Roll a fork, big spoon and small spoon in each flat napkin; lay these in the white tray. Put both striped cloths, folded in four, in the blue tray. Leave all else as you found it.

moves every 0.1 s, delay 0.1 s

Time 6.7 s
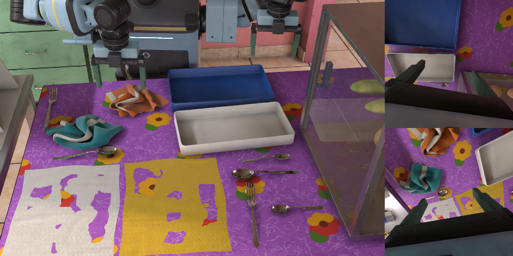C539 R452676508500600501600500495110e387634546 L562670545501600500600499494110e602636608

hold
R500501500
Re499498500 L500501500e501498500
Re499496499 Le502496500
Re499494499 Le503495500
Re498493499 Le503494499
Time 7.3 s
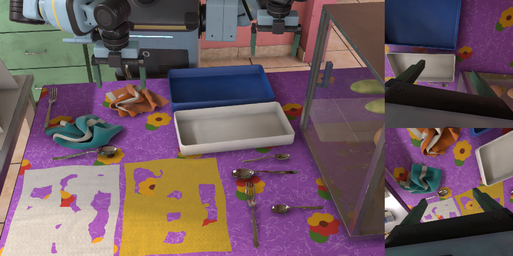C539 R452676508500600501600500495110e387633546 L562670545501600500600499495110e602636608

R500502499e498491499 L500501500e504492500
Re498489500 Le504490500
Re498488500 L500501500e504489500
Re499488500 Le504488500
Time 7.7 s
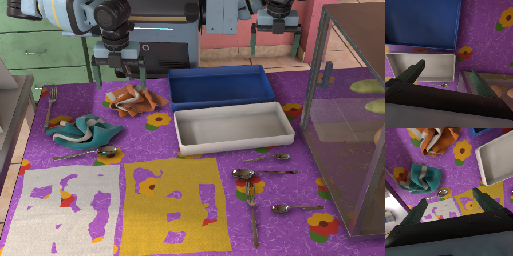C539 R452676508500600501600500495110e386629546 L562670546501600500600499494110e604632608

Re499487500 Le504487500
R500500500e499487501 Le503487500
Re500488501 Le503487500
Re500489501 Le502488500
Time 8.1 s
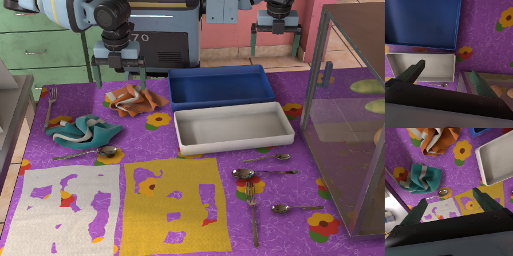C539 R452676508500600501600500495110e386623546 L562670545500600500600500495110e605626608

R500499500e501489501 L500499500e502488500
Re501492501 Le501490500
R500498500
Re500497501 L500499501e500496500
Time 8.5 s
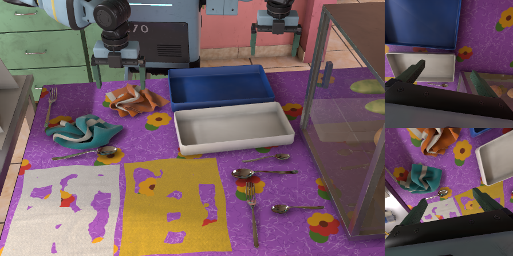C539 R452676508500600501600500495110e386619547 L562670545500600500600500495110e606621608

hold
L500499500
hold
hold
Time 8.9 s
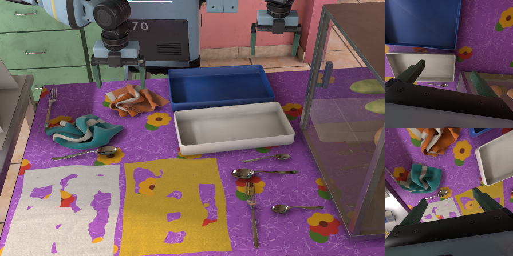C539 R452676508500600501600500495110e386618547 L562670546500600500600500495110e606620608

hold
hold
R500500502 L500499502 B501500500
R500500504 L500499504 B503500500
R501500505 L500500505 B506500500
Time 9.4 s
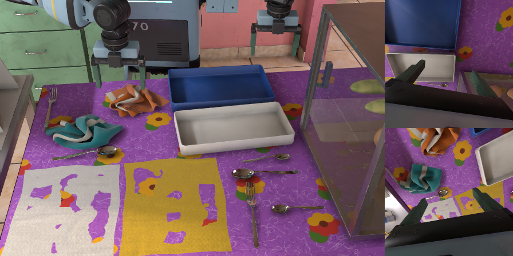C539 R452676508500600501600500495110e386618547 L562670546500600500600500495110e606621608

R501500506 L500500506 B508500500
R500500508 L500500508 B509500500
R500499510 L500500510 B510500500
R501499512 L500499512 B511500500
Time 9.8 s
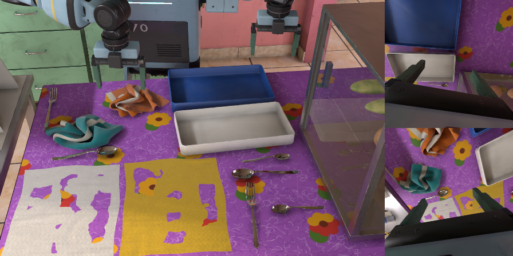C539 R452676508500600501600500495110e385617544 L562670546500600500600500495110e608624607

R501500513 L501500513 B512500500
R501500512 L501500512 B513500500
R501500513 L500500513 B513500500
R500500513 L500500513 B513500500
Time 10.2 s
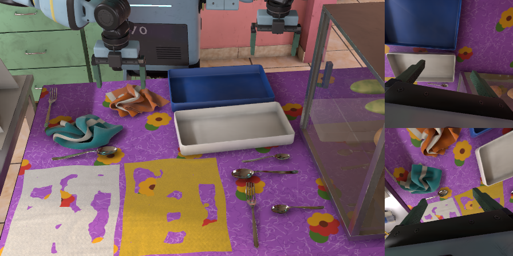C539 R452676508500600501600500495110e383616540 L562670546500600500600500495110e609629605

R500500514 L501499514 B513500500
R500500513 L501499513 B513500500
R501500512 L501500512 B512500500
R501500511 L500500511 B511500500
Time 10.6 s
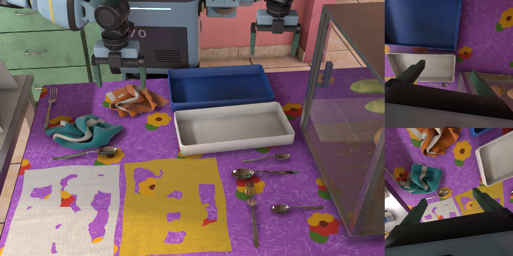C539 R452676508500600501600500495110e381615535 L562670546500600500600500495110e608628606

R500500510e499495503 L500500510 B510500501
R500499509 L501500509 B508500501
R501499507 L501499507 B506500500
R501499505 L500499505 B505500499
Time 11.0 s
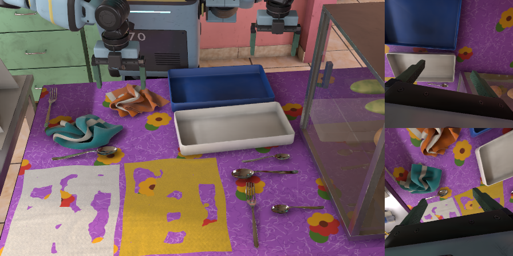C539 R452676508500600501600500495110e380614532 L562670546500600500600500495110e607625607

R500500503 L500500503
hold
hold
hold
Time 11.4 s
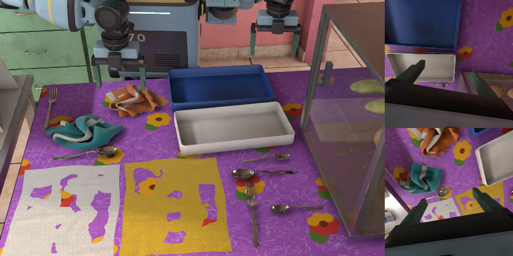C539 R452676508500600501600500495110e379614531 L562670546500600500600500495110e606625608

hold
L499501499500499501500
L498503499500498502500e502506498
L497504498500496503500e504510496
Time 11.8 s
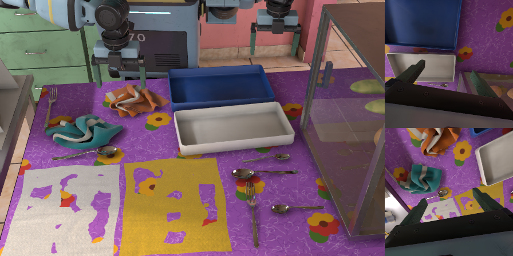C539 R452676508500600501600500495110e379614531 L561670546500600500600500495110e606625608

L495506497500495504500e504513494
L493507497501494505500e505515493
L491508496501493506500e505518491
L489508495501492506500e505519488
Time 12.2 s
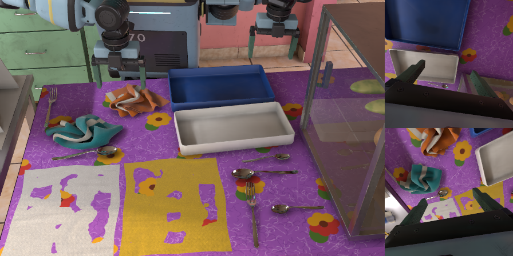C539 R452676508500600501600500495110e379614531 L559673545494600500600506503110e608630606

L486510494502491507500e505521485
L484510493503491507500e505522482
L482510492503491507500e503523478
L479509491504491506500e502520474
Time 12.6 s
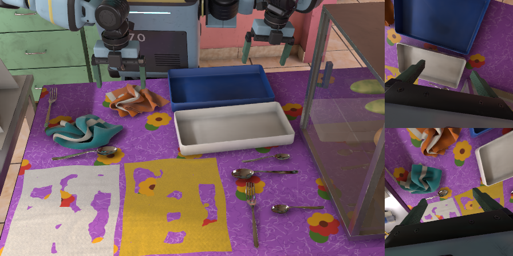C539 R452675508500600501600500495110e379614531 L554677542484599502597516516110e610639599

L477508491505491505500e501517470
L476507491505492503500
L475506492505492502500
L474505493506492500500e495510462
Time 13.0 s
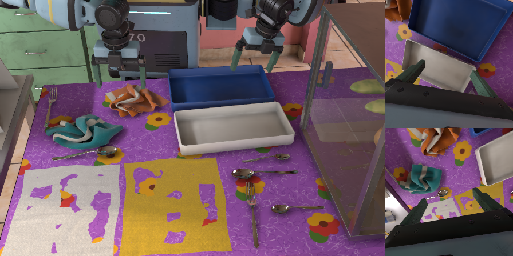C539 R452676508500600501600500495110e379614531 L544680538476597506593521530110e611647587

L474504493506492498500e492501461
L475503493505493496500e490494462
L477503495504493494500e488490464
L479502496504492492500e486488464
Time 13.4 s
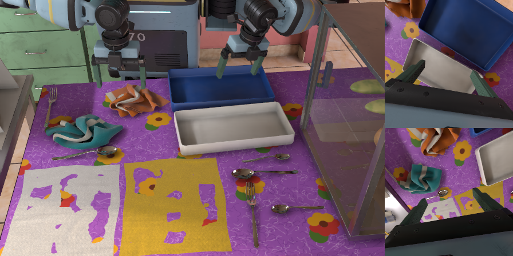C539 R452676508500600501600500495110e379614531 L533682535478597511589515542110e607648571

L482501496503491490500e484482466
L486502496502491488500e483478469
Re500500500 L490501496500491487500e482476474
L493500497499490487500e482475478
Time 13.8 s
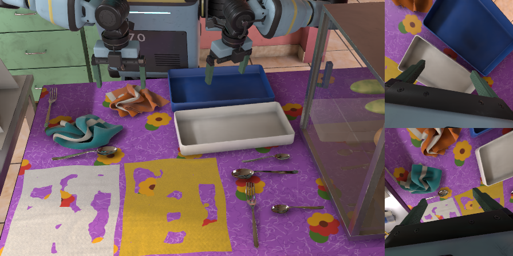C539 R452675508500600501600500495110e379613531 L525683533491599514584500554110e600641556

L496499497498490487500e482474482
L499499496496490487500e482472486
L502499496496489487500e481472489
L503496495495490487500e484471492
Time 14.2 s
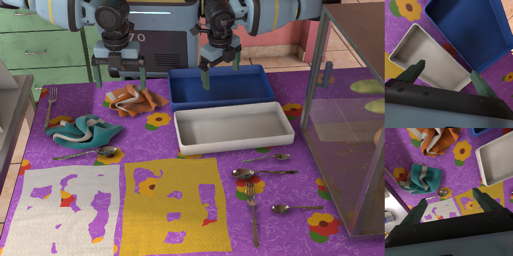C539 R452676508500600501600500495110e379614531 L524683532509599511574486566110e592630547

L505498495495491488500e484475494
L506497496495491490500e486479497
L506496496495492492500e488480500
L505496497495494493500e490483500
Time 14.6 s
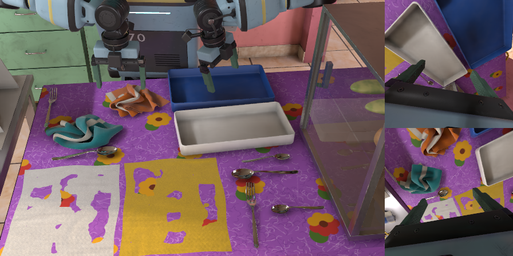C539 R452676508500600501600500495110e379614531 L525682530525597506560479577110e585619545

L504497498496495494500e491487500
L504498498498496496500e495491501
L502499499499498498500
L501499499499499499500
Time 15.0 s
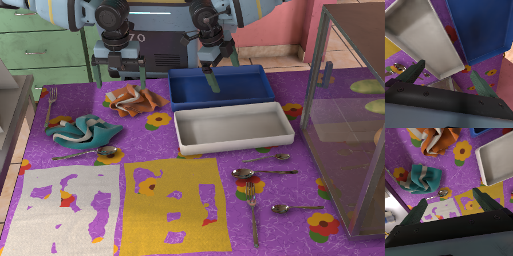C539 R452676508500600501600500495110e379614531 L527681529533594504551479583110e582613545

hold
hold
hold
B500495500
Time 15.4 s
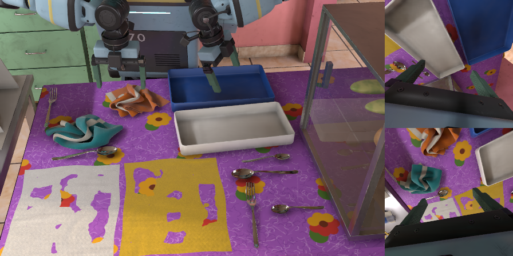C539 R452676508500600501600500495110e379614531 L528681529534594503550479584110e582612545

B500487500
B500480500
B500478500
B500481501
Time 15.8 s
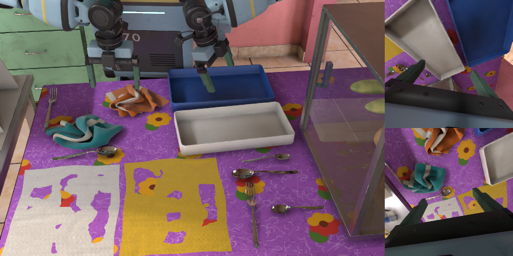C539 R447676509500600501600500495110e375614531 L522681529534594503550479584110e577612545

B500489501
hold
hold
hold
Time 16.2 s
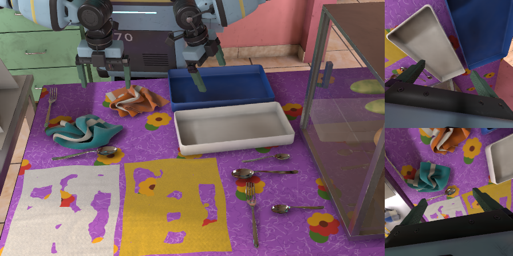C539 R442676509500600501600500495110e369614531 L517680529534594503550479584110e572612546

hold
hold
hold
hold
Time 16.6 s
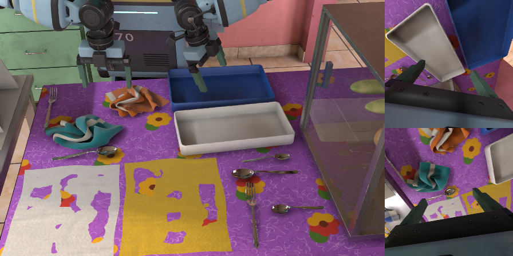C539 R443676509500600501600500495110e370614531 L518680529534594503550479584110e572612546

L501500499500500500492
L501502495499499500500
L503505489499497499492
L506508480498494499500
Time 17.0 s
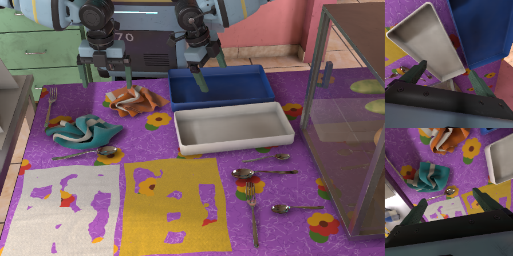C539 R443676509500600501600500495110e370614531 L518681528534594503549480585096e572613546

L508511472497492499492
L510514464496490498500
L511516459495489497492
L512518456495489497500e491507487
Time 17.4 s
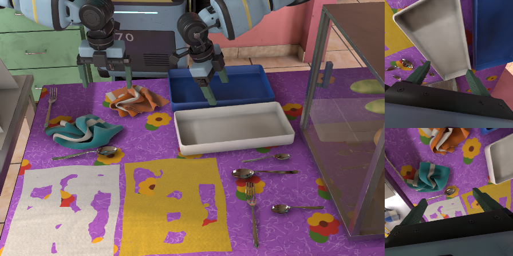C539 R443676509500600501600500495110e370614531 L522686515536593503537482591080e571616542

L513518455495488498492e490507487
L513518455494488498500e487508485
L512517457494489497493
L510515462495490498500
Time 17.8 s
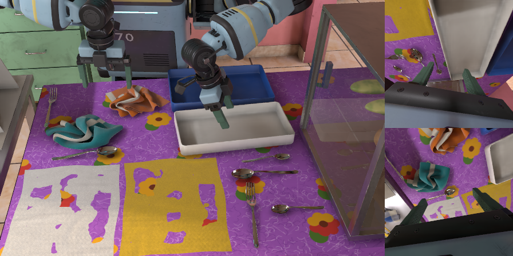C539 R443675509500600501600500495110e370614531 L527694496539592504519488597064e567620536

L509512468496492498492
L507509477497494499500
L504506485498496499500
L502503493
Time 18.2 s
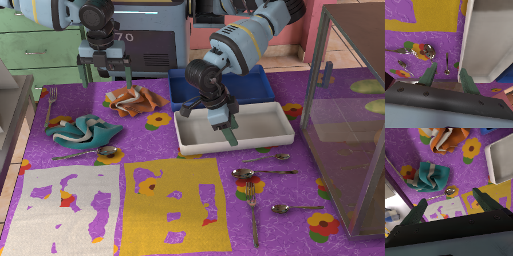C539 R443676509500600501600500495110e370614531 L531699484540591504508492599055e562624531

L500500497499500500500
hold
hold
hold
Le493489500
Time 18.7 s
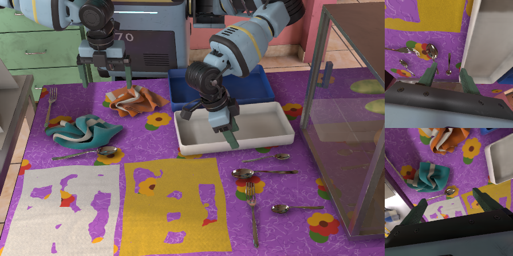C539 R443676509500600501600500495110e370614531 L531699482540591504507493599055e561624530

Le488482500
Le488481501
Le487482501
Le489484502
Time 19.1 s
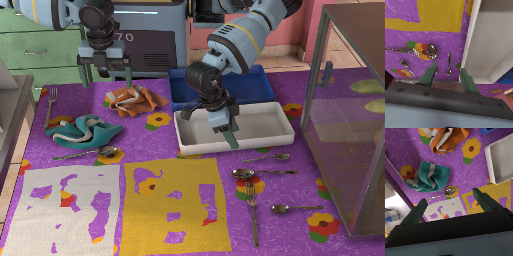C539 R443675509500600501600500495110e370613531 L531699482541591504507493599055e558619531

hold
hold
hold
L510505493499497500492e507511498
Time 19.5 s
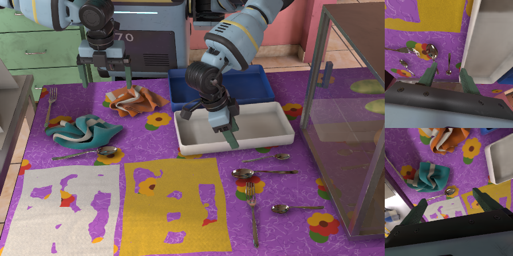C539 R443676509500600501600500495110e370614531 L531699482540591504507493599055e555614531

L520511484497493499485e514523497
L530518477496490499500e517534495
L534522474495490500495e518538496
L528520480496493500500e515532497
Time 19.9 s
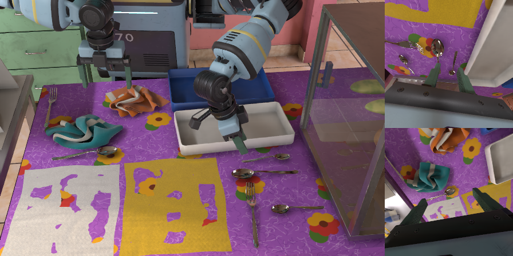C539 R443676509500600501600500495110e370614531 L538704476541591504498496600040e559623530

Re500500500 L519519488498496500500e509527498
L510518493e505521498
L506518495499500499497e504519499
L504515497e503514500
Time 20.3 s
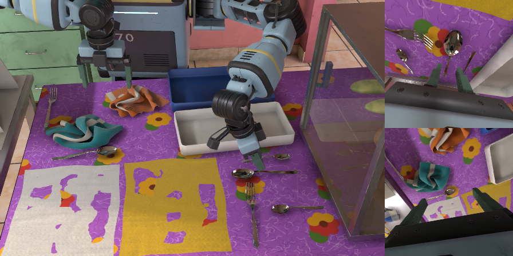C539 R443675509500600501600500495110e370614531 L547712470540592504491500600035e564635529

L504510499
L502504499
hold
hold
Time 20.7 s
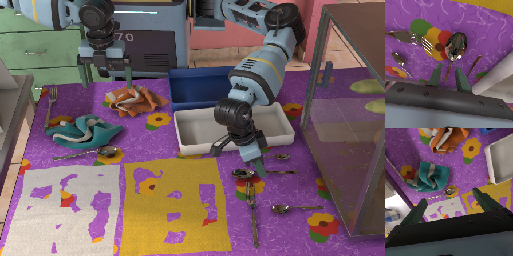C539 R443676509500600501600500495110e370614531 L549716469541591504491500600032e564640528

L499501500
L499502501
L499504501
L500504501
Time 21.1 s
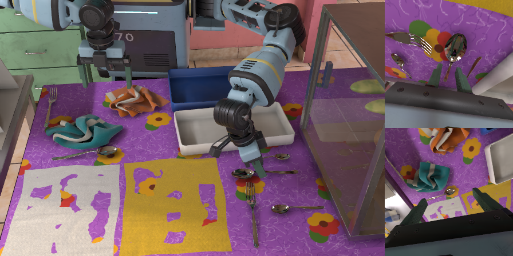C539 R443676509500600501600500495110e370614531 L548717469541591504491500600032e564640528

L500505500
L500505500
L499504500
L499504501
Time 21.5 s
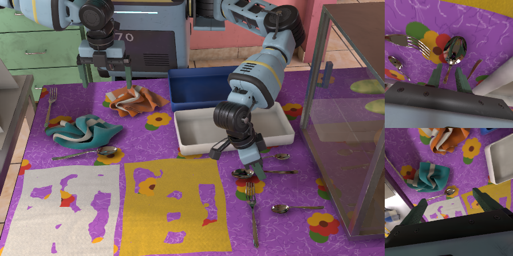C539 R443676509500600501600500495110e370614531 L548719469541591504491500600032e564641528

L499505501
L500505501
L500504501
L500505501
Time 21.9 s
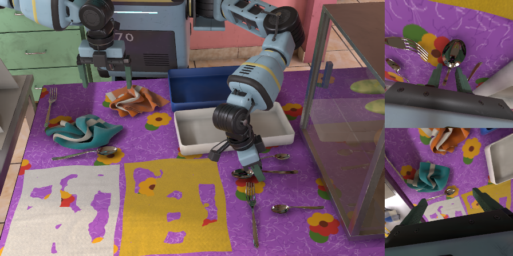C539 R443676509500600501600500495110e370614531 L548721470541591503491500600032e564642528

L500500500
hold
hold
hold
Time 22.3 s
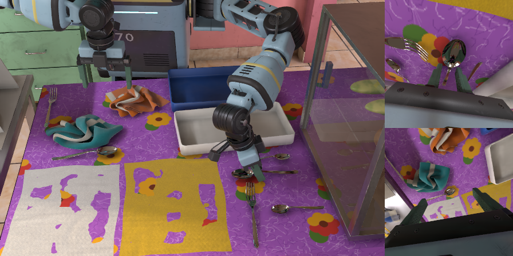C539 R443676509500600501600500495110e370614531 L548721470541591504491500600032e564642528

hold
hold
L500499500
L500498500500500500468
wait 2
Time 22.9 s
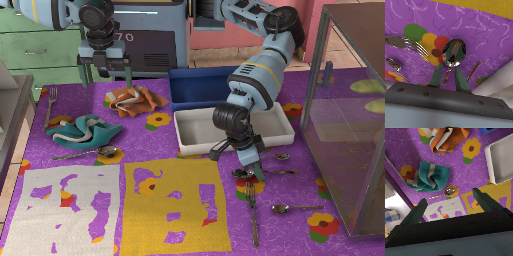C539 R443676509500600501600500495110e370614531 L548720470541591504491500600021e564642528

hold
hold
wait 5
L499494500
L498488500
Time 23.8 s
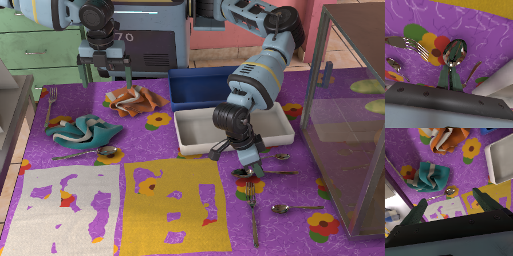C539 R443676509500600501600500495110e370614531 L548720470541591504491500600005e564642528

L496482500
L494479499
L492483499
L490490499
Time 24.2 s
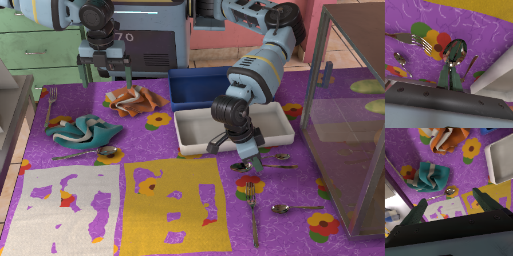C539 R443676509500600501600500495110e370614531 L547713470541591503491500600005e564639528

L483496497
L475498495e483498490
L466500494e475497486
L459499492
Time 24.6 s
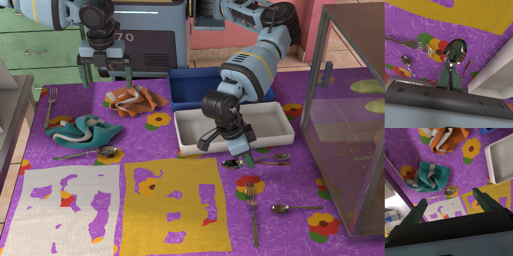C539 R443676509500600501600500495110e370613531 L539711469541591504491500600005e560638526

L454500492
L452499491
L451501491500500501500
L451500491e460504488
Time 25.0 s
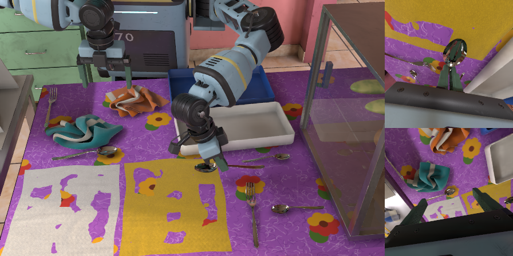C539 R443676509500600501600500495110e370613531 L521711465541591504491500600005e546639519

L454500493e459502490
L459499493
L467500495
L474503497
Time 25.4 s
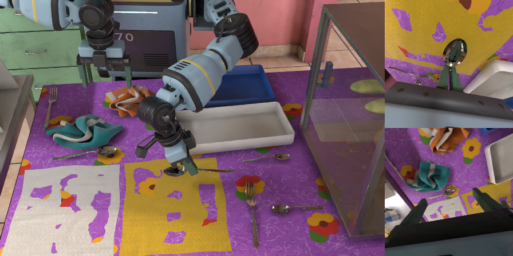C539 R443675509500600501600500495110e370613531 L501710462540591504491500600005e528641514

L479505497
L480509498
L482512499
L485513499
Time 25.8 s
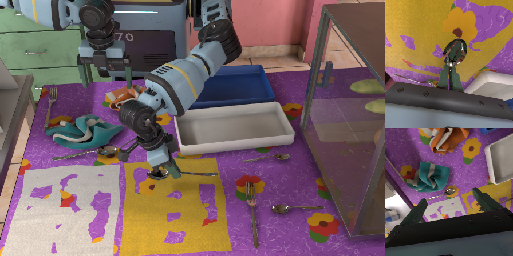C539 R443676509500600501600500495110e370613531 L491713460540591504491500600005e519644513

L489511499
L493508499
L497504499
hold
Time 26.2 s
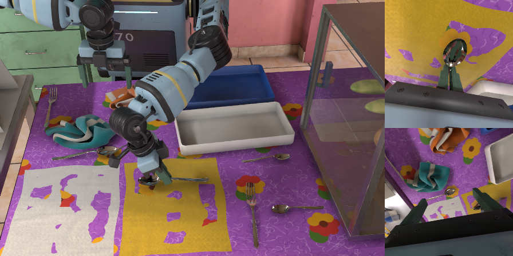C539 R443676509500600501600500495110e370613531 L486717460540591504491500600005e513648513

L500500500
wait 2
L500501500
L500503500
L500504500
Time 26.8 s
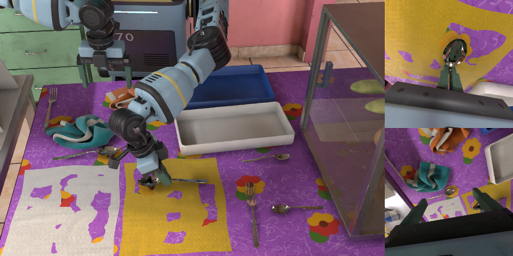C539 R443676509500600501600500495110e370613531 L485718460540591504491500600005e513649513

L500504500
L500504500
L500504500
L500505500
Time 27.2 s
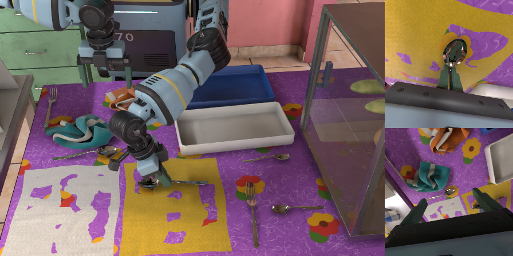C539 R443676509500600501600500495110e370613531 L485720460540591504491500600005e512650513

L500505500
hold
L500500500
hold
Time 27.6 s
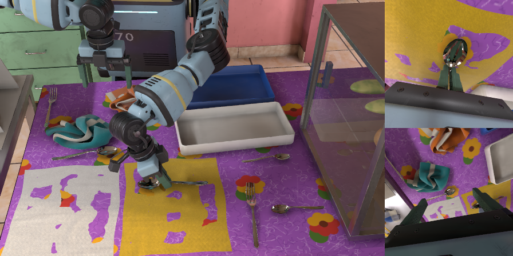C539 R443675509500600501600500495110e370613531 L485721460540591504491500600005e512650513

hold
hold
hold
hold
L500500500500500500518
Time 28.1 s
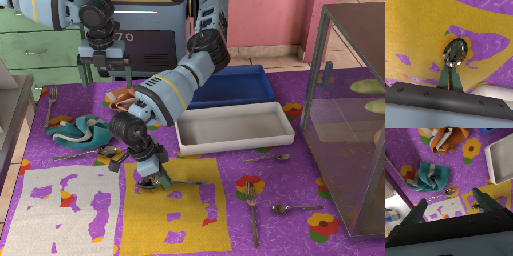C539 R443676509500600501600500495110e370613531 L485721460540591504491500600005e512650513

hold
hold
hold
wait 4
L499497500
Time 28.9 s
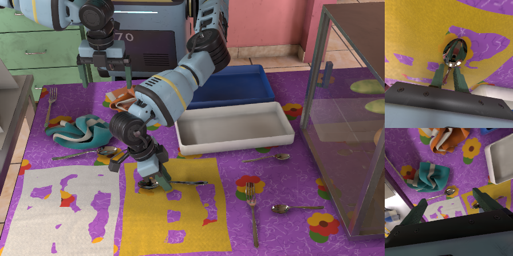C539 R443676509500600501600500495110e370613531 L485721460540591504491500600023e512650513

R499500500500501500497 L498492500
R498501500500502500500 L497487500
R497501500500503500500 L496483501500500500503
R496501499500504500500 L496482500
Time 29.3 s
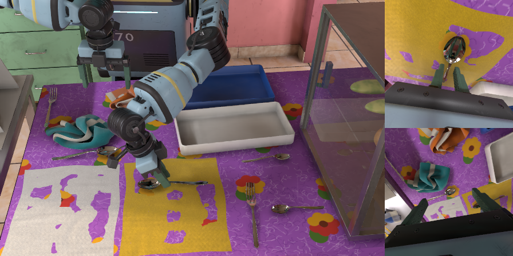C539 R442676509500600501600500493107e369613531 L485717460540591504491500600023e512649513

R495502499500505500497 L497483500
R495502499500505500500 L498488500
R495502499500505500500 L500491500
R495502499499506500500 L503494499500501500500
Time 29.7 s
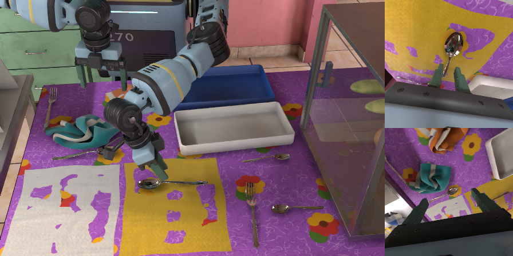C539 R440677509500600501599500486104e368614532 L483710460540592504491500600026e512645514

R494503499499507500497 L505496498500503500500
R494503499500507500500 L507496497500505500500
R495503499500507500500 L508496497501505501500
R495503499500507500500 L510496496501506501500
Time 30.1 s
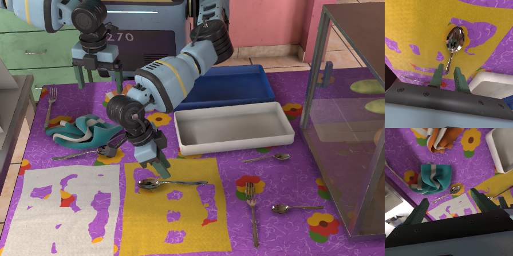C539 R438678508500600500597500476101e366614532 L486708459540592502496500600026e514644514

R496503498500506500494 L512496495501508501500
R496503498500507500500 L514496494501509501500
R496504498500508500495 L514497494501510501500
R495505497500509500500 L516498493501510501500e515493502
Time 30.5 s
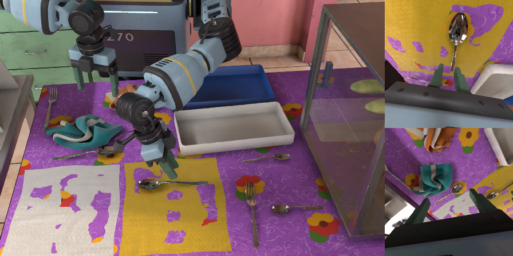C539 R436679508500600500594500465090e364614533 L491707457539592498508498600026e520642514

R495506496500510500494 L516497493501511502503
R495507495500511500500e499499501 L517497493501512502500
R496508494500511500495e499499501 L518498492501512502500
R496508494500512500500 L519498492501513502500
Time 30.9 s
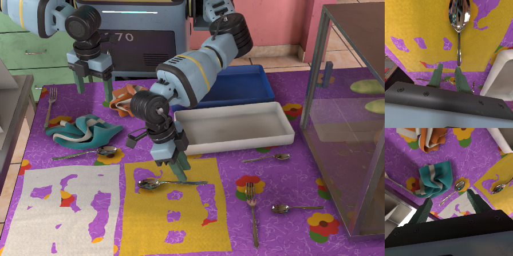C539 R434682506500600500588500452079e363614533 L498705454535593493525497597029e527640514

R495509493500513500495 L519498492501513502500
R495510492500514500500 L518498492501513502500
R495511492500514500495 L519498491501514501500
R496511493500514500500 L519498491501514501500
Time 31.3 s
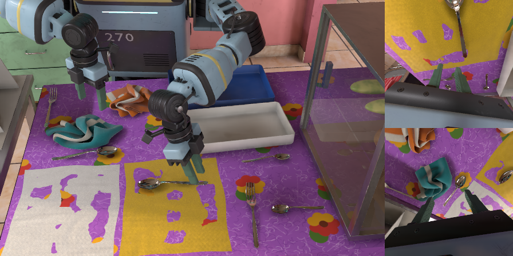C539 R432686503500600500576501435069e363615533 L506705450531594488544497590029e535639516

R495511492499514500495 L518499492502514502500
R495512492499515500500 L518499492502514502500
R496512492500515500495 L518499492501513502500
R496513492500514500500e502502498 L516499492501513502500e513498505
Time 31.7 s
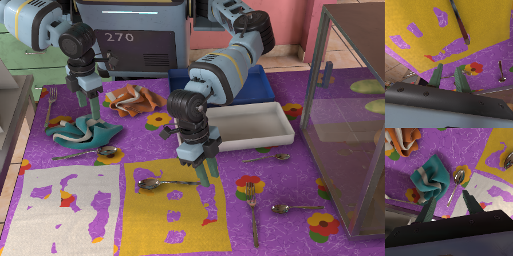C539 R430691499500600500560500420059e363617532 L514704447525595484562497578029e542640518

R496512492500513499495e501501499 L515500493501513502503
R495511492500513499500 L515500493501513501500
R496512492500513500495 L514501494501513501500
R496513492500513500500 L514502493500514501500
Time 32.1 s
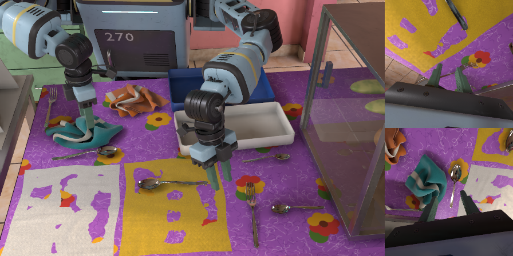C539 R428696496500600500543500410049e363618531 L521704444520596481576497565032e548639519

R497512493500512500495 L514502492500515501500
R497512494500511500500 L516504491500516500500
R497512494499509500495 L516504491499517500500
R497512494499508500500 L516505491499518500500
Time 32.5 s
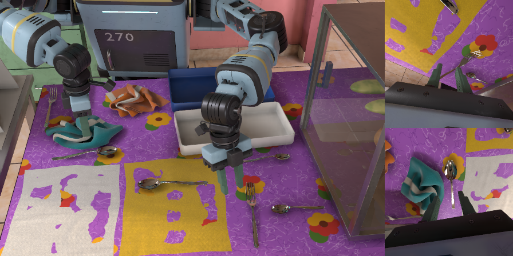C539 R426702493500600500526500403039e364621530 L527705440514596477589498545032e552641521

R498510495500507500495 L515505491500518501500
R499510497500506500500 L515507491500518501500
R499510497500505500495 L514508492500517500500
R499510498500503500500 L512507493499516500500
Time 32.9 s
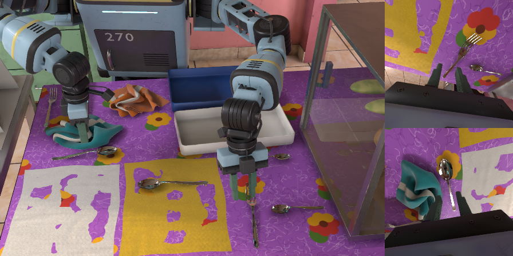C539 R426706491500600500516500401029e364623529 L534708436506596474598500520032e556645522

R499509499500502500500 L510507494500514500500
R500508500 L509507495500511500500e499503500
R500508500 L506508496500508500500
R500509500 L504507497499505500500
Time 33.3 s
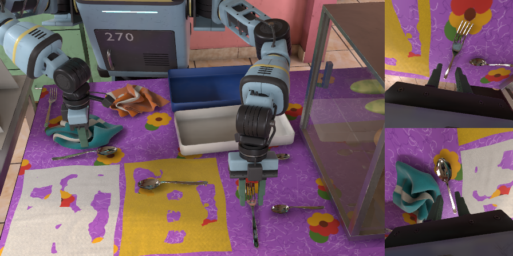C539 R425710491500600500514500401029e365625528 L538711434501596473600500501032e556648523

R500510500500500500497 L501507499
R500509499 L501507500
R500508500 L500508500
R500507500 L500509500
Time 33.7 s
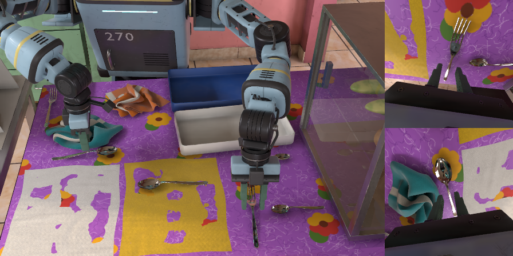C539 R425714491500600500514500401026e365627527 L539714433500596472600500498032e556649523

R500506500 L500507500
R500504500 L500506500
R500503500 L500504500
hold
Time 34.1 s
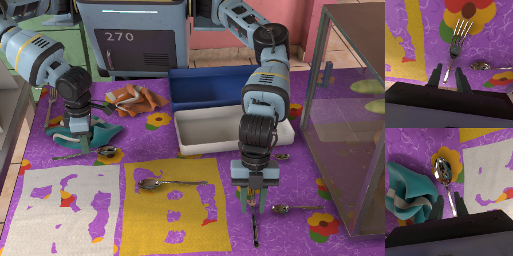C539 R426716491500600500514500401026e365629527 L538717433500596472600500498032e556651522

hold
hold
L500502500
L500504500
L501505500
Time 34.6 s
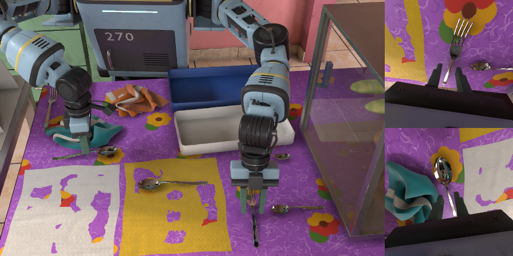C539 R425717491500600500514500401026e366629526 L538717433500596472600500498032e556652522

L501505500
L501505500
L501505500
L501505500
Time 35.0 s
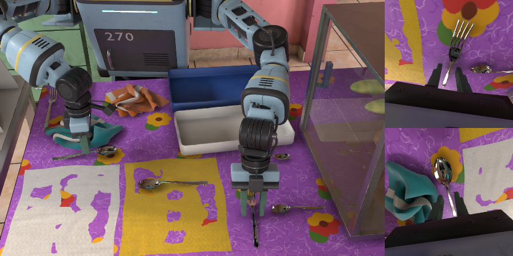C539 R425717491500600500514500401026e366629526 L539720433500596472600500498032e555653522

L500505500
L500505500
L500505500
L500500500
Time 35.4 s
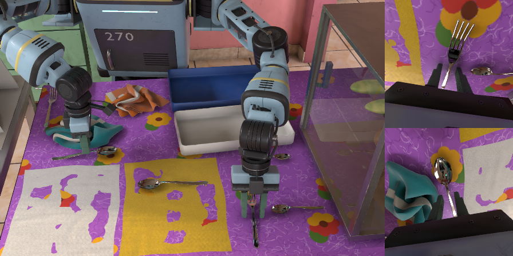C539 R425716491500600500514500401026e366629526 L539721433500596472600500498032e555654522

hold
hold
hold
hold
hold
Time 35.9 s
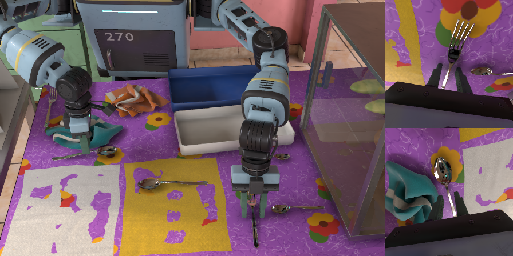C539 R425717491500600500514500401026e366629526 L539721433500596472600500498032e555654522

L500499500
L500498500500500500467
hold
hold
hold
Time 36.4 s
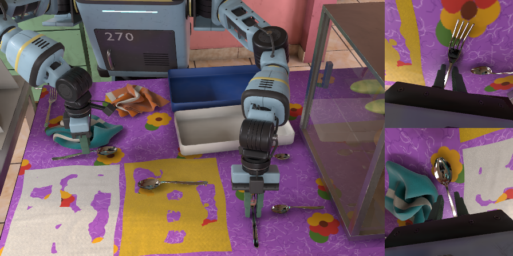C539 R425717491500600500514500401026e366629526 L539721433500596472600500498009e555653522

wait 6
R500501500
R500503500
R500505500
R501506500
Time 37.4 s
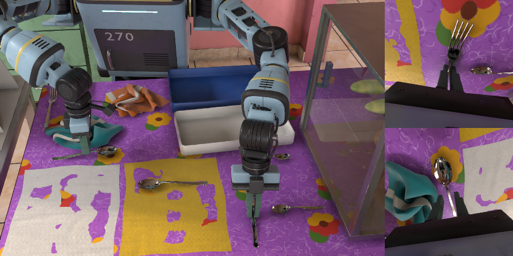C539 R425717491500600500514500401026e366629526 L539721433500596472600500498006e555653522

R501505500
R500505500
R500505501
R500506501
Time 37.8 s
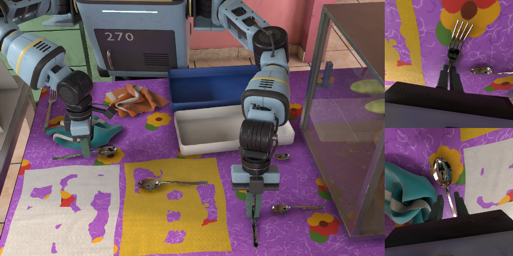C539 R426719491500600500514500401026e366631526 L539721433500596472600500498006e555653522

R500506500
R500506500
R500505500
R500505500
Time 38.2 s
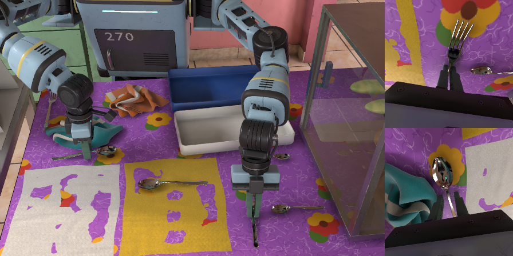C539 R426722491500600500514500401026e366632525 L539721433500596472600500498006e555653522

R500504500
R500504500
hold
R500500500
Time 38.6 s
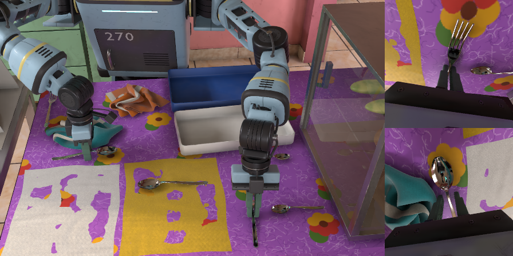C539 R426723491500600500514500401026e366633525 L539720433500596472600500498006e555653522

hold
hold
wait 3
R500500500500500500474
hold
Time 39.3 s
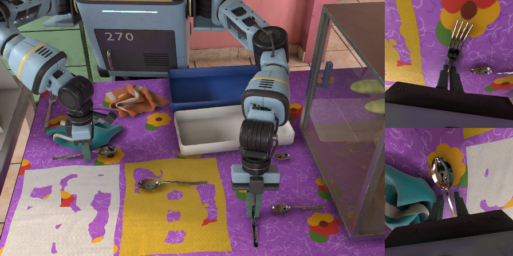C539 R426723491500600500514500401026e366633525 L539721433500596472600500498006e555653522

hold
hold
hold
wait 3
R500494499
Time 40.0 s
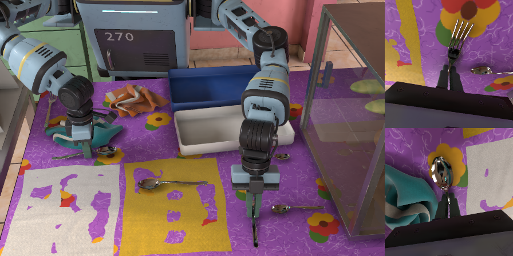C539 R426723491500600500514500401006e366633525 L539721433500596472600500498006e555653522

R500488498
R500483496
R500482493
R499485488
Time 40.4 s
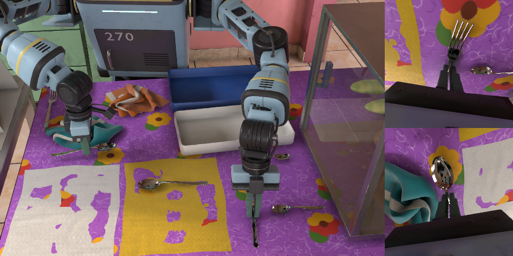C539 R426718490500600500514500401006e366631526 L539720433500596472600500498006e555653522

R497491483500501500500
R495495472500502500500
R493497462500502500500
R492498456500503500500
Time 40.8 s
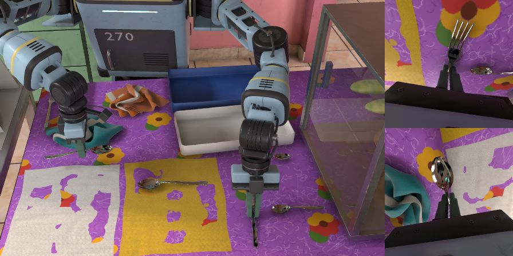C539 R424714480500600500512500401006e367631525 L539720433500596472600500498006e555653522

R492498456
R493499462499502500500
R496502471
R499508477
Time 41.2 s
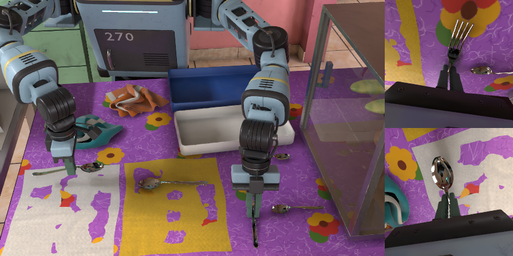C539 R421714463500600501509501400006e375638522 L539720433500596472600500498006e555653522

R501514482
R501516487
R501513491
R501507496
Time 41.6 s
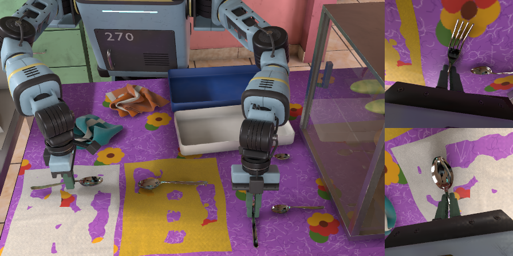C539 R421719455500600500509500400006e383645520 L539721433500596472600500498006e555653522

hold
R500500500
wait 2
R500501500
R500503500
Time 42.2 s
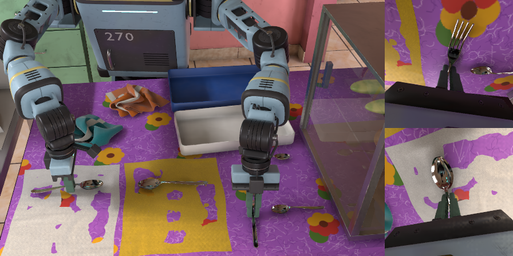C539 R421721455500600500509500400006e384646520 L539721433500596472600500498006e555653522

R500504500
R500504500
R500504500
R500505500
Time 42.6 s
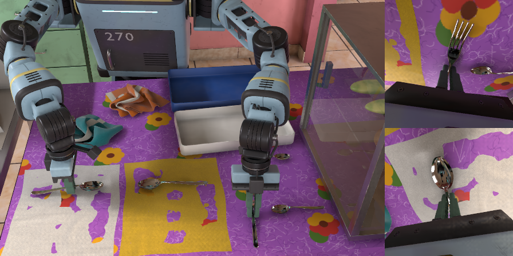C539 R421722455500600500509500400006e384647520 L539721433500596472600500498006e555653522

R500505500
R500505500
R500500500
hold
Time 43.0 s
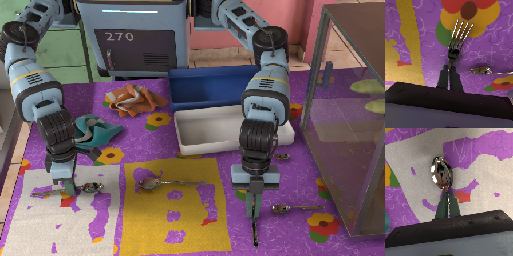C539 R421723455500600500509500400006e385648520 L539720433500596472600500498006e555653522

hold
hold
R500500500
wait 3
R500500500500500500518
hold
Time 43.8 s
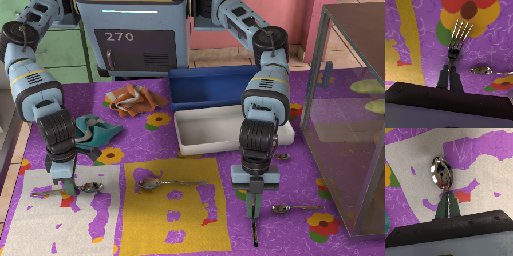C539 R421723455500600500509500400006e385648520 L539721433500596472600500498006e555653522

hold
hold
hold
hold
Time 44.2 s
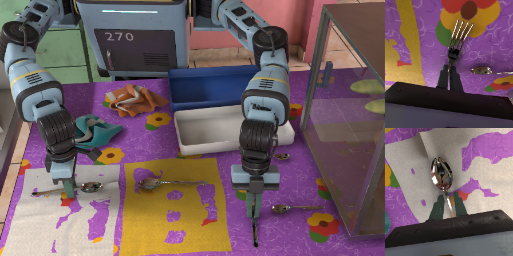C539 R421723455500600500509500400024e385648520 L539721433500596472600500498006e555653522

hold
hold
R500496500 L500497500
R500491501 L499493500
R500484501 L499487501
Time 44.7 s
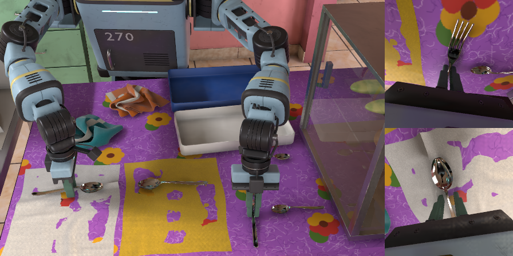C539 R421722455500600500509500400024e384648520 L539720433500596472600500498006e555653522

R500481501500500500503 L499484501
R500480500 L499483501
R500483502 L498484501
R499485504500499500500 L497487501
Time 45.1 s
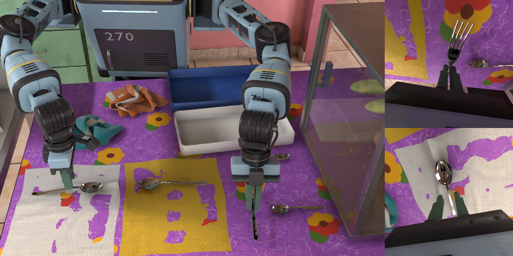C539 R421714455500600500509500400027e383643520 L538713434500596472600500498006e557650523

R497487506500498500500 L497490502
R495489509501496499500 L496494503500498500500
R493489513501495499500 L494495503500496500500
R490490518501493499500 L492496504500495500500
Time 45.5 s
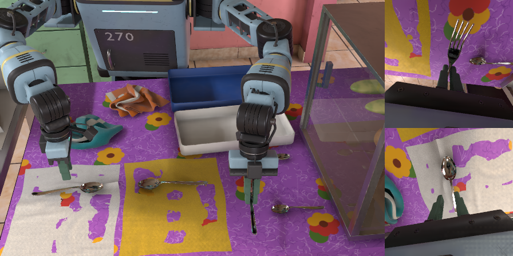C539 R420709458501600500513500401027e379639521 L537709435500596472600500500006e558648523

R488489521501491499500 L490496504500493500500
R487490524501490499500 L489496505500490500500
R486490527501489498500 L487496506500489500500
R485491529501488498500 L486496507500488500500e497491500
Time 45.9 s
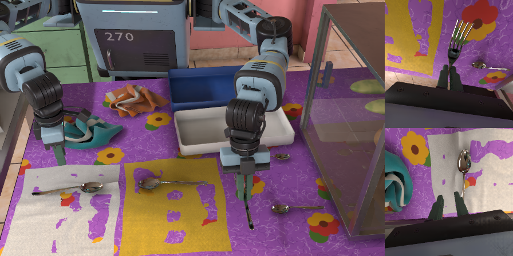C539 R415704468502600501526501404027e367634525 L533708436504596472599500512006e557646523

R484491530501487498503 L485497508500486500500
R484491531502487498500e471489517 L485497508500485500500
R483493532502486498500 L485498508500485500500
R484494532502486498500 L483497508500484501500
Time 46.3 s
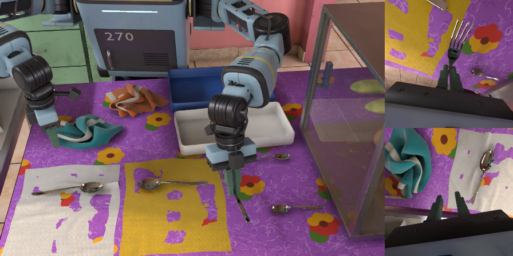C539 R408700481505600503544501410030e353629532 L526706440510596473594500533006e555643523

R484494532502486498500 L482498509500483501500
R485495531502486498500 L482498509500483500500
R486497530502486498500 L482499509500483500500
R487498528501486498500 L483499509500483500500e487494495
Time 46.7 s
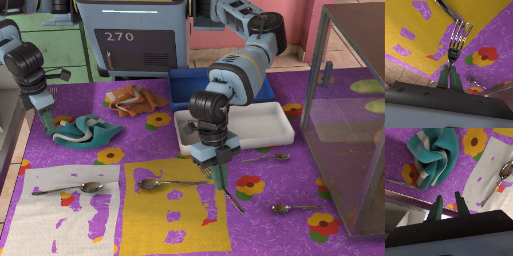C539 R401698495507600506563500422030e341629540 L519705444516596477583500556006e552642521

R488498527501487499500 L483499509500483500500
R489500526502487499500 L484499509500484500500
R491502526503486499500e487502513 L484500508500485500500
R491504526503485499500e489502512 L485500507500485500500
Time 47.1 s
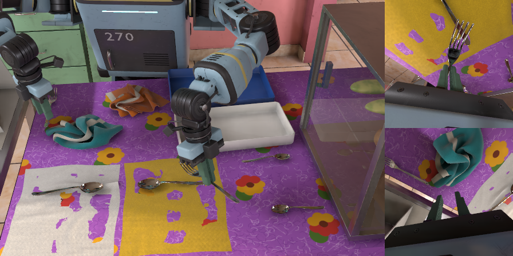C539 R396698507508599510577500436030e333630547 L512705448521596481567500574006e546640519

R490504527503484500500e489503512 L485500507500486500500
R489506529504484500500e489505512 L485501508500486501500
R490506529503483499500 L484500508500485501500
R490508529503482499500 L483501508500484500500
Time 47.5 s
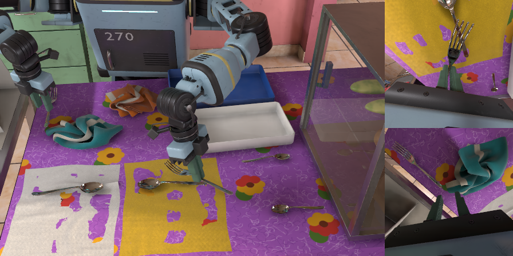C539 R392700519506599516590502456030e328631553 L505705451524596486549500587006e541640517

R490509528504483499500 L483502509500483500500
R491510527504483499500 L482503509500483500500
R492510526503484499500 L483503509500484500500
R492510524502485500500 L483503508500484500500
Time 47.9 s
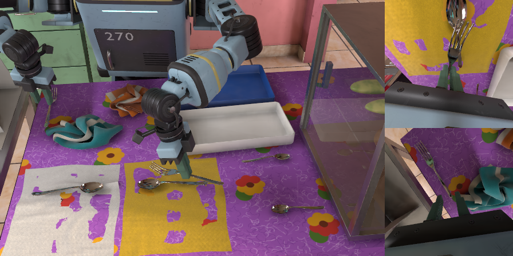C539 R388704531503598521598501482030e323635559 L497706455527596493526500597006e534641515

R493510523502486500500e494503508 L484504508500485500500
R494510520503488500500 L485504507500486500500e485500498
R495510517502490499500 L486504507499487500500
R496510514501492499500 L488503505499489500500
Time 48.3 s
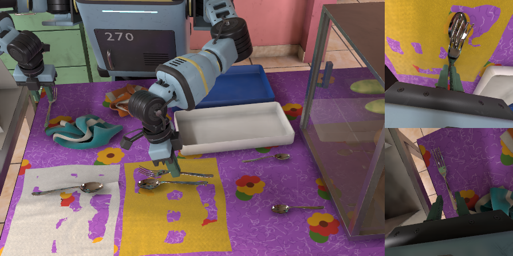C539 R385708540499597525600501501030e320637562 L491708458528596499504500600006e527643514

R497509512501495500500 L491505505500492500500
R499509509501497500500 L493504503500494501500
R500510506 L496505502500496500500
R500510504 L499506501500498500500
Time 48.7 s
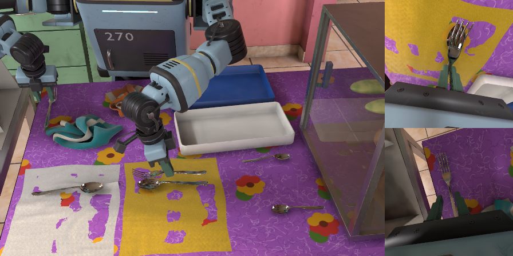C539 R384712545498597526600500508030e319640564 L487710460528596502492501600006e524644514

R500511504 L500507500
R501510503 L500508500
R501509503 L500508500
R500507502 L500507500
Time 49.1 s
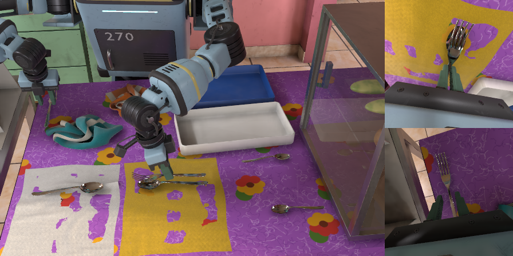C539 R384716547498597526600500508030e318642564 L487713460528596502491501600006e523645514

R499505501 L500505500
hold
R500501500
hold
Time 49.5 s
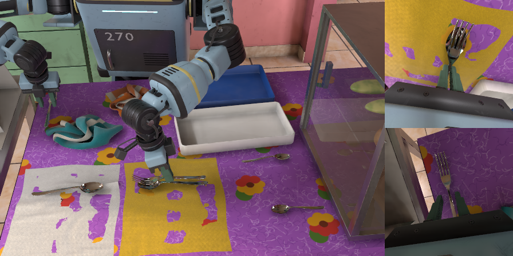C539 R384718547498597526600500508030e318643564 L487715460528596502491501600006e523647514

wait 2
L500502500
L500504500
L500505500
L500504500
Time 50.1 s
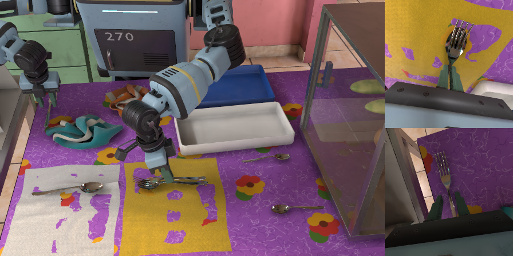C539 R384718547498597526600500508030e318643564 L487716460528596502491501600006e523647513

L500504500
L500504500
L500505500
L500505500
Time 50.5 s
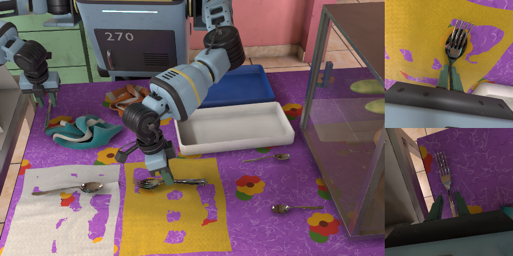C539 R384718547498597526600500508030e318643564 L487718460528596502491501600006e523648513

L500505500
L500498500
hold
hold
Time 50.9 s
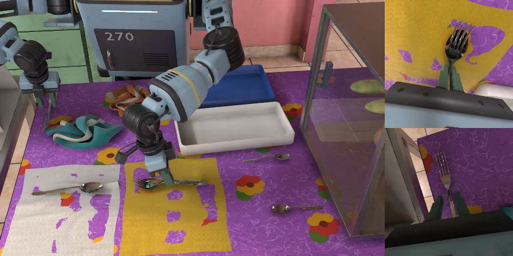C539 R384718547498597526600500508030e318643564 L487718460528596502491501600007e523649513

hold
L500500500
hold
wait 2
L500500500500500500510
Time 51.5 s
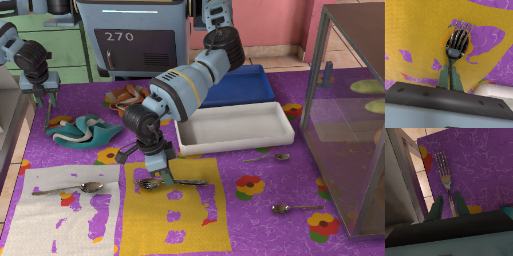C539 R384718547498597526600500508030e318643564 L487718460528596502491501600007e523649513

hold
hold
hold
hold
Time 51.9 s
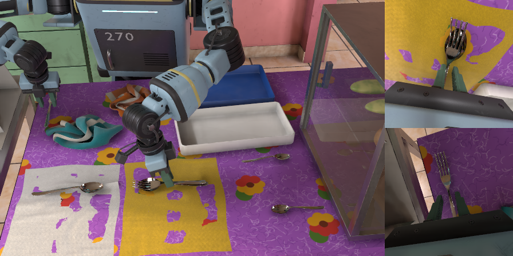C539 R384718547498597526600500508030e318643564 L487718460528596502491501600017e523649513

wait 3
R500501500
R500503500
R500504500
R500504500
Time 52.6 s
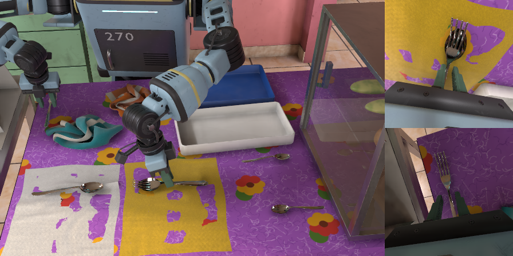C539 R384719547498597526600500508030e319643564 L487718460528596502491501600017e523649513

R500505500
R501505499
R501505499
R500504500
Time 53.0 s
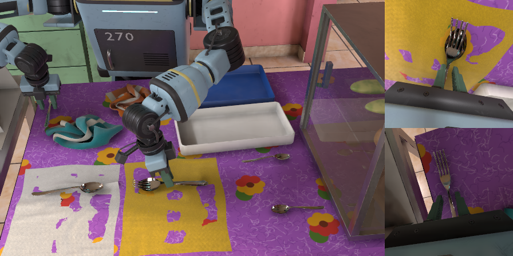C539 R384721547498597526600500508030e319644563 L487718460528596502491501600017e523649513

R500504500
R500505500
R500505500
R500500500
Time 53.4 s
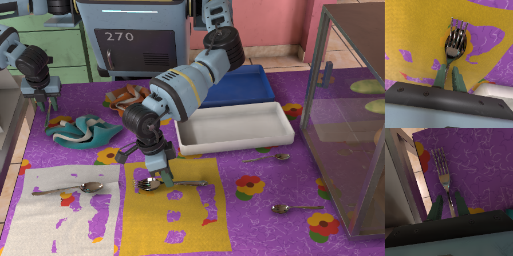C539 R385722547498597526600500508030e319645562 L487718460528596502491501600017e523649513

hold
hold
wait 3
R500499500
R500498500500500500470
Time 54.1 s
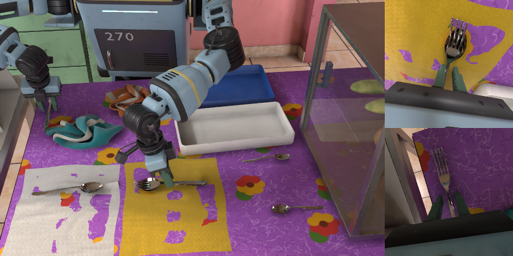C539 R385722547498597526600500508030e319645563 L487718460528596502491501600017e523649513

hold
hold
hold
hold
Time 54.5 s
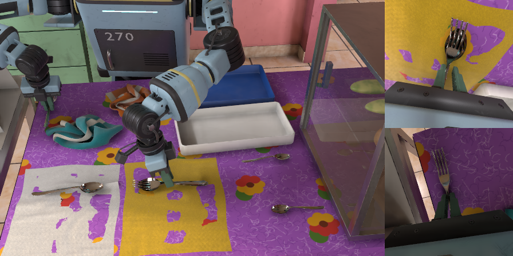C539 R385722547498597526600500508007e319645563 L487718460528596502491501600017e523649513

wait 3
R500495500 L499496500
R500489500 L497492500500500500503
R500481499 L495487500
R501477499 L495484500500500500504
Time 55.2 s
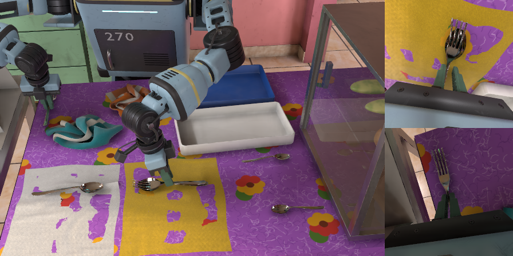C539 R385719547498597526600500508007e319644563 L486717460528596502491501600017e523648513

R501474499 L498483499
R501475498 L503485498
R501479497 L512486497
R502484496e501490499 L520485495500500500503
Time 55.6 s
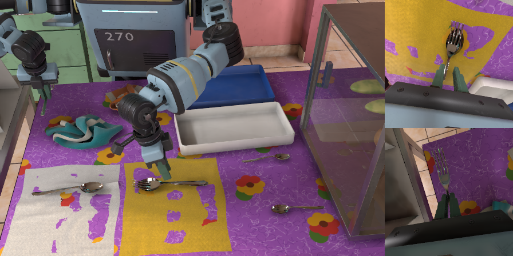C539 R385709546498597526600500508007e318640565 L486710459528596502491501600021e522645514

R503489492500503500500 L526488494
R505491487500505500500 L529492494
R506492481501508500500 L532496493e519495503
R507492476500510500500 L534498491499500499500
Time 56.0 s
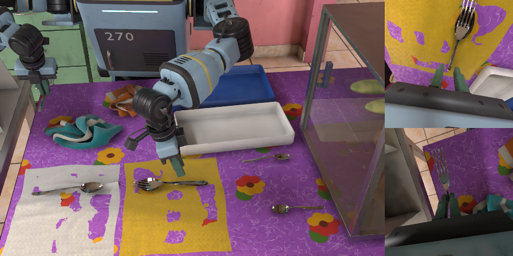C539 R386703543499597526600500504007e319637564 L496705457528596502491501600024e530642514

R508493471500512500500 L538501491497500499500
R510494467500514500500 L542501490497500498500
R511494464500516500500e514494481 L546501489496500498500
R512495462499517500500e515492482 L548502488495500498500
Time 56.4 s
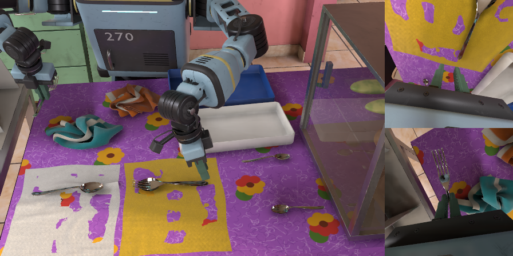C539 R390700530504596526599500486007e324635557 L512704453529596499491504600024e539642517

R512495461499518499500e516494482 L549501488495500498500
R512496460500519499500e516496481 L549501488495500497500
R512496460500519500500 L548502488495500497500
R512496461499518500500 L546501488495500498500e518500509
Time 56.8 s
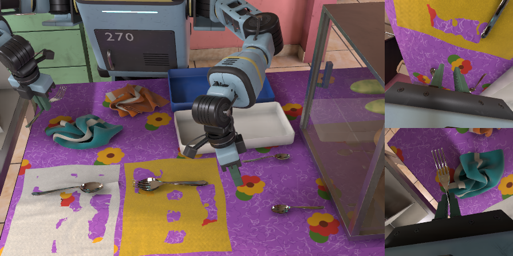C539 R395698514511596524592500460007e331633549 L533705448532594492491511599024e550642520

R512498465499517500500 L543503490495500498500e515501506
R512499467499516500500 L539502490495500498500e512501505
R512500469500516500500 L533503492497500498500
R512501470500516499500 L527503493498500499500
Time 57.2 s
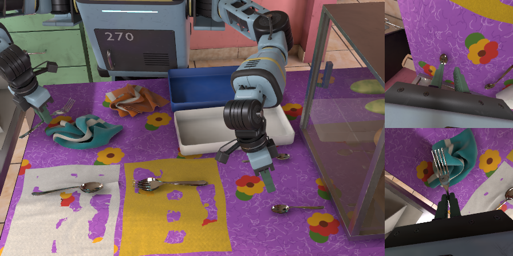C539 R400697498516597520579500438007e338632541 L552706443535593485491519598024e556642523

R513503470500516500500 L520504494498500499500
R514504470499517500500 L515506495
R515505469499518500500 L511509495
R515507469499518500500 L510511496
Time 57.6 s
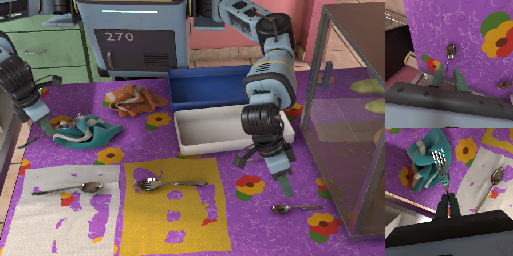C539 R405699485521597516561500421007e346633535 L561708441536592483492521597024e558645524

R515508470500518500500e523504486 L508512497
R515509470500518499500e524505486 L508513497
R515509471499517499500e523505488 L506510498
R513510473499516500500 L504507499
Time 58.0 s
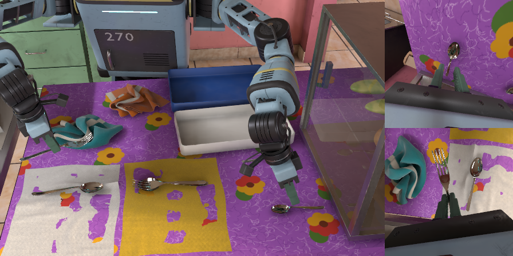C539 R412702471524596510537501407007e356636529 L565713439536592483492521597024e557648523

R512510476499514500500 L501504499
R510511479500512500500
R508510482500510500500 L500500500
R507510486500508500500
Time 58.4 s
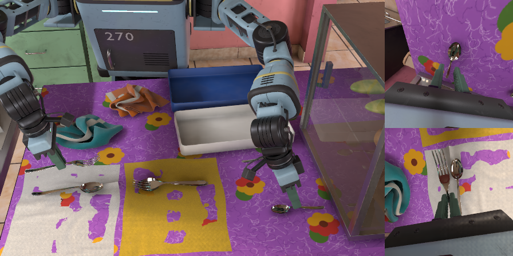C539 R417707461526596505517500401007e366639524 L566715438536592483492521597024e556650523

R504510490
R502511493499502500500
R501512495
R500513496
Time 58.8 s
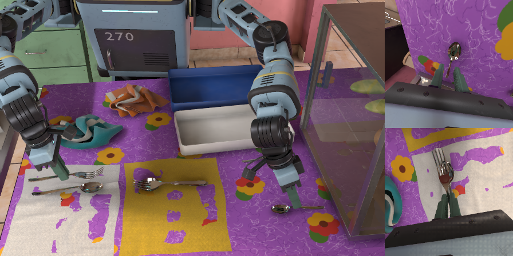C539 R419711456526597502509500400007e371643522 L566715439536592483492521597024e556649523

R500511497
R501508499
hold
R500501500
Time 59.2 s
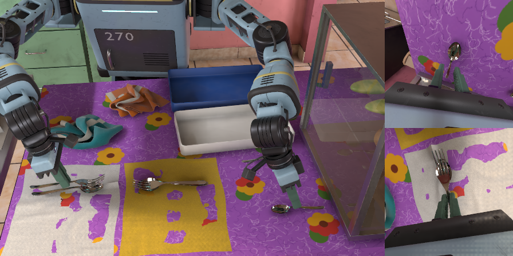C539 R419716455526597502509500400007e373646522 L566715439536592483492521597024e556649523

hold
hold
R499501500
R500502500
R500503500
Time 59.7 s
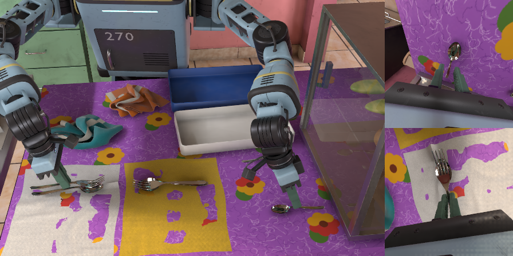C539 R419716455526597502509500400007e373646522 L566715439536592483492521597024e556649523

R500503500
R500504500
R500504500
R500504500
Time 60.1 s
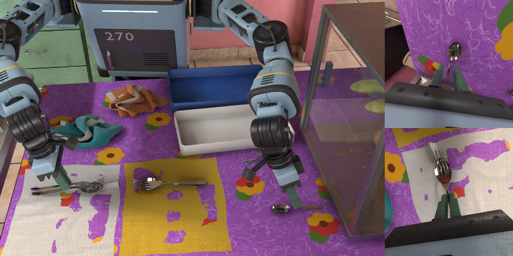C539 R419718455526597502509500400007e373647522 L566715439536592483492521597024e556649523

R500503500
R500503500
R500503500
R500504500
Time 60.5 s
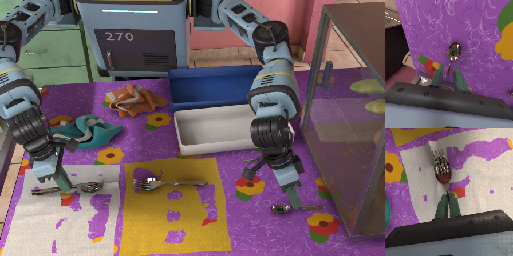C539 R419719455526597502509500400007e373648522 L566715439536592483492521597024e556649523

R500504500
R500500500
hold
hold
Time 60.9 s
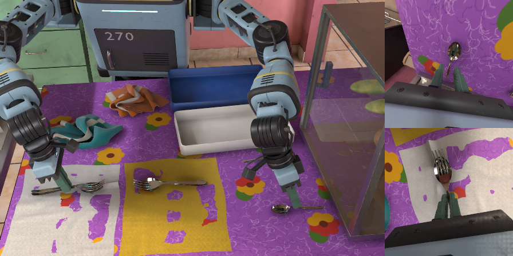C539 R419720455526597502509500400007e373649521 L566715439536592483492521597024e556650523

hold
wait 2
R500500500
R500500500500500500510
hold
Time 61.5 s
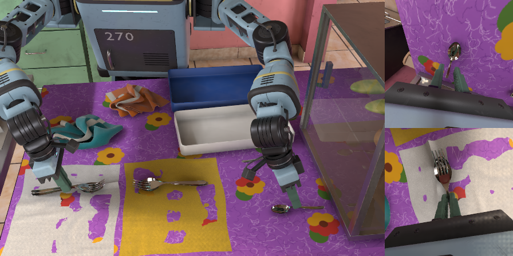C539 R419720455526597502509500400007e373649521 L566715439536592483492521597024e556649523

hold
hold
hold
hold
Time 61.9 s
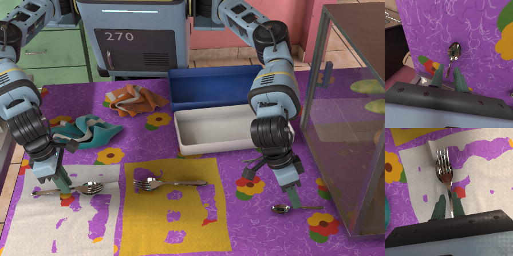C539 R419720455526597502509500400017e373649521 L566715439536592483492521597024e556649523

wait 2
L500501500500500500497
L500503500
L500505500
L500505500
L500505500
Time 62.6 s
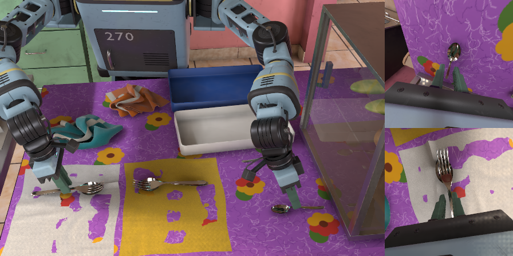C539 R419720455526597502509500400017e373649522 L566716439536592483492521597021e556650523

L500505500
L500505500
L500504500
L499505500
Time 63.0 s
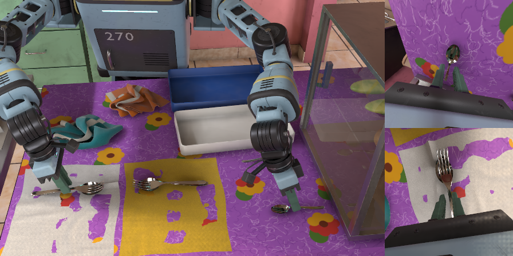C539 R419720455526597502509500400017e373649522 L566719439536592483492521597021e556651522

L499505500
L500505501
L501504501
L500500500
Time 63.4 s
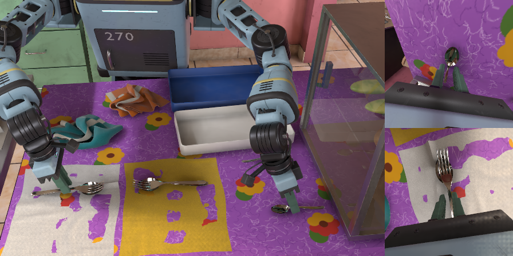C539 R419720455526597502509500400017e373649522 L566720439536592483492522597021e556652522

hold
L501500499
hold
hold
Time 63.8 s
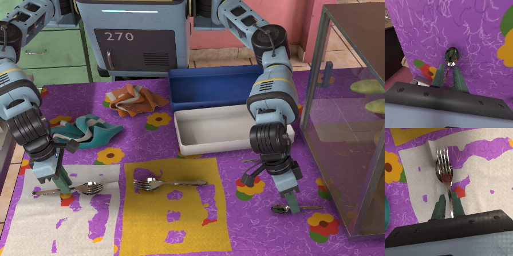C539 R419720455526597502509500400017e373649521 L566720439536592483492521597021e555652522

hold
L500500500500500500479
hold
hold
hold
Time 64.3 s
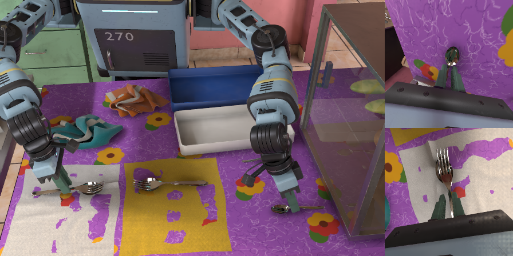C539 R419720455526597502509500400017e373649522 L566720439536592483492521597005e555652522

hold
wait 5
R499496500 L499496501
R498492500500500500503 L498491501
R497487500 L496484502
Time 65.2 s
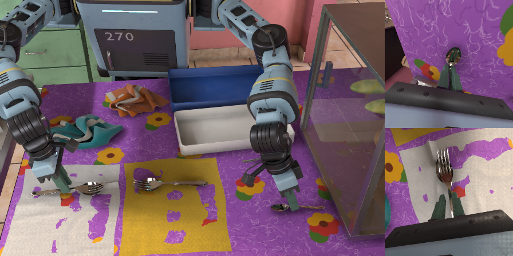C539 R419719455526597502509500400017e373648522 L566719439536592483492521597005e556652522

R496485500500500500505 L495481503
R494484501 L494481504
R492485503500500501504 L492484505
R487487510500500502500 L489489505
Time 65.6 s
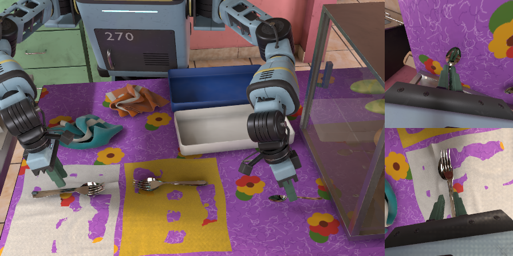C539 R417712455526597502509499400026e371645522 L564711440536592483492521597005e558648524

R480488517500500504504 L485493506
R473487523500500506500 L478495507
R469487528500500507504 L472495508e498492500
R466488533499500507500 L465497510e495492498
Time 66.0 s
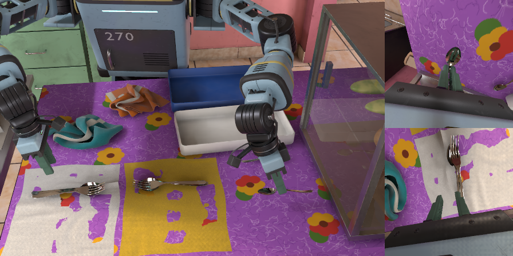C539 R407707463519598501509500400034e361638526 L556708443536592483492522597005e559645524

R465488535499500508504 L459497511e492493496
R466489534500500508500 L455497512500499500500e489495495
R468490532500500508504 L452497512e485495493
R472492528500500507500 L451498512e482495492
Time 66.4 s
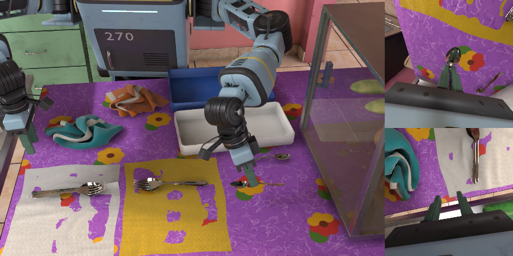C539 R393702478508600500509499400042e345630537 L538707448537591483491522597005e556642523

R477494523501500506503 L450499512e479496491
R484495516 L450498512
R492498508500500502500 L451498511500499501500
R497500503 L454500510
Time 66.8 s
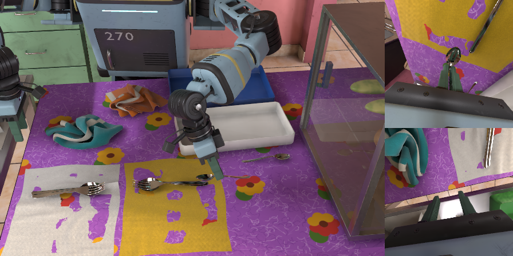C539 R384699486501600500509500400045e337626544 L517706453537591483491522597005e547640519

L457499509
L462499507e474498493
R500500500 L468500506e476498494
L473502505e480499496
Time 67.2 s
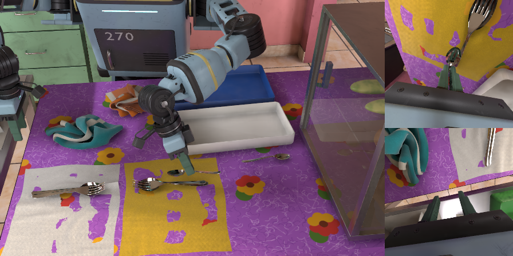C539 R384699487500600499509499400045e337626545 L499706457537592483490522597005e536641516

L477503503e483502497
L478506502
L479510502
L482512502
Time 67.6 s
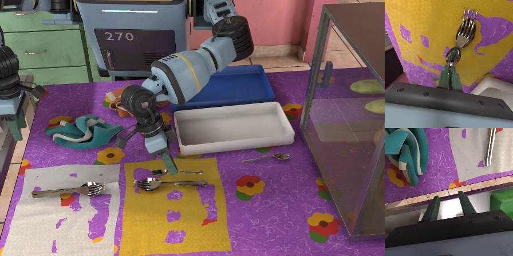C539 R384699487500600500509499400045e337626545 L489708458537592484490521597005e528642514

L485512501
L489510501
L493506501
L496503500
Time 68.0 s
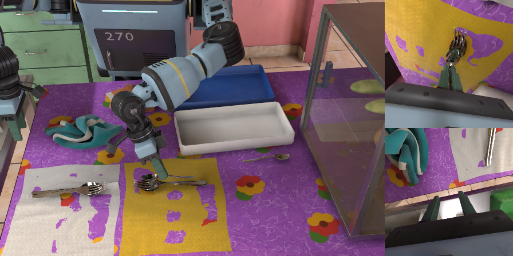C539 R384699487500600500509499400045e337626545 L483712459537592484490521597005e522645514

L499501500
hold
hold
hold
L500501500
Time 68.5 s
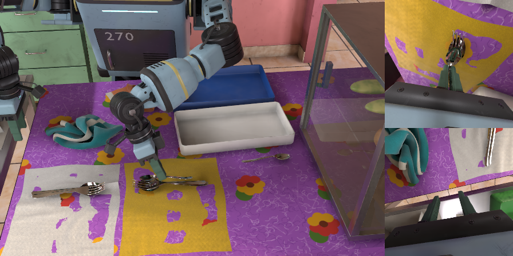C539 R384699487500600499509499400045e337626545 L482713459536592483490521597005e522646514

L500503500
L500504500
L500504500
L500504500
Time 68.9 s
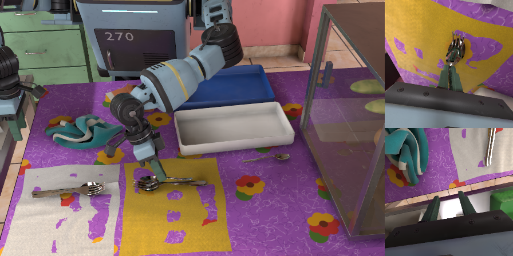C539 R384699487500600499509499400045e337626545 L482714459537592483490521597005e521646513

L500504501
L500504501
L501503500
L501503500
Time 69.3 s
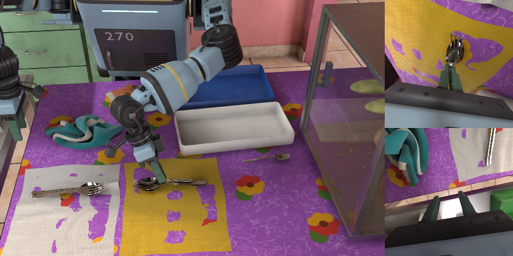C539 R384699487500600499509499400045e337626545 L482716459537592484490521597005e521647513

L500504500
L500504500
L500500500
hold
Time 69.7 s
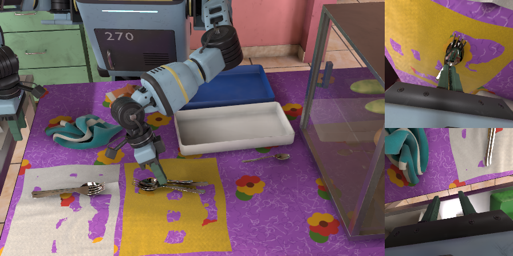C539 R384699487500600499509499400045e337626545 L483717459537592483490522597005e521648513

hold
hold
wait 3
L499500500500500500510
hold
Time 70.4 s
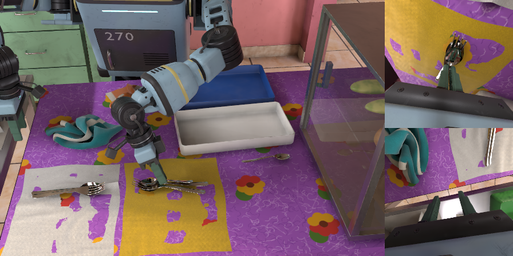C539 R384699487500600499509499400045e337626545 L483716459537592483490521597005e522648513

L500500500
hold
hold
hold
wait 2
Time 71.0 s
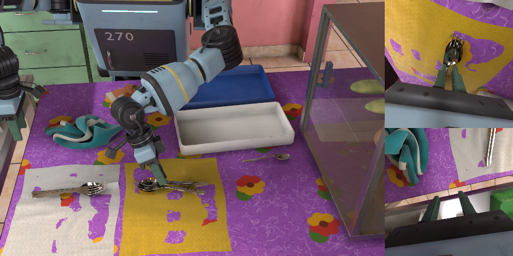C539 R384699487500600499509499400045e337626545 L482716459537592483490521597015e521648513

L499498500
L498496500500500500503
L496493501
L496491502
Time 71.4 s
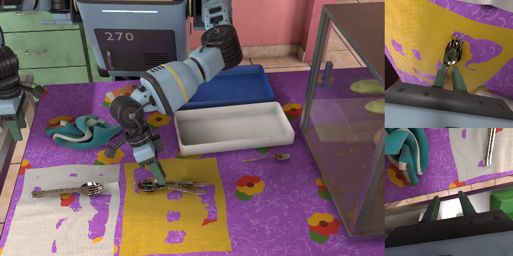C539 R384699487500600499509499400045e337626545 L482715459537592483490521597017e521647513

L495489502
L496489502500500500503
L497491502
L498492502
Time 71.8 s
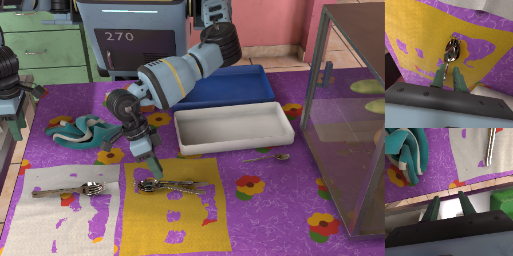C539 R384699487500600499509499400045e337626545 L480711460537592483490522597021e521645513

L499493502501502500500
L500493503502504501503
L501494504503507501500
L502495505504509501500
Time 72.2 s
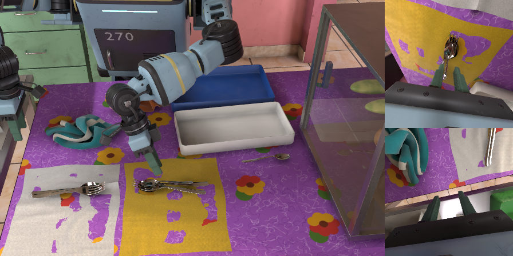C539 R384699487500600500509499400045e337626545 L480708461535592484494520598024e522644514

L501495506505512502500
L501494506505513502503
L501495507505514502500
L501495507506515502500e513493503
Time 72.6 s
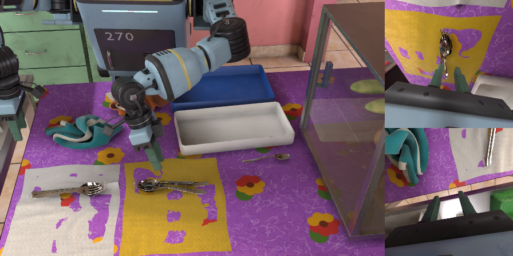C539 R384699487500600499509499400045e337626545 L480705464530594484512513598027e526642514

L502495507507516503500
L502495507506516503504
L502497507506516502500
L502496507506515502500
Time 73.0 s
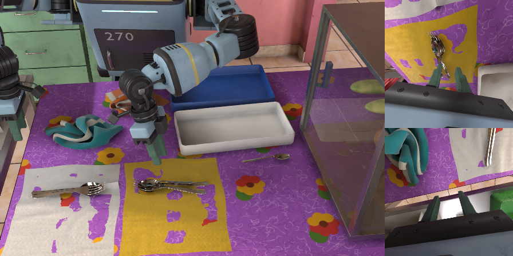C539 R384699487500600500509499400045e337626545 L481703467522596486535505594031e532640515

L501497507506514502500
L501498506505512502503
L501498505504511501500
L501498504504509501500
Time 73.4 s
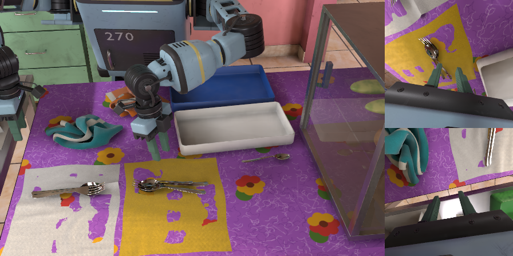C539 R384699487500600499509499400045e337626545 L482702469517598490553500585034e536640516

L501499503503506501500
L501500501502504501500
hold
hold
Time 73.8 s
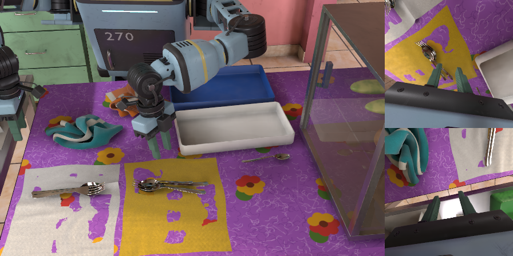C539 R384699487500600499509499400045e337626545 L482701470515599492560497580034e538641516

hold
B500500505
B502500519
L500500500 B503500537
B504500549
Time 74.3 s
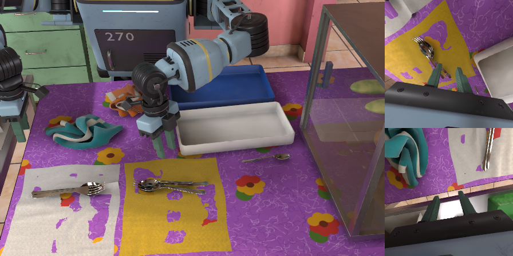C539 R388699484501600499512499401045e338626542 L487701471515599492557497582034e540641518

L501500500 B504500550
B504500541
B502500524
hold
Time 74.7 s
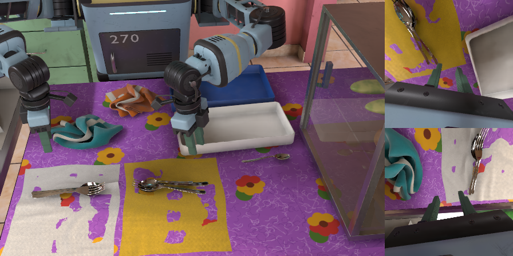C539 R407699474500600500526500403045e349626525 L506701475516599495546497589034e553641529

hold
hold
hold
hold
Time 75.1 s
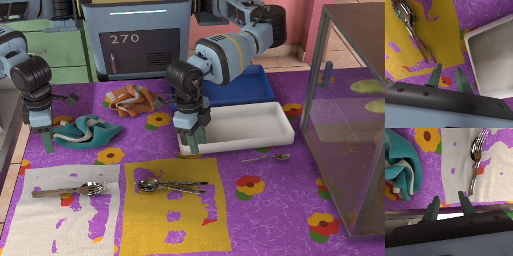C539 R407699474500600500526499403045e350626524 L506701475516599495546497589034e554641530

R501500500 L500500500500501500503
R501500500 L500500500500502500500
R503500500 L500500500500504500500
R505501500500501499500 L501501500501505501500
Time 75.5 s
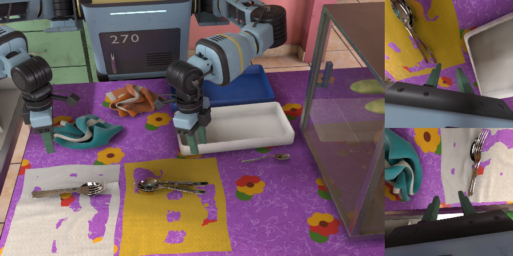C539 R407699474500600500526499403045e351626523 L506701475516599494548497588037e554641530

R507501500 L501501500501507501500
R508501500 L501501500501509500503
R509500500500501499500 L501500500501510500500
R509500501 L502501500501511501500
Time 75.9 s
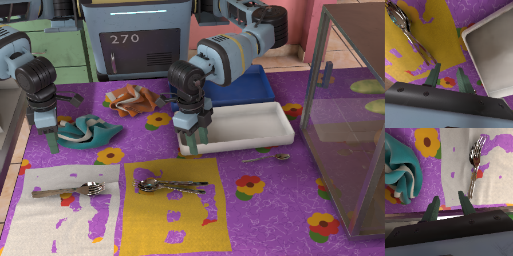C539 R411699474501600500525499403045e352626522 L506702475515599494558496582040e555641530

R511501501500501499500 L502501500502513501500
R513501500501501499500 L502501500502514501500
R513501500501502499500 L501501500502514501500
R513502500500502499500 L501501500502515501503
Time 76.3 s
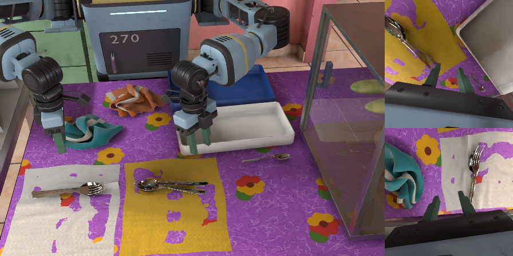C539 R415700474503600500523500403045e355626521 L507702475512599494572496569040e556642531

R514502500500502499500 L501501500502516501500
R515501500500502498503 L502502501502517501500e505499503
R516501501 L502502501502518501500
R517502501500501498500 L502501500502518502500
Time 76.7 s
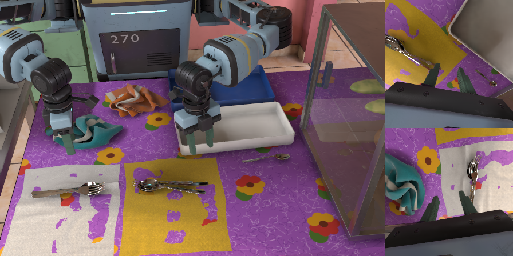C539 R422700474505600500520499402048e358626519 L508703476509599494587495549043e558643532

R517502500501502498500 L501502501502518502500
R517502500501502499500 L501502501502518501503
R517502500500502499500e514497495 L501502501502518501500
R518502501500502498500 L502502500502518501500
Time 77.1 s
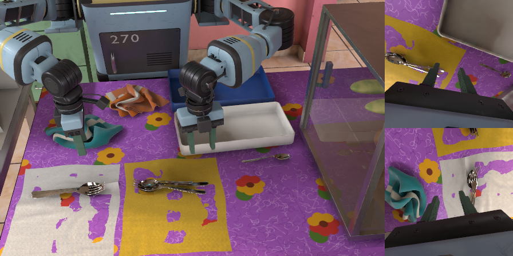C539 R429701475507600501518500402048e363627516 L508703476505600495597496523046e560644533

R518502501500502498500 L502502500502518501500
R517503500500502498500 L501501501502517501503
R517503500 L501502501502516501500e501499501
R517502500500502499500 L500502501502516501500
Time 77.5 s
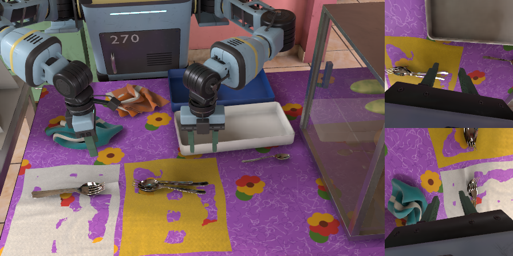C539 R437702475509600501515499401048e368627514 L509704476502600497600498497049e561645533

R517502500500502499500 L500502501502516501500
R516503501501502498500 L500503501502515501500
R516502500 L501502500501514501500
R516502500500501499500 L500501500501513500500
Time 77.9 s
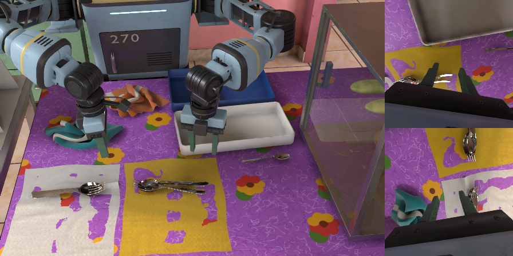C539 R444703475511599501512500401048e373628512 L509705476500600499596500473049e561646533

R515503500500501499500 L500502501501513500500
R514503500500501499500 L500503501500514500500
R512503500500501499500 L500503500500514500500
R512503500500501499500 L500503500500514500500
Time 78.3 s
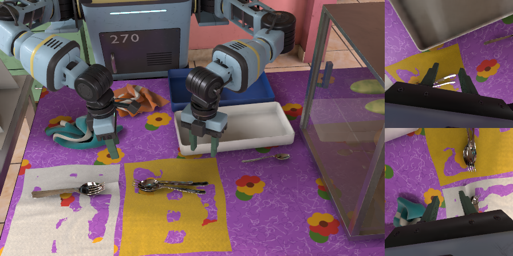C539 R450705475513599501511500401048e378629511 L509706477500600500589500454049e561647533

R511503500500501499500 L500504501500514500500
R510503500500501499503 L500504501500515500500e501499500
R508503500 L500504501500515500500
R507503500 L500504501500515500500
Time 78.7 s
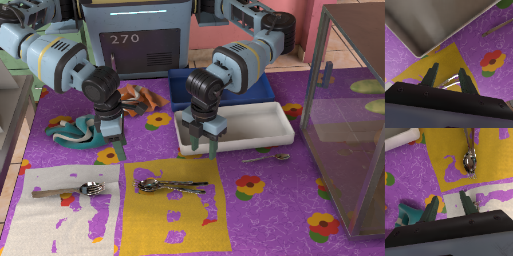C539 R455706475514599501509500400051e382630510 L509708477500600500577500436049e561647533

R506502500 L500504500500515500500
R506504500 L500505500500515500500
R506505499 L500505500500515500500
R505506499 L500505501500515500500
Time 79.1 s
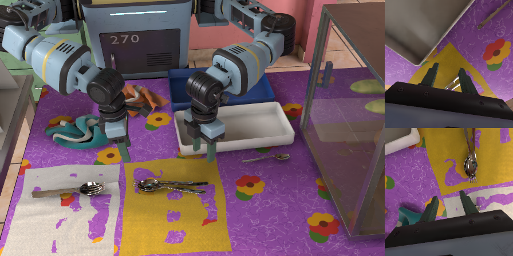C539 R457707475514599501509500400051e384631509 L509710477500600500560500420049e561648533

R505507500e507501499 L500505501500514500500
R505507500 L500504500500514500500
R505507500 L500504500500513500500
R505509500 L500506501500512500500
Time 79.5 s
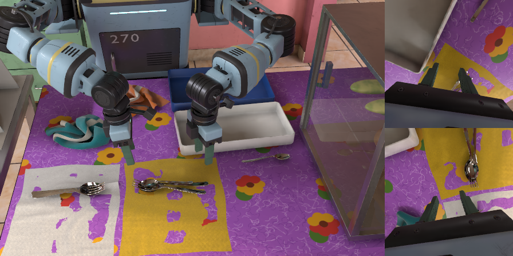C539 R460710475514599501509500400051e387632509 L509711477500600500542500409049e561649533

R505508499 L500504501500512500500
R505508500 L500503501500511500500
R504508500 L500503500500510500500
R503507500 L500503500500509500500
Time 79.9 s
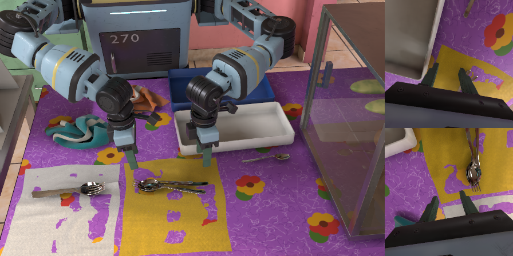C539 R462714475514599501509500400051e389634508 L509713478500600500525500403049e561651534

R503506500 L500503500500508500500
R503506500 L500503501500507500500
R502505500 L500502501500506500500
R502504500 L500502500500505500500
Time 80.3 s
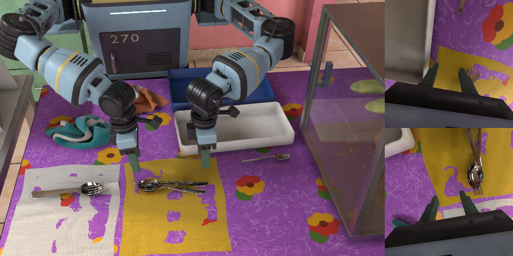C539 R463717475514599501509500400051e391636508 L509715478500600500514500401049e561652534

R502503499 L500501500500503500500
L500501500500502500500e499497499
R500501500
hold
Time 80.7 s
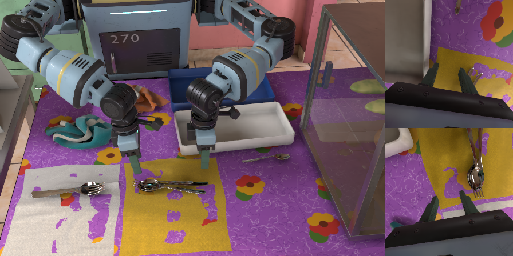C539 R464718474514599501509500400051e392637508 L509715478500600500509500400049e561652534

L500500500
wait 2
R500501500 L500502500
R500503501 L500504500
R500506501 L500507500
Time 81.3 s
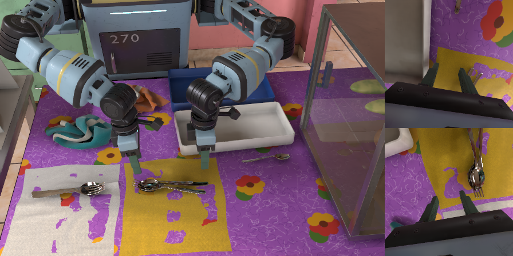C539 R463718475514599501509500400051e392637508 L509716478500600500509500400049e561651533

R500508501 L500509500
R500508501 L500509500
R500508501 L500509500
R500506501 L500507500
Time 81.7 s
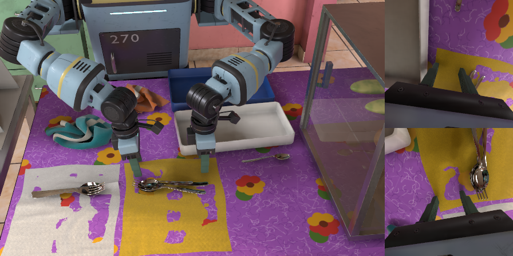C539 R463721475514599501509500400051e392639507 L509719478500600500509500400049e561653533

R500505500 L500505500
hold
hold
hold
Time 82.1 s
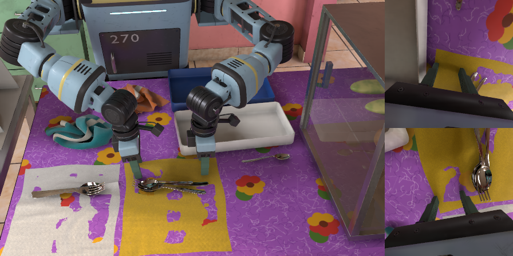C539 R463723475514599501509500400051e392640507 L509721478500600500509500400049e561654533

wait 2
R500501500 L500501500
R500502500 L500502500
R500503500 L500503500
L500504500
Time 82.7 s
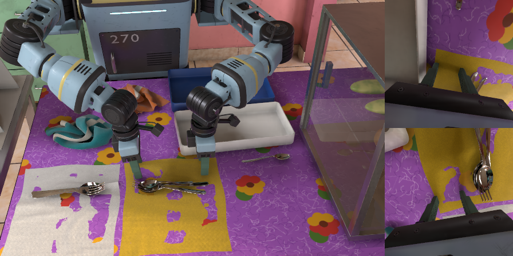C539 R463723475514599501509500400051e392640507 L509721478500600500509500400048e561655533

R500503500500500500493 L500504500500500500495
hold
hold
hold
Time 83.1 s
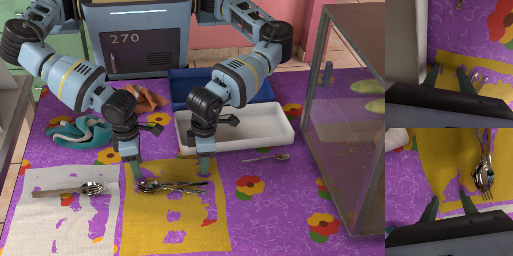C539 R463723475514599501509500400051e392640507 L509721478499600500509500400044e561655533

R500503500500500500504
hold
L500503500
R500503499499500500497
hold
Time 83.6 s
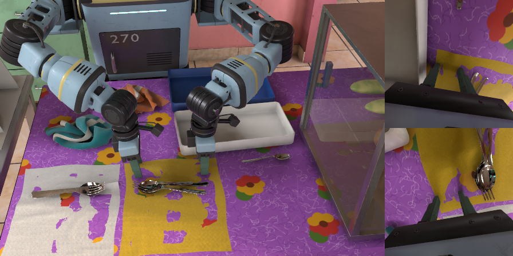C539 R463723475514599502509501400045e392640507 L509721478500600500509500400043e561655533

hold
R500503499500500500495 L500503499500500500494
hold
hold
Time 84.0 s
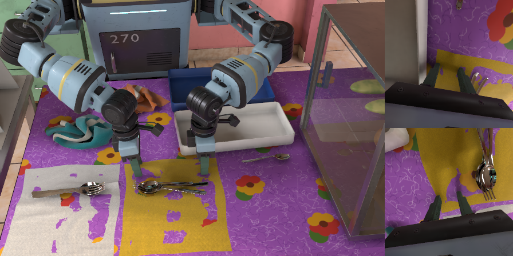C539 R463723475514599502509501400038e392640507 L509721478500600500509500400041e561655533

L500504500
R500503499499500500494 L500504500500500500494
hold
R500504499500500500497 L501504499500500500497
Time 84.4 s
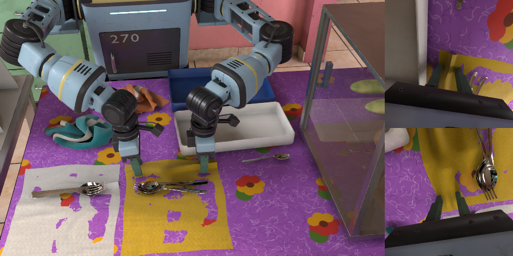C539 R464723475514599502509500400032e392640507 L509721478500600500509500400032e561655533

hold
R500503499499500500496 L501503499500500499496
hold
L501504499500500500497
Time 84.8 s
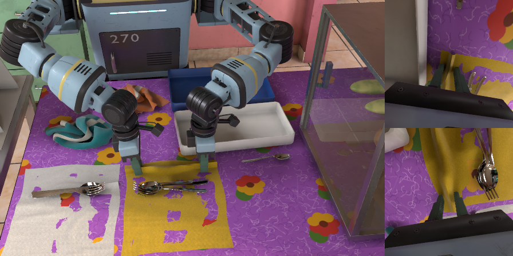C539 R464723475514599501509500400025e392640507 L509721478500600500509500400026e561655533

R500503499500500500497
R500504499500500500493 L501504500500500500496
hold
hold
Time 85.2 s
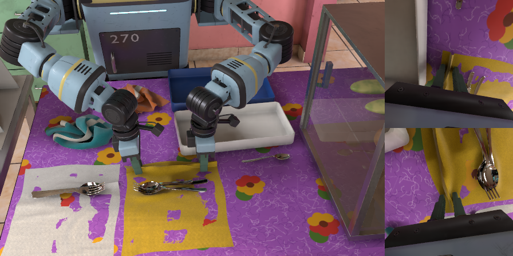C539 R464723475514599501509500400019e392640507 L509721478500600500509500400019e561655533

hold
R500503499
hold
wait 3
R500504499
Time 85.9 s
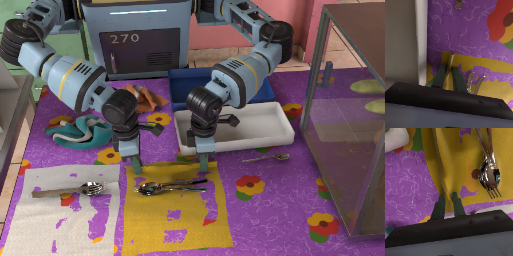C539 R464723475514599501509500400019e392640507 L509721478500600500509500400019e561655533

hold
hold
R500503499
hold
hold
R500504499
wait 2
R500503499
hold
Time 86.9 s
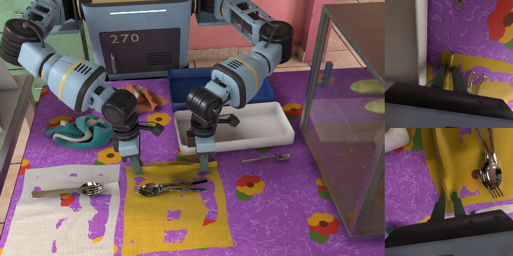C539 R464723475514599501509500400019e392640507 L509721478500600500509500400019e561655533

hold
R500504499
hold
hold
R500503499
hold
hold
R500504499
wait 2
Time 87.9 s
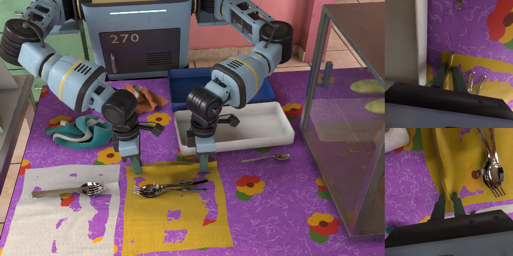C539 R464723475514599501509500400019e392640507 L509721478500600500509500400019e561655533

R500503499
hold
hold
R500504499
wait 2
R500503499
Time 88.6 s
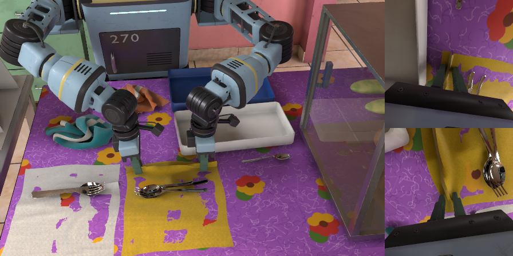C539 R464723475514599501509500400019e392640507 L509721478500600500509500400019e561655533

hold
hold
R500504499
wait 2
R500503499
hold
L500505500
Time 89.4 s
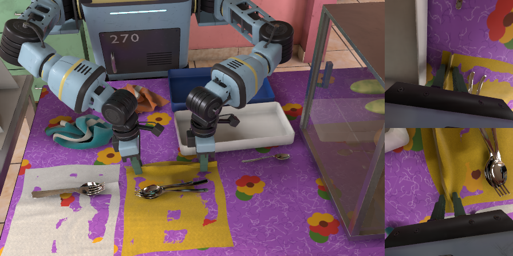C539 R464723475514599501509500400019e392640507 L509721478500600500509500400019e561655533

R500504499
L501504500
hold
R500503499
hold
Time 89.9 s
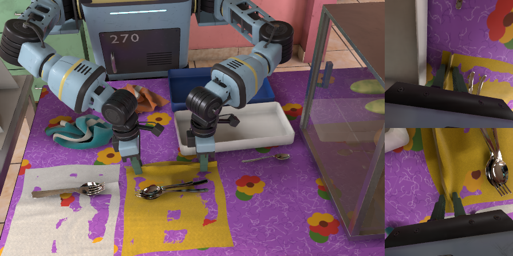C539 R464723475514599501509500400019e392640507 L509721478500600500509500400019e561655533

R500503499500500500494 L500504500500500500494
hold
R500504500
L501504499500500500497
hold
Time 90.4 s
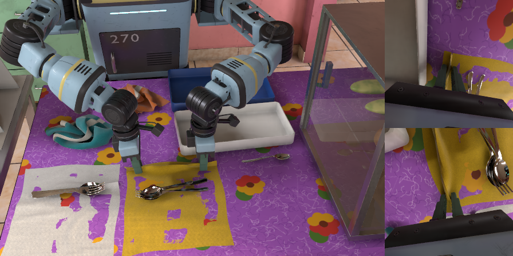C539 R464723475514599501509500400013e392640507 L509721478500600500509500400013e561655533

hold
R500503499
hold
R500504500
L501504500500500499503
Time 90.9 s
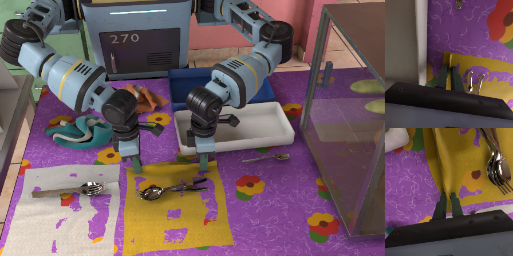C539 R464723475514599501509500400013e392640507 L509721478499600500509500400011e561655533

hold
L501504500500500500497
hold
R500503499
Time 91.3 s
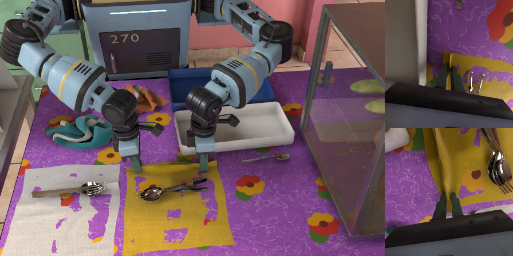C539 R464723475514599501509500400013e392640507 L509721478500600500509500400011e561655533

hold
R500504500
hold
L501504500500500500503
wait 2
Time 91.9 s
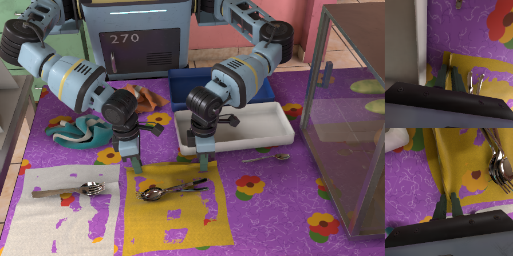C539 R464723475514599501509500400013e392640507 L509721478499600500509500400013e561655533

R500503499 L500505500500500499497
hold
L501504500
R500504500
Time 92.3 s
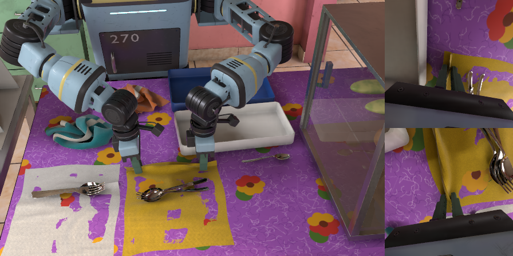C539 R464723475514599501509500400013e392640507 L509721478500600500509500400011e561655533

hold
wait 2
R500503499 L501504500500499500503
hold
hold
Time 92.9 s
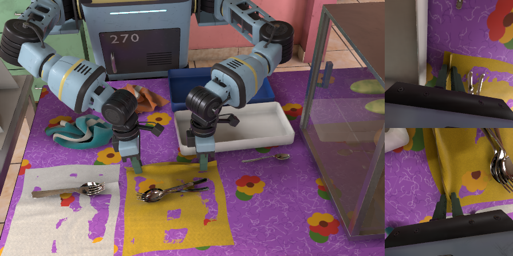C539 R464723475514599501509500400013e392640507 L509721478500600500510500400013e561655533

R500504500500500500495 L500504500500501500495
hold
hold
L501505499501500500497
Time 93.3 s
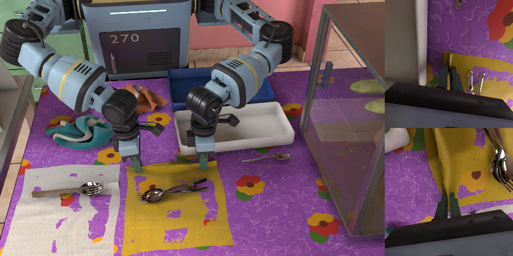C539 R464723475514599501509500400007e392640507 L509721478500600499509500400007e561655533

hold
R500503499 L501504500500500500506
hold
R500504499
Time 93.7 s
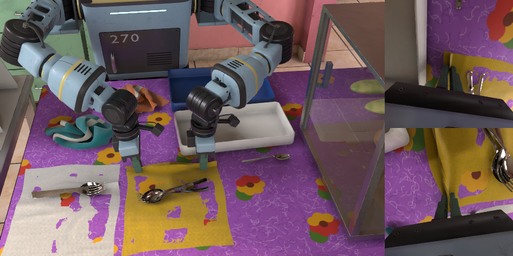C539 R464723475514599501509500400008e392640507 L509721478499600500509500400006e561655533

L501504500500499499495
hold
hold
R499503500
hold
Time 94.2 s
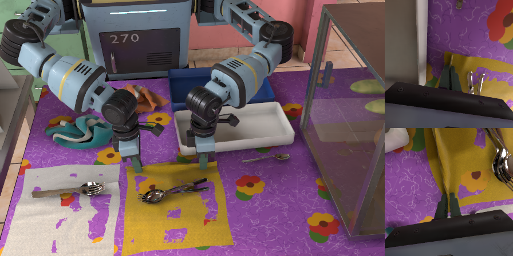C539 R464723475514599501509500400007e392640507 L509721478500600500510500400002e561655533

R500504499
hold
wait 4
R500503499
L501505500
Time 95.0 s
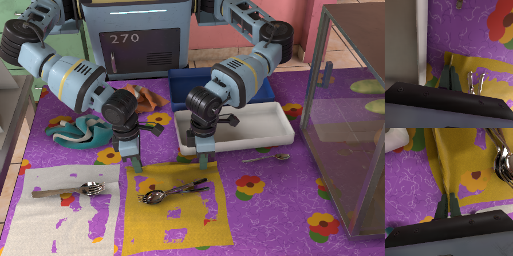C539 R464723475514599501509500400007e392640507 L509721478500600500510500400002e561655533

hold
L501504500
R500504500
hold
hold
R500503499
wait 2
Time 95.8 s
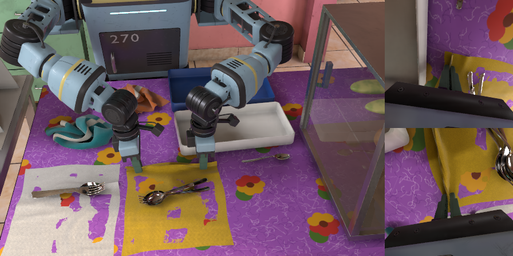C539 R464723475514599501509500400007e392640507 L509721478500600500510500400002e561655533

R500504500
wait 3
R500503499 L501505500
hold
L501504500
R500504500
hold
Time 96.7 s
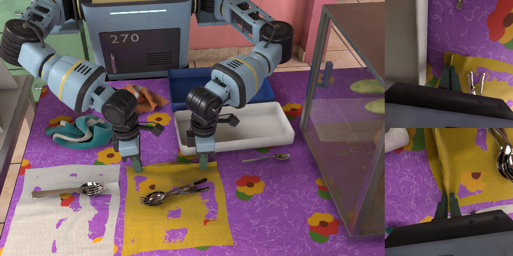C539 R464723475514599501509500400007e392640507 L509721478500600500510500400002e561655533

hold
R500503499
hold
hold
R500504500
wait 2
L501505500
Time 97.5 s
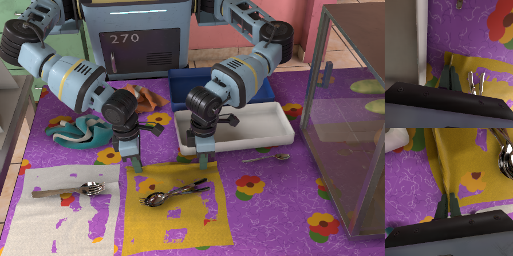C539 R464723475514599501509500400007e392640507 L509721478500600500510500400002e561655533

hold
R500503499 L501504500
hold
R500504500
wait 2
R500503499
hold
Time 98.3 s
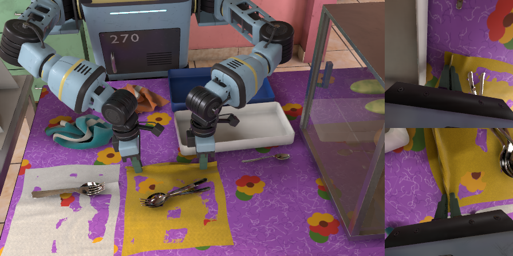C539 R464723475514599501509500400007e392640507 L509721478500600500510500400002e561655533

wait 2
R500504500
hold
L501505500
hold
R500503499
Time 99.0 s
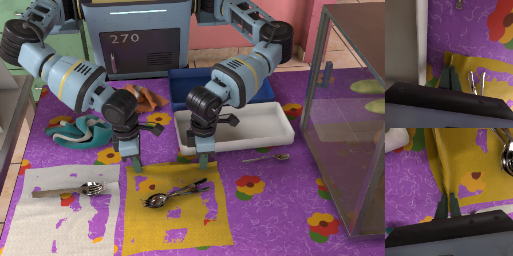C539 R464723475514599501509500400007e392640507 L509721478500600500510500400002e561655533

L501504500
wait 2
R500502500 L501503500
R500501500 L501502500501501500510
R500500499 L501501500501501500506
R500499500500500500512 L500499500500500500518
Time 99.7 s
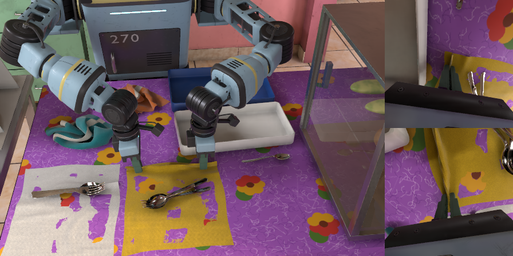C539 R464723475514599501509500400007e392640507 L509721478500600500509500400002e561655533

R500498500
R500498500500500500512 L500498499500500500520
R499497500 L500497500500500500500
R499495500500500500504 L500494500500500500503
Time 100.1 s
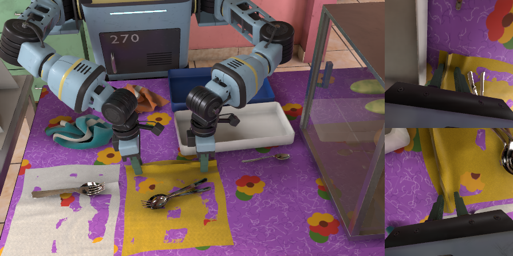C539 R464722475514599502509500400027e392640507 L509721478500600500509500400028e561655533

R497489500 L500487499
R494484500500500500503 L500481498500500500503
R492482500 L500480498
R490484501 L499484497500499500503
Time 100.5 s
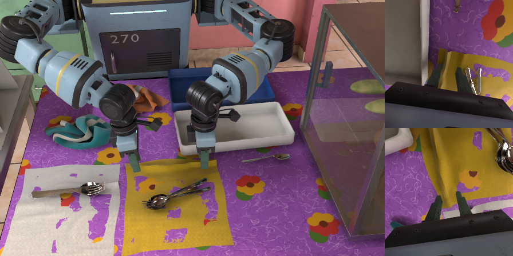C539 R462717475514599501509500400034e390637508 L509715477500600500509500400034e561652533

R485487502 L497490493499497499500
R480490504500500500505 L494494489497495499500
R472493505 L489495483495492499500
R467494506 L485496477494489498505
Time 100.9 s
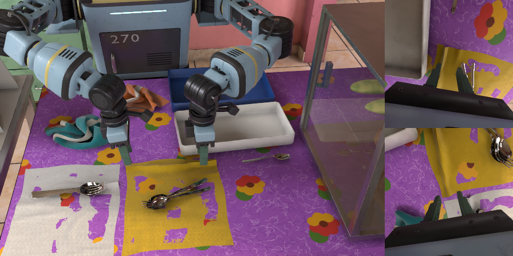C539 R456712476514599501509500400039e383634509 L508710474501600498513498401037e559650532

R466495507 L481497473492486498500
R467496507500499500505e471493510 L480498471491485497500e471495488
R474496505 L481497471492485497500
R483498504 L482497473492487498504
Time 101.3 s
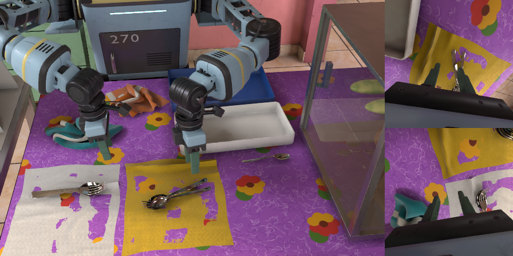C539 R442709479514599501509500400044e369631513 L501709463505599488532487406042e549649527

R492499502 L484498477494490499500
L487500482496493499500
L490502487
L493505491
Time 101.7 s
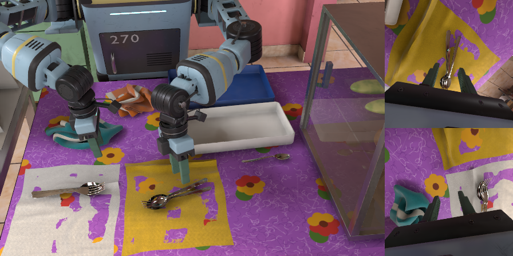C539 R437708480514599501509500400044e365630515 L494708453510598481546479414046e536649524

L494508493499500500500
L494510494
L496510495
L497507497
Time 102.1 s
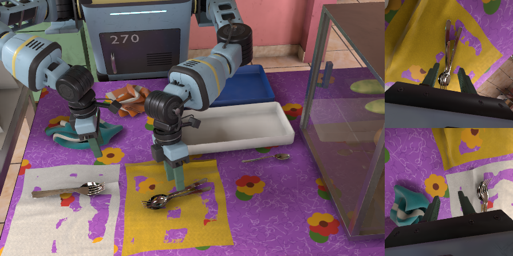C539 R437708480514599501509500400044e365630514 L491711450510597480546478414046e530651523

L499503499
hold
L500501500
hold
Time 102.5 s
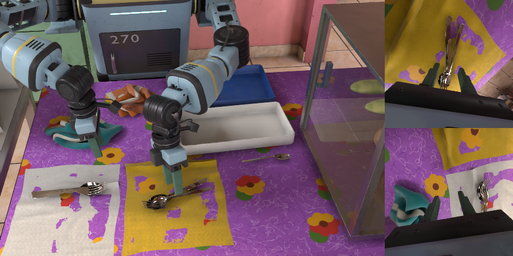C539 R437708480514599501509500400044e365630514 L490713449510597480546478414046e529652523

hold
L500503499
L501506498500500500497
L502510498
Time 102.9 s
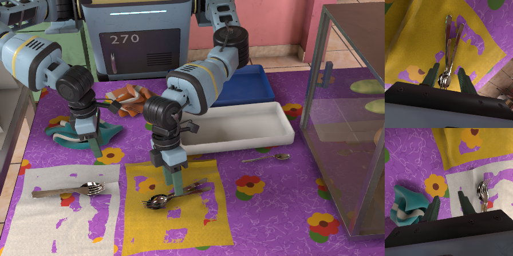C539 R437708480514599501509500400044e365630514 L490714449510597480546478414045e528653523

L502512498
L502511498
L501508498500500500493
L501506499
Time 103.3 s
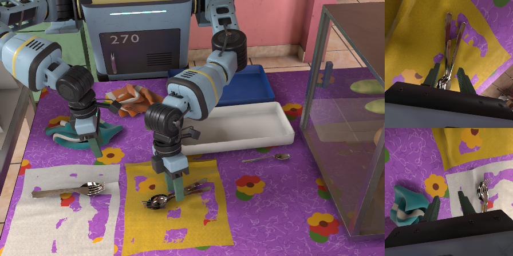C539 R437708480514599501509500400044e365630514 L491718448510597480546478414037e527655523

L500505500500500500493
hold
L500502500500500500493
hold
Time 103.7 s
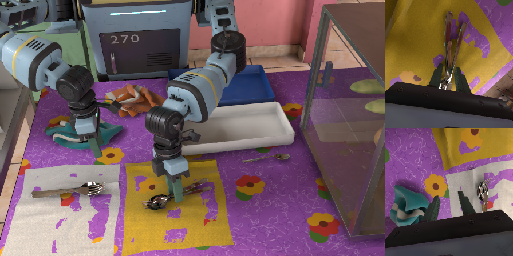C539 R437708480514599501509500400044e365630514 L491720448510597480546478414023e527657523

L500502500500500500493
hold
hold
L500501500500500500494
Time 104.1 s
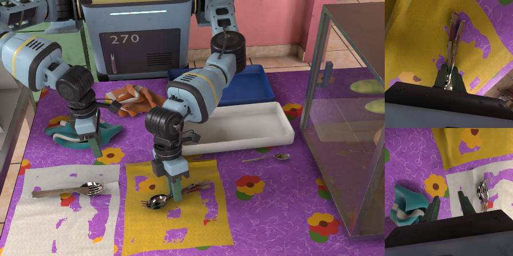C539 R437708480514599501509500400044e365630514 L491721448510597480546478414015e527657523

hold
hold
hold
hold
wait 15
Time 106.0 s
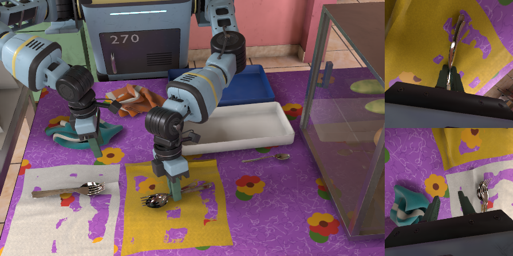C539 R437708480514599501509500400044e365630514 L491721448510597480546478414008e527657523

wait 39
L500499500
L500497500
L500495500
L500495500500500500495
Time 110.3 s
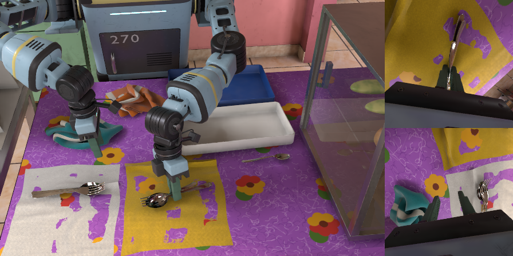C539 R437708480514599501509500400044e365630514 L491720448510597480546478414008e527657523

hold
L500499500500500500493
hold
hold
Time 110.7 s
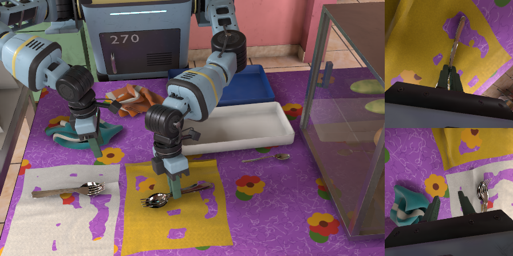C539 R437708480514599501509500400044e365630514 L491719448510597480546478414006e527656523

hold
hold
L500499501
L499497502
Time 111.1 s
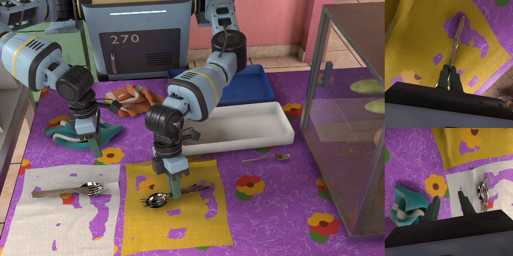C539 R437708480514599501509500400044e365630514 L491719448510597480546478414006e527656523

L499496503
L498495504e503493500
L498496506500503500500
L498497507500506500500
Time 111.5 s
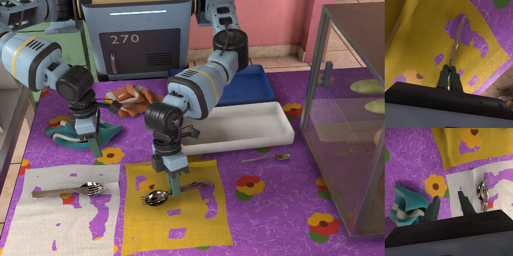C539 R437708480514599501509500400044e365630514 L491717449510597480546478414006e528655523

L498499508500509500500
L498499509500511500500
L498499510500511500500
L498500510501510500500
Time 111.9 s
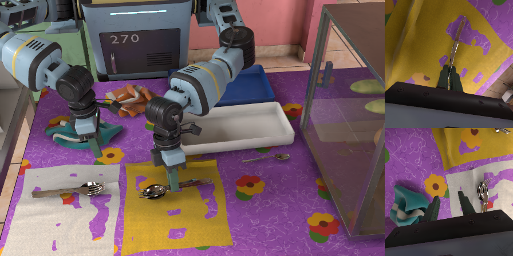C539 R437708480514599501509500400044e365630514 L490717453508597479535477409006e533653523

L497501511501511500500
L496502511500511500500
L497502511500510501500
L497502510500509501500
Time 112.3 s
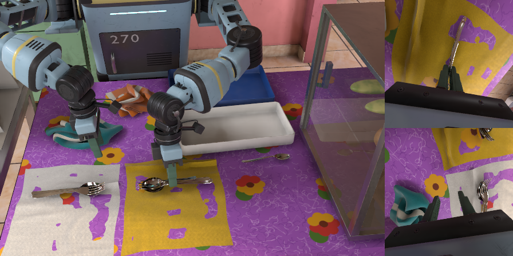C539 R437708480514599501509500400044e365630514 L488717457505597478520477405006e538653524

L498502507500507500500
L499502505500505500500
L499503502
L499503501
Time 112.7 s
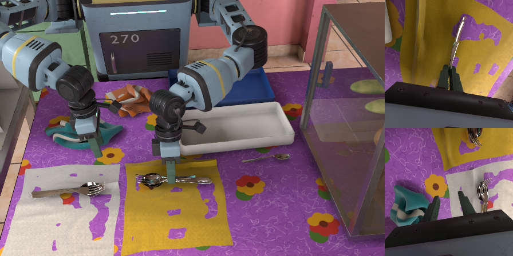C539 R437708480514599501509500400044e365630514 L488718460502597477510477403006e542654525

L500503500
L500504500
hold
hold
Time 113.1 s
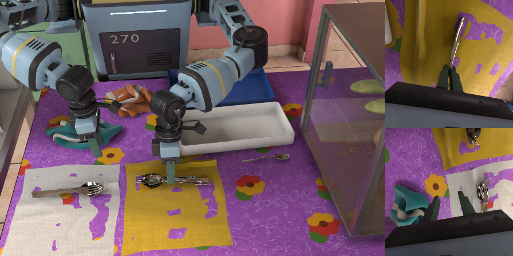C539 R437708480514599501509500400044e365630514 L488719461501597477509477403005e542654525

L500503500501500499510
hold
L500499500
L500497500500500500507
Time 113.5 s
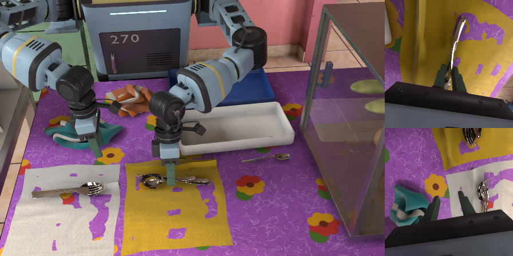C539 R437709480514599501509500400044e365630514 L487719461502597478509478403016e541655525

L500497500
L500497500500500500503
L500493500
L501488501500500500503e503490501
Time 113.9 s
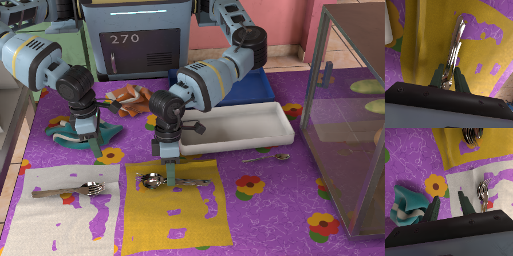C539 R437708480514599501509500400044e365630514 L487718461502597478509478403026e541654525

L501483504
L501480505
L502484505
L504491507501500500504
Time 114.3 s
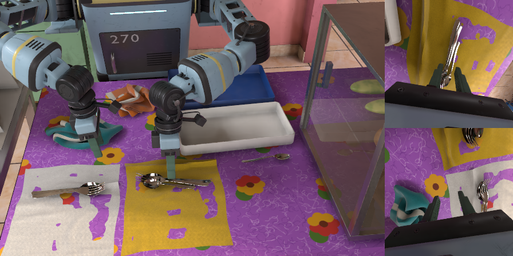C539 R437708480514599501509500400044e365630514 L488711462502597478509477403029e543650526

R502501499 L508496509502500501500
R506501499 L513499512504500501500
R513502498 L520501515507500500500
R520503497500500500497 L524501517509500500504
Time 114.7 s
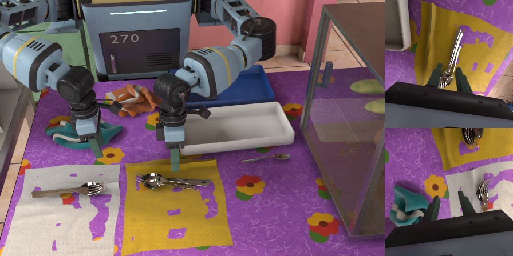C539 R438709480514599501509500400044e366630514 L491709466501598480509480402033e548648527

R526504495 L526501517509500501500e519498508
R529505495 L526501517509500501500
R529506495 L524501515508500501500
R528507496500500500496 L519502513507500501503
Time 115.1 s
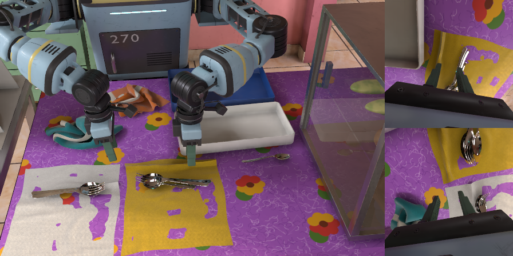C539 R449710478514599501509500400044e376632511 L502709473501600493509493401037e556648531

R524507497 L513503509504500500500
R520507497 L508504506502500500500
R515508498 L504508504
R511510499 L502511503
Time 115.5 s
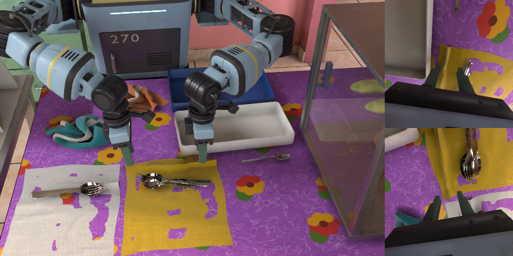C539 R459713476514599501509500400040e386635508 L508710477500600500509500400040e561649533

R508510499 L502512502
R506509500 L502509501
R503505500
L500501500
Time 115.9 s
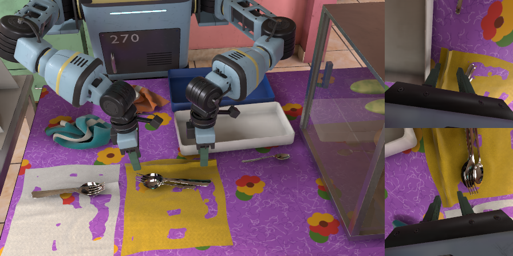C539 R463718476514599501509500400040e390638507 L509715478500600500509500400040e562652534

hold
R500500500
R500500500500500500497 L500501500500500500497
R500502500 L500502500
R500504501500500500497 L500504500500500500495
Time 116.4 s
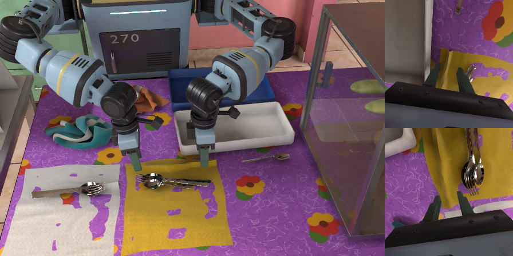C539 R463718476514599501509500400037e390638507 L509715478500600500509500400039e562652534

R500506502 L500506500
R500508502500500500497 L500509501500500500497
R500509502 L500510501
R500509502500500500497 L500509501500500500497
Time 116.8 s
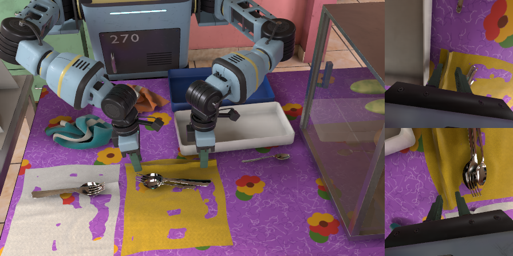C539 R463720477514599501509500400031e391639507 L509718478500600500509500400031e562653534

R500506502 L500506501
R500505501e502498500 L500505501
Re502498500 L500503500e499498499
hold
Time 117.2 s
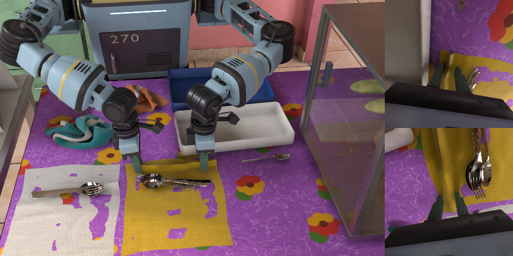C539 R463723477514599501509500400028e391640507 L509721479500600500509500400028e562655534

hold
hold
hold
L500501500
R500502500500500500490 L500502500500500500486
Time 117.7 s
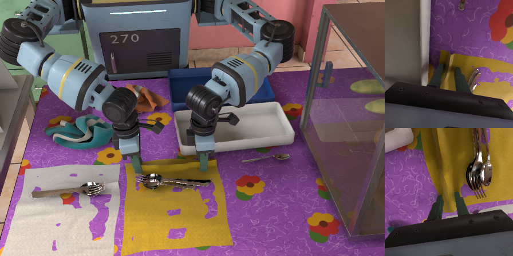C539 R463723477514599501509500400028e391640507 L509721479500600500509500400028e562654534

R500502500500500500490
R500502500500500500487
hold
R500503500 L501502499
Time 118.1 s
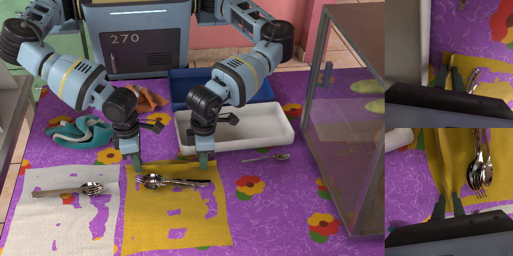C539 R463723477514599501509500400016e391640507 L509721479500600500509500400014e562654534

hold
R500502500500500500497 L500503500
R500502500500500500493
hold
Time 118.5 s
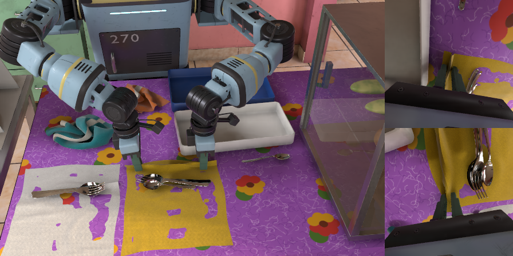C539 R463723478514599501509500400012e391640507 L509721479500600500509500400014e562654534

R500503499500500500509 L500502500
hold
hold
R500502501500500500493 L500503500500500500493
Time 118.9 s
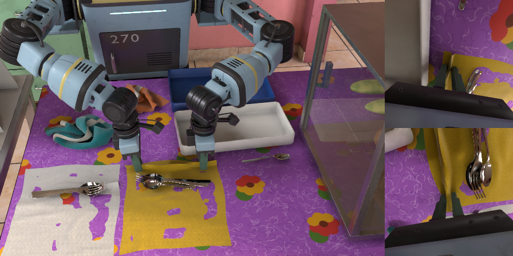C539 R463723477514599501509500400014e391640507 L509721479500600500509500400014e562654534

R500502501500500500493 L500502499500500500493
hold
R500503499500500500495 L500503499500500500495
hold
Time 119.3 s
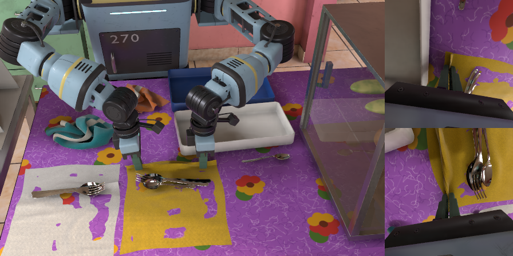C539 R464723478514599501509500400005e391640507 L509721479500600500509500400004e561654534

L501502500
hold
L500503500
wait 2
R500501500 L500501501
R500499501 L500499502
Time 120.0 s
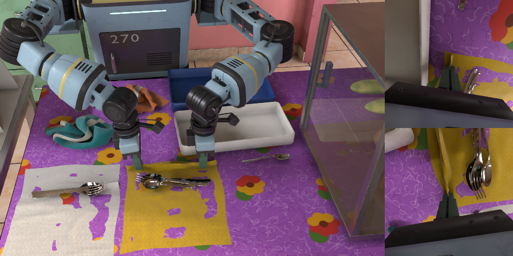C539 R464723478514599501509500400002e391640507 L509721479500600500509500400002e561654534

R499497502 L500498503
R499496504 L500496504
R500496507 L500496505
R500497508 L499497507
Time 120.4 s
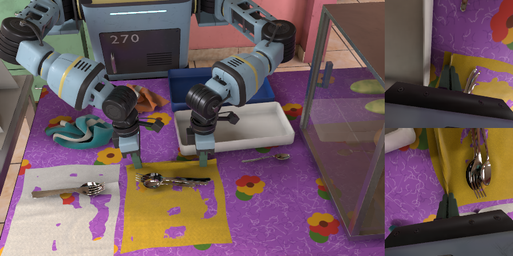C539 R463722478514599501509500400002e390639507 L509721480500600500509500400002e562654534

R499498509 L499498508
R499498509 L499498507
R499498508 L499498505
R499497506 L500497504
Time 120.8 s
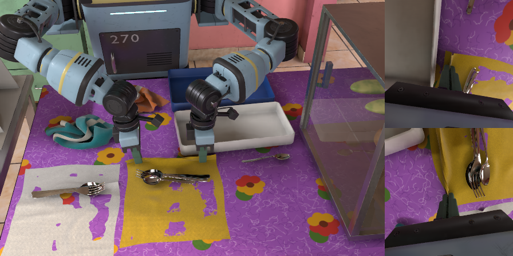C539 R463721482514599501509500400002e389637508 L509719483500600500509500400002e564653535

R499497504 L500496502
R500496502 L500495501
R500495501 L500494500
R500494501 L500493500
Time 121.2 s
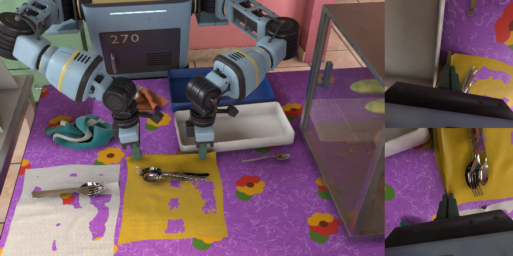C539 R463719484514599501509500400002e388636508 L509718484500600500509500400002e565653536

R500494501 L500494500
R500493499 L500494498
R500493497 L500493495
R501493494 L500493493
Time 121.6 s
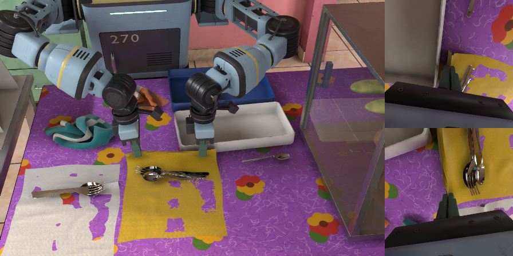C539 R463716484514599501509500400002e388634508 L509715484500600500509500400002e565651536

R501494493 L501495492
R501495492 L502496490
R501497491 L501498489
R501499491 L501500489
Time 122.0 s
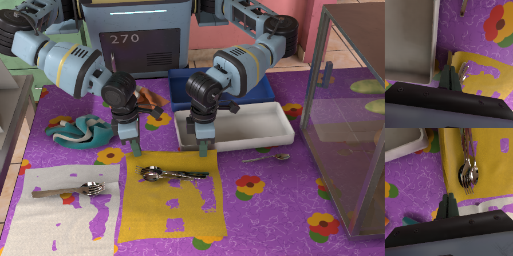C539 R463714481514599501509500400002e388634508 L509712480500600500509500400002e563651534

R501500490 L501501489
R501500488 L501501488
R501500488 L501501487
R501500488 L501501487
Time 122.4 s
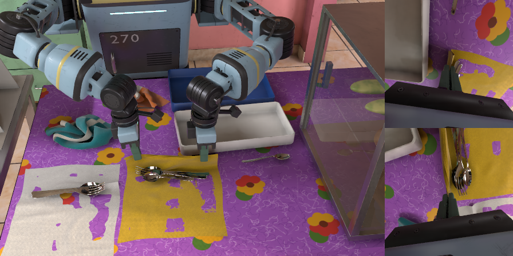C539 R464713477514599501509500400002e390635508 L510712475500600500509500400002e560651533

R501500489 L501501488e492497496
R501500491 L501500490
R500500494 L501500492
R500500496 L501501495
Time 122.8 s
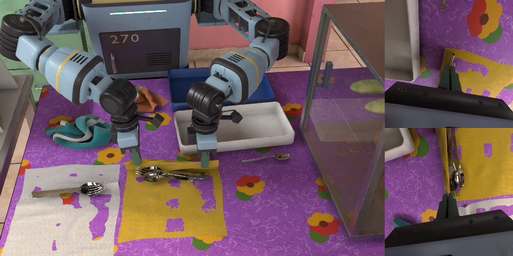C539 R464713472514599501509500400002e392637508 L510713470500600500509500400002e557650531

hold
hold
R500500500
hold
hold
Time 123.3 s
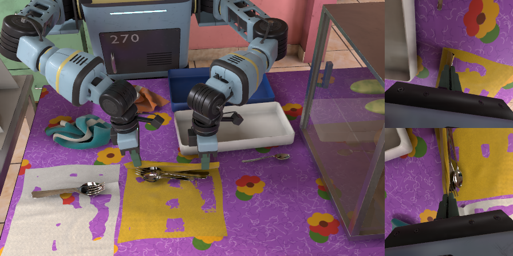C539 R464713471514599501509500400002e392637508 L510713469499600500509500400002e556651530

R500500498 L500500498
R500500496 L500501496
R501501495 L500503495
R501501493 L501504493
R501501492 L501503492
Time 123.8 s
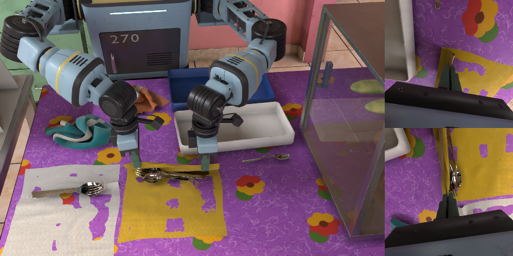C539 R464713470514599501509500400002e393638507 L510713468499600500509500400002e554651530

R501501492500500500510 L501503492500500499510
R501501493500500500507 L501504494500500499507
R500501494500501500509 L501504495500500500512
R500502495 L501503495
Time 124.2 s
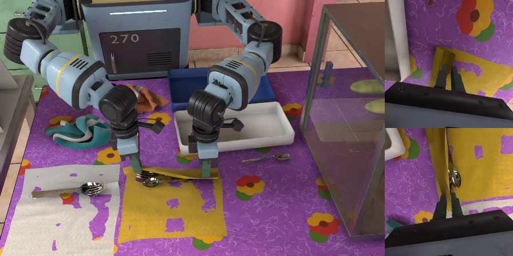C539 R465714466514599501509500400011e395639507 L510715464500600500509500400009e551652529

R501502494500500500515 L500503495499500500515
R501502493 L500503493
R501501491500500500511 L501502492500500500511
R501501490 L501501491
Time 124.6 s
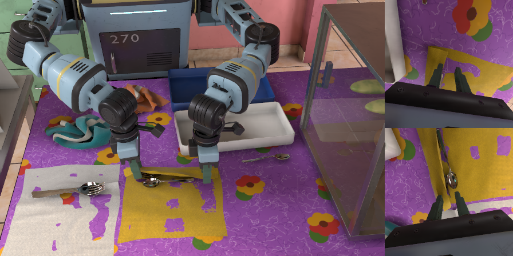C539 R465714464514599501509500400029e397641507 L511716462500600500509500400029e550653528

R501501490500500500504 L501501490500500500504
R501501491 L501501491
R501501491 L501500491
R501501490 L501500491
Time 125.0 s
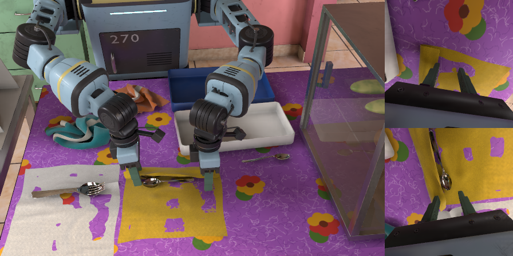C539 R465715459514599502509500400045e400643507 L511717458500600500509500400045e545654526

R501501489 L501500492
R501501490 L500500493
R500501492 L500500493
R500499494 L500499494
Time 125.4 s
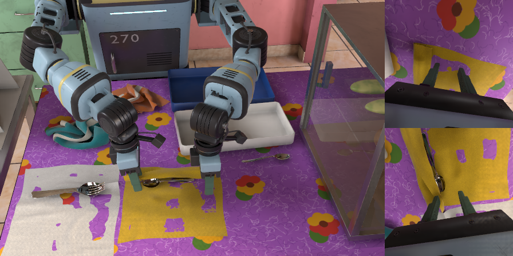C539 R466715455514599502509500400045e404645507 L512717454500600500509500400045e541655525

R500496496 L501496496
R501490497 L500490497
R501486498 L500485498
R500486498 L500485498
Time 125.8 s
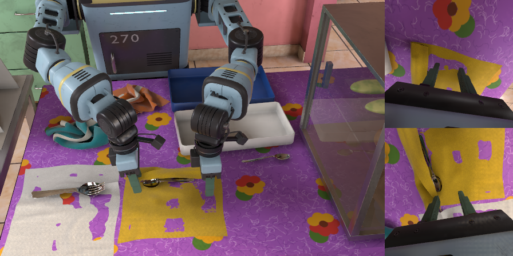C539 R466713453514599501509500400045e406645507 L512715452500600500509500400045e538654524

R500490499 L500488499
R500495500
R500498500 L500498500
hold
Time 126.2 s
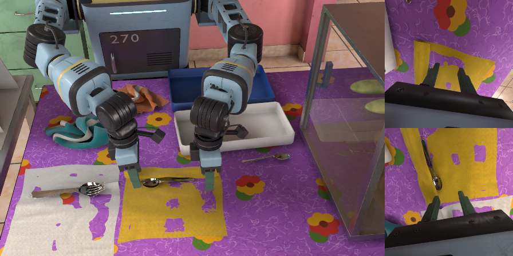C539 R466709453514599501509500400045e406643508 L511710452500600500509500400045e538652524

hold
R503500502497500498490 L499501503497500500490
R506501505493499496478 L496501508493500500478e527495507
R509501508490499494500e478486499 L493501513489500501500
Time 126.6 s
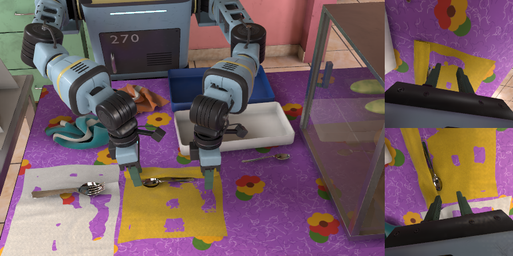C539 R467709453516599498509497400030e405643507 L511710453500600497509497400031e540652525

R512501511488499493489 L491501518487501502488
R513502514486499492500 L490503522486501502500
R515500515485498491488 L489501522485501502488
R512502515488498492500 L489502521487501502500
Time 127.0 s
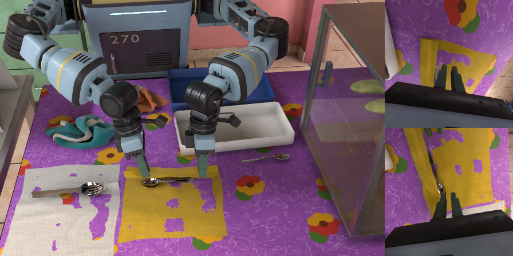C539 R472710458526594480509477403006e396636508 L507710461498597477509477403006e556650531

R508502513492499494500 L492503518491501502500e517499510
R505504510496500496500 L495507513495500501500e511500507
R502507507 L498509508e505502503
R500510506 L499512506
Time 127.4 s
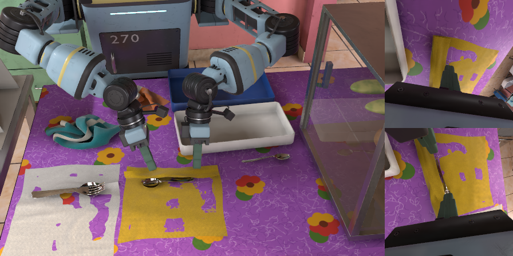C539 R475711463534589470508466406000e391633508 L504712468496594465509465407000e565650535

R499510505 L499513505
R499509504 L499512505
R499507503 L500509503
R500504501 L500504501
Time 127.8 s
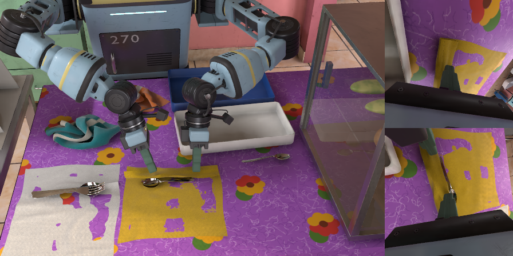C539 R475715465534589471508466406000e391634508 L504717470496594465509465407000e565652536

hold
R500500500 L500500500
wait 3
L500501500
R500501500
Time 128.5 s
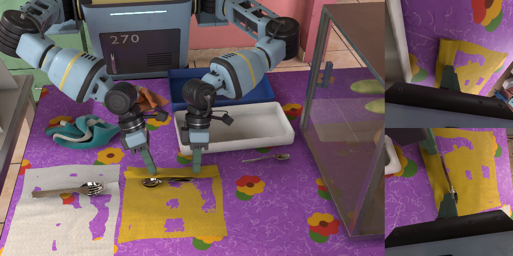C539 R475716466534589471508466406000e391634508 L504718470496594465509466407000e565653536

R501503500 L500502500
R501503500 L500503500
R500503499 L500503499
R500502498 L500501497
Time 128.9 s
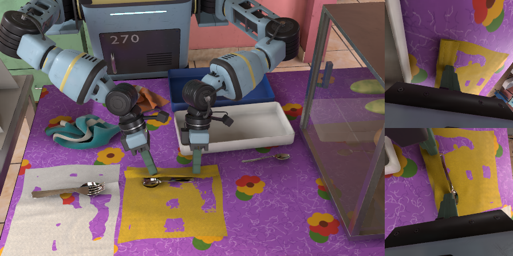C539 R475716466534589471508466406000e392635508 L504719470496594465509466407000e565653536

R500502497 L500500496
R501501497 L500500496
R501501497 L500500496
R501501497 L501500496
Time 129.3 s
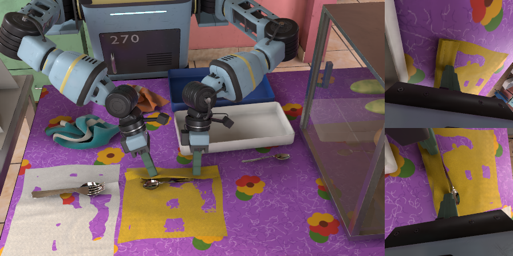C539 R475717464534589471508466406000e392636508 L504719468496594465509466407000e565654535

R500501497 L501500496
R500501497 L501500496
R501501497 L500500496
R501502497 L500500495
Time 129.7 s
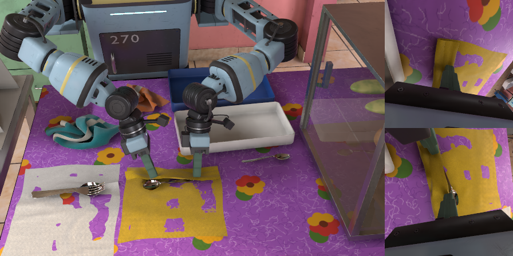C539 R475718463534589471508466406000e392637508 L505719466496594465509466406000e564654535

R501502497 L501500495
R501501497 L501499496
R501501497 L500499496
R500501497 L500500496
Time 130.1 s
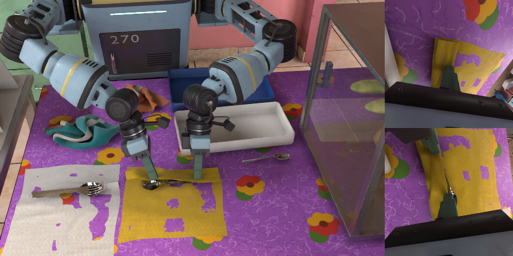C539 R476718462534589471508466406000e393638507 L505719465496594465509466407000e563654534

R500502497 L500501496
R501501497 L500500496
R501501497 L501500496
R500501497 L501501496
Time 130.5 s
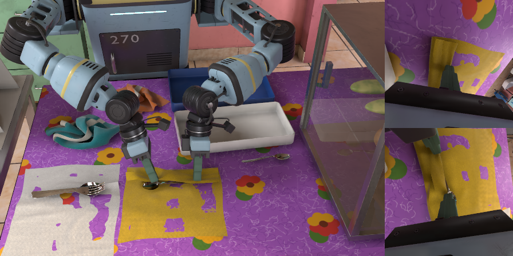C539 R476719460534589471508466406000e394639507 L505719463496594465509466407000e562654534

R500502497 L501501495
R501501497 L500501495
R501501497 L500501496
R501501497 L500500496
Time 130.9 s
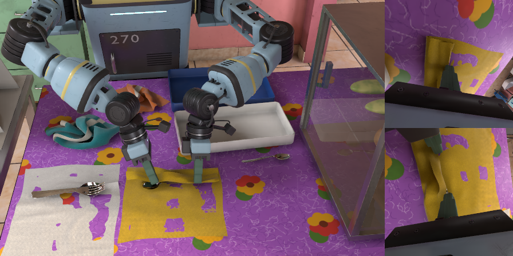C539 R476719459534589471508466406000e394640507 L505719461496594465509466407000e561655533

R501501497 L501500496
R500501497 L501500496
R500502497 L500500496
R501502497 L500499496
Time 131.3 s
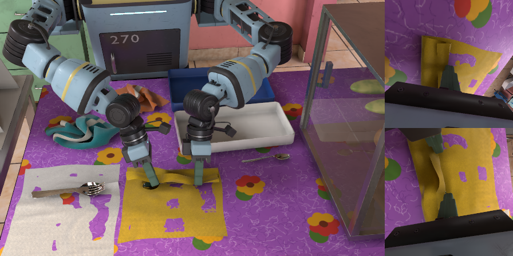C539 R476720458534589471508466406000e395640507 L505719459496594465509466406000e560655533

R501501497 L500500496
R501501497 L501500495
R501501497 L501500496
L500500498
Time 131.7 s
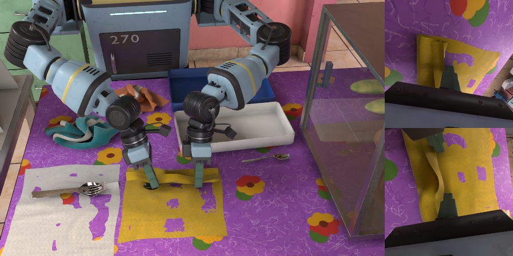C539 R477720457534590471508466406000e396642507 L506719457496594465509466407000e559655532

hold
hold
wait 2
R499497501 L500498500
R499493501 L501495500
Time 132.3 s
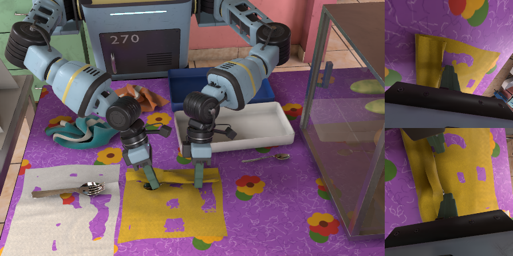C539 R477720456534589471508466406000e396642507 L506719457496594465509466407000e559655532

R499488501 L501490500
R498486502 L501488500
R497486502 L501488500
R497487502 L501489500
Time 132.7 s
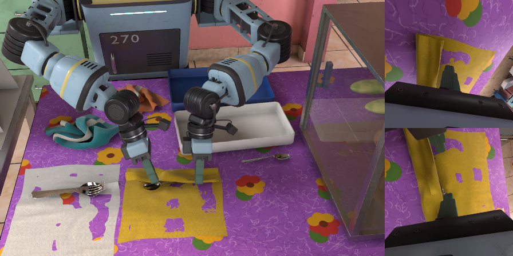C539 R476715457534589470508466406000e394639507 L506715457496594465509466407000e559654532

R498490501 L502492500
R498494500500500500510 L503494499500501500510
R497496498500502500507 L503496498500502499507
R496496497500503499500 L503496497499503498504
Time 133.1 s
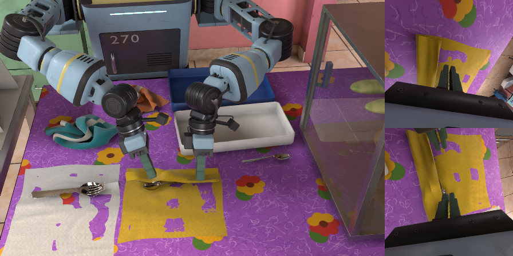C539 R475711457534589470508466406010e393637508 L507712457496594465508465406010e560652533

R494496496500504498503 L503496497498505497500
R493496495500506498505 L504496496498507497505
R493497493500507498500 L504497494498508496500
R494497492500508498503 L505497493498508495503
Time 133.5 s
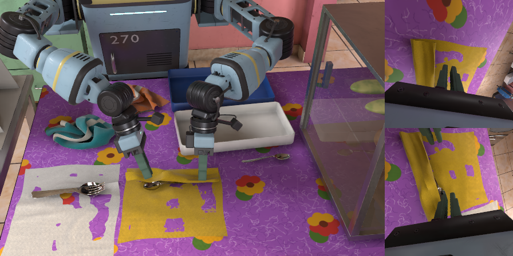C539 R473710455533589468500466406008e391635508 L508710455497593463499463407008e560651533

R493498491500509498500 L505497493497509495500
R492497491499510497500 L505497493497510495500
R492497490499511497500 L506498493497511494500e499495499
R492497490500511497505 L505498492497511494505
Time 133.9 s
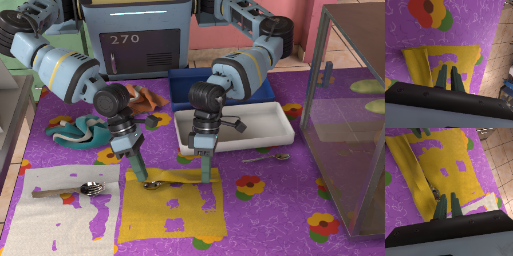C539 R469709452532587463485466407011e389634508 L511709452499592460483460410011e560650533

R492498489500511497500 L505497491496512494500
R492498489500512497500e501496501 L505498491496512493500
R493498488500513496500e503495501 L505498490496512493500
R494498489500512496505 L504498490496512493505
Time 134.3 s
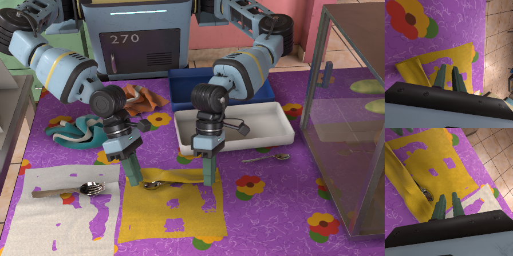C539 R466707447529586457468467411016e389633508 L513708448500589455463458417016e560649533

R494500490500512497500 L504500491497512493500
R495499489500512497500 L504498490496513493500
R496499489500512497500 L503498490496513494500
R497500490500511497504 L503499491496511494504
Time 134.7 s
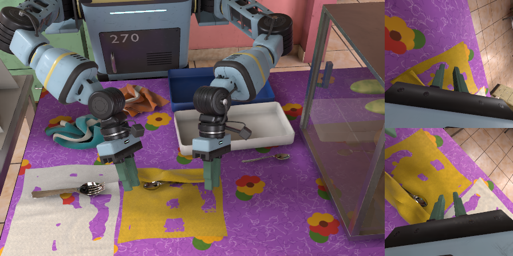C539 R464707442525584453450469419021e390633508 L514707444500586450444459428021e559648532

R498499490499511496500 L501499492497511493500
R498500489499511495500 L501499491497511492500
R499500489499511494500 L501500490496511492500
R500501489498511493500 L500501490496512491500
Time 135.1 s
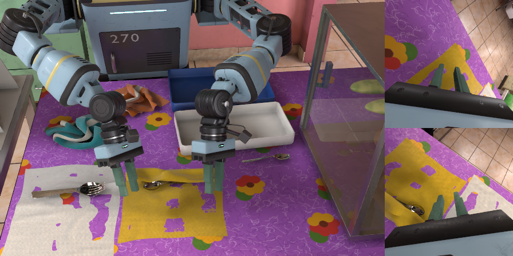C539 R463707437522583448436472429025e392634508 L515707440501584446429462441025e559648532

R500501488498512492500 L500501489496513490500
R499502487498513492503 L500501488495513490503
R500502488498513492500 L500502488495513489500
R500503488498513491500 L500503488496514489500
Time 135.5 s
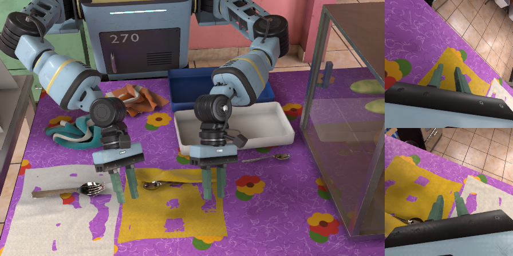C539 R462708432521579442421479443028e394636508 L515708435502580440414471458028e556649531

R499503487498513491500 L500503488496514489500
R499505487499513492500 L501503488495514489500
R500504488499513492500 L500503488495513490500
R499504489498512492500 L500504489496512491503
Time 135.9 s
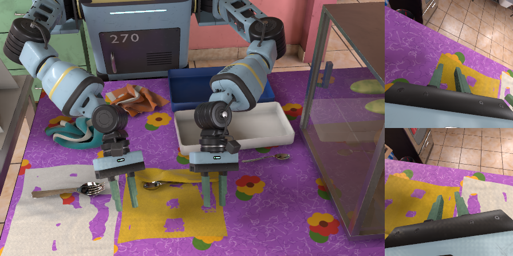C539 R462709427518575436409488460028e396640507 L515709430501575434403484479028e554650530

R499505489498511493503e509506499 L499504490497511491500
R499505489499510494500 L500504490497510492500e493500496
R500505491499508495500 L500504490497508494500
R499504492499506496500 L500502491497507495500
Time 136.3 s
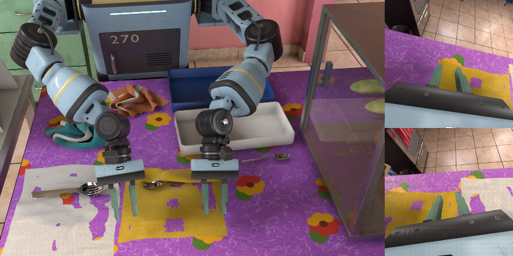C539 R462712422515572432403497475031e400643507 L515711425500572431400496495031e551651528

R500506493499504498500 L499505494
R500504493499502499500 L500505494499502498500
R501505495 L500505494
R500506495 L500505495
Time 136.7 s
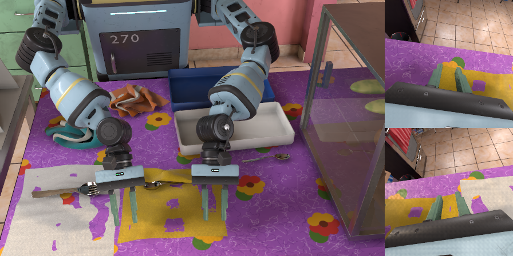C539 R462714419514571431402500480031e402646507 L515713422499571429400500501031e549653527

R500506495 L500505496
R500506496 L501506496
R501507497 L500507497
R501506497 L500506497
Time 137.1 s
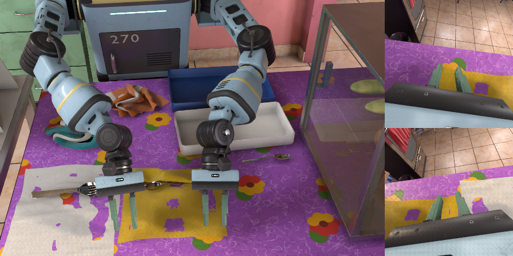C539 R462717417514571431402500480031e404649507 L515715420499571429400500501031e546655527

R500504498 L500504498
R500502499 L501502498
R500501499
hold
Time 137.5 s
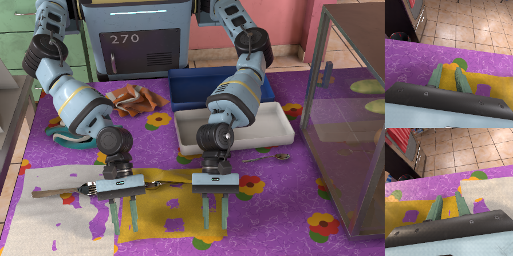C539 R462718416514571431402500480031e405651507 L515717419499571429400500501031e545656526

hold
hold
R500502501 L500501500
R501503501 L499503500
R502504501 L499505500
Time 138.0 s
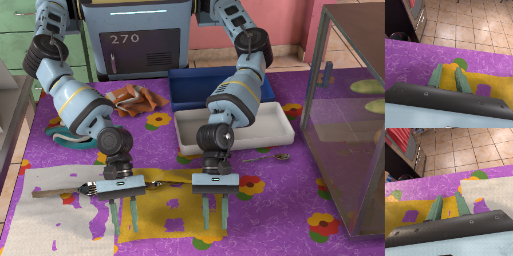C539 R462719417514571431402500480031e406651507 L515717419499571429400500501031e545657526

R503504500 L499505500
R503505500 L499504500
R502504501 L499503500
hold
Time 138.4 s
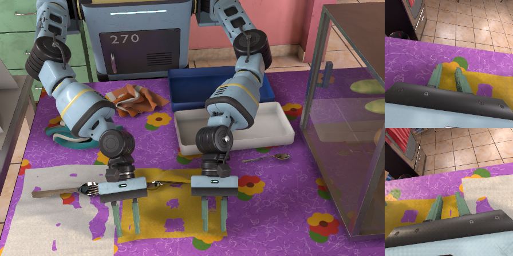C539 R463720417514571431402500480031e407653507 L515719419499571429400500501031e544658526

hold
hold
L500501500
R500502500 L500502500
R500503500 L500503500
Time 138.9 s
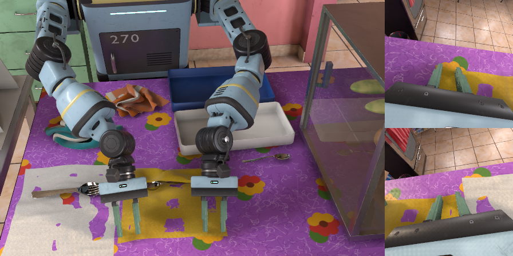C539 R463721417514571431402500480031e407653507 L515719419499571429400500501031e544658526

R500504500 L500502500
R501503500500501500490 L499502500500500500490
R504502500 L497503500
R505502501500500500490 L495503501500501500490
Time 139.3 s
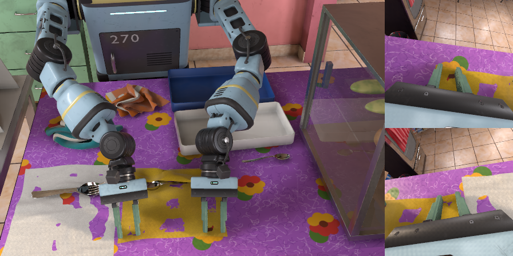C539 R463722417514571430402500481025e407654508 L515720419499570429400500501029e543659526

R505503501500500500490 L496503501501500500490
R505504501500500500493 L495503500501500500490
R505504501501500500494 L495503499500500500494
R504504501 L496503500
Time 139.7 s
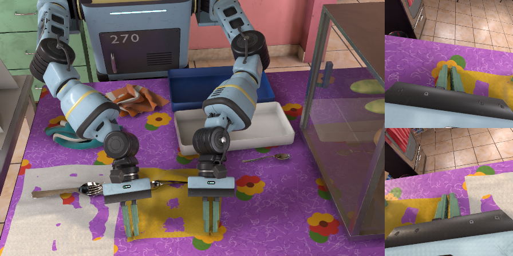C539 R465722417513570430402500481006e409655508 L513720420499571429400500501009e542659526

hold
L500504500501500500500
R501504500
hold
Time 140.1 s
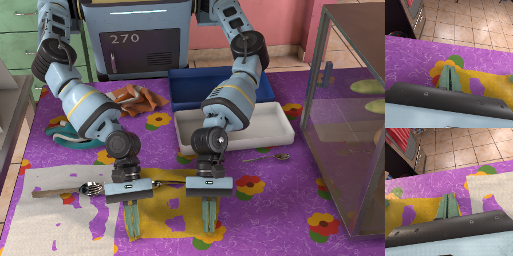C539 R466722417513570430402500481002e410655508 L512720420499570429400500501002e542659526

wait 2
R501503500 L499503500
R501502500 L499502500
R501499501 L499500500
R500494503 L500495502
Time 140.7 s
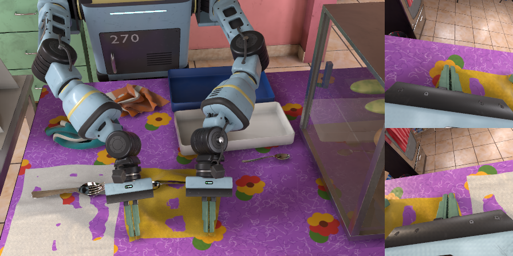C539 R467722418513571430402500481002e410655508 L512720420499570429400500501002e542659526

R499489504 L500489504
R500483505 L500482506
R501481507 L500480508
R500480508 L501478508
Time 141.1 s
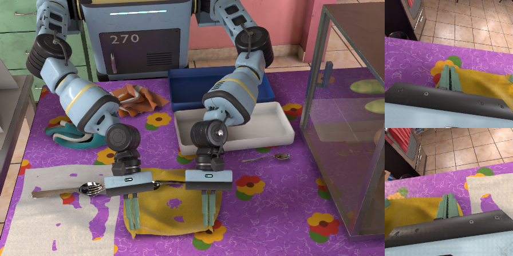C539 R467716419514571431402500481002e408651507 L511714422499571429400500501002e545656526

R499480510 L501479509
R499480512 L500479511
R500478513 L500478514
R501477516 L500477517
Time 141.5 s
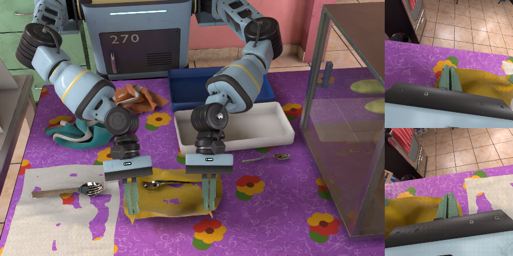C539 R466708424514571431402500481002e403643507 L511705426499570429400500501002e551649528

R500476519e488475503 L500476520e516481508
R500477522 L500477522e517481510
R499478523 L500478524e517482511
R500482525 L500482526
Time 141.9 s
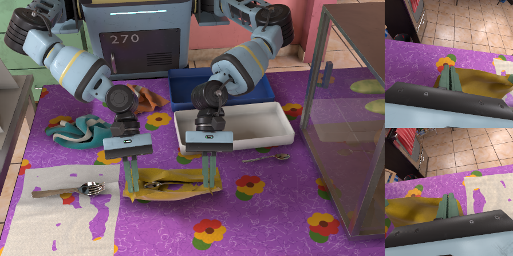C539 R467697433514571431402500481002e398633508 L512695435499570429400500501002e558642532

R500485527500500500500 L500485527
R500487530 L500486529
R499488532 L499487532
R500491532e492486505 L499491532
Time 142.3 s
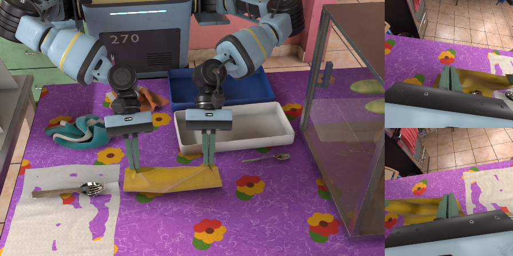C539 R466690445514570430402500481002e393626510 L511688447499570429400500501002e566636538

R500496532e494487505 L500496532
R500501532e496490504 L500501532
R500505533e497495502 L500505533
R500506532e499495502 L500506532
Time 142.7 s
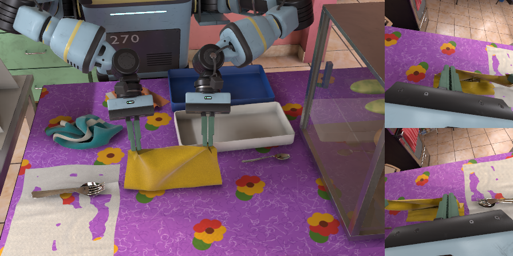C539 R466689459514570430402500481002e390620512 L511686462499570429400500502002e573634543

R500509531 L499509531
R499512529 L499511529e509502508
R500512527 L499511528e507502507
R500515526 L499514527e507505506
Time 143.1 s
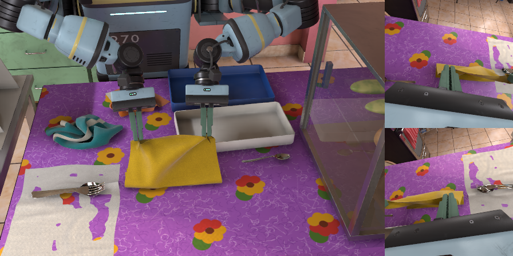C539 R466693472514570430402500481002e390619513 L511690475499570429400500501002e578635548

R500517524 L500517525
R499519521 L500518523501500500500
R499518518 L499516520
R499520515 L499517517
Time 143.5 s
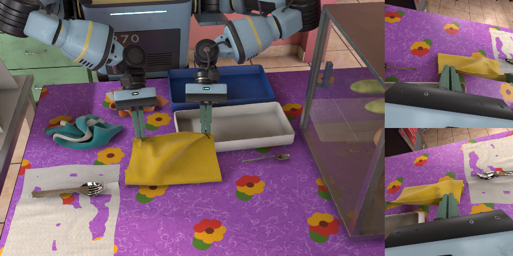C539 R466700482514571430402500481002e392622511 L511697485499571429400500501002e581638550

R500520513e509509496 L499517515
R500520512 L500516513
R500519511 L500515511
R500516508 L500513508
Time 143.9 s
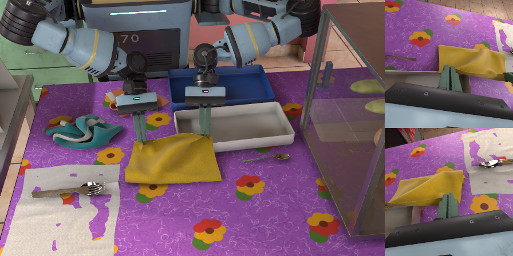C539 R466709488514571431402500481002e395627510 L511704492499571429400500501002e582642550

R500510505 L500509506
R500505502 L500504503
hold
hold
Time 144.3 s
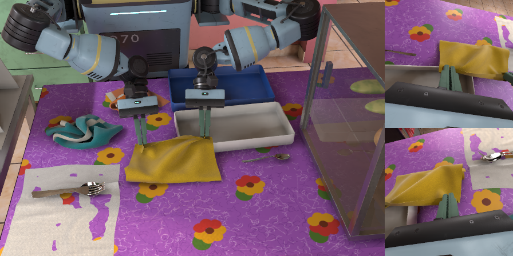C539 R466712490514571431402500481002e397631509 L511707494499571429400500501002e582645550

hold
R499502502 L500501500
R499505504 L500502500
R499508507 L500503500
R500510509 L500504501
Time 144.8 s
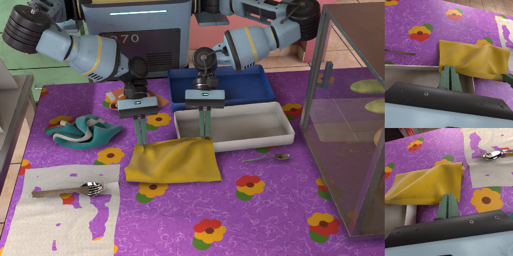C539 R466714491514571431402500481002e397631509 L511708494499571429400500501002e582645550

R500510509e506505499 L500504501
R500509507500500500508e507503500 L500503501500500500507
R500506504e505503500
R500504503500500500518e501503499 L500501500500500500515
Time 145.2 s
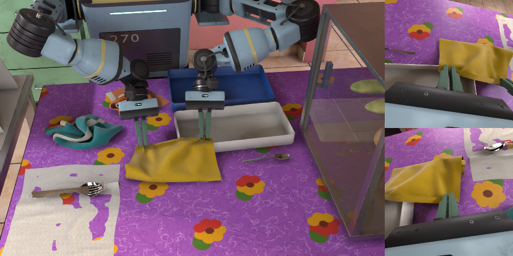C539 R466717494514571431402500481009e400634508 L511709494499571429400500501009e582646550

R500502502
R500500501500500500505 L500499501500500500505
R500498502 L500497503
R500495505 L500495505
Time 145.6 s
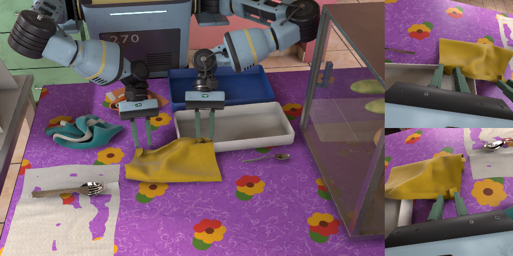C539 R465718495514571431402500481026e400635508 L511709494499571429400500501026e582646550

R500488510 L500489508
R500483513500500500504 L501484511500500500504
R499484512 L501484511
R499488509 L500488509
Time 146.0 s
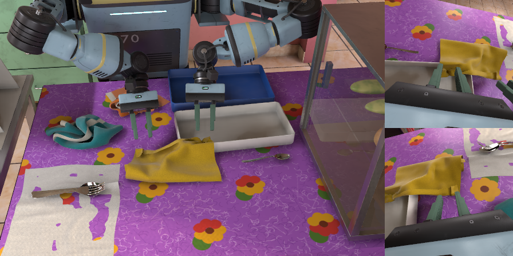C539 R465713499514571431402500481030e400632509 L511704498499571429400500501030e583644552

R500493505 L500494505
hold
hold
hold
hold
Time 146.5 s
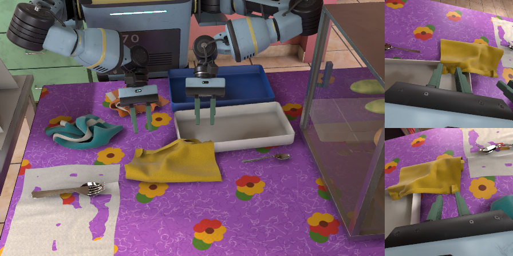C539 R465710501514571431402500481030e400630509 L511701500499571429400500501030e584642553

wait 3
R499500500 L500500499500499501503
R498499501502500500500e500495502 L499500498501498501506
R497498502503500501500e496493502 L498500497502497502500e497494496
R496497503504500501500 L498499496502496503503
R494496503505501501500 L497499495503494503500
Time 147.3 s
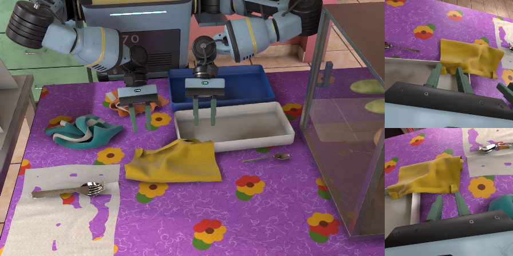C539 R465710502513572432402500481030e399629509 L511702499500572430400498499036e583642552

R493496504507501501500 L496501494504493504503
R492495505508500501500 L495500492504492505500
R491494505508500501500 L495500492505491505503
R490494506509501502500 L495500491505490506500
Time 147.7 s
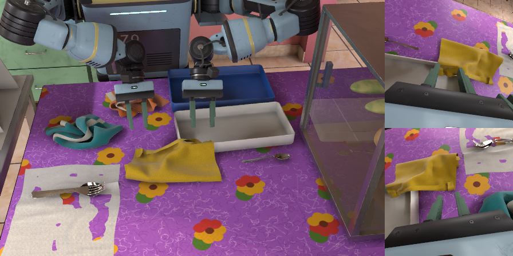C539 R462708503512579439402500482030e394626510 L509701496502575434401493488042e580641549

R490493507509501502500 L494500490505490506503
R490493507510501501500e485490505 L494500490506489506500
R489493507510501502500e485490505 L493500490506488507503
R490493507510501502500 L493500490506488507500
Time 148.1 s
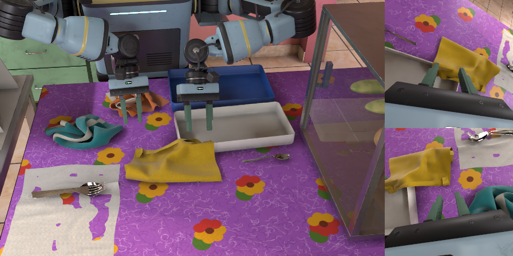C539 R457705506509586451401501483030e387623511 L506701492505581441405486472048e576641545

R490493507510501502500 L493501489506488507503
R490492506510501501500 L493499489506488507500
R489493507510501502500 L492500489506487508503
R489494506509501502500 L492500490506488507500
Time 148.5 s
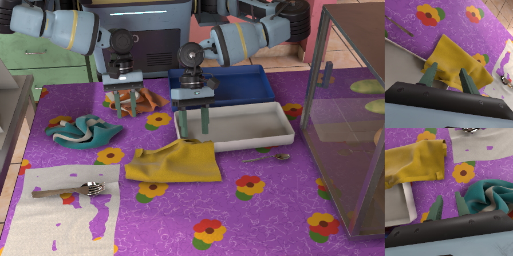C539 R453702509506593464401501484030e380621513 L503701488506586450414479454054e572642541

R491494506508501502500 L493500490506488507503
R493494506508500501500 L493500491506488507500
R494494505507500501503 L493500491506489506500
R494496504505500501500 L492501492505489505500
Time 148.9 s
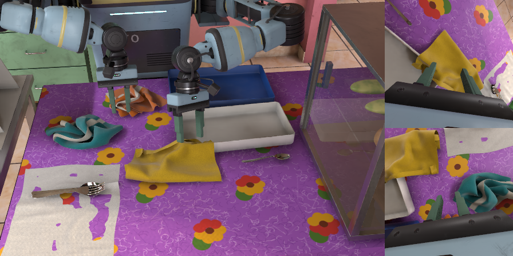C539 R449699512504597476401500485030e375620514 L500701484504591459426475437060e567643537

R495497503504501501500 L493501492505488504505
R497498502503501501500 L493502492506487504500e485499491
R498498501502500500500 L492502492506486504500
L492502492506485503500
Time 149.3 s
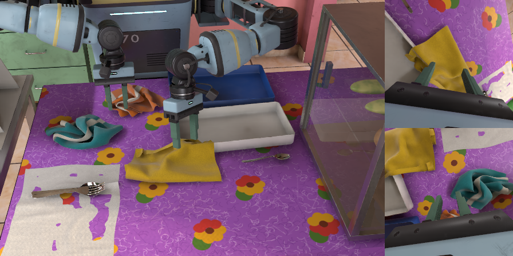C539 R447697513502598482401500486033e373621515 L497702480505595468441477423065e562644534

L491503492507484503504
L490503491507484504500
L490504491507484504503
L491504492507484504500
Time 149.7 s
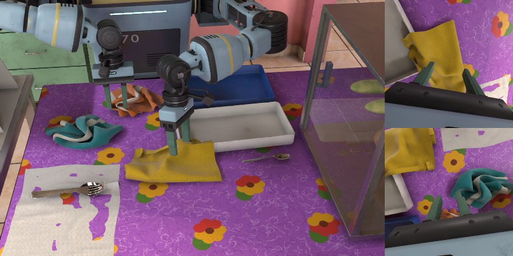C539 R447697514503598483401500486033e372621515 L493703476506598479462483409069e554645530

L491504492507484504500
L491504492506485503500
L491505493506487503504
L491504493505488503500
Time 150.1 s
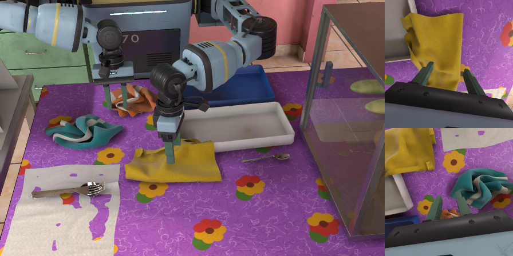C539 R447697514503598483401500486033e372621515 L489705473504600491485492401072e546648526

L493504494504490502503
L493504495503492502500
L495505495502493502500
L496505496502496501500
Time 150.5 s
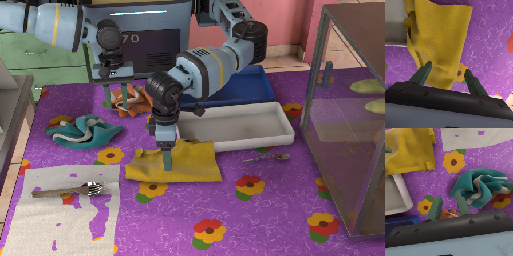C539 R447697514503598483401500486033e372621515 L486706470501600498500498400079e540650525

L497506497501498500500e494500499
L497507498e495500499
L498507498
L498508499
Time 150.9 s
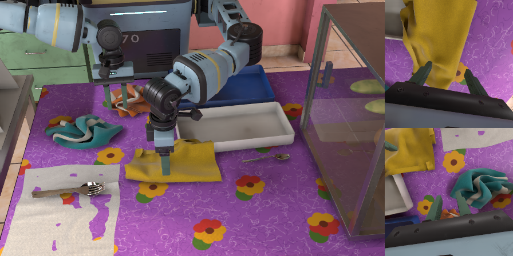C539 R447697514503598483401500486033e372621515 L484709469500600500505500400079e537651524

L499508499
L499507499
L499505499
hold
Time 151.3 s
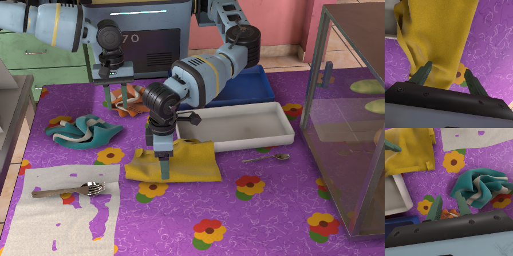C539 R447697514503598483401500486033e372621515 L483712468500600500505500400079e536653524

hold
hold
L500502500
L501504500
L501508500
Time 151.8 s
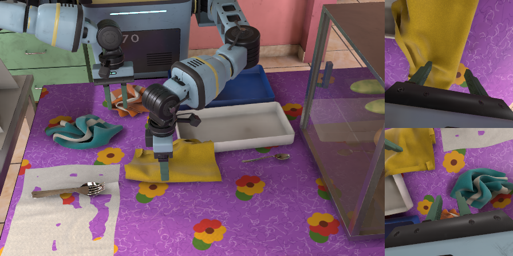C539 R447697514503598483401500486033e372621515 L483713468500600500505500400079e536653524

L501510499
L500511499
L500511499500500500497
L501510499
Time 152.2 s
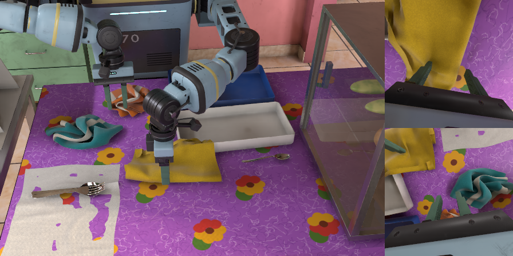C539 R447697514503598483401500486033e372621515 L484717468500600500505500400079e536655524

L501508499
L500505500
L500504500
L500503500
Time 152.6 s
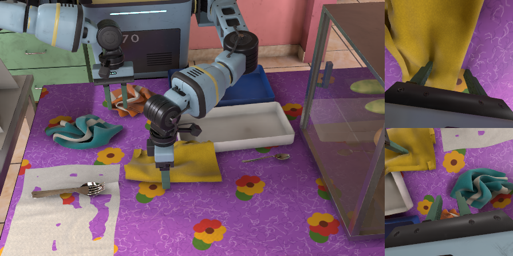C539 R447697514503598483401500486033e372621515 L484721468500600500505500400076e535657524

L500502500
hold
hold
L500501500500500500460
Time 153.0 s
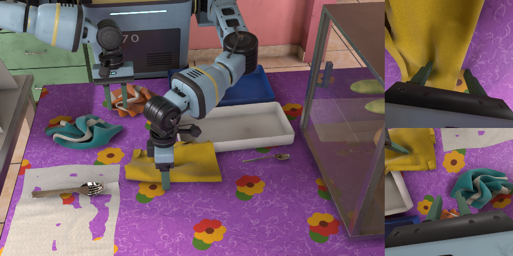C539 R447697514503598483401500486033e372621515 L484721468500600500505500400076e535658524

L500501500500500500460
L500500500500500500460
L500500500500500500460
L500501500500500500490
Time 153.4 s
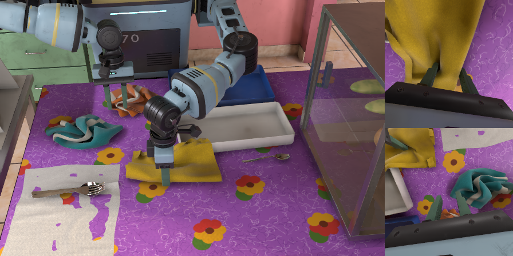C539 R447697514503598483401500486033e372621515 L484721468500600500505500400044e535658524

L500501500500500500490
L500500500500500500490
L500500500500500500490
L500500500499500500492
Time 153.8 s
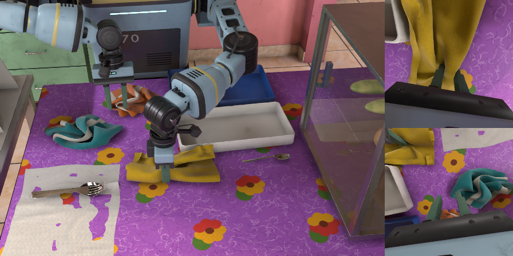C539 R447697514503598483401500486033e372621515 L484721468500600501505501400017e535658524

L500501500499500500490
L501500500500500500492
L500501500500500500495
hold
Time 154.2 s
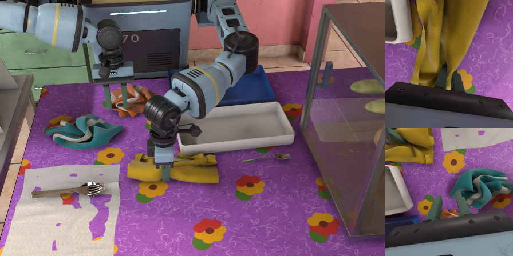C539 R447697514503598483401500486033e372621515 L484721468500600500505500400009e535658524

hold
hold
hold
hold
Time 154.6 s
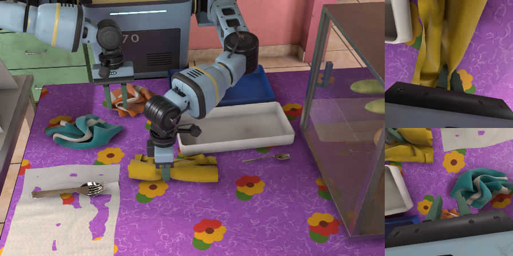C539 R447697514503598483401500486033e372621515 L484721468500600500505500400007e535658524

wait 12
L500499499
L500497499
L500494500
L501491500
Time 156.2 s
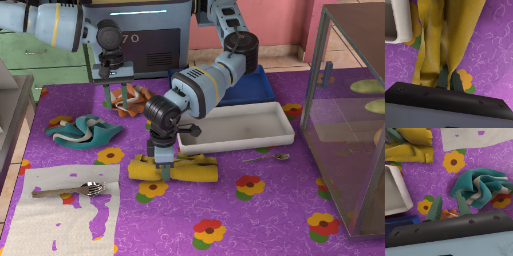C539 R447697514503598483401500486033e372621515 L484721468500600500505500400007e535658524

L501489500
L500489500
L501487500e502490500
L502485501
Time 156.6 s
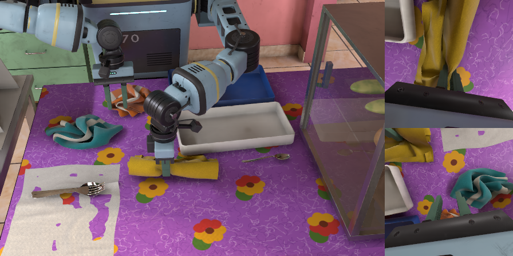C539 R447697514503598483401500486033e372621515 L484717468500600500505500400007e536656524

L503482501
L504480502
L505478502
L504479502
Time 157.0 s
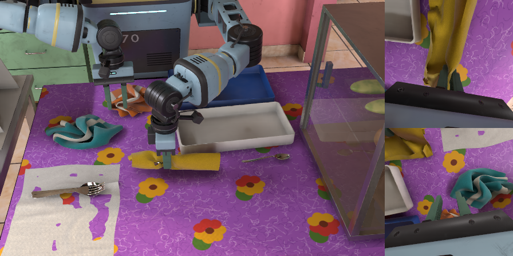C539 R447697514503598483401500486033e372620515 L485710468500600499505499400007e538651524

L504480502501500500500
L504483502
L503487502
L502492501
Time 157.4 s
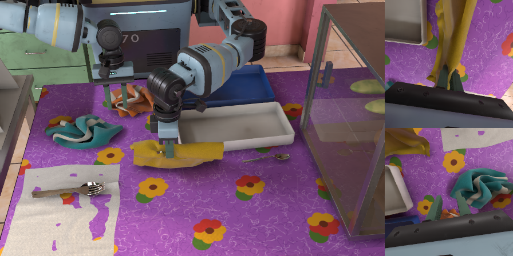C539 R447697514503598483401500486033e372620515 L487701469500600500505500400007e540647525

L501496501
hold
hold
hold
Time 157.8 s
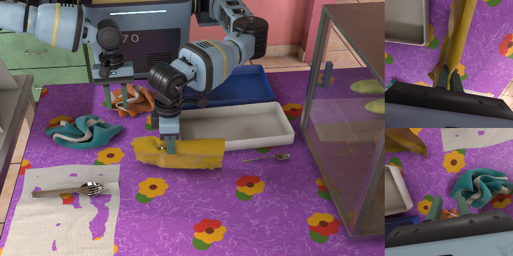C539 R447697514503598483401500486033e372620515 L488699470500600500505500400007e541646525

hold
hold
hold
hold
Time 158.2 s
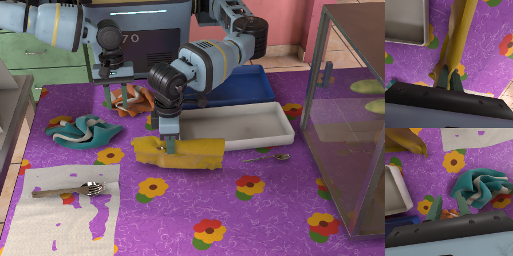C539 R447697514503598483401500486033e372620515 L488699470500600500505500400007e541646525

hold
hold
hold
hold
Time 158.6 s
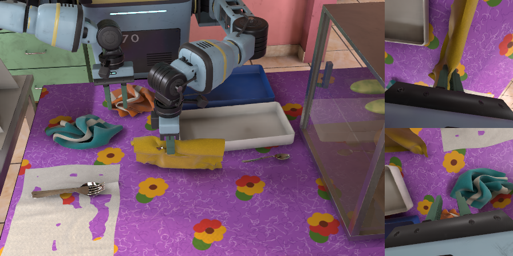C539 R447697514503598483401500486033e372620515 L488699470500600500505500400007e540646525

hold
hold
L506500501
L513500502500499500500e512497504
L522499504500497500500e520496507
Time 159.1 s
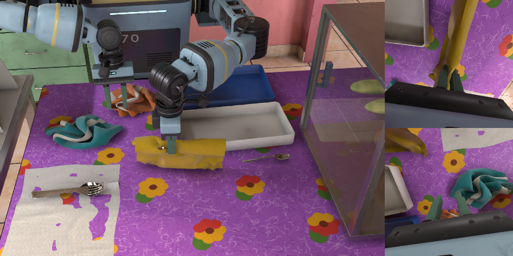C539 R447697514503598483401500486033e372620515 L489699470500600500505500400007e541646525

L530498506500497500500e526497509
L537499508500497500500e532500512
L541500509500496500500e535500515
L542499510500496500500e535500517
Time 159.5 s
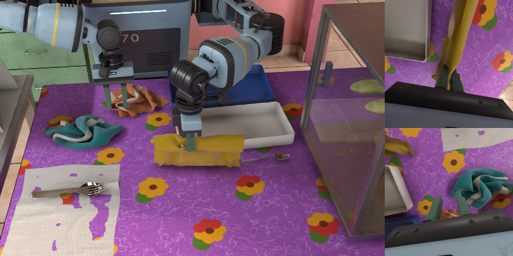C539 R447697514503598483401500486033e372620515 L503699473500600500510500400007e552645529

R500500500 L540499510500497500500e531500517
L536499510500497500500e527500517
L530500510e523499516
L525501509
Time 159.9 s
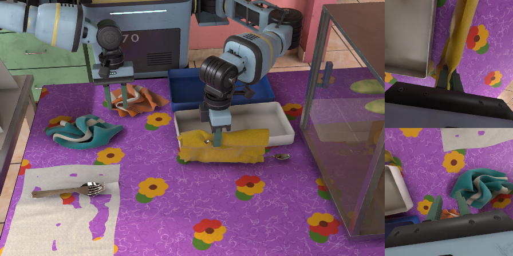C539 R447697513503598483401500486033e372620515 L519699477500600499515499401007e566646536

L521501508501500500500
L518501508
L516503509
L513504510
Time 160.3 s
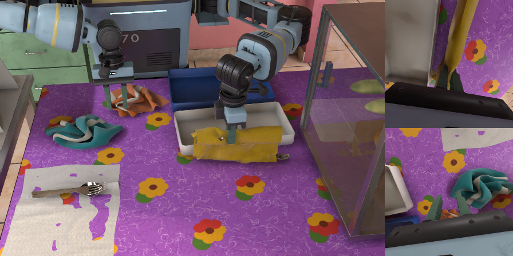C539 R447697513503598483401500486033e372620515 L528699481500600500515500401007e573646542

L509504510
L504506511
L501508513
L500510514
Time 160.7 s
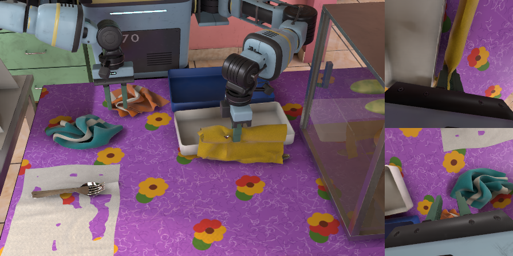C539 R447697513503598483401500486033e372620515 L531702485500600500515500401007e578647546

L500510514
L499508514
L499506515
L498504516
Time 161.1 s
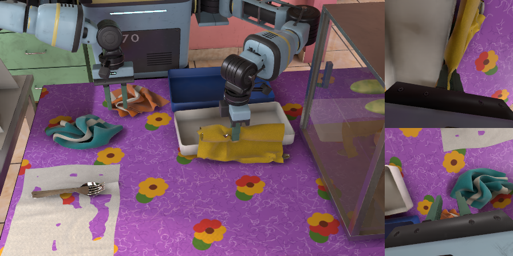C539 R447697513503598483401500486033e372620515 L531706492500600500515500401007e581649549

L497502516
L497502515e506498507
L498502513
L498502511
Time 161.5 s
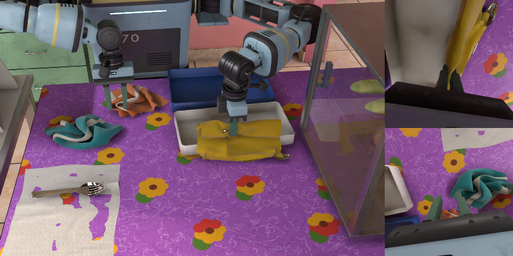C539 R447697514503598483401500486033e372620515 L530707498500600500515500401007e584650552

L498503511
L499504510
L499505508
L499506505
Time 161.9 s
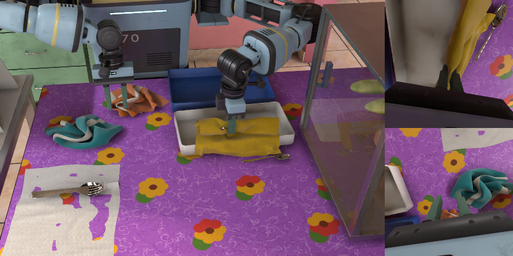C539 R447697514503598483401500486033e372620515 L530709503500600500515500401007e586650554

L499506503
L500507501
L500509501
L500510500
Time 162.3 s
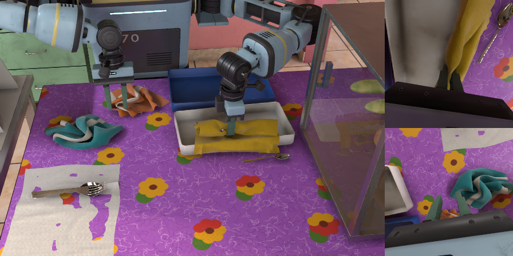C539 R447697513503598483401500486033e372620515 L529712504500600500515500401007e586651555

L500510500
L500508500
L500505500
hold
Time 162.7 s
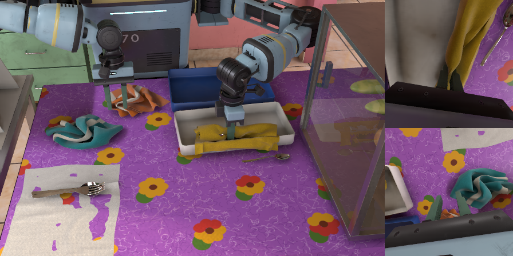C539 R447697513503598483401500486033e372620515 L529716504500600500515500401007e586653555

hold
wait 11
L499500502
L499500504
L499500506
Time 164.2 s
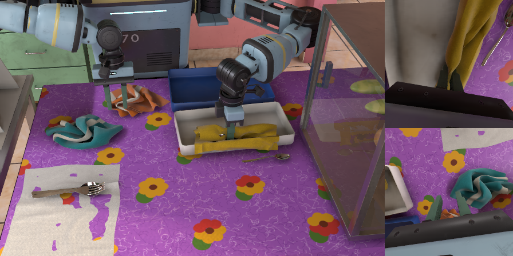C539 R447697513503598483401500486033e372620515 L529716504500600500515500401007e586654555

L499500508
L498500510
L498500512
L498500513500500501500
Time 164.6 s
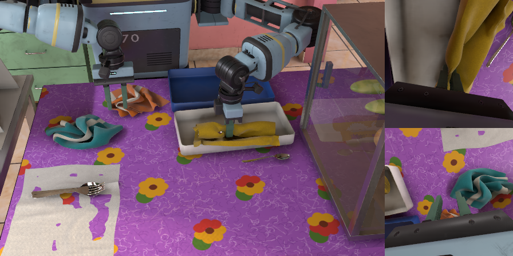C539 R447697513503598483401500486033e372620515 L529716508500600500515500401007e587654556

L498500512e505496506
L498500511
L499500511
L499500510
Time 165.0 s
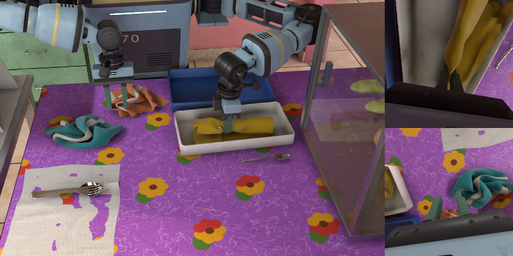C539 R447697514503598483401500486033e372621515 L528717513500600500515500401007e589653559

L498500510
L498501510
L499501511
L499501511
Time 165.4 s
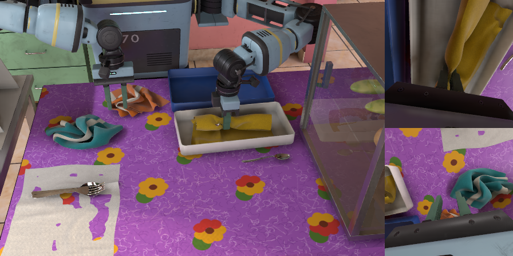C539 R447697513503598483401500486033e372621515 L527717517500600500515500401007e590653561

L498501510
L498501510
L499501509
L499501508
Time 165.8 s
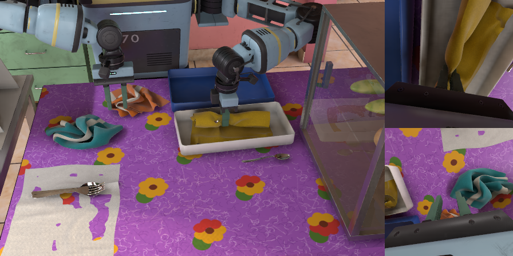C539 R447697513503598483401500486033e372621515 L527718522500600500515500401007e591654562

L499500506
L499500505
hold
L500500501
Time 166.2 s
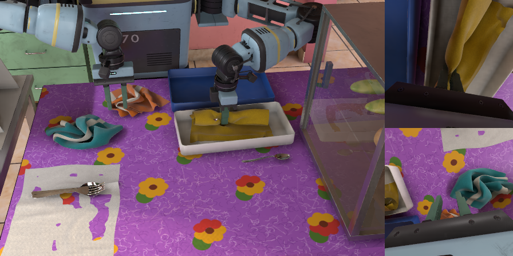C539 R447697513503598483401500486033e372621515 L526718524500600500515500401007e592654564

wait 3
L500500500
L500502500
L500504500
L500505500
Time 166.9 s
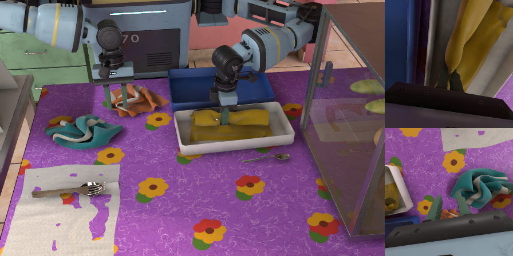C539 R447697514503598483401500486033e372621515 L526719525500600500515500401007e592654564

L500504500
L499504500
L499504500
L500499500
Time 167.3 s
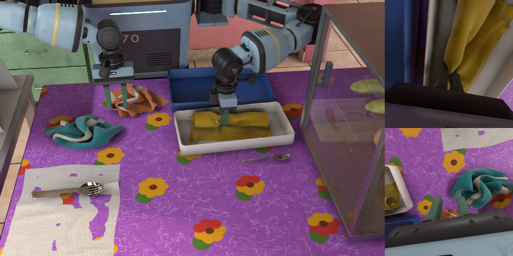C539 R447697514503598483401500486033e372621515 L526720524500600500515500401007e592655564

hold
hold
hold
hold
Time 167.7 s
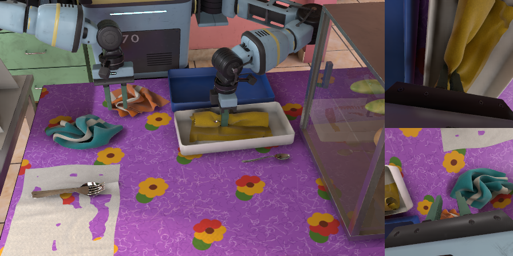C539 R447697513503598483401500486033e372621515 L526720524500600500515500401007e592655564

hold
hold
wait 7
L500500500500500500505
L500500501500500500503
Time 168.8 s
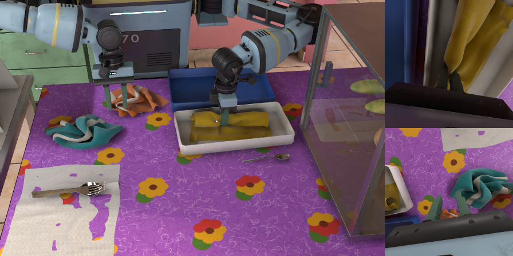C539 R447697514503598483401500486033e372621515 L526720524500600500515500401007e592655564

hold
L500500500
L500500500500500500509
hold
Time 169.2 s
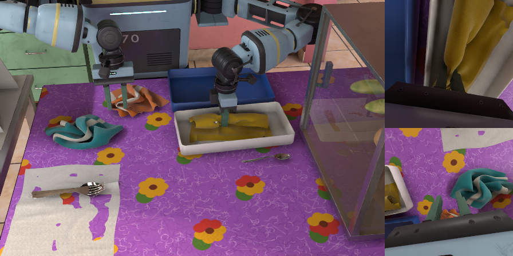C539 R447697514503598483401500486033e372621515 L526720525500600500515500401011e592655564

hold
hold
L500500500500500500510
hold
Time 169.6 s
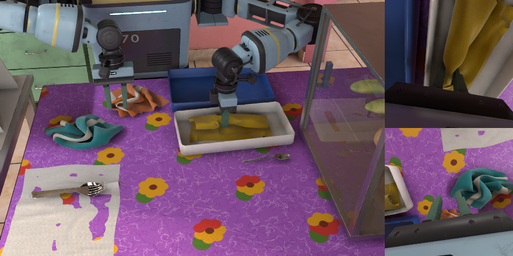C539 R447697514503598483401500486033e372621515 L526720525500600500515500401020e592655564

L500500500500500500504
L500499500
L500498500
L500496500
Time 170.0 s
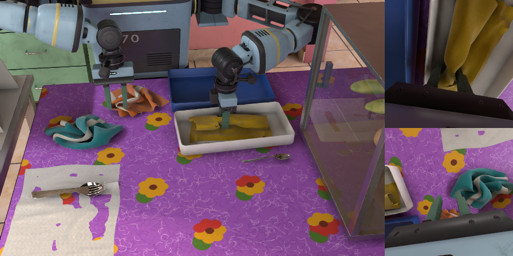C539 R447697514503598483401500486033e372621515 L526720525500600500515500401034e592655564

L500494500
L500491499
L500487499500500500503
L500484499
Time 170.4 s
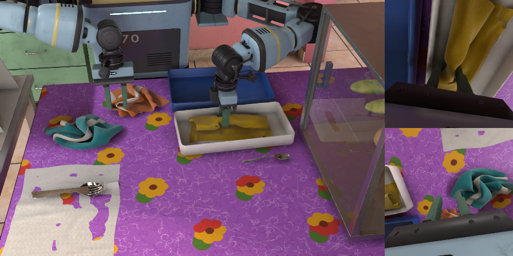C539 R447697514503598483401500486033e372621515 L526717525500600500515500401034e592654564

L500482499
L501481499
L501482499
L501485499
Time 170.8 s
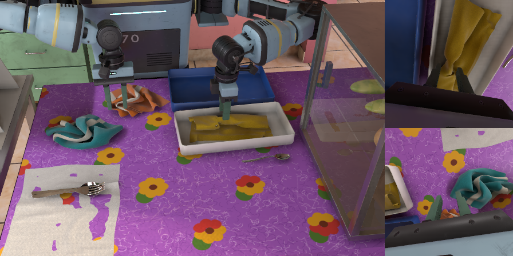C539 R447697514503598483401500486033e372621515 L526710524500600500515500401037e592651564

L501489499
L502494499500499500500
L503497498500498500500
L504499498500497500500
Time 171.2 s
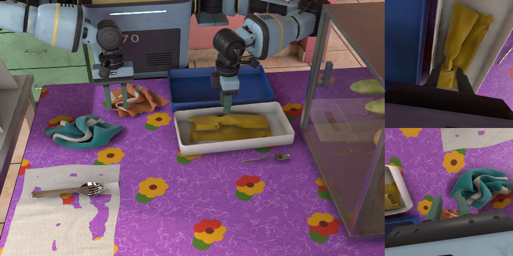C539 R447697514503598483401500486033e372621515 L527705524500600500515500401037e592650564

R501500500 L504500498499495500500
R503500500501500500500 L506500497499493500500
R507500500 L507500497498491500497
R512501499502500500500 L508501497498489501500
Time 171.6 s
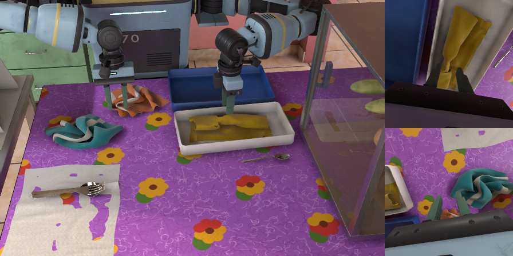C539 R447697514503599483401500486033e373621515 L529704523500600499522499402037e593650566

R515501499504500501500 L509501497498488501500
R519501499505500501500 L510500496498486501500
R523502499504500501500 L510500495498486501500e504497508
R525502498505500501500 L511500496498485501500
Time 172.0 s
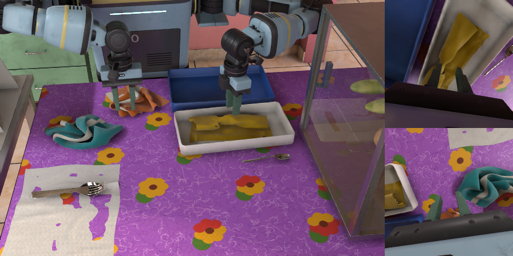C539 R454698513502599488401500486033e379622513 L533705521499600496540497408034e595650569

R527502498506500500500 L512500496497484500500
R530502498506500500500 L511500495497484501500
R532503498506500501500 L511500495497484501500
R532503498506500501500 L512500495497484501500
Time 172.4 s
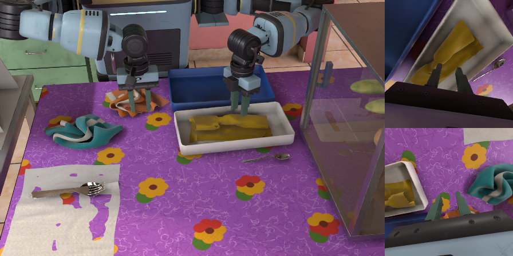C539 R465699512501600497401500486033e390625510 L537705519499600492560494420034e597650573

R532503498506500500500e531508499 L512500495497484501500
R531503498506500500500 L510500495498484501500
R530503498506500501500 L509500496498485501497
R529503499506500501500 L509501496498486501497
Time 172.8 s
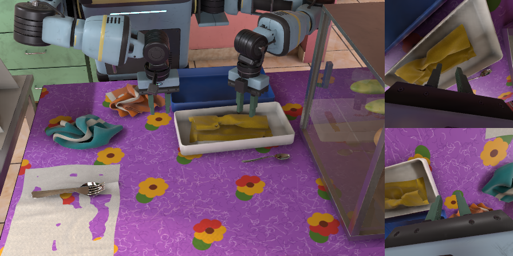C539 R479700511499600506401500486033e404629510 L542705517500599488577492437034e598650577

R528503499505500500500 L509500495498486501500
R526504499504500500500 L509501495498485502500
R523504498503500500500 L509502494498483502500
R519504499503500500500 L509503493498483502500
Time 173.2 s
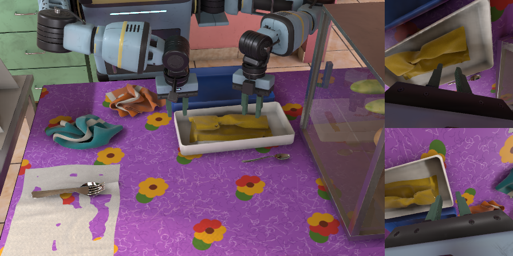C539 R491701510498599514401500486033e417634511 L546705515501599485589492456031e599650579

R515504499502500500500 L509504493498483503500
R512505499 L510505494498482503500
R509505499500500500500 L510505494498482503500e500499502
R507507499 L509506493498483502500
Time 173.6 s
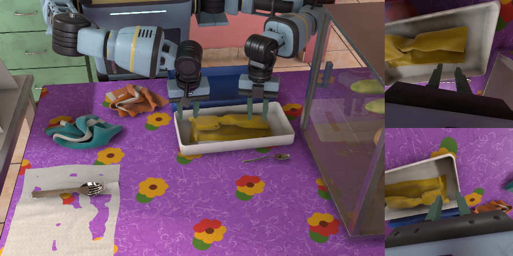C539 R498703510498598517401500486033e424638513 L550707512501598483598495481031e599651580

R506510500 L508506494498485502500
R506512500 L506506495498487502500
R506513500 L506506496498489502500
R506514499 L505506496499491501500
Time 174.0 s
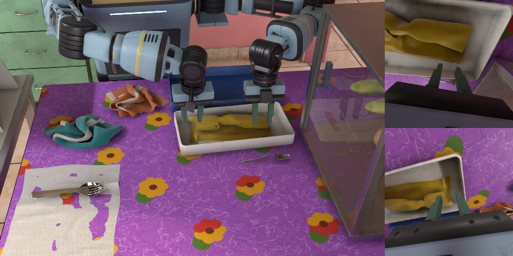C539 R501707510498598517401500486033e428640514 L554709510502598480600499504031e600652581

R505514499 L503506498500494501500
R504514499 L501507499
R504513500 L500508500500499500500
R504512500 L500508500
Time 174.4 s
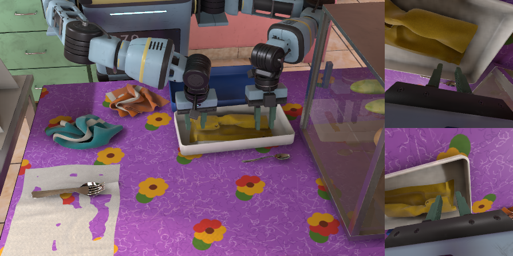C539 R503713510498598517401500486033e430644515 L555712509503598480599500514031e600653581

R503511500 L500508500
R502508500 L500508500
R501506500 L499506500
L500503500
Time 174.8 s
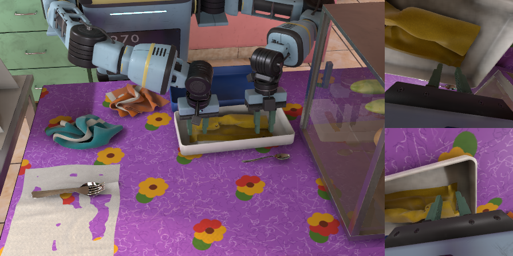C539 R505718510498598517401500486033e432647515 L555715509503598480599500514031e599654581

hold
R500500500
hold
R500500500500500500497
R500501500500500500497 L500500500
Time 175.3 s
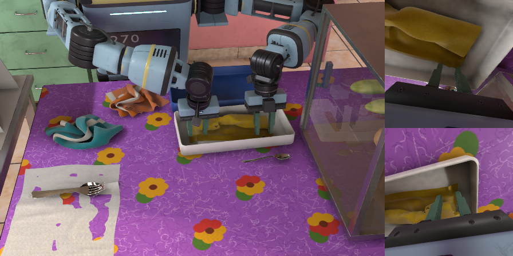C539 R505719510498598517401500486033e432648515 L555716509503598480599500514031e599654581

R500502499 L500501500
R500503499 L501503501
R501504498 L501505501
R501505498 L501505502
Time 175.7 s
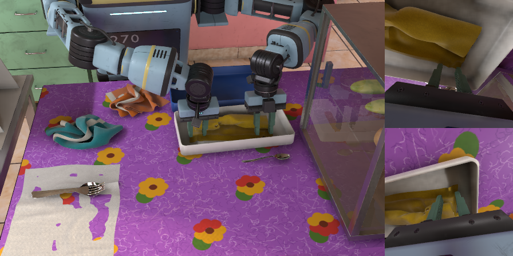C539 R505719509498598517401500486030e432648515 L555717509503598480599500514031e599654581

R500506498 L501505502500500500497
R500505498500500500497 L501505501
R500503498 L501504501
R500502499
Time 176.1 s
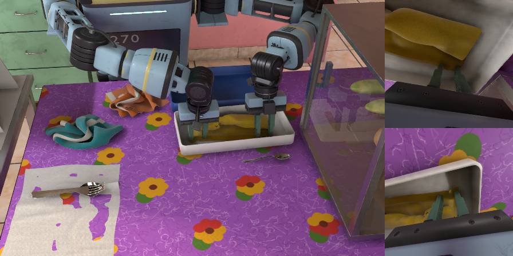C539 R505721509498598517401500486027e433650516 L556719509503598480599500514028e600655581

hold
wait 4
L500501500
L500502500
L500503500
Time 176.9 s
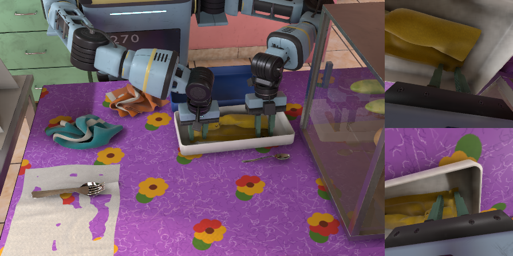C539 R505722508498598517401500486027e433650516 L556720510503598480599500514028e600655582

R500503500500500500490 L500503499500500500490
R502503500500500500490 L498503499500500500490
R504502500500500500490 L496503499500500500490
R505503500500500500491 L495503500500500500491
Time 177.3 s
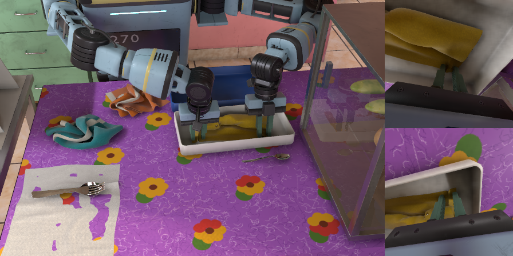C539 R505722508498599517401500486017e434650516 L556720509503598479599500514018e599655581

R505503501500500500492 L495503500500500500493
R502502501500500500495
hold
hold
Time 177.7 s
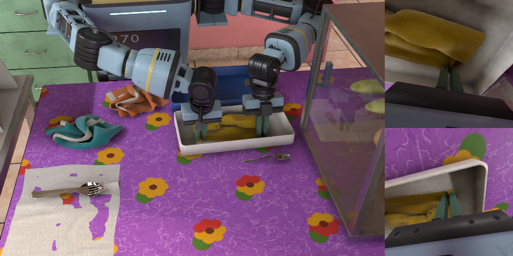C539 R507722508498599517401500486007e435650517 L554720509504598479599500515007e599656580

hold
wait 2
Re499511499
Re497519499
R500503500501500500500e497522500
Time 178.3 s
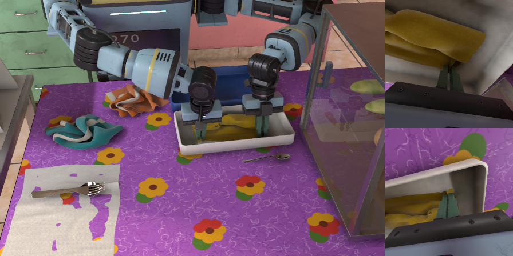C539 R507722509498599517401500486002e435652517 L554720509503598479599500515007e599656580

Re498522500
Re498522501
Re499520502
L500502500
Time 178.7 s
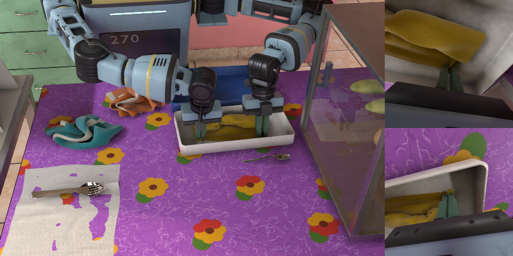C539 R507721509498598517401500486002e434660517 L554720509504598479599500515007e599656580

R500502500 L500502500
hold
R500501500 L500500500
R500499500498500500500 L500498501
R500495501495500499500 L500495502
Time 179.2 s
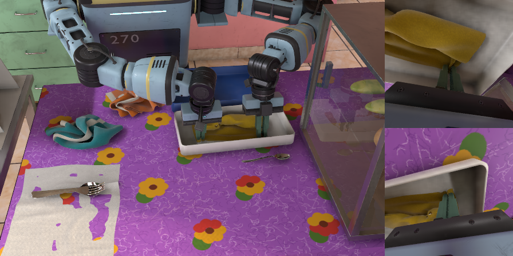C539 R507721509498598517401500486002e434663517 L554720509503598479599500515007e599656580

R499491503492500499500 L499491504
R499489505490500499500 L498488506499500500500
R499489505489500498500 L499488507
R499490505489500498500 L500489507499500500500
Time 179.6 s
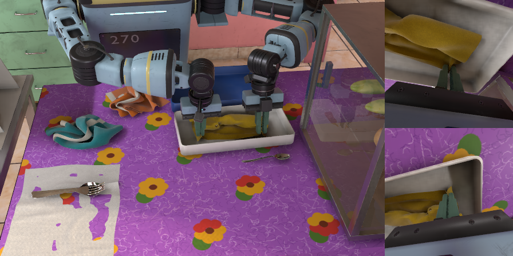C539 R507718510499600506401500486002e431660515 L554716511503598479599500515007e600655582

R499490506490500498500 L499490508
R499491507490500499500 L498491509499500500500
R499491507490500499500 L498492510498500500500
R499492508490500499500 L498492511498500500500
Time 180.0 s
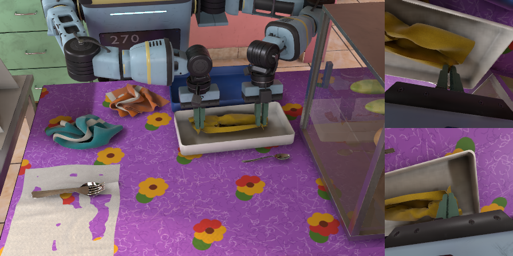C539 R506714512502599490401501486002e429655514 L553712514503597477599500515007e601653586

R499493508490500499500 L498494511
R499495508490500499500 L498496511499500500500
R499498509490500499500 L498499512
R498499510490500498500 L498501513499500500500
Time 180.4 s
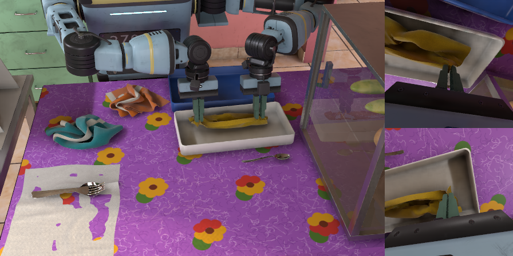C539 R506711516504597475401500486002e429651514 L552709519504597475599500514007e602653590

R498500511490500498500 L498503514
R498500511489500499500 L498504515
R499500510490500499500 L498504514499500500500
R499500509491500499500 L499504512
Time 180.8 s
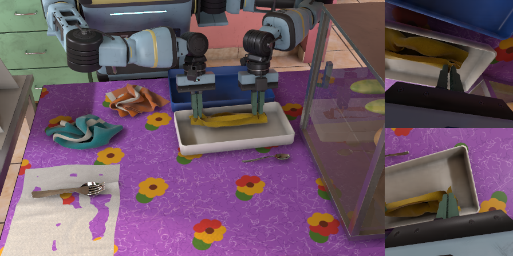C539 R505711520506592460401500486002e431649515 L551710525504596474599500514007e603653595

R499501507494500499500 L499504509
R499501505496500499500 L499502506
R500500502498500500500
hold
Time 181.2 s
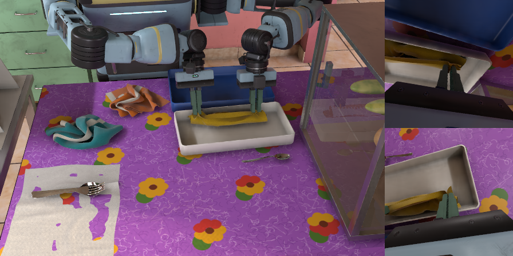C539 R505711523508587451401501486002e433648516 L551711529504596473599500514007e603653599

R500500500 L500501500
hold
R500500500501500500500
R500502502504500500500 L499500503503500500500
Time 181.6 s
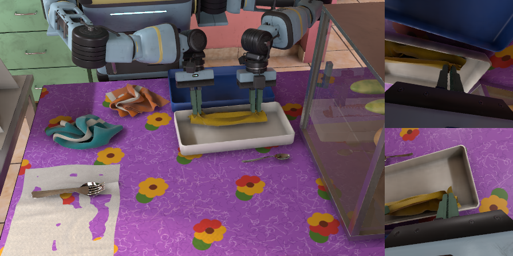C539 R505711523507587451401500486002e434648516 L551712529504596473599500515007e603653599

R499503504508500501500 L499501505506500501500
R499505505511500502500 L499502506508500501500
R499506506513500502500 L499503507509500501500
R499506505513500502500 L499504506508500501500
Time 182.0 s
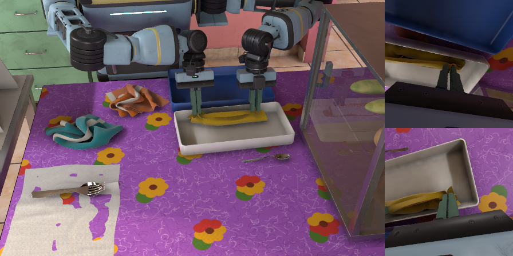C539 R504712525506591460401500486002e432650515 L551712531503598480599500515007e603653597

R499507504512500502500 L500505504508500501500
R499507503511500501500 L500506503507500501500
R499506503510500501500 L500506502506500501500
R500504502507500501500 L499504502
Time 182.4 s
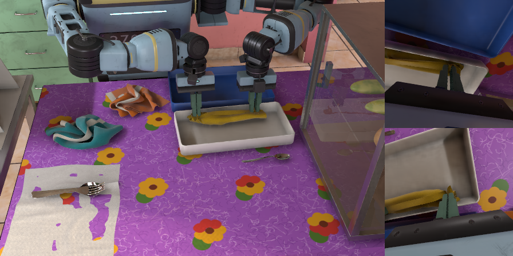C539 R504714527504597477401500486002e430654514 L550714533501600491599500514007e602653594

R500503501 L500502501502500500500
hold
hold
L500500500
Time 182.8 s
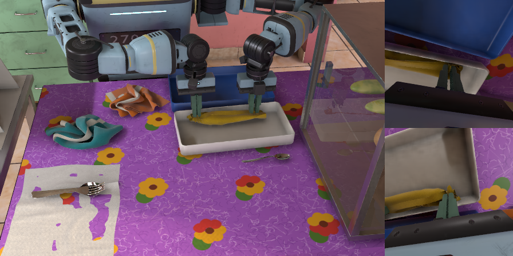C539 R504715527503598483401501486002e429656514 L550715534501600495599500514007e602654592

hold
R499502500500500500510 L500500500500500500505
R499501500
R499499500500500500515 L500500500500500500506
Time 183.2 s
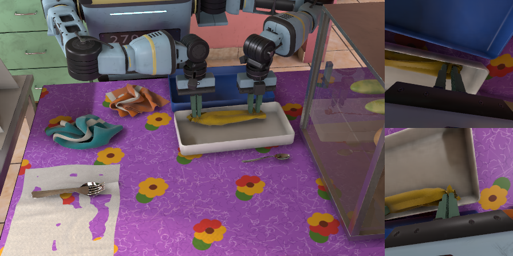C539 R504715527503598483401501486009e429656514 L550715534501600495599500514012e602654592

R500498499
R500499499500500500506 L500500500500500500506
R500499500
R500498500 L500498500
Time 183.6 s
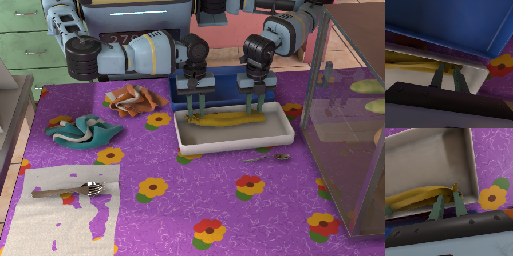C539 R504715527503599483401501486024e429655514 L550715534501600495599500514024e602654592

R500494501 L500494500
R500489501 L500489500
R498481500 L500482498
R496476500501500501503 L501476495501500500503
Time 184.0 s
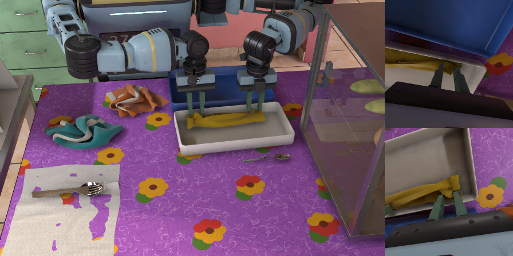C539 R504711527503598483401501486024e429654514 L550712534501600495599500514024e602653593

R493470499 L501470491e499490492
R491466498501500500500 L501467489502500500500e498488488
R490466498502500500500 L502467488503500500500
R490470498 L502471489
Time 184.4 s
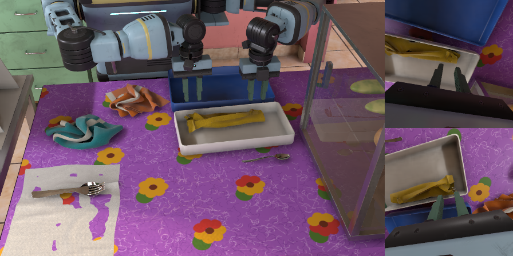C539 R501698526503599484401501486027e427648513 L551698530500600497599500514027e602649589

R493477499 L501477491502500500500
R495484500501500500500 L501484494
R497492500 L501493497
hold
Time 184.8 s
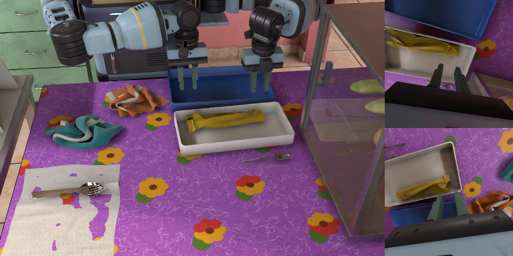C539 R498689526503599486401501486027e424643512 L551690527500600500599500514027e600647585

L500500500
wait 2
R499500499 L500500499500499500500
R498500499 L499500498500497499500
R495500498 L498501495500494498500
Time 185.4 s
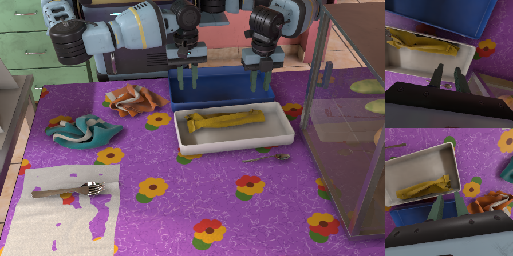C539 R498688526503599486401501486027e423642512 L551689526500600500599500515027e600647584

R493500498 L497501493500492497500
R490500497 L496501492500490496500
R488501497 L496502491499488495500
R486501496 L496502489499486495500
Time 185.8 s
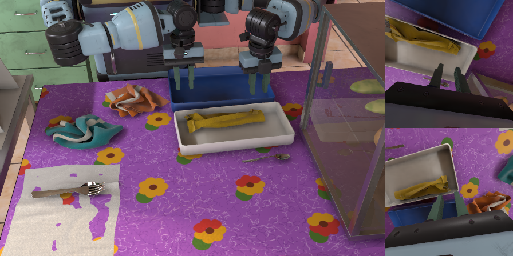C539 R495688525503599486401501486027e420642511 L550690524504600500596496526027e599646580

R484500495 L496502488499485494500
R482500495 L495502488499484494500
R481501495 L495502487499483493500
R479501494499499500500 L495502487500483493500e489494478
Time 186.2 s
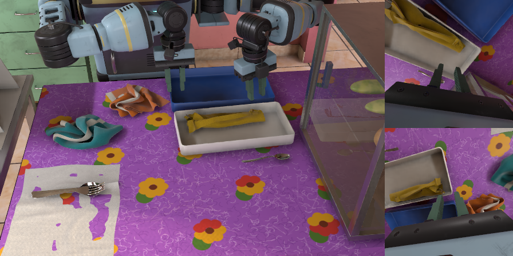C539 R488689523503599486401501486027e413643509 L548691519513599500588488547027e596646572

R478501494 L496503487500484494500
R476501494 L497503487499484494500
R476501494 L497504488499485494500e489496482
R475500493 L498502488499487495500e490491485
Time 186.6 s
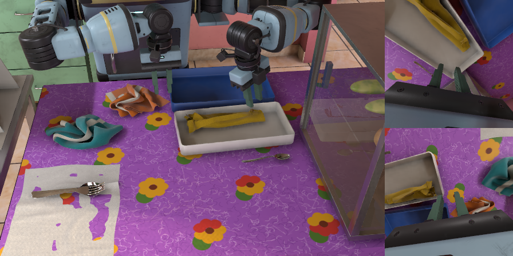C539 R478689521503599485401501485027e404644507 L547692513522598505572481567027e591645563

R474500493 L499502489499488495500e490491487
R474500493 L500503489498489495500e491491489
R473501492 L501506489497489495500e491490490
R472502492500500501500 L501507488496490495500e492496490
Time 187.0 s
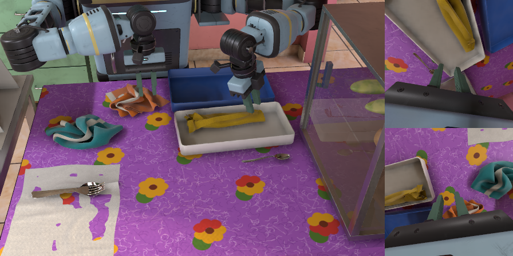C539 R467689518503599485401501485027e392644507 L546693508528596507556477580027e587641556

R473500492499500500503 L501506486496490495500e491499489
R473502493 L501509487497490494500e491503488
R474499492 L501508486496490494500e490502488
R473501493500500501500 L501512487496489494500e490504488
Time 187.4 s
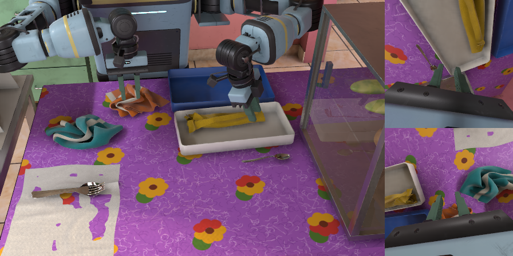C539 R456690515503599484401501485030e379646508 L547696503535594508541478588027e583640552

R474500493 L501511486496489495500e490503489
R474502493 L501512486496490495500
R475501493499499500500 L501511486496490495500
R476501494 L502513487496490495500
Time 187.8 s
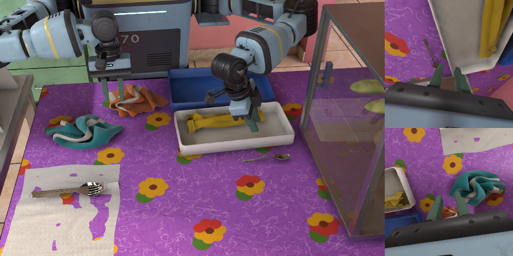C539 R444690511503599484401500485030e367647511 L547701497541591508524480595027e578642546

R478500494 L501512488496491495500
R479500494 L501512488497491495500
R480501494 L501511488497492495500
R482501494 L501511489497493496500
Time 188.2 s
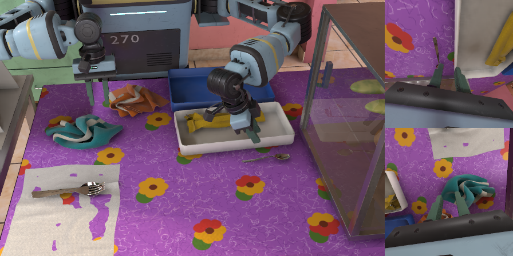C539 R434690509503599483401500484030e357648516 L548706491546588511509484598027e573645541

R483500495 L501511491497493496500
R485500496 L501509491497493497500
R487500497 L501508492498494497500
R490501497 L501507494498496498500
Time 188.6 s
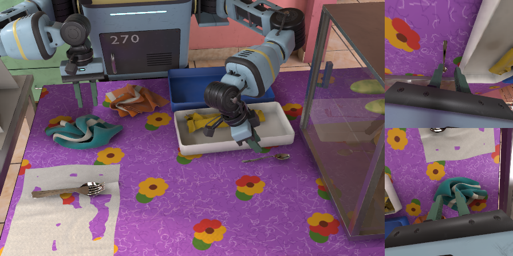C539 R427690507503599483401500484030e350649520 L548711487550586512497488599027e568647538

R492501498 L500506495499497498500
R494500498 L500503496499497498500
R496500499499500500500 L501502497
hold
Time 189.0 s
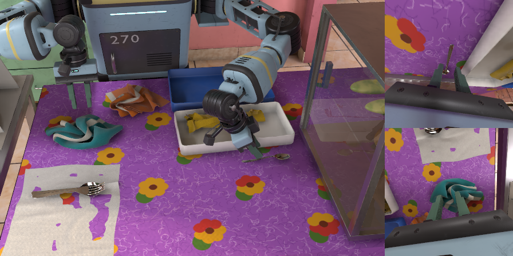C539 R423691506503599483401500484030e346649522 L548713484552584514491490599027e565649536

R500500500 L500501500
hold
hold
L500500500500500500495
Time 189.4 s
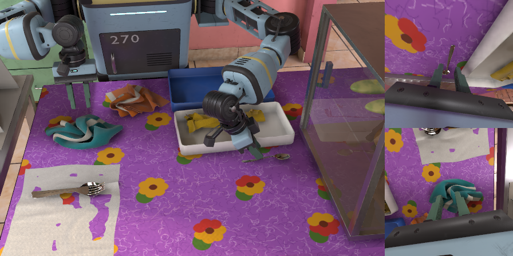C539 R423691506503598483401500484030e346649522 L548713484552584514490490599027e565649536

L501502500
L501505500
L502506501
L502506501
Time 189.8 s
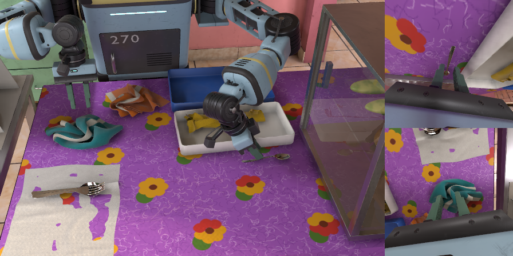C539 R423691506503598483401500484030e346649522 L549715484552584514490490599022e565650536

L502505500
L501505500e500499501
L501505500e500500500
L501505500e500501500
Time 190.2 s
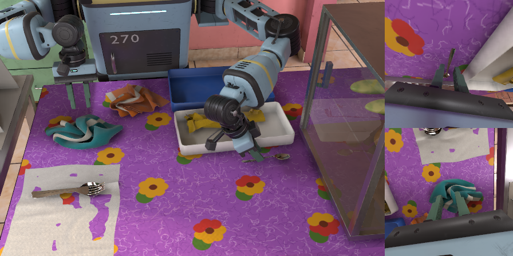C539 R423690506503598483401500484030e346649522 L549717484552584514490490599022e565651536

L502506501e501502501
L502505500
L502507501
L501506501
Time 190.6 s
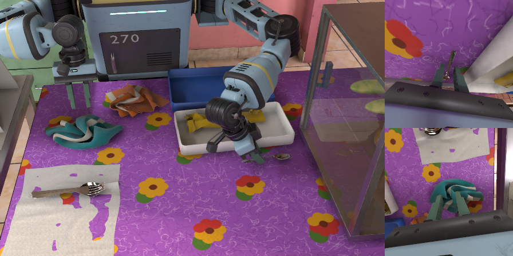C539 R423691506503598483401500484030e346649522 L550720484552584514490490599022e565651536

L500505500
L500500500
hold
hold
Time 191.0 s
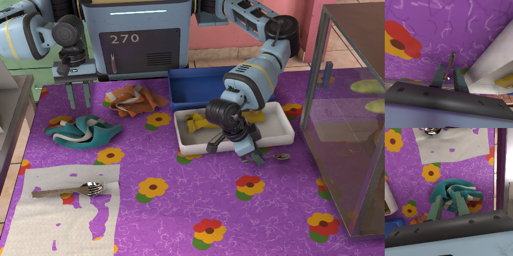C539 R423691506503598483401500484030e346649522 L550720485552584514490490599022e565652536

hold
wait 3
L500499500500500500478
hold
hold
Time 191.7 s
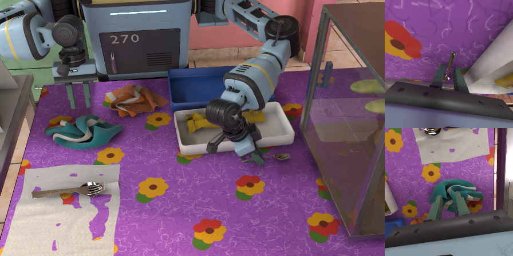C539 R423691506503598483401500484030e346649522 L550720485552584514490490599016e566652536

hold
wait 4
L499495500
L499489500500501500500
L498482500
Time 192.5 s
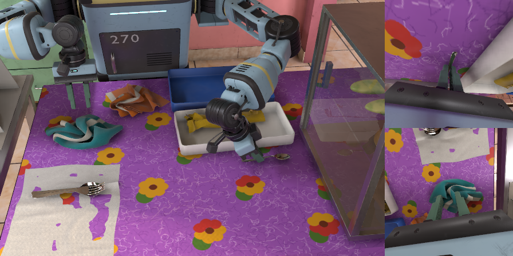C539 R423691506503598483401500484030e346649522 L550719485552584514490490599006e566652536

L498478500500502500500
L497479500500503500500
L496482500500504500500
L494484500500505500500
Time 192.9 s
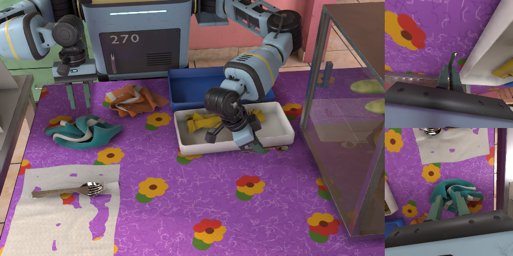C539 R423691506503598483401500484030e346649522 L549711485552584512494490599006e567648537

L492485500500507500500
L491486501500510500500e500487501
L490486501500512500500e500482502
L488487502500514500500e499479502
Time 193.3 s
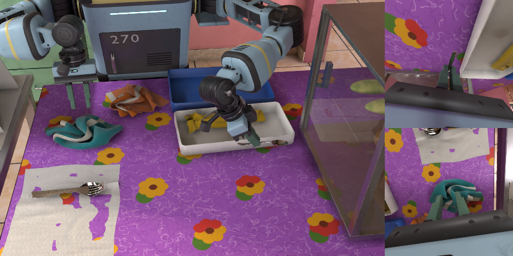C539 R423691506503598483401500484030e346649522 L546704485553584506505490599006e567643537

L487488502501515500500
L486489502501516500500
L486489501500516500500
L486490501500516500500
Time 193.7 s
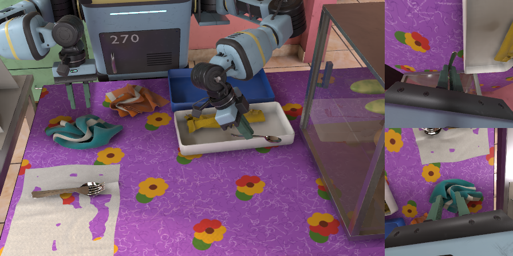C539 R423691506503598483401500484030e346649522 L541699486553584494527490596006e567637538

L486492500500516500500
L486495500500516500500
L487495499500515500500
L487496499500514500500e501494502
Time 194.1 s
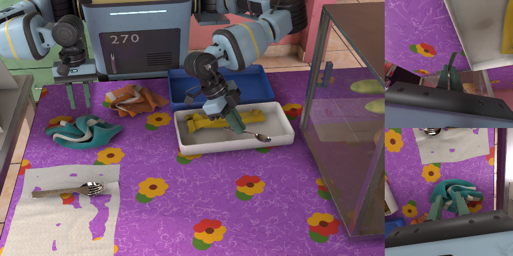C539 R423691506503598483401500484030e346649522 L534695486550584481549490586006e568635540

L488497498500514500500e501494502
L487497498500514500500e500496501
L487497498500514500500e500497501
L487497498500514500500
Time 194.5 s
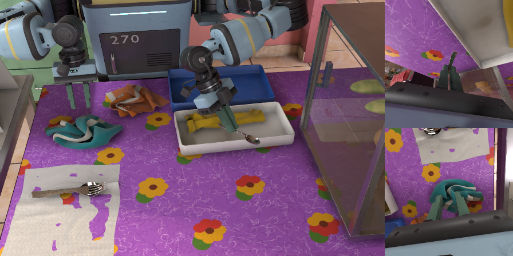C539 R423691506503598483401500484030e346649522 L529694485545584471566490574006e568633540

L488498499500514500500
L487499498500514501500
L487497498500514501500
L487497498500514500500e503505501
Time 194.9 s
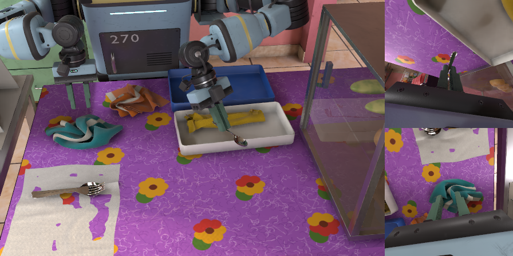C539 R423691506503598483401500484030e346649522 L523693484538584462581490558006e569632541

L486498498500515500500e503505501
L486499498500515500500e501500501
L486498497500515500500
L486499498500514500500
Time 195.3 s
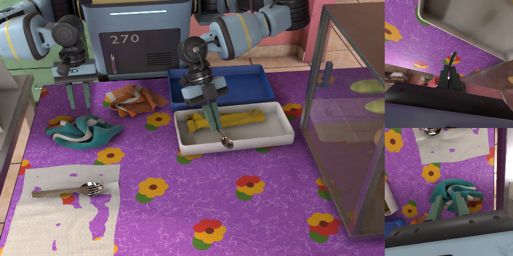C539 R423690506503598483401500484030e346649522 L517692483528584454591490539006e570633541

L486499498500514500500
L486499498500514500500
L486499498500515500500
L486499498500515500500
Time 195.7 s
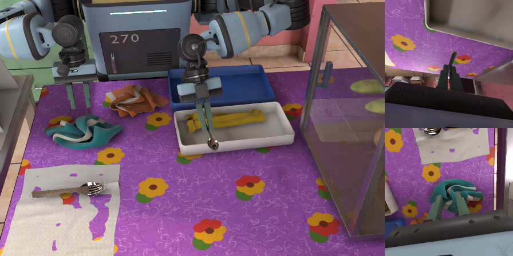C539 R423691506503598483401500484030e346649522 L511691482518584450598490519006e570633541

L486500498500514500500
L485500498500514501500
L485500497500514501500
L484500497500515500500e498498499
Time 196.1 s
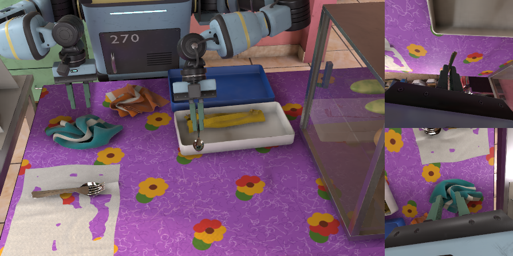C539 R423691506503598483401500484030e346649522 L505691481507584447599490497006e571634542

L483501497500516500500
L481501496499517500500
L480503495500517500500
L480503495500517500500
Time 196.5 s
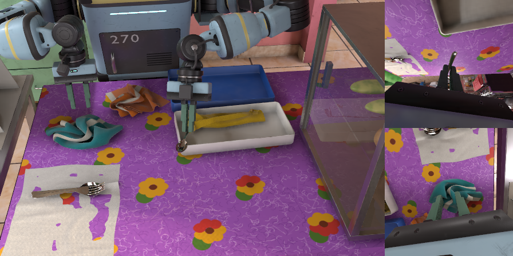C539 R423691506503598483401500484030e346649522 L498692480494584446596490474006e570634541

L479504494500518500500
L478505494500519500500
L478505494500519501500
L478504493500518501500e492502494
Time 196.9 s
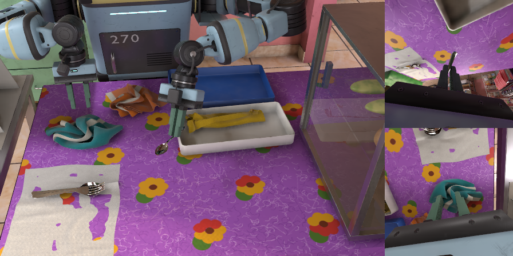C539 R423691506503598483401500484030e346649522 L489693478480585450585490449006e567637539

L478505493499518500500
L479504493499518500500
L480506494500517500500
L481505494500516500500
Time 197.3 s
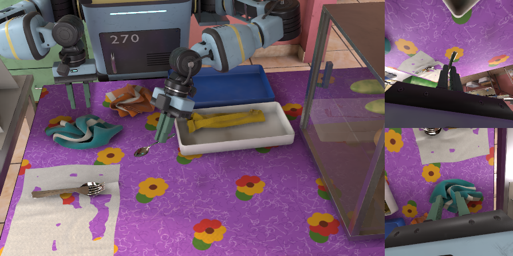C539 R423691506503598483401500484030e346649522 L479695475467584457568490428006e563639535

L481505494500516500500
L483505494500515500500
L484505495500513500500
L486504495500512500500
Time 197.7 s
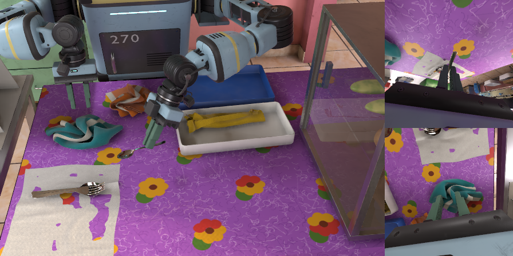C539 R423691506503598483401500484030e346649522 L471698472458584466549490414006e558643532

L488504496500510500500
L490503497499508500500
L492503497499507500500
L495502498500505500500
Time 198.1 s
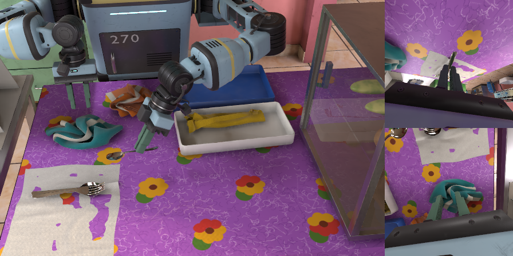C539 R423691506503598483401500484030e346649522 L466699470453584473535490407006e553646529

L496501499500503500500
hold
hold
hold
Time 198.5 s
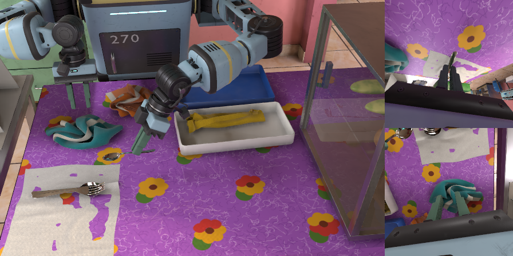C539 R423691506503598483401500484030e346649522 L464700469452584475530490405006e552647529

B500500495
B499500481
B497500463
B496499450
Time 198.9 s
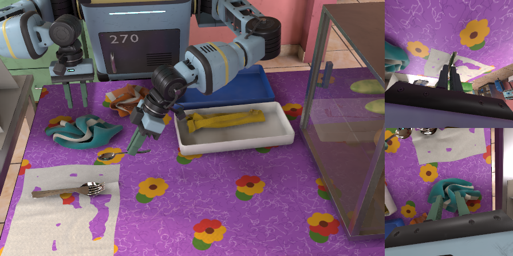C539 R419691507502598483401500488030e344649525 L459700469451584477527490404006e550647527

B496499447
B497499454
B498500469
hold
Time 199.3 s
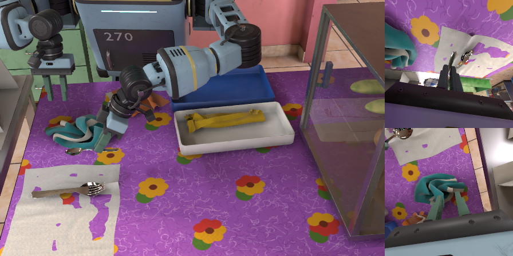C539 R403691515500598482400500502030e332649544 L437700472449584484513490401006e536647515

hold
hold
hold
hold
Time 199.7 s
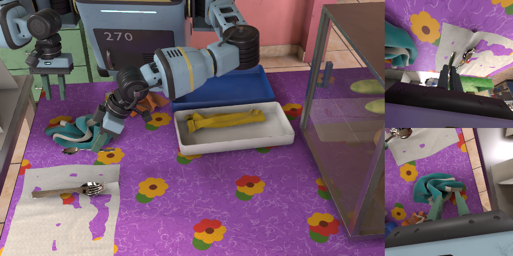C539 R403691516500598482400500503030e330649547 L437700472448584485512490401006e534647514

hold
hold
L492503496
L483507490500501500500
L473512485500502500500
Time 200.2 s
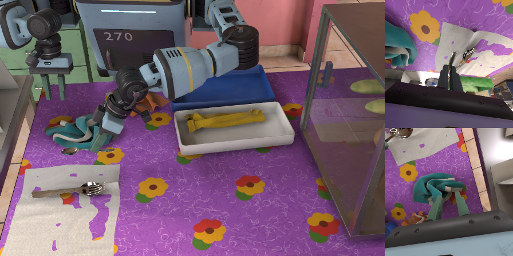C539 R403690516500598482400500503030e330649547 L435700472448584485512490401006e533648514

L468514481500502500500
L470516482
L475516483500501500500
L483516487
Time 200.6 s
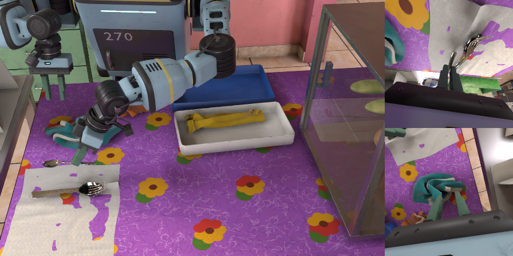C539 R403691516499598482400500503030e330649547 L423706465448584487509491401006e517654512

L489517491
L494516493
L495516494
L496512495
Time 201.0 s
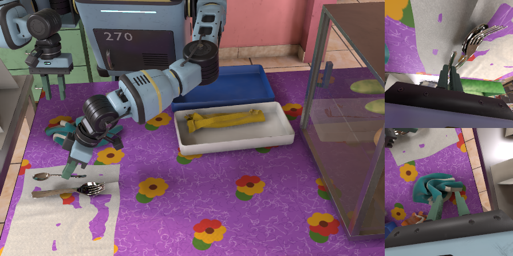C539 R403691516499598482400500503030e331649547 L417713460448584488508491401006e507659513

L497509498
L499504499
Le500497500
hold
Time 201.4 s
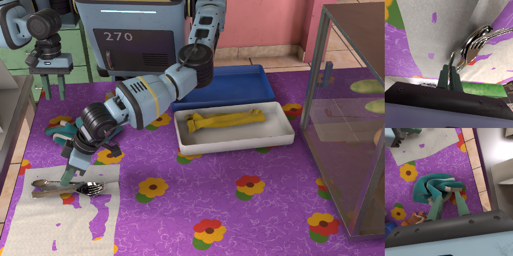C539 R403691516500598482400500503030e330649547 L416717459448584487509490401006e504662514

hold
hold
L500502500
L500505500
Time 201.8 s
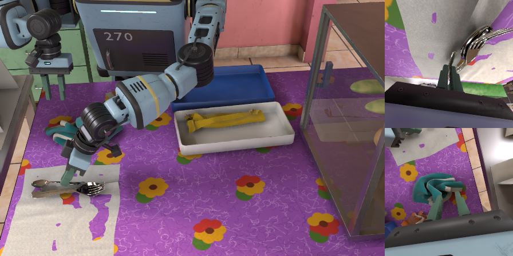C539 R403691516500598482400500503030e330649547 L416717459448584487509490401006e504661514

L500506500
L500506500
L500505500
L500505500
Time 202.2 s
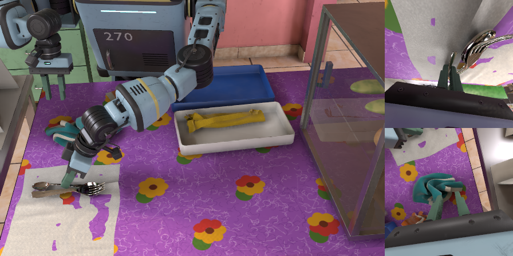C539 R403691516500598482400500503030e330649547 L416720459448584487509490401006e504662514

L500500500
hold
hold
hold
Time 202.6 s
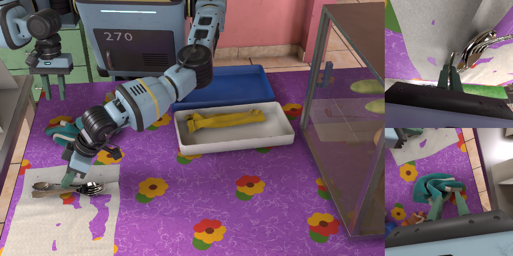C539 R403691516500598482400500503030e330649547 L416720459448584487509490401006e504663514

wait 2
L501499500
L501499500500500500510
L501499500500500500508
hold
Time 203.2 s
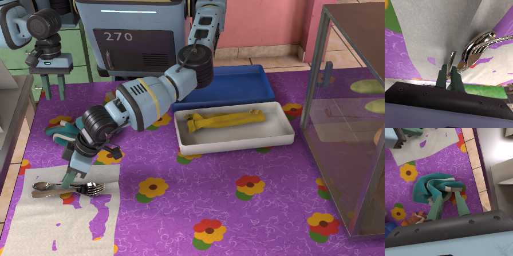C539 R403691516500598482400500503030e330649547 L416719459448584487509490401016e504662514

hold
hold
hold
hold
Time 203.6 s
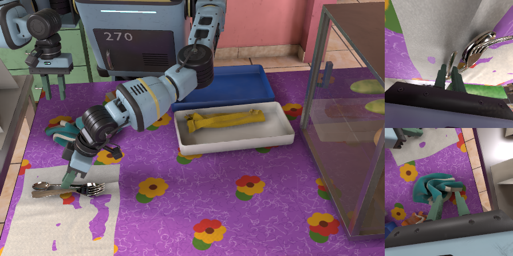C539 R403691516500598482400500503030e330649547 L416719459448584487509491401014e504662514

hold
hold
hold
hold
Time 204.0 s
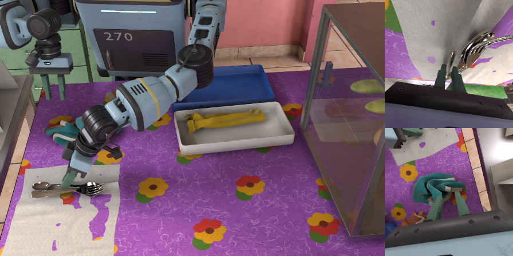C539 R403691516500598482400500503030e330649547 L416719459448584487509490401014e504662514

hold
L500498500
R499500499 L500496500
R499500498 L501493500
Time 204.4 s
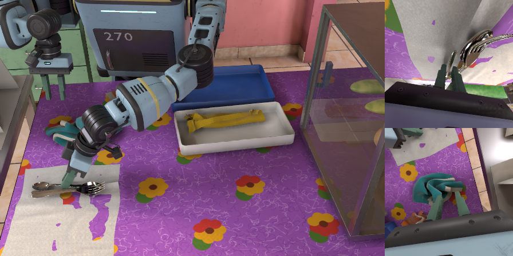C539 R403691516500598482400500503030e330649547 L416719459448584487509491401014e504662514

R499500497 L502491500
R499501496 L503489500
R498501495 L503489500
R498501494 L504490501499501499500
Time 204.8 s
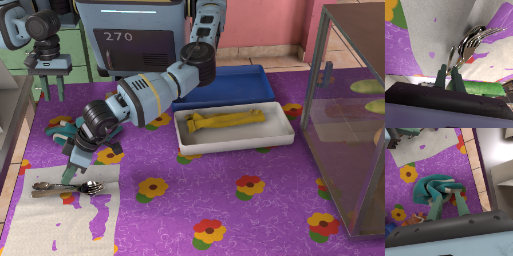C539 R402691514500598482400500503030e330649547 L417715459448584487509490401014e506660514

R498500494 L505491502499503498504
R498500494 L506490504499505498500
R498501494 L507489506498508497500
R497501494 L509490507497509496500
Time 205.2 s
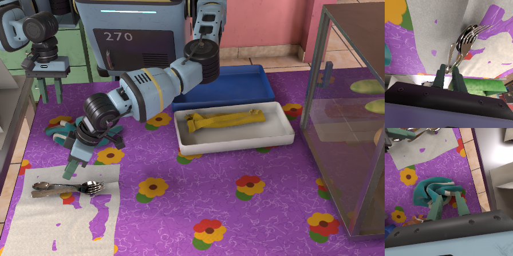C539 R401691512500598482400500503030e330649547 L420710460449585489503488401018e508658513

R497501494 L509491508497510495503
R497501493 L509492508497511495500
R498502492 L509494508497512495500
R497504491 L509497506497511494500e503491500
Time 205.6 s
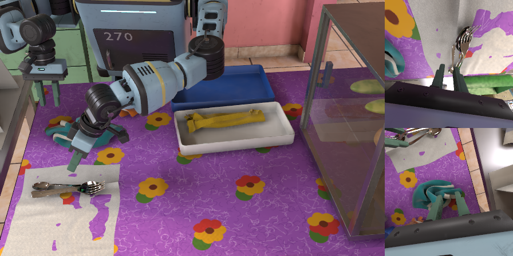C539 R400691509500598482400500503030e330650547 L423707464454588492487484402021e511654512

R497505490499499500500 L508499506497510494500
R496505489 L507500506496510494500
R496506488498499500500 L508502505496511494503
R497507487 L508502505495512493500
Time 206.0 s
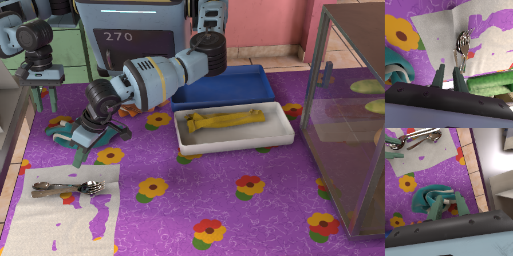C539 R399694504500598482400500502030e330651547 L427706466461592493470480407021e512651512

R496508487498499500500 L509503505495512492500
R496508486498499500500 L508503505494513492500
R495509486498499500500 L509503506494514492500
R496510485498499500500 L509503505494514492500
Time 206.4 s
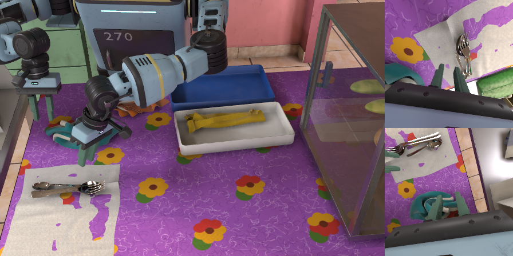C539 R397697498500598479400500500030e330653547 L431707468470595492450477416024e513650512

R495512485498498500500 L509504504494514491500
R495513485498498500500 L508504504494514491500e499492500
R494514485498499500500 L507504504494514491500e501491501
R494515485498499500500 L507504504494515491500
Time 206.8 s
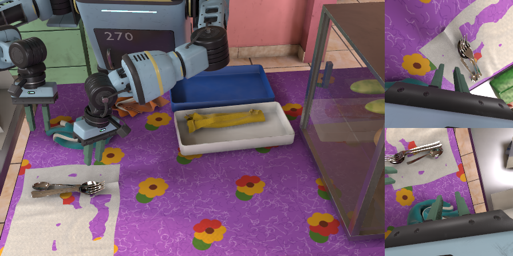C539 R395701492500597475400500498030e331655547 L435709470480597489431478431024e513647512

R499498505501500500500 L495499497502495503500
R500497506
hold
hold
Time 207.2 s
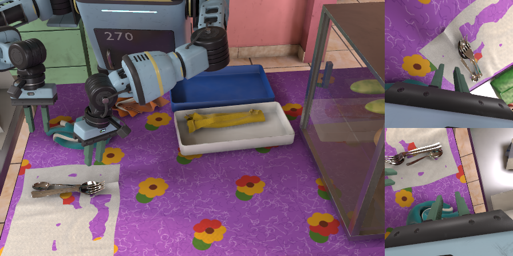C539 R395700492500597475400500498030e331655547 L435710470479597489432478430024e513648512

hold
R499501499500500500500
Re499494500
hold
Re499492501
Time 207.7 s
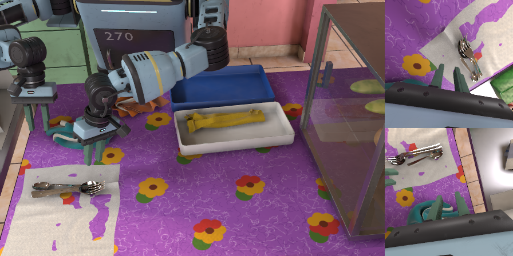C539 R395700492500597474400500498030e331654547 L435709470479597489432477430024e513648512

hold
hold
hold
hold
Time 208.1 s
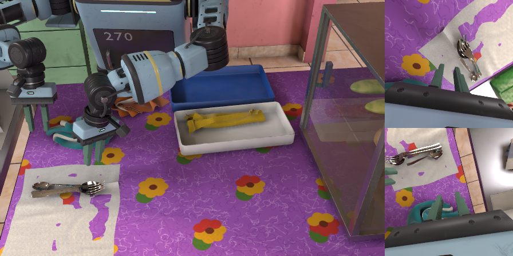C539 R395700492500597475400500498030e330652547 L434709470479597489432478430024e513647512

Re500496500
Re500486500
Re501479500
Re499476502
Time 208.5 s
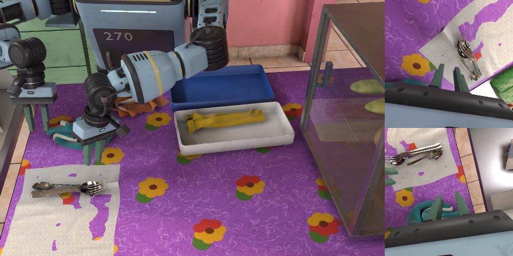C539 R395700492500597475400500498030e330649547 L434709470479597489432477430024e513647512

Re500476502
Re504476500
Re504474501
Re505475501
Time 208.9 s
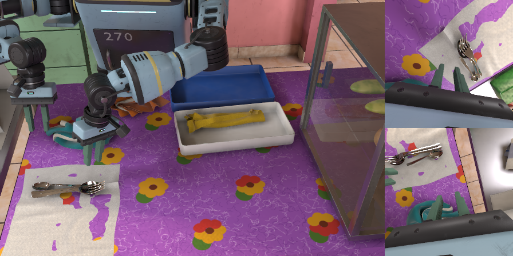C539 R395700492500597475400500498030e331639547 L434709470479597489432477430024e513647512

Re505477501
Re507476501 Le499498500
Re507479501
hold
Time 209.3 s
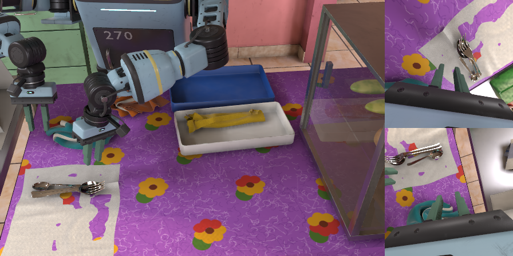C539 R395700492500597475400500498030e333628548 L434709470479597489432477430024e513647512

R500498499
hold
hold
R499502498501500500500 L502501501500502498500
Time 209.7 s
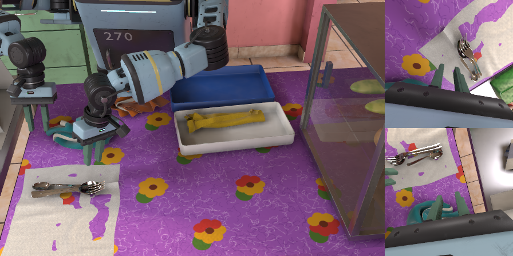C539 R395700492500597475400500498030e334625548 L434709470479597489432478430024e513647512

R498504494502499500500 L504502503500505497500
R497506490504498501500 L507502505500508495500
R497508486506498501500 L510503506500511493503
R496509484507498500500 L511504506500513491500
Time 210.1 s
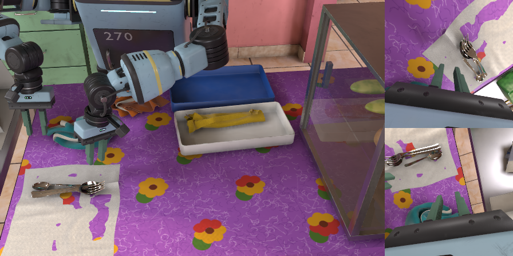C539 R394702488500598479400499496030e336626546 L437710472484598490425482437026e513647512

R495511483507497500500 L512505506500514490500
R496511484506497500500 L511505506499514490500
R496511486506498500500 L510505506499514491500
R497511489506498501500 L508505505500512493500
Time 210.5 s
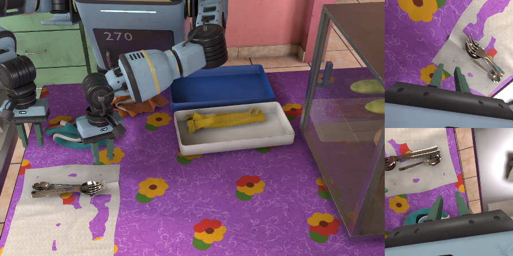C539 R392706481501599489400500492030e340630541 L441712474496600491412493454027e512646512

R497511492505499501500 L505506503501510496500
R498512494504499500500 L503507503501510498500
R498513495503500500500 L503507503501510499503
R498513495503500501500 L503507503501510499500
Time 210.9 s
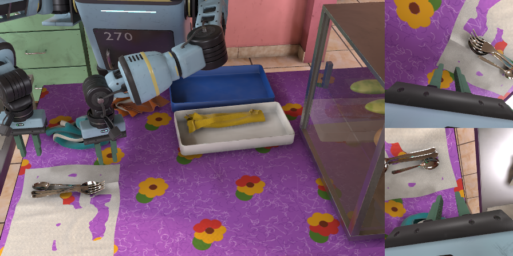C539 R391711478500600497400500491030e344634537 L444714476500600492405498469027e512647512

R498513495504500501500 L503507502501510499500
R499514496504500500500 L502507502501509499500
R499513497503500500500 L502507502501508500500
R498511497502500500500e507503495 L501507502501507500500
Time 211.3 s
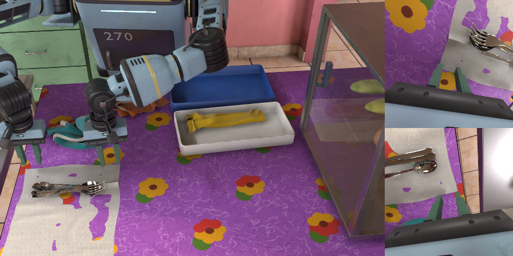C539 R391717476500600502400500491030e347638534 L445717477501600494402500482030e513648512

R499509497502500500500e506503496 L501505501501506500500
R500507498 L501504501501505499500
R499505499501500500500
R499501499 L500501500500501500500
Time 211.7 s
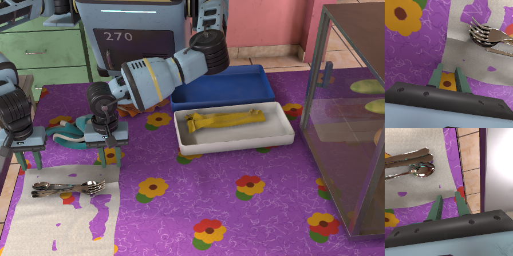C539 R390721475500600505400500491030e349640532 L445720477501600495400500491030e513650512

L500500500
hold
hold
R501502500 L498501500
R503504500 L497503500
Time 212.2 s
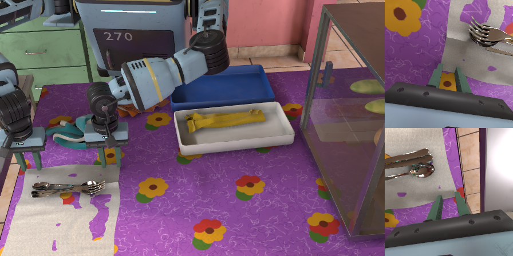C539 R390721475500600505400500491030e349640532 L445720477501600495400500491030e513650512

R503505501 L497504500e496499500
R503504500 L498503500
L498501500
hold
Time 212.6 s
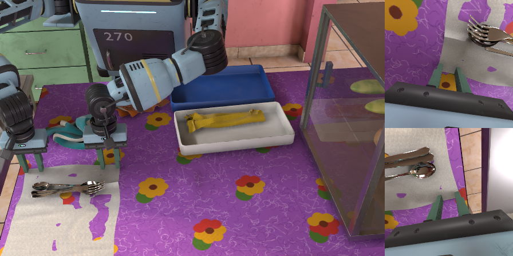C539 R391723475500600505400500491030e350641532 L444721477501600495400500491030e512650512

hold
hold
hold
R500502501 L500501500
R500503501 L500503500
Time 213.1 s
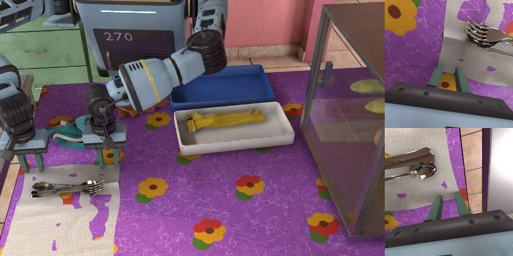C539 R391723475500600505400500491030e350641532 L444721477501600495400500491030e511650512

R500503500 L500503500
R500504500501500500490 L500503500500500500490
R502504501 L499504499
R503504501500500500490 L497503499500500500490
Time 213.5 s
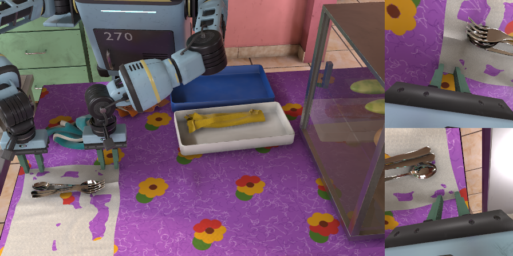C539 R391723475500600505400500491023e350641532 L444721477500600495400500491020e511651512

R504503501500500500490 L496503499500500500490
R505503501501500500490 L495503499500500500492
R505503501501500500495 L495503500500500500495
R504503500500500500495 L495503500
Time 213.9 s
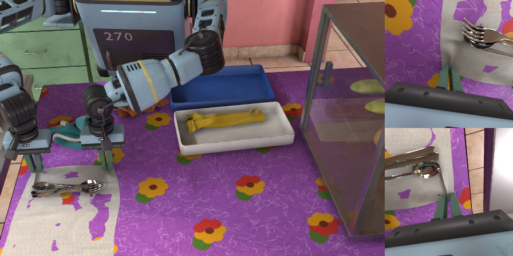C539 R393723475499600505400500491004e351641531 L442721477500600495400500491002e510651512

R503503500
L498503500
R501503501501500500500
hold
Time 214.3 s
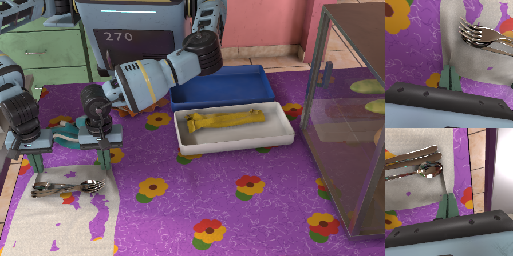C539 R394723475499600505400500491002e352641531 L441721477500600495400500491002e509651513

hold
R500503500
hold
L500502500
R500500501 L500500501
R500498502 L499498501
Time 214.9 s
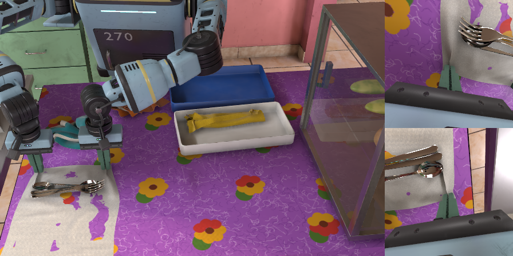C539 R394723476499600505400500491002e352641531 L441721477500600495400500491002e509651513

R500497503 L500497502
R500497504 L500496504
R500498507501500500500 L501497507
R501499510502500500500 L501499510
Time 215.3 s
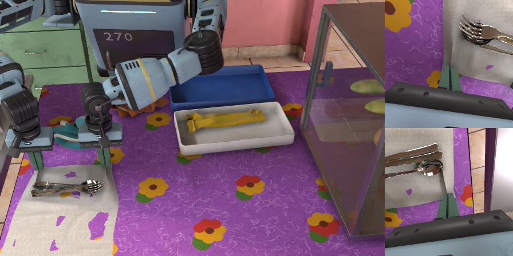C539 R394722477499600505400500491002e351640531 L441720478500600495400500491002e509650512

R502500513502500500500 L502500513
R502500514503500500500 L502500515
R502500515503500500500 L503499515
R503500515503500500500 L503500514
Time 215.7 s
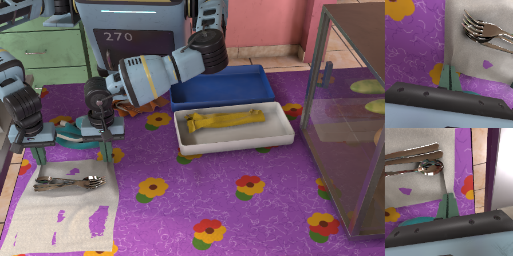C539 R395722483499600509400500491002e349640532 L442720484500600495400500491002e512650512

R502500514502500501500 L502500514
R503500514502500501500 L503501516e505495500
R503500515503500500500 L503500517
R503500516 L503500517501500500500
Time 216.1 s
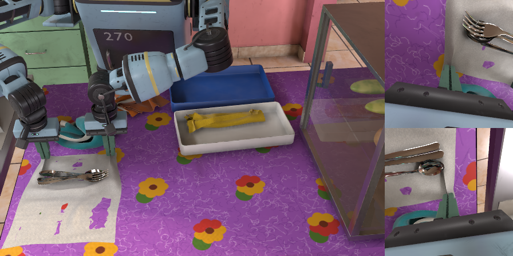C539 R396722489498599512400499491002e348639534 L443720491500600494400500491002e515648512

R503501515502500500500 L503500515
R503500513502500500500 L503500513
R502500510 L502500510
R501500506501500500500 L501500506
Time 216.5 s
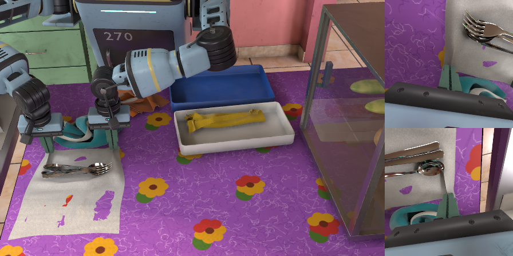C539 R398722495499599515400500491002e346638535 L444720497500600495400500491002e518647512

L501500503
hold
hold
R501499499 L500497498
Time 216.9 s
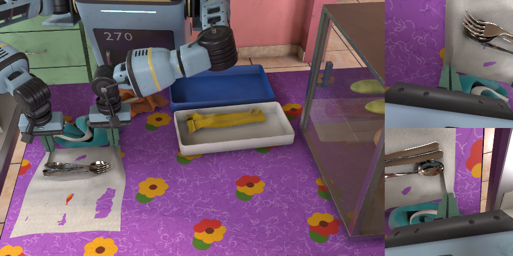C539 R398722496499599516400500491002e345638535 L445720498500600495400500491002e518647512

R500496498 L500494497
R500493496499500500500 L500490495
R500491495 L500487493
R501491494499500500500 L501486491
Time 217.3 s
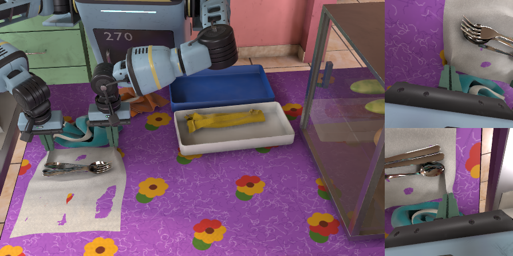C539 R398719495498599515400500491002e346637535 L445716496500600495400500491002e518646512

R501491493 L501487491
R500492492499500500500 L501488489
R500492491 L501489488
R501493490499500500500e506494498 L501491487e497493500
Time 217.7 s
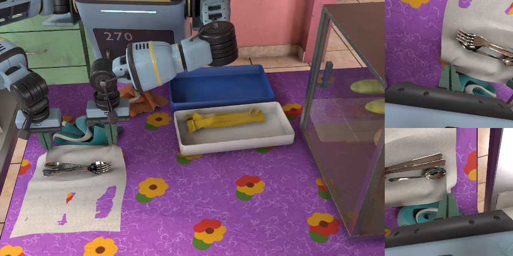C539 R398716492498599514400500491002e346636535 L445711492500600495400500491002e519644512

R501493489 L501492486
R501495489499500500500 L501493486
R502496488 L501495485
R502499488 L502498485
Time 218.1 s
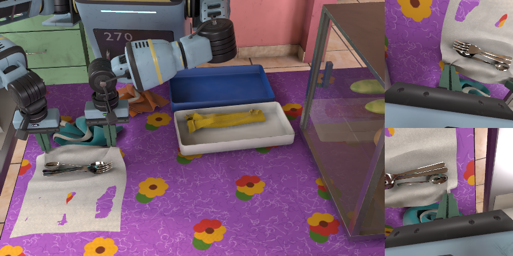C539 R398713487499599512400500491002e349634534 L446707486500600495400500491002e518642512

R501500488 L502500485
R501501488 L502501485
R501500487 L502501485
R502501488 L502501486499500500500
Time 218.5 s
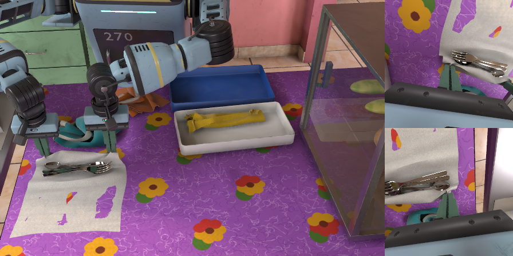C539 R399713481499599513400500491002e352635531 L446707479500600496400500491002e516643512

R502501488 L502502486
R502503488 L502503486
R502505488 L501505485
R501507488 L501506485
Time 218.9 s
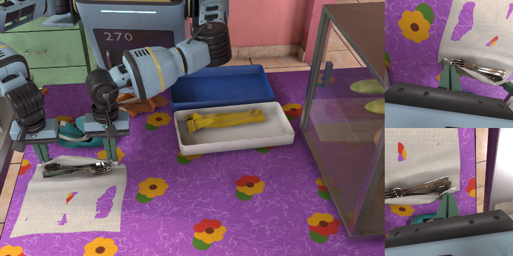C539 R400714476499599513400500491002e356637529 L447708473500600495400500491002e515644512

R501508488 L502508485
R501507491 L502507488
R501505494 L501505493
R501503497 L500502497
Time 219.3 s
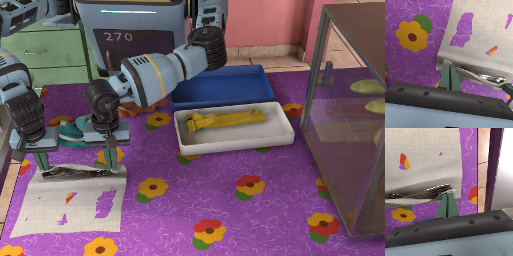C539 R400717472499599513400500491002e360640527 L448711468500600495400500491002e512647512

hold
hold
hold
hold
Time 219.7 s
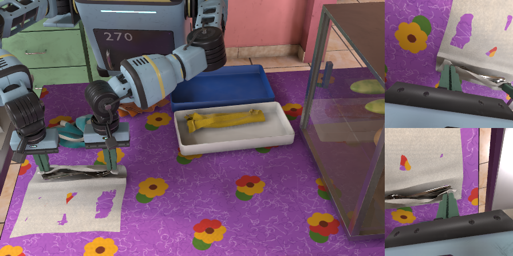C539 R400718471499599512400500491002e361641526 L448712467500600495400500491002e511648512

hold
hold
R500500497 L501501497
R500501495 L501503495e495498500
R501502493 L501506493e494501500
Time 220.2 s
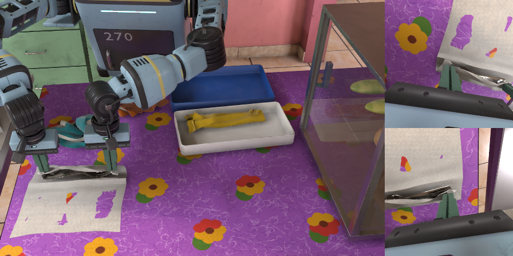C539 R400718470499599512400500491002e361641526 L448712466500600495400500491002e511648512

R501503492 L501506492500500499500
R501505492 L501509494
R501506493 L501510495
R501506495 L502510496
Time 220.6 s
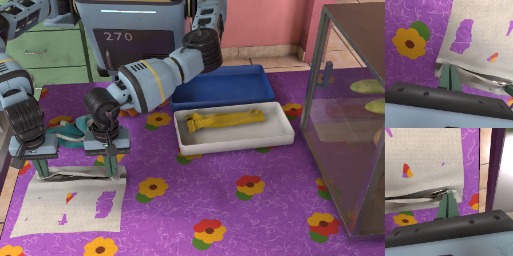C539 R401719467499599512400500491002e364643525 L448715464501600495400500491002e508649513

R501505496 L501508497
R500502497 L500504498
R500501499
L500500500
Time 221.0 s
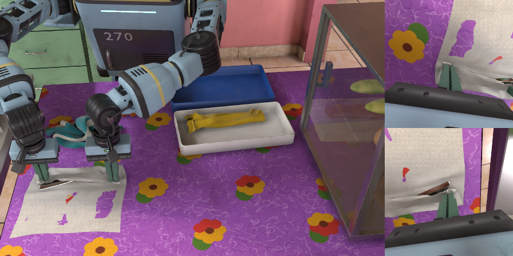C539 R401721466499599512400500491002e367645524 L449718462501600495400500491002e508651513

hold
hold
hold
hold
R500500500500500500510 L500500500500500500510
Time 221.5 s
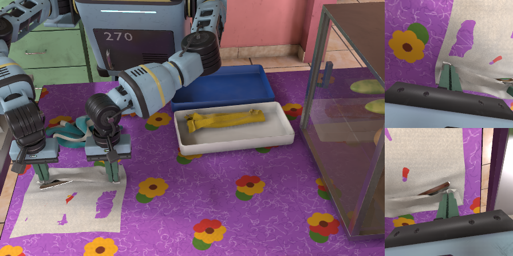C539 R401721466499599512400500491002e367645524 L449718462501600495400500491002e508651513

hold
hold
hold
hold
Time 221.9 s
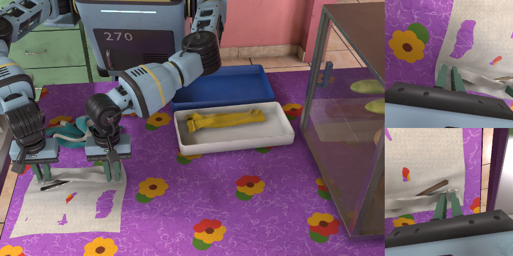C539 R401721466499599512400500491012e367645524 L449718462501600495400500491012e508651513

hold
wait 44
R500500500500500500507 L500500500500500500506
hold
hold
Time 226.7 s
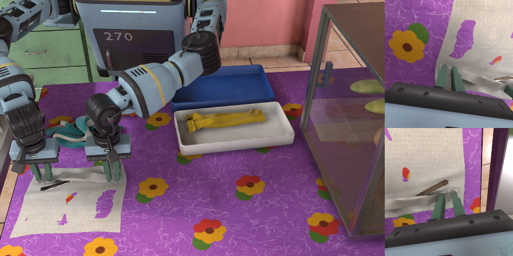C539 R401721466499599512400500491019e367645524 L449718462501600495400500491018e508651513

R500499500
hold
hold
hold
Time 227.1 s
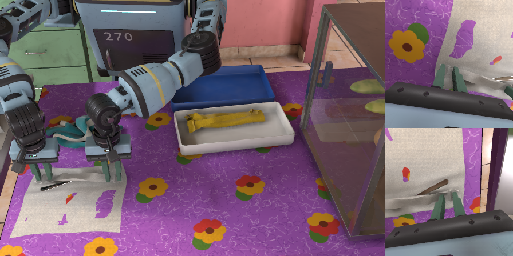C539 R401721466499599512400500491019e367645524 L449718462501600495400500491018e508651513

hold
R500499500500500500504 L500499500500500500505
R500497500499500500500 L500497499499500500500
R500492499497500500503 L500493498498500500503
R500488499494500499500 L500489497496500500500
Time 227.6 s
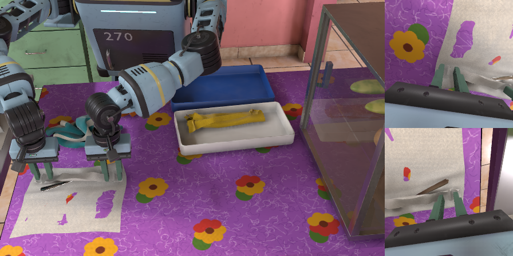C539 R401720466498599511400500491026e366644524 L449717462501600494400500491026e508651513

R499487495492500499500 L500488494494500500500
R498490489490500499500 L500490489492500499500
R496492480488500499500 L501493481490500499500
R494493472487500499500 L500494474489500499500
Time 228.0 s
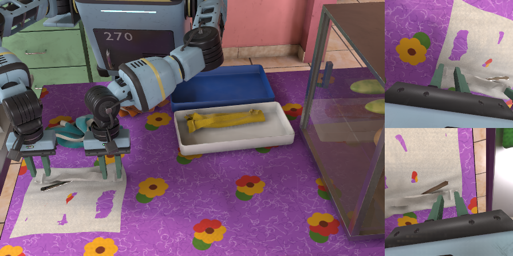C539 R400715462500600498400500491026e362640526 L449712459502599484400500491026e509648513

R492493465486500498503 L500494469488500499503e489496501
R492494462485500498500 L499494466487500499500
R493495463484500499500 L499494467486500499500
R495497466485500499500 L500497471487500499500
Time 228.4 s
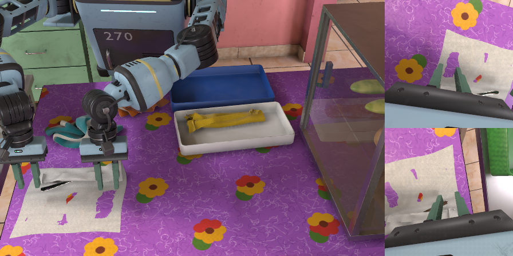C539 R397712447502597477400500491029e361640526 L449710445503594467400500491029e505647513

R497498469486500499500 L500498475488501499500
R499501474486500499500 L500501478490501499500
R501504477487500499500 L500505481490501499500
R501508478487500499500e504506498 L501508482490501499500
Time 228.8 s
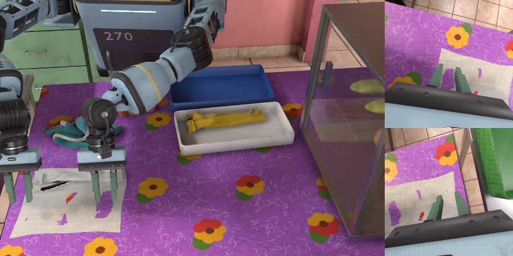C539 R396712435503590457400500491029e362643526 L449710434504587452400500492029e501649514

R502509478487501499500 L502510483490500500500
R502510479487501499500 L502511484490500500500
R503512481489500499500 L501512486492501499500
R502511484490500499500 L500510487493501499500
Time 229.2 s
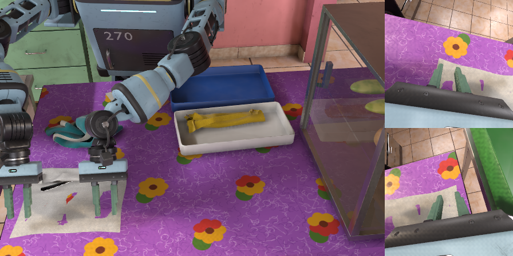C539 R397716426504581442400500492029e365647525 L450715427505580440400500492029e500653514

R502509488492501499500 L501508490494500500500
R501505492494501499500 L501506494496500500500
R501503495497500500500 L500503497
L500502499499500500500
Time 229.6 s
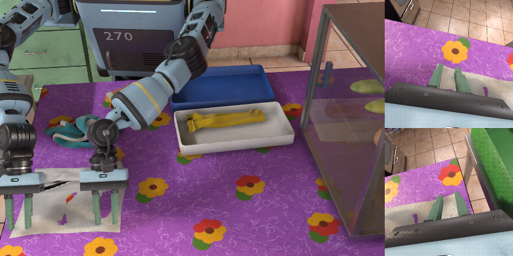C539 R398719421505575434400500493029e367651524 L450718423505575434400500493029e497657515

hold
hold
hold
R501502500 L501502499
R502504500 L501504498
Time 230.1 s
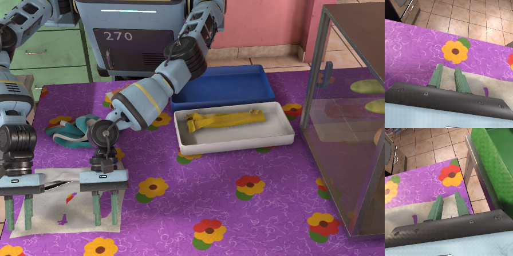C539 R398720421505575434400500493029e368651524 L450718423505575434400500493029e497657515

R503505501 L501506498
R503504501 L501505498
R502503500 L501503498
hold
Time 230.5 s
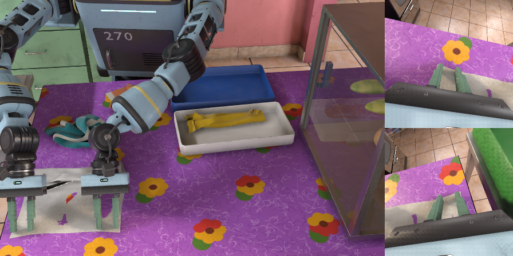C539 R399722421505575434400500493029e368652524 L450720422505575434400500493029e496659515

hold
hold
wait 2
R500501500
R500502500 L500502500
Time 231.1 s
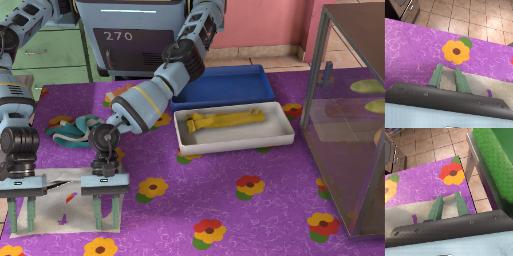C539 R399722421505575434400500493029e369653524 L450720422505575434400500493029e496659516

R500503500
R500504500
R501506500500500500490 L499503500500500500490
R502506500 L498503500
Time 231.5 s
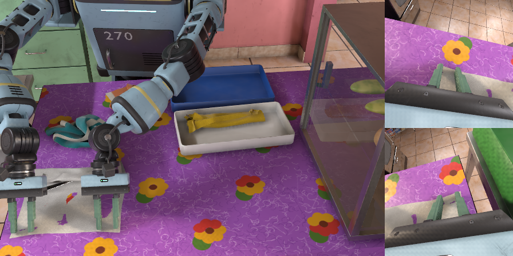C539 R399722421505574433400500493029e369653524 L450720422505574433400500493029e496659516

R504505501501500500490 L496503499500500500490
R503505501501500500490 L496503499501500500490
R504505500501500501491 L495503499501500499493
R503505500501500501495 L496503499
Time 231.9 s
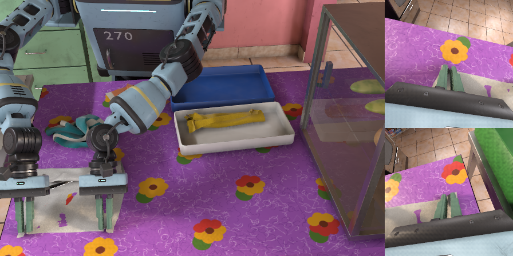C539 R400722421505574433400500493010e369653523 L449720422505574433400500493006e494660516

R504505500501500500495 L496503500500500500495
L497503500
hold
hold
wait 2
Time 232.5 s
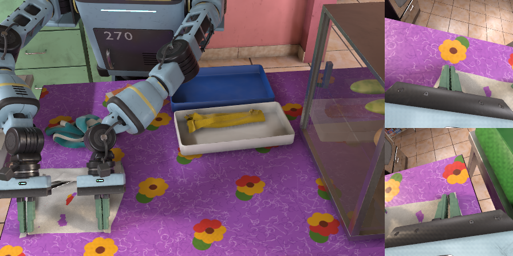C539 R401722421505574433400500493007e370653523 L448720422505574433400500492002e492661517

hold
R501501502 L499499501
R501496505 L499495503
R500489507500500500500 L500488506
R499482509 L500482509
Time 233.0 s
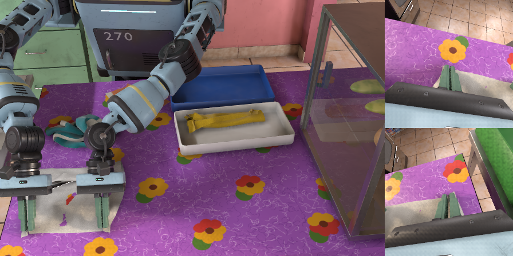C539 R402721422505575434400500493007e369652523 L448719423505574433400500493002e493659516

R499480511 L500480511
R500482511 L500482512
R500484512 L500485512
R500486514 L500486513
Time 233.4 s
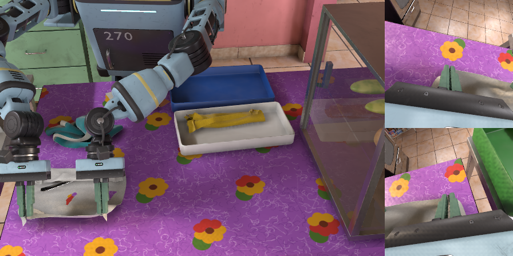C539 R402713427505574433400500493007e363645525 L448710428505574433400500493002e500652514

R499486516 L500487515
R500487518 L499487518
R500487519 L500488519
R499489519e487486508 L500489520e511484500
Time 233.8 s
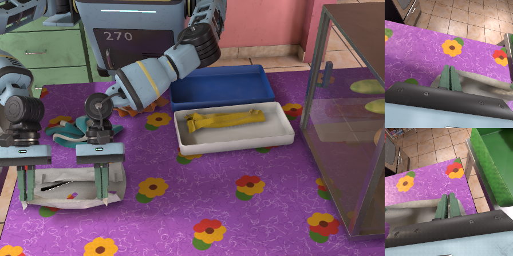C539 R401707434505574433400500493007e357639528 L447705435505574433400500493002e506646513

R499492520 L499490520e509486500
R499494520 L499493520501500500500e507489500
R499496521501500500500 L500496520502500500500e507492500
R500498521502500500500 L500497521502500500500e508491501
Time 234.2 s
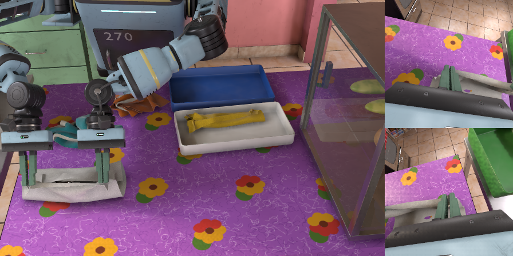C539 R401703443505574433400500493007e351634532 L447701444505574433400500493002e511640513

R499500522504500500500 L499499522504500500500
R499501523505500501500 L499499523505500500500
R499500523506500501500 L499499524506500501500
R500500523506500500500 L500500523506500501500
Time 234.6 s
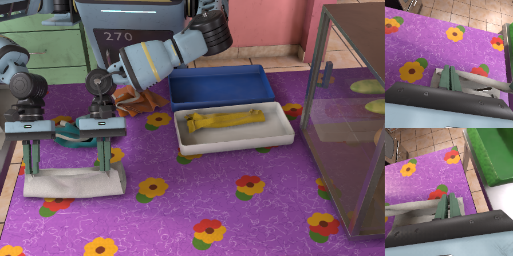C539 R401703452504578437400499493007e347631536 L447700454505578438400500493002e514637513

R500501523506500500500e494492506 L500500523506500500500
R499502523506500501500 L499501522506500500500
R499502522505500501500 L499501522505500500500
R499504521505500500500 L499503521504500500500
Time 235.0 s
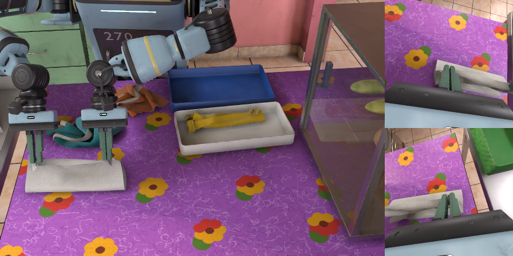C539 R401703463504583444400500493007e344628538 L447700463504583444400500493002e516635513

R499504520504500500500 L499503520504500500500
R499505520504500500500 L500505521504500500500
R499506520504500500500e495497505 L500506520504500501500e501499500
R500506519504500500500 L499506519504499501500e499499500
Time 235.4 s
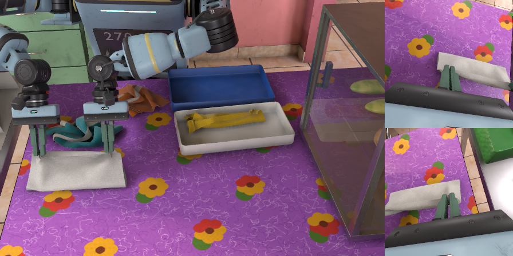C539 R400705471504586449400500493007e341628541 L447702473504586449400500493002e518635513

R499506518503500501500 L499505518503500500500e500500500
R499506516503500501500 L499505517503500500500e500500500
R499506516503500500500 L500505515504500500500
R500507515504500500500 L500506515504500500500
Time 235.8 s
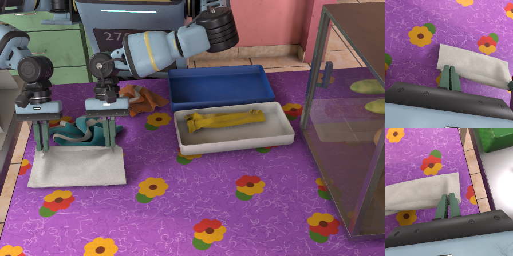C539 R400707479503588453400500493007e339627543 L446704480503588453400500493002e518635514

R500507514 L500506514503500500500
R500505513503500500500 L500506513503500500500
R499504511 L499505511
R499503507502500500500 L499504508
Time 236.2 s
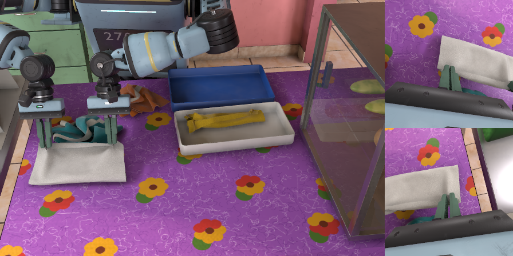C539 R400709485503590457400500493007e338628544 L446706486503590457400500493002e518636513

L500502504501500500500
hold
hold
hold
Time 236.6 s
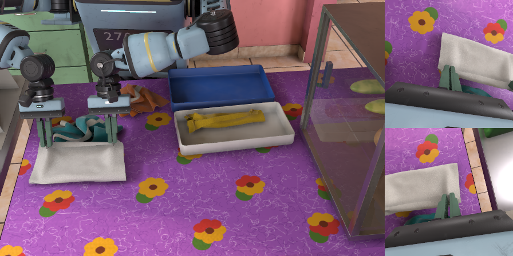C539 R400710486503591458400500493007e337628544 L446707487503591458400500493002e518636513

R500503503501500500500 L500503502
R500506506503500501500 L500506505
R500509508504500501500 L500509507
R500510507505500500500 L500511507
R500512505507500500500 L500512506
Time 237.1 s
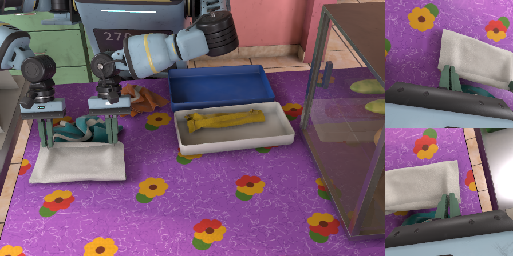C539 R400712488502592461400500493007e337629544 L446709489503591458400500493002e518637513

R500512503508500501500e507500493 L499512504
R500512502508500501500 L500513502
R500511501508500501500 L500512501
R500509501507500500500 L500509501
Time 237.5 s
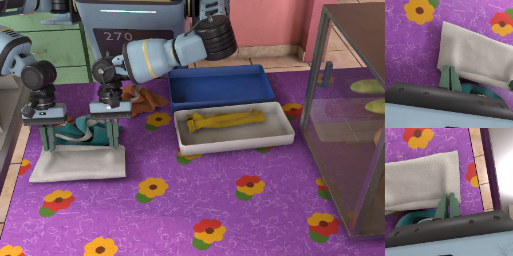C539 R400717490502596472400500492007e340630541 L446715491504591458400501493002e517640513

R500507501505500500500 L500507501
L500504501
hold
hold
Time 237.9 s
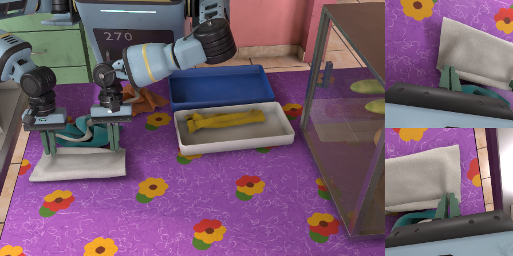C539 R400720490501598479400500492007e341632539 L446718491503591458400500493002e516642512

hold
R500500500500500500505 L500500500500500500510
L500500500500500500508
hold
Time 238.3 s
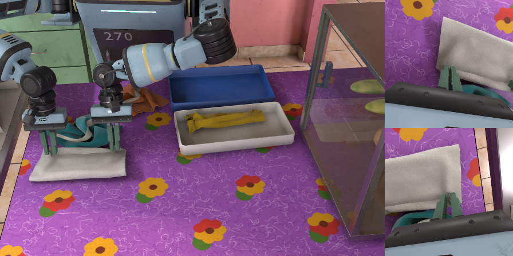C539 R400720490501598479400500492012e341632539 L446718491503591458400500493011e516642512

hold
hold
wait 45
R500500500500500500507 L500500499500500500507
hold
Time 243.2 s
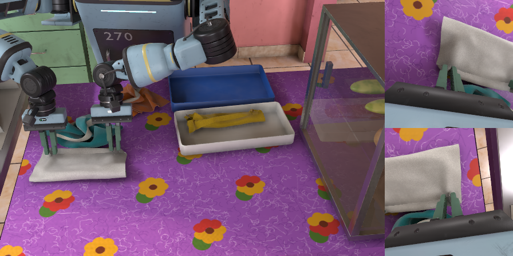C539 R400720490501598479400500492012e341632539 L446718491503591458400500493009e516642512

L500500500
hold
hold
hold
R500500500500500500505 L500500500500500500505
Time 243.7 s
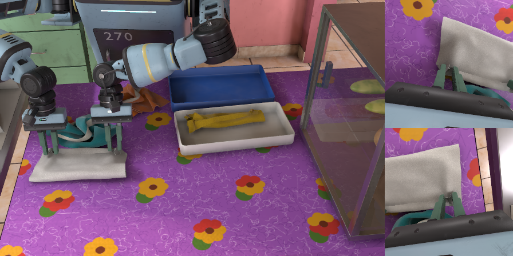C539 R400720490501598479400500492019e341632539 L446718491503591458400500493016e516642512

L500499500
R500499500
hold
R500498500 L500499500500500500503
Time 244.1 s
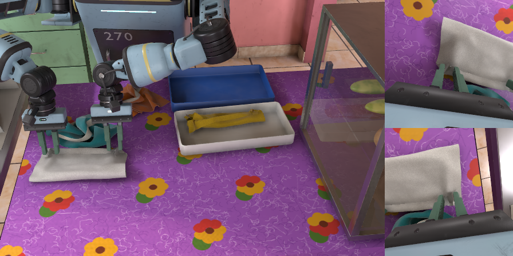C539 R400720490501598479400500492024e341632539 L446717491503591458400500493021e516642512

R500496501501500500500 L500496501
R500492502501500500504 L500492502501500500500
R500489502 L500489503503500501500
R500487502501500500500 L500489503504500501505
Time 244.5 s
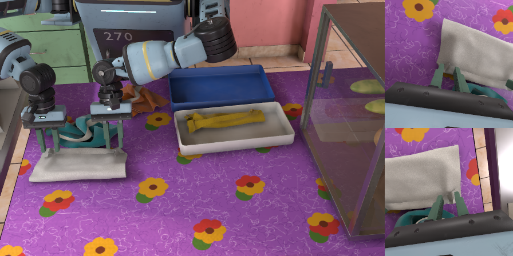C539 R400718491501598480400500492028e341631540 L446715492503591459400500493024e517641513

R499488502 L499490502503499501500e501492501
R498488502502500500500 L498491501503496501503
R496488501502499500500 L498492499503494502500
R493488501502499500500 L497493497503491504503
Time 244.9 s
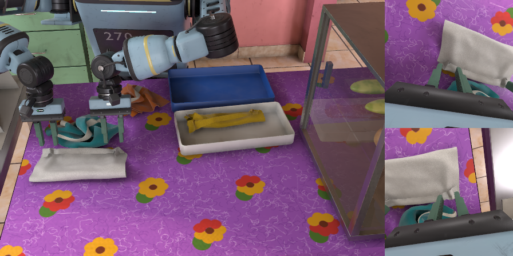C539 R399712492502598482400500492028e340628542 L446711493503593464401499489032e518638513

R491489502503499501500e496493506 L497493496504489505500
R490488502503499501500e496493506 L496493496505487505504
R489488502503499500500e495494507 L495493495505486506500
R488488502503499500500e493496508 L494494494504485507503
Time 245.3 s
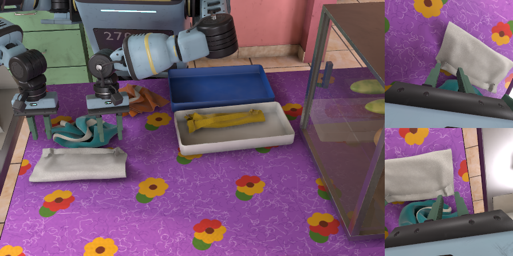C539 R395707492501599485400500490028e338626544 L444707491502595470404493472039e518639513

R487489502503499501500 L494495493505485507500
R488488501502499501500 L494494492505484507503
R488490502502499500500 L493496493505484506500
R489490501502499500500 L493496494505485506503
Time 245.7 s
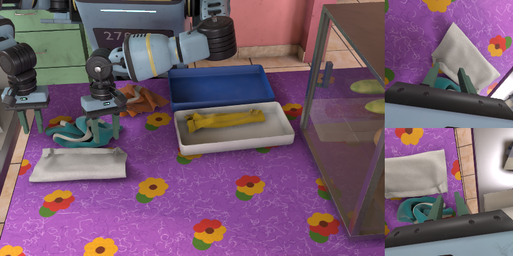C539 R390702493501599489401499489028e335625547 L441705488498597477415486450045e518640513

R490491501502499500500 L492497494505485507500
R492492501 L493499493505485506504
R493493501 L493500492505486505500
R494493500 L492500492504487505503
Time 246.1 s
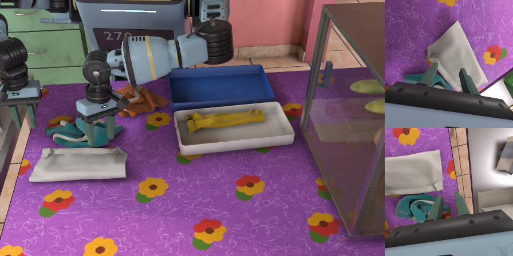C539 R386698494501600491401500488028e333624550 L438704485494599484430484431052e516643513

R495493500 L490502492504486504500
R496493500 L489503492505485504503e488503500
R495494500 L488503491505485504500
R495494500 L488503490505484504500
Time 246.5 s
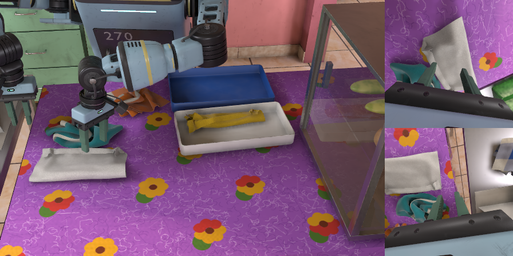C539 R384695494501600491401500488028e331623552 L434705481490599490447486416058e512645512

R496494500 L487504490505484505500
R496494501 L486505489505484505506
R496494501 L486506490505485504500
R496495500 L486505491505486504503
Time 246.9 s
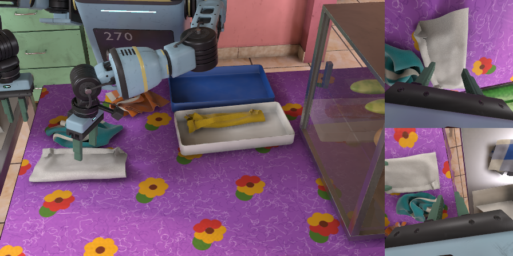C539 R382693494501600491401500488028e330623554 L428707477486599495470491405064e506648513

R496495500 L487505490504486504500
R497496500 L488505490504487504503
R498496500 L489504492504488503500
R498497500 L491503493503490503503
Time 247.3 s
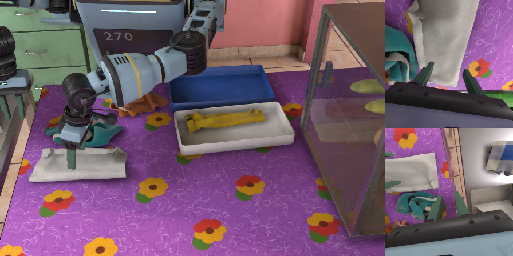C539 R380691494501600491401500488028e329623555 L423709473481598498490496401070e499652514

R498497500 L492503494502492502500
R498498500e501496501 L494503496502493502503
L495502497
R500499500 L498501498500498501500
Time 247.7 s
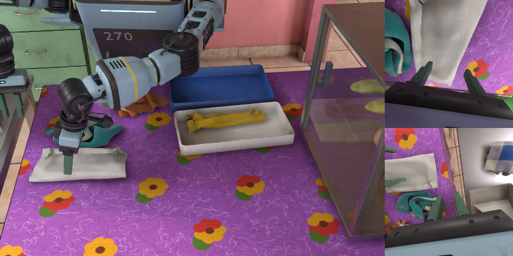C539 R380690494501600491401500488028e329622556 L419710471478598500502500400076e494654515

L499501499500499500500
L500500499
hold
hold
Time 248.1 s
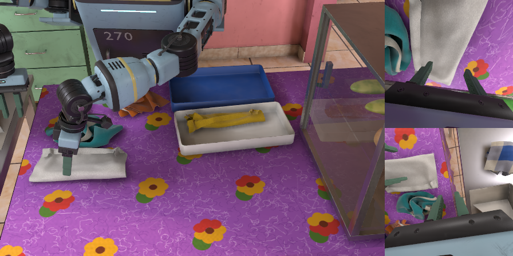C539 R380690494501600491401500488028e329621556 L419710470478597500503500400076e493654516

L501501500500500500506
L501503500
L500506501
L500506501
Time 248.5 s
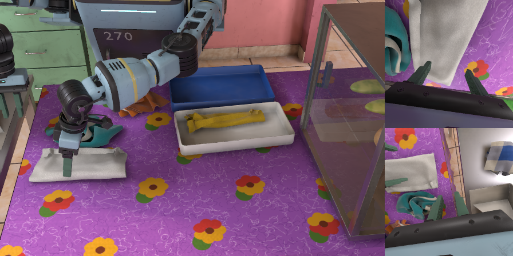C539 R380690494501600491401500488028e329621556 L419711470478597500503500400082e493654516

L500506501
L500506500
L500506500
L500505500
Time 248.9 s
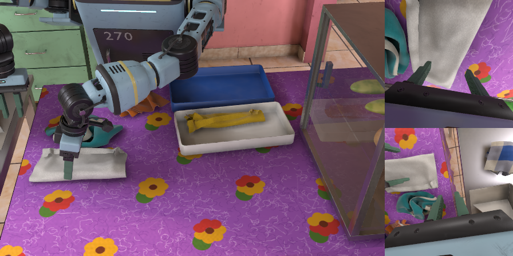C539 R380690494501600491401500488028e329621556 L419714471478597500503500400082e494656516

L500505500
L500506501
L500506501
L501506500e501500499
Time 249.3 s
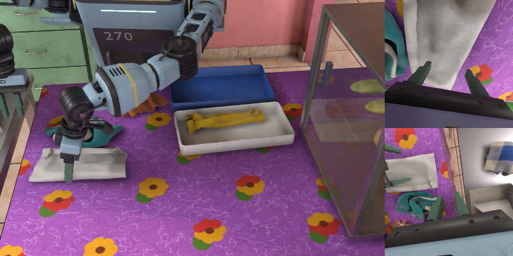C539 R380690494501600491401500488028e329621556 L419716471478597500503500400082e493657516

L501506500e501499499
L500505500
L500504500
L500506501
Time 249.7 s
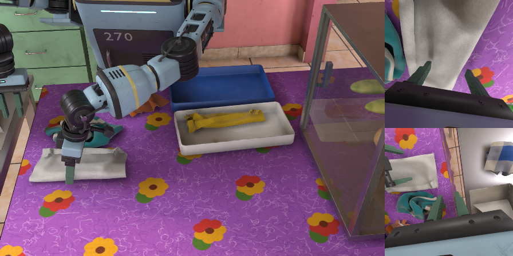C539 R380689494501600491401500488028e329622556 L419719471478598500503500400082e494657516

L500506501
L500506500
L500504500
hold
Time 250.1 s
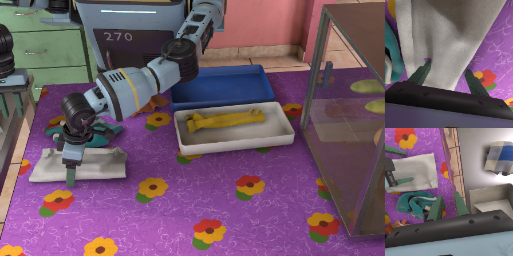C539 R380690494501600491401500488028e329622556 L419721471478597500503500400082e493659516

L500500500
hold
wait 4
L500499499500500500488
L500498499500500500473
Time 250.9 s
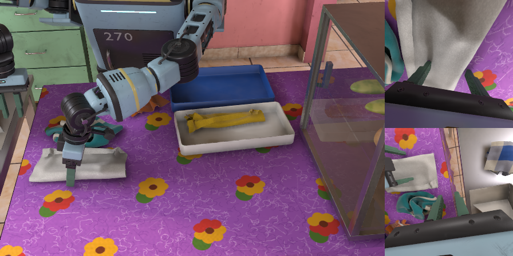C539 R380690494501600491401500488028e329622556 L419721471478598500503500400082e493659516

hold
hold
hold
hold
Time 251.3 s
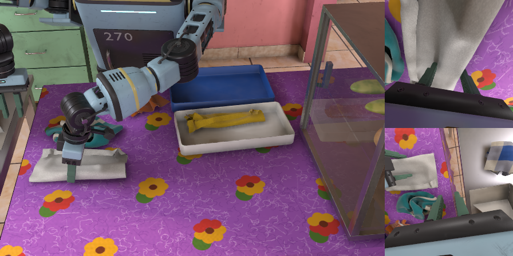C539 R380690494501600491401500488028e329622556 L419720471478598500503500400055e493659516

hold
hold
hold
hold
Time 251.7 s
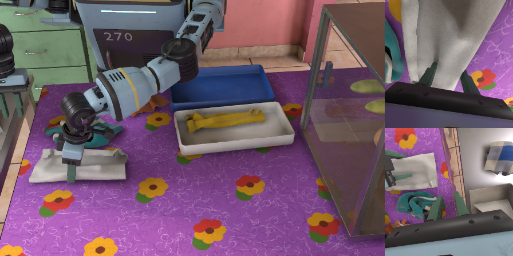C539 R380690494501600491401500488028e329622556 L419720471478598500503500400055e493659516

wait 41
L500500500500500500490
L500500500500500500490
L500500500500500500493
hold
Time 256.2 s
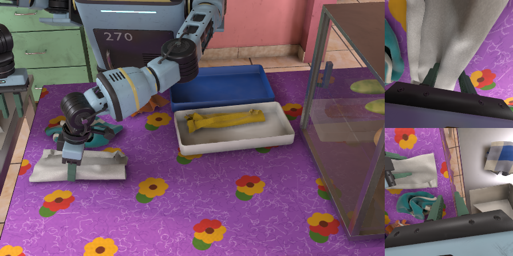C539 R380690494501600491401500488028e329622556 L419720471478598500503500400045e493659516

hold
hold
hold
hold
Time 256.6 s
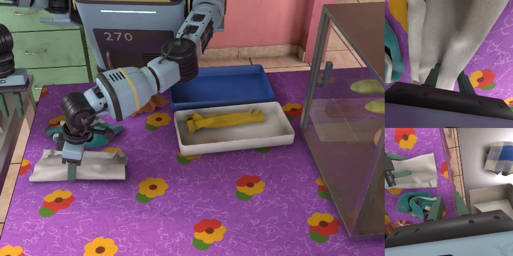C539 R380690494501600491401500488028e329622556 L419720471478598500503500400040e493659516

hold
hold
hold
hold
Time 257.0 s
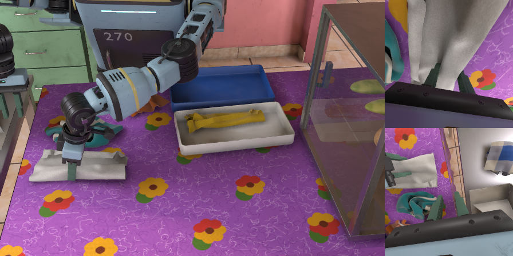C539 R380690494501600491401500488028e329622556 L419720471478598500503500400040e493659516

hold
hold
hold
hold
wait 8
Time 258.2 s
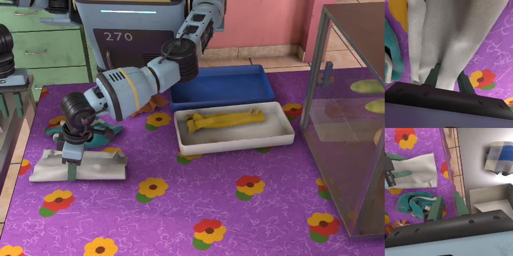C539 R380690494501600491401500488028e329622556 L419720471478598500503500400040e493659516

hold
hold
hold
hold
hold
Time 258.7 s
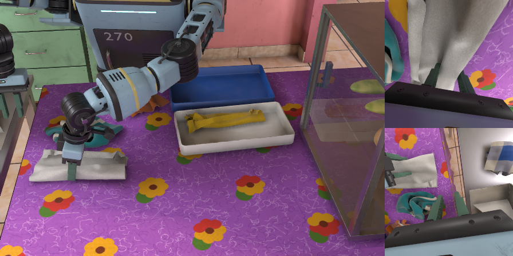C539 R380690494501600491401500488028e329622556 L419720471478598500503500400040e493659516

hold
hold
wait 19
L500500500500500500490
L500500500500500500490
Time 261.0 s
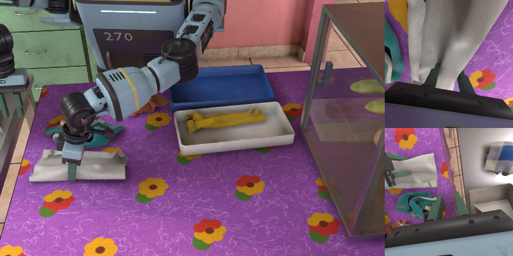C539 R380690494501600491401500488028e329622556 L419720471478598500503500400040e493659516

L500500500500500500490
hold
L500500500500500500497
hold
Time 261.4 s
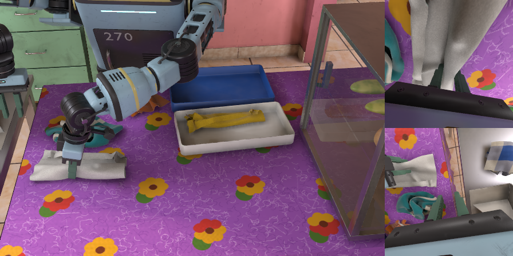C539 R380690494501600491401500488028e329622556 L419720471478598500503500400023e493659516

L500500500500500500490
L500500500500500500490
L500500500500500500496
hold
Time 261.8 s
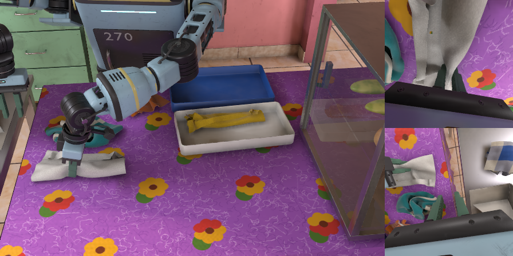C539 R380690494501600491401500488028e329622556 L419720471478597500503500400013e493659516

L500500500500500500493
L500500500500500500493
L500501500500500500495
hold
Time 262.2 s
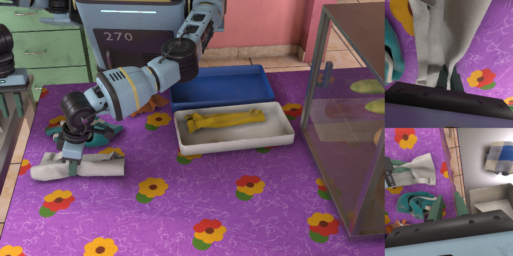C539 R380690494501600491401500488028e329622556 L419720471478597500503500400008e493658516

L500501500
hold
hold
hold
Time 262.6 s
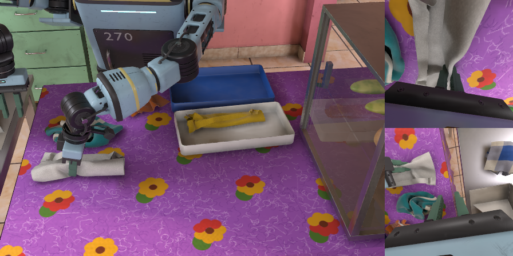C539 R380690494501600491401500488028e329622556 L419720471478597500503500400008e494659516

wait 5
L500498500
L500495500
L500491501
L500488502
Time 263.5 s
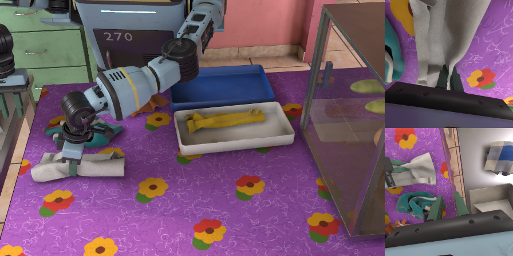C539 R380690494501600491401500488028e329622556 L419719471478597500503500400008e494658516

L500486502
L500485502
L500483502
L502482503
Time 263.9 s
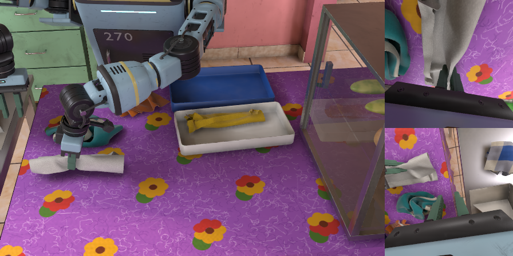C539 R380690494501600491401500488028e329622556 L419714472478597500503500400008e495655515

L504480505
L505478506
L505478506
L504480505e509486499
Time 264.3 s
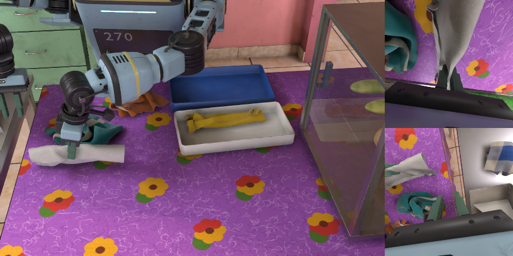C539 R380690494501600491401500488028e329622556 L421705474478597500503500400008e498651514

L503485504
L503490502
L502495502
hold
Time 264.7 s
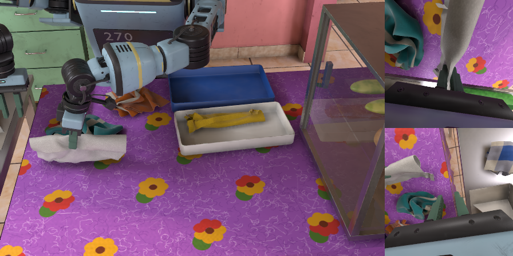C539 R380690494501600491401500488028e329622556 L422699475478597500503500400008e501647514

hold
hold
hold
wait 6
B500500501
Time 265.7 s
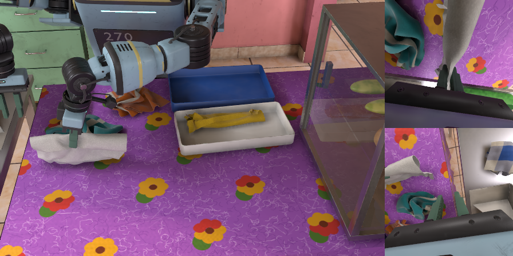C539 R380690494501600491401500488028e329622556 L422698476478597500503500400008e502647514

B500500504
B500500507
B501501509
B501501511
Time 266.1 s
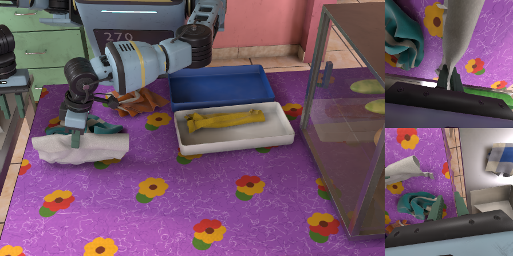C539 R381690493501600491401500486028e330622554 L424698475478597499504500400008e503647514

L500499499 B501501513
B500500515
B500500516
B501501516
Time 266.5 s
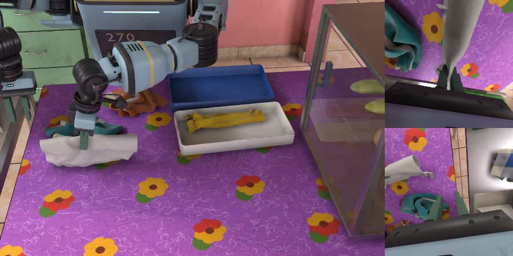C539 R387690489501600491402500482028e332622549 L430698474478597499508500400008e507646516

B501501516
B501501517
B501501517
B500501516
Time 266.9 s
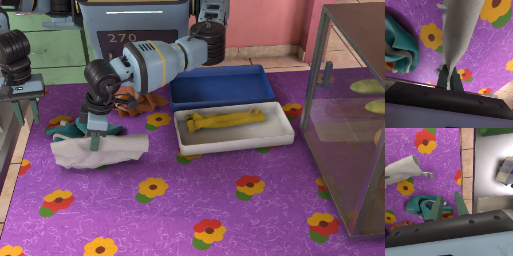C539 R393690486502600491403500477028e336622543 L438698472478597497513500401008e512646518

B500501514
B501500513
B501500511
B500500509
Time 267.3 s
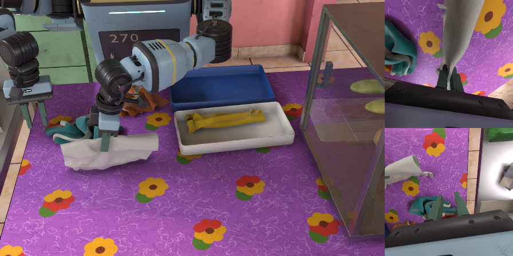C539 R399689483502600491404500473028e340622537 L444698471478597496517500401008e516646520

B500501506
B500501503
B500500502
L500500500 B500500504
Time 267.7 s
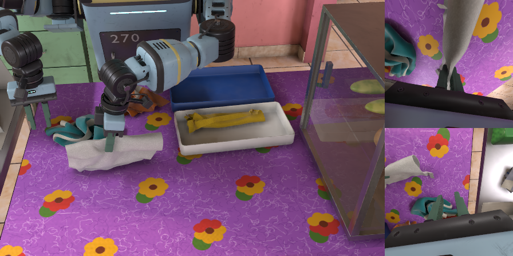C539 R401690482502600491404500472028e341622535 L446698471478597496519500402008e518646521

B501500508
B501501512
B500501512
B500500508
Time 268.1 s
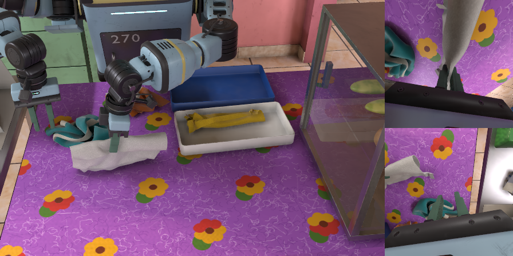C539 R405690480503600492405500469028e343622532 L450698471478597496521500402008e520646523

hold
hold
hold
hold
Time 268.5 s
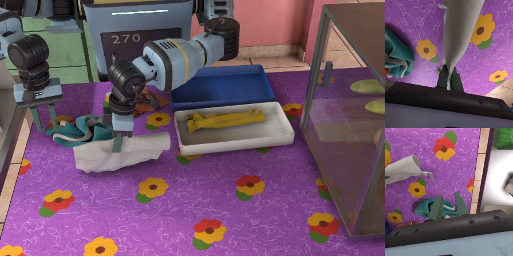C539 R406690480503600492405500468028e344622531 L451698471478597495522500402008e522646524

hold
hold
hold
hold
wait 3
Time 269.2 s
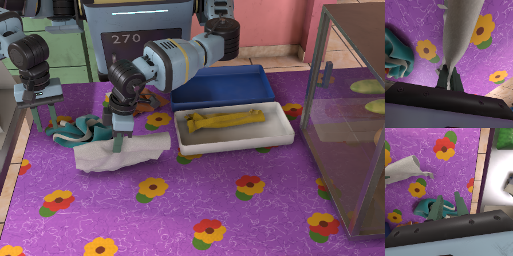C539 R406690480503600492405500468028e344622531 L451698471478597495522500402008e522646523

hold
hold
hold
hold
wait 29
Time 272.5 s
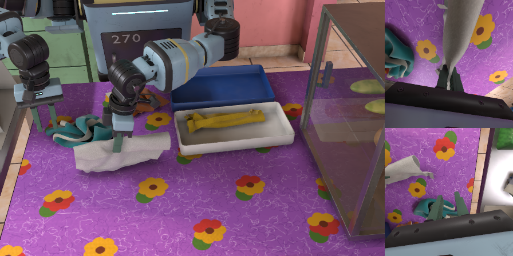C539 R406690480503600492405500468028e344622531 L451698471478597495522500402008e522646523

hold
hold
hold
hold
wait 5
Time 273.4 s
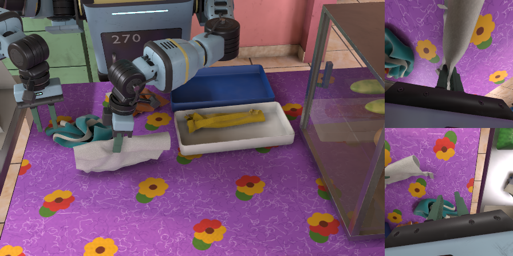C539 R406690480503600492405500468028e344622531 L451698471478597495522500402008e522646523

hold
hold
hold
hold
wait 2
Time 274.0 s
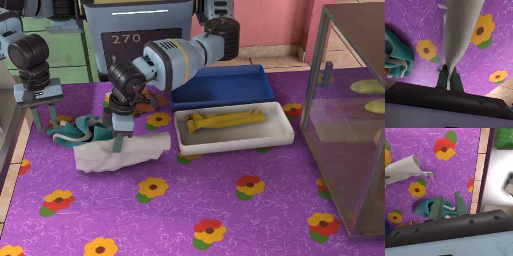C539 R406690480503600492405500468028e344622531 L451698471478597495522500402008e522646523

hold
hold
hold
hold
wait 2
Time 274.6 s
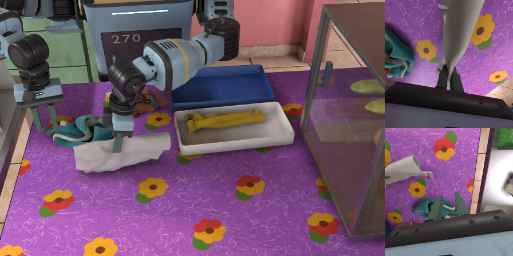C539 R406690480503600492405500468028e344622531 L451698471478597495522500402008e522646523

hold
hold
hold
hold
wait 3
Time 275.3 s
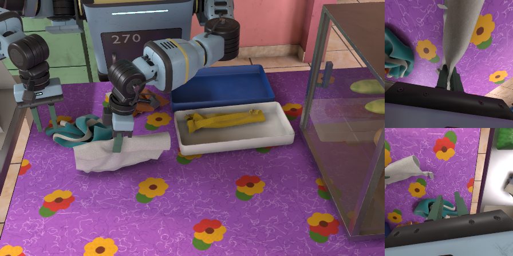C539 R406690480503600492405500468028e344622531 L451698471478597495522500402008e522646523

hold
hold
hold
hold
hold
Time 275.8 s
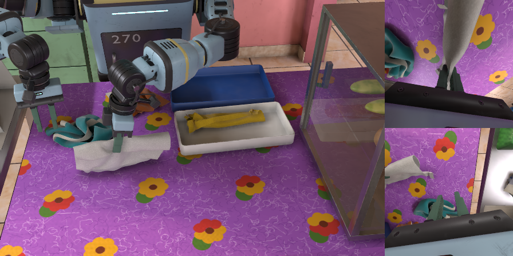C539 R406690480503600492405500468028e344622531 L451698471478597495522500402008e522646523

hold
hold
hold
hold
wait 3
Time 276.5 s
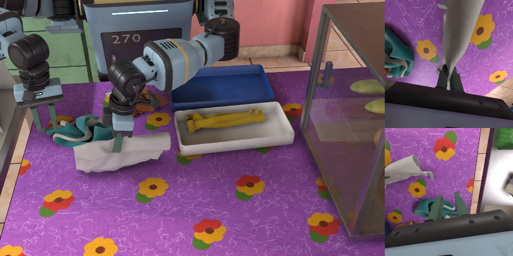C539 R406690480503600492405500468028e344622531 L451698471478597495522500402008e522646523

hold
hold
hold
hold
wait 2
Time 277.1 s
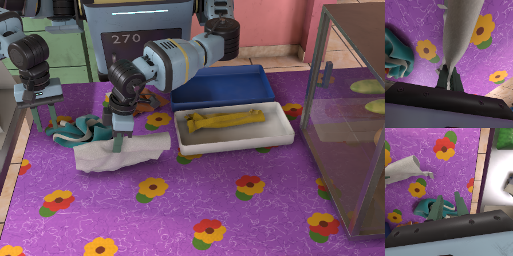C539 R406690480503600492405500468028e344622531 L451698471478597495522500402008e522646523

hold
L505498501
L512497502
L521494504500501500500
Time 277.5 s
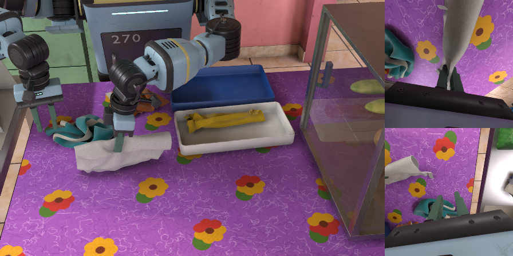C539 R406690480503600492405500468028e344622531 L453698471478597495522500402008e522646524

L529493506
L536492507500501500500
L542491508e541494508
L544491508500501500500e542493511
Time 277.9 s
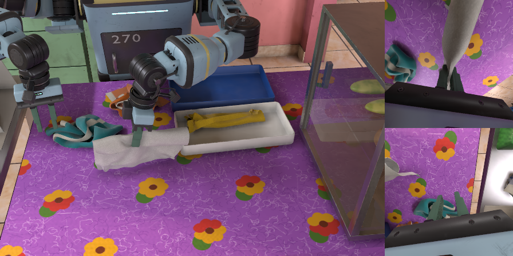C539 R406690480503600492405500468028e344622531 L466695474478597495521500402008e535646525

L545492509500502500500e540496512
L544495509e538499514
L543495507501501500500e535500515
L541498507501501500500e532501515
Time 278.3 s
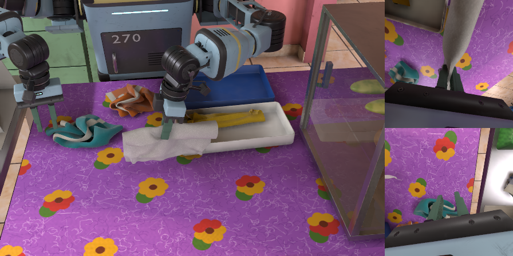C539 R406689480503600492405500468028e344622531 L485692477478597495519499402008e553644530

L540500507501502500500e530501516
L541500507
L542500507500501499500
L541502507500502499500
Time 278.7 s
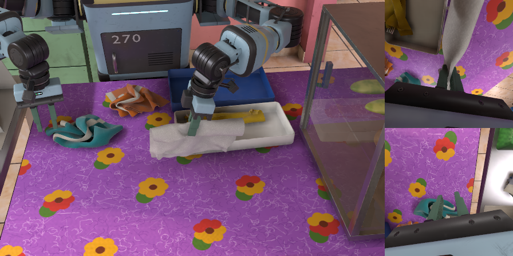C539 R406689480503600491405500468028e344622531 L503692480477597496517500401008e566644537

L539502506
L534502506
L530502506500501500500e517500515
L525505505e513500512
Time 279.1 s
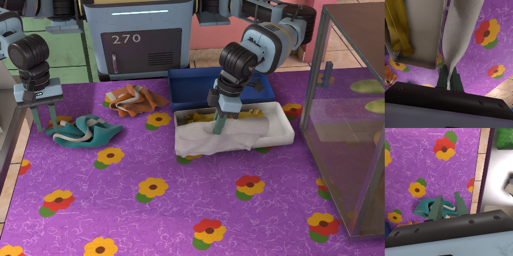C539 R406690480503600492405500468028e344622531 L519693483478597497515500401008e576646545

L522508504e512503512
L519513504e509506509
L517515504e509506510
L513515505
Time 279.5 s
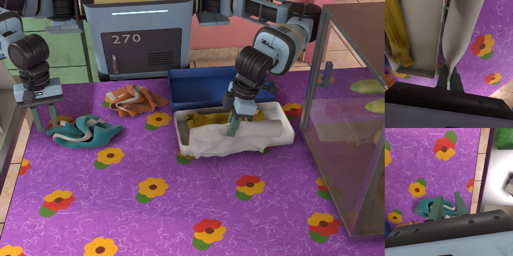C539 R406690480503600492405500468028e344622531 L528697485478597497514500401008e582647550

L508513506
L504510508
L500506509
L499504511
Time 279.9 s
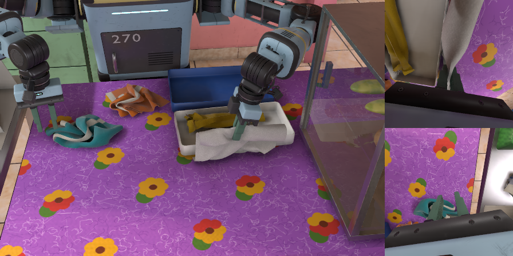C539 R406690480503600492405500468028e344622531 L531702488478597497514500401008e585650554

L498503513
L497503514
L498504514
L498505513
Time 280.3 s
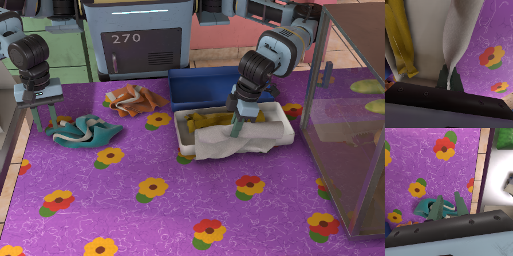C539 R406690480503600492405500468028e344622531 L530704493478597496514500401008e587651557

L498506514
L498506514
L498506513
L498504511
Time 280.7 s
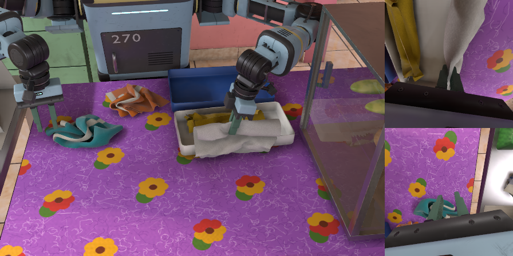C539 R406690480503600492405500468028e344622531 L529707499478597496514500401008e590652560

L499503508
hold
hold
hold
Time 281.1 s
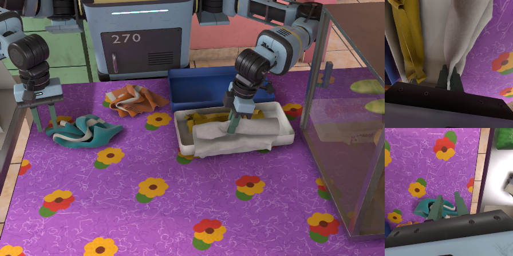C539 R406690480503600492405500468028e344622531 L529708502478597496514500401008e591653562

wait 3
L499501502
L499503503
L500505503500501500500
L500505503
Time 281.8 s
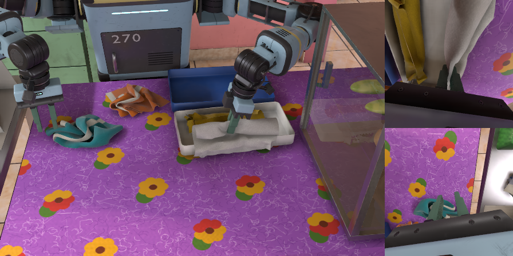C539 R406690480503600492405500468028e344622531 L529709502478597497514500401008e591653562

L500505503500501500500
L500504503
L499504503500501500500
L499505503e500498500
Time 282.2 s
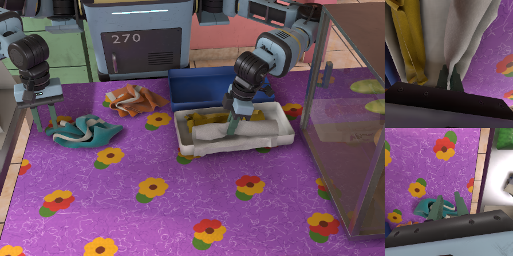C539 R406690480503600492405500468028e344622531 L529711504478597497513500401008e592654563

L500505502
L500504501500501500500
L500505502
L500506501
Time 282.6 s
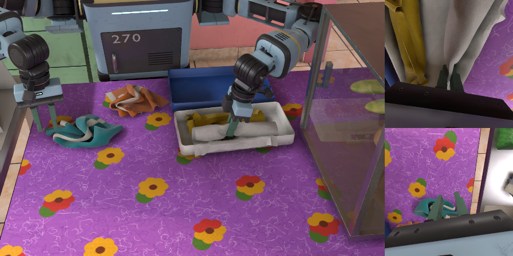C539 R406690480503600492405500468028e344622531 L528713505478597497512500401008e592654563

L500506501
L499505501
L499505501500501500500
L500505501
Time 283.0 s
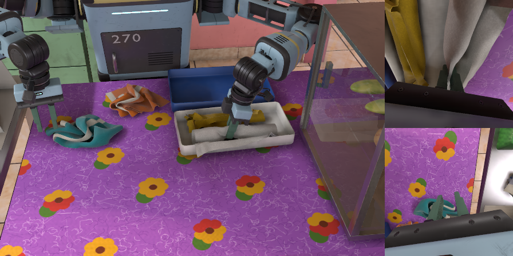C539 R406690480503600492405500468028e344622531 L528716505478597497511500401008e592655563

L500504501
hold
hold
hold
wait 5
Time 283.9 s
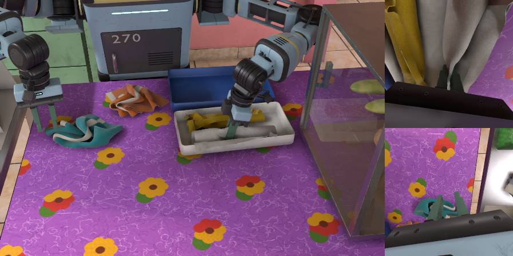C539 R406690480503600492405500468028e344622531 L528717505478597498511500401008e592656563

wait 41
L500499502
L500499505
L499499508
L498500510
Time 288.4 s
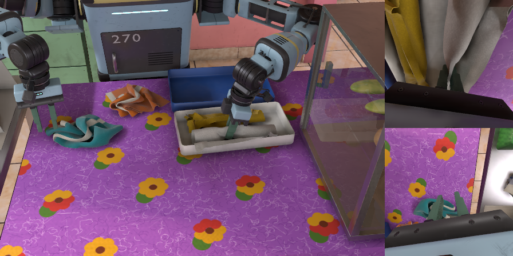C539 R406690480503600492405500468028e344622531 L528717507478597498511500401008e592656564

L498500511
L499500510
L499500508
L499500506
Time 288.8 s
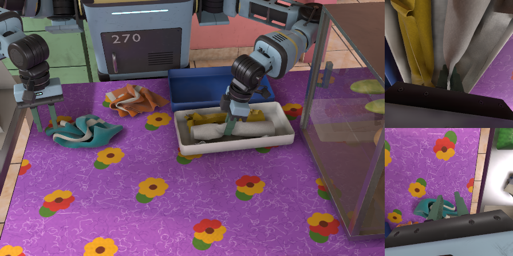C539 R406690480503600492405500468028e344622531 L527717511478597497511500401008e593656566

hold
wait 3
L500500501
L500502501
L500503500
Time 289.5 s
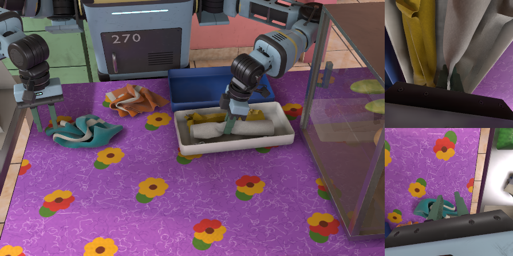C539 R406690480503600492405500468028e344622531 L527717512478597498511500401008e594656567

L500503500
L500503501
L500503501
hold
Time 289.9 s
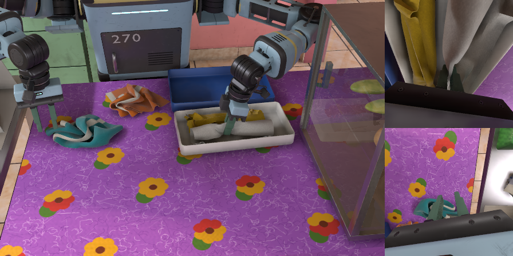C539 R406690480503600492405500468028e344622531 L527719512478597498511500401008e594656567

L500499500
hold
hold
hold
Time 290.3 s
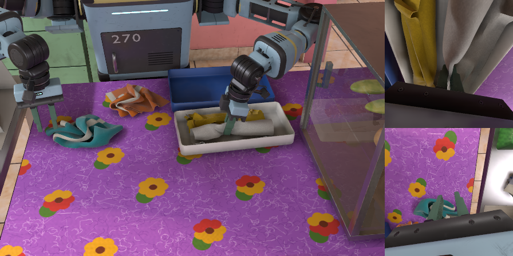C539 R406690480503600492405500468028e344622531 L527719512478597498511500401008e594656567

hold
hold
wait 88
L500496499
L500493499
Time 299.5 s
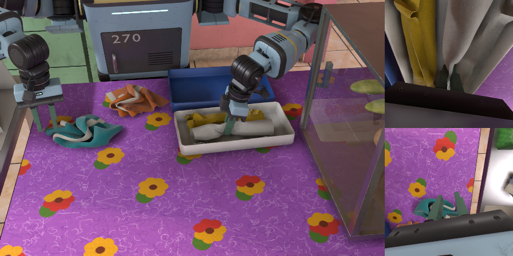C539 R406690480503600492405500468028e344622531 L527718512478597498511500401008e594656567

L500491498
L500492497
L500494495
L501497494
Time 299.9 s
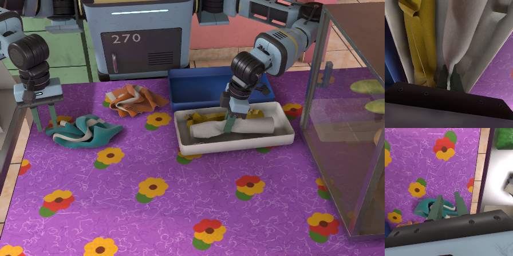C539 R406690480503600492405500468028e344622531 L527715511478597498511500401008e594655567

L501498492500499500500
L501499491
L501499491500499500500
L502500491
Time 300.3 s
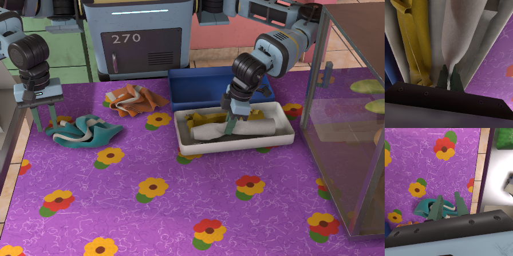C539 R406690480503600492405500468028e344622531 L528715508478597497512500401008e593655565

L502502491
L501504493
L500505494
L501504496
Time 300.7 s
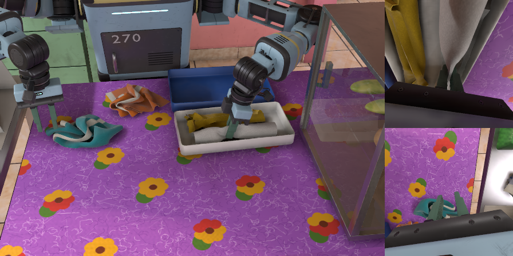C539 R406690480503600492405500468028e344622531 L528716504477597497512500401008e592656563

L501503498
hold
L500500500
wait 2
L500501500
L500502500
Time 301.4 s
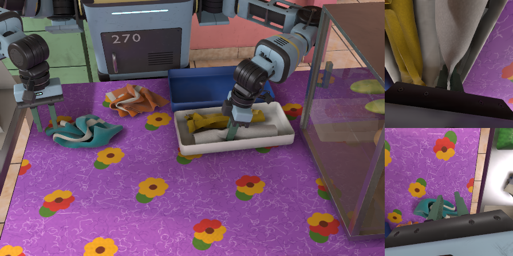C539 R406690480503600492405500468028e344622531 L528717504478597497512500401008e591656563

L500503500
L500503499
L500503499
L500503500
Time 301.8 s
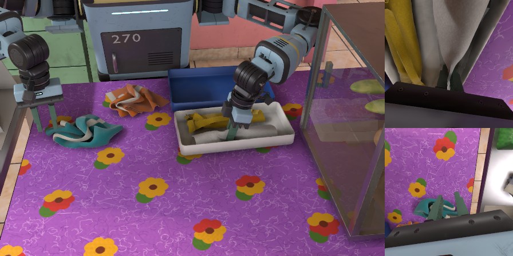C539 R406690480503600492405500468028e344622531 L528718503478597497512500401008e591657562

L500502500
hold
hold
hold
hold
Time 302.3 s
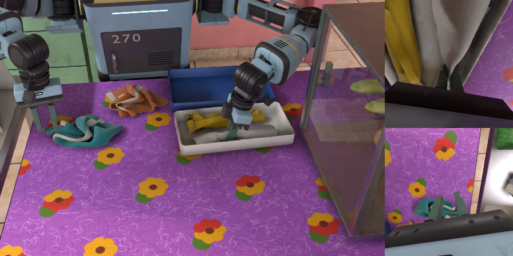C539 R406690480503600492405500468028e344622531 L528719503478597497512500401008e591657562

hold
L500500500500500500508
L500500500500500500519
hold
L500499500
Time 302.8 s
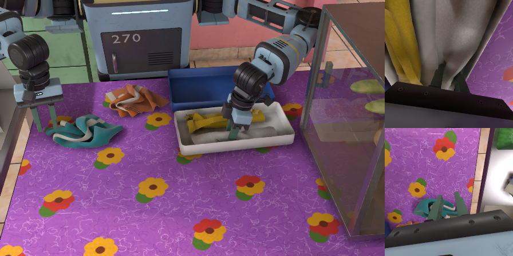C539 R406690480503600492405500468028e344622531 L528719503478597497512500401027e591657562

hold
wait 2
L500500500500500500506
L500498500
L501496500
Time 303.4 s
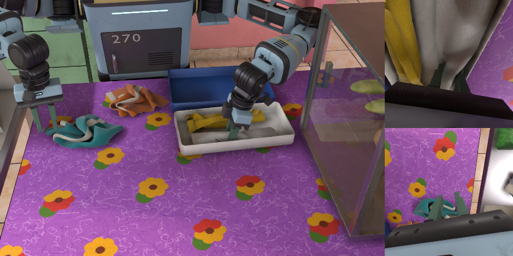C539 R406690480503600492405500468028e344622531 L528719503478597497512500401027e591657562

L503490500
L505485500
L505481500
L503480501
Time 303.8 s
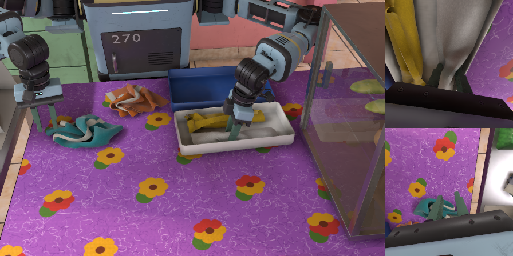C539 R406690480503600492405500468028e344622531 L530714503478597497512500401033e592656563

L498478502500501499500e500488499
L492478503500503498500
L485476504500506497500
L479475505500508496500
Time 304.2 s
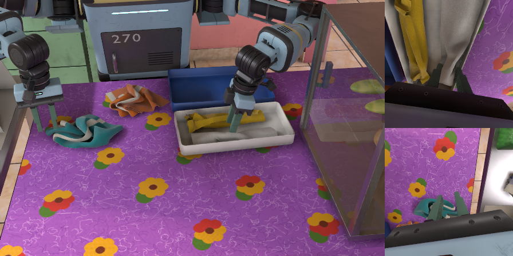C539 R406689480503600492405500468028e344621531 L529705504479598497510500401033e592651563

L476475505499509495500
L474476506499510495500
L475478505499509495500
L477480505500508495500e484484482
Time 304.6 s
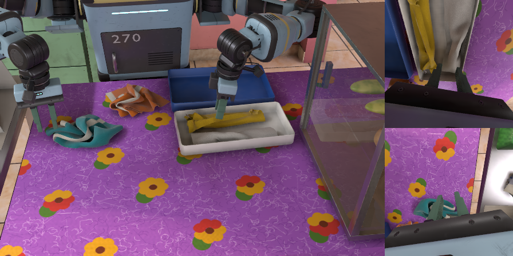C539 R406690480503600492405500468028e344622531 L519695507486599499497498400033e587647556

L483486504500506496500
L489491502500505498500
L494496501
hold
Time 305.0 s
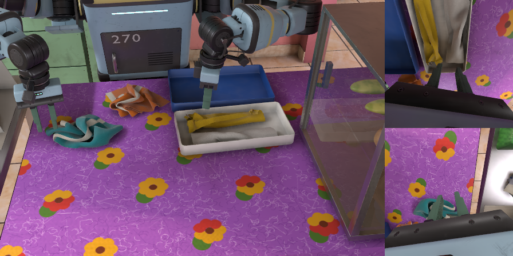C539 R406690480503600492405500468028e344622531 L512688508491600499487498401033e581642550

L500500500
hold
B499500500
B493502498
B482507495
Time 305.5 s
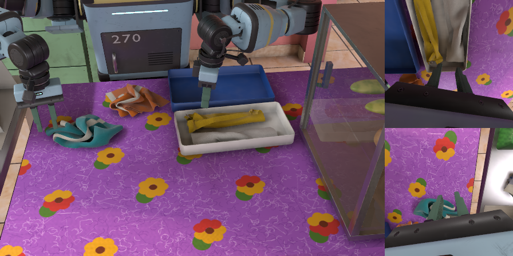C539 R406690480503600492405500468028e344622531 L511688508491600500486498401033e581641549

B470512491
B459516488
B450520486
B443522484
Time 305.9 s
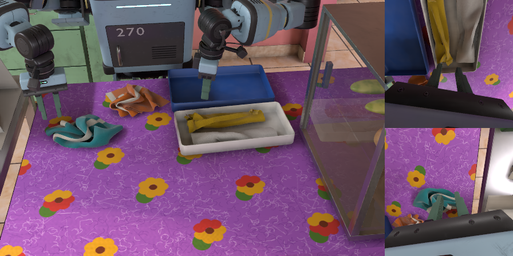C539 R406690496503600492404500471028e345622546 L512688521491600500483499401033e582641558

B441523483
B443523483
B446522484
B453518486
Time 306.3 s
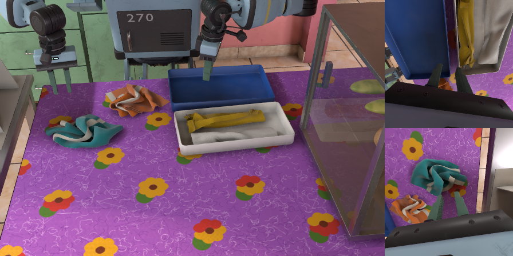C539 R407689526502600491403500476028e349622577 L514688546491600500478498402033e586641578

B462514489
B474510492
B486506496
hold
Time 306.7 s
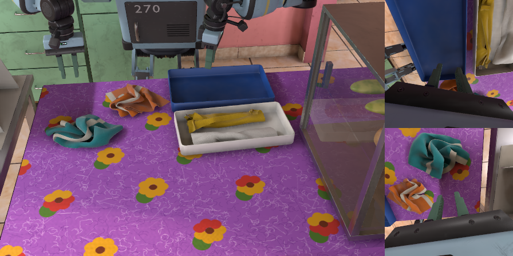C539 R408689543502600491402500479028e352622599 L516687560491600500475498403033e589641592

hold
hold
hold
hold
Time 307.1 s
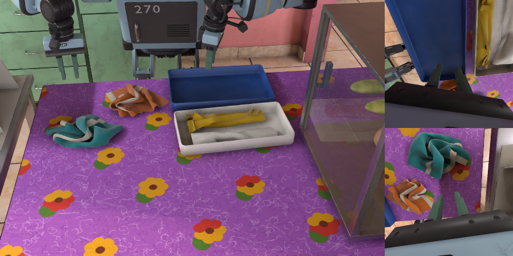C539 R408690542502600491402500479028e352622600 L516688559491600501475498403033e589641592

hold
hold
hold
R501501501 L497501500500498500500
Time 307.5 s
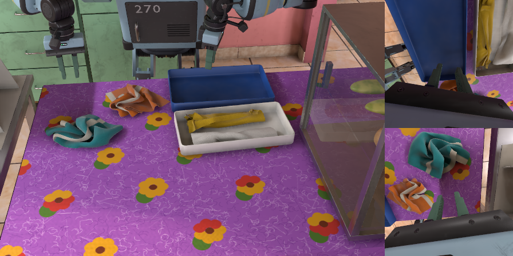C539 R408690543502600491402500479028e352622600 L516688559491600501475498403033e589641592

R502502502500499500500 L494502500500496500500
R503504504 L490503499500494499500
R505505505501498500500 L486504498500491498500
R507507507501497500500 L482506498501487498500
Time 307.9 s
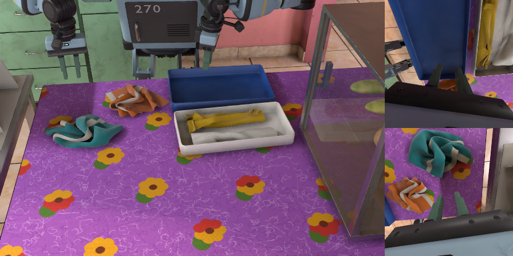C539 R409691544502600492402500478028e352622600 L513689559492600500482499402033e587641591

R508509508501497500500 L479507498501485499500
R509510510501497501500 L477509499500484498500
R510511511501496501500 L475509499500483498500
R511512512501496500500 L475509498501483498500e476498487
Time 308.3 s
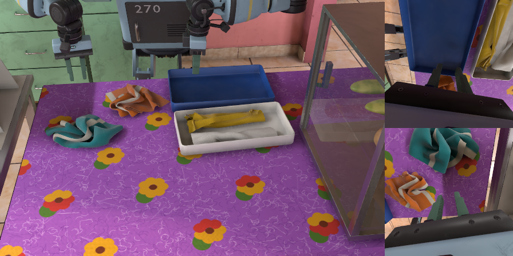C539 R413695548501600493404499473028e353623599 L503692558495600499505500400033e579642585

R512513513501496500500 L475510498501482498500e474499487
R513513513501495500500 L475510499500483498500e474500488
R513514514501495501500 L477511499500484498497e477501490
R514514514501495500500 L480510499500485499500
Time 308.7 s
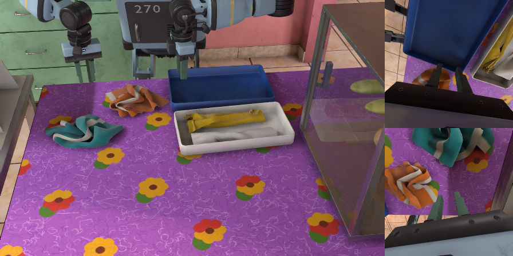C539 R418700553501600495406500466028e355624597 L492697558498600500531500405033e568642580

R514515514501495500500 L483510500501487499500
R513514514501495501500 L485511501500488499500
R513514514502495501500 L486512501500489500500
R513514514502495500500 L487513501500490500500
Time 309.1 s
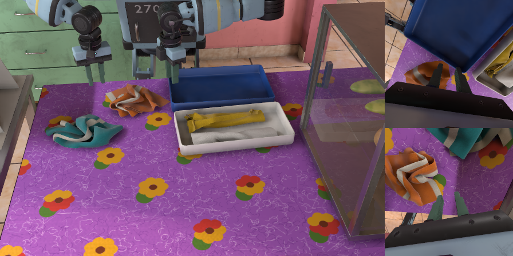C539 R424706560501600497409499459028e358625593 L485701558500600500549500413030e560643577

R512513513501495500500 L488514501500490500500
R512512513501496500500e508500493 L488515501500490500500
R511511511501496500500 L488516501500490500500
R510511510501496500500 L489515501500491500500
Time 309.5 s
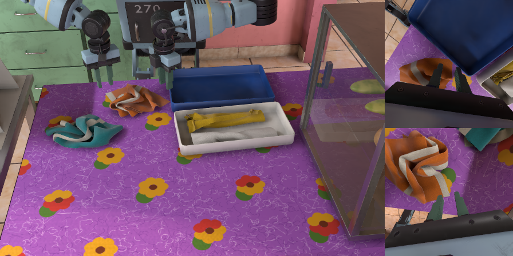C539 R429712565501600498411500454028e361626590 L480707558500600500562500421030e555646575

R509510510501497500503 L490515501500491501500
R507507508501497500500 L492512501499493501500
R506506506 L494510501499494500500
R504504504500499500500 L495508501500496500500
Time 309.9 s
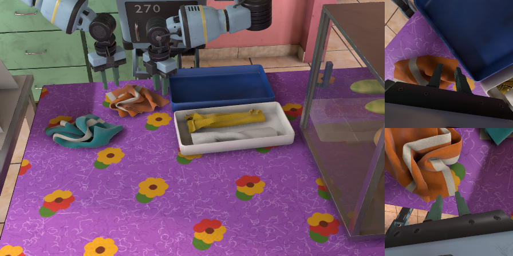C539 R433716569500600500414500449031e365628587 L476713558500600500571500429030e551650574

R502503503500499500500 L497505500500497500500
L499502500
hold
hold
hold
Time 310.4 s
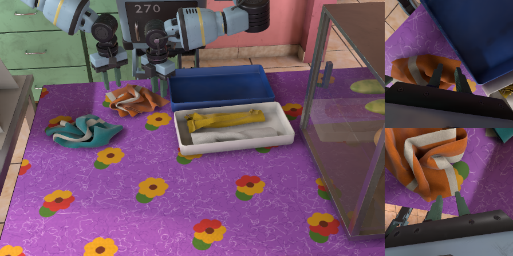C539 R434717570500600500414500448031e366628586 L475715559500600500573500432030e549651574

R500502500 L500502500
R500504500 L500504500
R501506501 L501506499
R501507502 L502507499
R500509502 L502509499e501501500
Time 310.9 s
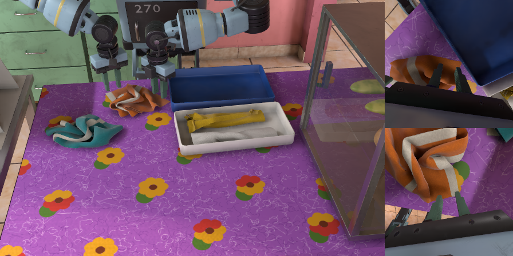C539 R434718570500600500414500448031e366629586 L475717558500600500573500432030e549652574

R500509502 L502509500
R500507501 L501506500
R500504501 L501504500
hold
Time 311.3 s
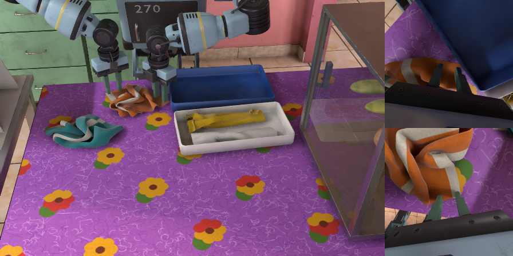C539 R434722571501600500414501448031e366631585 L476720558500600500573500432030e550653574

L501501500
hold
hold
R500501500
L500501500
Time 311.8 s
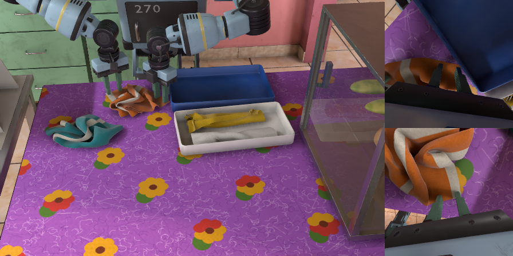C539 R434722571501600500414500448031e367631585 L476721558500600500573500432030e550653574

R500502500 L500503500
R500503500 L500503500
R500503500500500501489 L499503500500500500490
R501503500
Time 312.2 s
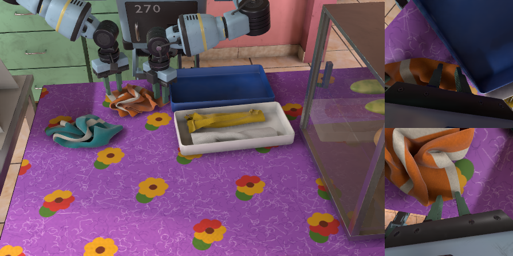C539 R434723571500600500414500448031e367632584 L476721558500600500573500432030e550654574

R502503501500500500490 L499503501501500500490
R501503501500500500490 L499503501501500500490
R502503501500500500490 L498503502500500500491
R502503502500500500490 L498503502500500500495
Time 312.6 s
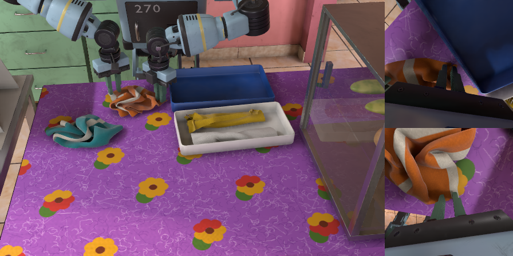C539 R435723571500600500414500448013e367632584 L475721558500600500574500432009e549654574

R502503502500500500495 L498503502500500500495
hold
R500502500 L499502501
hold
R500503500
hold
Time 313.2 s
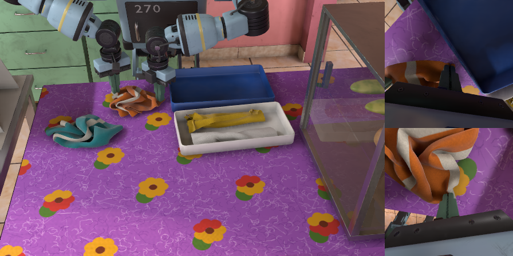C539 R435723572500600499414500448002e368632584 L475721559500600500574500432002e549654574

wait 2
R500498500 L500498501
R500493501 L500493501
R500487500 L500487500
R500483500 L500483500
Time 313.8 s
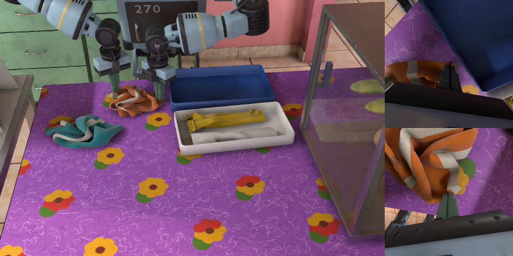C539 R435721572500600500414500448002e368631584 L475719559500600500574500432002e549653574

R500482500 L499482500500499500500
R498482500501502499500 L499481501500497500500
R497480498501504498500 L498481503501494501500
R496479498501505498500 L498479504501491502500
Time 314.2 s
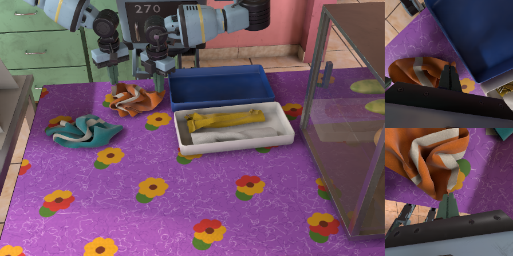C539 R435713572501600500413501450002e365628586 L474711560500600500576500435002e550650574

R495478497501506498500e490489511 L497477505501488503500
R494476496501507497500 L497476506501485503500
R493476496501509497500 L497477507501484503500e505485502
R493481497501508498500 L497481506501487503500e502489501
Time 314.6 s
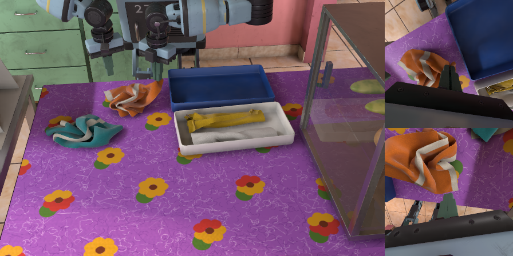C539 R432703570505600501409505459000e361624591 L473701562495600501587504450002e551645574

R497491498 L498490503501493501500e502494501
hold
R500500499
hold
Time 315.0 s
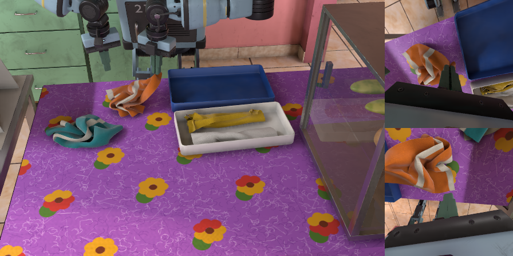C539 R431699569506600501407506464000e358622594 L473697563494600501591506459002e552642575

hold
hold
R501505502500500501512 L500501500
R503510504500501501523 L500503500
R504517506500501502500 L500505500
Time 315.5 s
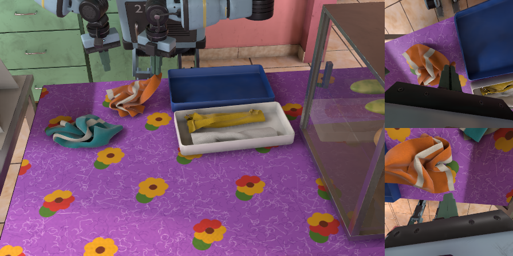C539 R431700570506600501407506464004e358623594 L473698563494600501591506458002e552642575

R505522508499501502517 L500506500
R506526509499502503500 L500507500
R506527508499502503511 L500508500
R505525507500501502500e512506489 L500508500
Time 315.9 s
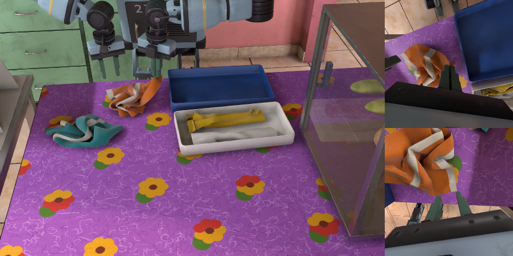C539 R433709573502600500406502466035e362625589 L473700563494600501591506458002e552644575

R503522505500501501500 L500508500
R502517502 L500507500
R500514501 L500506500
R500511500 L500505500
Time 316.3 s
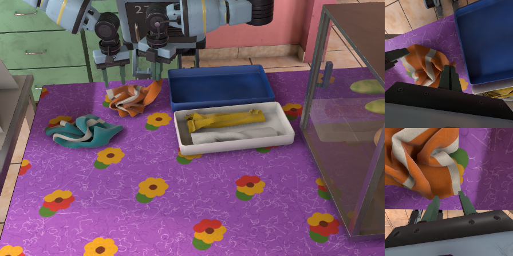C539 R435718575500600500405500467046e367629585 L473703563494600501591506458002e552646574

R500508500 L500503500
R500504500 L500502500
hold
L500500500
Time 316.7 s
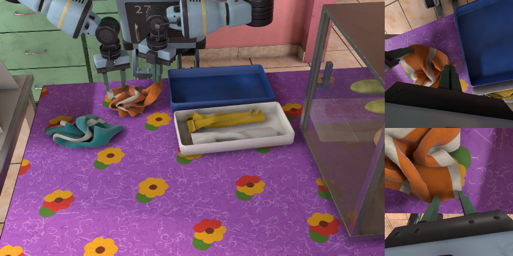C539 R435722575500600500405500467046e367631584 L473705563494600501591506458002e552647574

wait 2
R500502500
R500503500
R500504500
R500503499500500500492
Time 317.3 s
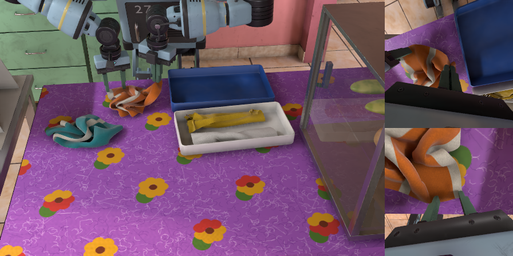C539 R435722575500600500405500467046e367631584 L473705563494600501591506458002e552647574

R501503500
R501503500500500500490
R502504501500500501493
R502503501500500501490
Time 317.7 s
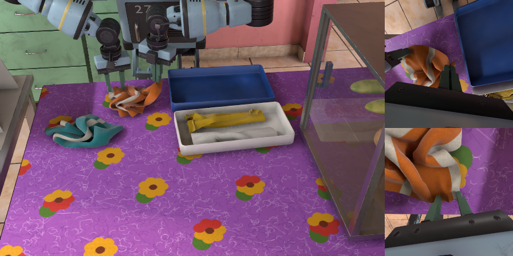C539 R435723575500600500406501467036e367631584 L473705563494600501591506458002e552647574

R502503501500500500500
R501503500500500500490
R502504501
R502504501500500500493
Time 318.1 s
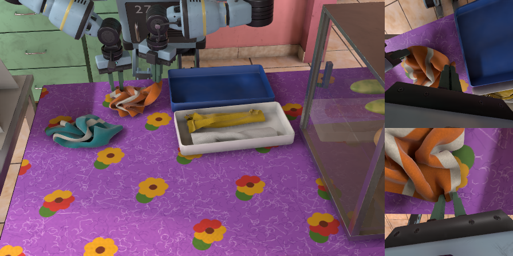C539 R436723576500600500406500467016e368631583 L473705563494600501591506458002e552647574

R502503501
R502503501500500500495
R503503501500500500495
R503504501500500500495
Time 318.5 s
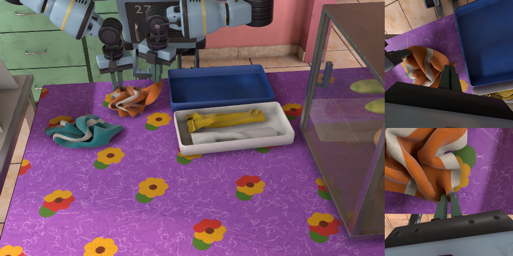C539 R437723576500600500405500467009e369631583 L473705563494600501591506458002e552647574

R501503501500500500495
hold
hold
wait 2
R500499500 L500499500
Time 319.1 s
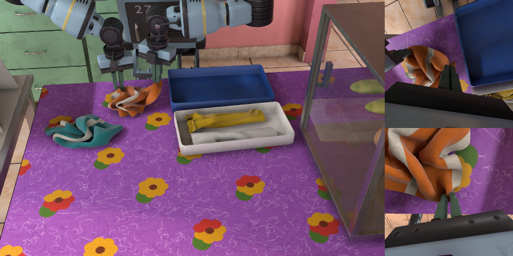C539 R437723576500600500406500467009e369631583 L473705563494600501591506458002e552647574

R500494501
R500488501 L500498500
R500483500 L500497500
R500482499 L500495500500499500500
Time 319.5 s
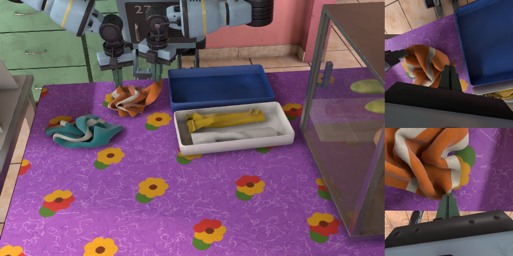C539 R437719576500600500405500467003e369630584 L473704563494600501591506458002e552647574

R499481498501501499500e495488507 L500493501500498501500
R497479497501502499500 L499490502500496501500
R495478496500503498500 L498488503501494502500
R493477495501504497500 L497486503501492502500e503490502
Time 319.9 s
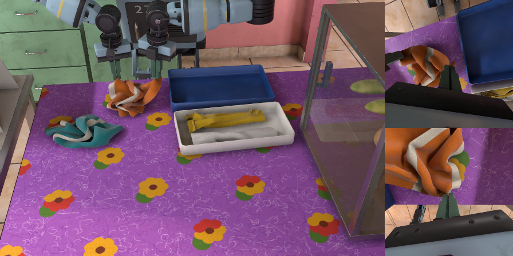C539 R437710575502600500405502469003e366625587 L472701564492600501592507462002e552645574

R492475494501504496500 L498484503501491502500
R492474493501504496500 L497481504501490503500
R492475493501505496500 L497482505501490503500
R491474492501505496500 L497480504501489503500
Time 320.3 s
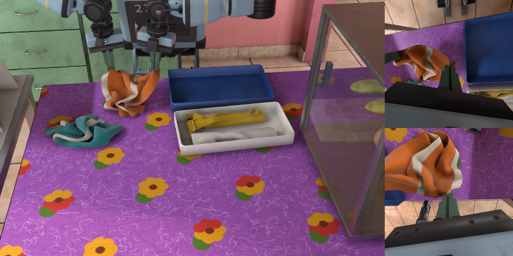C539 R433699572507600501403508475003e360622593 L471693565488599501596512476002e553641575

R490475492501505496500 L497480505501489503500
R491476492501505496500 L497480505501489503500
R492477493501505496500 L497481504501489503500
R492479493501505496500 L497483504501490503500
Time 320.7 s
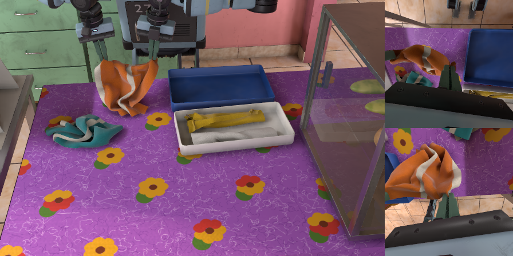C539 R429689569514599502402514483003e353621599 L470685568484599500598516492002e555637576

R492482493501505496500 L497484504501491503500
R493485494501504497500e494497509 L497486503501492502500
R495487495501503497500 L498489502501493502500e501491502
R496491496500502498500 L499492502500495501500
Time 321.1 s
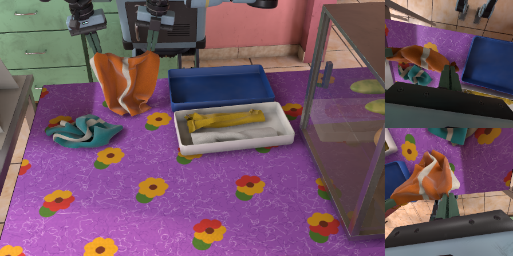C539 R426681566519598502402519489003e350621604 L469679569480598499598520505002e555634577

R498494498 L500495501
R499498499500501500500 L500498500500499500500
hold
L500500500
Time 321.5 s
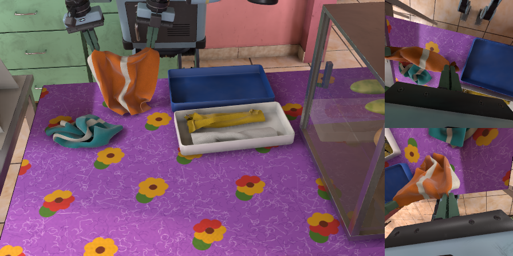C539 R425679565521598502403521491003e349620605 L468676569480598498598520509002e556632577

hold
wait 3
R499497500 L499497500
R498494501 L499494500
R497489501 L498489501
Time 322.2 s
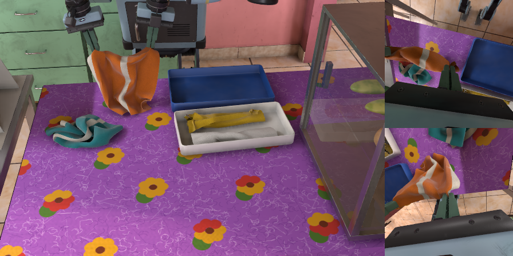C539 R425679565520598502403521491003e349620605 L468676569480598498598520509002e555632577

R496485502500500501500 L497485502
R495481502 L496481502500500499500
R493479502500500501500 L496479502
R493476502500500501500 L496476502500500499500
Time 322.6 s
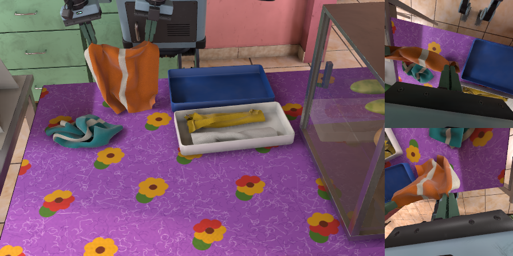C539 R423672566520598502402520491003e348619607 L467670570480598498598520509002e554628578

R493474503e498500503 L495474503500500498500
R493473503500500501500 L495473503
R491474503500500502500e499499502 L495474503501500499500
R492475502e501499500 L496475502501500499500
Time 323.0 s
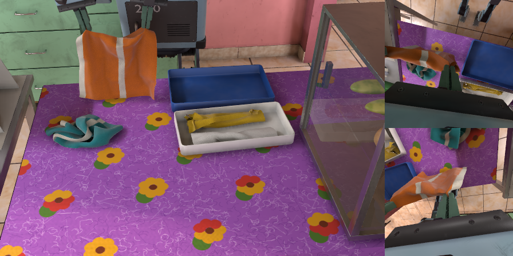C539 R420662567518598501402518491003e347618609 L465659571482598498598518508002e550622579

R494478502e501499500 L496477502500500499500
R495480502500500501500 L496480501
R495483502 L496484501500500499500
R497488501500500501500 L498488501
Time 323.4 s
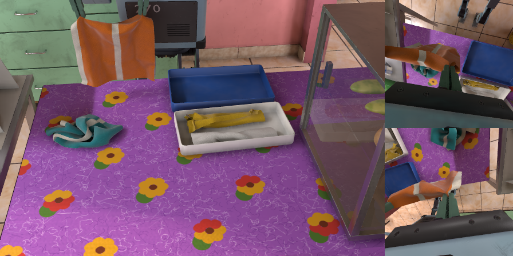C539 R417651568517599501402517491003e347617610 L463649572483599499598517509002e546617580

R498492500 L499492501
hold
R499499500 L500499500
hold
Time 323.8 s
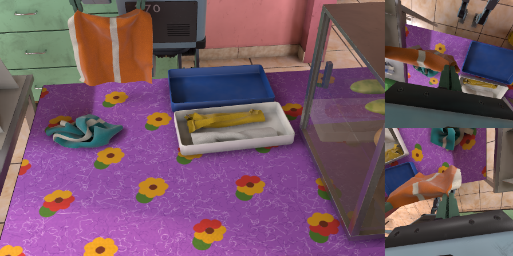C539 R416648568516599501402516491003e348616610 L463645573484599499598516508002e544615581

hold
hold
hold
hold
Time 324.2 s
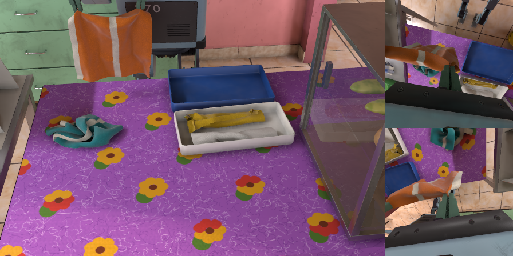C539 R416648568516599501402516491003e347616610 L463645573484599499598516509002e544615581

hold
hold
hold
hold
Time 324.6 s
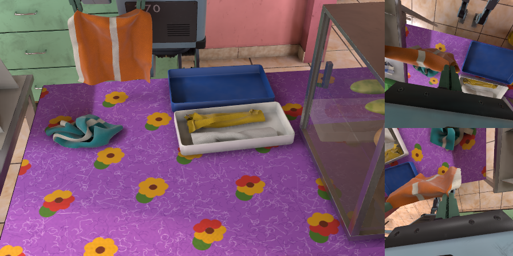C539 R416648568516599501402516491003e347616610 L463645573484599499598516509002e544615581

hold
hold
hold
hold
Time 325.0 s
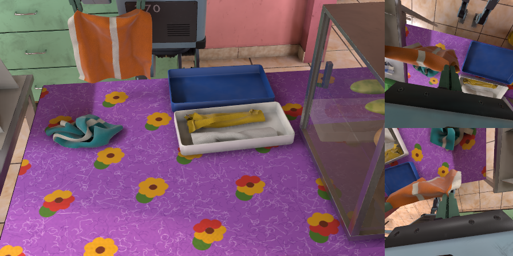C539 R416648568516599501402516491003e347616610 L463645573484599499598516509002e544615581

hold
hold
hold
hold
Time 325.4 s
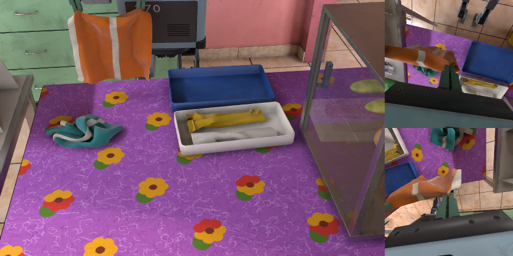C539 R416648568516599501402516491003e347616610 L463645573484599499598516509002e544615581

hold
hold
hold
hold
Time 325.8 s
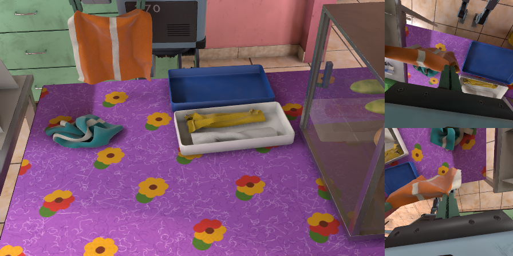C539 R416648568516599501402516491003e347616610 L463645573484599499598516509002e544615581

hold
hold
hold
hold
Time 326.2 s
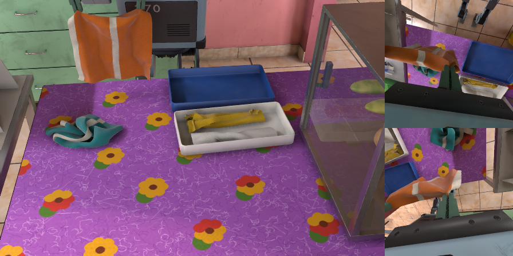C539 R416648568516599501402516491003e347616610 L463645573484599499598516509002e544615581

hold
hold
hold
hold
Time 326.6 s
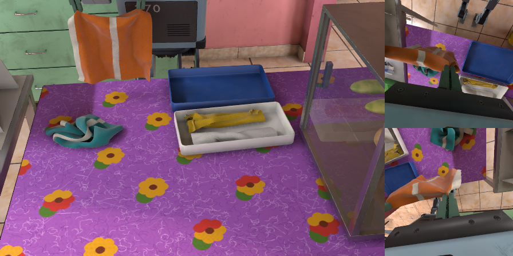C539 R416648568516599501402516491003e347616610 L463645573484599499598516509002e544615581

hold
hold
hold
hold
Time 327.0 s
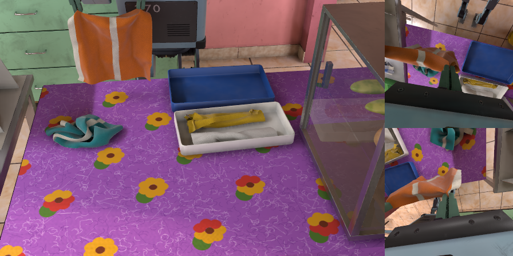C539 R416648568516599501402516491003e347616610 L463645573484599499598516509002e544615581

hold
hold
hold
hold
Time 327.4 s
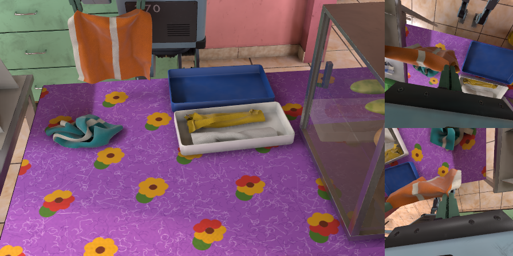C539 R416648568516599501402516491003e347616610 L463645573484599499598516509002e544615581

hold
hold
hold
hold
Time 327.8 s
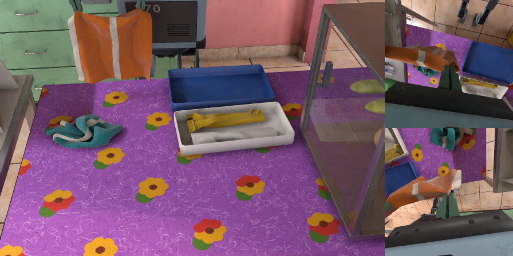C539 R416648568516599501402516491003e347616610 L463645573484599499598516509002e544615581

hold
hold
hold
hold
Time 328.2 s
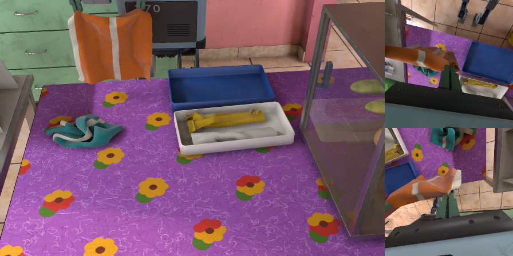C539 R416648568516599501402516491003e347616610 L463645573484599499598516509002e544615581

hold
hold
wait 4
R500501504 L499501504
R499503509 L499503509
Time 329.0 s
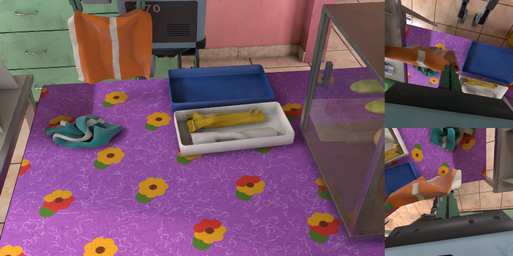C539 R416648568516599501402516491003e347616610 L463645573484599499598516509002e544615581

R498505517 L499505517e502496502
R498508522 L498507522
R498510526e489510510 L498509526
R497511528e488515509 L498511528
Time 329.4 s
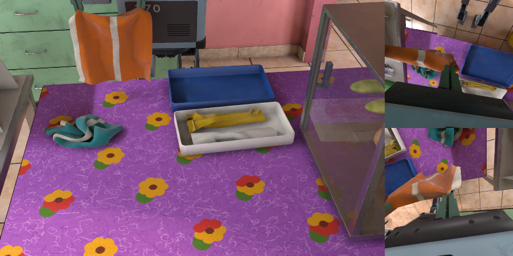C539 R415650575516599501402516491003e344617613 L462647579484599498598516509002e545614581

R497512526e489513510 L498512527
R497513524e490509512 L498513524
R498513518 L499513518
R499513512 L499513512
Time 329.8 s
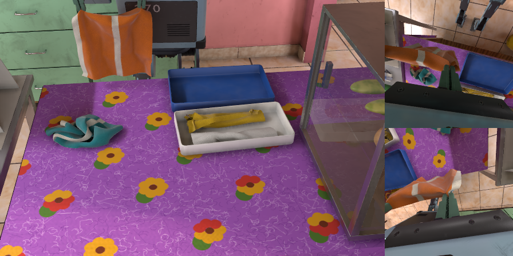C539 R414655586516599501402516491003e340623618 L461653590484599498598516509002e545614581

R500514504 L500514505
R500514497 L500514498
R500515493 L500515493
R501515491 L501515491
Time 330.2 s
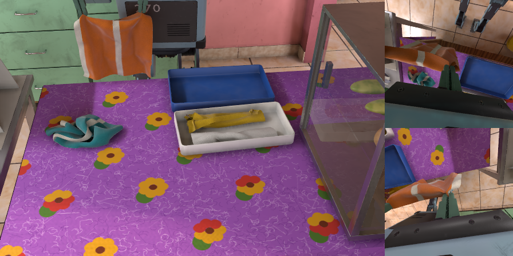C539 R414661589516599501402516491003e338625619 L461659593484599499598516509002e545616580

R501516490 L501516490
R501516488 L502516488
R501516485 L502516486
R502515483 L502515483
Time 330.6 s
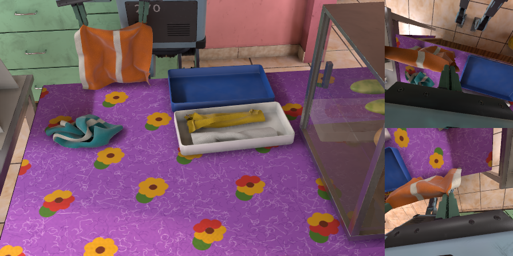C539 R414668584516599501402516491003e338628617 L462665589484599499598516509002e546621579

R502516480 L502516479
R502516476e507499489 L502516476
R502516473e508500487 L502516474
R503515472e509502485 L503516473
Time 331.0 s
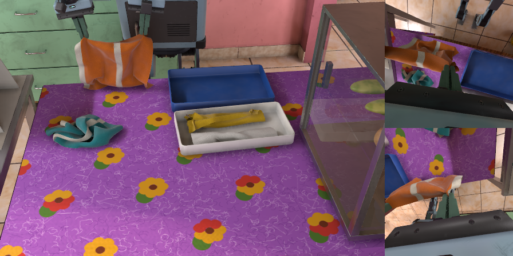C539 R415675576516599502402516491003e340629613 L462672580484599499598516509002e547626577

R503515472 L503515472
R503515472 L503515472
R502514472 L502515471e499508498
R502515470 L503516470
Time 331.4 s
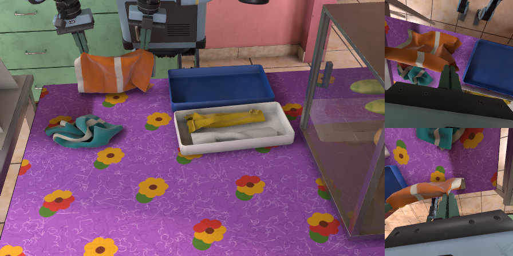C539 R416681564516599502402516491003e344630606 L464679568484599499598516509002e548632576

R503516467 L503516467
R504517464 L504517464
R504517464 L504517464
R503515466e517504482 L503516466499500500500
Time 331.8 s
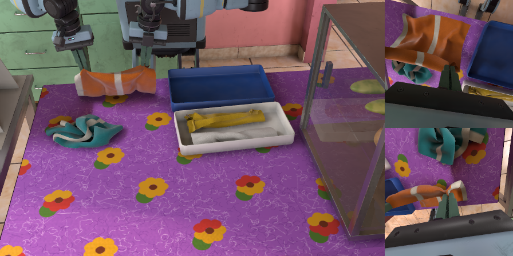C539 R418688550516599502402516491003e350633598 L465686554484599499598516509002e547636575

R502514469e517501484 L502514470
R502511474e515503486 L502511474
R502508481 L502508480
R501506488 L502507488
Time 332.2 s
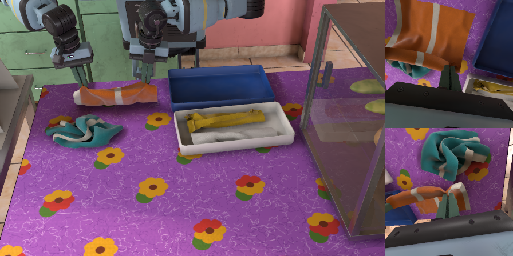C539 R419694536516599502402516491003e357634591 L466692540484599499598516509002e544641574

R501502494 L500501494
L500500499
hold
hold
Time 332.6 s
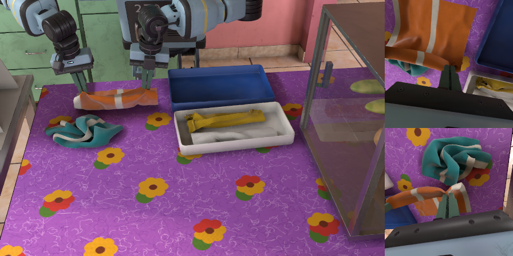C539 R419696533516599501402516491003e359635589 L466693537484599499598516509002e543642574

hold
R499499504500499506500 L499499505500499500500
R498498508499499512500 L499499511500498500500
R499498513498498514500 L498498516500498500500
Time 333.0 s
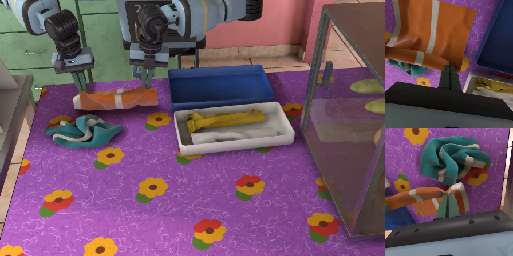C539 R419696534510599501401510490003e360635589 L466693539484599498598516510002e543642574

R499499517498498513500 L498499520500498500500
R499501518499499508500 L498500520e506494501
R499502517500500503500 L498502518
R497504518 L497504518
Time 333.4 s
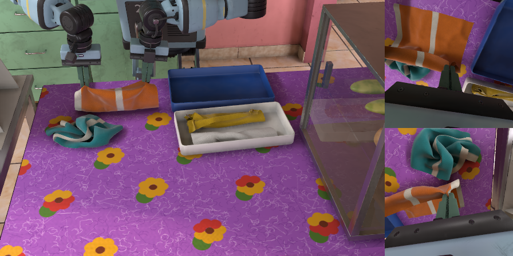C539 R419696541495600499401495488003e361631588 L465693546484599498598516512002e546641574

R497505518 L498505518
R497507518e492499506 L498507518
R497508517 L498508517
R498508516 L498509516
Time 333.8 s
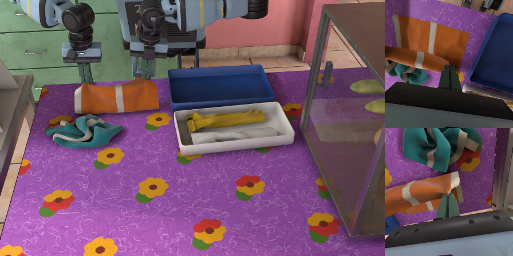C539 R417698549495600499401495488003e358631591 L464696554484599498598516512002e547641574

R497510516 L498510516
R498512516 L499511516
R498513515 L499512516
R498513514 L499513515
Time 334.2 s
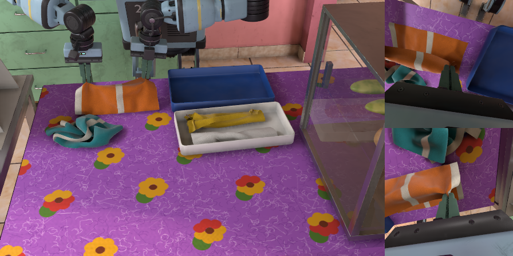C539 R416703556495600499401495488003e354633594 L464700561484599498598516512002e548643574

R498513513 L498513513
R498514512 L498514512
R498514511 L499514512
R499514511 L499514511e499503500
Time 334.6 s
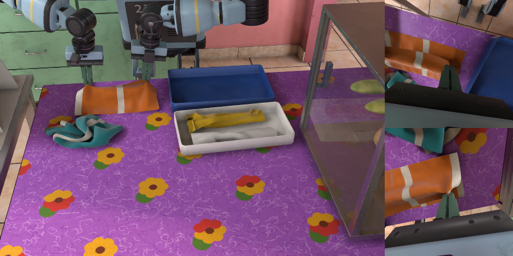C539 R415709561495600499401495488003e352636595 L463706567484599498598516512002e548646574

R499515510 L499514510
R499514508 L499514509
R499514508 L499514509
R499513507 L499513507
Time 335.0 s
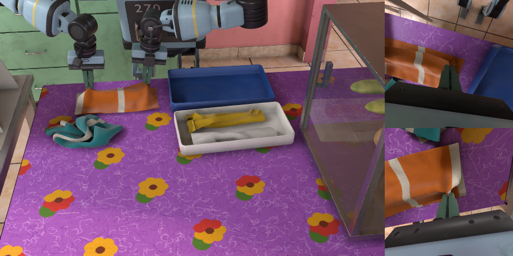C539 R415715565495600499401495488003e350638596 L463712571484599498598516512002e547648574

R499513506 L500512505
R499511504 L500511504
R500508503e501499499 L500508503
R500504501e501498499 L500504502
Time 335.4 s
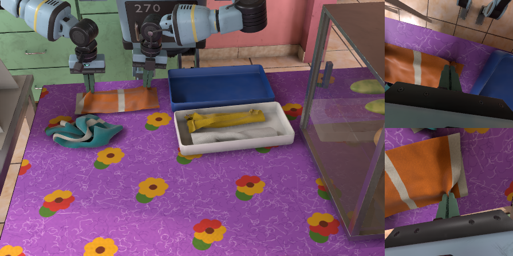C539 R415720568495600499401495488003e350641596 L463717573485599498598516512002e547651574

hold
L500500500
hold
R500500500500500500513 L500500500500500500512
hold
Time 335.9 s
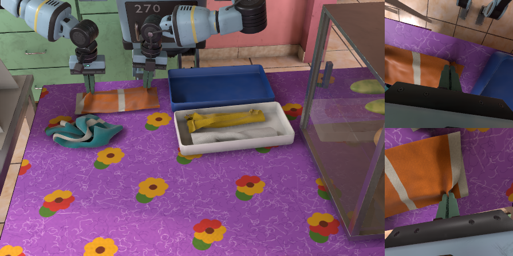C539 R415720568495600499401495488003e350640596 L463718573484599498598516512002e547652574

R500499500500500500520 L500500500500500500512
R499499500
R499498500500500500512 L500500500500500500510
R498498500 L501499500
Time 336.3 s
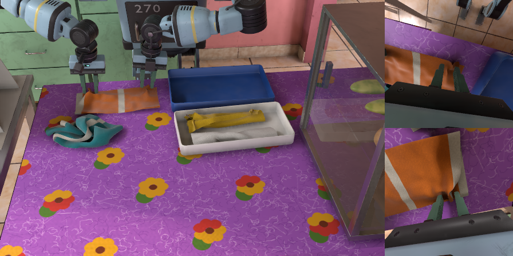C539 R415720568495600499401495488028e350640596 L463718574484599498598516512023e547652574

R498496500 L501497500500500500503
R498492500 L500492500500500499500
R498488500500500500504 L500488500500500498503
R498483500 L500486500501500498500
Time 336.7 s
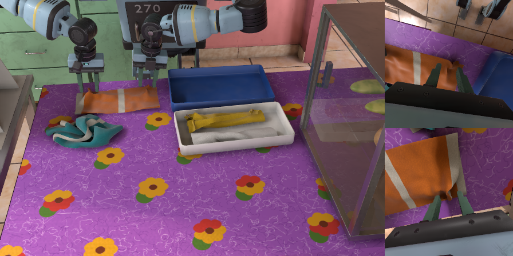C539 R414718568495600499401495488040e349640597 L463716573485599498598515512037e547651574

R498480499 L500486500501500498505
R494478496 L497490498500500497500
R488478491500500499500 L494495497500500497505
R482478486501501497500 L489497495501500497500e484494499
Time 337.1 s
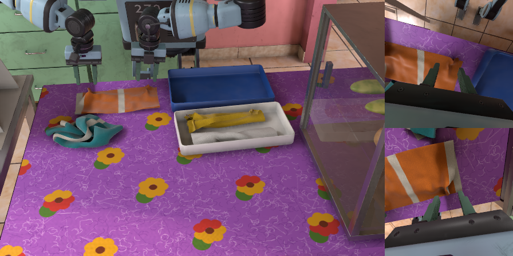C539 R412710567495600499401495488044e347637600 L462711573488599498599512512045e545647573

R478478480501501497500 L485498493501500497506
R478480478501501498500 L481498490500500497500
R481482478500500498500 L479499489500500497505
R486484477e501494501 L478498487500500497500
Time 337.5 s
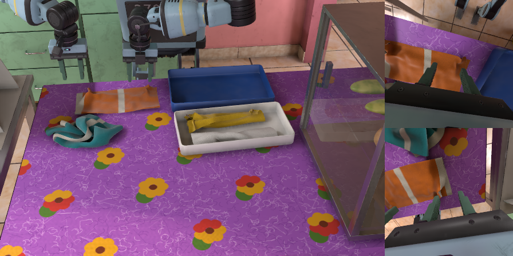C539 R404701559499600500401499489044e344635605 L456710570493600500599507512056e536646573

R489487477e505492496 L477499488500500497505
R491489476 L477499488500500497500
R492489475 L478499488500500498505
R493489476 L481499490500500499500
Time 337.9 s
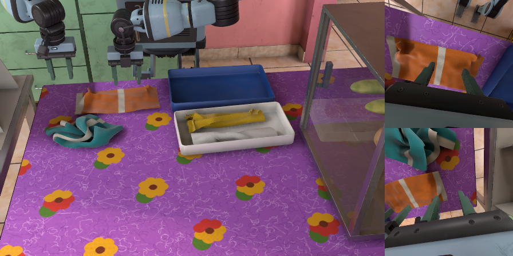C539 R398695549500600500401500489044e345633604 L446709565498600500599502512066e523646574

R494492479 L484500492499500499505
R495495484 L488499493499500499500
R497496489 L492499496
R499498495
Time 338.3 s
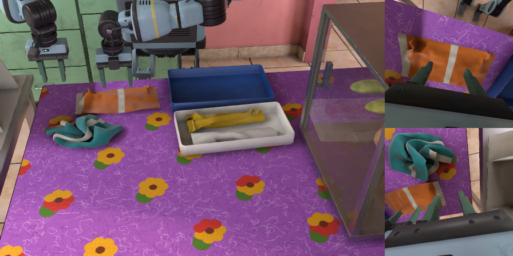C539 R396691540500600500401500489044e348632600 L439709561500600500599500512076e515647576

L499500499500500500500
R500500500
hold
L500501501
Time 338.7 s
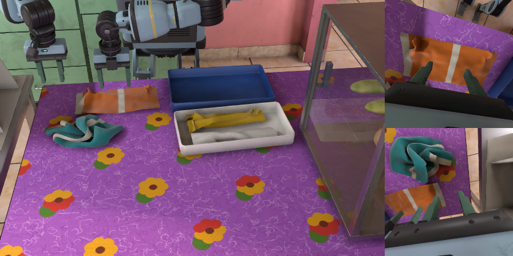C539 R395691539500600500401500489044e349632600 L438709561500600500599500512076e513647576

L501503501
L501505500
L500508500e499502500
L500511501e497502500
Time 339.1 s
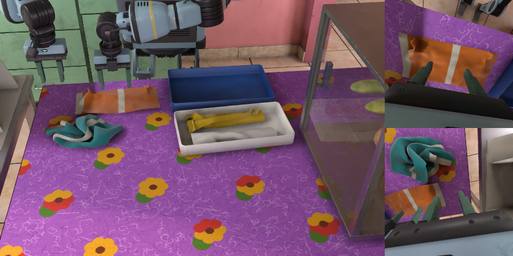C539 R395691539500600500401500489044e349632600 L439710561500600500599500512076e514648576

L500514502
L500514503
L500514502
L500512501
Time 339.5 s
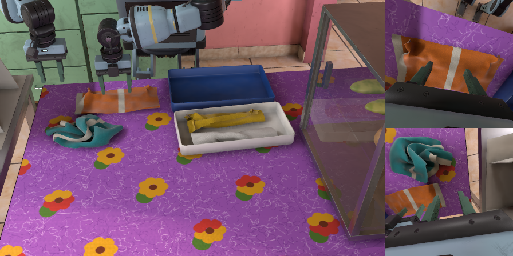C539 R395691539500600500401500489044e349632600 L438716562500600500599500512076e513650576

L500510501
L500507501
hold
hold
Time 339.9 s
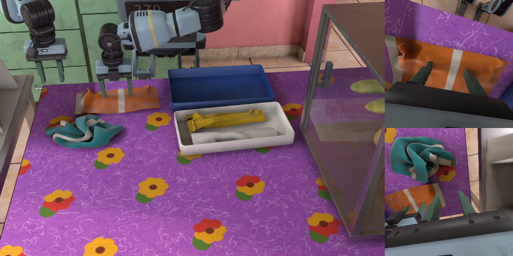C539 R395691539500600500401500489044e349632600 L439720562500600500599500512076e513652576

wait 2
L500501500
L500503500
L500504500
L500504500500500500490
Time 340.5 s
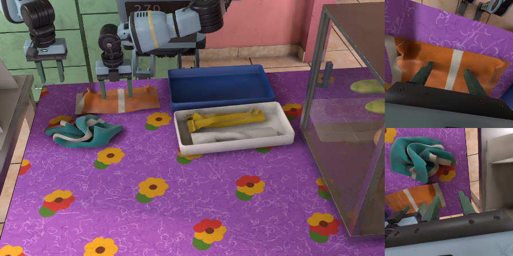C539 R395691539500600500401500489044e349632600 L439721562500600500599500512076e513653576

L500504500
L500504499500500500490
L500504499500500500490
L500504498500500500490
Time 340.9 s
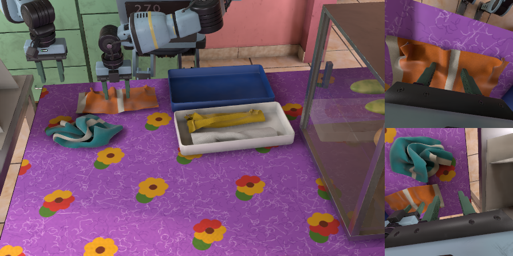C539 R395691539500600500401500489044e349632600 L438721562500600500599500512056e513653576

L500504498500500500490
L501504498500500500490
L501504498500500500490
L501504498500500500490
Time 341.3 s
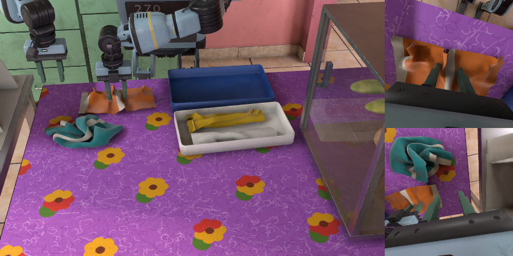C539 R395691539500600500401500489044e349632600 L438721561500600500599500512037e513653576

L501504498500500500490
L500503498500500500490
L500503498500500500490
L501504498500500500490
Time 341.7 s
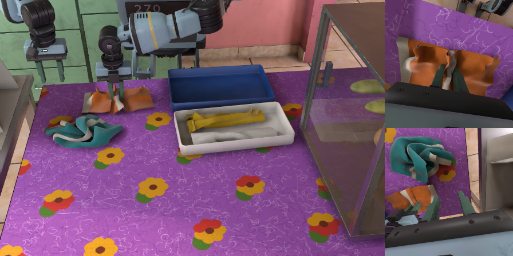C539 R395691539500600500401500489044e349632600 L438721561500600500599500512018e513654576

L501504498500500500491
L501503498500500500494
L500504498500500500495
L500504499
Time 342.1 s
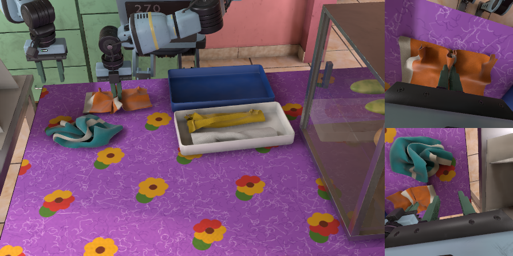C539 R395691539500600500401500489044e349632600 L439721561500600500599500511004e513654576

hold
L500503499
L500503499500500500490
hold
hold
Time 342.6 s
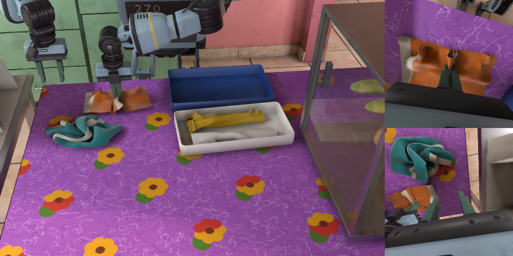C539 R395691539500600500401500489044e349632600 L439721560500600500599500511004e513654576

L500500500
L500496500
L500489499
L500484500
L500481500
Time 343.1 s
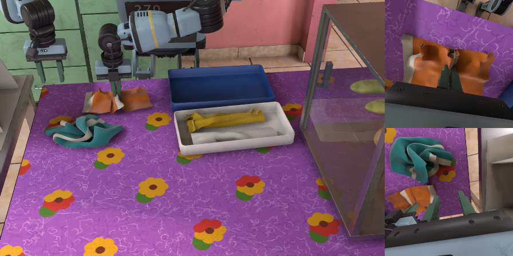C539 R395691539500600500401500489044e349632600 L439718560500600500599500511004e513653576

L500480500
L501478500
L503476500
L504471500e504481500
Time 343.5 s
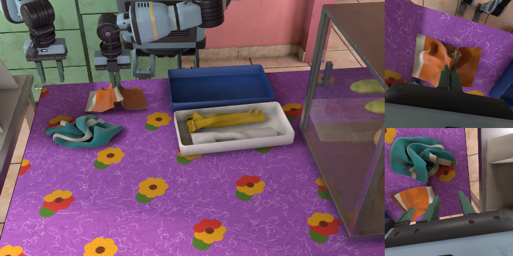C539 R395691539500600500401500489044e349632600 L439709560500600500599500511004e514648576

L505469500500499499500
L506467500
L507468501
L507470501
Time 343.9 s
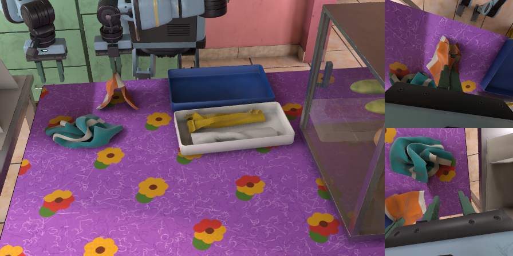C539 R395691539500600500401500489044e349632600 L441696561500600500599500512004e516641576

L506474500
L504481500
L502488500
L501494500
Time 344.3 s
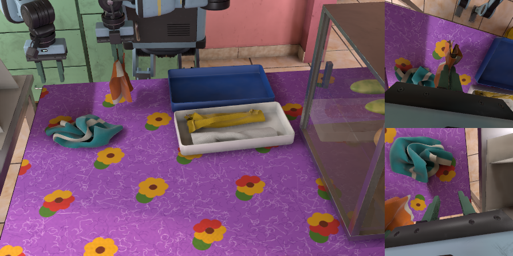C539 R395691539500600500401500489044e349632600 L444686561500600500599500512004e518635576

hold
hold
hold
hold
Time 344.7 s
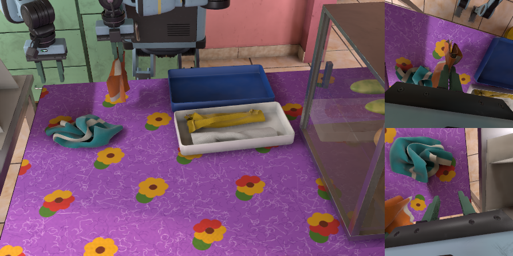C539 R395691539500600500401500489044e349632600 L444685561500600500599500512004e519634576

hold
hold
hold
hold
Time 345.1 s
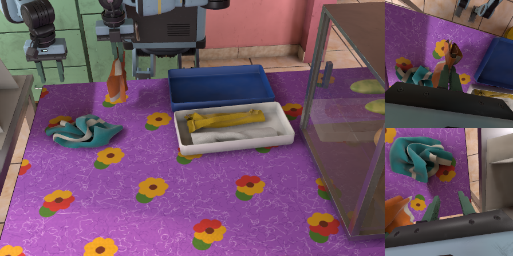C539 R395691539500600500401500489044e349632600 L444685561500600500599500512004e519634576

hold
hold
hold
hold
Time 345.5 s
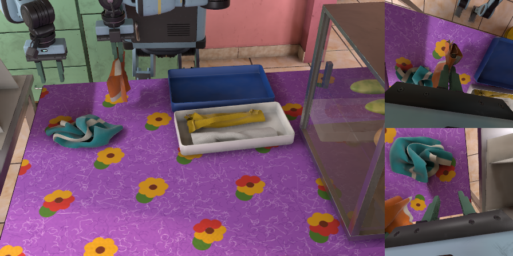C539 R395691539500600500401500489044e349632600 L444685561500600500599500512004e519634576

hold
hold
hold
hold
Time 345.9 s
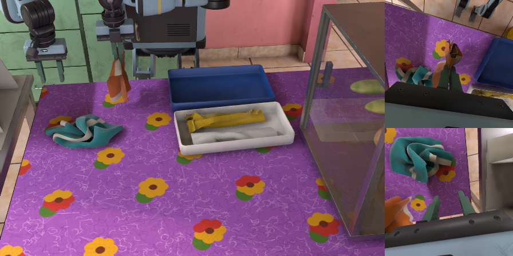C539 R395691539500600500401500489044e349632600 L444685561500600500599500512004e519634576

hold
hold
hold
hold
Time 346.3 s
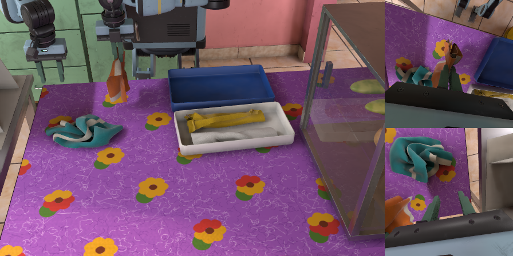C539 R395691539500600500401500489044e349632600 L444685561500600500599500512004e519634576

hold
hold
L506503501500500501500
L514507503500501502500e518501496
L524512504500501503500e532502495
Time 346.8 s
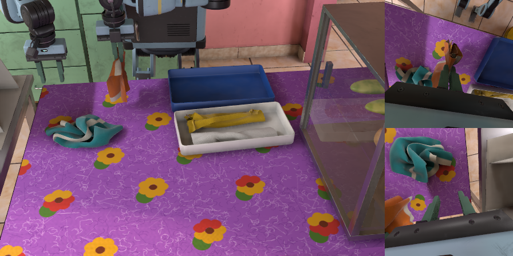C539 R395691539500600500401500489044e349632600 L444685561500600500599500512004e520635576

L531514506500501503500
L535515506500501503500
L533514506500501504500
L530512505500501504500
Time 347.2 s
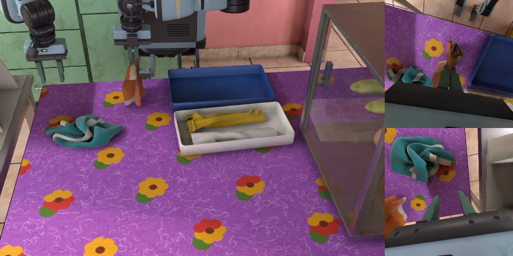C539 R395691539500600500401500489044e349632600 L457691563495600499599505510004e535637574

L526509505500500504500
L525508504500500505500
L525507504500500506500
L524507504500500507500
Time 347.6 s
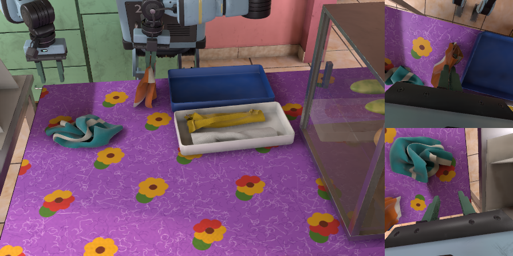C539 R395691539500600500401500489044e349632600 L469695565488599499599512510004e552641575

L524507504500500507500e536509510
L524507503500500507500e536508512
L524507503499500507500e535509514
L524507503499500507500
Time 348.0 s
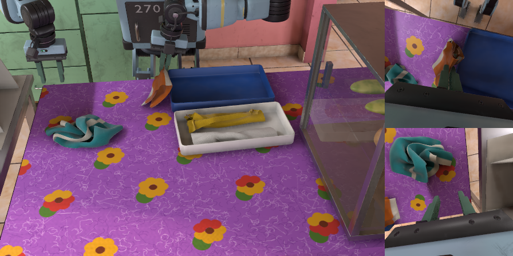C539 R395691539500600500401500489044e349632600 L479698567478598498597522510004e567645579

L523507503500500507500
L524508503500500508500
L524507503499500508500
L524507503499500508500
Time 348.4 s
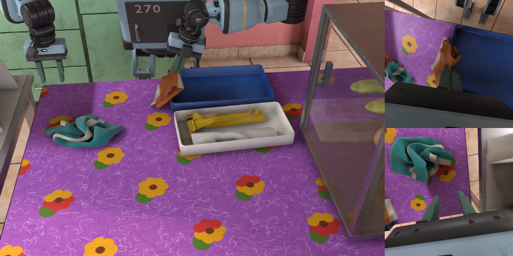C539 R395691539500600500401500489044e349632600 L489701568467594497594533509004e582651587

L523507503500500507500
L522508502500500507500
L521509502499500508500
L520510502499500508500
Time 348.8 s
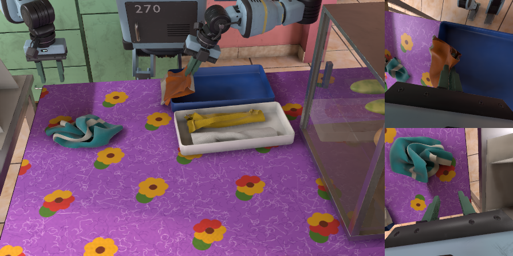C539 R395691539500600500401500489044e349632600 L500705569457590496590543509004e595656598

L520512502499500507500e521505527
L520514502500500507500
L520515502500500507500
L518516502499500507500
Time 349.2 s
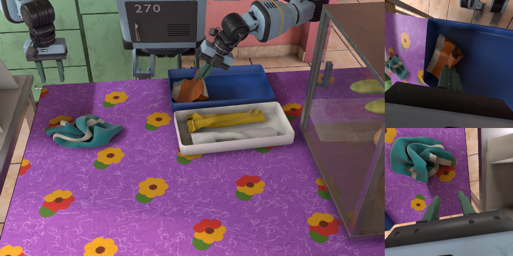C539 R395690539500600500401500489044e349632600 L508710570447585495584553508004e605659609

L516514501499500506500
L512511501500500504500
L508507500500500503500
L504503500
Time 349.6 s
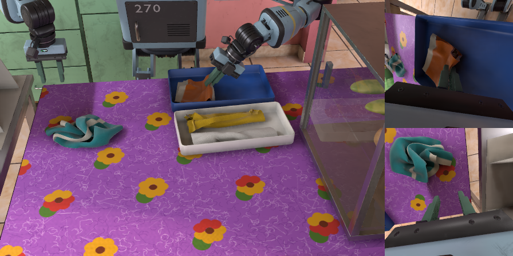C539 R395691539500600500401500489044e349632600 L515716571440580495579560508004e610661618

hold
hold
hold
L501502500500500501500
L502503501500500502500
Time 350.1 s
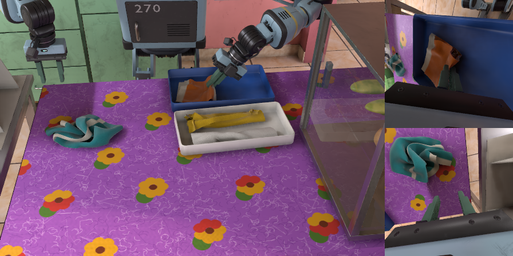C539 R395691539500600500401500489044e349632600 L516716570439579494579561508004e610661620

L503504501500500503500
L502503500499500502510
L502501500500500501500
hold
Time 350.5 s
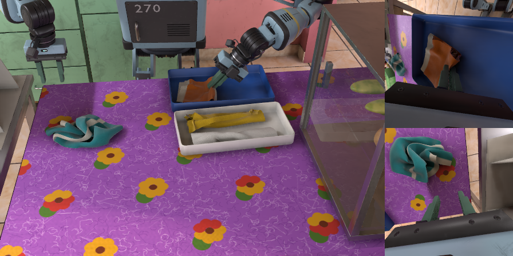C539 R395691539500600500401500489044e349632600 L517718571436577494577564508006e611662621

hold
L500500500500500500510
L500499500
L501499500500500500510
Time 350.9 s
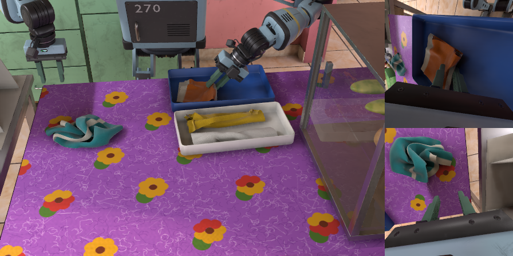C539 R395691539500600500401500489044e349632600 L517717571436577494576564508023e611662622

L502496500
L504496501
L506491500500500499500
L510487501500500498500
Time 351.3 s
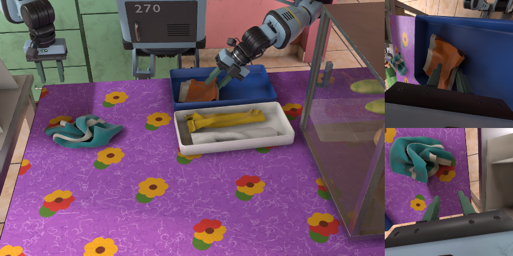C539 R395691539500600500401500489044e349632600 L518716571436577494576564508033e612661622

L514484501500500497500
L518482501501500495503
L516482501501500494500
L513483501501500493500
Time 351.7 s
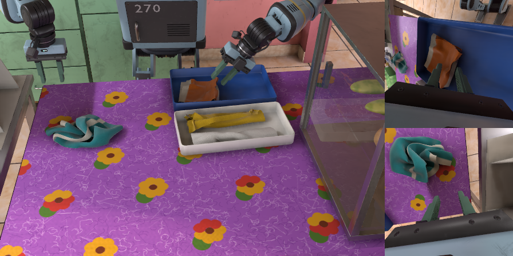C539 R395691539500600500401500489044e349632600 L524709571440580495579560508033e613658626

L509485501501500491500
L506486500501500489493
L504487500501500487500
L505488500502500484491e492488480
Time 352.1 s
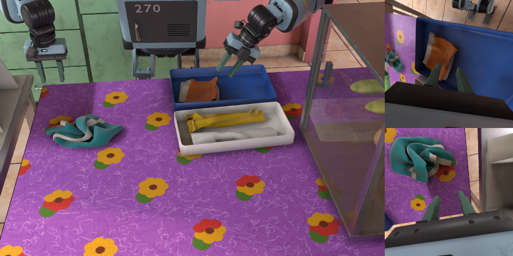C539 R395691539500600500401500489044e349632600 L528702572451587495586550509033e613655625

L505488500502500484500
L505489500501500484496
L504493501501500488500
L502495500501500492500
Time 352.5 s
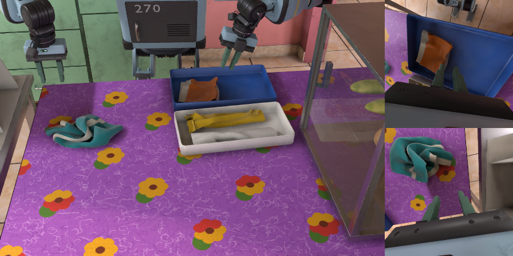C539 R395691539500600500401500489044e349632600 L531697572472596497595528510020e609650616

L501498500500500496500
hold
L500500500
hold
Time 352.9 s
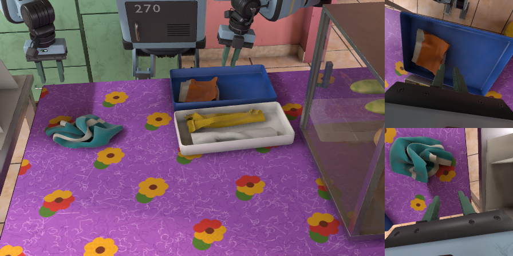C539 R395691539500600500401500489044e349632600 L531696572479598497597521510020e608649613

R500501500500500500494 L500500500501500500497
R500502498500501500500 L497500500501500500497
R500504496500502500489 L493500499
R500507494500503501500 L488501497
R499510491500504502494 L483501496500499499500
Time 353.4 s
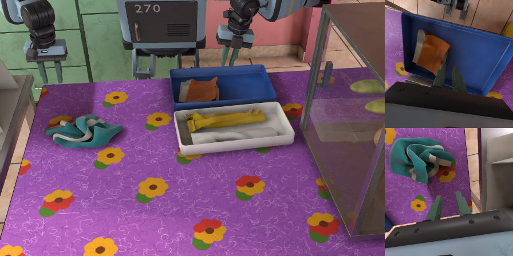C539 R395691538500600500400500490033e349632599 L530696572479598498597521510017e607649612

R499513488499506502500 L477500495
R500516487499506502495 L473500494500499499497
R500517486499507502500 L470500494
R500518485499507502494 L468501493500498500500e476496474
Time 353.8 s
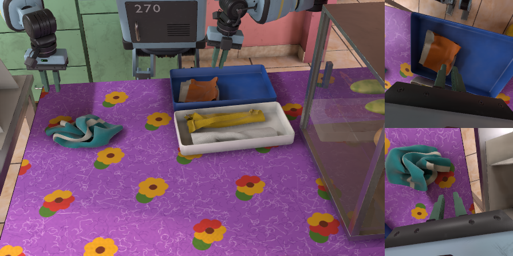C539 R395697533497600499400497498022e352634596 L521696570481598498597519511014e600649603

R500519484499507503500 L466501492500498500500
R500519484500507503494 L465500492500498499496
R500519485499507502500e514504487 L465500492
R499519487499507502500 L466501492500498499500
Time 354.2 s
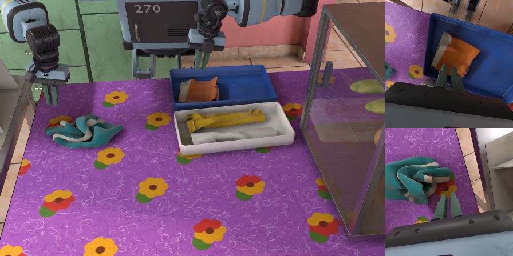C539 R395705527493600499401493509010e357637590 L506696567482598498597518514010e589648592

R500517489499506502500 L467501492
R500516491499504501491 L467502491501499500500
R500514494499502501500 L464503489500498500500
R499512496500502501500 L460505487500498499503e460498482
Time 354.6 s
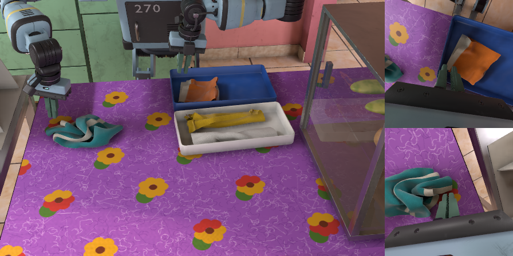C539 R395713522490600499402491517000e362639586 L492697563483599499597517516010e575647583

R500510498 L457506486500498499500e456498483
R500509500 L455507484500498500494e455501486
R500509500 L454509484500498500500
R500508500 L454509484500497499500
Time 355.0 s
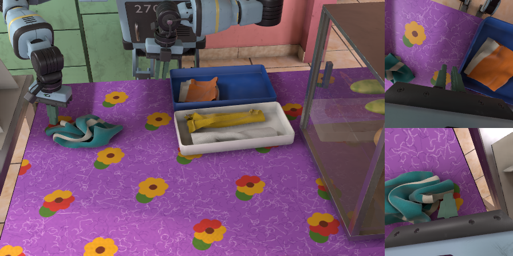C539 R395717521489599500402490519000e363642585 L473700557484599499597516519005e557648575

R500509500 L457510485
R500507500 L460509485500498500495
R500506500 L466508487499498500500
R500505500 L471507489
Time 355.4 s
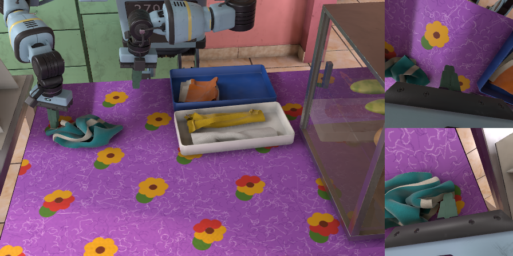C539 R395721521490599499402490519000e364643584 L454704550486599500596514523000e536650573

R500504500 L479505492500499500500
R500503500 L487503494
L494501497e494497501
L498501499499500500500
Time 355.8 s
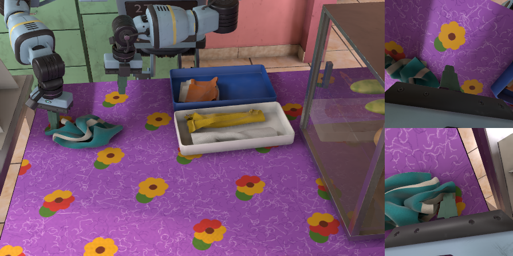C539 R395722521490599499402490519000e364644584 L445706546486599499596514524000e525652574

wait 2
R500501500
R500502500
R500503500
R500504500
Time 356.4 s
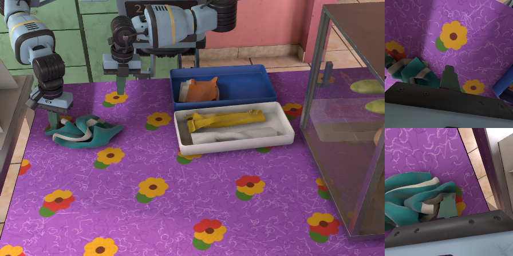C539 R395723521490599499402490519000e364644584 L444706546486599498596514524000e524651574

R500504501 L500500500
R498503503
R496503506
R494502508
R493502508
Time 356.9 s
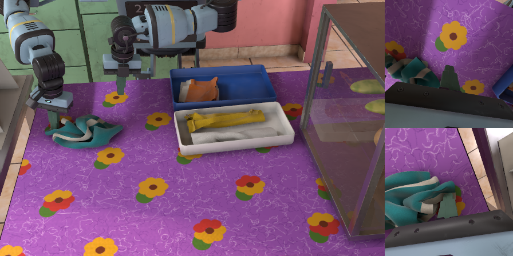C539 R395723522490599499402490519000e363644585 L445706546486599499596514524000e524651574

R494502508
R494502508
R494502508
R494502508
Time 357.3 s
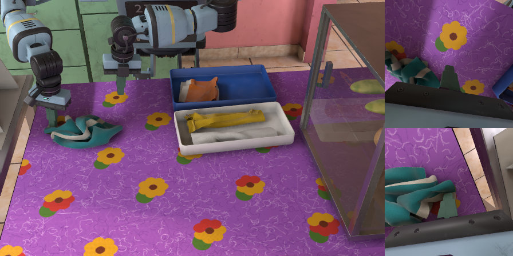C539 R392723525490599499402490519000e359644588 L444706546486599499596514524000e524651574

R494502508
R494502508
R494502508
R493502507
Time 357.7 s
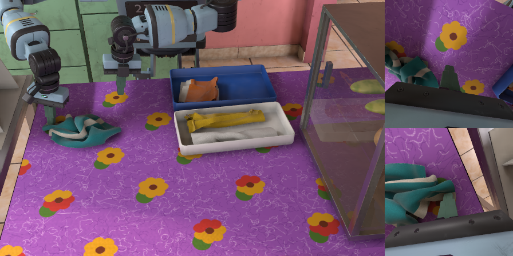C539 R390723528490599499402490519000e356643590 L444706546486599498596514524000e524651574

R494502507
R494502508
R494502508
R494502508
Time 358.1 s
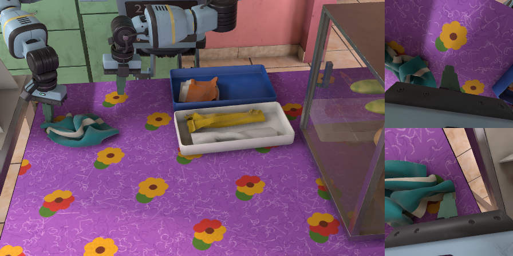C539 R388723531490599499402490519000e353643592 L444706546486599499596514524000e524651574

hold
R498502502
hold
hold
L497501498500501501500
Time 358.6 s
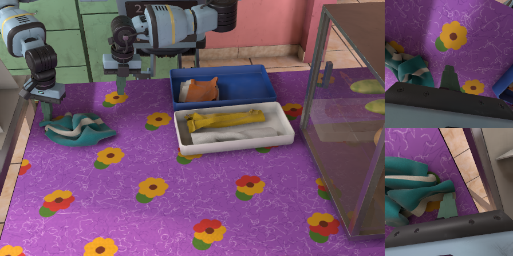C539 R387723533490599499402490519000e352643594 L444706546486599498596514524000e524651574

L493503497499502503500
L488506495499503506500
L484508493498504508500
L480509490497505510500
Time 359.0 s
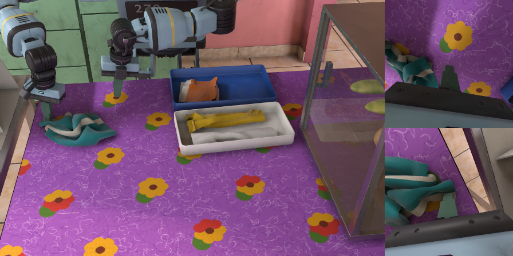C539 R387723533490599499402490519000e352643594 L441708544480598498596520521000e523653574

L478510490497506511500
L478511490498506510500
L479511489498505509500
L482511490498504507500
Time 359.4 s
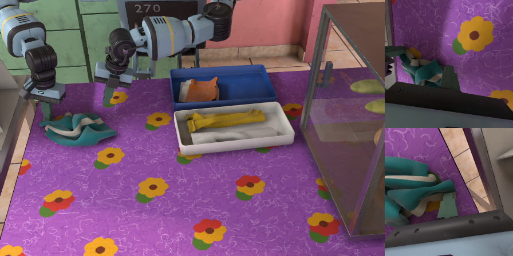C539 R387723533490599499402490519000e352643594 L432712540465594497593535512000e521659575

L487510492498502505500
L491510493
L493509494
L494509494
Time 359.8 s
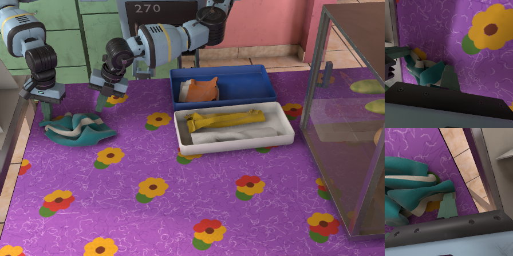C539 R387723533490599499402490519000e352643594 L426716537460591496591541509000e516663576

L495508495500501500500
L497507496
L498505497
hold
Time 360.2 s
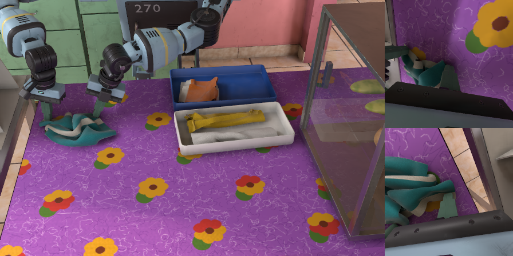C539 R387723533490599499402490519000e352643594 L424720535459591497591541508000e512665578

hold
hold
L500501500
L499502500
hold
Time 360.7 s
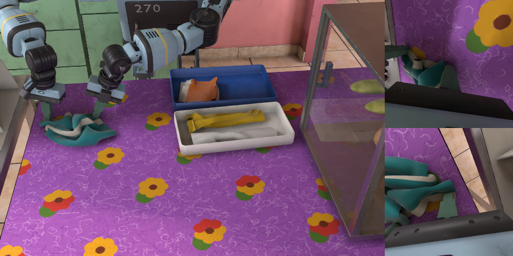C539 R387723533490599499402490519000e352643594 L424720535459591496591541508000e511665578

L500502500
L502502501
L505502503
L507501505
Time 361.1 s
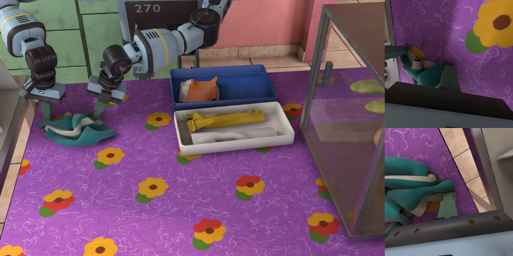C539 R387723533490599499402490519000e352643594 L425721535459591496591541508000e511665578

L507502506
L507502506
L507502506
L507502506
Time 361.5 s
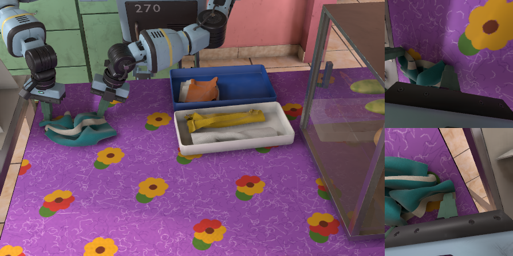C539 R387723533490599499402490519000e352643594 L428721537459591496591541508000e517666577

L507502506
L508502506
L508502506
L507502506
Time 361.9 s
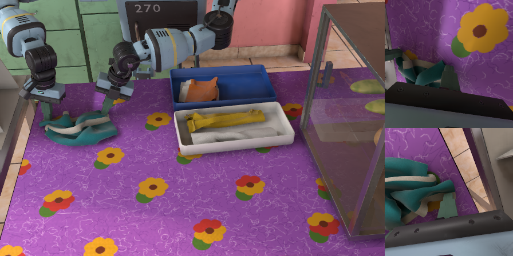C539 R387723533490599499402490519000e352643594 L431720540459591496591541508000e522666576

L507502506
L508502506
L508502506
L507502506
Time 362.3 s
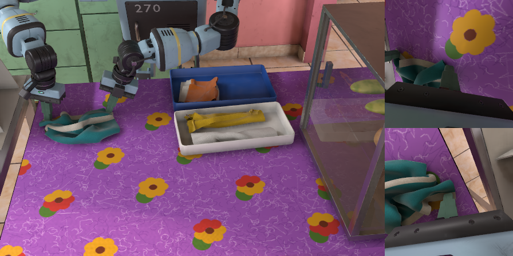C539 R387723533490599499402490519000e352643594 L434720542459591496591541508000e526667575

L507502506
L507502507
L508502506
L508502506
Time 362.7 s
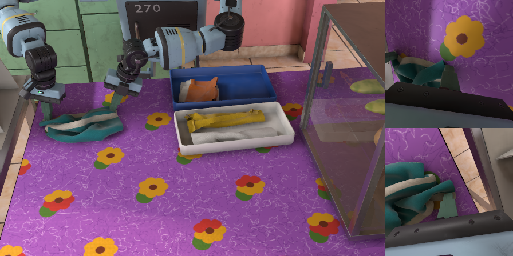C539 R387723533490599499402490519000e352643594 L437720545459591496591541508000e530667575

L508502506
L508502506
L507502506
L505502505
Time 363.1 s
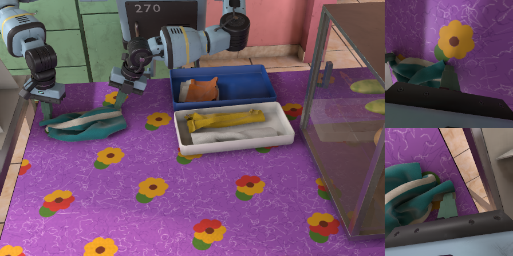C539 R387723533490599499402490519000e352643594 L440720548459591496591541508000e535667575

hold
L501502501
hold
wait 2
R499498502
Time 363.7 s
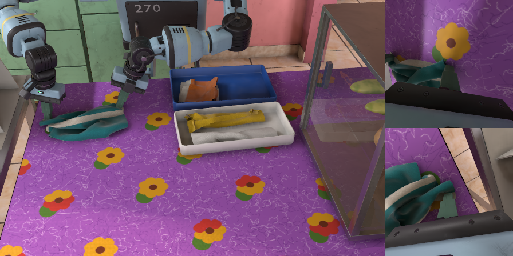C539 R387723533490599499402490519000e352643594 L441720549459591496591541508000e536668575

R499494503
R499489503
R500485503
R503482500500500499500
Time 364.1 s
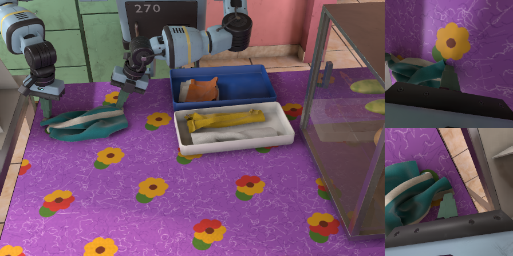C539 R386719534490599499402490519000e351642595 L441720549459591496591541508000e537668575

R507481496500500498500
R513479492500500496500
R518480490501500495500
R521484489501500494500
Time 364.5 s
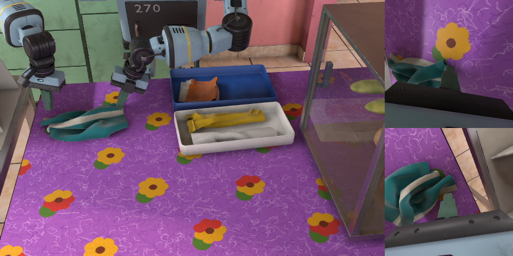C539 R390711532494600499402494519000e351639595 L441720549459591496591541508000e536668575

R523488488501500494500
R526495488500500495500
R531501487499500495500
R536505486499500495500e521501483
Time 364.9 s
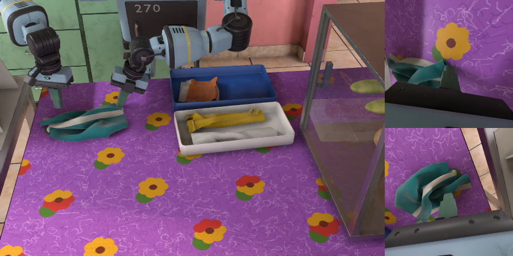C539 R401707527502600500402502519000e356639591 L441720549459591496591541508000e536668575

R540505484499499496500
R541506485499499496500
R538508486498500496500
R531509489499500497500
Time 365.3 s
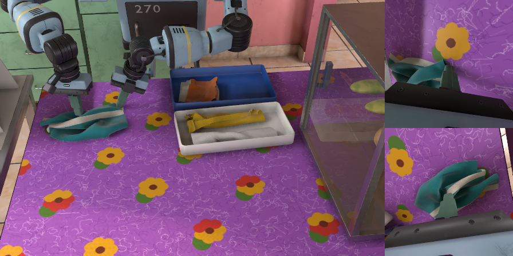C539 R418709521508600499402508518000e367640583 L441720549459591496591541508000e537668575

R523509492499500498500
R514511494
R508514496
R505516498
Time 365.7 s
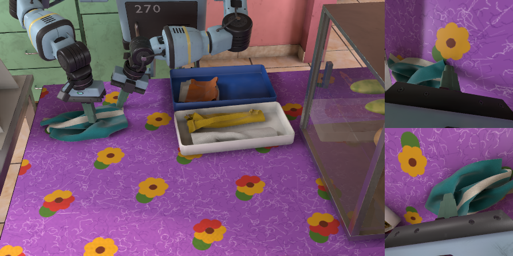C539 R426714517510599497402511518000e374643578 L441720549459591496591541508000e537668575

R504516498
R503514498
R502511499
hold
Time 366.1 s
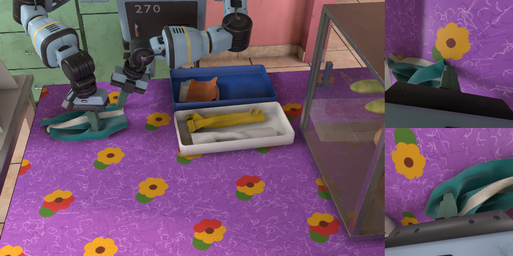C539 R428720517511599497402511518000e376646577 L441720549459591496591541508000e537668575

R500502500
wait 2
R500501500
R500503500
R500505500
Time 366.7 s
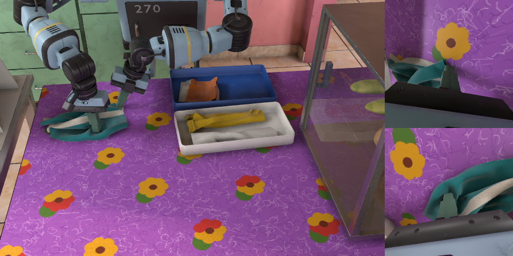C539 R428721517511599497402511518000e377647577 L441720549459591496591541508000e537668575

R500506500
R499505500
R499505499
hold
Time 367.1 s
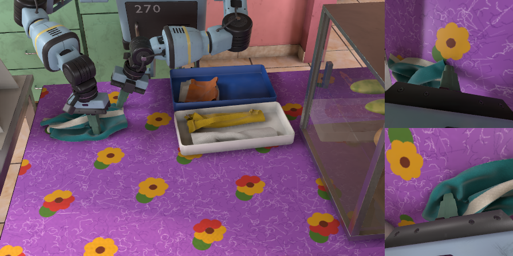C539 R428723517511599497402511518000e377648577 L441720549459591496591541508000e537668575

R500504500
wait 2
R500505500
L500503499
L500503501
R500504500 L501502505
L501502508
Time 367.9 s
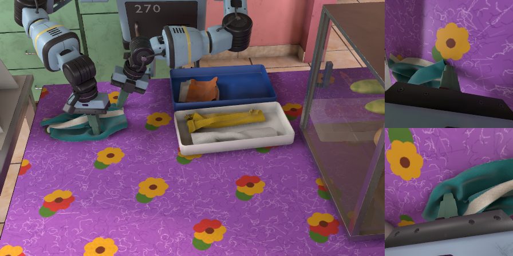C539 R428723517510599497402511518000e377648577 L441721549459591496591541508000e537668575

L502502509
L502502510
L502502510
L501502509
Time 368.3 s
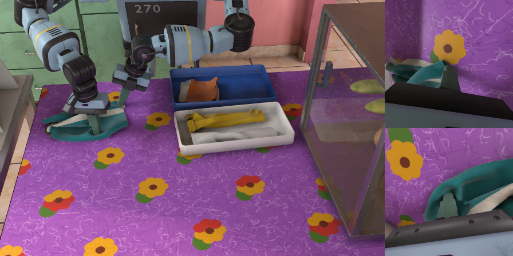C539 R428723517510599497402511518000e377648577 L442721552459591496591541508000e539668575

L501502509
L502502509
L502502509
L502502509
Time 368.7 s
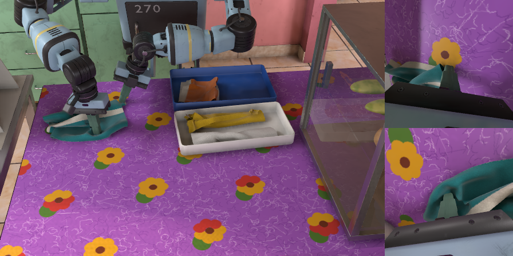C539 R428723517510599497402511518000e377648577 L443721556459591496591541508000e540669575

L502502510
L502502509
L502502509501500500500
L502502509
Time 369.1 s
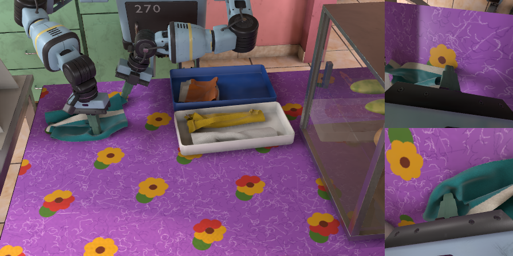C539 R428723517510599497402511518000e377648577 L444721560459591496591541508000e542669575

L501502510
L501502509
L502502509
L502502509
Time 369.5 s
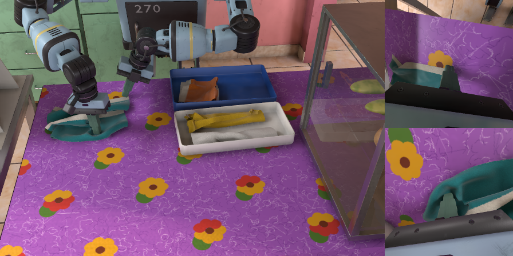C539 R428723517510599497402511518000e377648577 L444721564459591496591541508000e543669575

L502502510
L502502507
hold
L500502501
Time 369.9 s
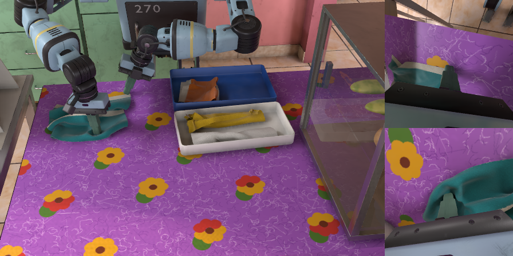C539 R428723517510599497402511518000e377648577 L445721568459591496591541508000e544670576

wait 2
R500501500 L500500500
R500497500 L500497500
R500492500 L499494499
R500486500500500500510 L499492500500500500510
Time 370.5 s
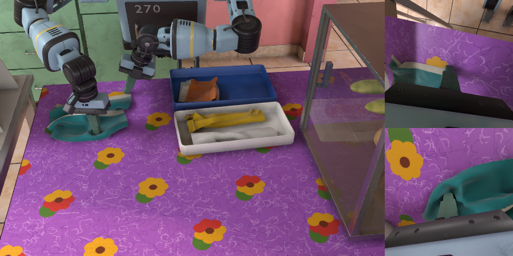C539 R428723517510599497402511518000e377648577 L445720568460591496591541508000e544670575

R499486501500500500506 L500494500500500499507
R498487501500500500509 L500496499500499498512
R495488503 L499499498501497495500
R492487507501499501513 L498500496502496491515
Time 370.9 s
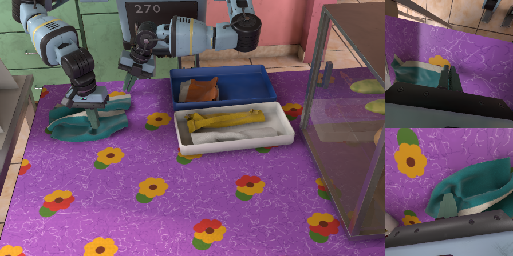C539 R428717517510599497402511518000e376645577 L445718568461592496592539509004e543668575

R487488511501499502500 L497501495502494488500
R484487513500499502506 L497500494503493485508
R481487515501498502500 L498501494503493484500
R480486516501498503505 L498501494503493485508e467485501
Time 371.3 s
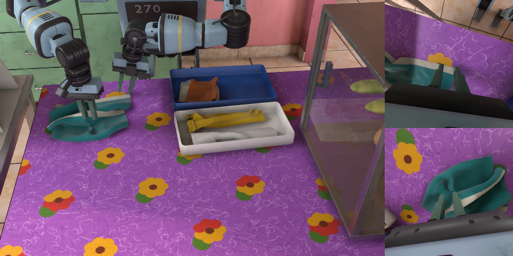C539 R423711521508600498402508517019e370642580 L444718566477597497596523518027e533664574

R480487516501498503500 L498500496502494487500
R480488517501498503505 L498499496501495489504
R479490517501499503500 L499501498501497493500
R481490515501499503506 L500501499501499497500
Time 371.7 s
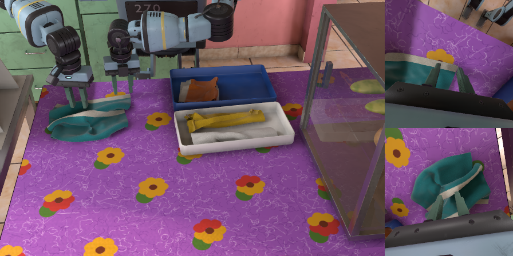C539 R414705528504600499401504514029e362638586 L443718564497600499596503527039e521659575

R483491513 L500503499
R486493511501498502505 L500505499
R490495508 L500505500
R494498506 L500504500
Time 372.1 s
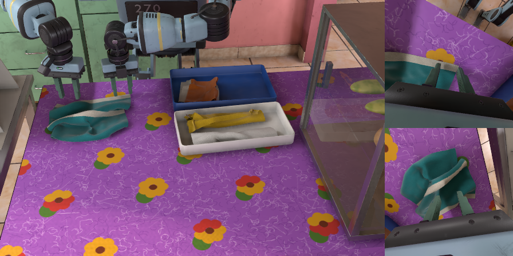C539 R407701534501600500401501512040e356636591 L443719563500600500596500528040e519659575

R497499503 L500503500
hold
hold
hold
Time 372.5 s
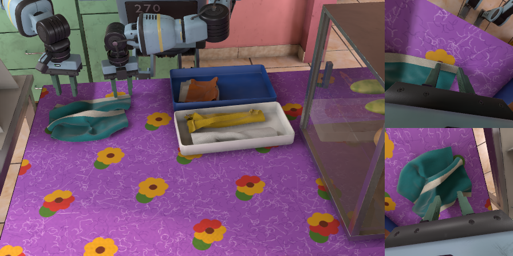C539 R405701536500600500401500512040e355636593 L443720564500600500596500528040e519660575

L499501499500501500500
L498502498500503500500
L498503498500503500500
L498503498500503500500
hold
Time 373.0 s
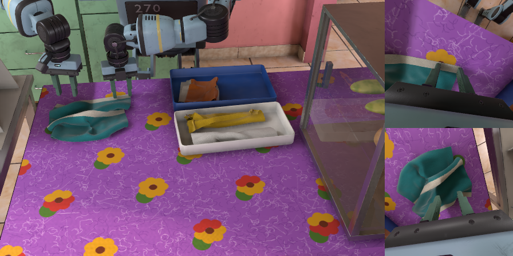C539 R405701536500600500401500512040e355636593 L443721563500600500597500525040e518660576

hold
hold
L500501500
L500503500
L500504500
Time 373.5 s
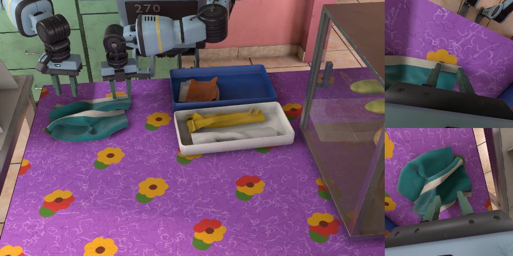C539 R405701536500600500401500512040e355636593 L442721563500600500597500523040e518660576

L500504500
L499505500500500500494
L499504500
L499504500500500500492
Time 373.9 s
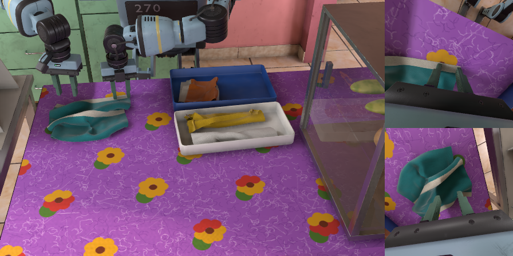C539 R405701536500600500401500512040e355636593 L442721563500600500597500523034e517661576

L498504500
L498504500500500500494
hold
L499504499500500500493
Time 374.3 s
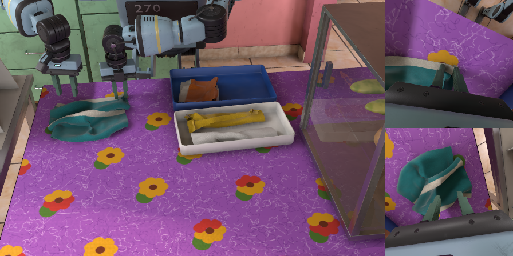C539 R405701536500600500401500512040e355636593 L441721563500600500597500523021e517661576

L498504499
L498503499500500500494
hold
L499504499500500500495
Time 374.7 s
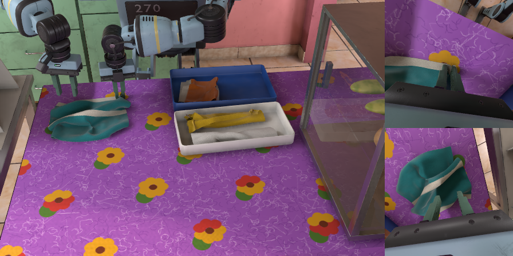C539 R405701536500600500401500512040e355636593 L441721562500600500597500523010e516661576

L498504499500500500495
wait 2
L500503500
hold
L500504500
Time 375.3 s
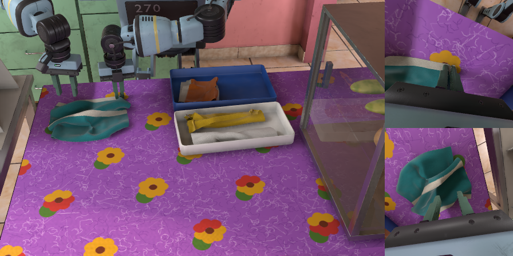C539 R405701536500600500401500512040e355636593 L440721562500600500597500523007e516661576

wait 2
L500501500
L501498500
L502495500
L505495500
L508493501
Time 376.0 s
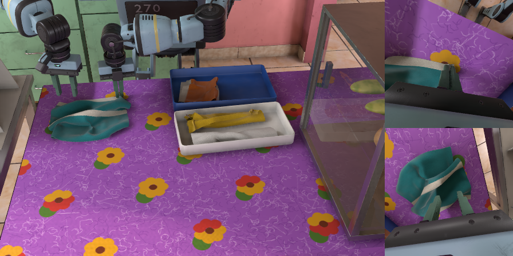C539 R405701536500600500401500512040e355636593 L441720562500600500597500522003e516660576

R500500500 L512494502500501500500
L517495503500502500500
L523496503500503500500
L526496504501504500500
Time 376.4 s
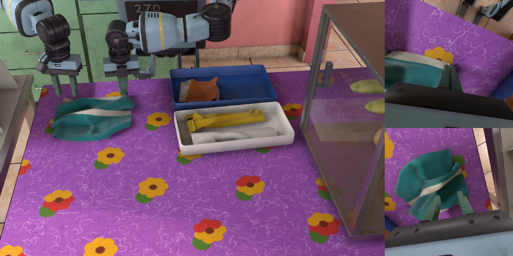C539 R405701536500600500401500512040e355636593 L446717563500600500598500521003e522659575

L527497504501504499500
L526497504500504499500
L523498503500504500500e524495499
L518498502
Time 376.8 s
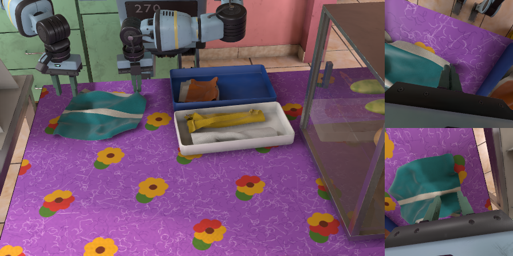C539 R405701535500600500401500512040e355636593 L457716565500600500599500515003e533659573

L512499502
L506500501501501499500
hold
L499500500500500500500
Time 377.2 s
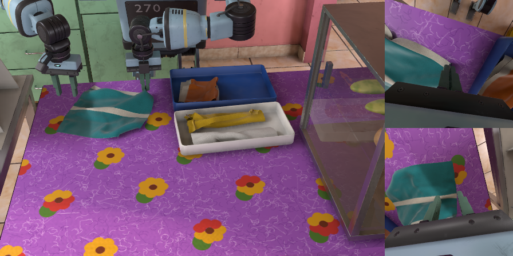C539 R405701536500600500401500512040e355636593 L463715565500600500599500513003e539657573

hold
hold
R501501504500501500500 L500500500500500501500
R502502510500502500500 L500500500500501503500
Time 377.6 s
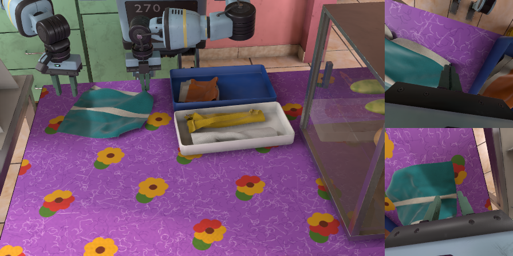C539 R405701536500600500401500512040e355636593 L462715565500600500599500513003e539657573

R503504517500503500500 L501500500499501506500
R505506523500505500500e492498508 L501500500499501508500
R507507529500506500500e491496510 L501500500499501510500
R508508533500507500500e489500511 L501499500499501511500
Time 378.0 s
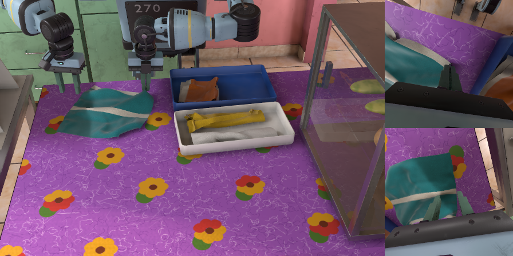C539 R407702542500600500401500517040e352636595 L463715565492600499599508511003e543659574

R508509536500508500500 L501498500499501511500
R508511537501508500500 L501500501499501511500
R509509534500508500500 L500498500499501510500
R509512531501508500500 L501500500499501508500e516505506
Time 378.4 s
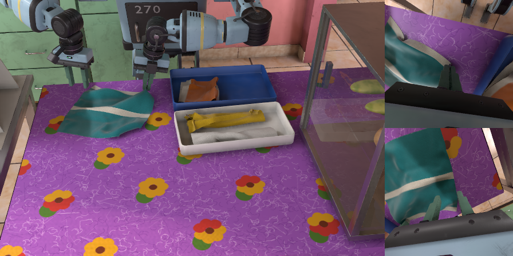C539 R410706557500600500404500528040e347636600 L463715565476597498597524510003e552663575

R508512526501507500500 L501500500499501507500
R508510521500506500500 L501500500500500505500
R508512516500506500500
R507512511500506500500
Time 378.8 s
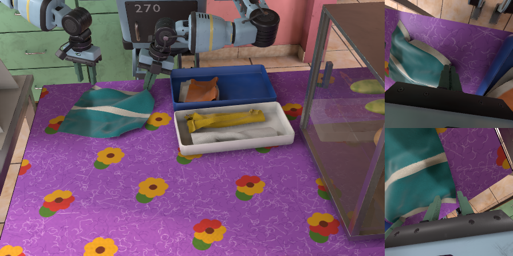C539 R414711569500600500408500538040e346638601 L463715566466594497594534508003e558665577

R507513510501506500500
R508514509500505500500
R508514508500505500500
R507512506500505500500
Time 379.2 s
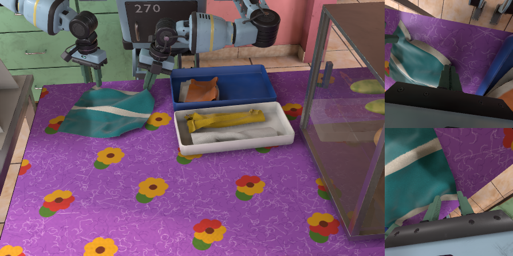C539 R417716574500600500411500546040e348640599 L463715566466594497594534509003e558665577

R505509504500504500500
R503506503
hold
hold
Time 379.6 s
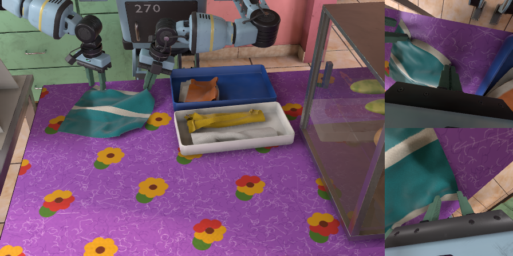C539 R419720576500600500414500551040e349642597 L463715566466594497594534509003e558665577

hold
R501502501500502499500
R502504501500504499500
R502505502500505500500
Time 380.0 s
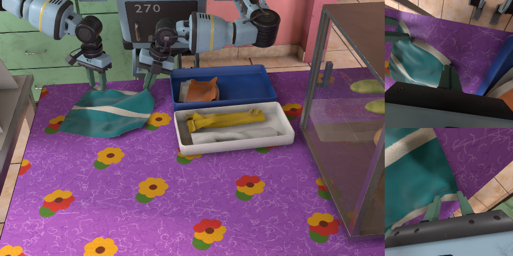C539 R420721576500600500415500553040e349642597 L463715566466594497594534509003e558665577

R502504502500505500500
hold
R500501501
hold
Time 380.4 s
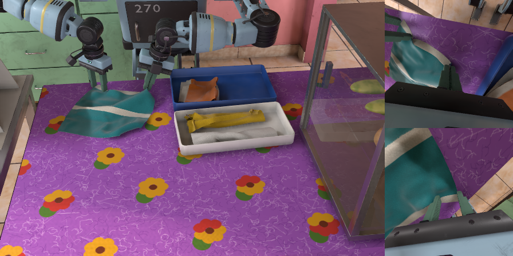C539 R420722577500600500418500557040e350643596 L463715566466594497594534509003e558665577

R500501500
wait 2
R500502500
R500503500
hold
R500503500501500501494
hold
R501504499501500501493
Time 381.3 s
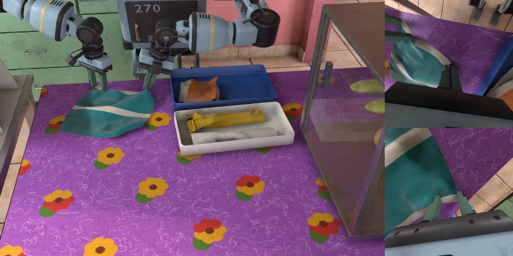C539 R420722577501600500418501557034e350644596 L463715566466594497594534509003e558665577

R501504499
R501503499500500500493
hold
R501503499501500501493
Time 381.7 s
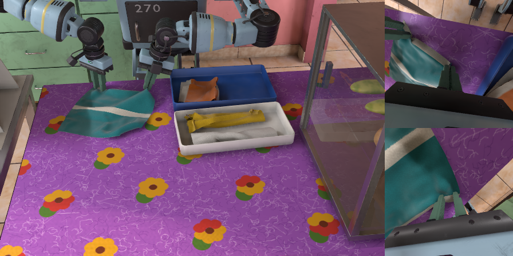C539 R421722576501600500418501557020e350644596 L463715566466594497594534509003e558665577

R501504499
R501504499501500501496
R501503499
R501503499500500500495
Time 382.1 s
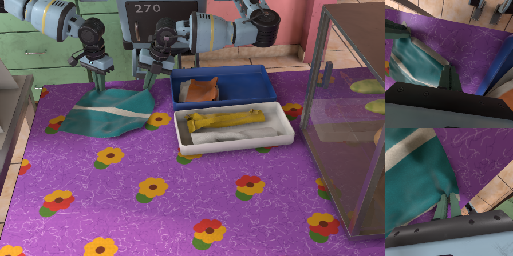C539 R422722576500600500418500557008e351644595 L463715566466594497594534509003e558665577

hold
R501504499
hold
R500503500
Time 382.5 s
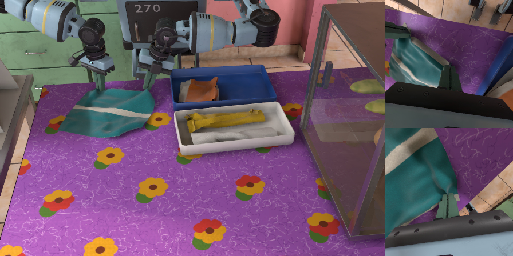C539 R422722575500600500418500557002e351644594 L463715566466594497594534509003e558665577

R500503500
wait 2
R500499500
R500495500 L500499499
R500489500 L500498499
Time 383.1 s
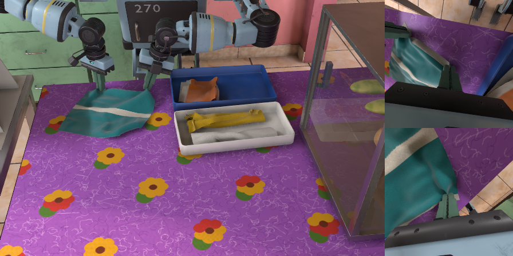C539 R422722575500600500418500557002e351643594 L463715566466594497594534509003e558666577

R500484500 L500497500
R500483499500499500500 L500496501
R500483497500497500500 L500494500
R500483495500494499500 L500492499500500499500
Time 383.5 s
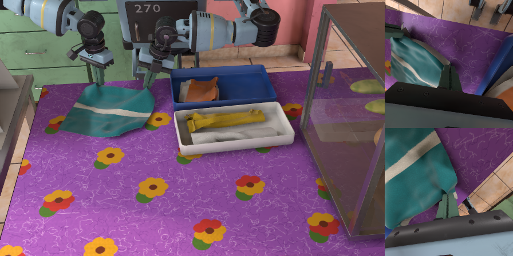C539 R422715575500600500417500556002e351641595 L463713566466594497594534509003e558665577

R500483492500491499500 L500489499500500498500
R499483490500487498500 L500487499500500497500
R499482489500485498500 L501485499500500497500
R499482487499484498500e499491503 L501482499500500497500
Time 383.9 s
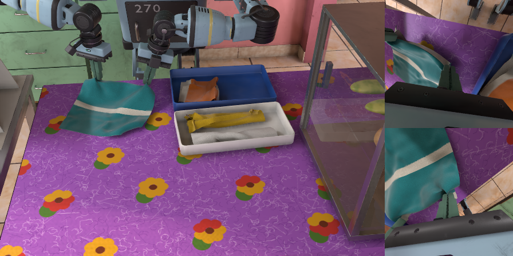C539 R422708571503600500409502542002e350638597 L464708565469595497595531509003e557662576

R500482486499483498500 L501481498501500497500
R499480486499482497500 L501479498501500496500
R499480487500482497500 L501479498500500496500
R499480487499483498500 L500477498500500497500e494481497
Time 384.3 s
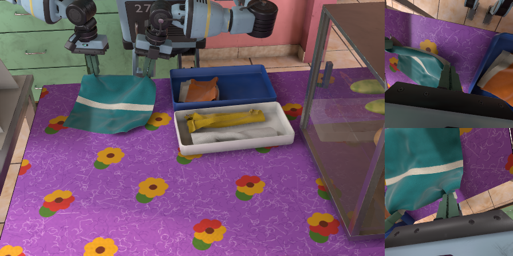C539 R422700565507600500402507518002e349635598 L464699564474597498596526509003e555656575

R499480488499485498500 L501478498501500497500
R499480489500487498500 L502478498500500497500
R499479491500490498500e502492500 L501478498500500498500
R499479494499493499500e502490501 L500478498500500498500e498491500
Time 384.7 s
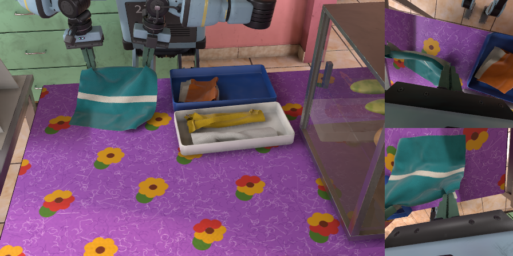C539 R421691560510600501401510496002e349634598 L465690564478598498597522509003e552649574

R499479496499496500500e502489501 L500479498e496486500
R498478497500499501500 L500478499e496484500
R498473497500500502500 L500473498500500499500e496482501
R499473498 L500473498e493487500
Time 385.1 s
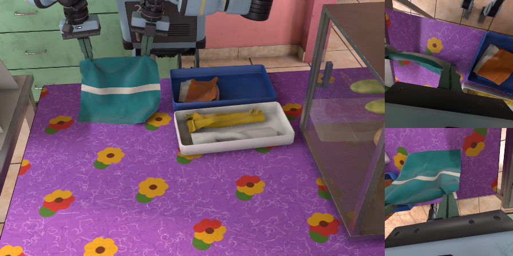C539 R420681558510600501401510491002e350629599 L465679563480598498597521509003e550642574

R499470497500500501500 L499471498500500499500e493484501
R498470498500500501500 L499471498
R498469499500500502500 L499468498500500499500
R498471499 L500471498
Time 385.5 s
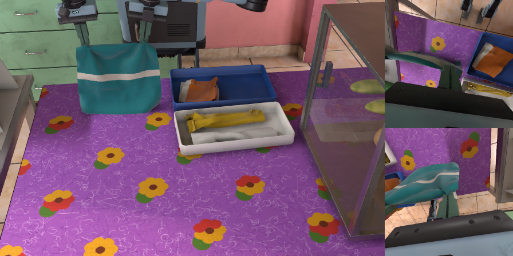C539 R420668557508600501401508491002e352624599 L464667562481598498598519509003e548636575

R498471498500500501500 L500471498500500499500
R498473498 L500473498
R499476499500500501500 L499476499500500499500
R499480499 L500479499
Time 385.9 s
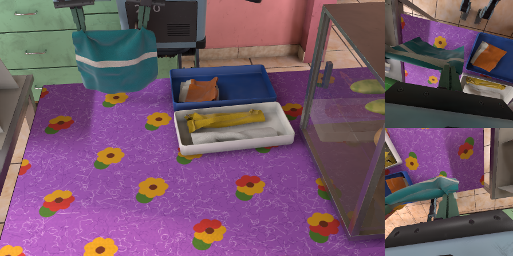C539 R419656557506600501401506491002e354619599 L464655561482598498598518509003e545629576

R499483500 L500483499
R499488500 L500488498
R500492500 L499492499
hold
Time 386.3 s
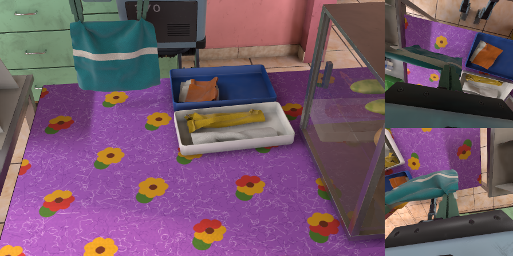C539 R419649557505600501401506491002e356616599 L464648561483598498598518509003e543625577

hold
hold
hold
hold
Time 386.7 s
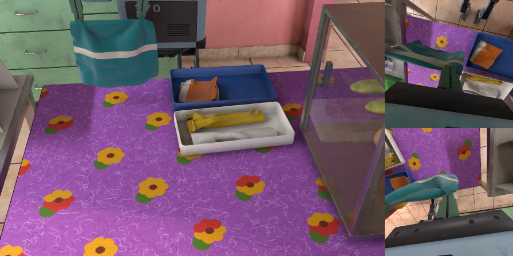C539 R419649557505600501401506491002e356616599 L464647561483598498598518509003e542624577

hold
hold
hold
hold
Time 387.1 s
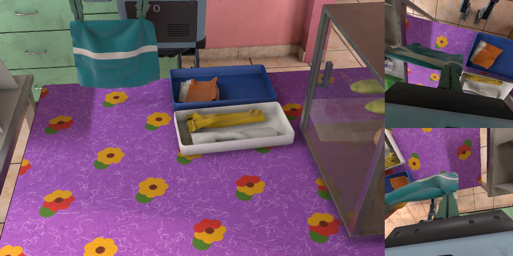C539 R419649557505600501401505491002e356616599 L464648561483598498598518509003e542624577

hold
hold
hold
hold
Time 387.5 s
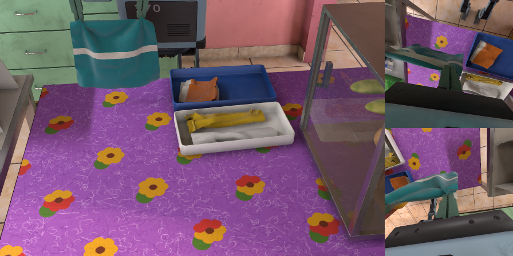C539 R419649557505600501401506491002e356616599 L464648561483598498598518509003e542624577

hold
hold
hold
hold
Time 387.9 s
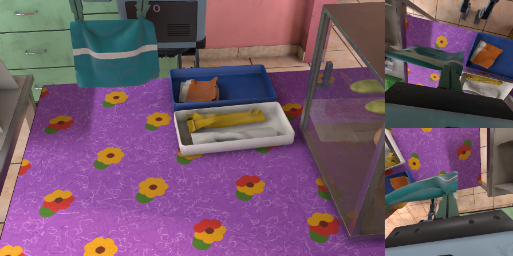C539 R419649557505600501401506491002e356616599 L464648561483598498598518509003e542624577

hold
hold
hold
hold
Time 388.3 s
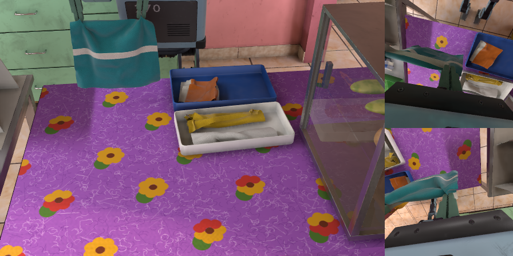C539 R419649557505600501401506491002e356616599 L464648561483598498598518509003e542624577

hold
hold
hold
hold
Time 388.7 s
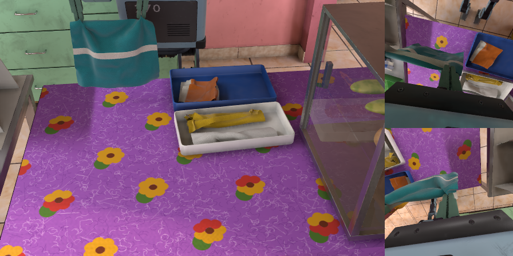C539 R419649557505600501401506491002e356616599 L464648561483598498598518509003e542624577

hold
hold
hold
hold
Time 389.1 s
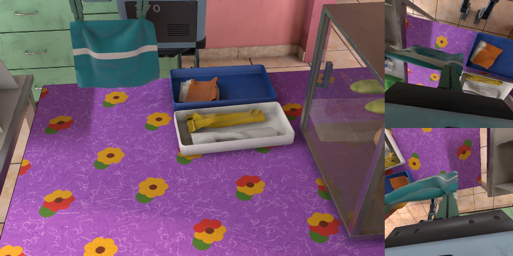C539 R419649557505600501401506491002e356616599 L464648561483598498598518509003e542624577

hold
hold
hold
R498502504 L499502505
R497504510500500501500e494499507 L498504510
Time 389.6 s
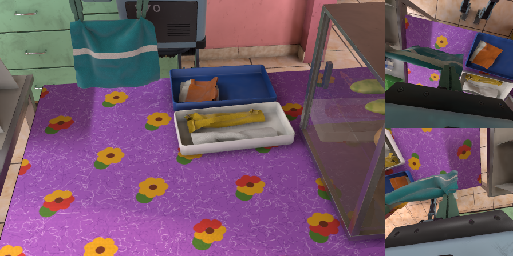C539 R419649557505600501401506491002e356616599 L464648561483598498598518509003e542624577

R495507517 L495507517e501500500
R494510523500500502500 L494510523e501500500
R493513525 L493513526e500502499
R493515524500500501500 L493515524
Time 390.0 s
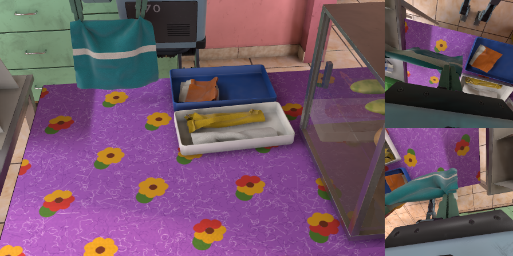C539 R417652563504600501400504491002e352617603 L462651568483598498598517509003e543624577

R494514519500500501500 L495514519
R496514512500500501500 L497514513
R499515505 L499515505
R500515500 L500515499
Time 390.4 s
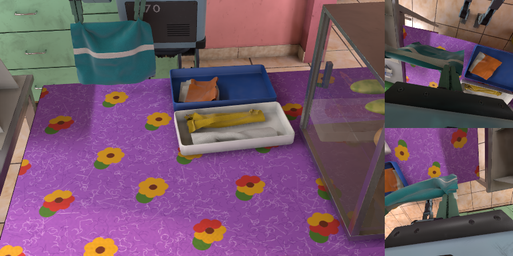C539 R414658572502600500400502491002e347620607 L460657576483598498598517509003e543627576

R500515496 L500515496
R501515493 L500515494
R501516492 L501516492
R501515491 L501516490
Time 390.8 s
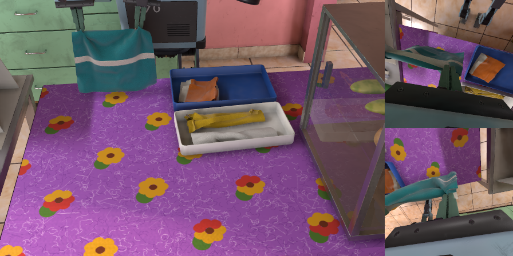C539 R414665571502600501400502491002e347623606 L460663575483598498598517509003e543631575

R501516488 L501516489
R501516485e504502494 L501515486
R501516482 L502515482
R502514478 L503515478
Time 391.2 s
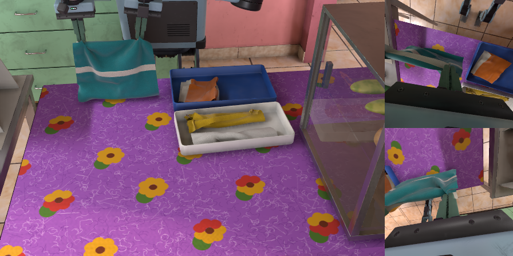C539 R415672566502600501400502491002e348625604 L460670570483598498598517509003e544635574

R503515475 L503515475
R503515474 L503515474
R502514474 L502515474e499506499
R502514474 L502515474
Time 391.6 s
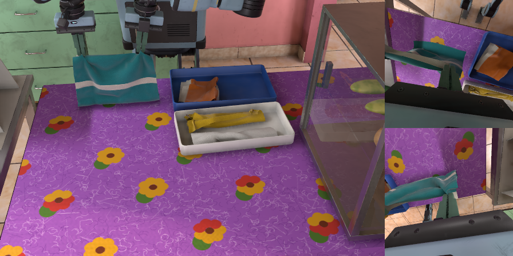C539 R416678555502600501400502491002e352627598 L462677560483598499598517509003e545640574

R503515473 L503515473
R503515471 L503515471
R503516468 L503516468
R503517466e519504484 L503517466
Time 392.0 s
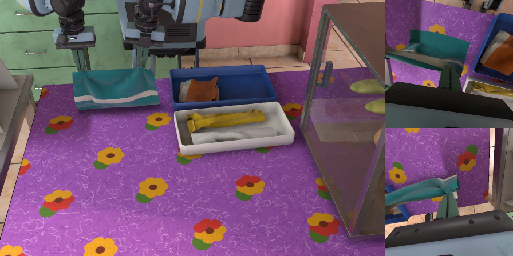C539 R417685543502600501400502491002e357630592 L463683548483598499598518509003e543643573

R503517466 L503516466
R503515467 L503515468
R503515471 L503515471
R503511475 L502512474
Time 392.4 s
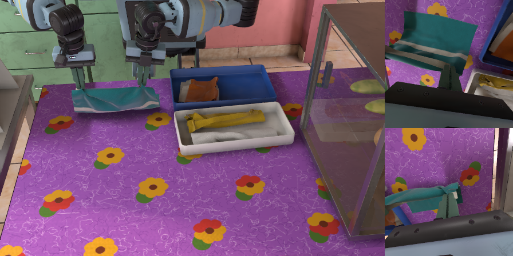C539 R418692529502600501400502491002e365633585 L464690533482598499598518509003e539647573

R502508482 L502509482
R501505488 L501505489
L501502494499500499500
hold
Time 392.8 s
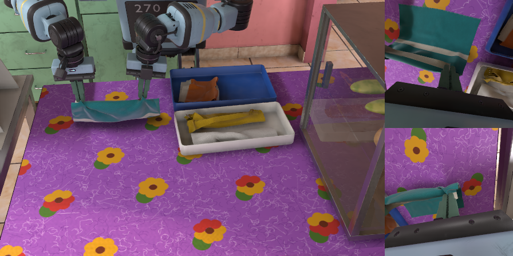C539 R419696520502600501400502491002e371636581 L465694525482598499598518509003e534649573

R500500500
hold
hold
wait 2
R502499503500498501500 L501499505500499500500
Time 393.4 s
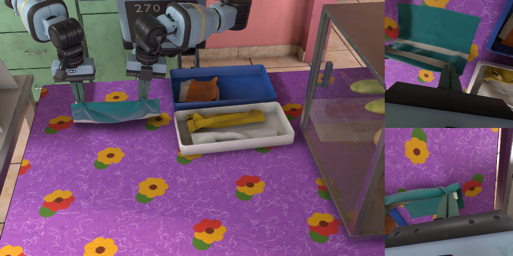C539 R419696520502600501400502491002e371636581 L465695524483599498598517509003e534649573

R504499506500497502500 L503499510500497500500
R506499509499497503500 L505499514500497500500
R505500511499497503500 L505500517500497501500e518498500
R502501513 L503501517
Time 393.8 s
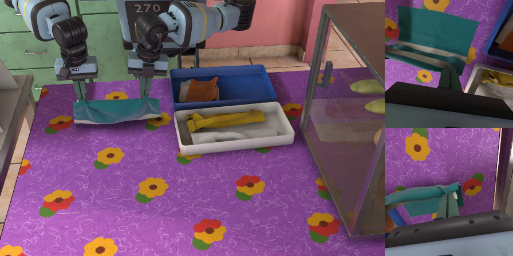C539 R420696522499600500401499488002e371635581 L466694528483599498598517512003e538649573

R500502514 L500502516
R498503514 L498504515
R497506514 L497506514
R497507514 L498507514
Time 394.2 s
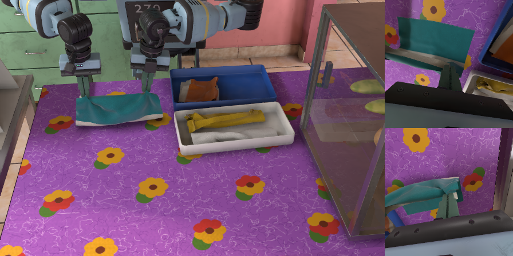C539 R421697528498600500401498486002e368635583 L466695535482598497597518513003e543649573

R497508515 L498507514
R497509515 L498508514
R497510514 L498510514501500500500
R498511514 L498511514
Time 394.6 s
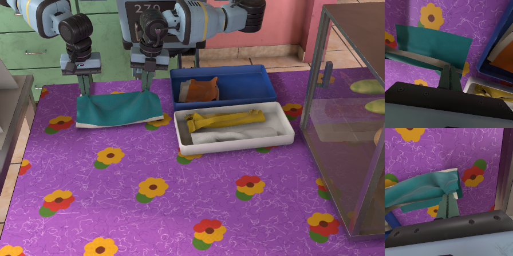C539 R420700535498600500401498486002e364636586 L465698541483598497597518514003e545651573

R498512514e493500505 L498512514
R498513513e494502504 L498513513
R498513512e495504503 L499513513
R498513511 L498513512
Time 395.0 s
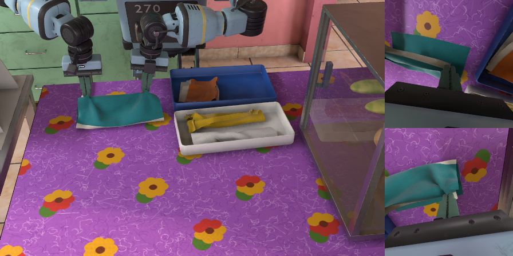C539 R419705541498600500401498486002e360637588 L465704547483598498597518514003e546654574

R498513510 L498513511
R499514510 L499514510e502504501
R499515510 L499515509
R499514509 L499514508
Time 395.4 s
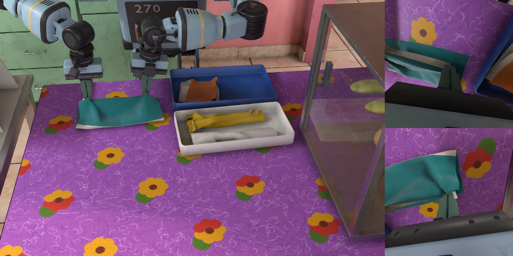C539 R418711545498600500401498486002e358639589 L464709552483598498598517514003e547657574

R499514508 L499514508
R499513506 L499512507
R499513505 L499513506
R499511504 L500511504
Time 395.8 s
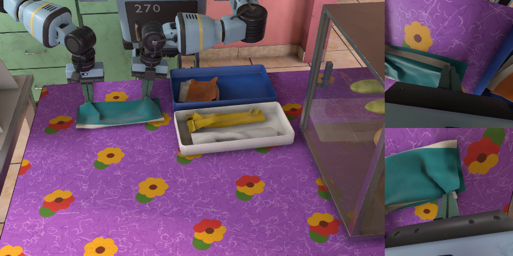C539 R418717549498600500401498486002e357642590 L463715555483598498598517514003e548660574

R499508503 L500508503
hold
hold
hold
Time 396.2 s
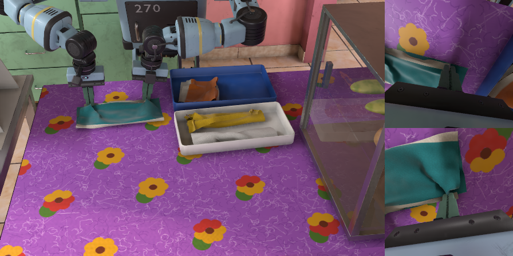C539 R417720550498600500401498486002e356644590 L463719557483598498597517514003e548662575

hold
R500500500
R500500500500500500512 L500500500500500500511
R500499500 L500499500
R499497500500500500518 L501497500500500500520
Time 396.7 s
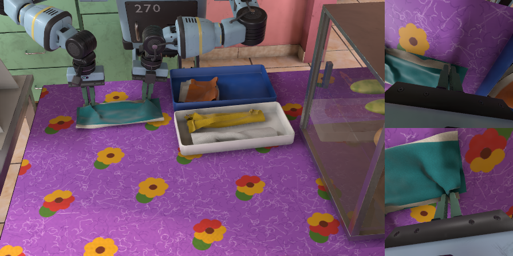C539 R417720550498600500401498486014e356644590 L463719557483598498597517514012e548662575

R498497500 L502496500
R497497500500500500511 L502496501500500500510
R497497500 L502496501
R497496500 L502496500500500500503
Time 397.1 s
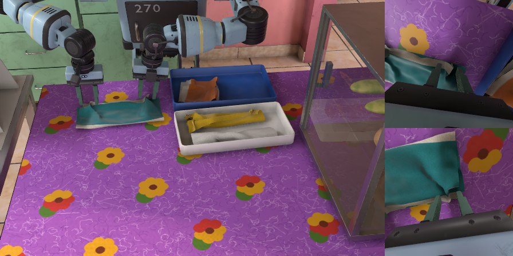C539 R416719550498600500401498486038e356643591 L464717557483598498597517514036e548662575

R498492500 L501492500500500499500
R498487500500500500504 L500487500500500497503
R498481500 L500485500500500496500
R497479499 L499488499501500496503
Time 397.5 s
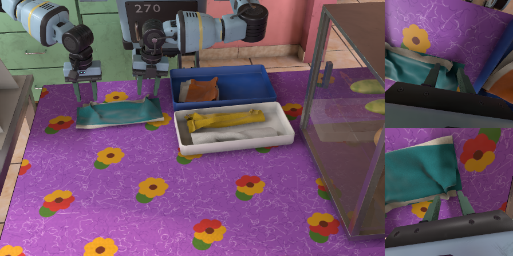C539 R415715550498600500401498486042e355642592 L464713557485599498598515514042e548659574

R493477498 L497492498501500497500
R487478498 L494497496500500497500
R480477497501501499500 L491500494500500497500
R475477497501501499503e487491516 L486500492500500497505e479494498
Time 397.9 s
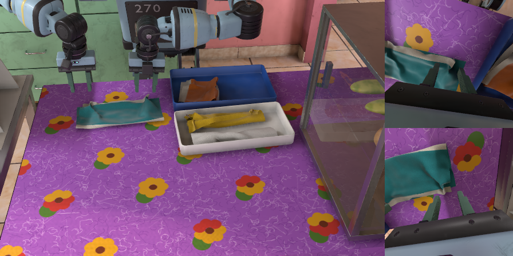C539 R411705549498600500401498486042e352638594 L463710556490600498599510514045e544656574

R474477497500501499500 L483499490501499497500
R476479498 L481499488500499497500
R479481500 L480500488500500497500
R482481501 L479500488500500497505
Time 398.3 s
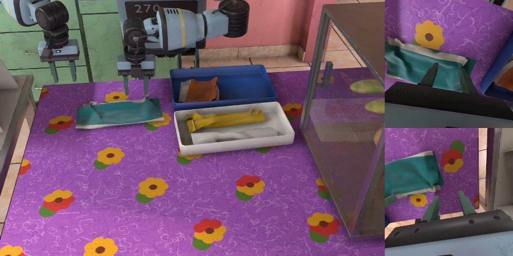C539 R401695548500600500401500488045e347635601 L455710551495600499599505515050e533655573

R483481501 L478500488500500497500
R483481500 L480500488500500498500
R484483501 L483500489500500498500
R487486501 L485500491500500499505
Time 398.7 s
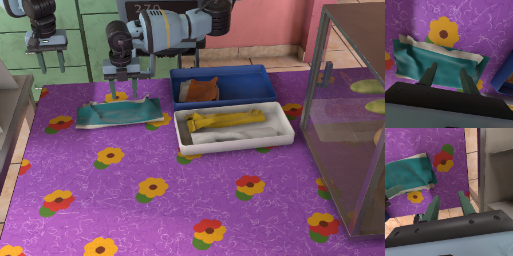C539 R393687548500600500401500488045e343634606 L446710546499600500599501515055e520654575

R491490500 L489499494499500499500
R494493500 L493500496
L497500497
L499500499
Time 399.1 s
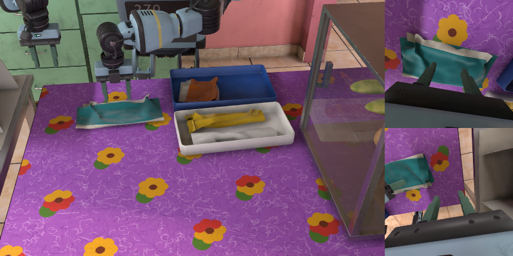C539 R390683549500600500401500488045e342633608 L442710544500600500599500515060e512654577

R500500500
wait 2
L500502500
L500505500
L500509500
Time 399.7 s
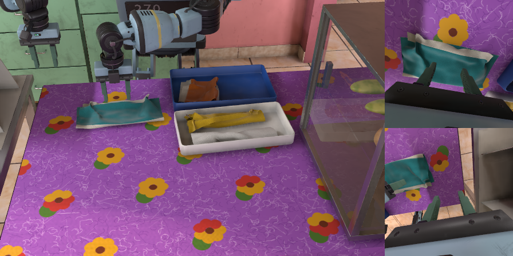C539 R390683549500600500401500488045e342633608 L442710543500600500599500515060e512654577

L500511501
L500513501
L500514500
L500514501e498504500
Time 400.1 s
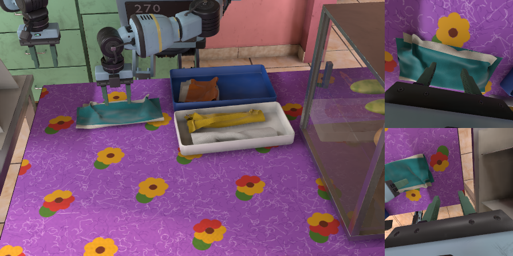C539 R390683549500600500401500488045e342633608 L442715544500600500599500515060e511657577

L500512501
L500509500
L501506500
L500503500
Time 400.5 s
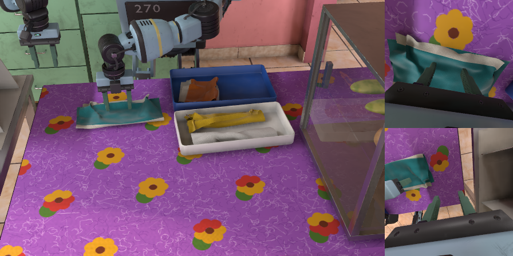C539 R390683549500600500401500488045e342633608 L442720544500600500599500515060e511659577

L500501500
hold
hold
L500501500
L500502500
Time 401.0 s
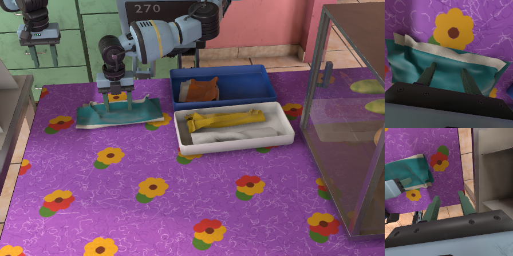C539 R390683549500600500401500488045e342633608 L442721544500600500599500515060e511659577

L500504500
L500504500
L500505500500500500492
L500505499
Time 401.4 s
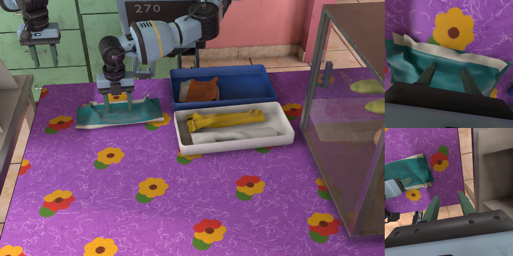C539 R390683549500600500401500488045e342633608 L442721544500600500599500515059e511659577

L500504499501500500490
hold
L500504499
hold
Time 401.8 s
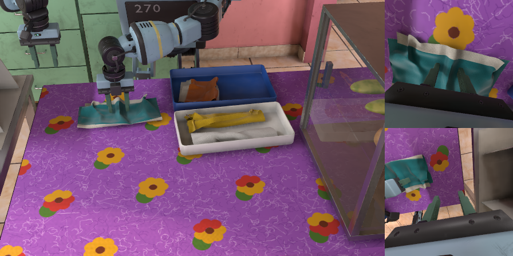C539 R390683549500600500401500488045e342633608 L442721544500600500599500515043e511660577

L501504499500500500490
L501504498
L500504498500500500492
hold
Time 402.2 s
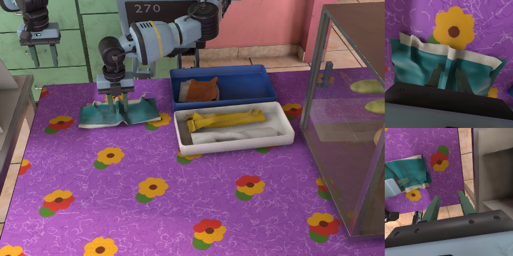C539 R390683549500600500401500488045e342633608 L442721543500600500599500515028e511660577

L500504499500500500490
L501504498
L501504498500500500492
hold
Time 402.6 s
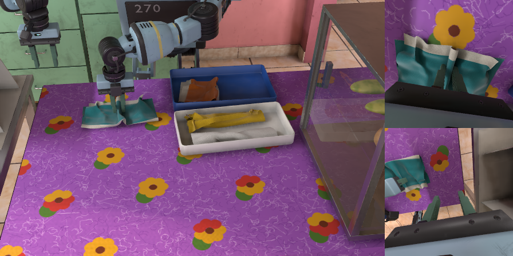C539 R390683549500600500401500488045e342633608 L442721543500600500599500515012e511660577

hold
hold
L500504498500500500494
L500504498499500500494
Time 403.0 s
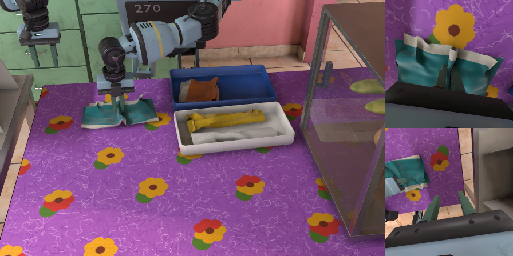C539 R390683549500600500401500488045e342633608 L442721543500600500599500515010e511660577

L500504498499500500495
L500504498500500499495
L500504499500500499495
L500504500500500500500
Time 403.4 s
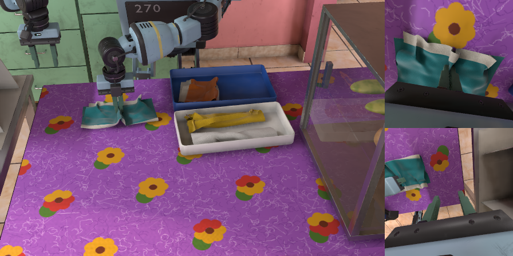C539 R390683549500600500401500488045e342633608 L442721542500600500599500515003e510660578

hold
hold
L500504500500500500490
hold
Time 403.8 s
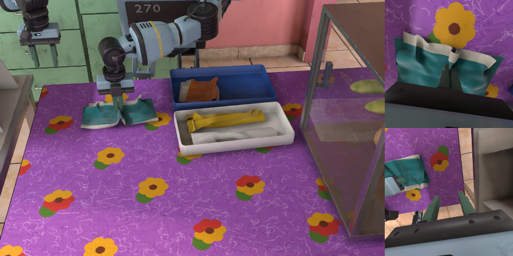C539 R390683549500600500401500488045e342633608 L442721542500600500599500515003e510660577

hold
L500501500
L500497500
L500490500
L500484500
L500481500
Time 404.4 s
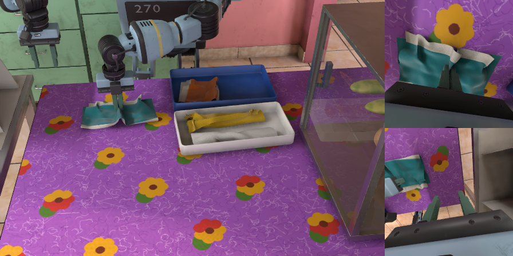C539 R390683549500600500401500488045e342633608 L442719542500600500599500515003e511659577

L500480500
L501478501
L503476502
L506473503
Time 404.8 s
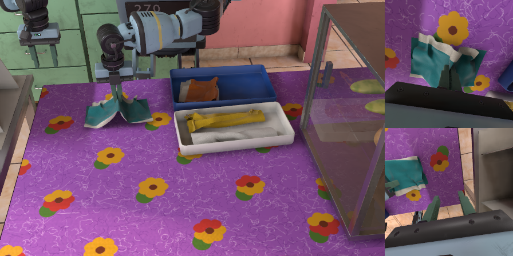C539 R390683549500600500401500488045e342633608 L443709543500600500599500515003e512654577

L507470505501501500500e510482497
L509467507e512480497
L510467508500501500500e513481497
L510468508500501500500
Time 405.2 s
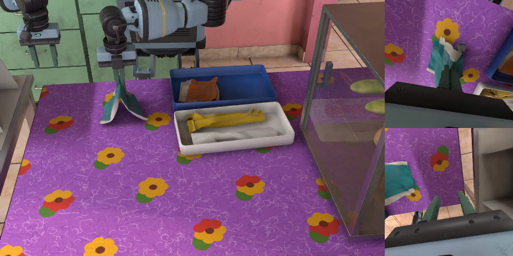C539 R390683549500600500401500488045e342634608 L446696545500600500599500514003e516647575

L510470508500501499500
L509473507501502499500
L508477506
L506483505
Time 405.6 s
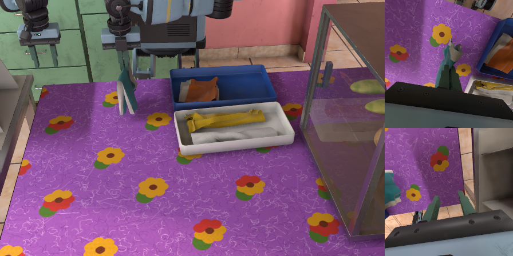C539 R390683549500600500401500488045e342633608 L450683548500600500599500511003e521641575

L505489503500500500500
hold
hold
hold
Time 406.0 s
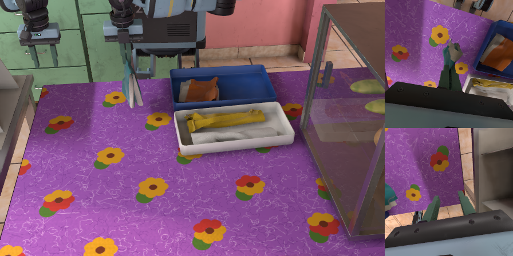C539 R390683549500600500401500488045e342633608 L452679549500600500599500511003e523638575

hold
L500500500
hold
hold
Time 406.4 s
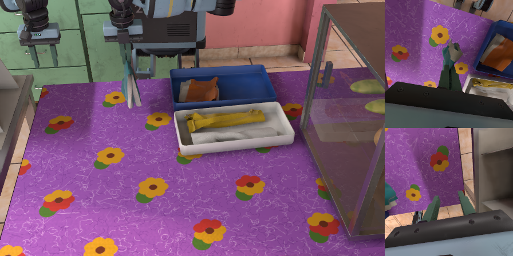C539 R390683549500600500401500488045e342634608 L452679549500600500599500511003e523638575

hold
hold
hold
hold
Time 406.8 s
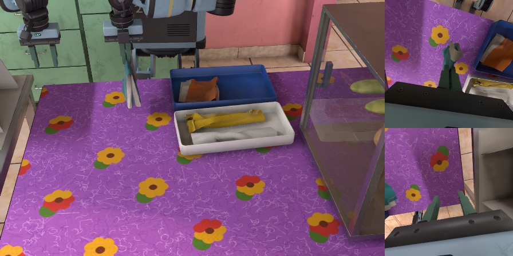C539 R390683549500600500401500488045e342633608 L452679549500600500599500511003e523638575

hold
hold
hold
hold
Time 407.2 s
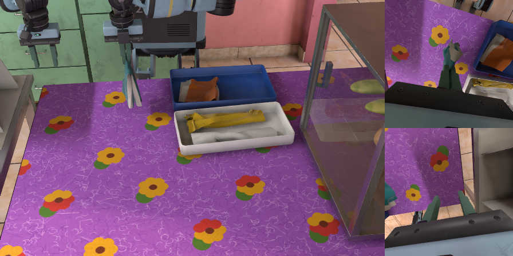C539 R390683549500600500401500488045e342633608 L452679549500600500599500511003e523638575

hold
hold
hold
hold
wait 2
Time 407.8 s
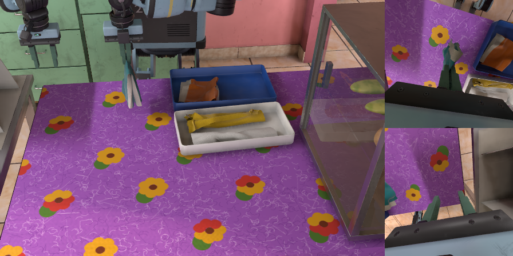C539 R390683549500600500401500488045e342633608 L452679549500600500599500511003e523638575

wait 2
L504500502
L510499504
L518499507
L526499510e530499498
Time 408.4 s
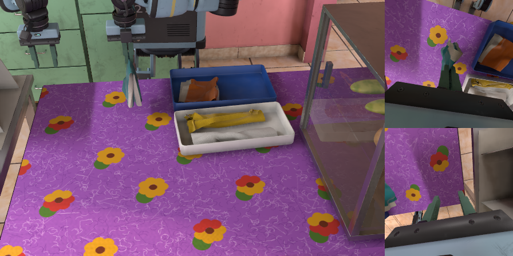C539 R390683549500600500401500488045e342634608 L455679551500600500599500511003e525638574

L534499513e538498499
L539498515501501500500
L543499517
L546499518
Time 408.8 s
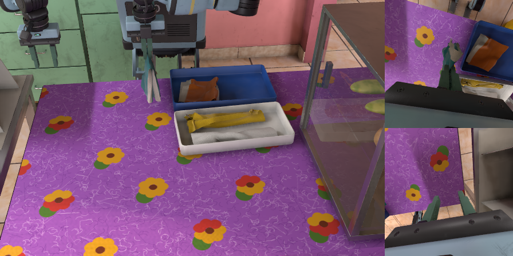C539 R390683549500600500401500488045e342633608 L470679556500600500599500510003e541638574

L549498518
L550498517
L549499515e548501516
L548499514
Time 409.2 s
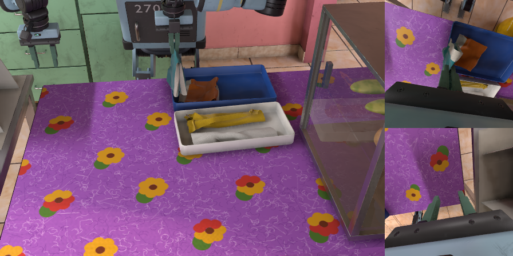C539 R390683549500600500401500488045e342633608 L491678564500600500599500510003e562640577

L545499511
L543500509
L544500508
L545500507
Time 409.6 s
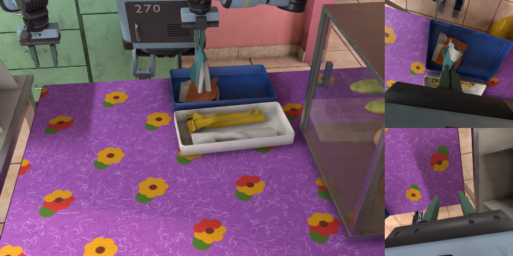C539 R390683549500600500401500488045e342633608 L510678568500600500599500510003e580642586

L546500506
L547500506
L547500506e534501536
L547500506
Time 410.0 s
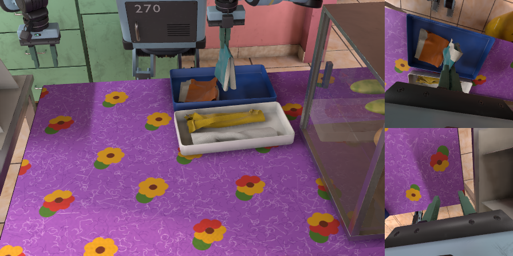C539 R390683549500600500401500488045e342633608 L530678571500600500599500510003e596644599

L547500505
L545501504
L542501504
L539500504
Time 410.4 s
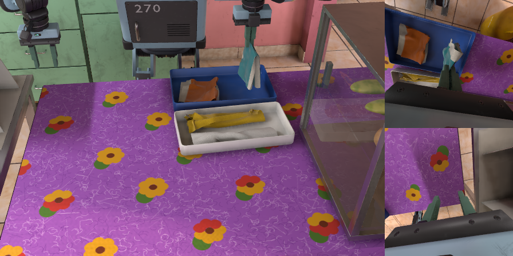C539 R390683549500600500401500488045e342633608 L550678573500600500599500510003e609645615

L536500503
L533501503
L531503503
L530505503
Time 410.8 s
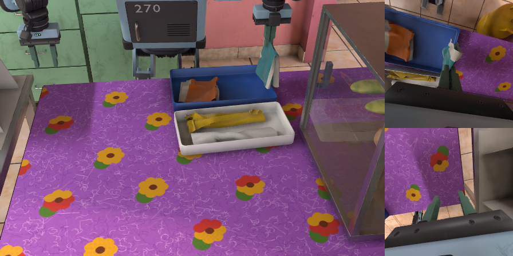C539 R390683549500600500401500488045e342633608 L565679575500600500599500510003e614647627

L528508502
L526510502
L520511502
L513512501
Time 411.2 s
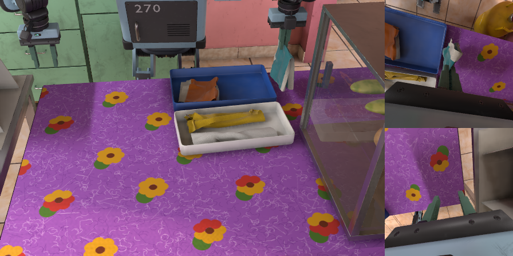C539 R390683549500600500401500488045e342633608 L577682576500600500599500510003e617648637

L506513500500500499500
L501515500
L499517500500500498500
L498519500500500497500
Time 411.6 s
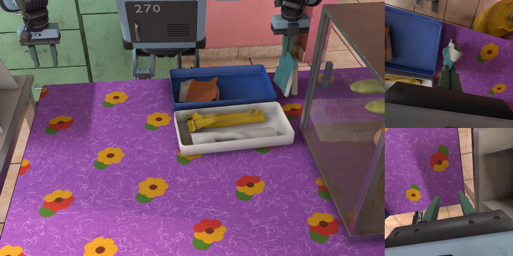C539 R390683549500600500401500488045e342633608 L579689576501600500599499510003e618649640

L497518500500500497500
L496516500500500496500
L494512500500500495500
L491509499500501495500
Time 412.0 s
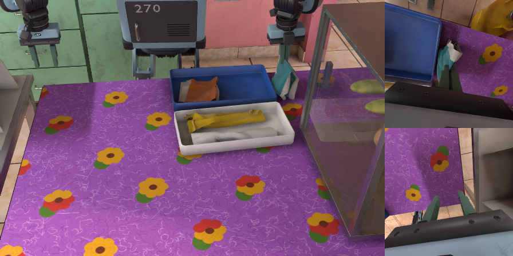C539 R390683549500600500401500488045e342633608 L578696576507600500599493510003e618650639

L486507499501501494500
L482506498501500493500e494500477
L478505498501500492500
L476504498501500492500
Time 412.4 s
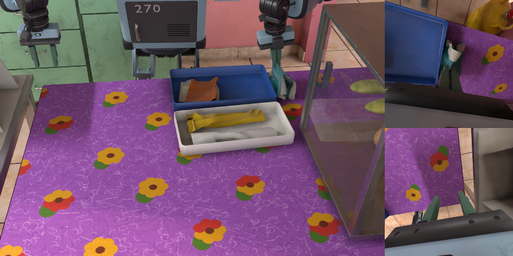C539 R390683549500600500401500488045e342633608 L571699575516599501598484510003e616651632

L476506498501500493500
L477507498501500493500
L477507498500500492500
L476507498500500492500e481500468
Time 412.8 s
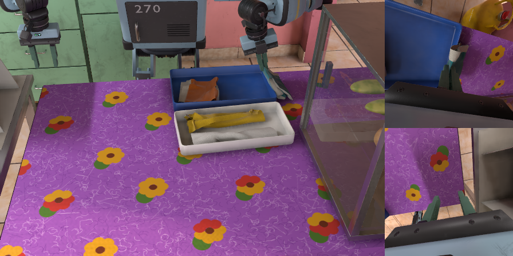C539 R390683549500600500401500488045e342634608 L561702575527596503596473509003e610653618

L476508498501500493500e480495469
L478507498501500493500e479492470
L479509498501500493500e479492472
L481509498500500494500e478492475
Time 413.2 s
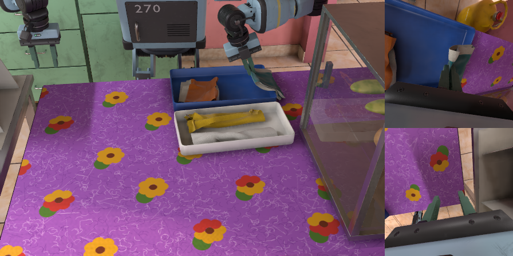C539 R390683549500600500401500488045e342633608 L551705574538592504592462509003e602652605

L481510498500500495500e478492477
L482512499501500495500e476492477
L482512499501500494500e476492478
L483513499500500495500e475492480
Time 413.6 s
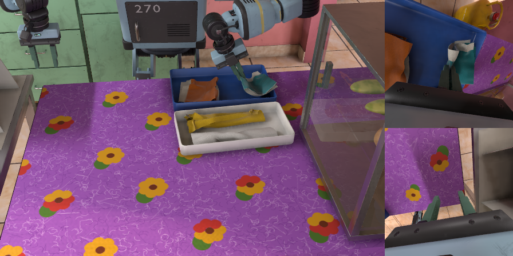C539 R390683549500600500401500488045e342634608 L543710573546589504588454509003e592648594

L485512498500500495500e475491482
L487511499500500496500e478492485
L491507499500500497500e482492489
L494505500e487494493
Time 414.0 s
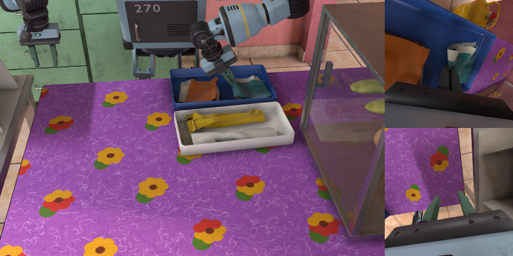C539 R390683549500600500401500488045e342633608 L537715572552585504585448509003e581645586

hold
L499501500500500500500
hold
hold
L498501499500500499500
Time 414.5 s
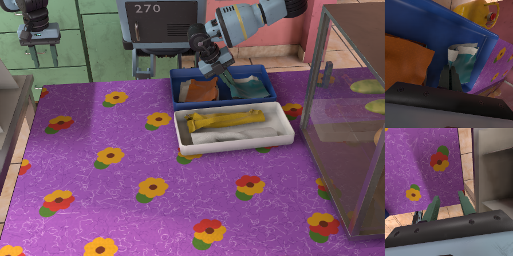C539 R390683549500600500401500488045e342633608 L536716572553585505585447509003e578643584

L496502499e492495496
L495503500500500499500e489492495
L495502500500500499510e489493495
Re500498500 L497501500500500499509e494496497
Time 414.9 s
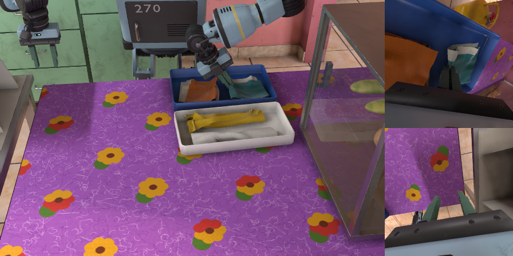C539 R390683549500600500401500488045e342633608 L535716572554584505584446509003e575642583

L499499499500500500517
L500497499500500500500
L499497500500500500513
L497494500
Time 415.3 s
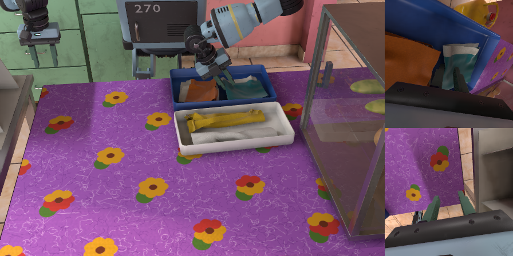C539 R390683549500600500401500488045e342633608 L534716572554584505583446509023e574640582

L496491500
L494488500500500502500
L491486499500500503503
L490484499500500504500
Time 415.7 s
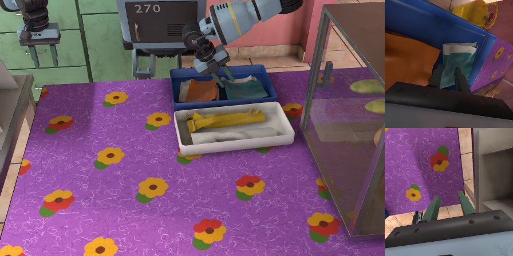C539 R390683549500600500401500488045e342633608 L532713572553585505584447509028e573639582

L489482499500500505500
L490483499500500506500
L491483499500500507500
L492484499499500509500
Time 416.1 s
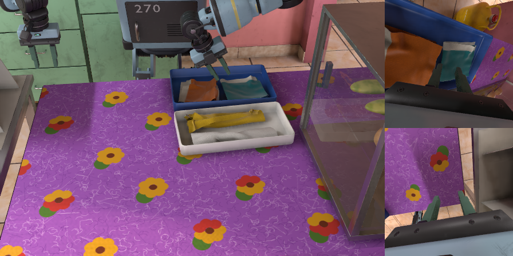C539 R390683549500600500401500488045e342633608 L527705572547588504588453509031e574635583

L491483499498500512500
L491483499498500515500
L492483499499500517500e522495516
L493485499499500516500
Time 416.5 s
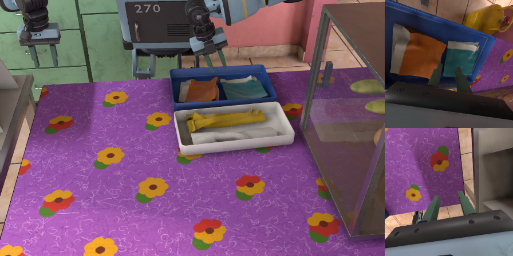C539 R390683549500600500401500488045e342633608 L524698571531595502595469509031e580633587

L493486499499500514500
L494490500499500511500
L496494500500500508500
hold
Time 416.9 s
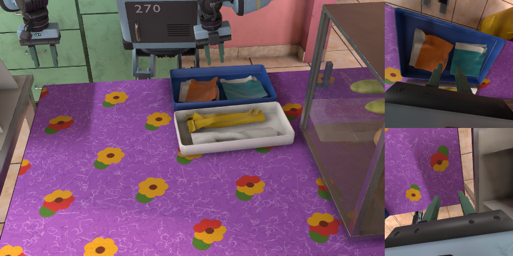C539 R390683549500600500401500488045e342633608 L521692571510599500599490510031e588632593

hold
hold
L501497500500500500505
L502494500500500500510
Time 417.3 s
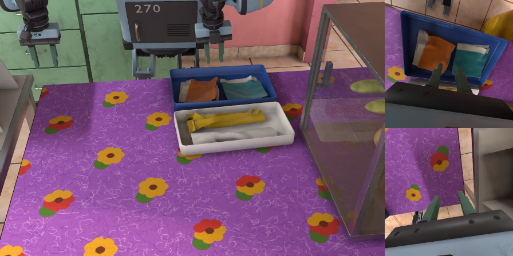C539 R390683549500600500401500488045e342633608 L520691571507600501599493510031e589633594

L503490501
L505486501500500500504
L506483501
L507481501500500500505
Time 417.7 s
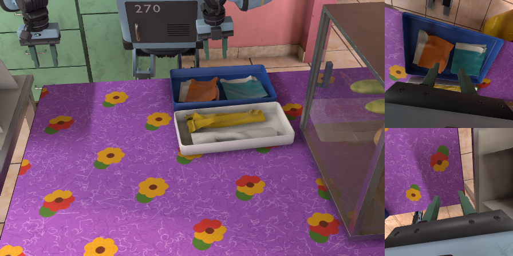C539 R390683549500600500401500488045e342633608 L522687571507600501599493509045e591631596

L506480501
L507480501500500500505
L506482501
L505484501500499500504e503492506
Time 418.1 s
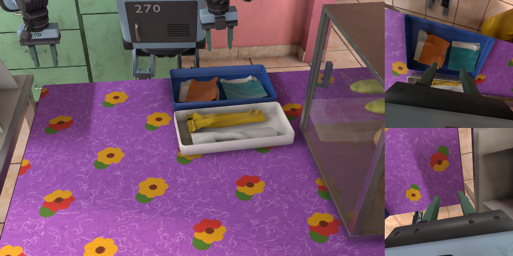C539 R390683549500600500401500488045e342633608 L525679572507600500599493509055e593628599

L504489501e501491505
L503493501e500494503
L501496500e499499500
hold
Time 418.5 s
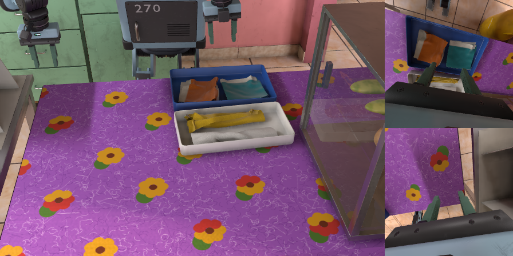C539 R390683549500600500401500488045e342633609 L526674572507600500599493510059e594625601

hold
hold
hold
hold
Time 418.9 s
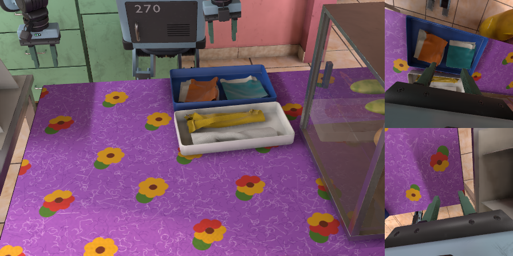C539 R390683549500600500401500488045e342633608 L526673572507600500599493510059e593626601

hold
hold
hold
hold
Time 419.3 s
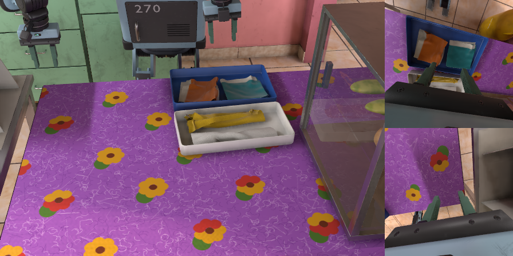C539 R390683549500600500401500488045e342633608 L526673572507600500599493510059e593626601

hold
hold
hold
hold
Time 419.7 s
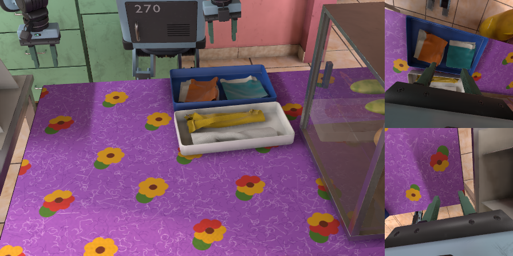C539 R390683549500600500401500488045e342633608 L526673572507600500599493510059e593626601

done
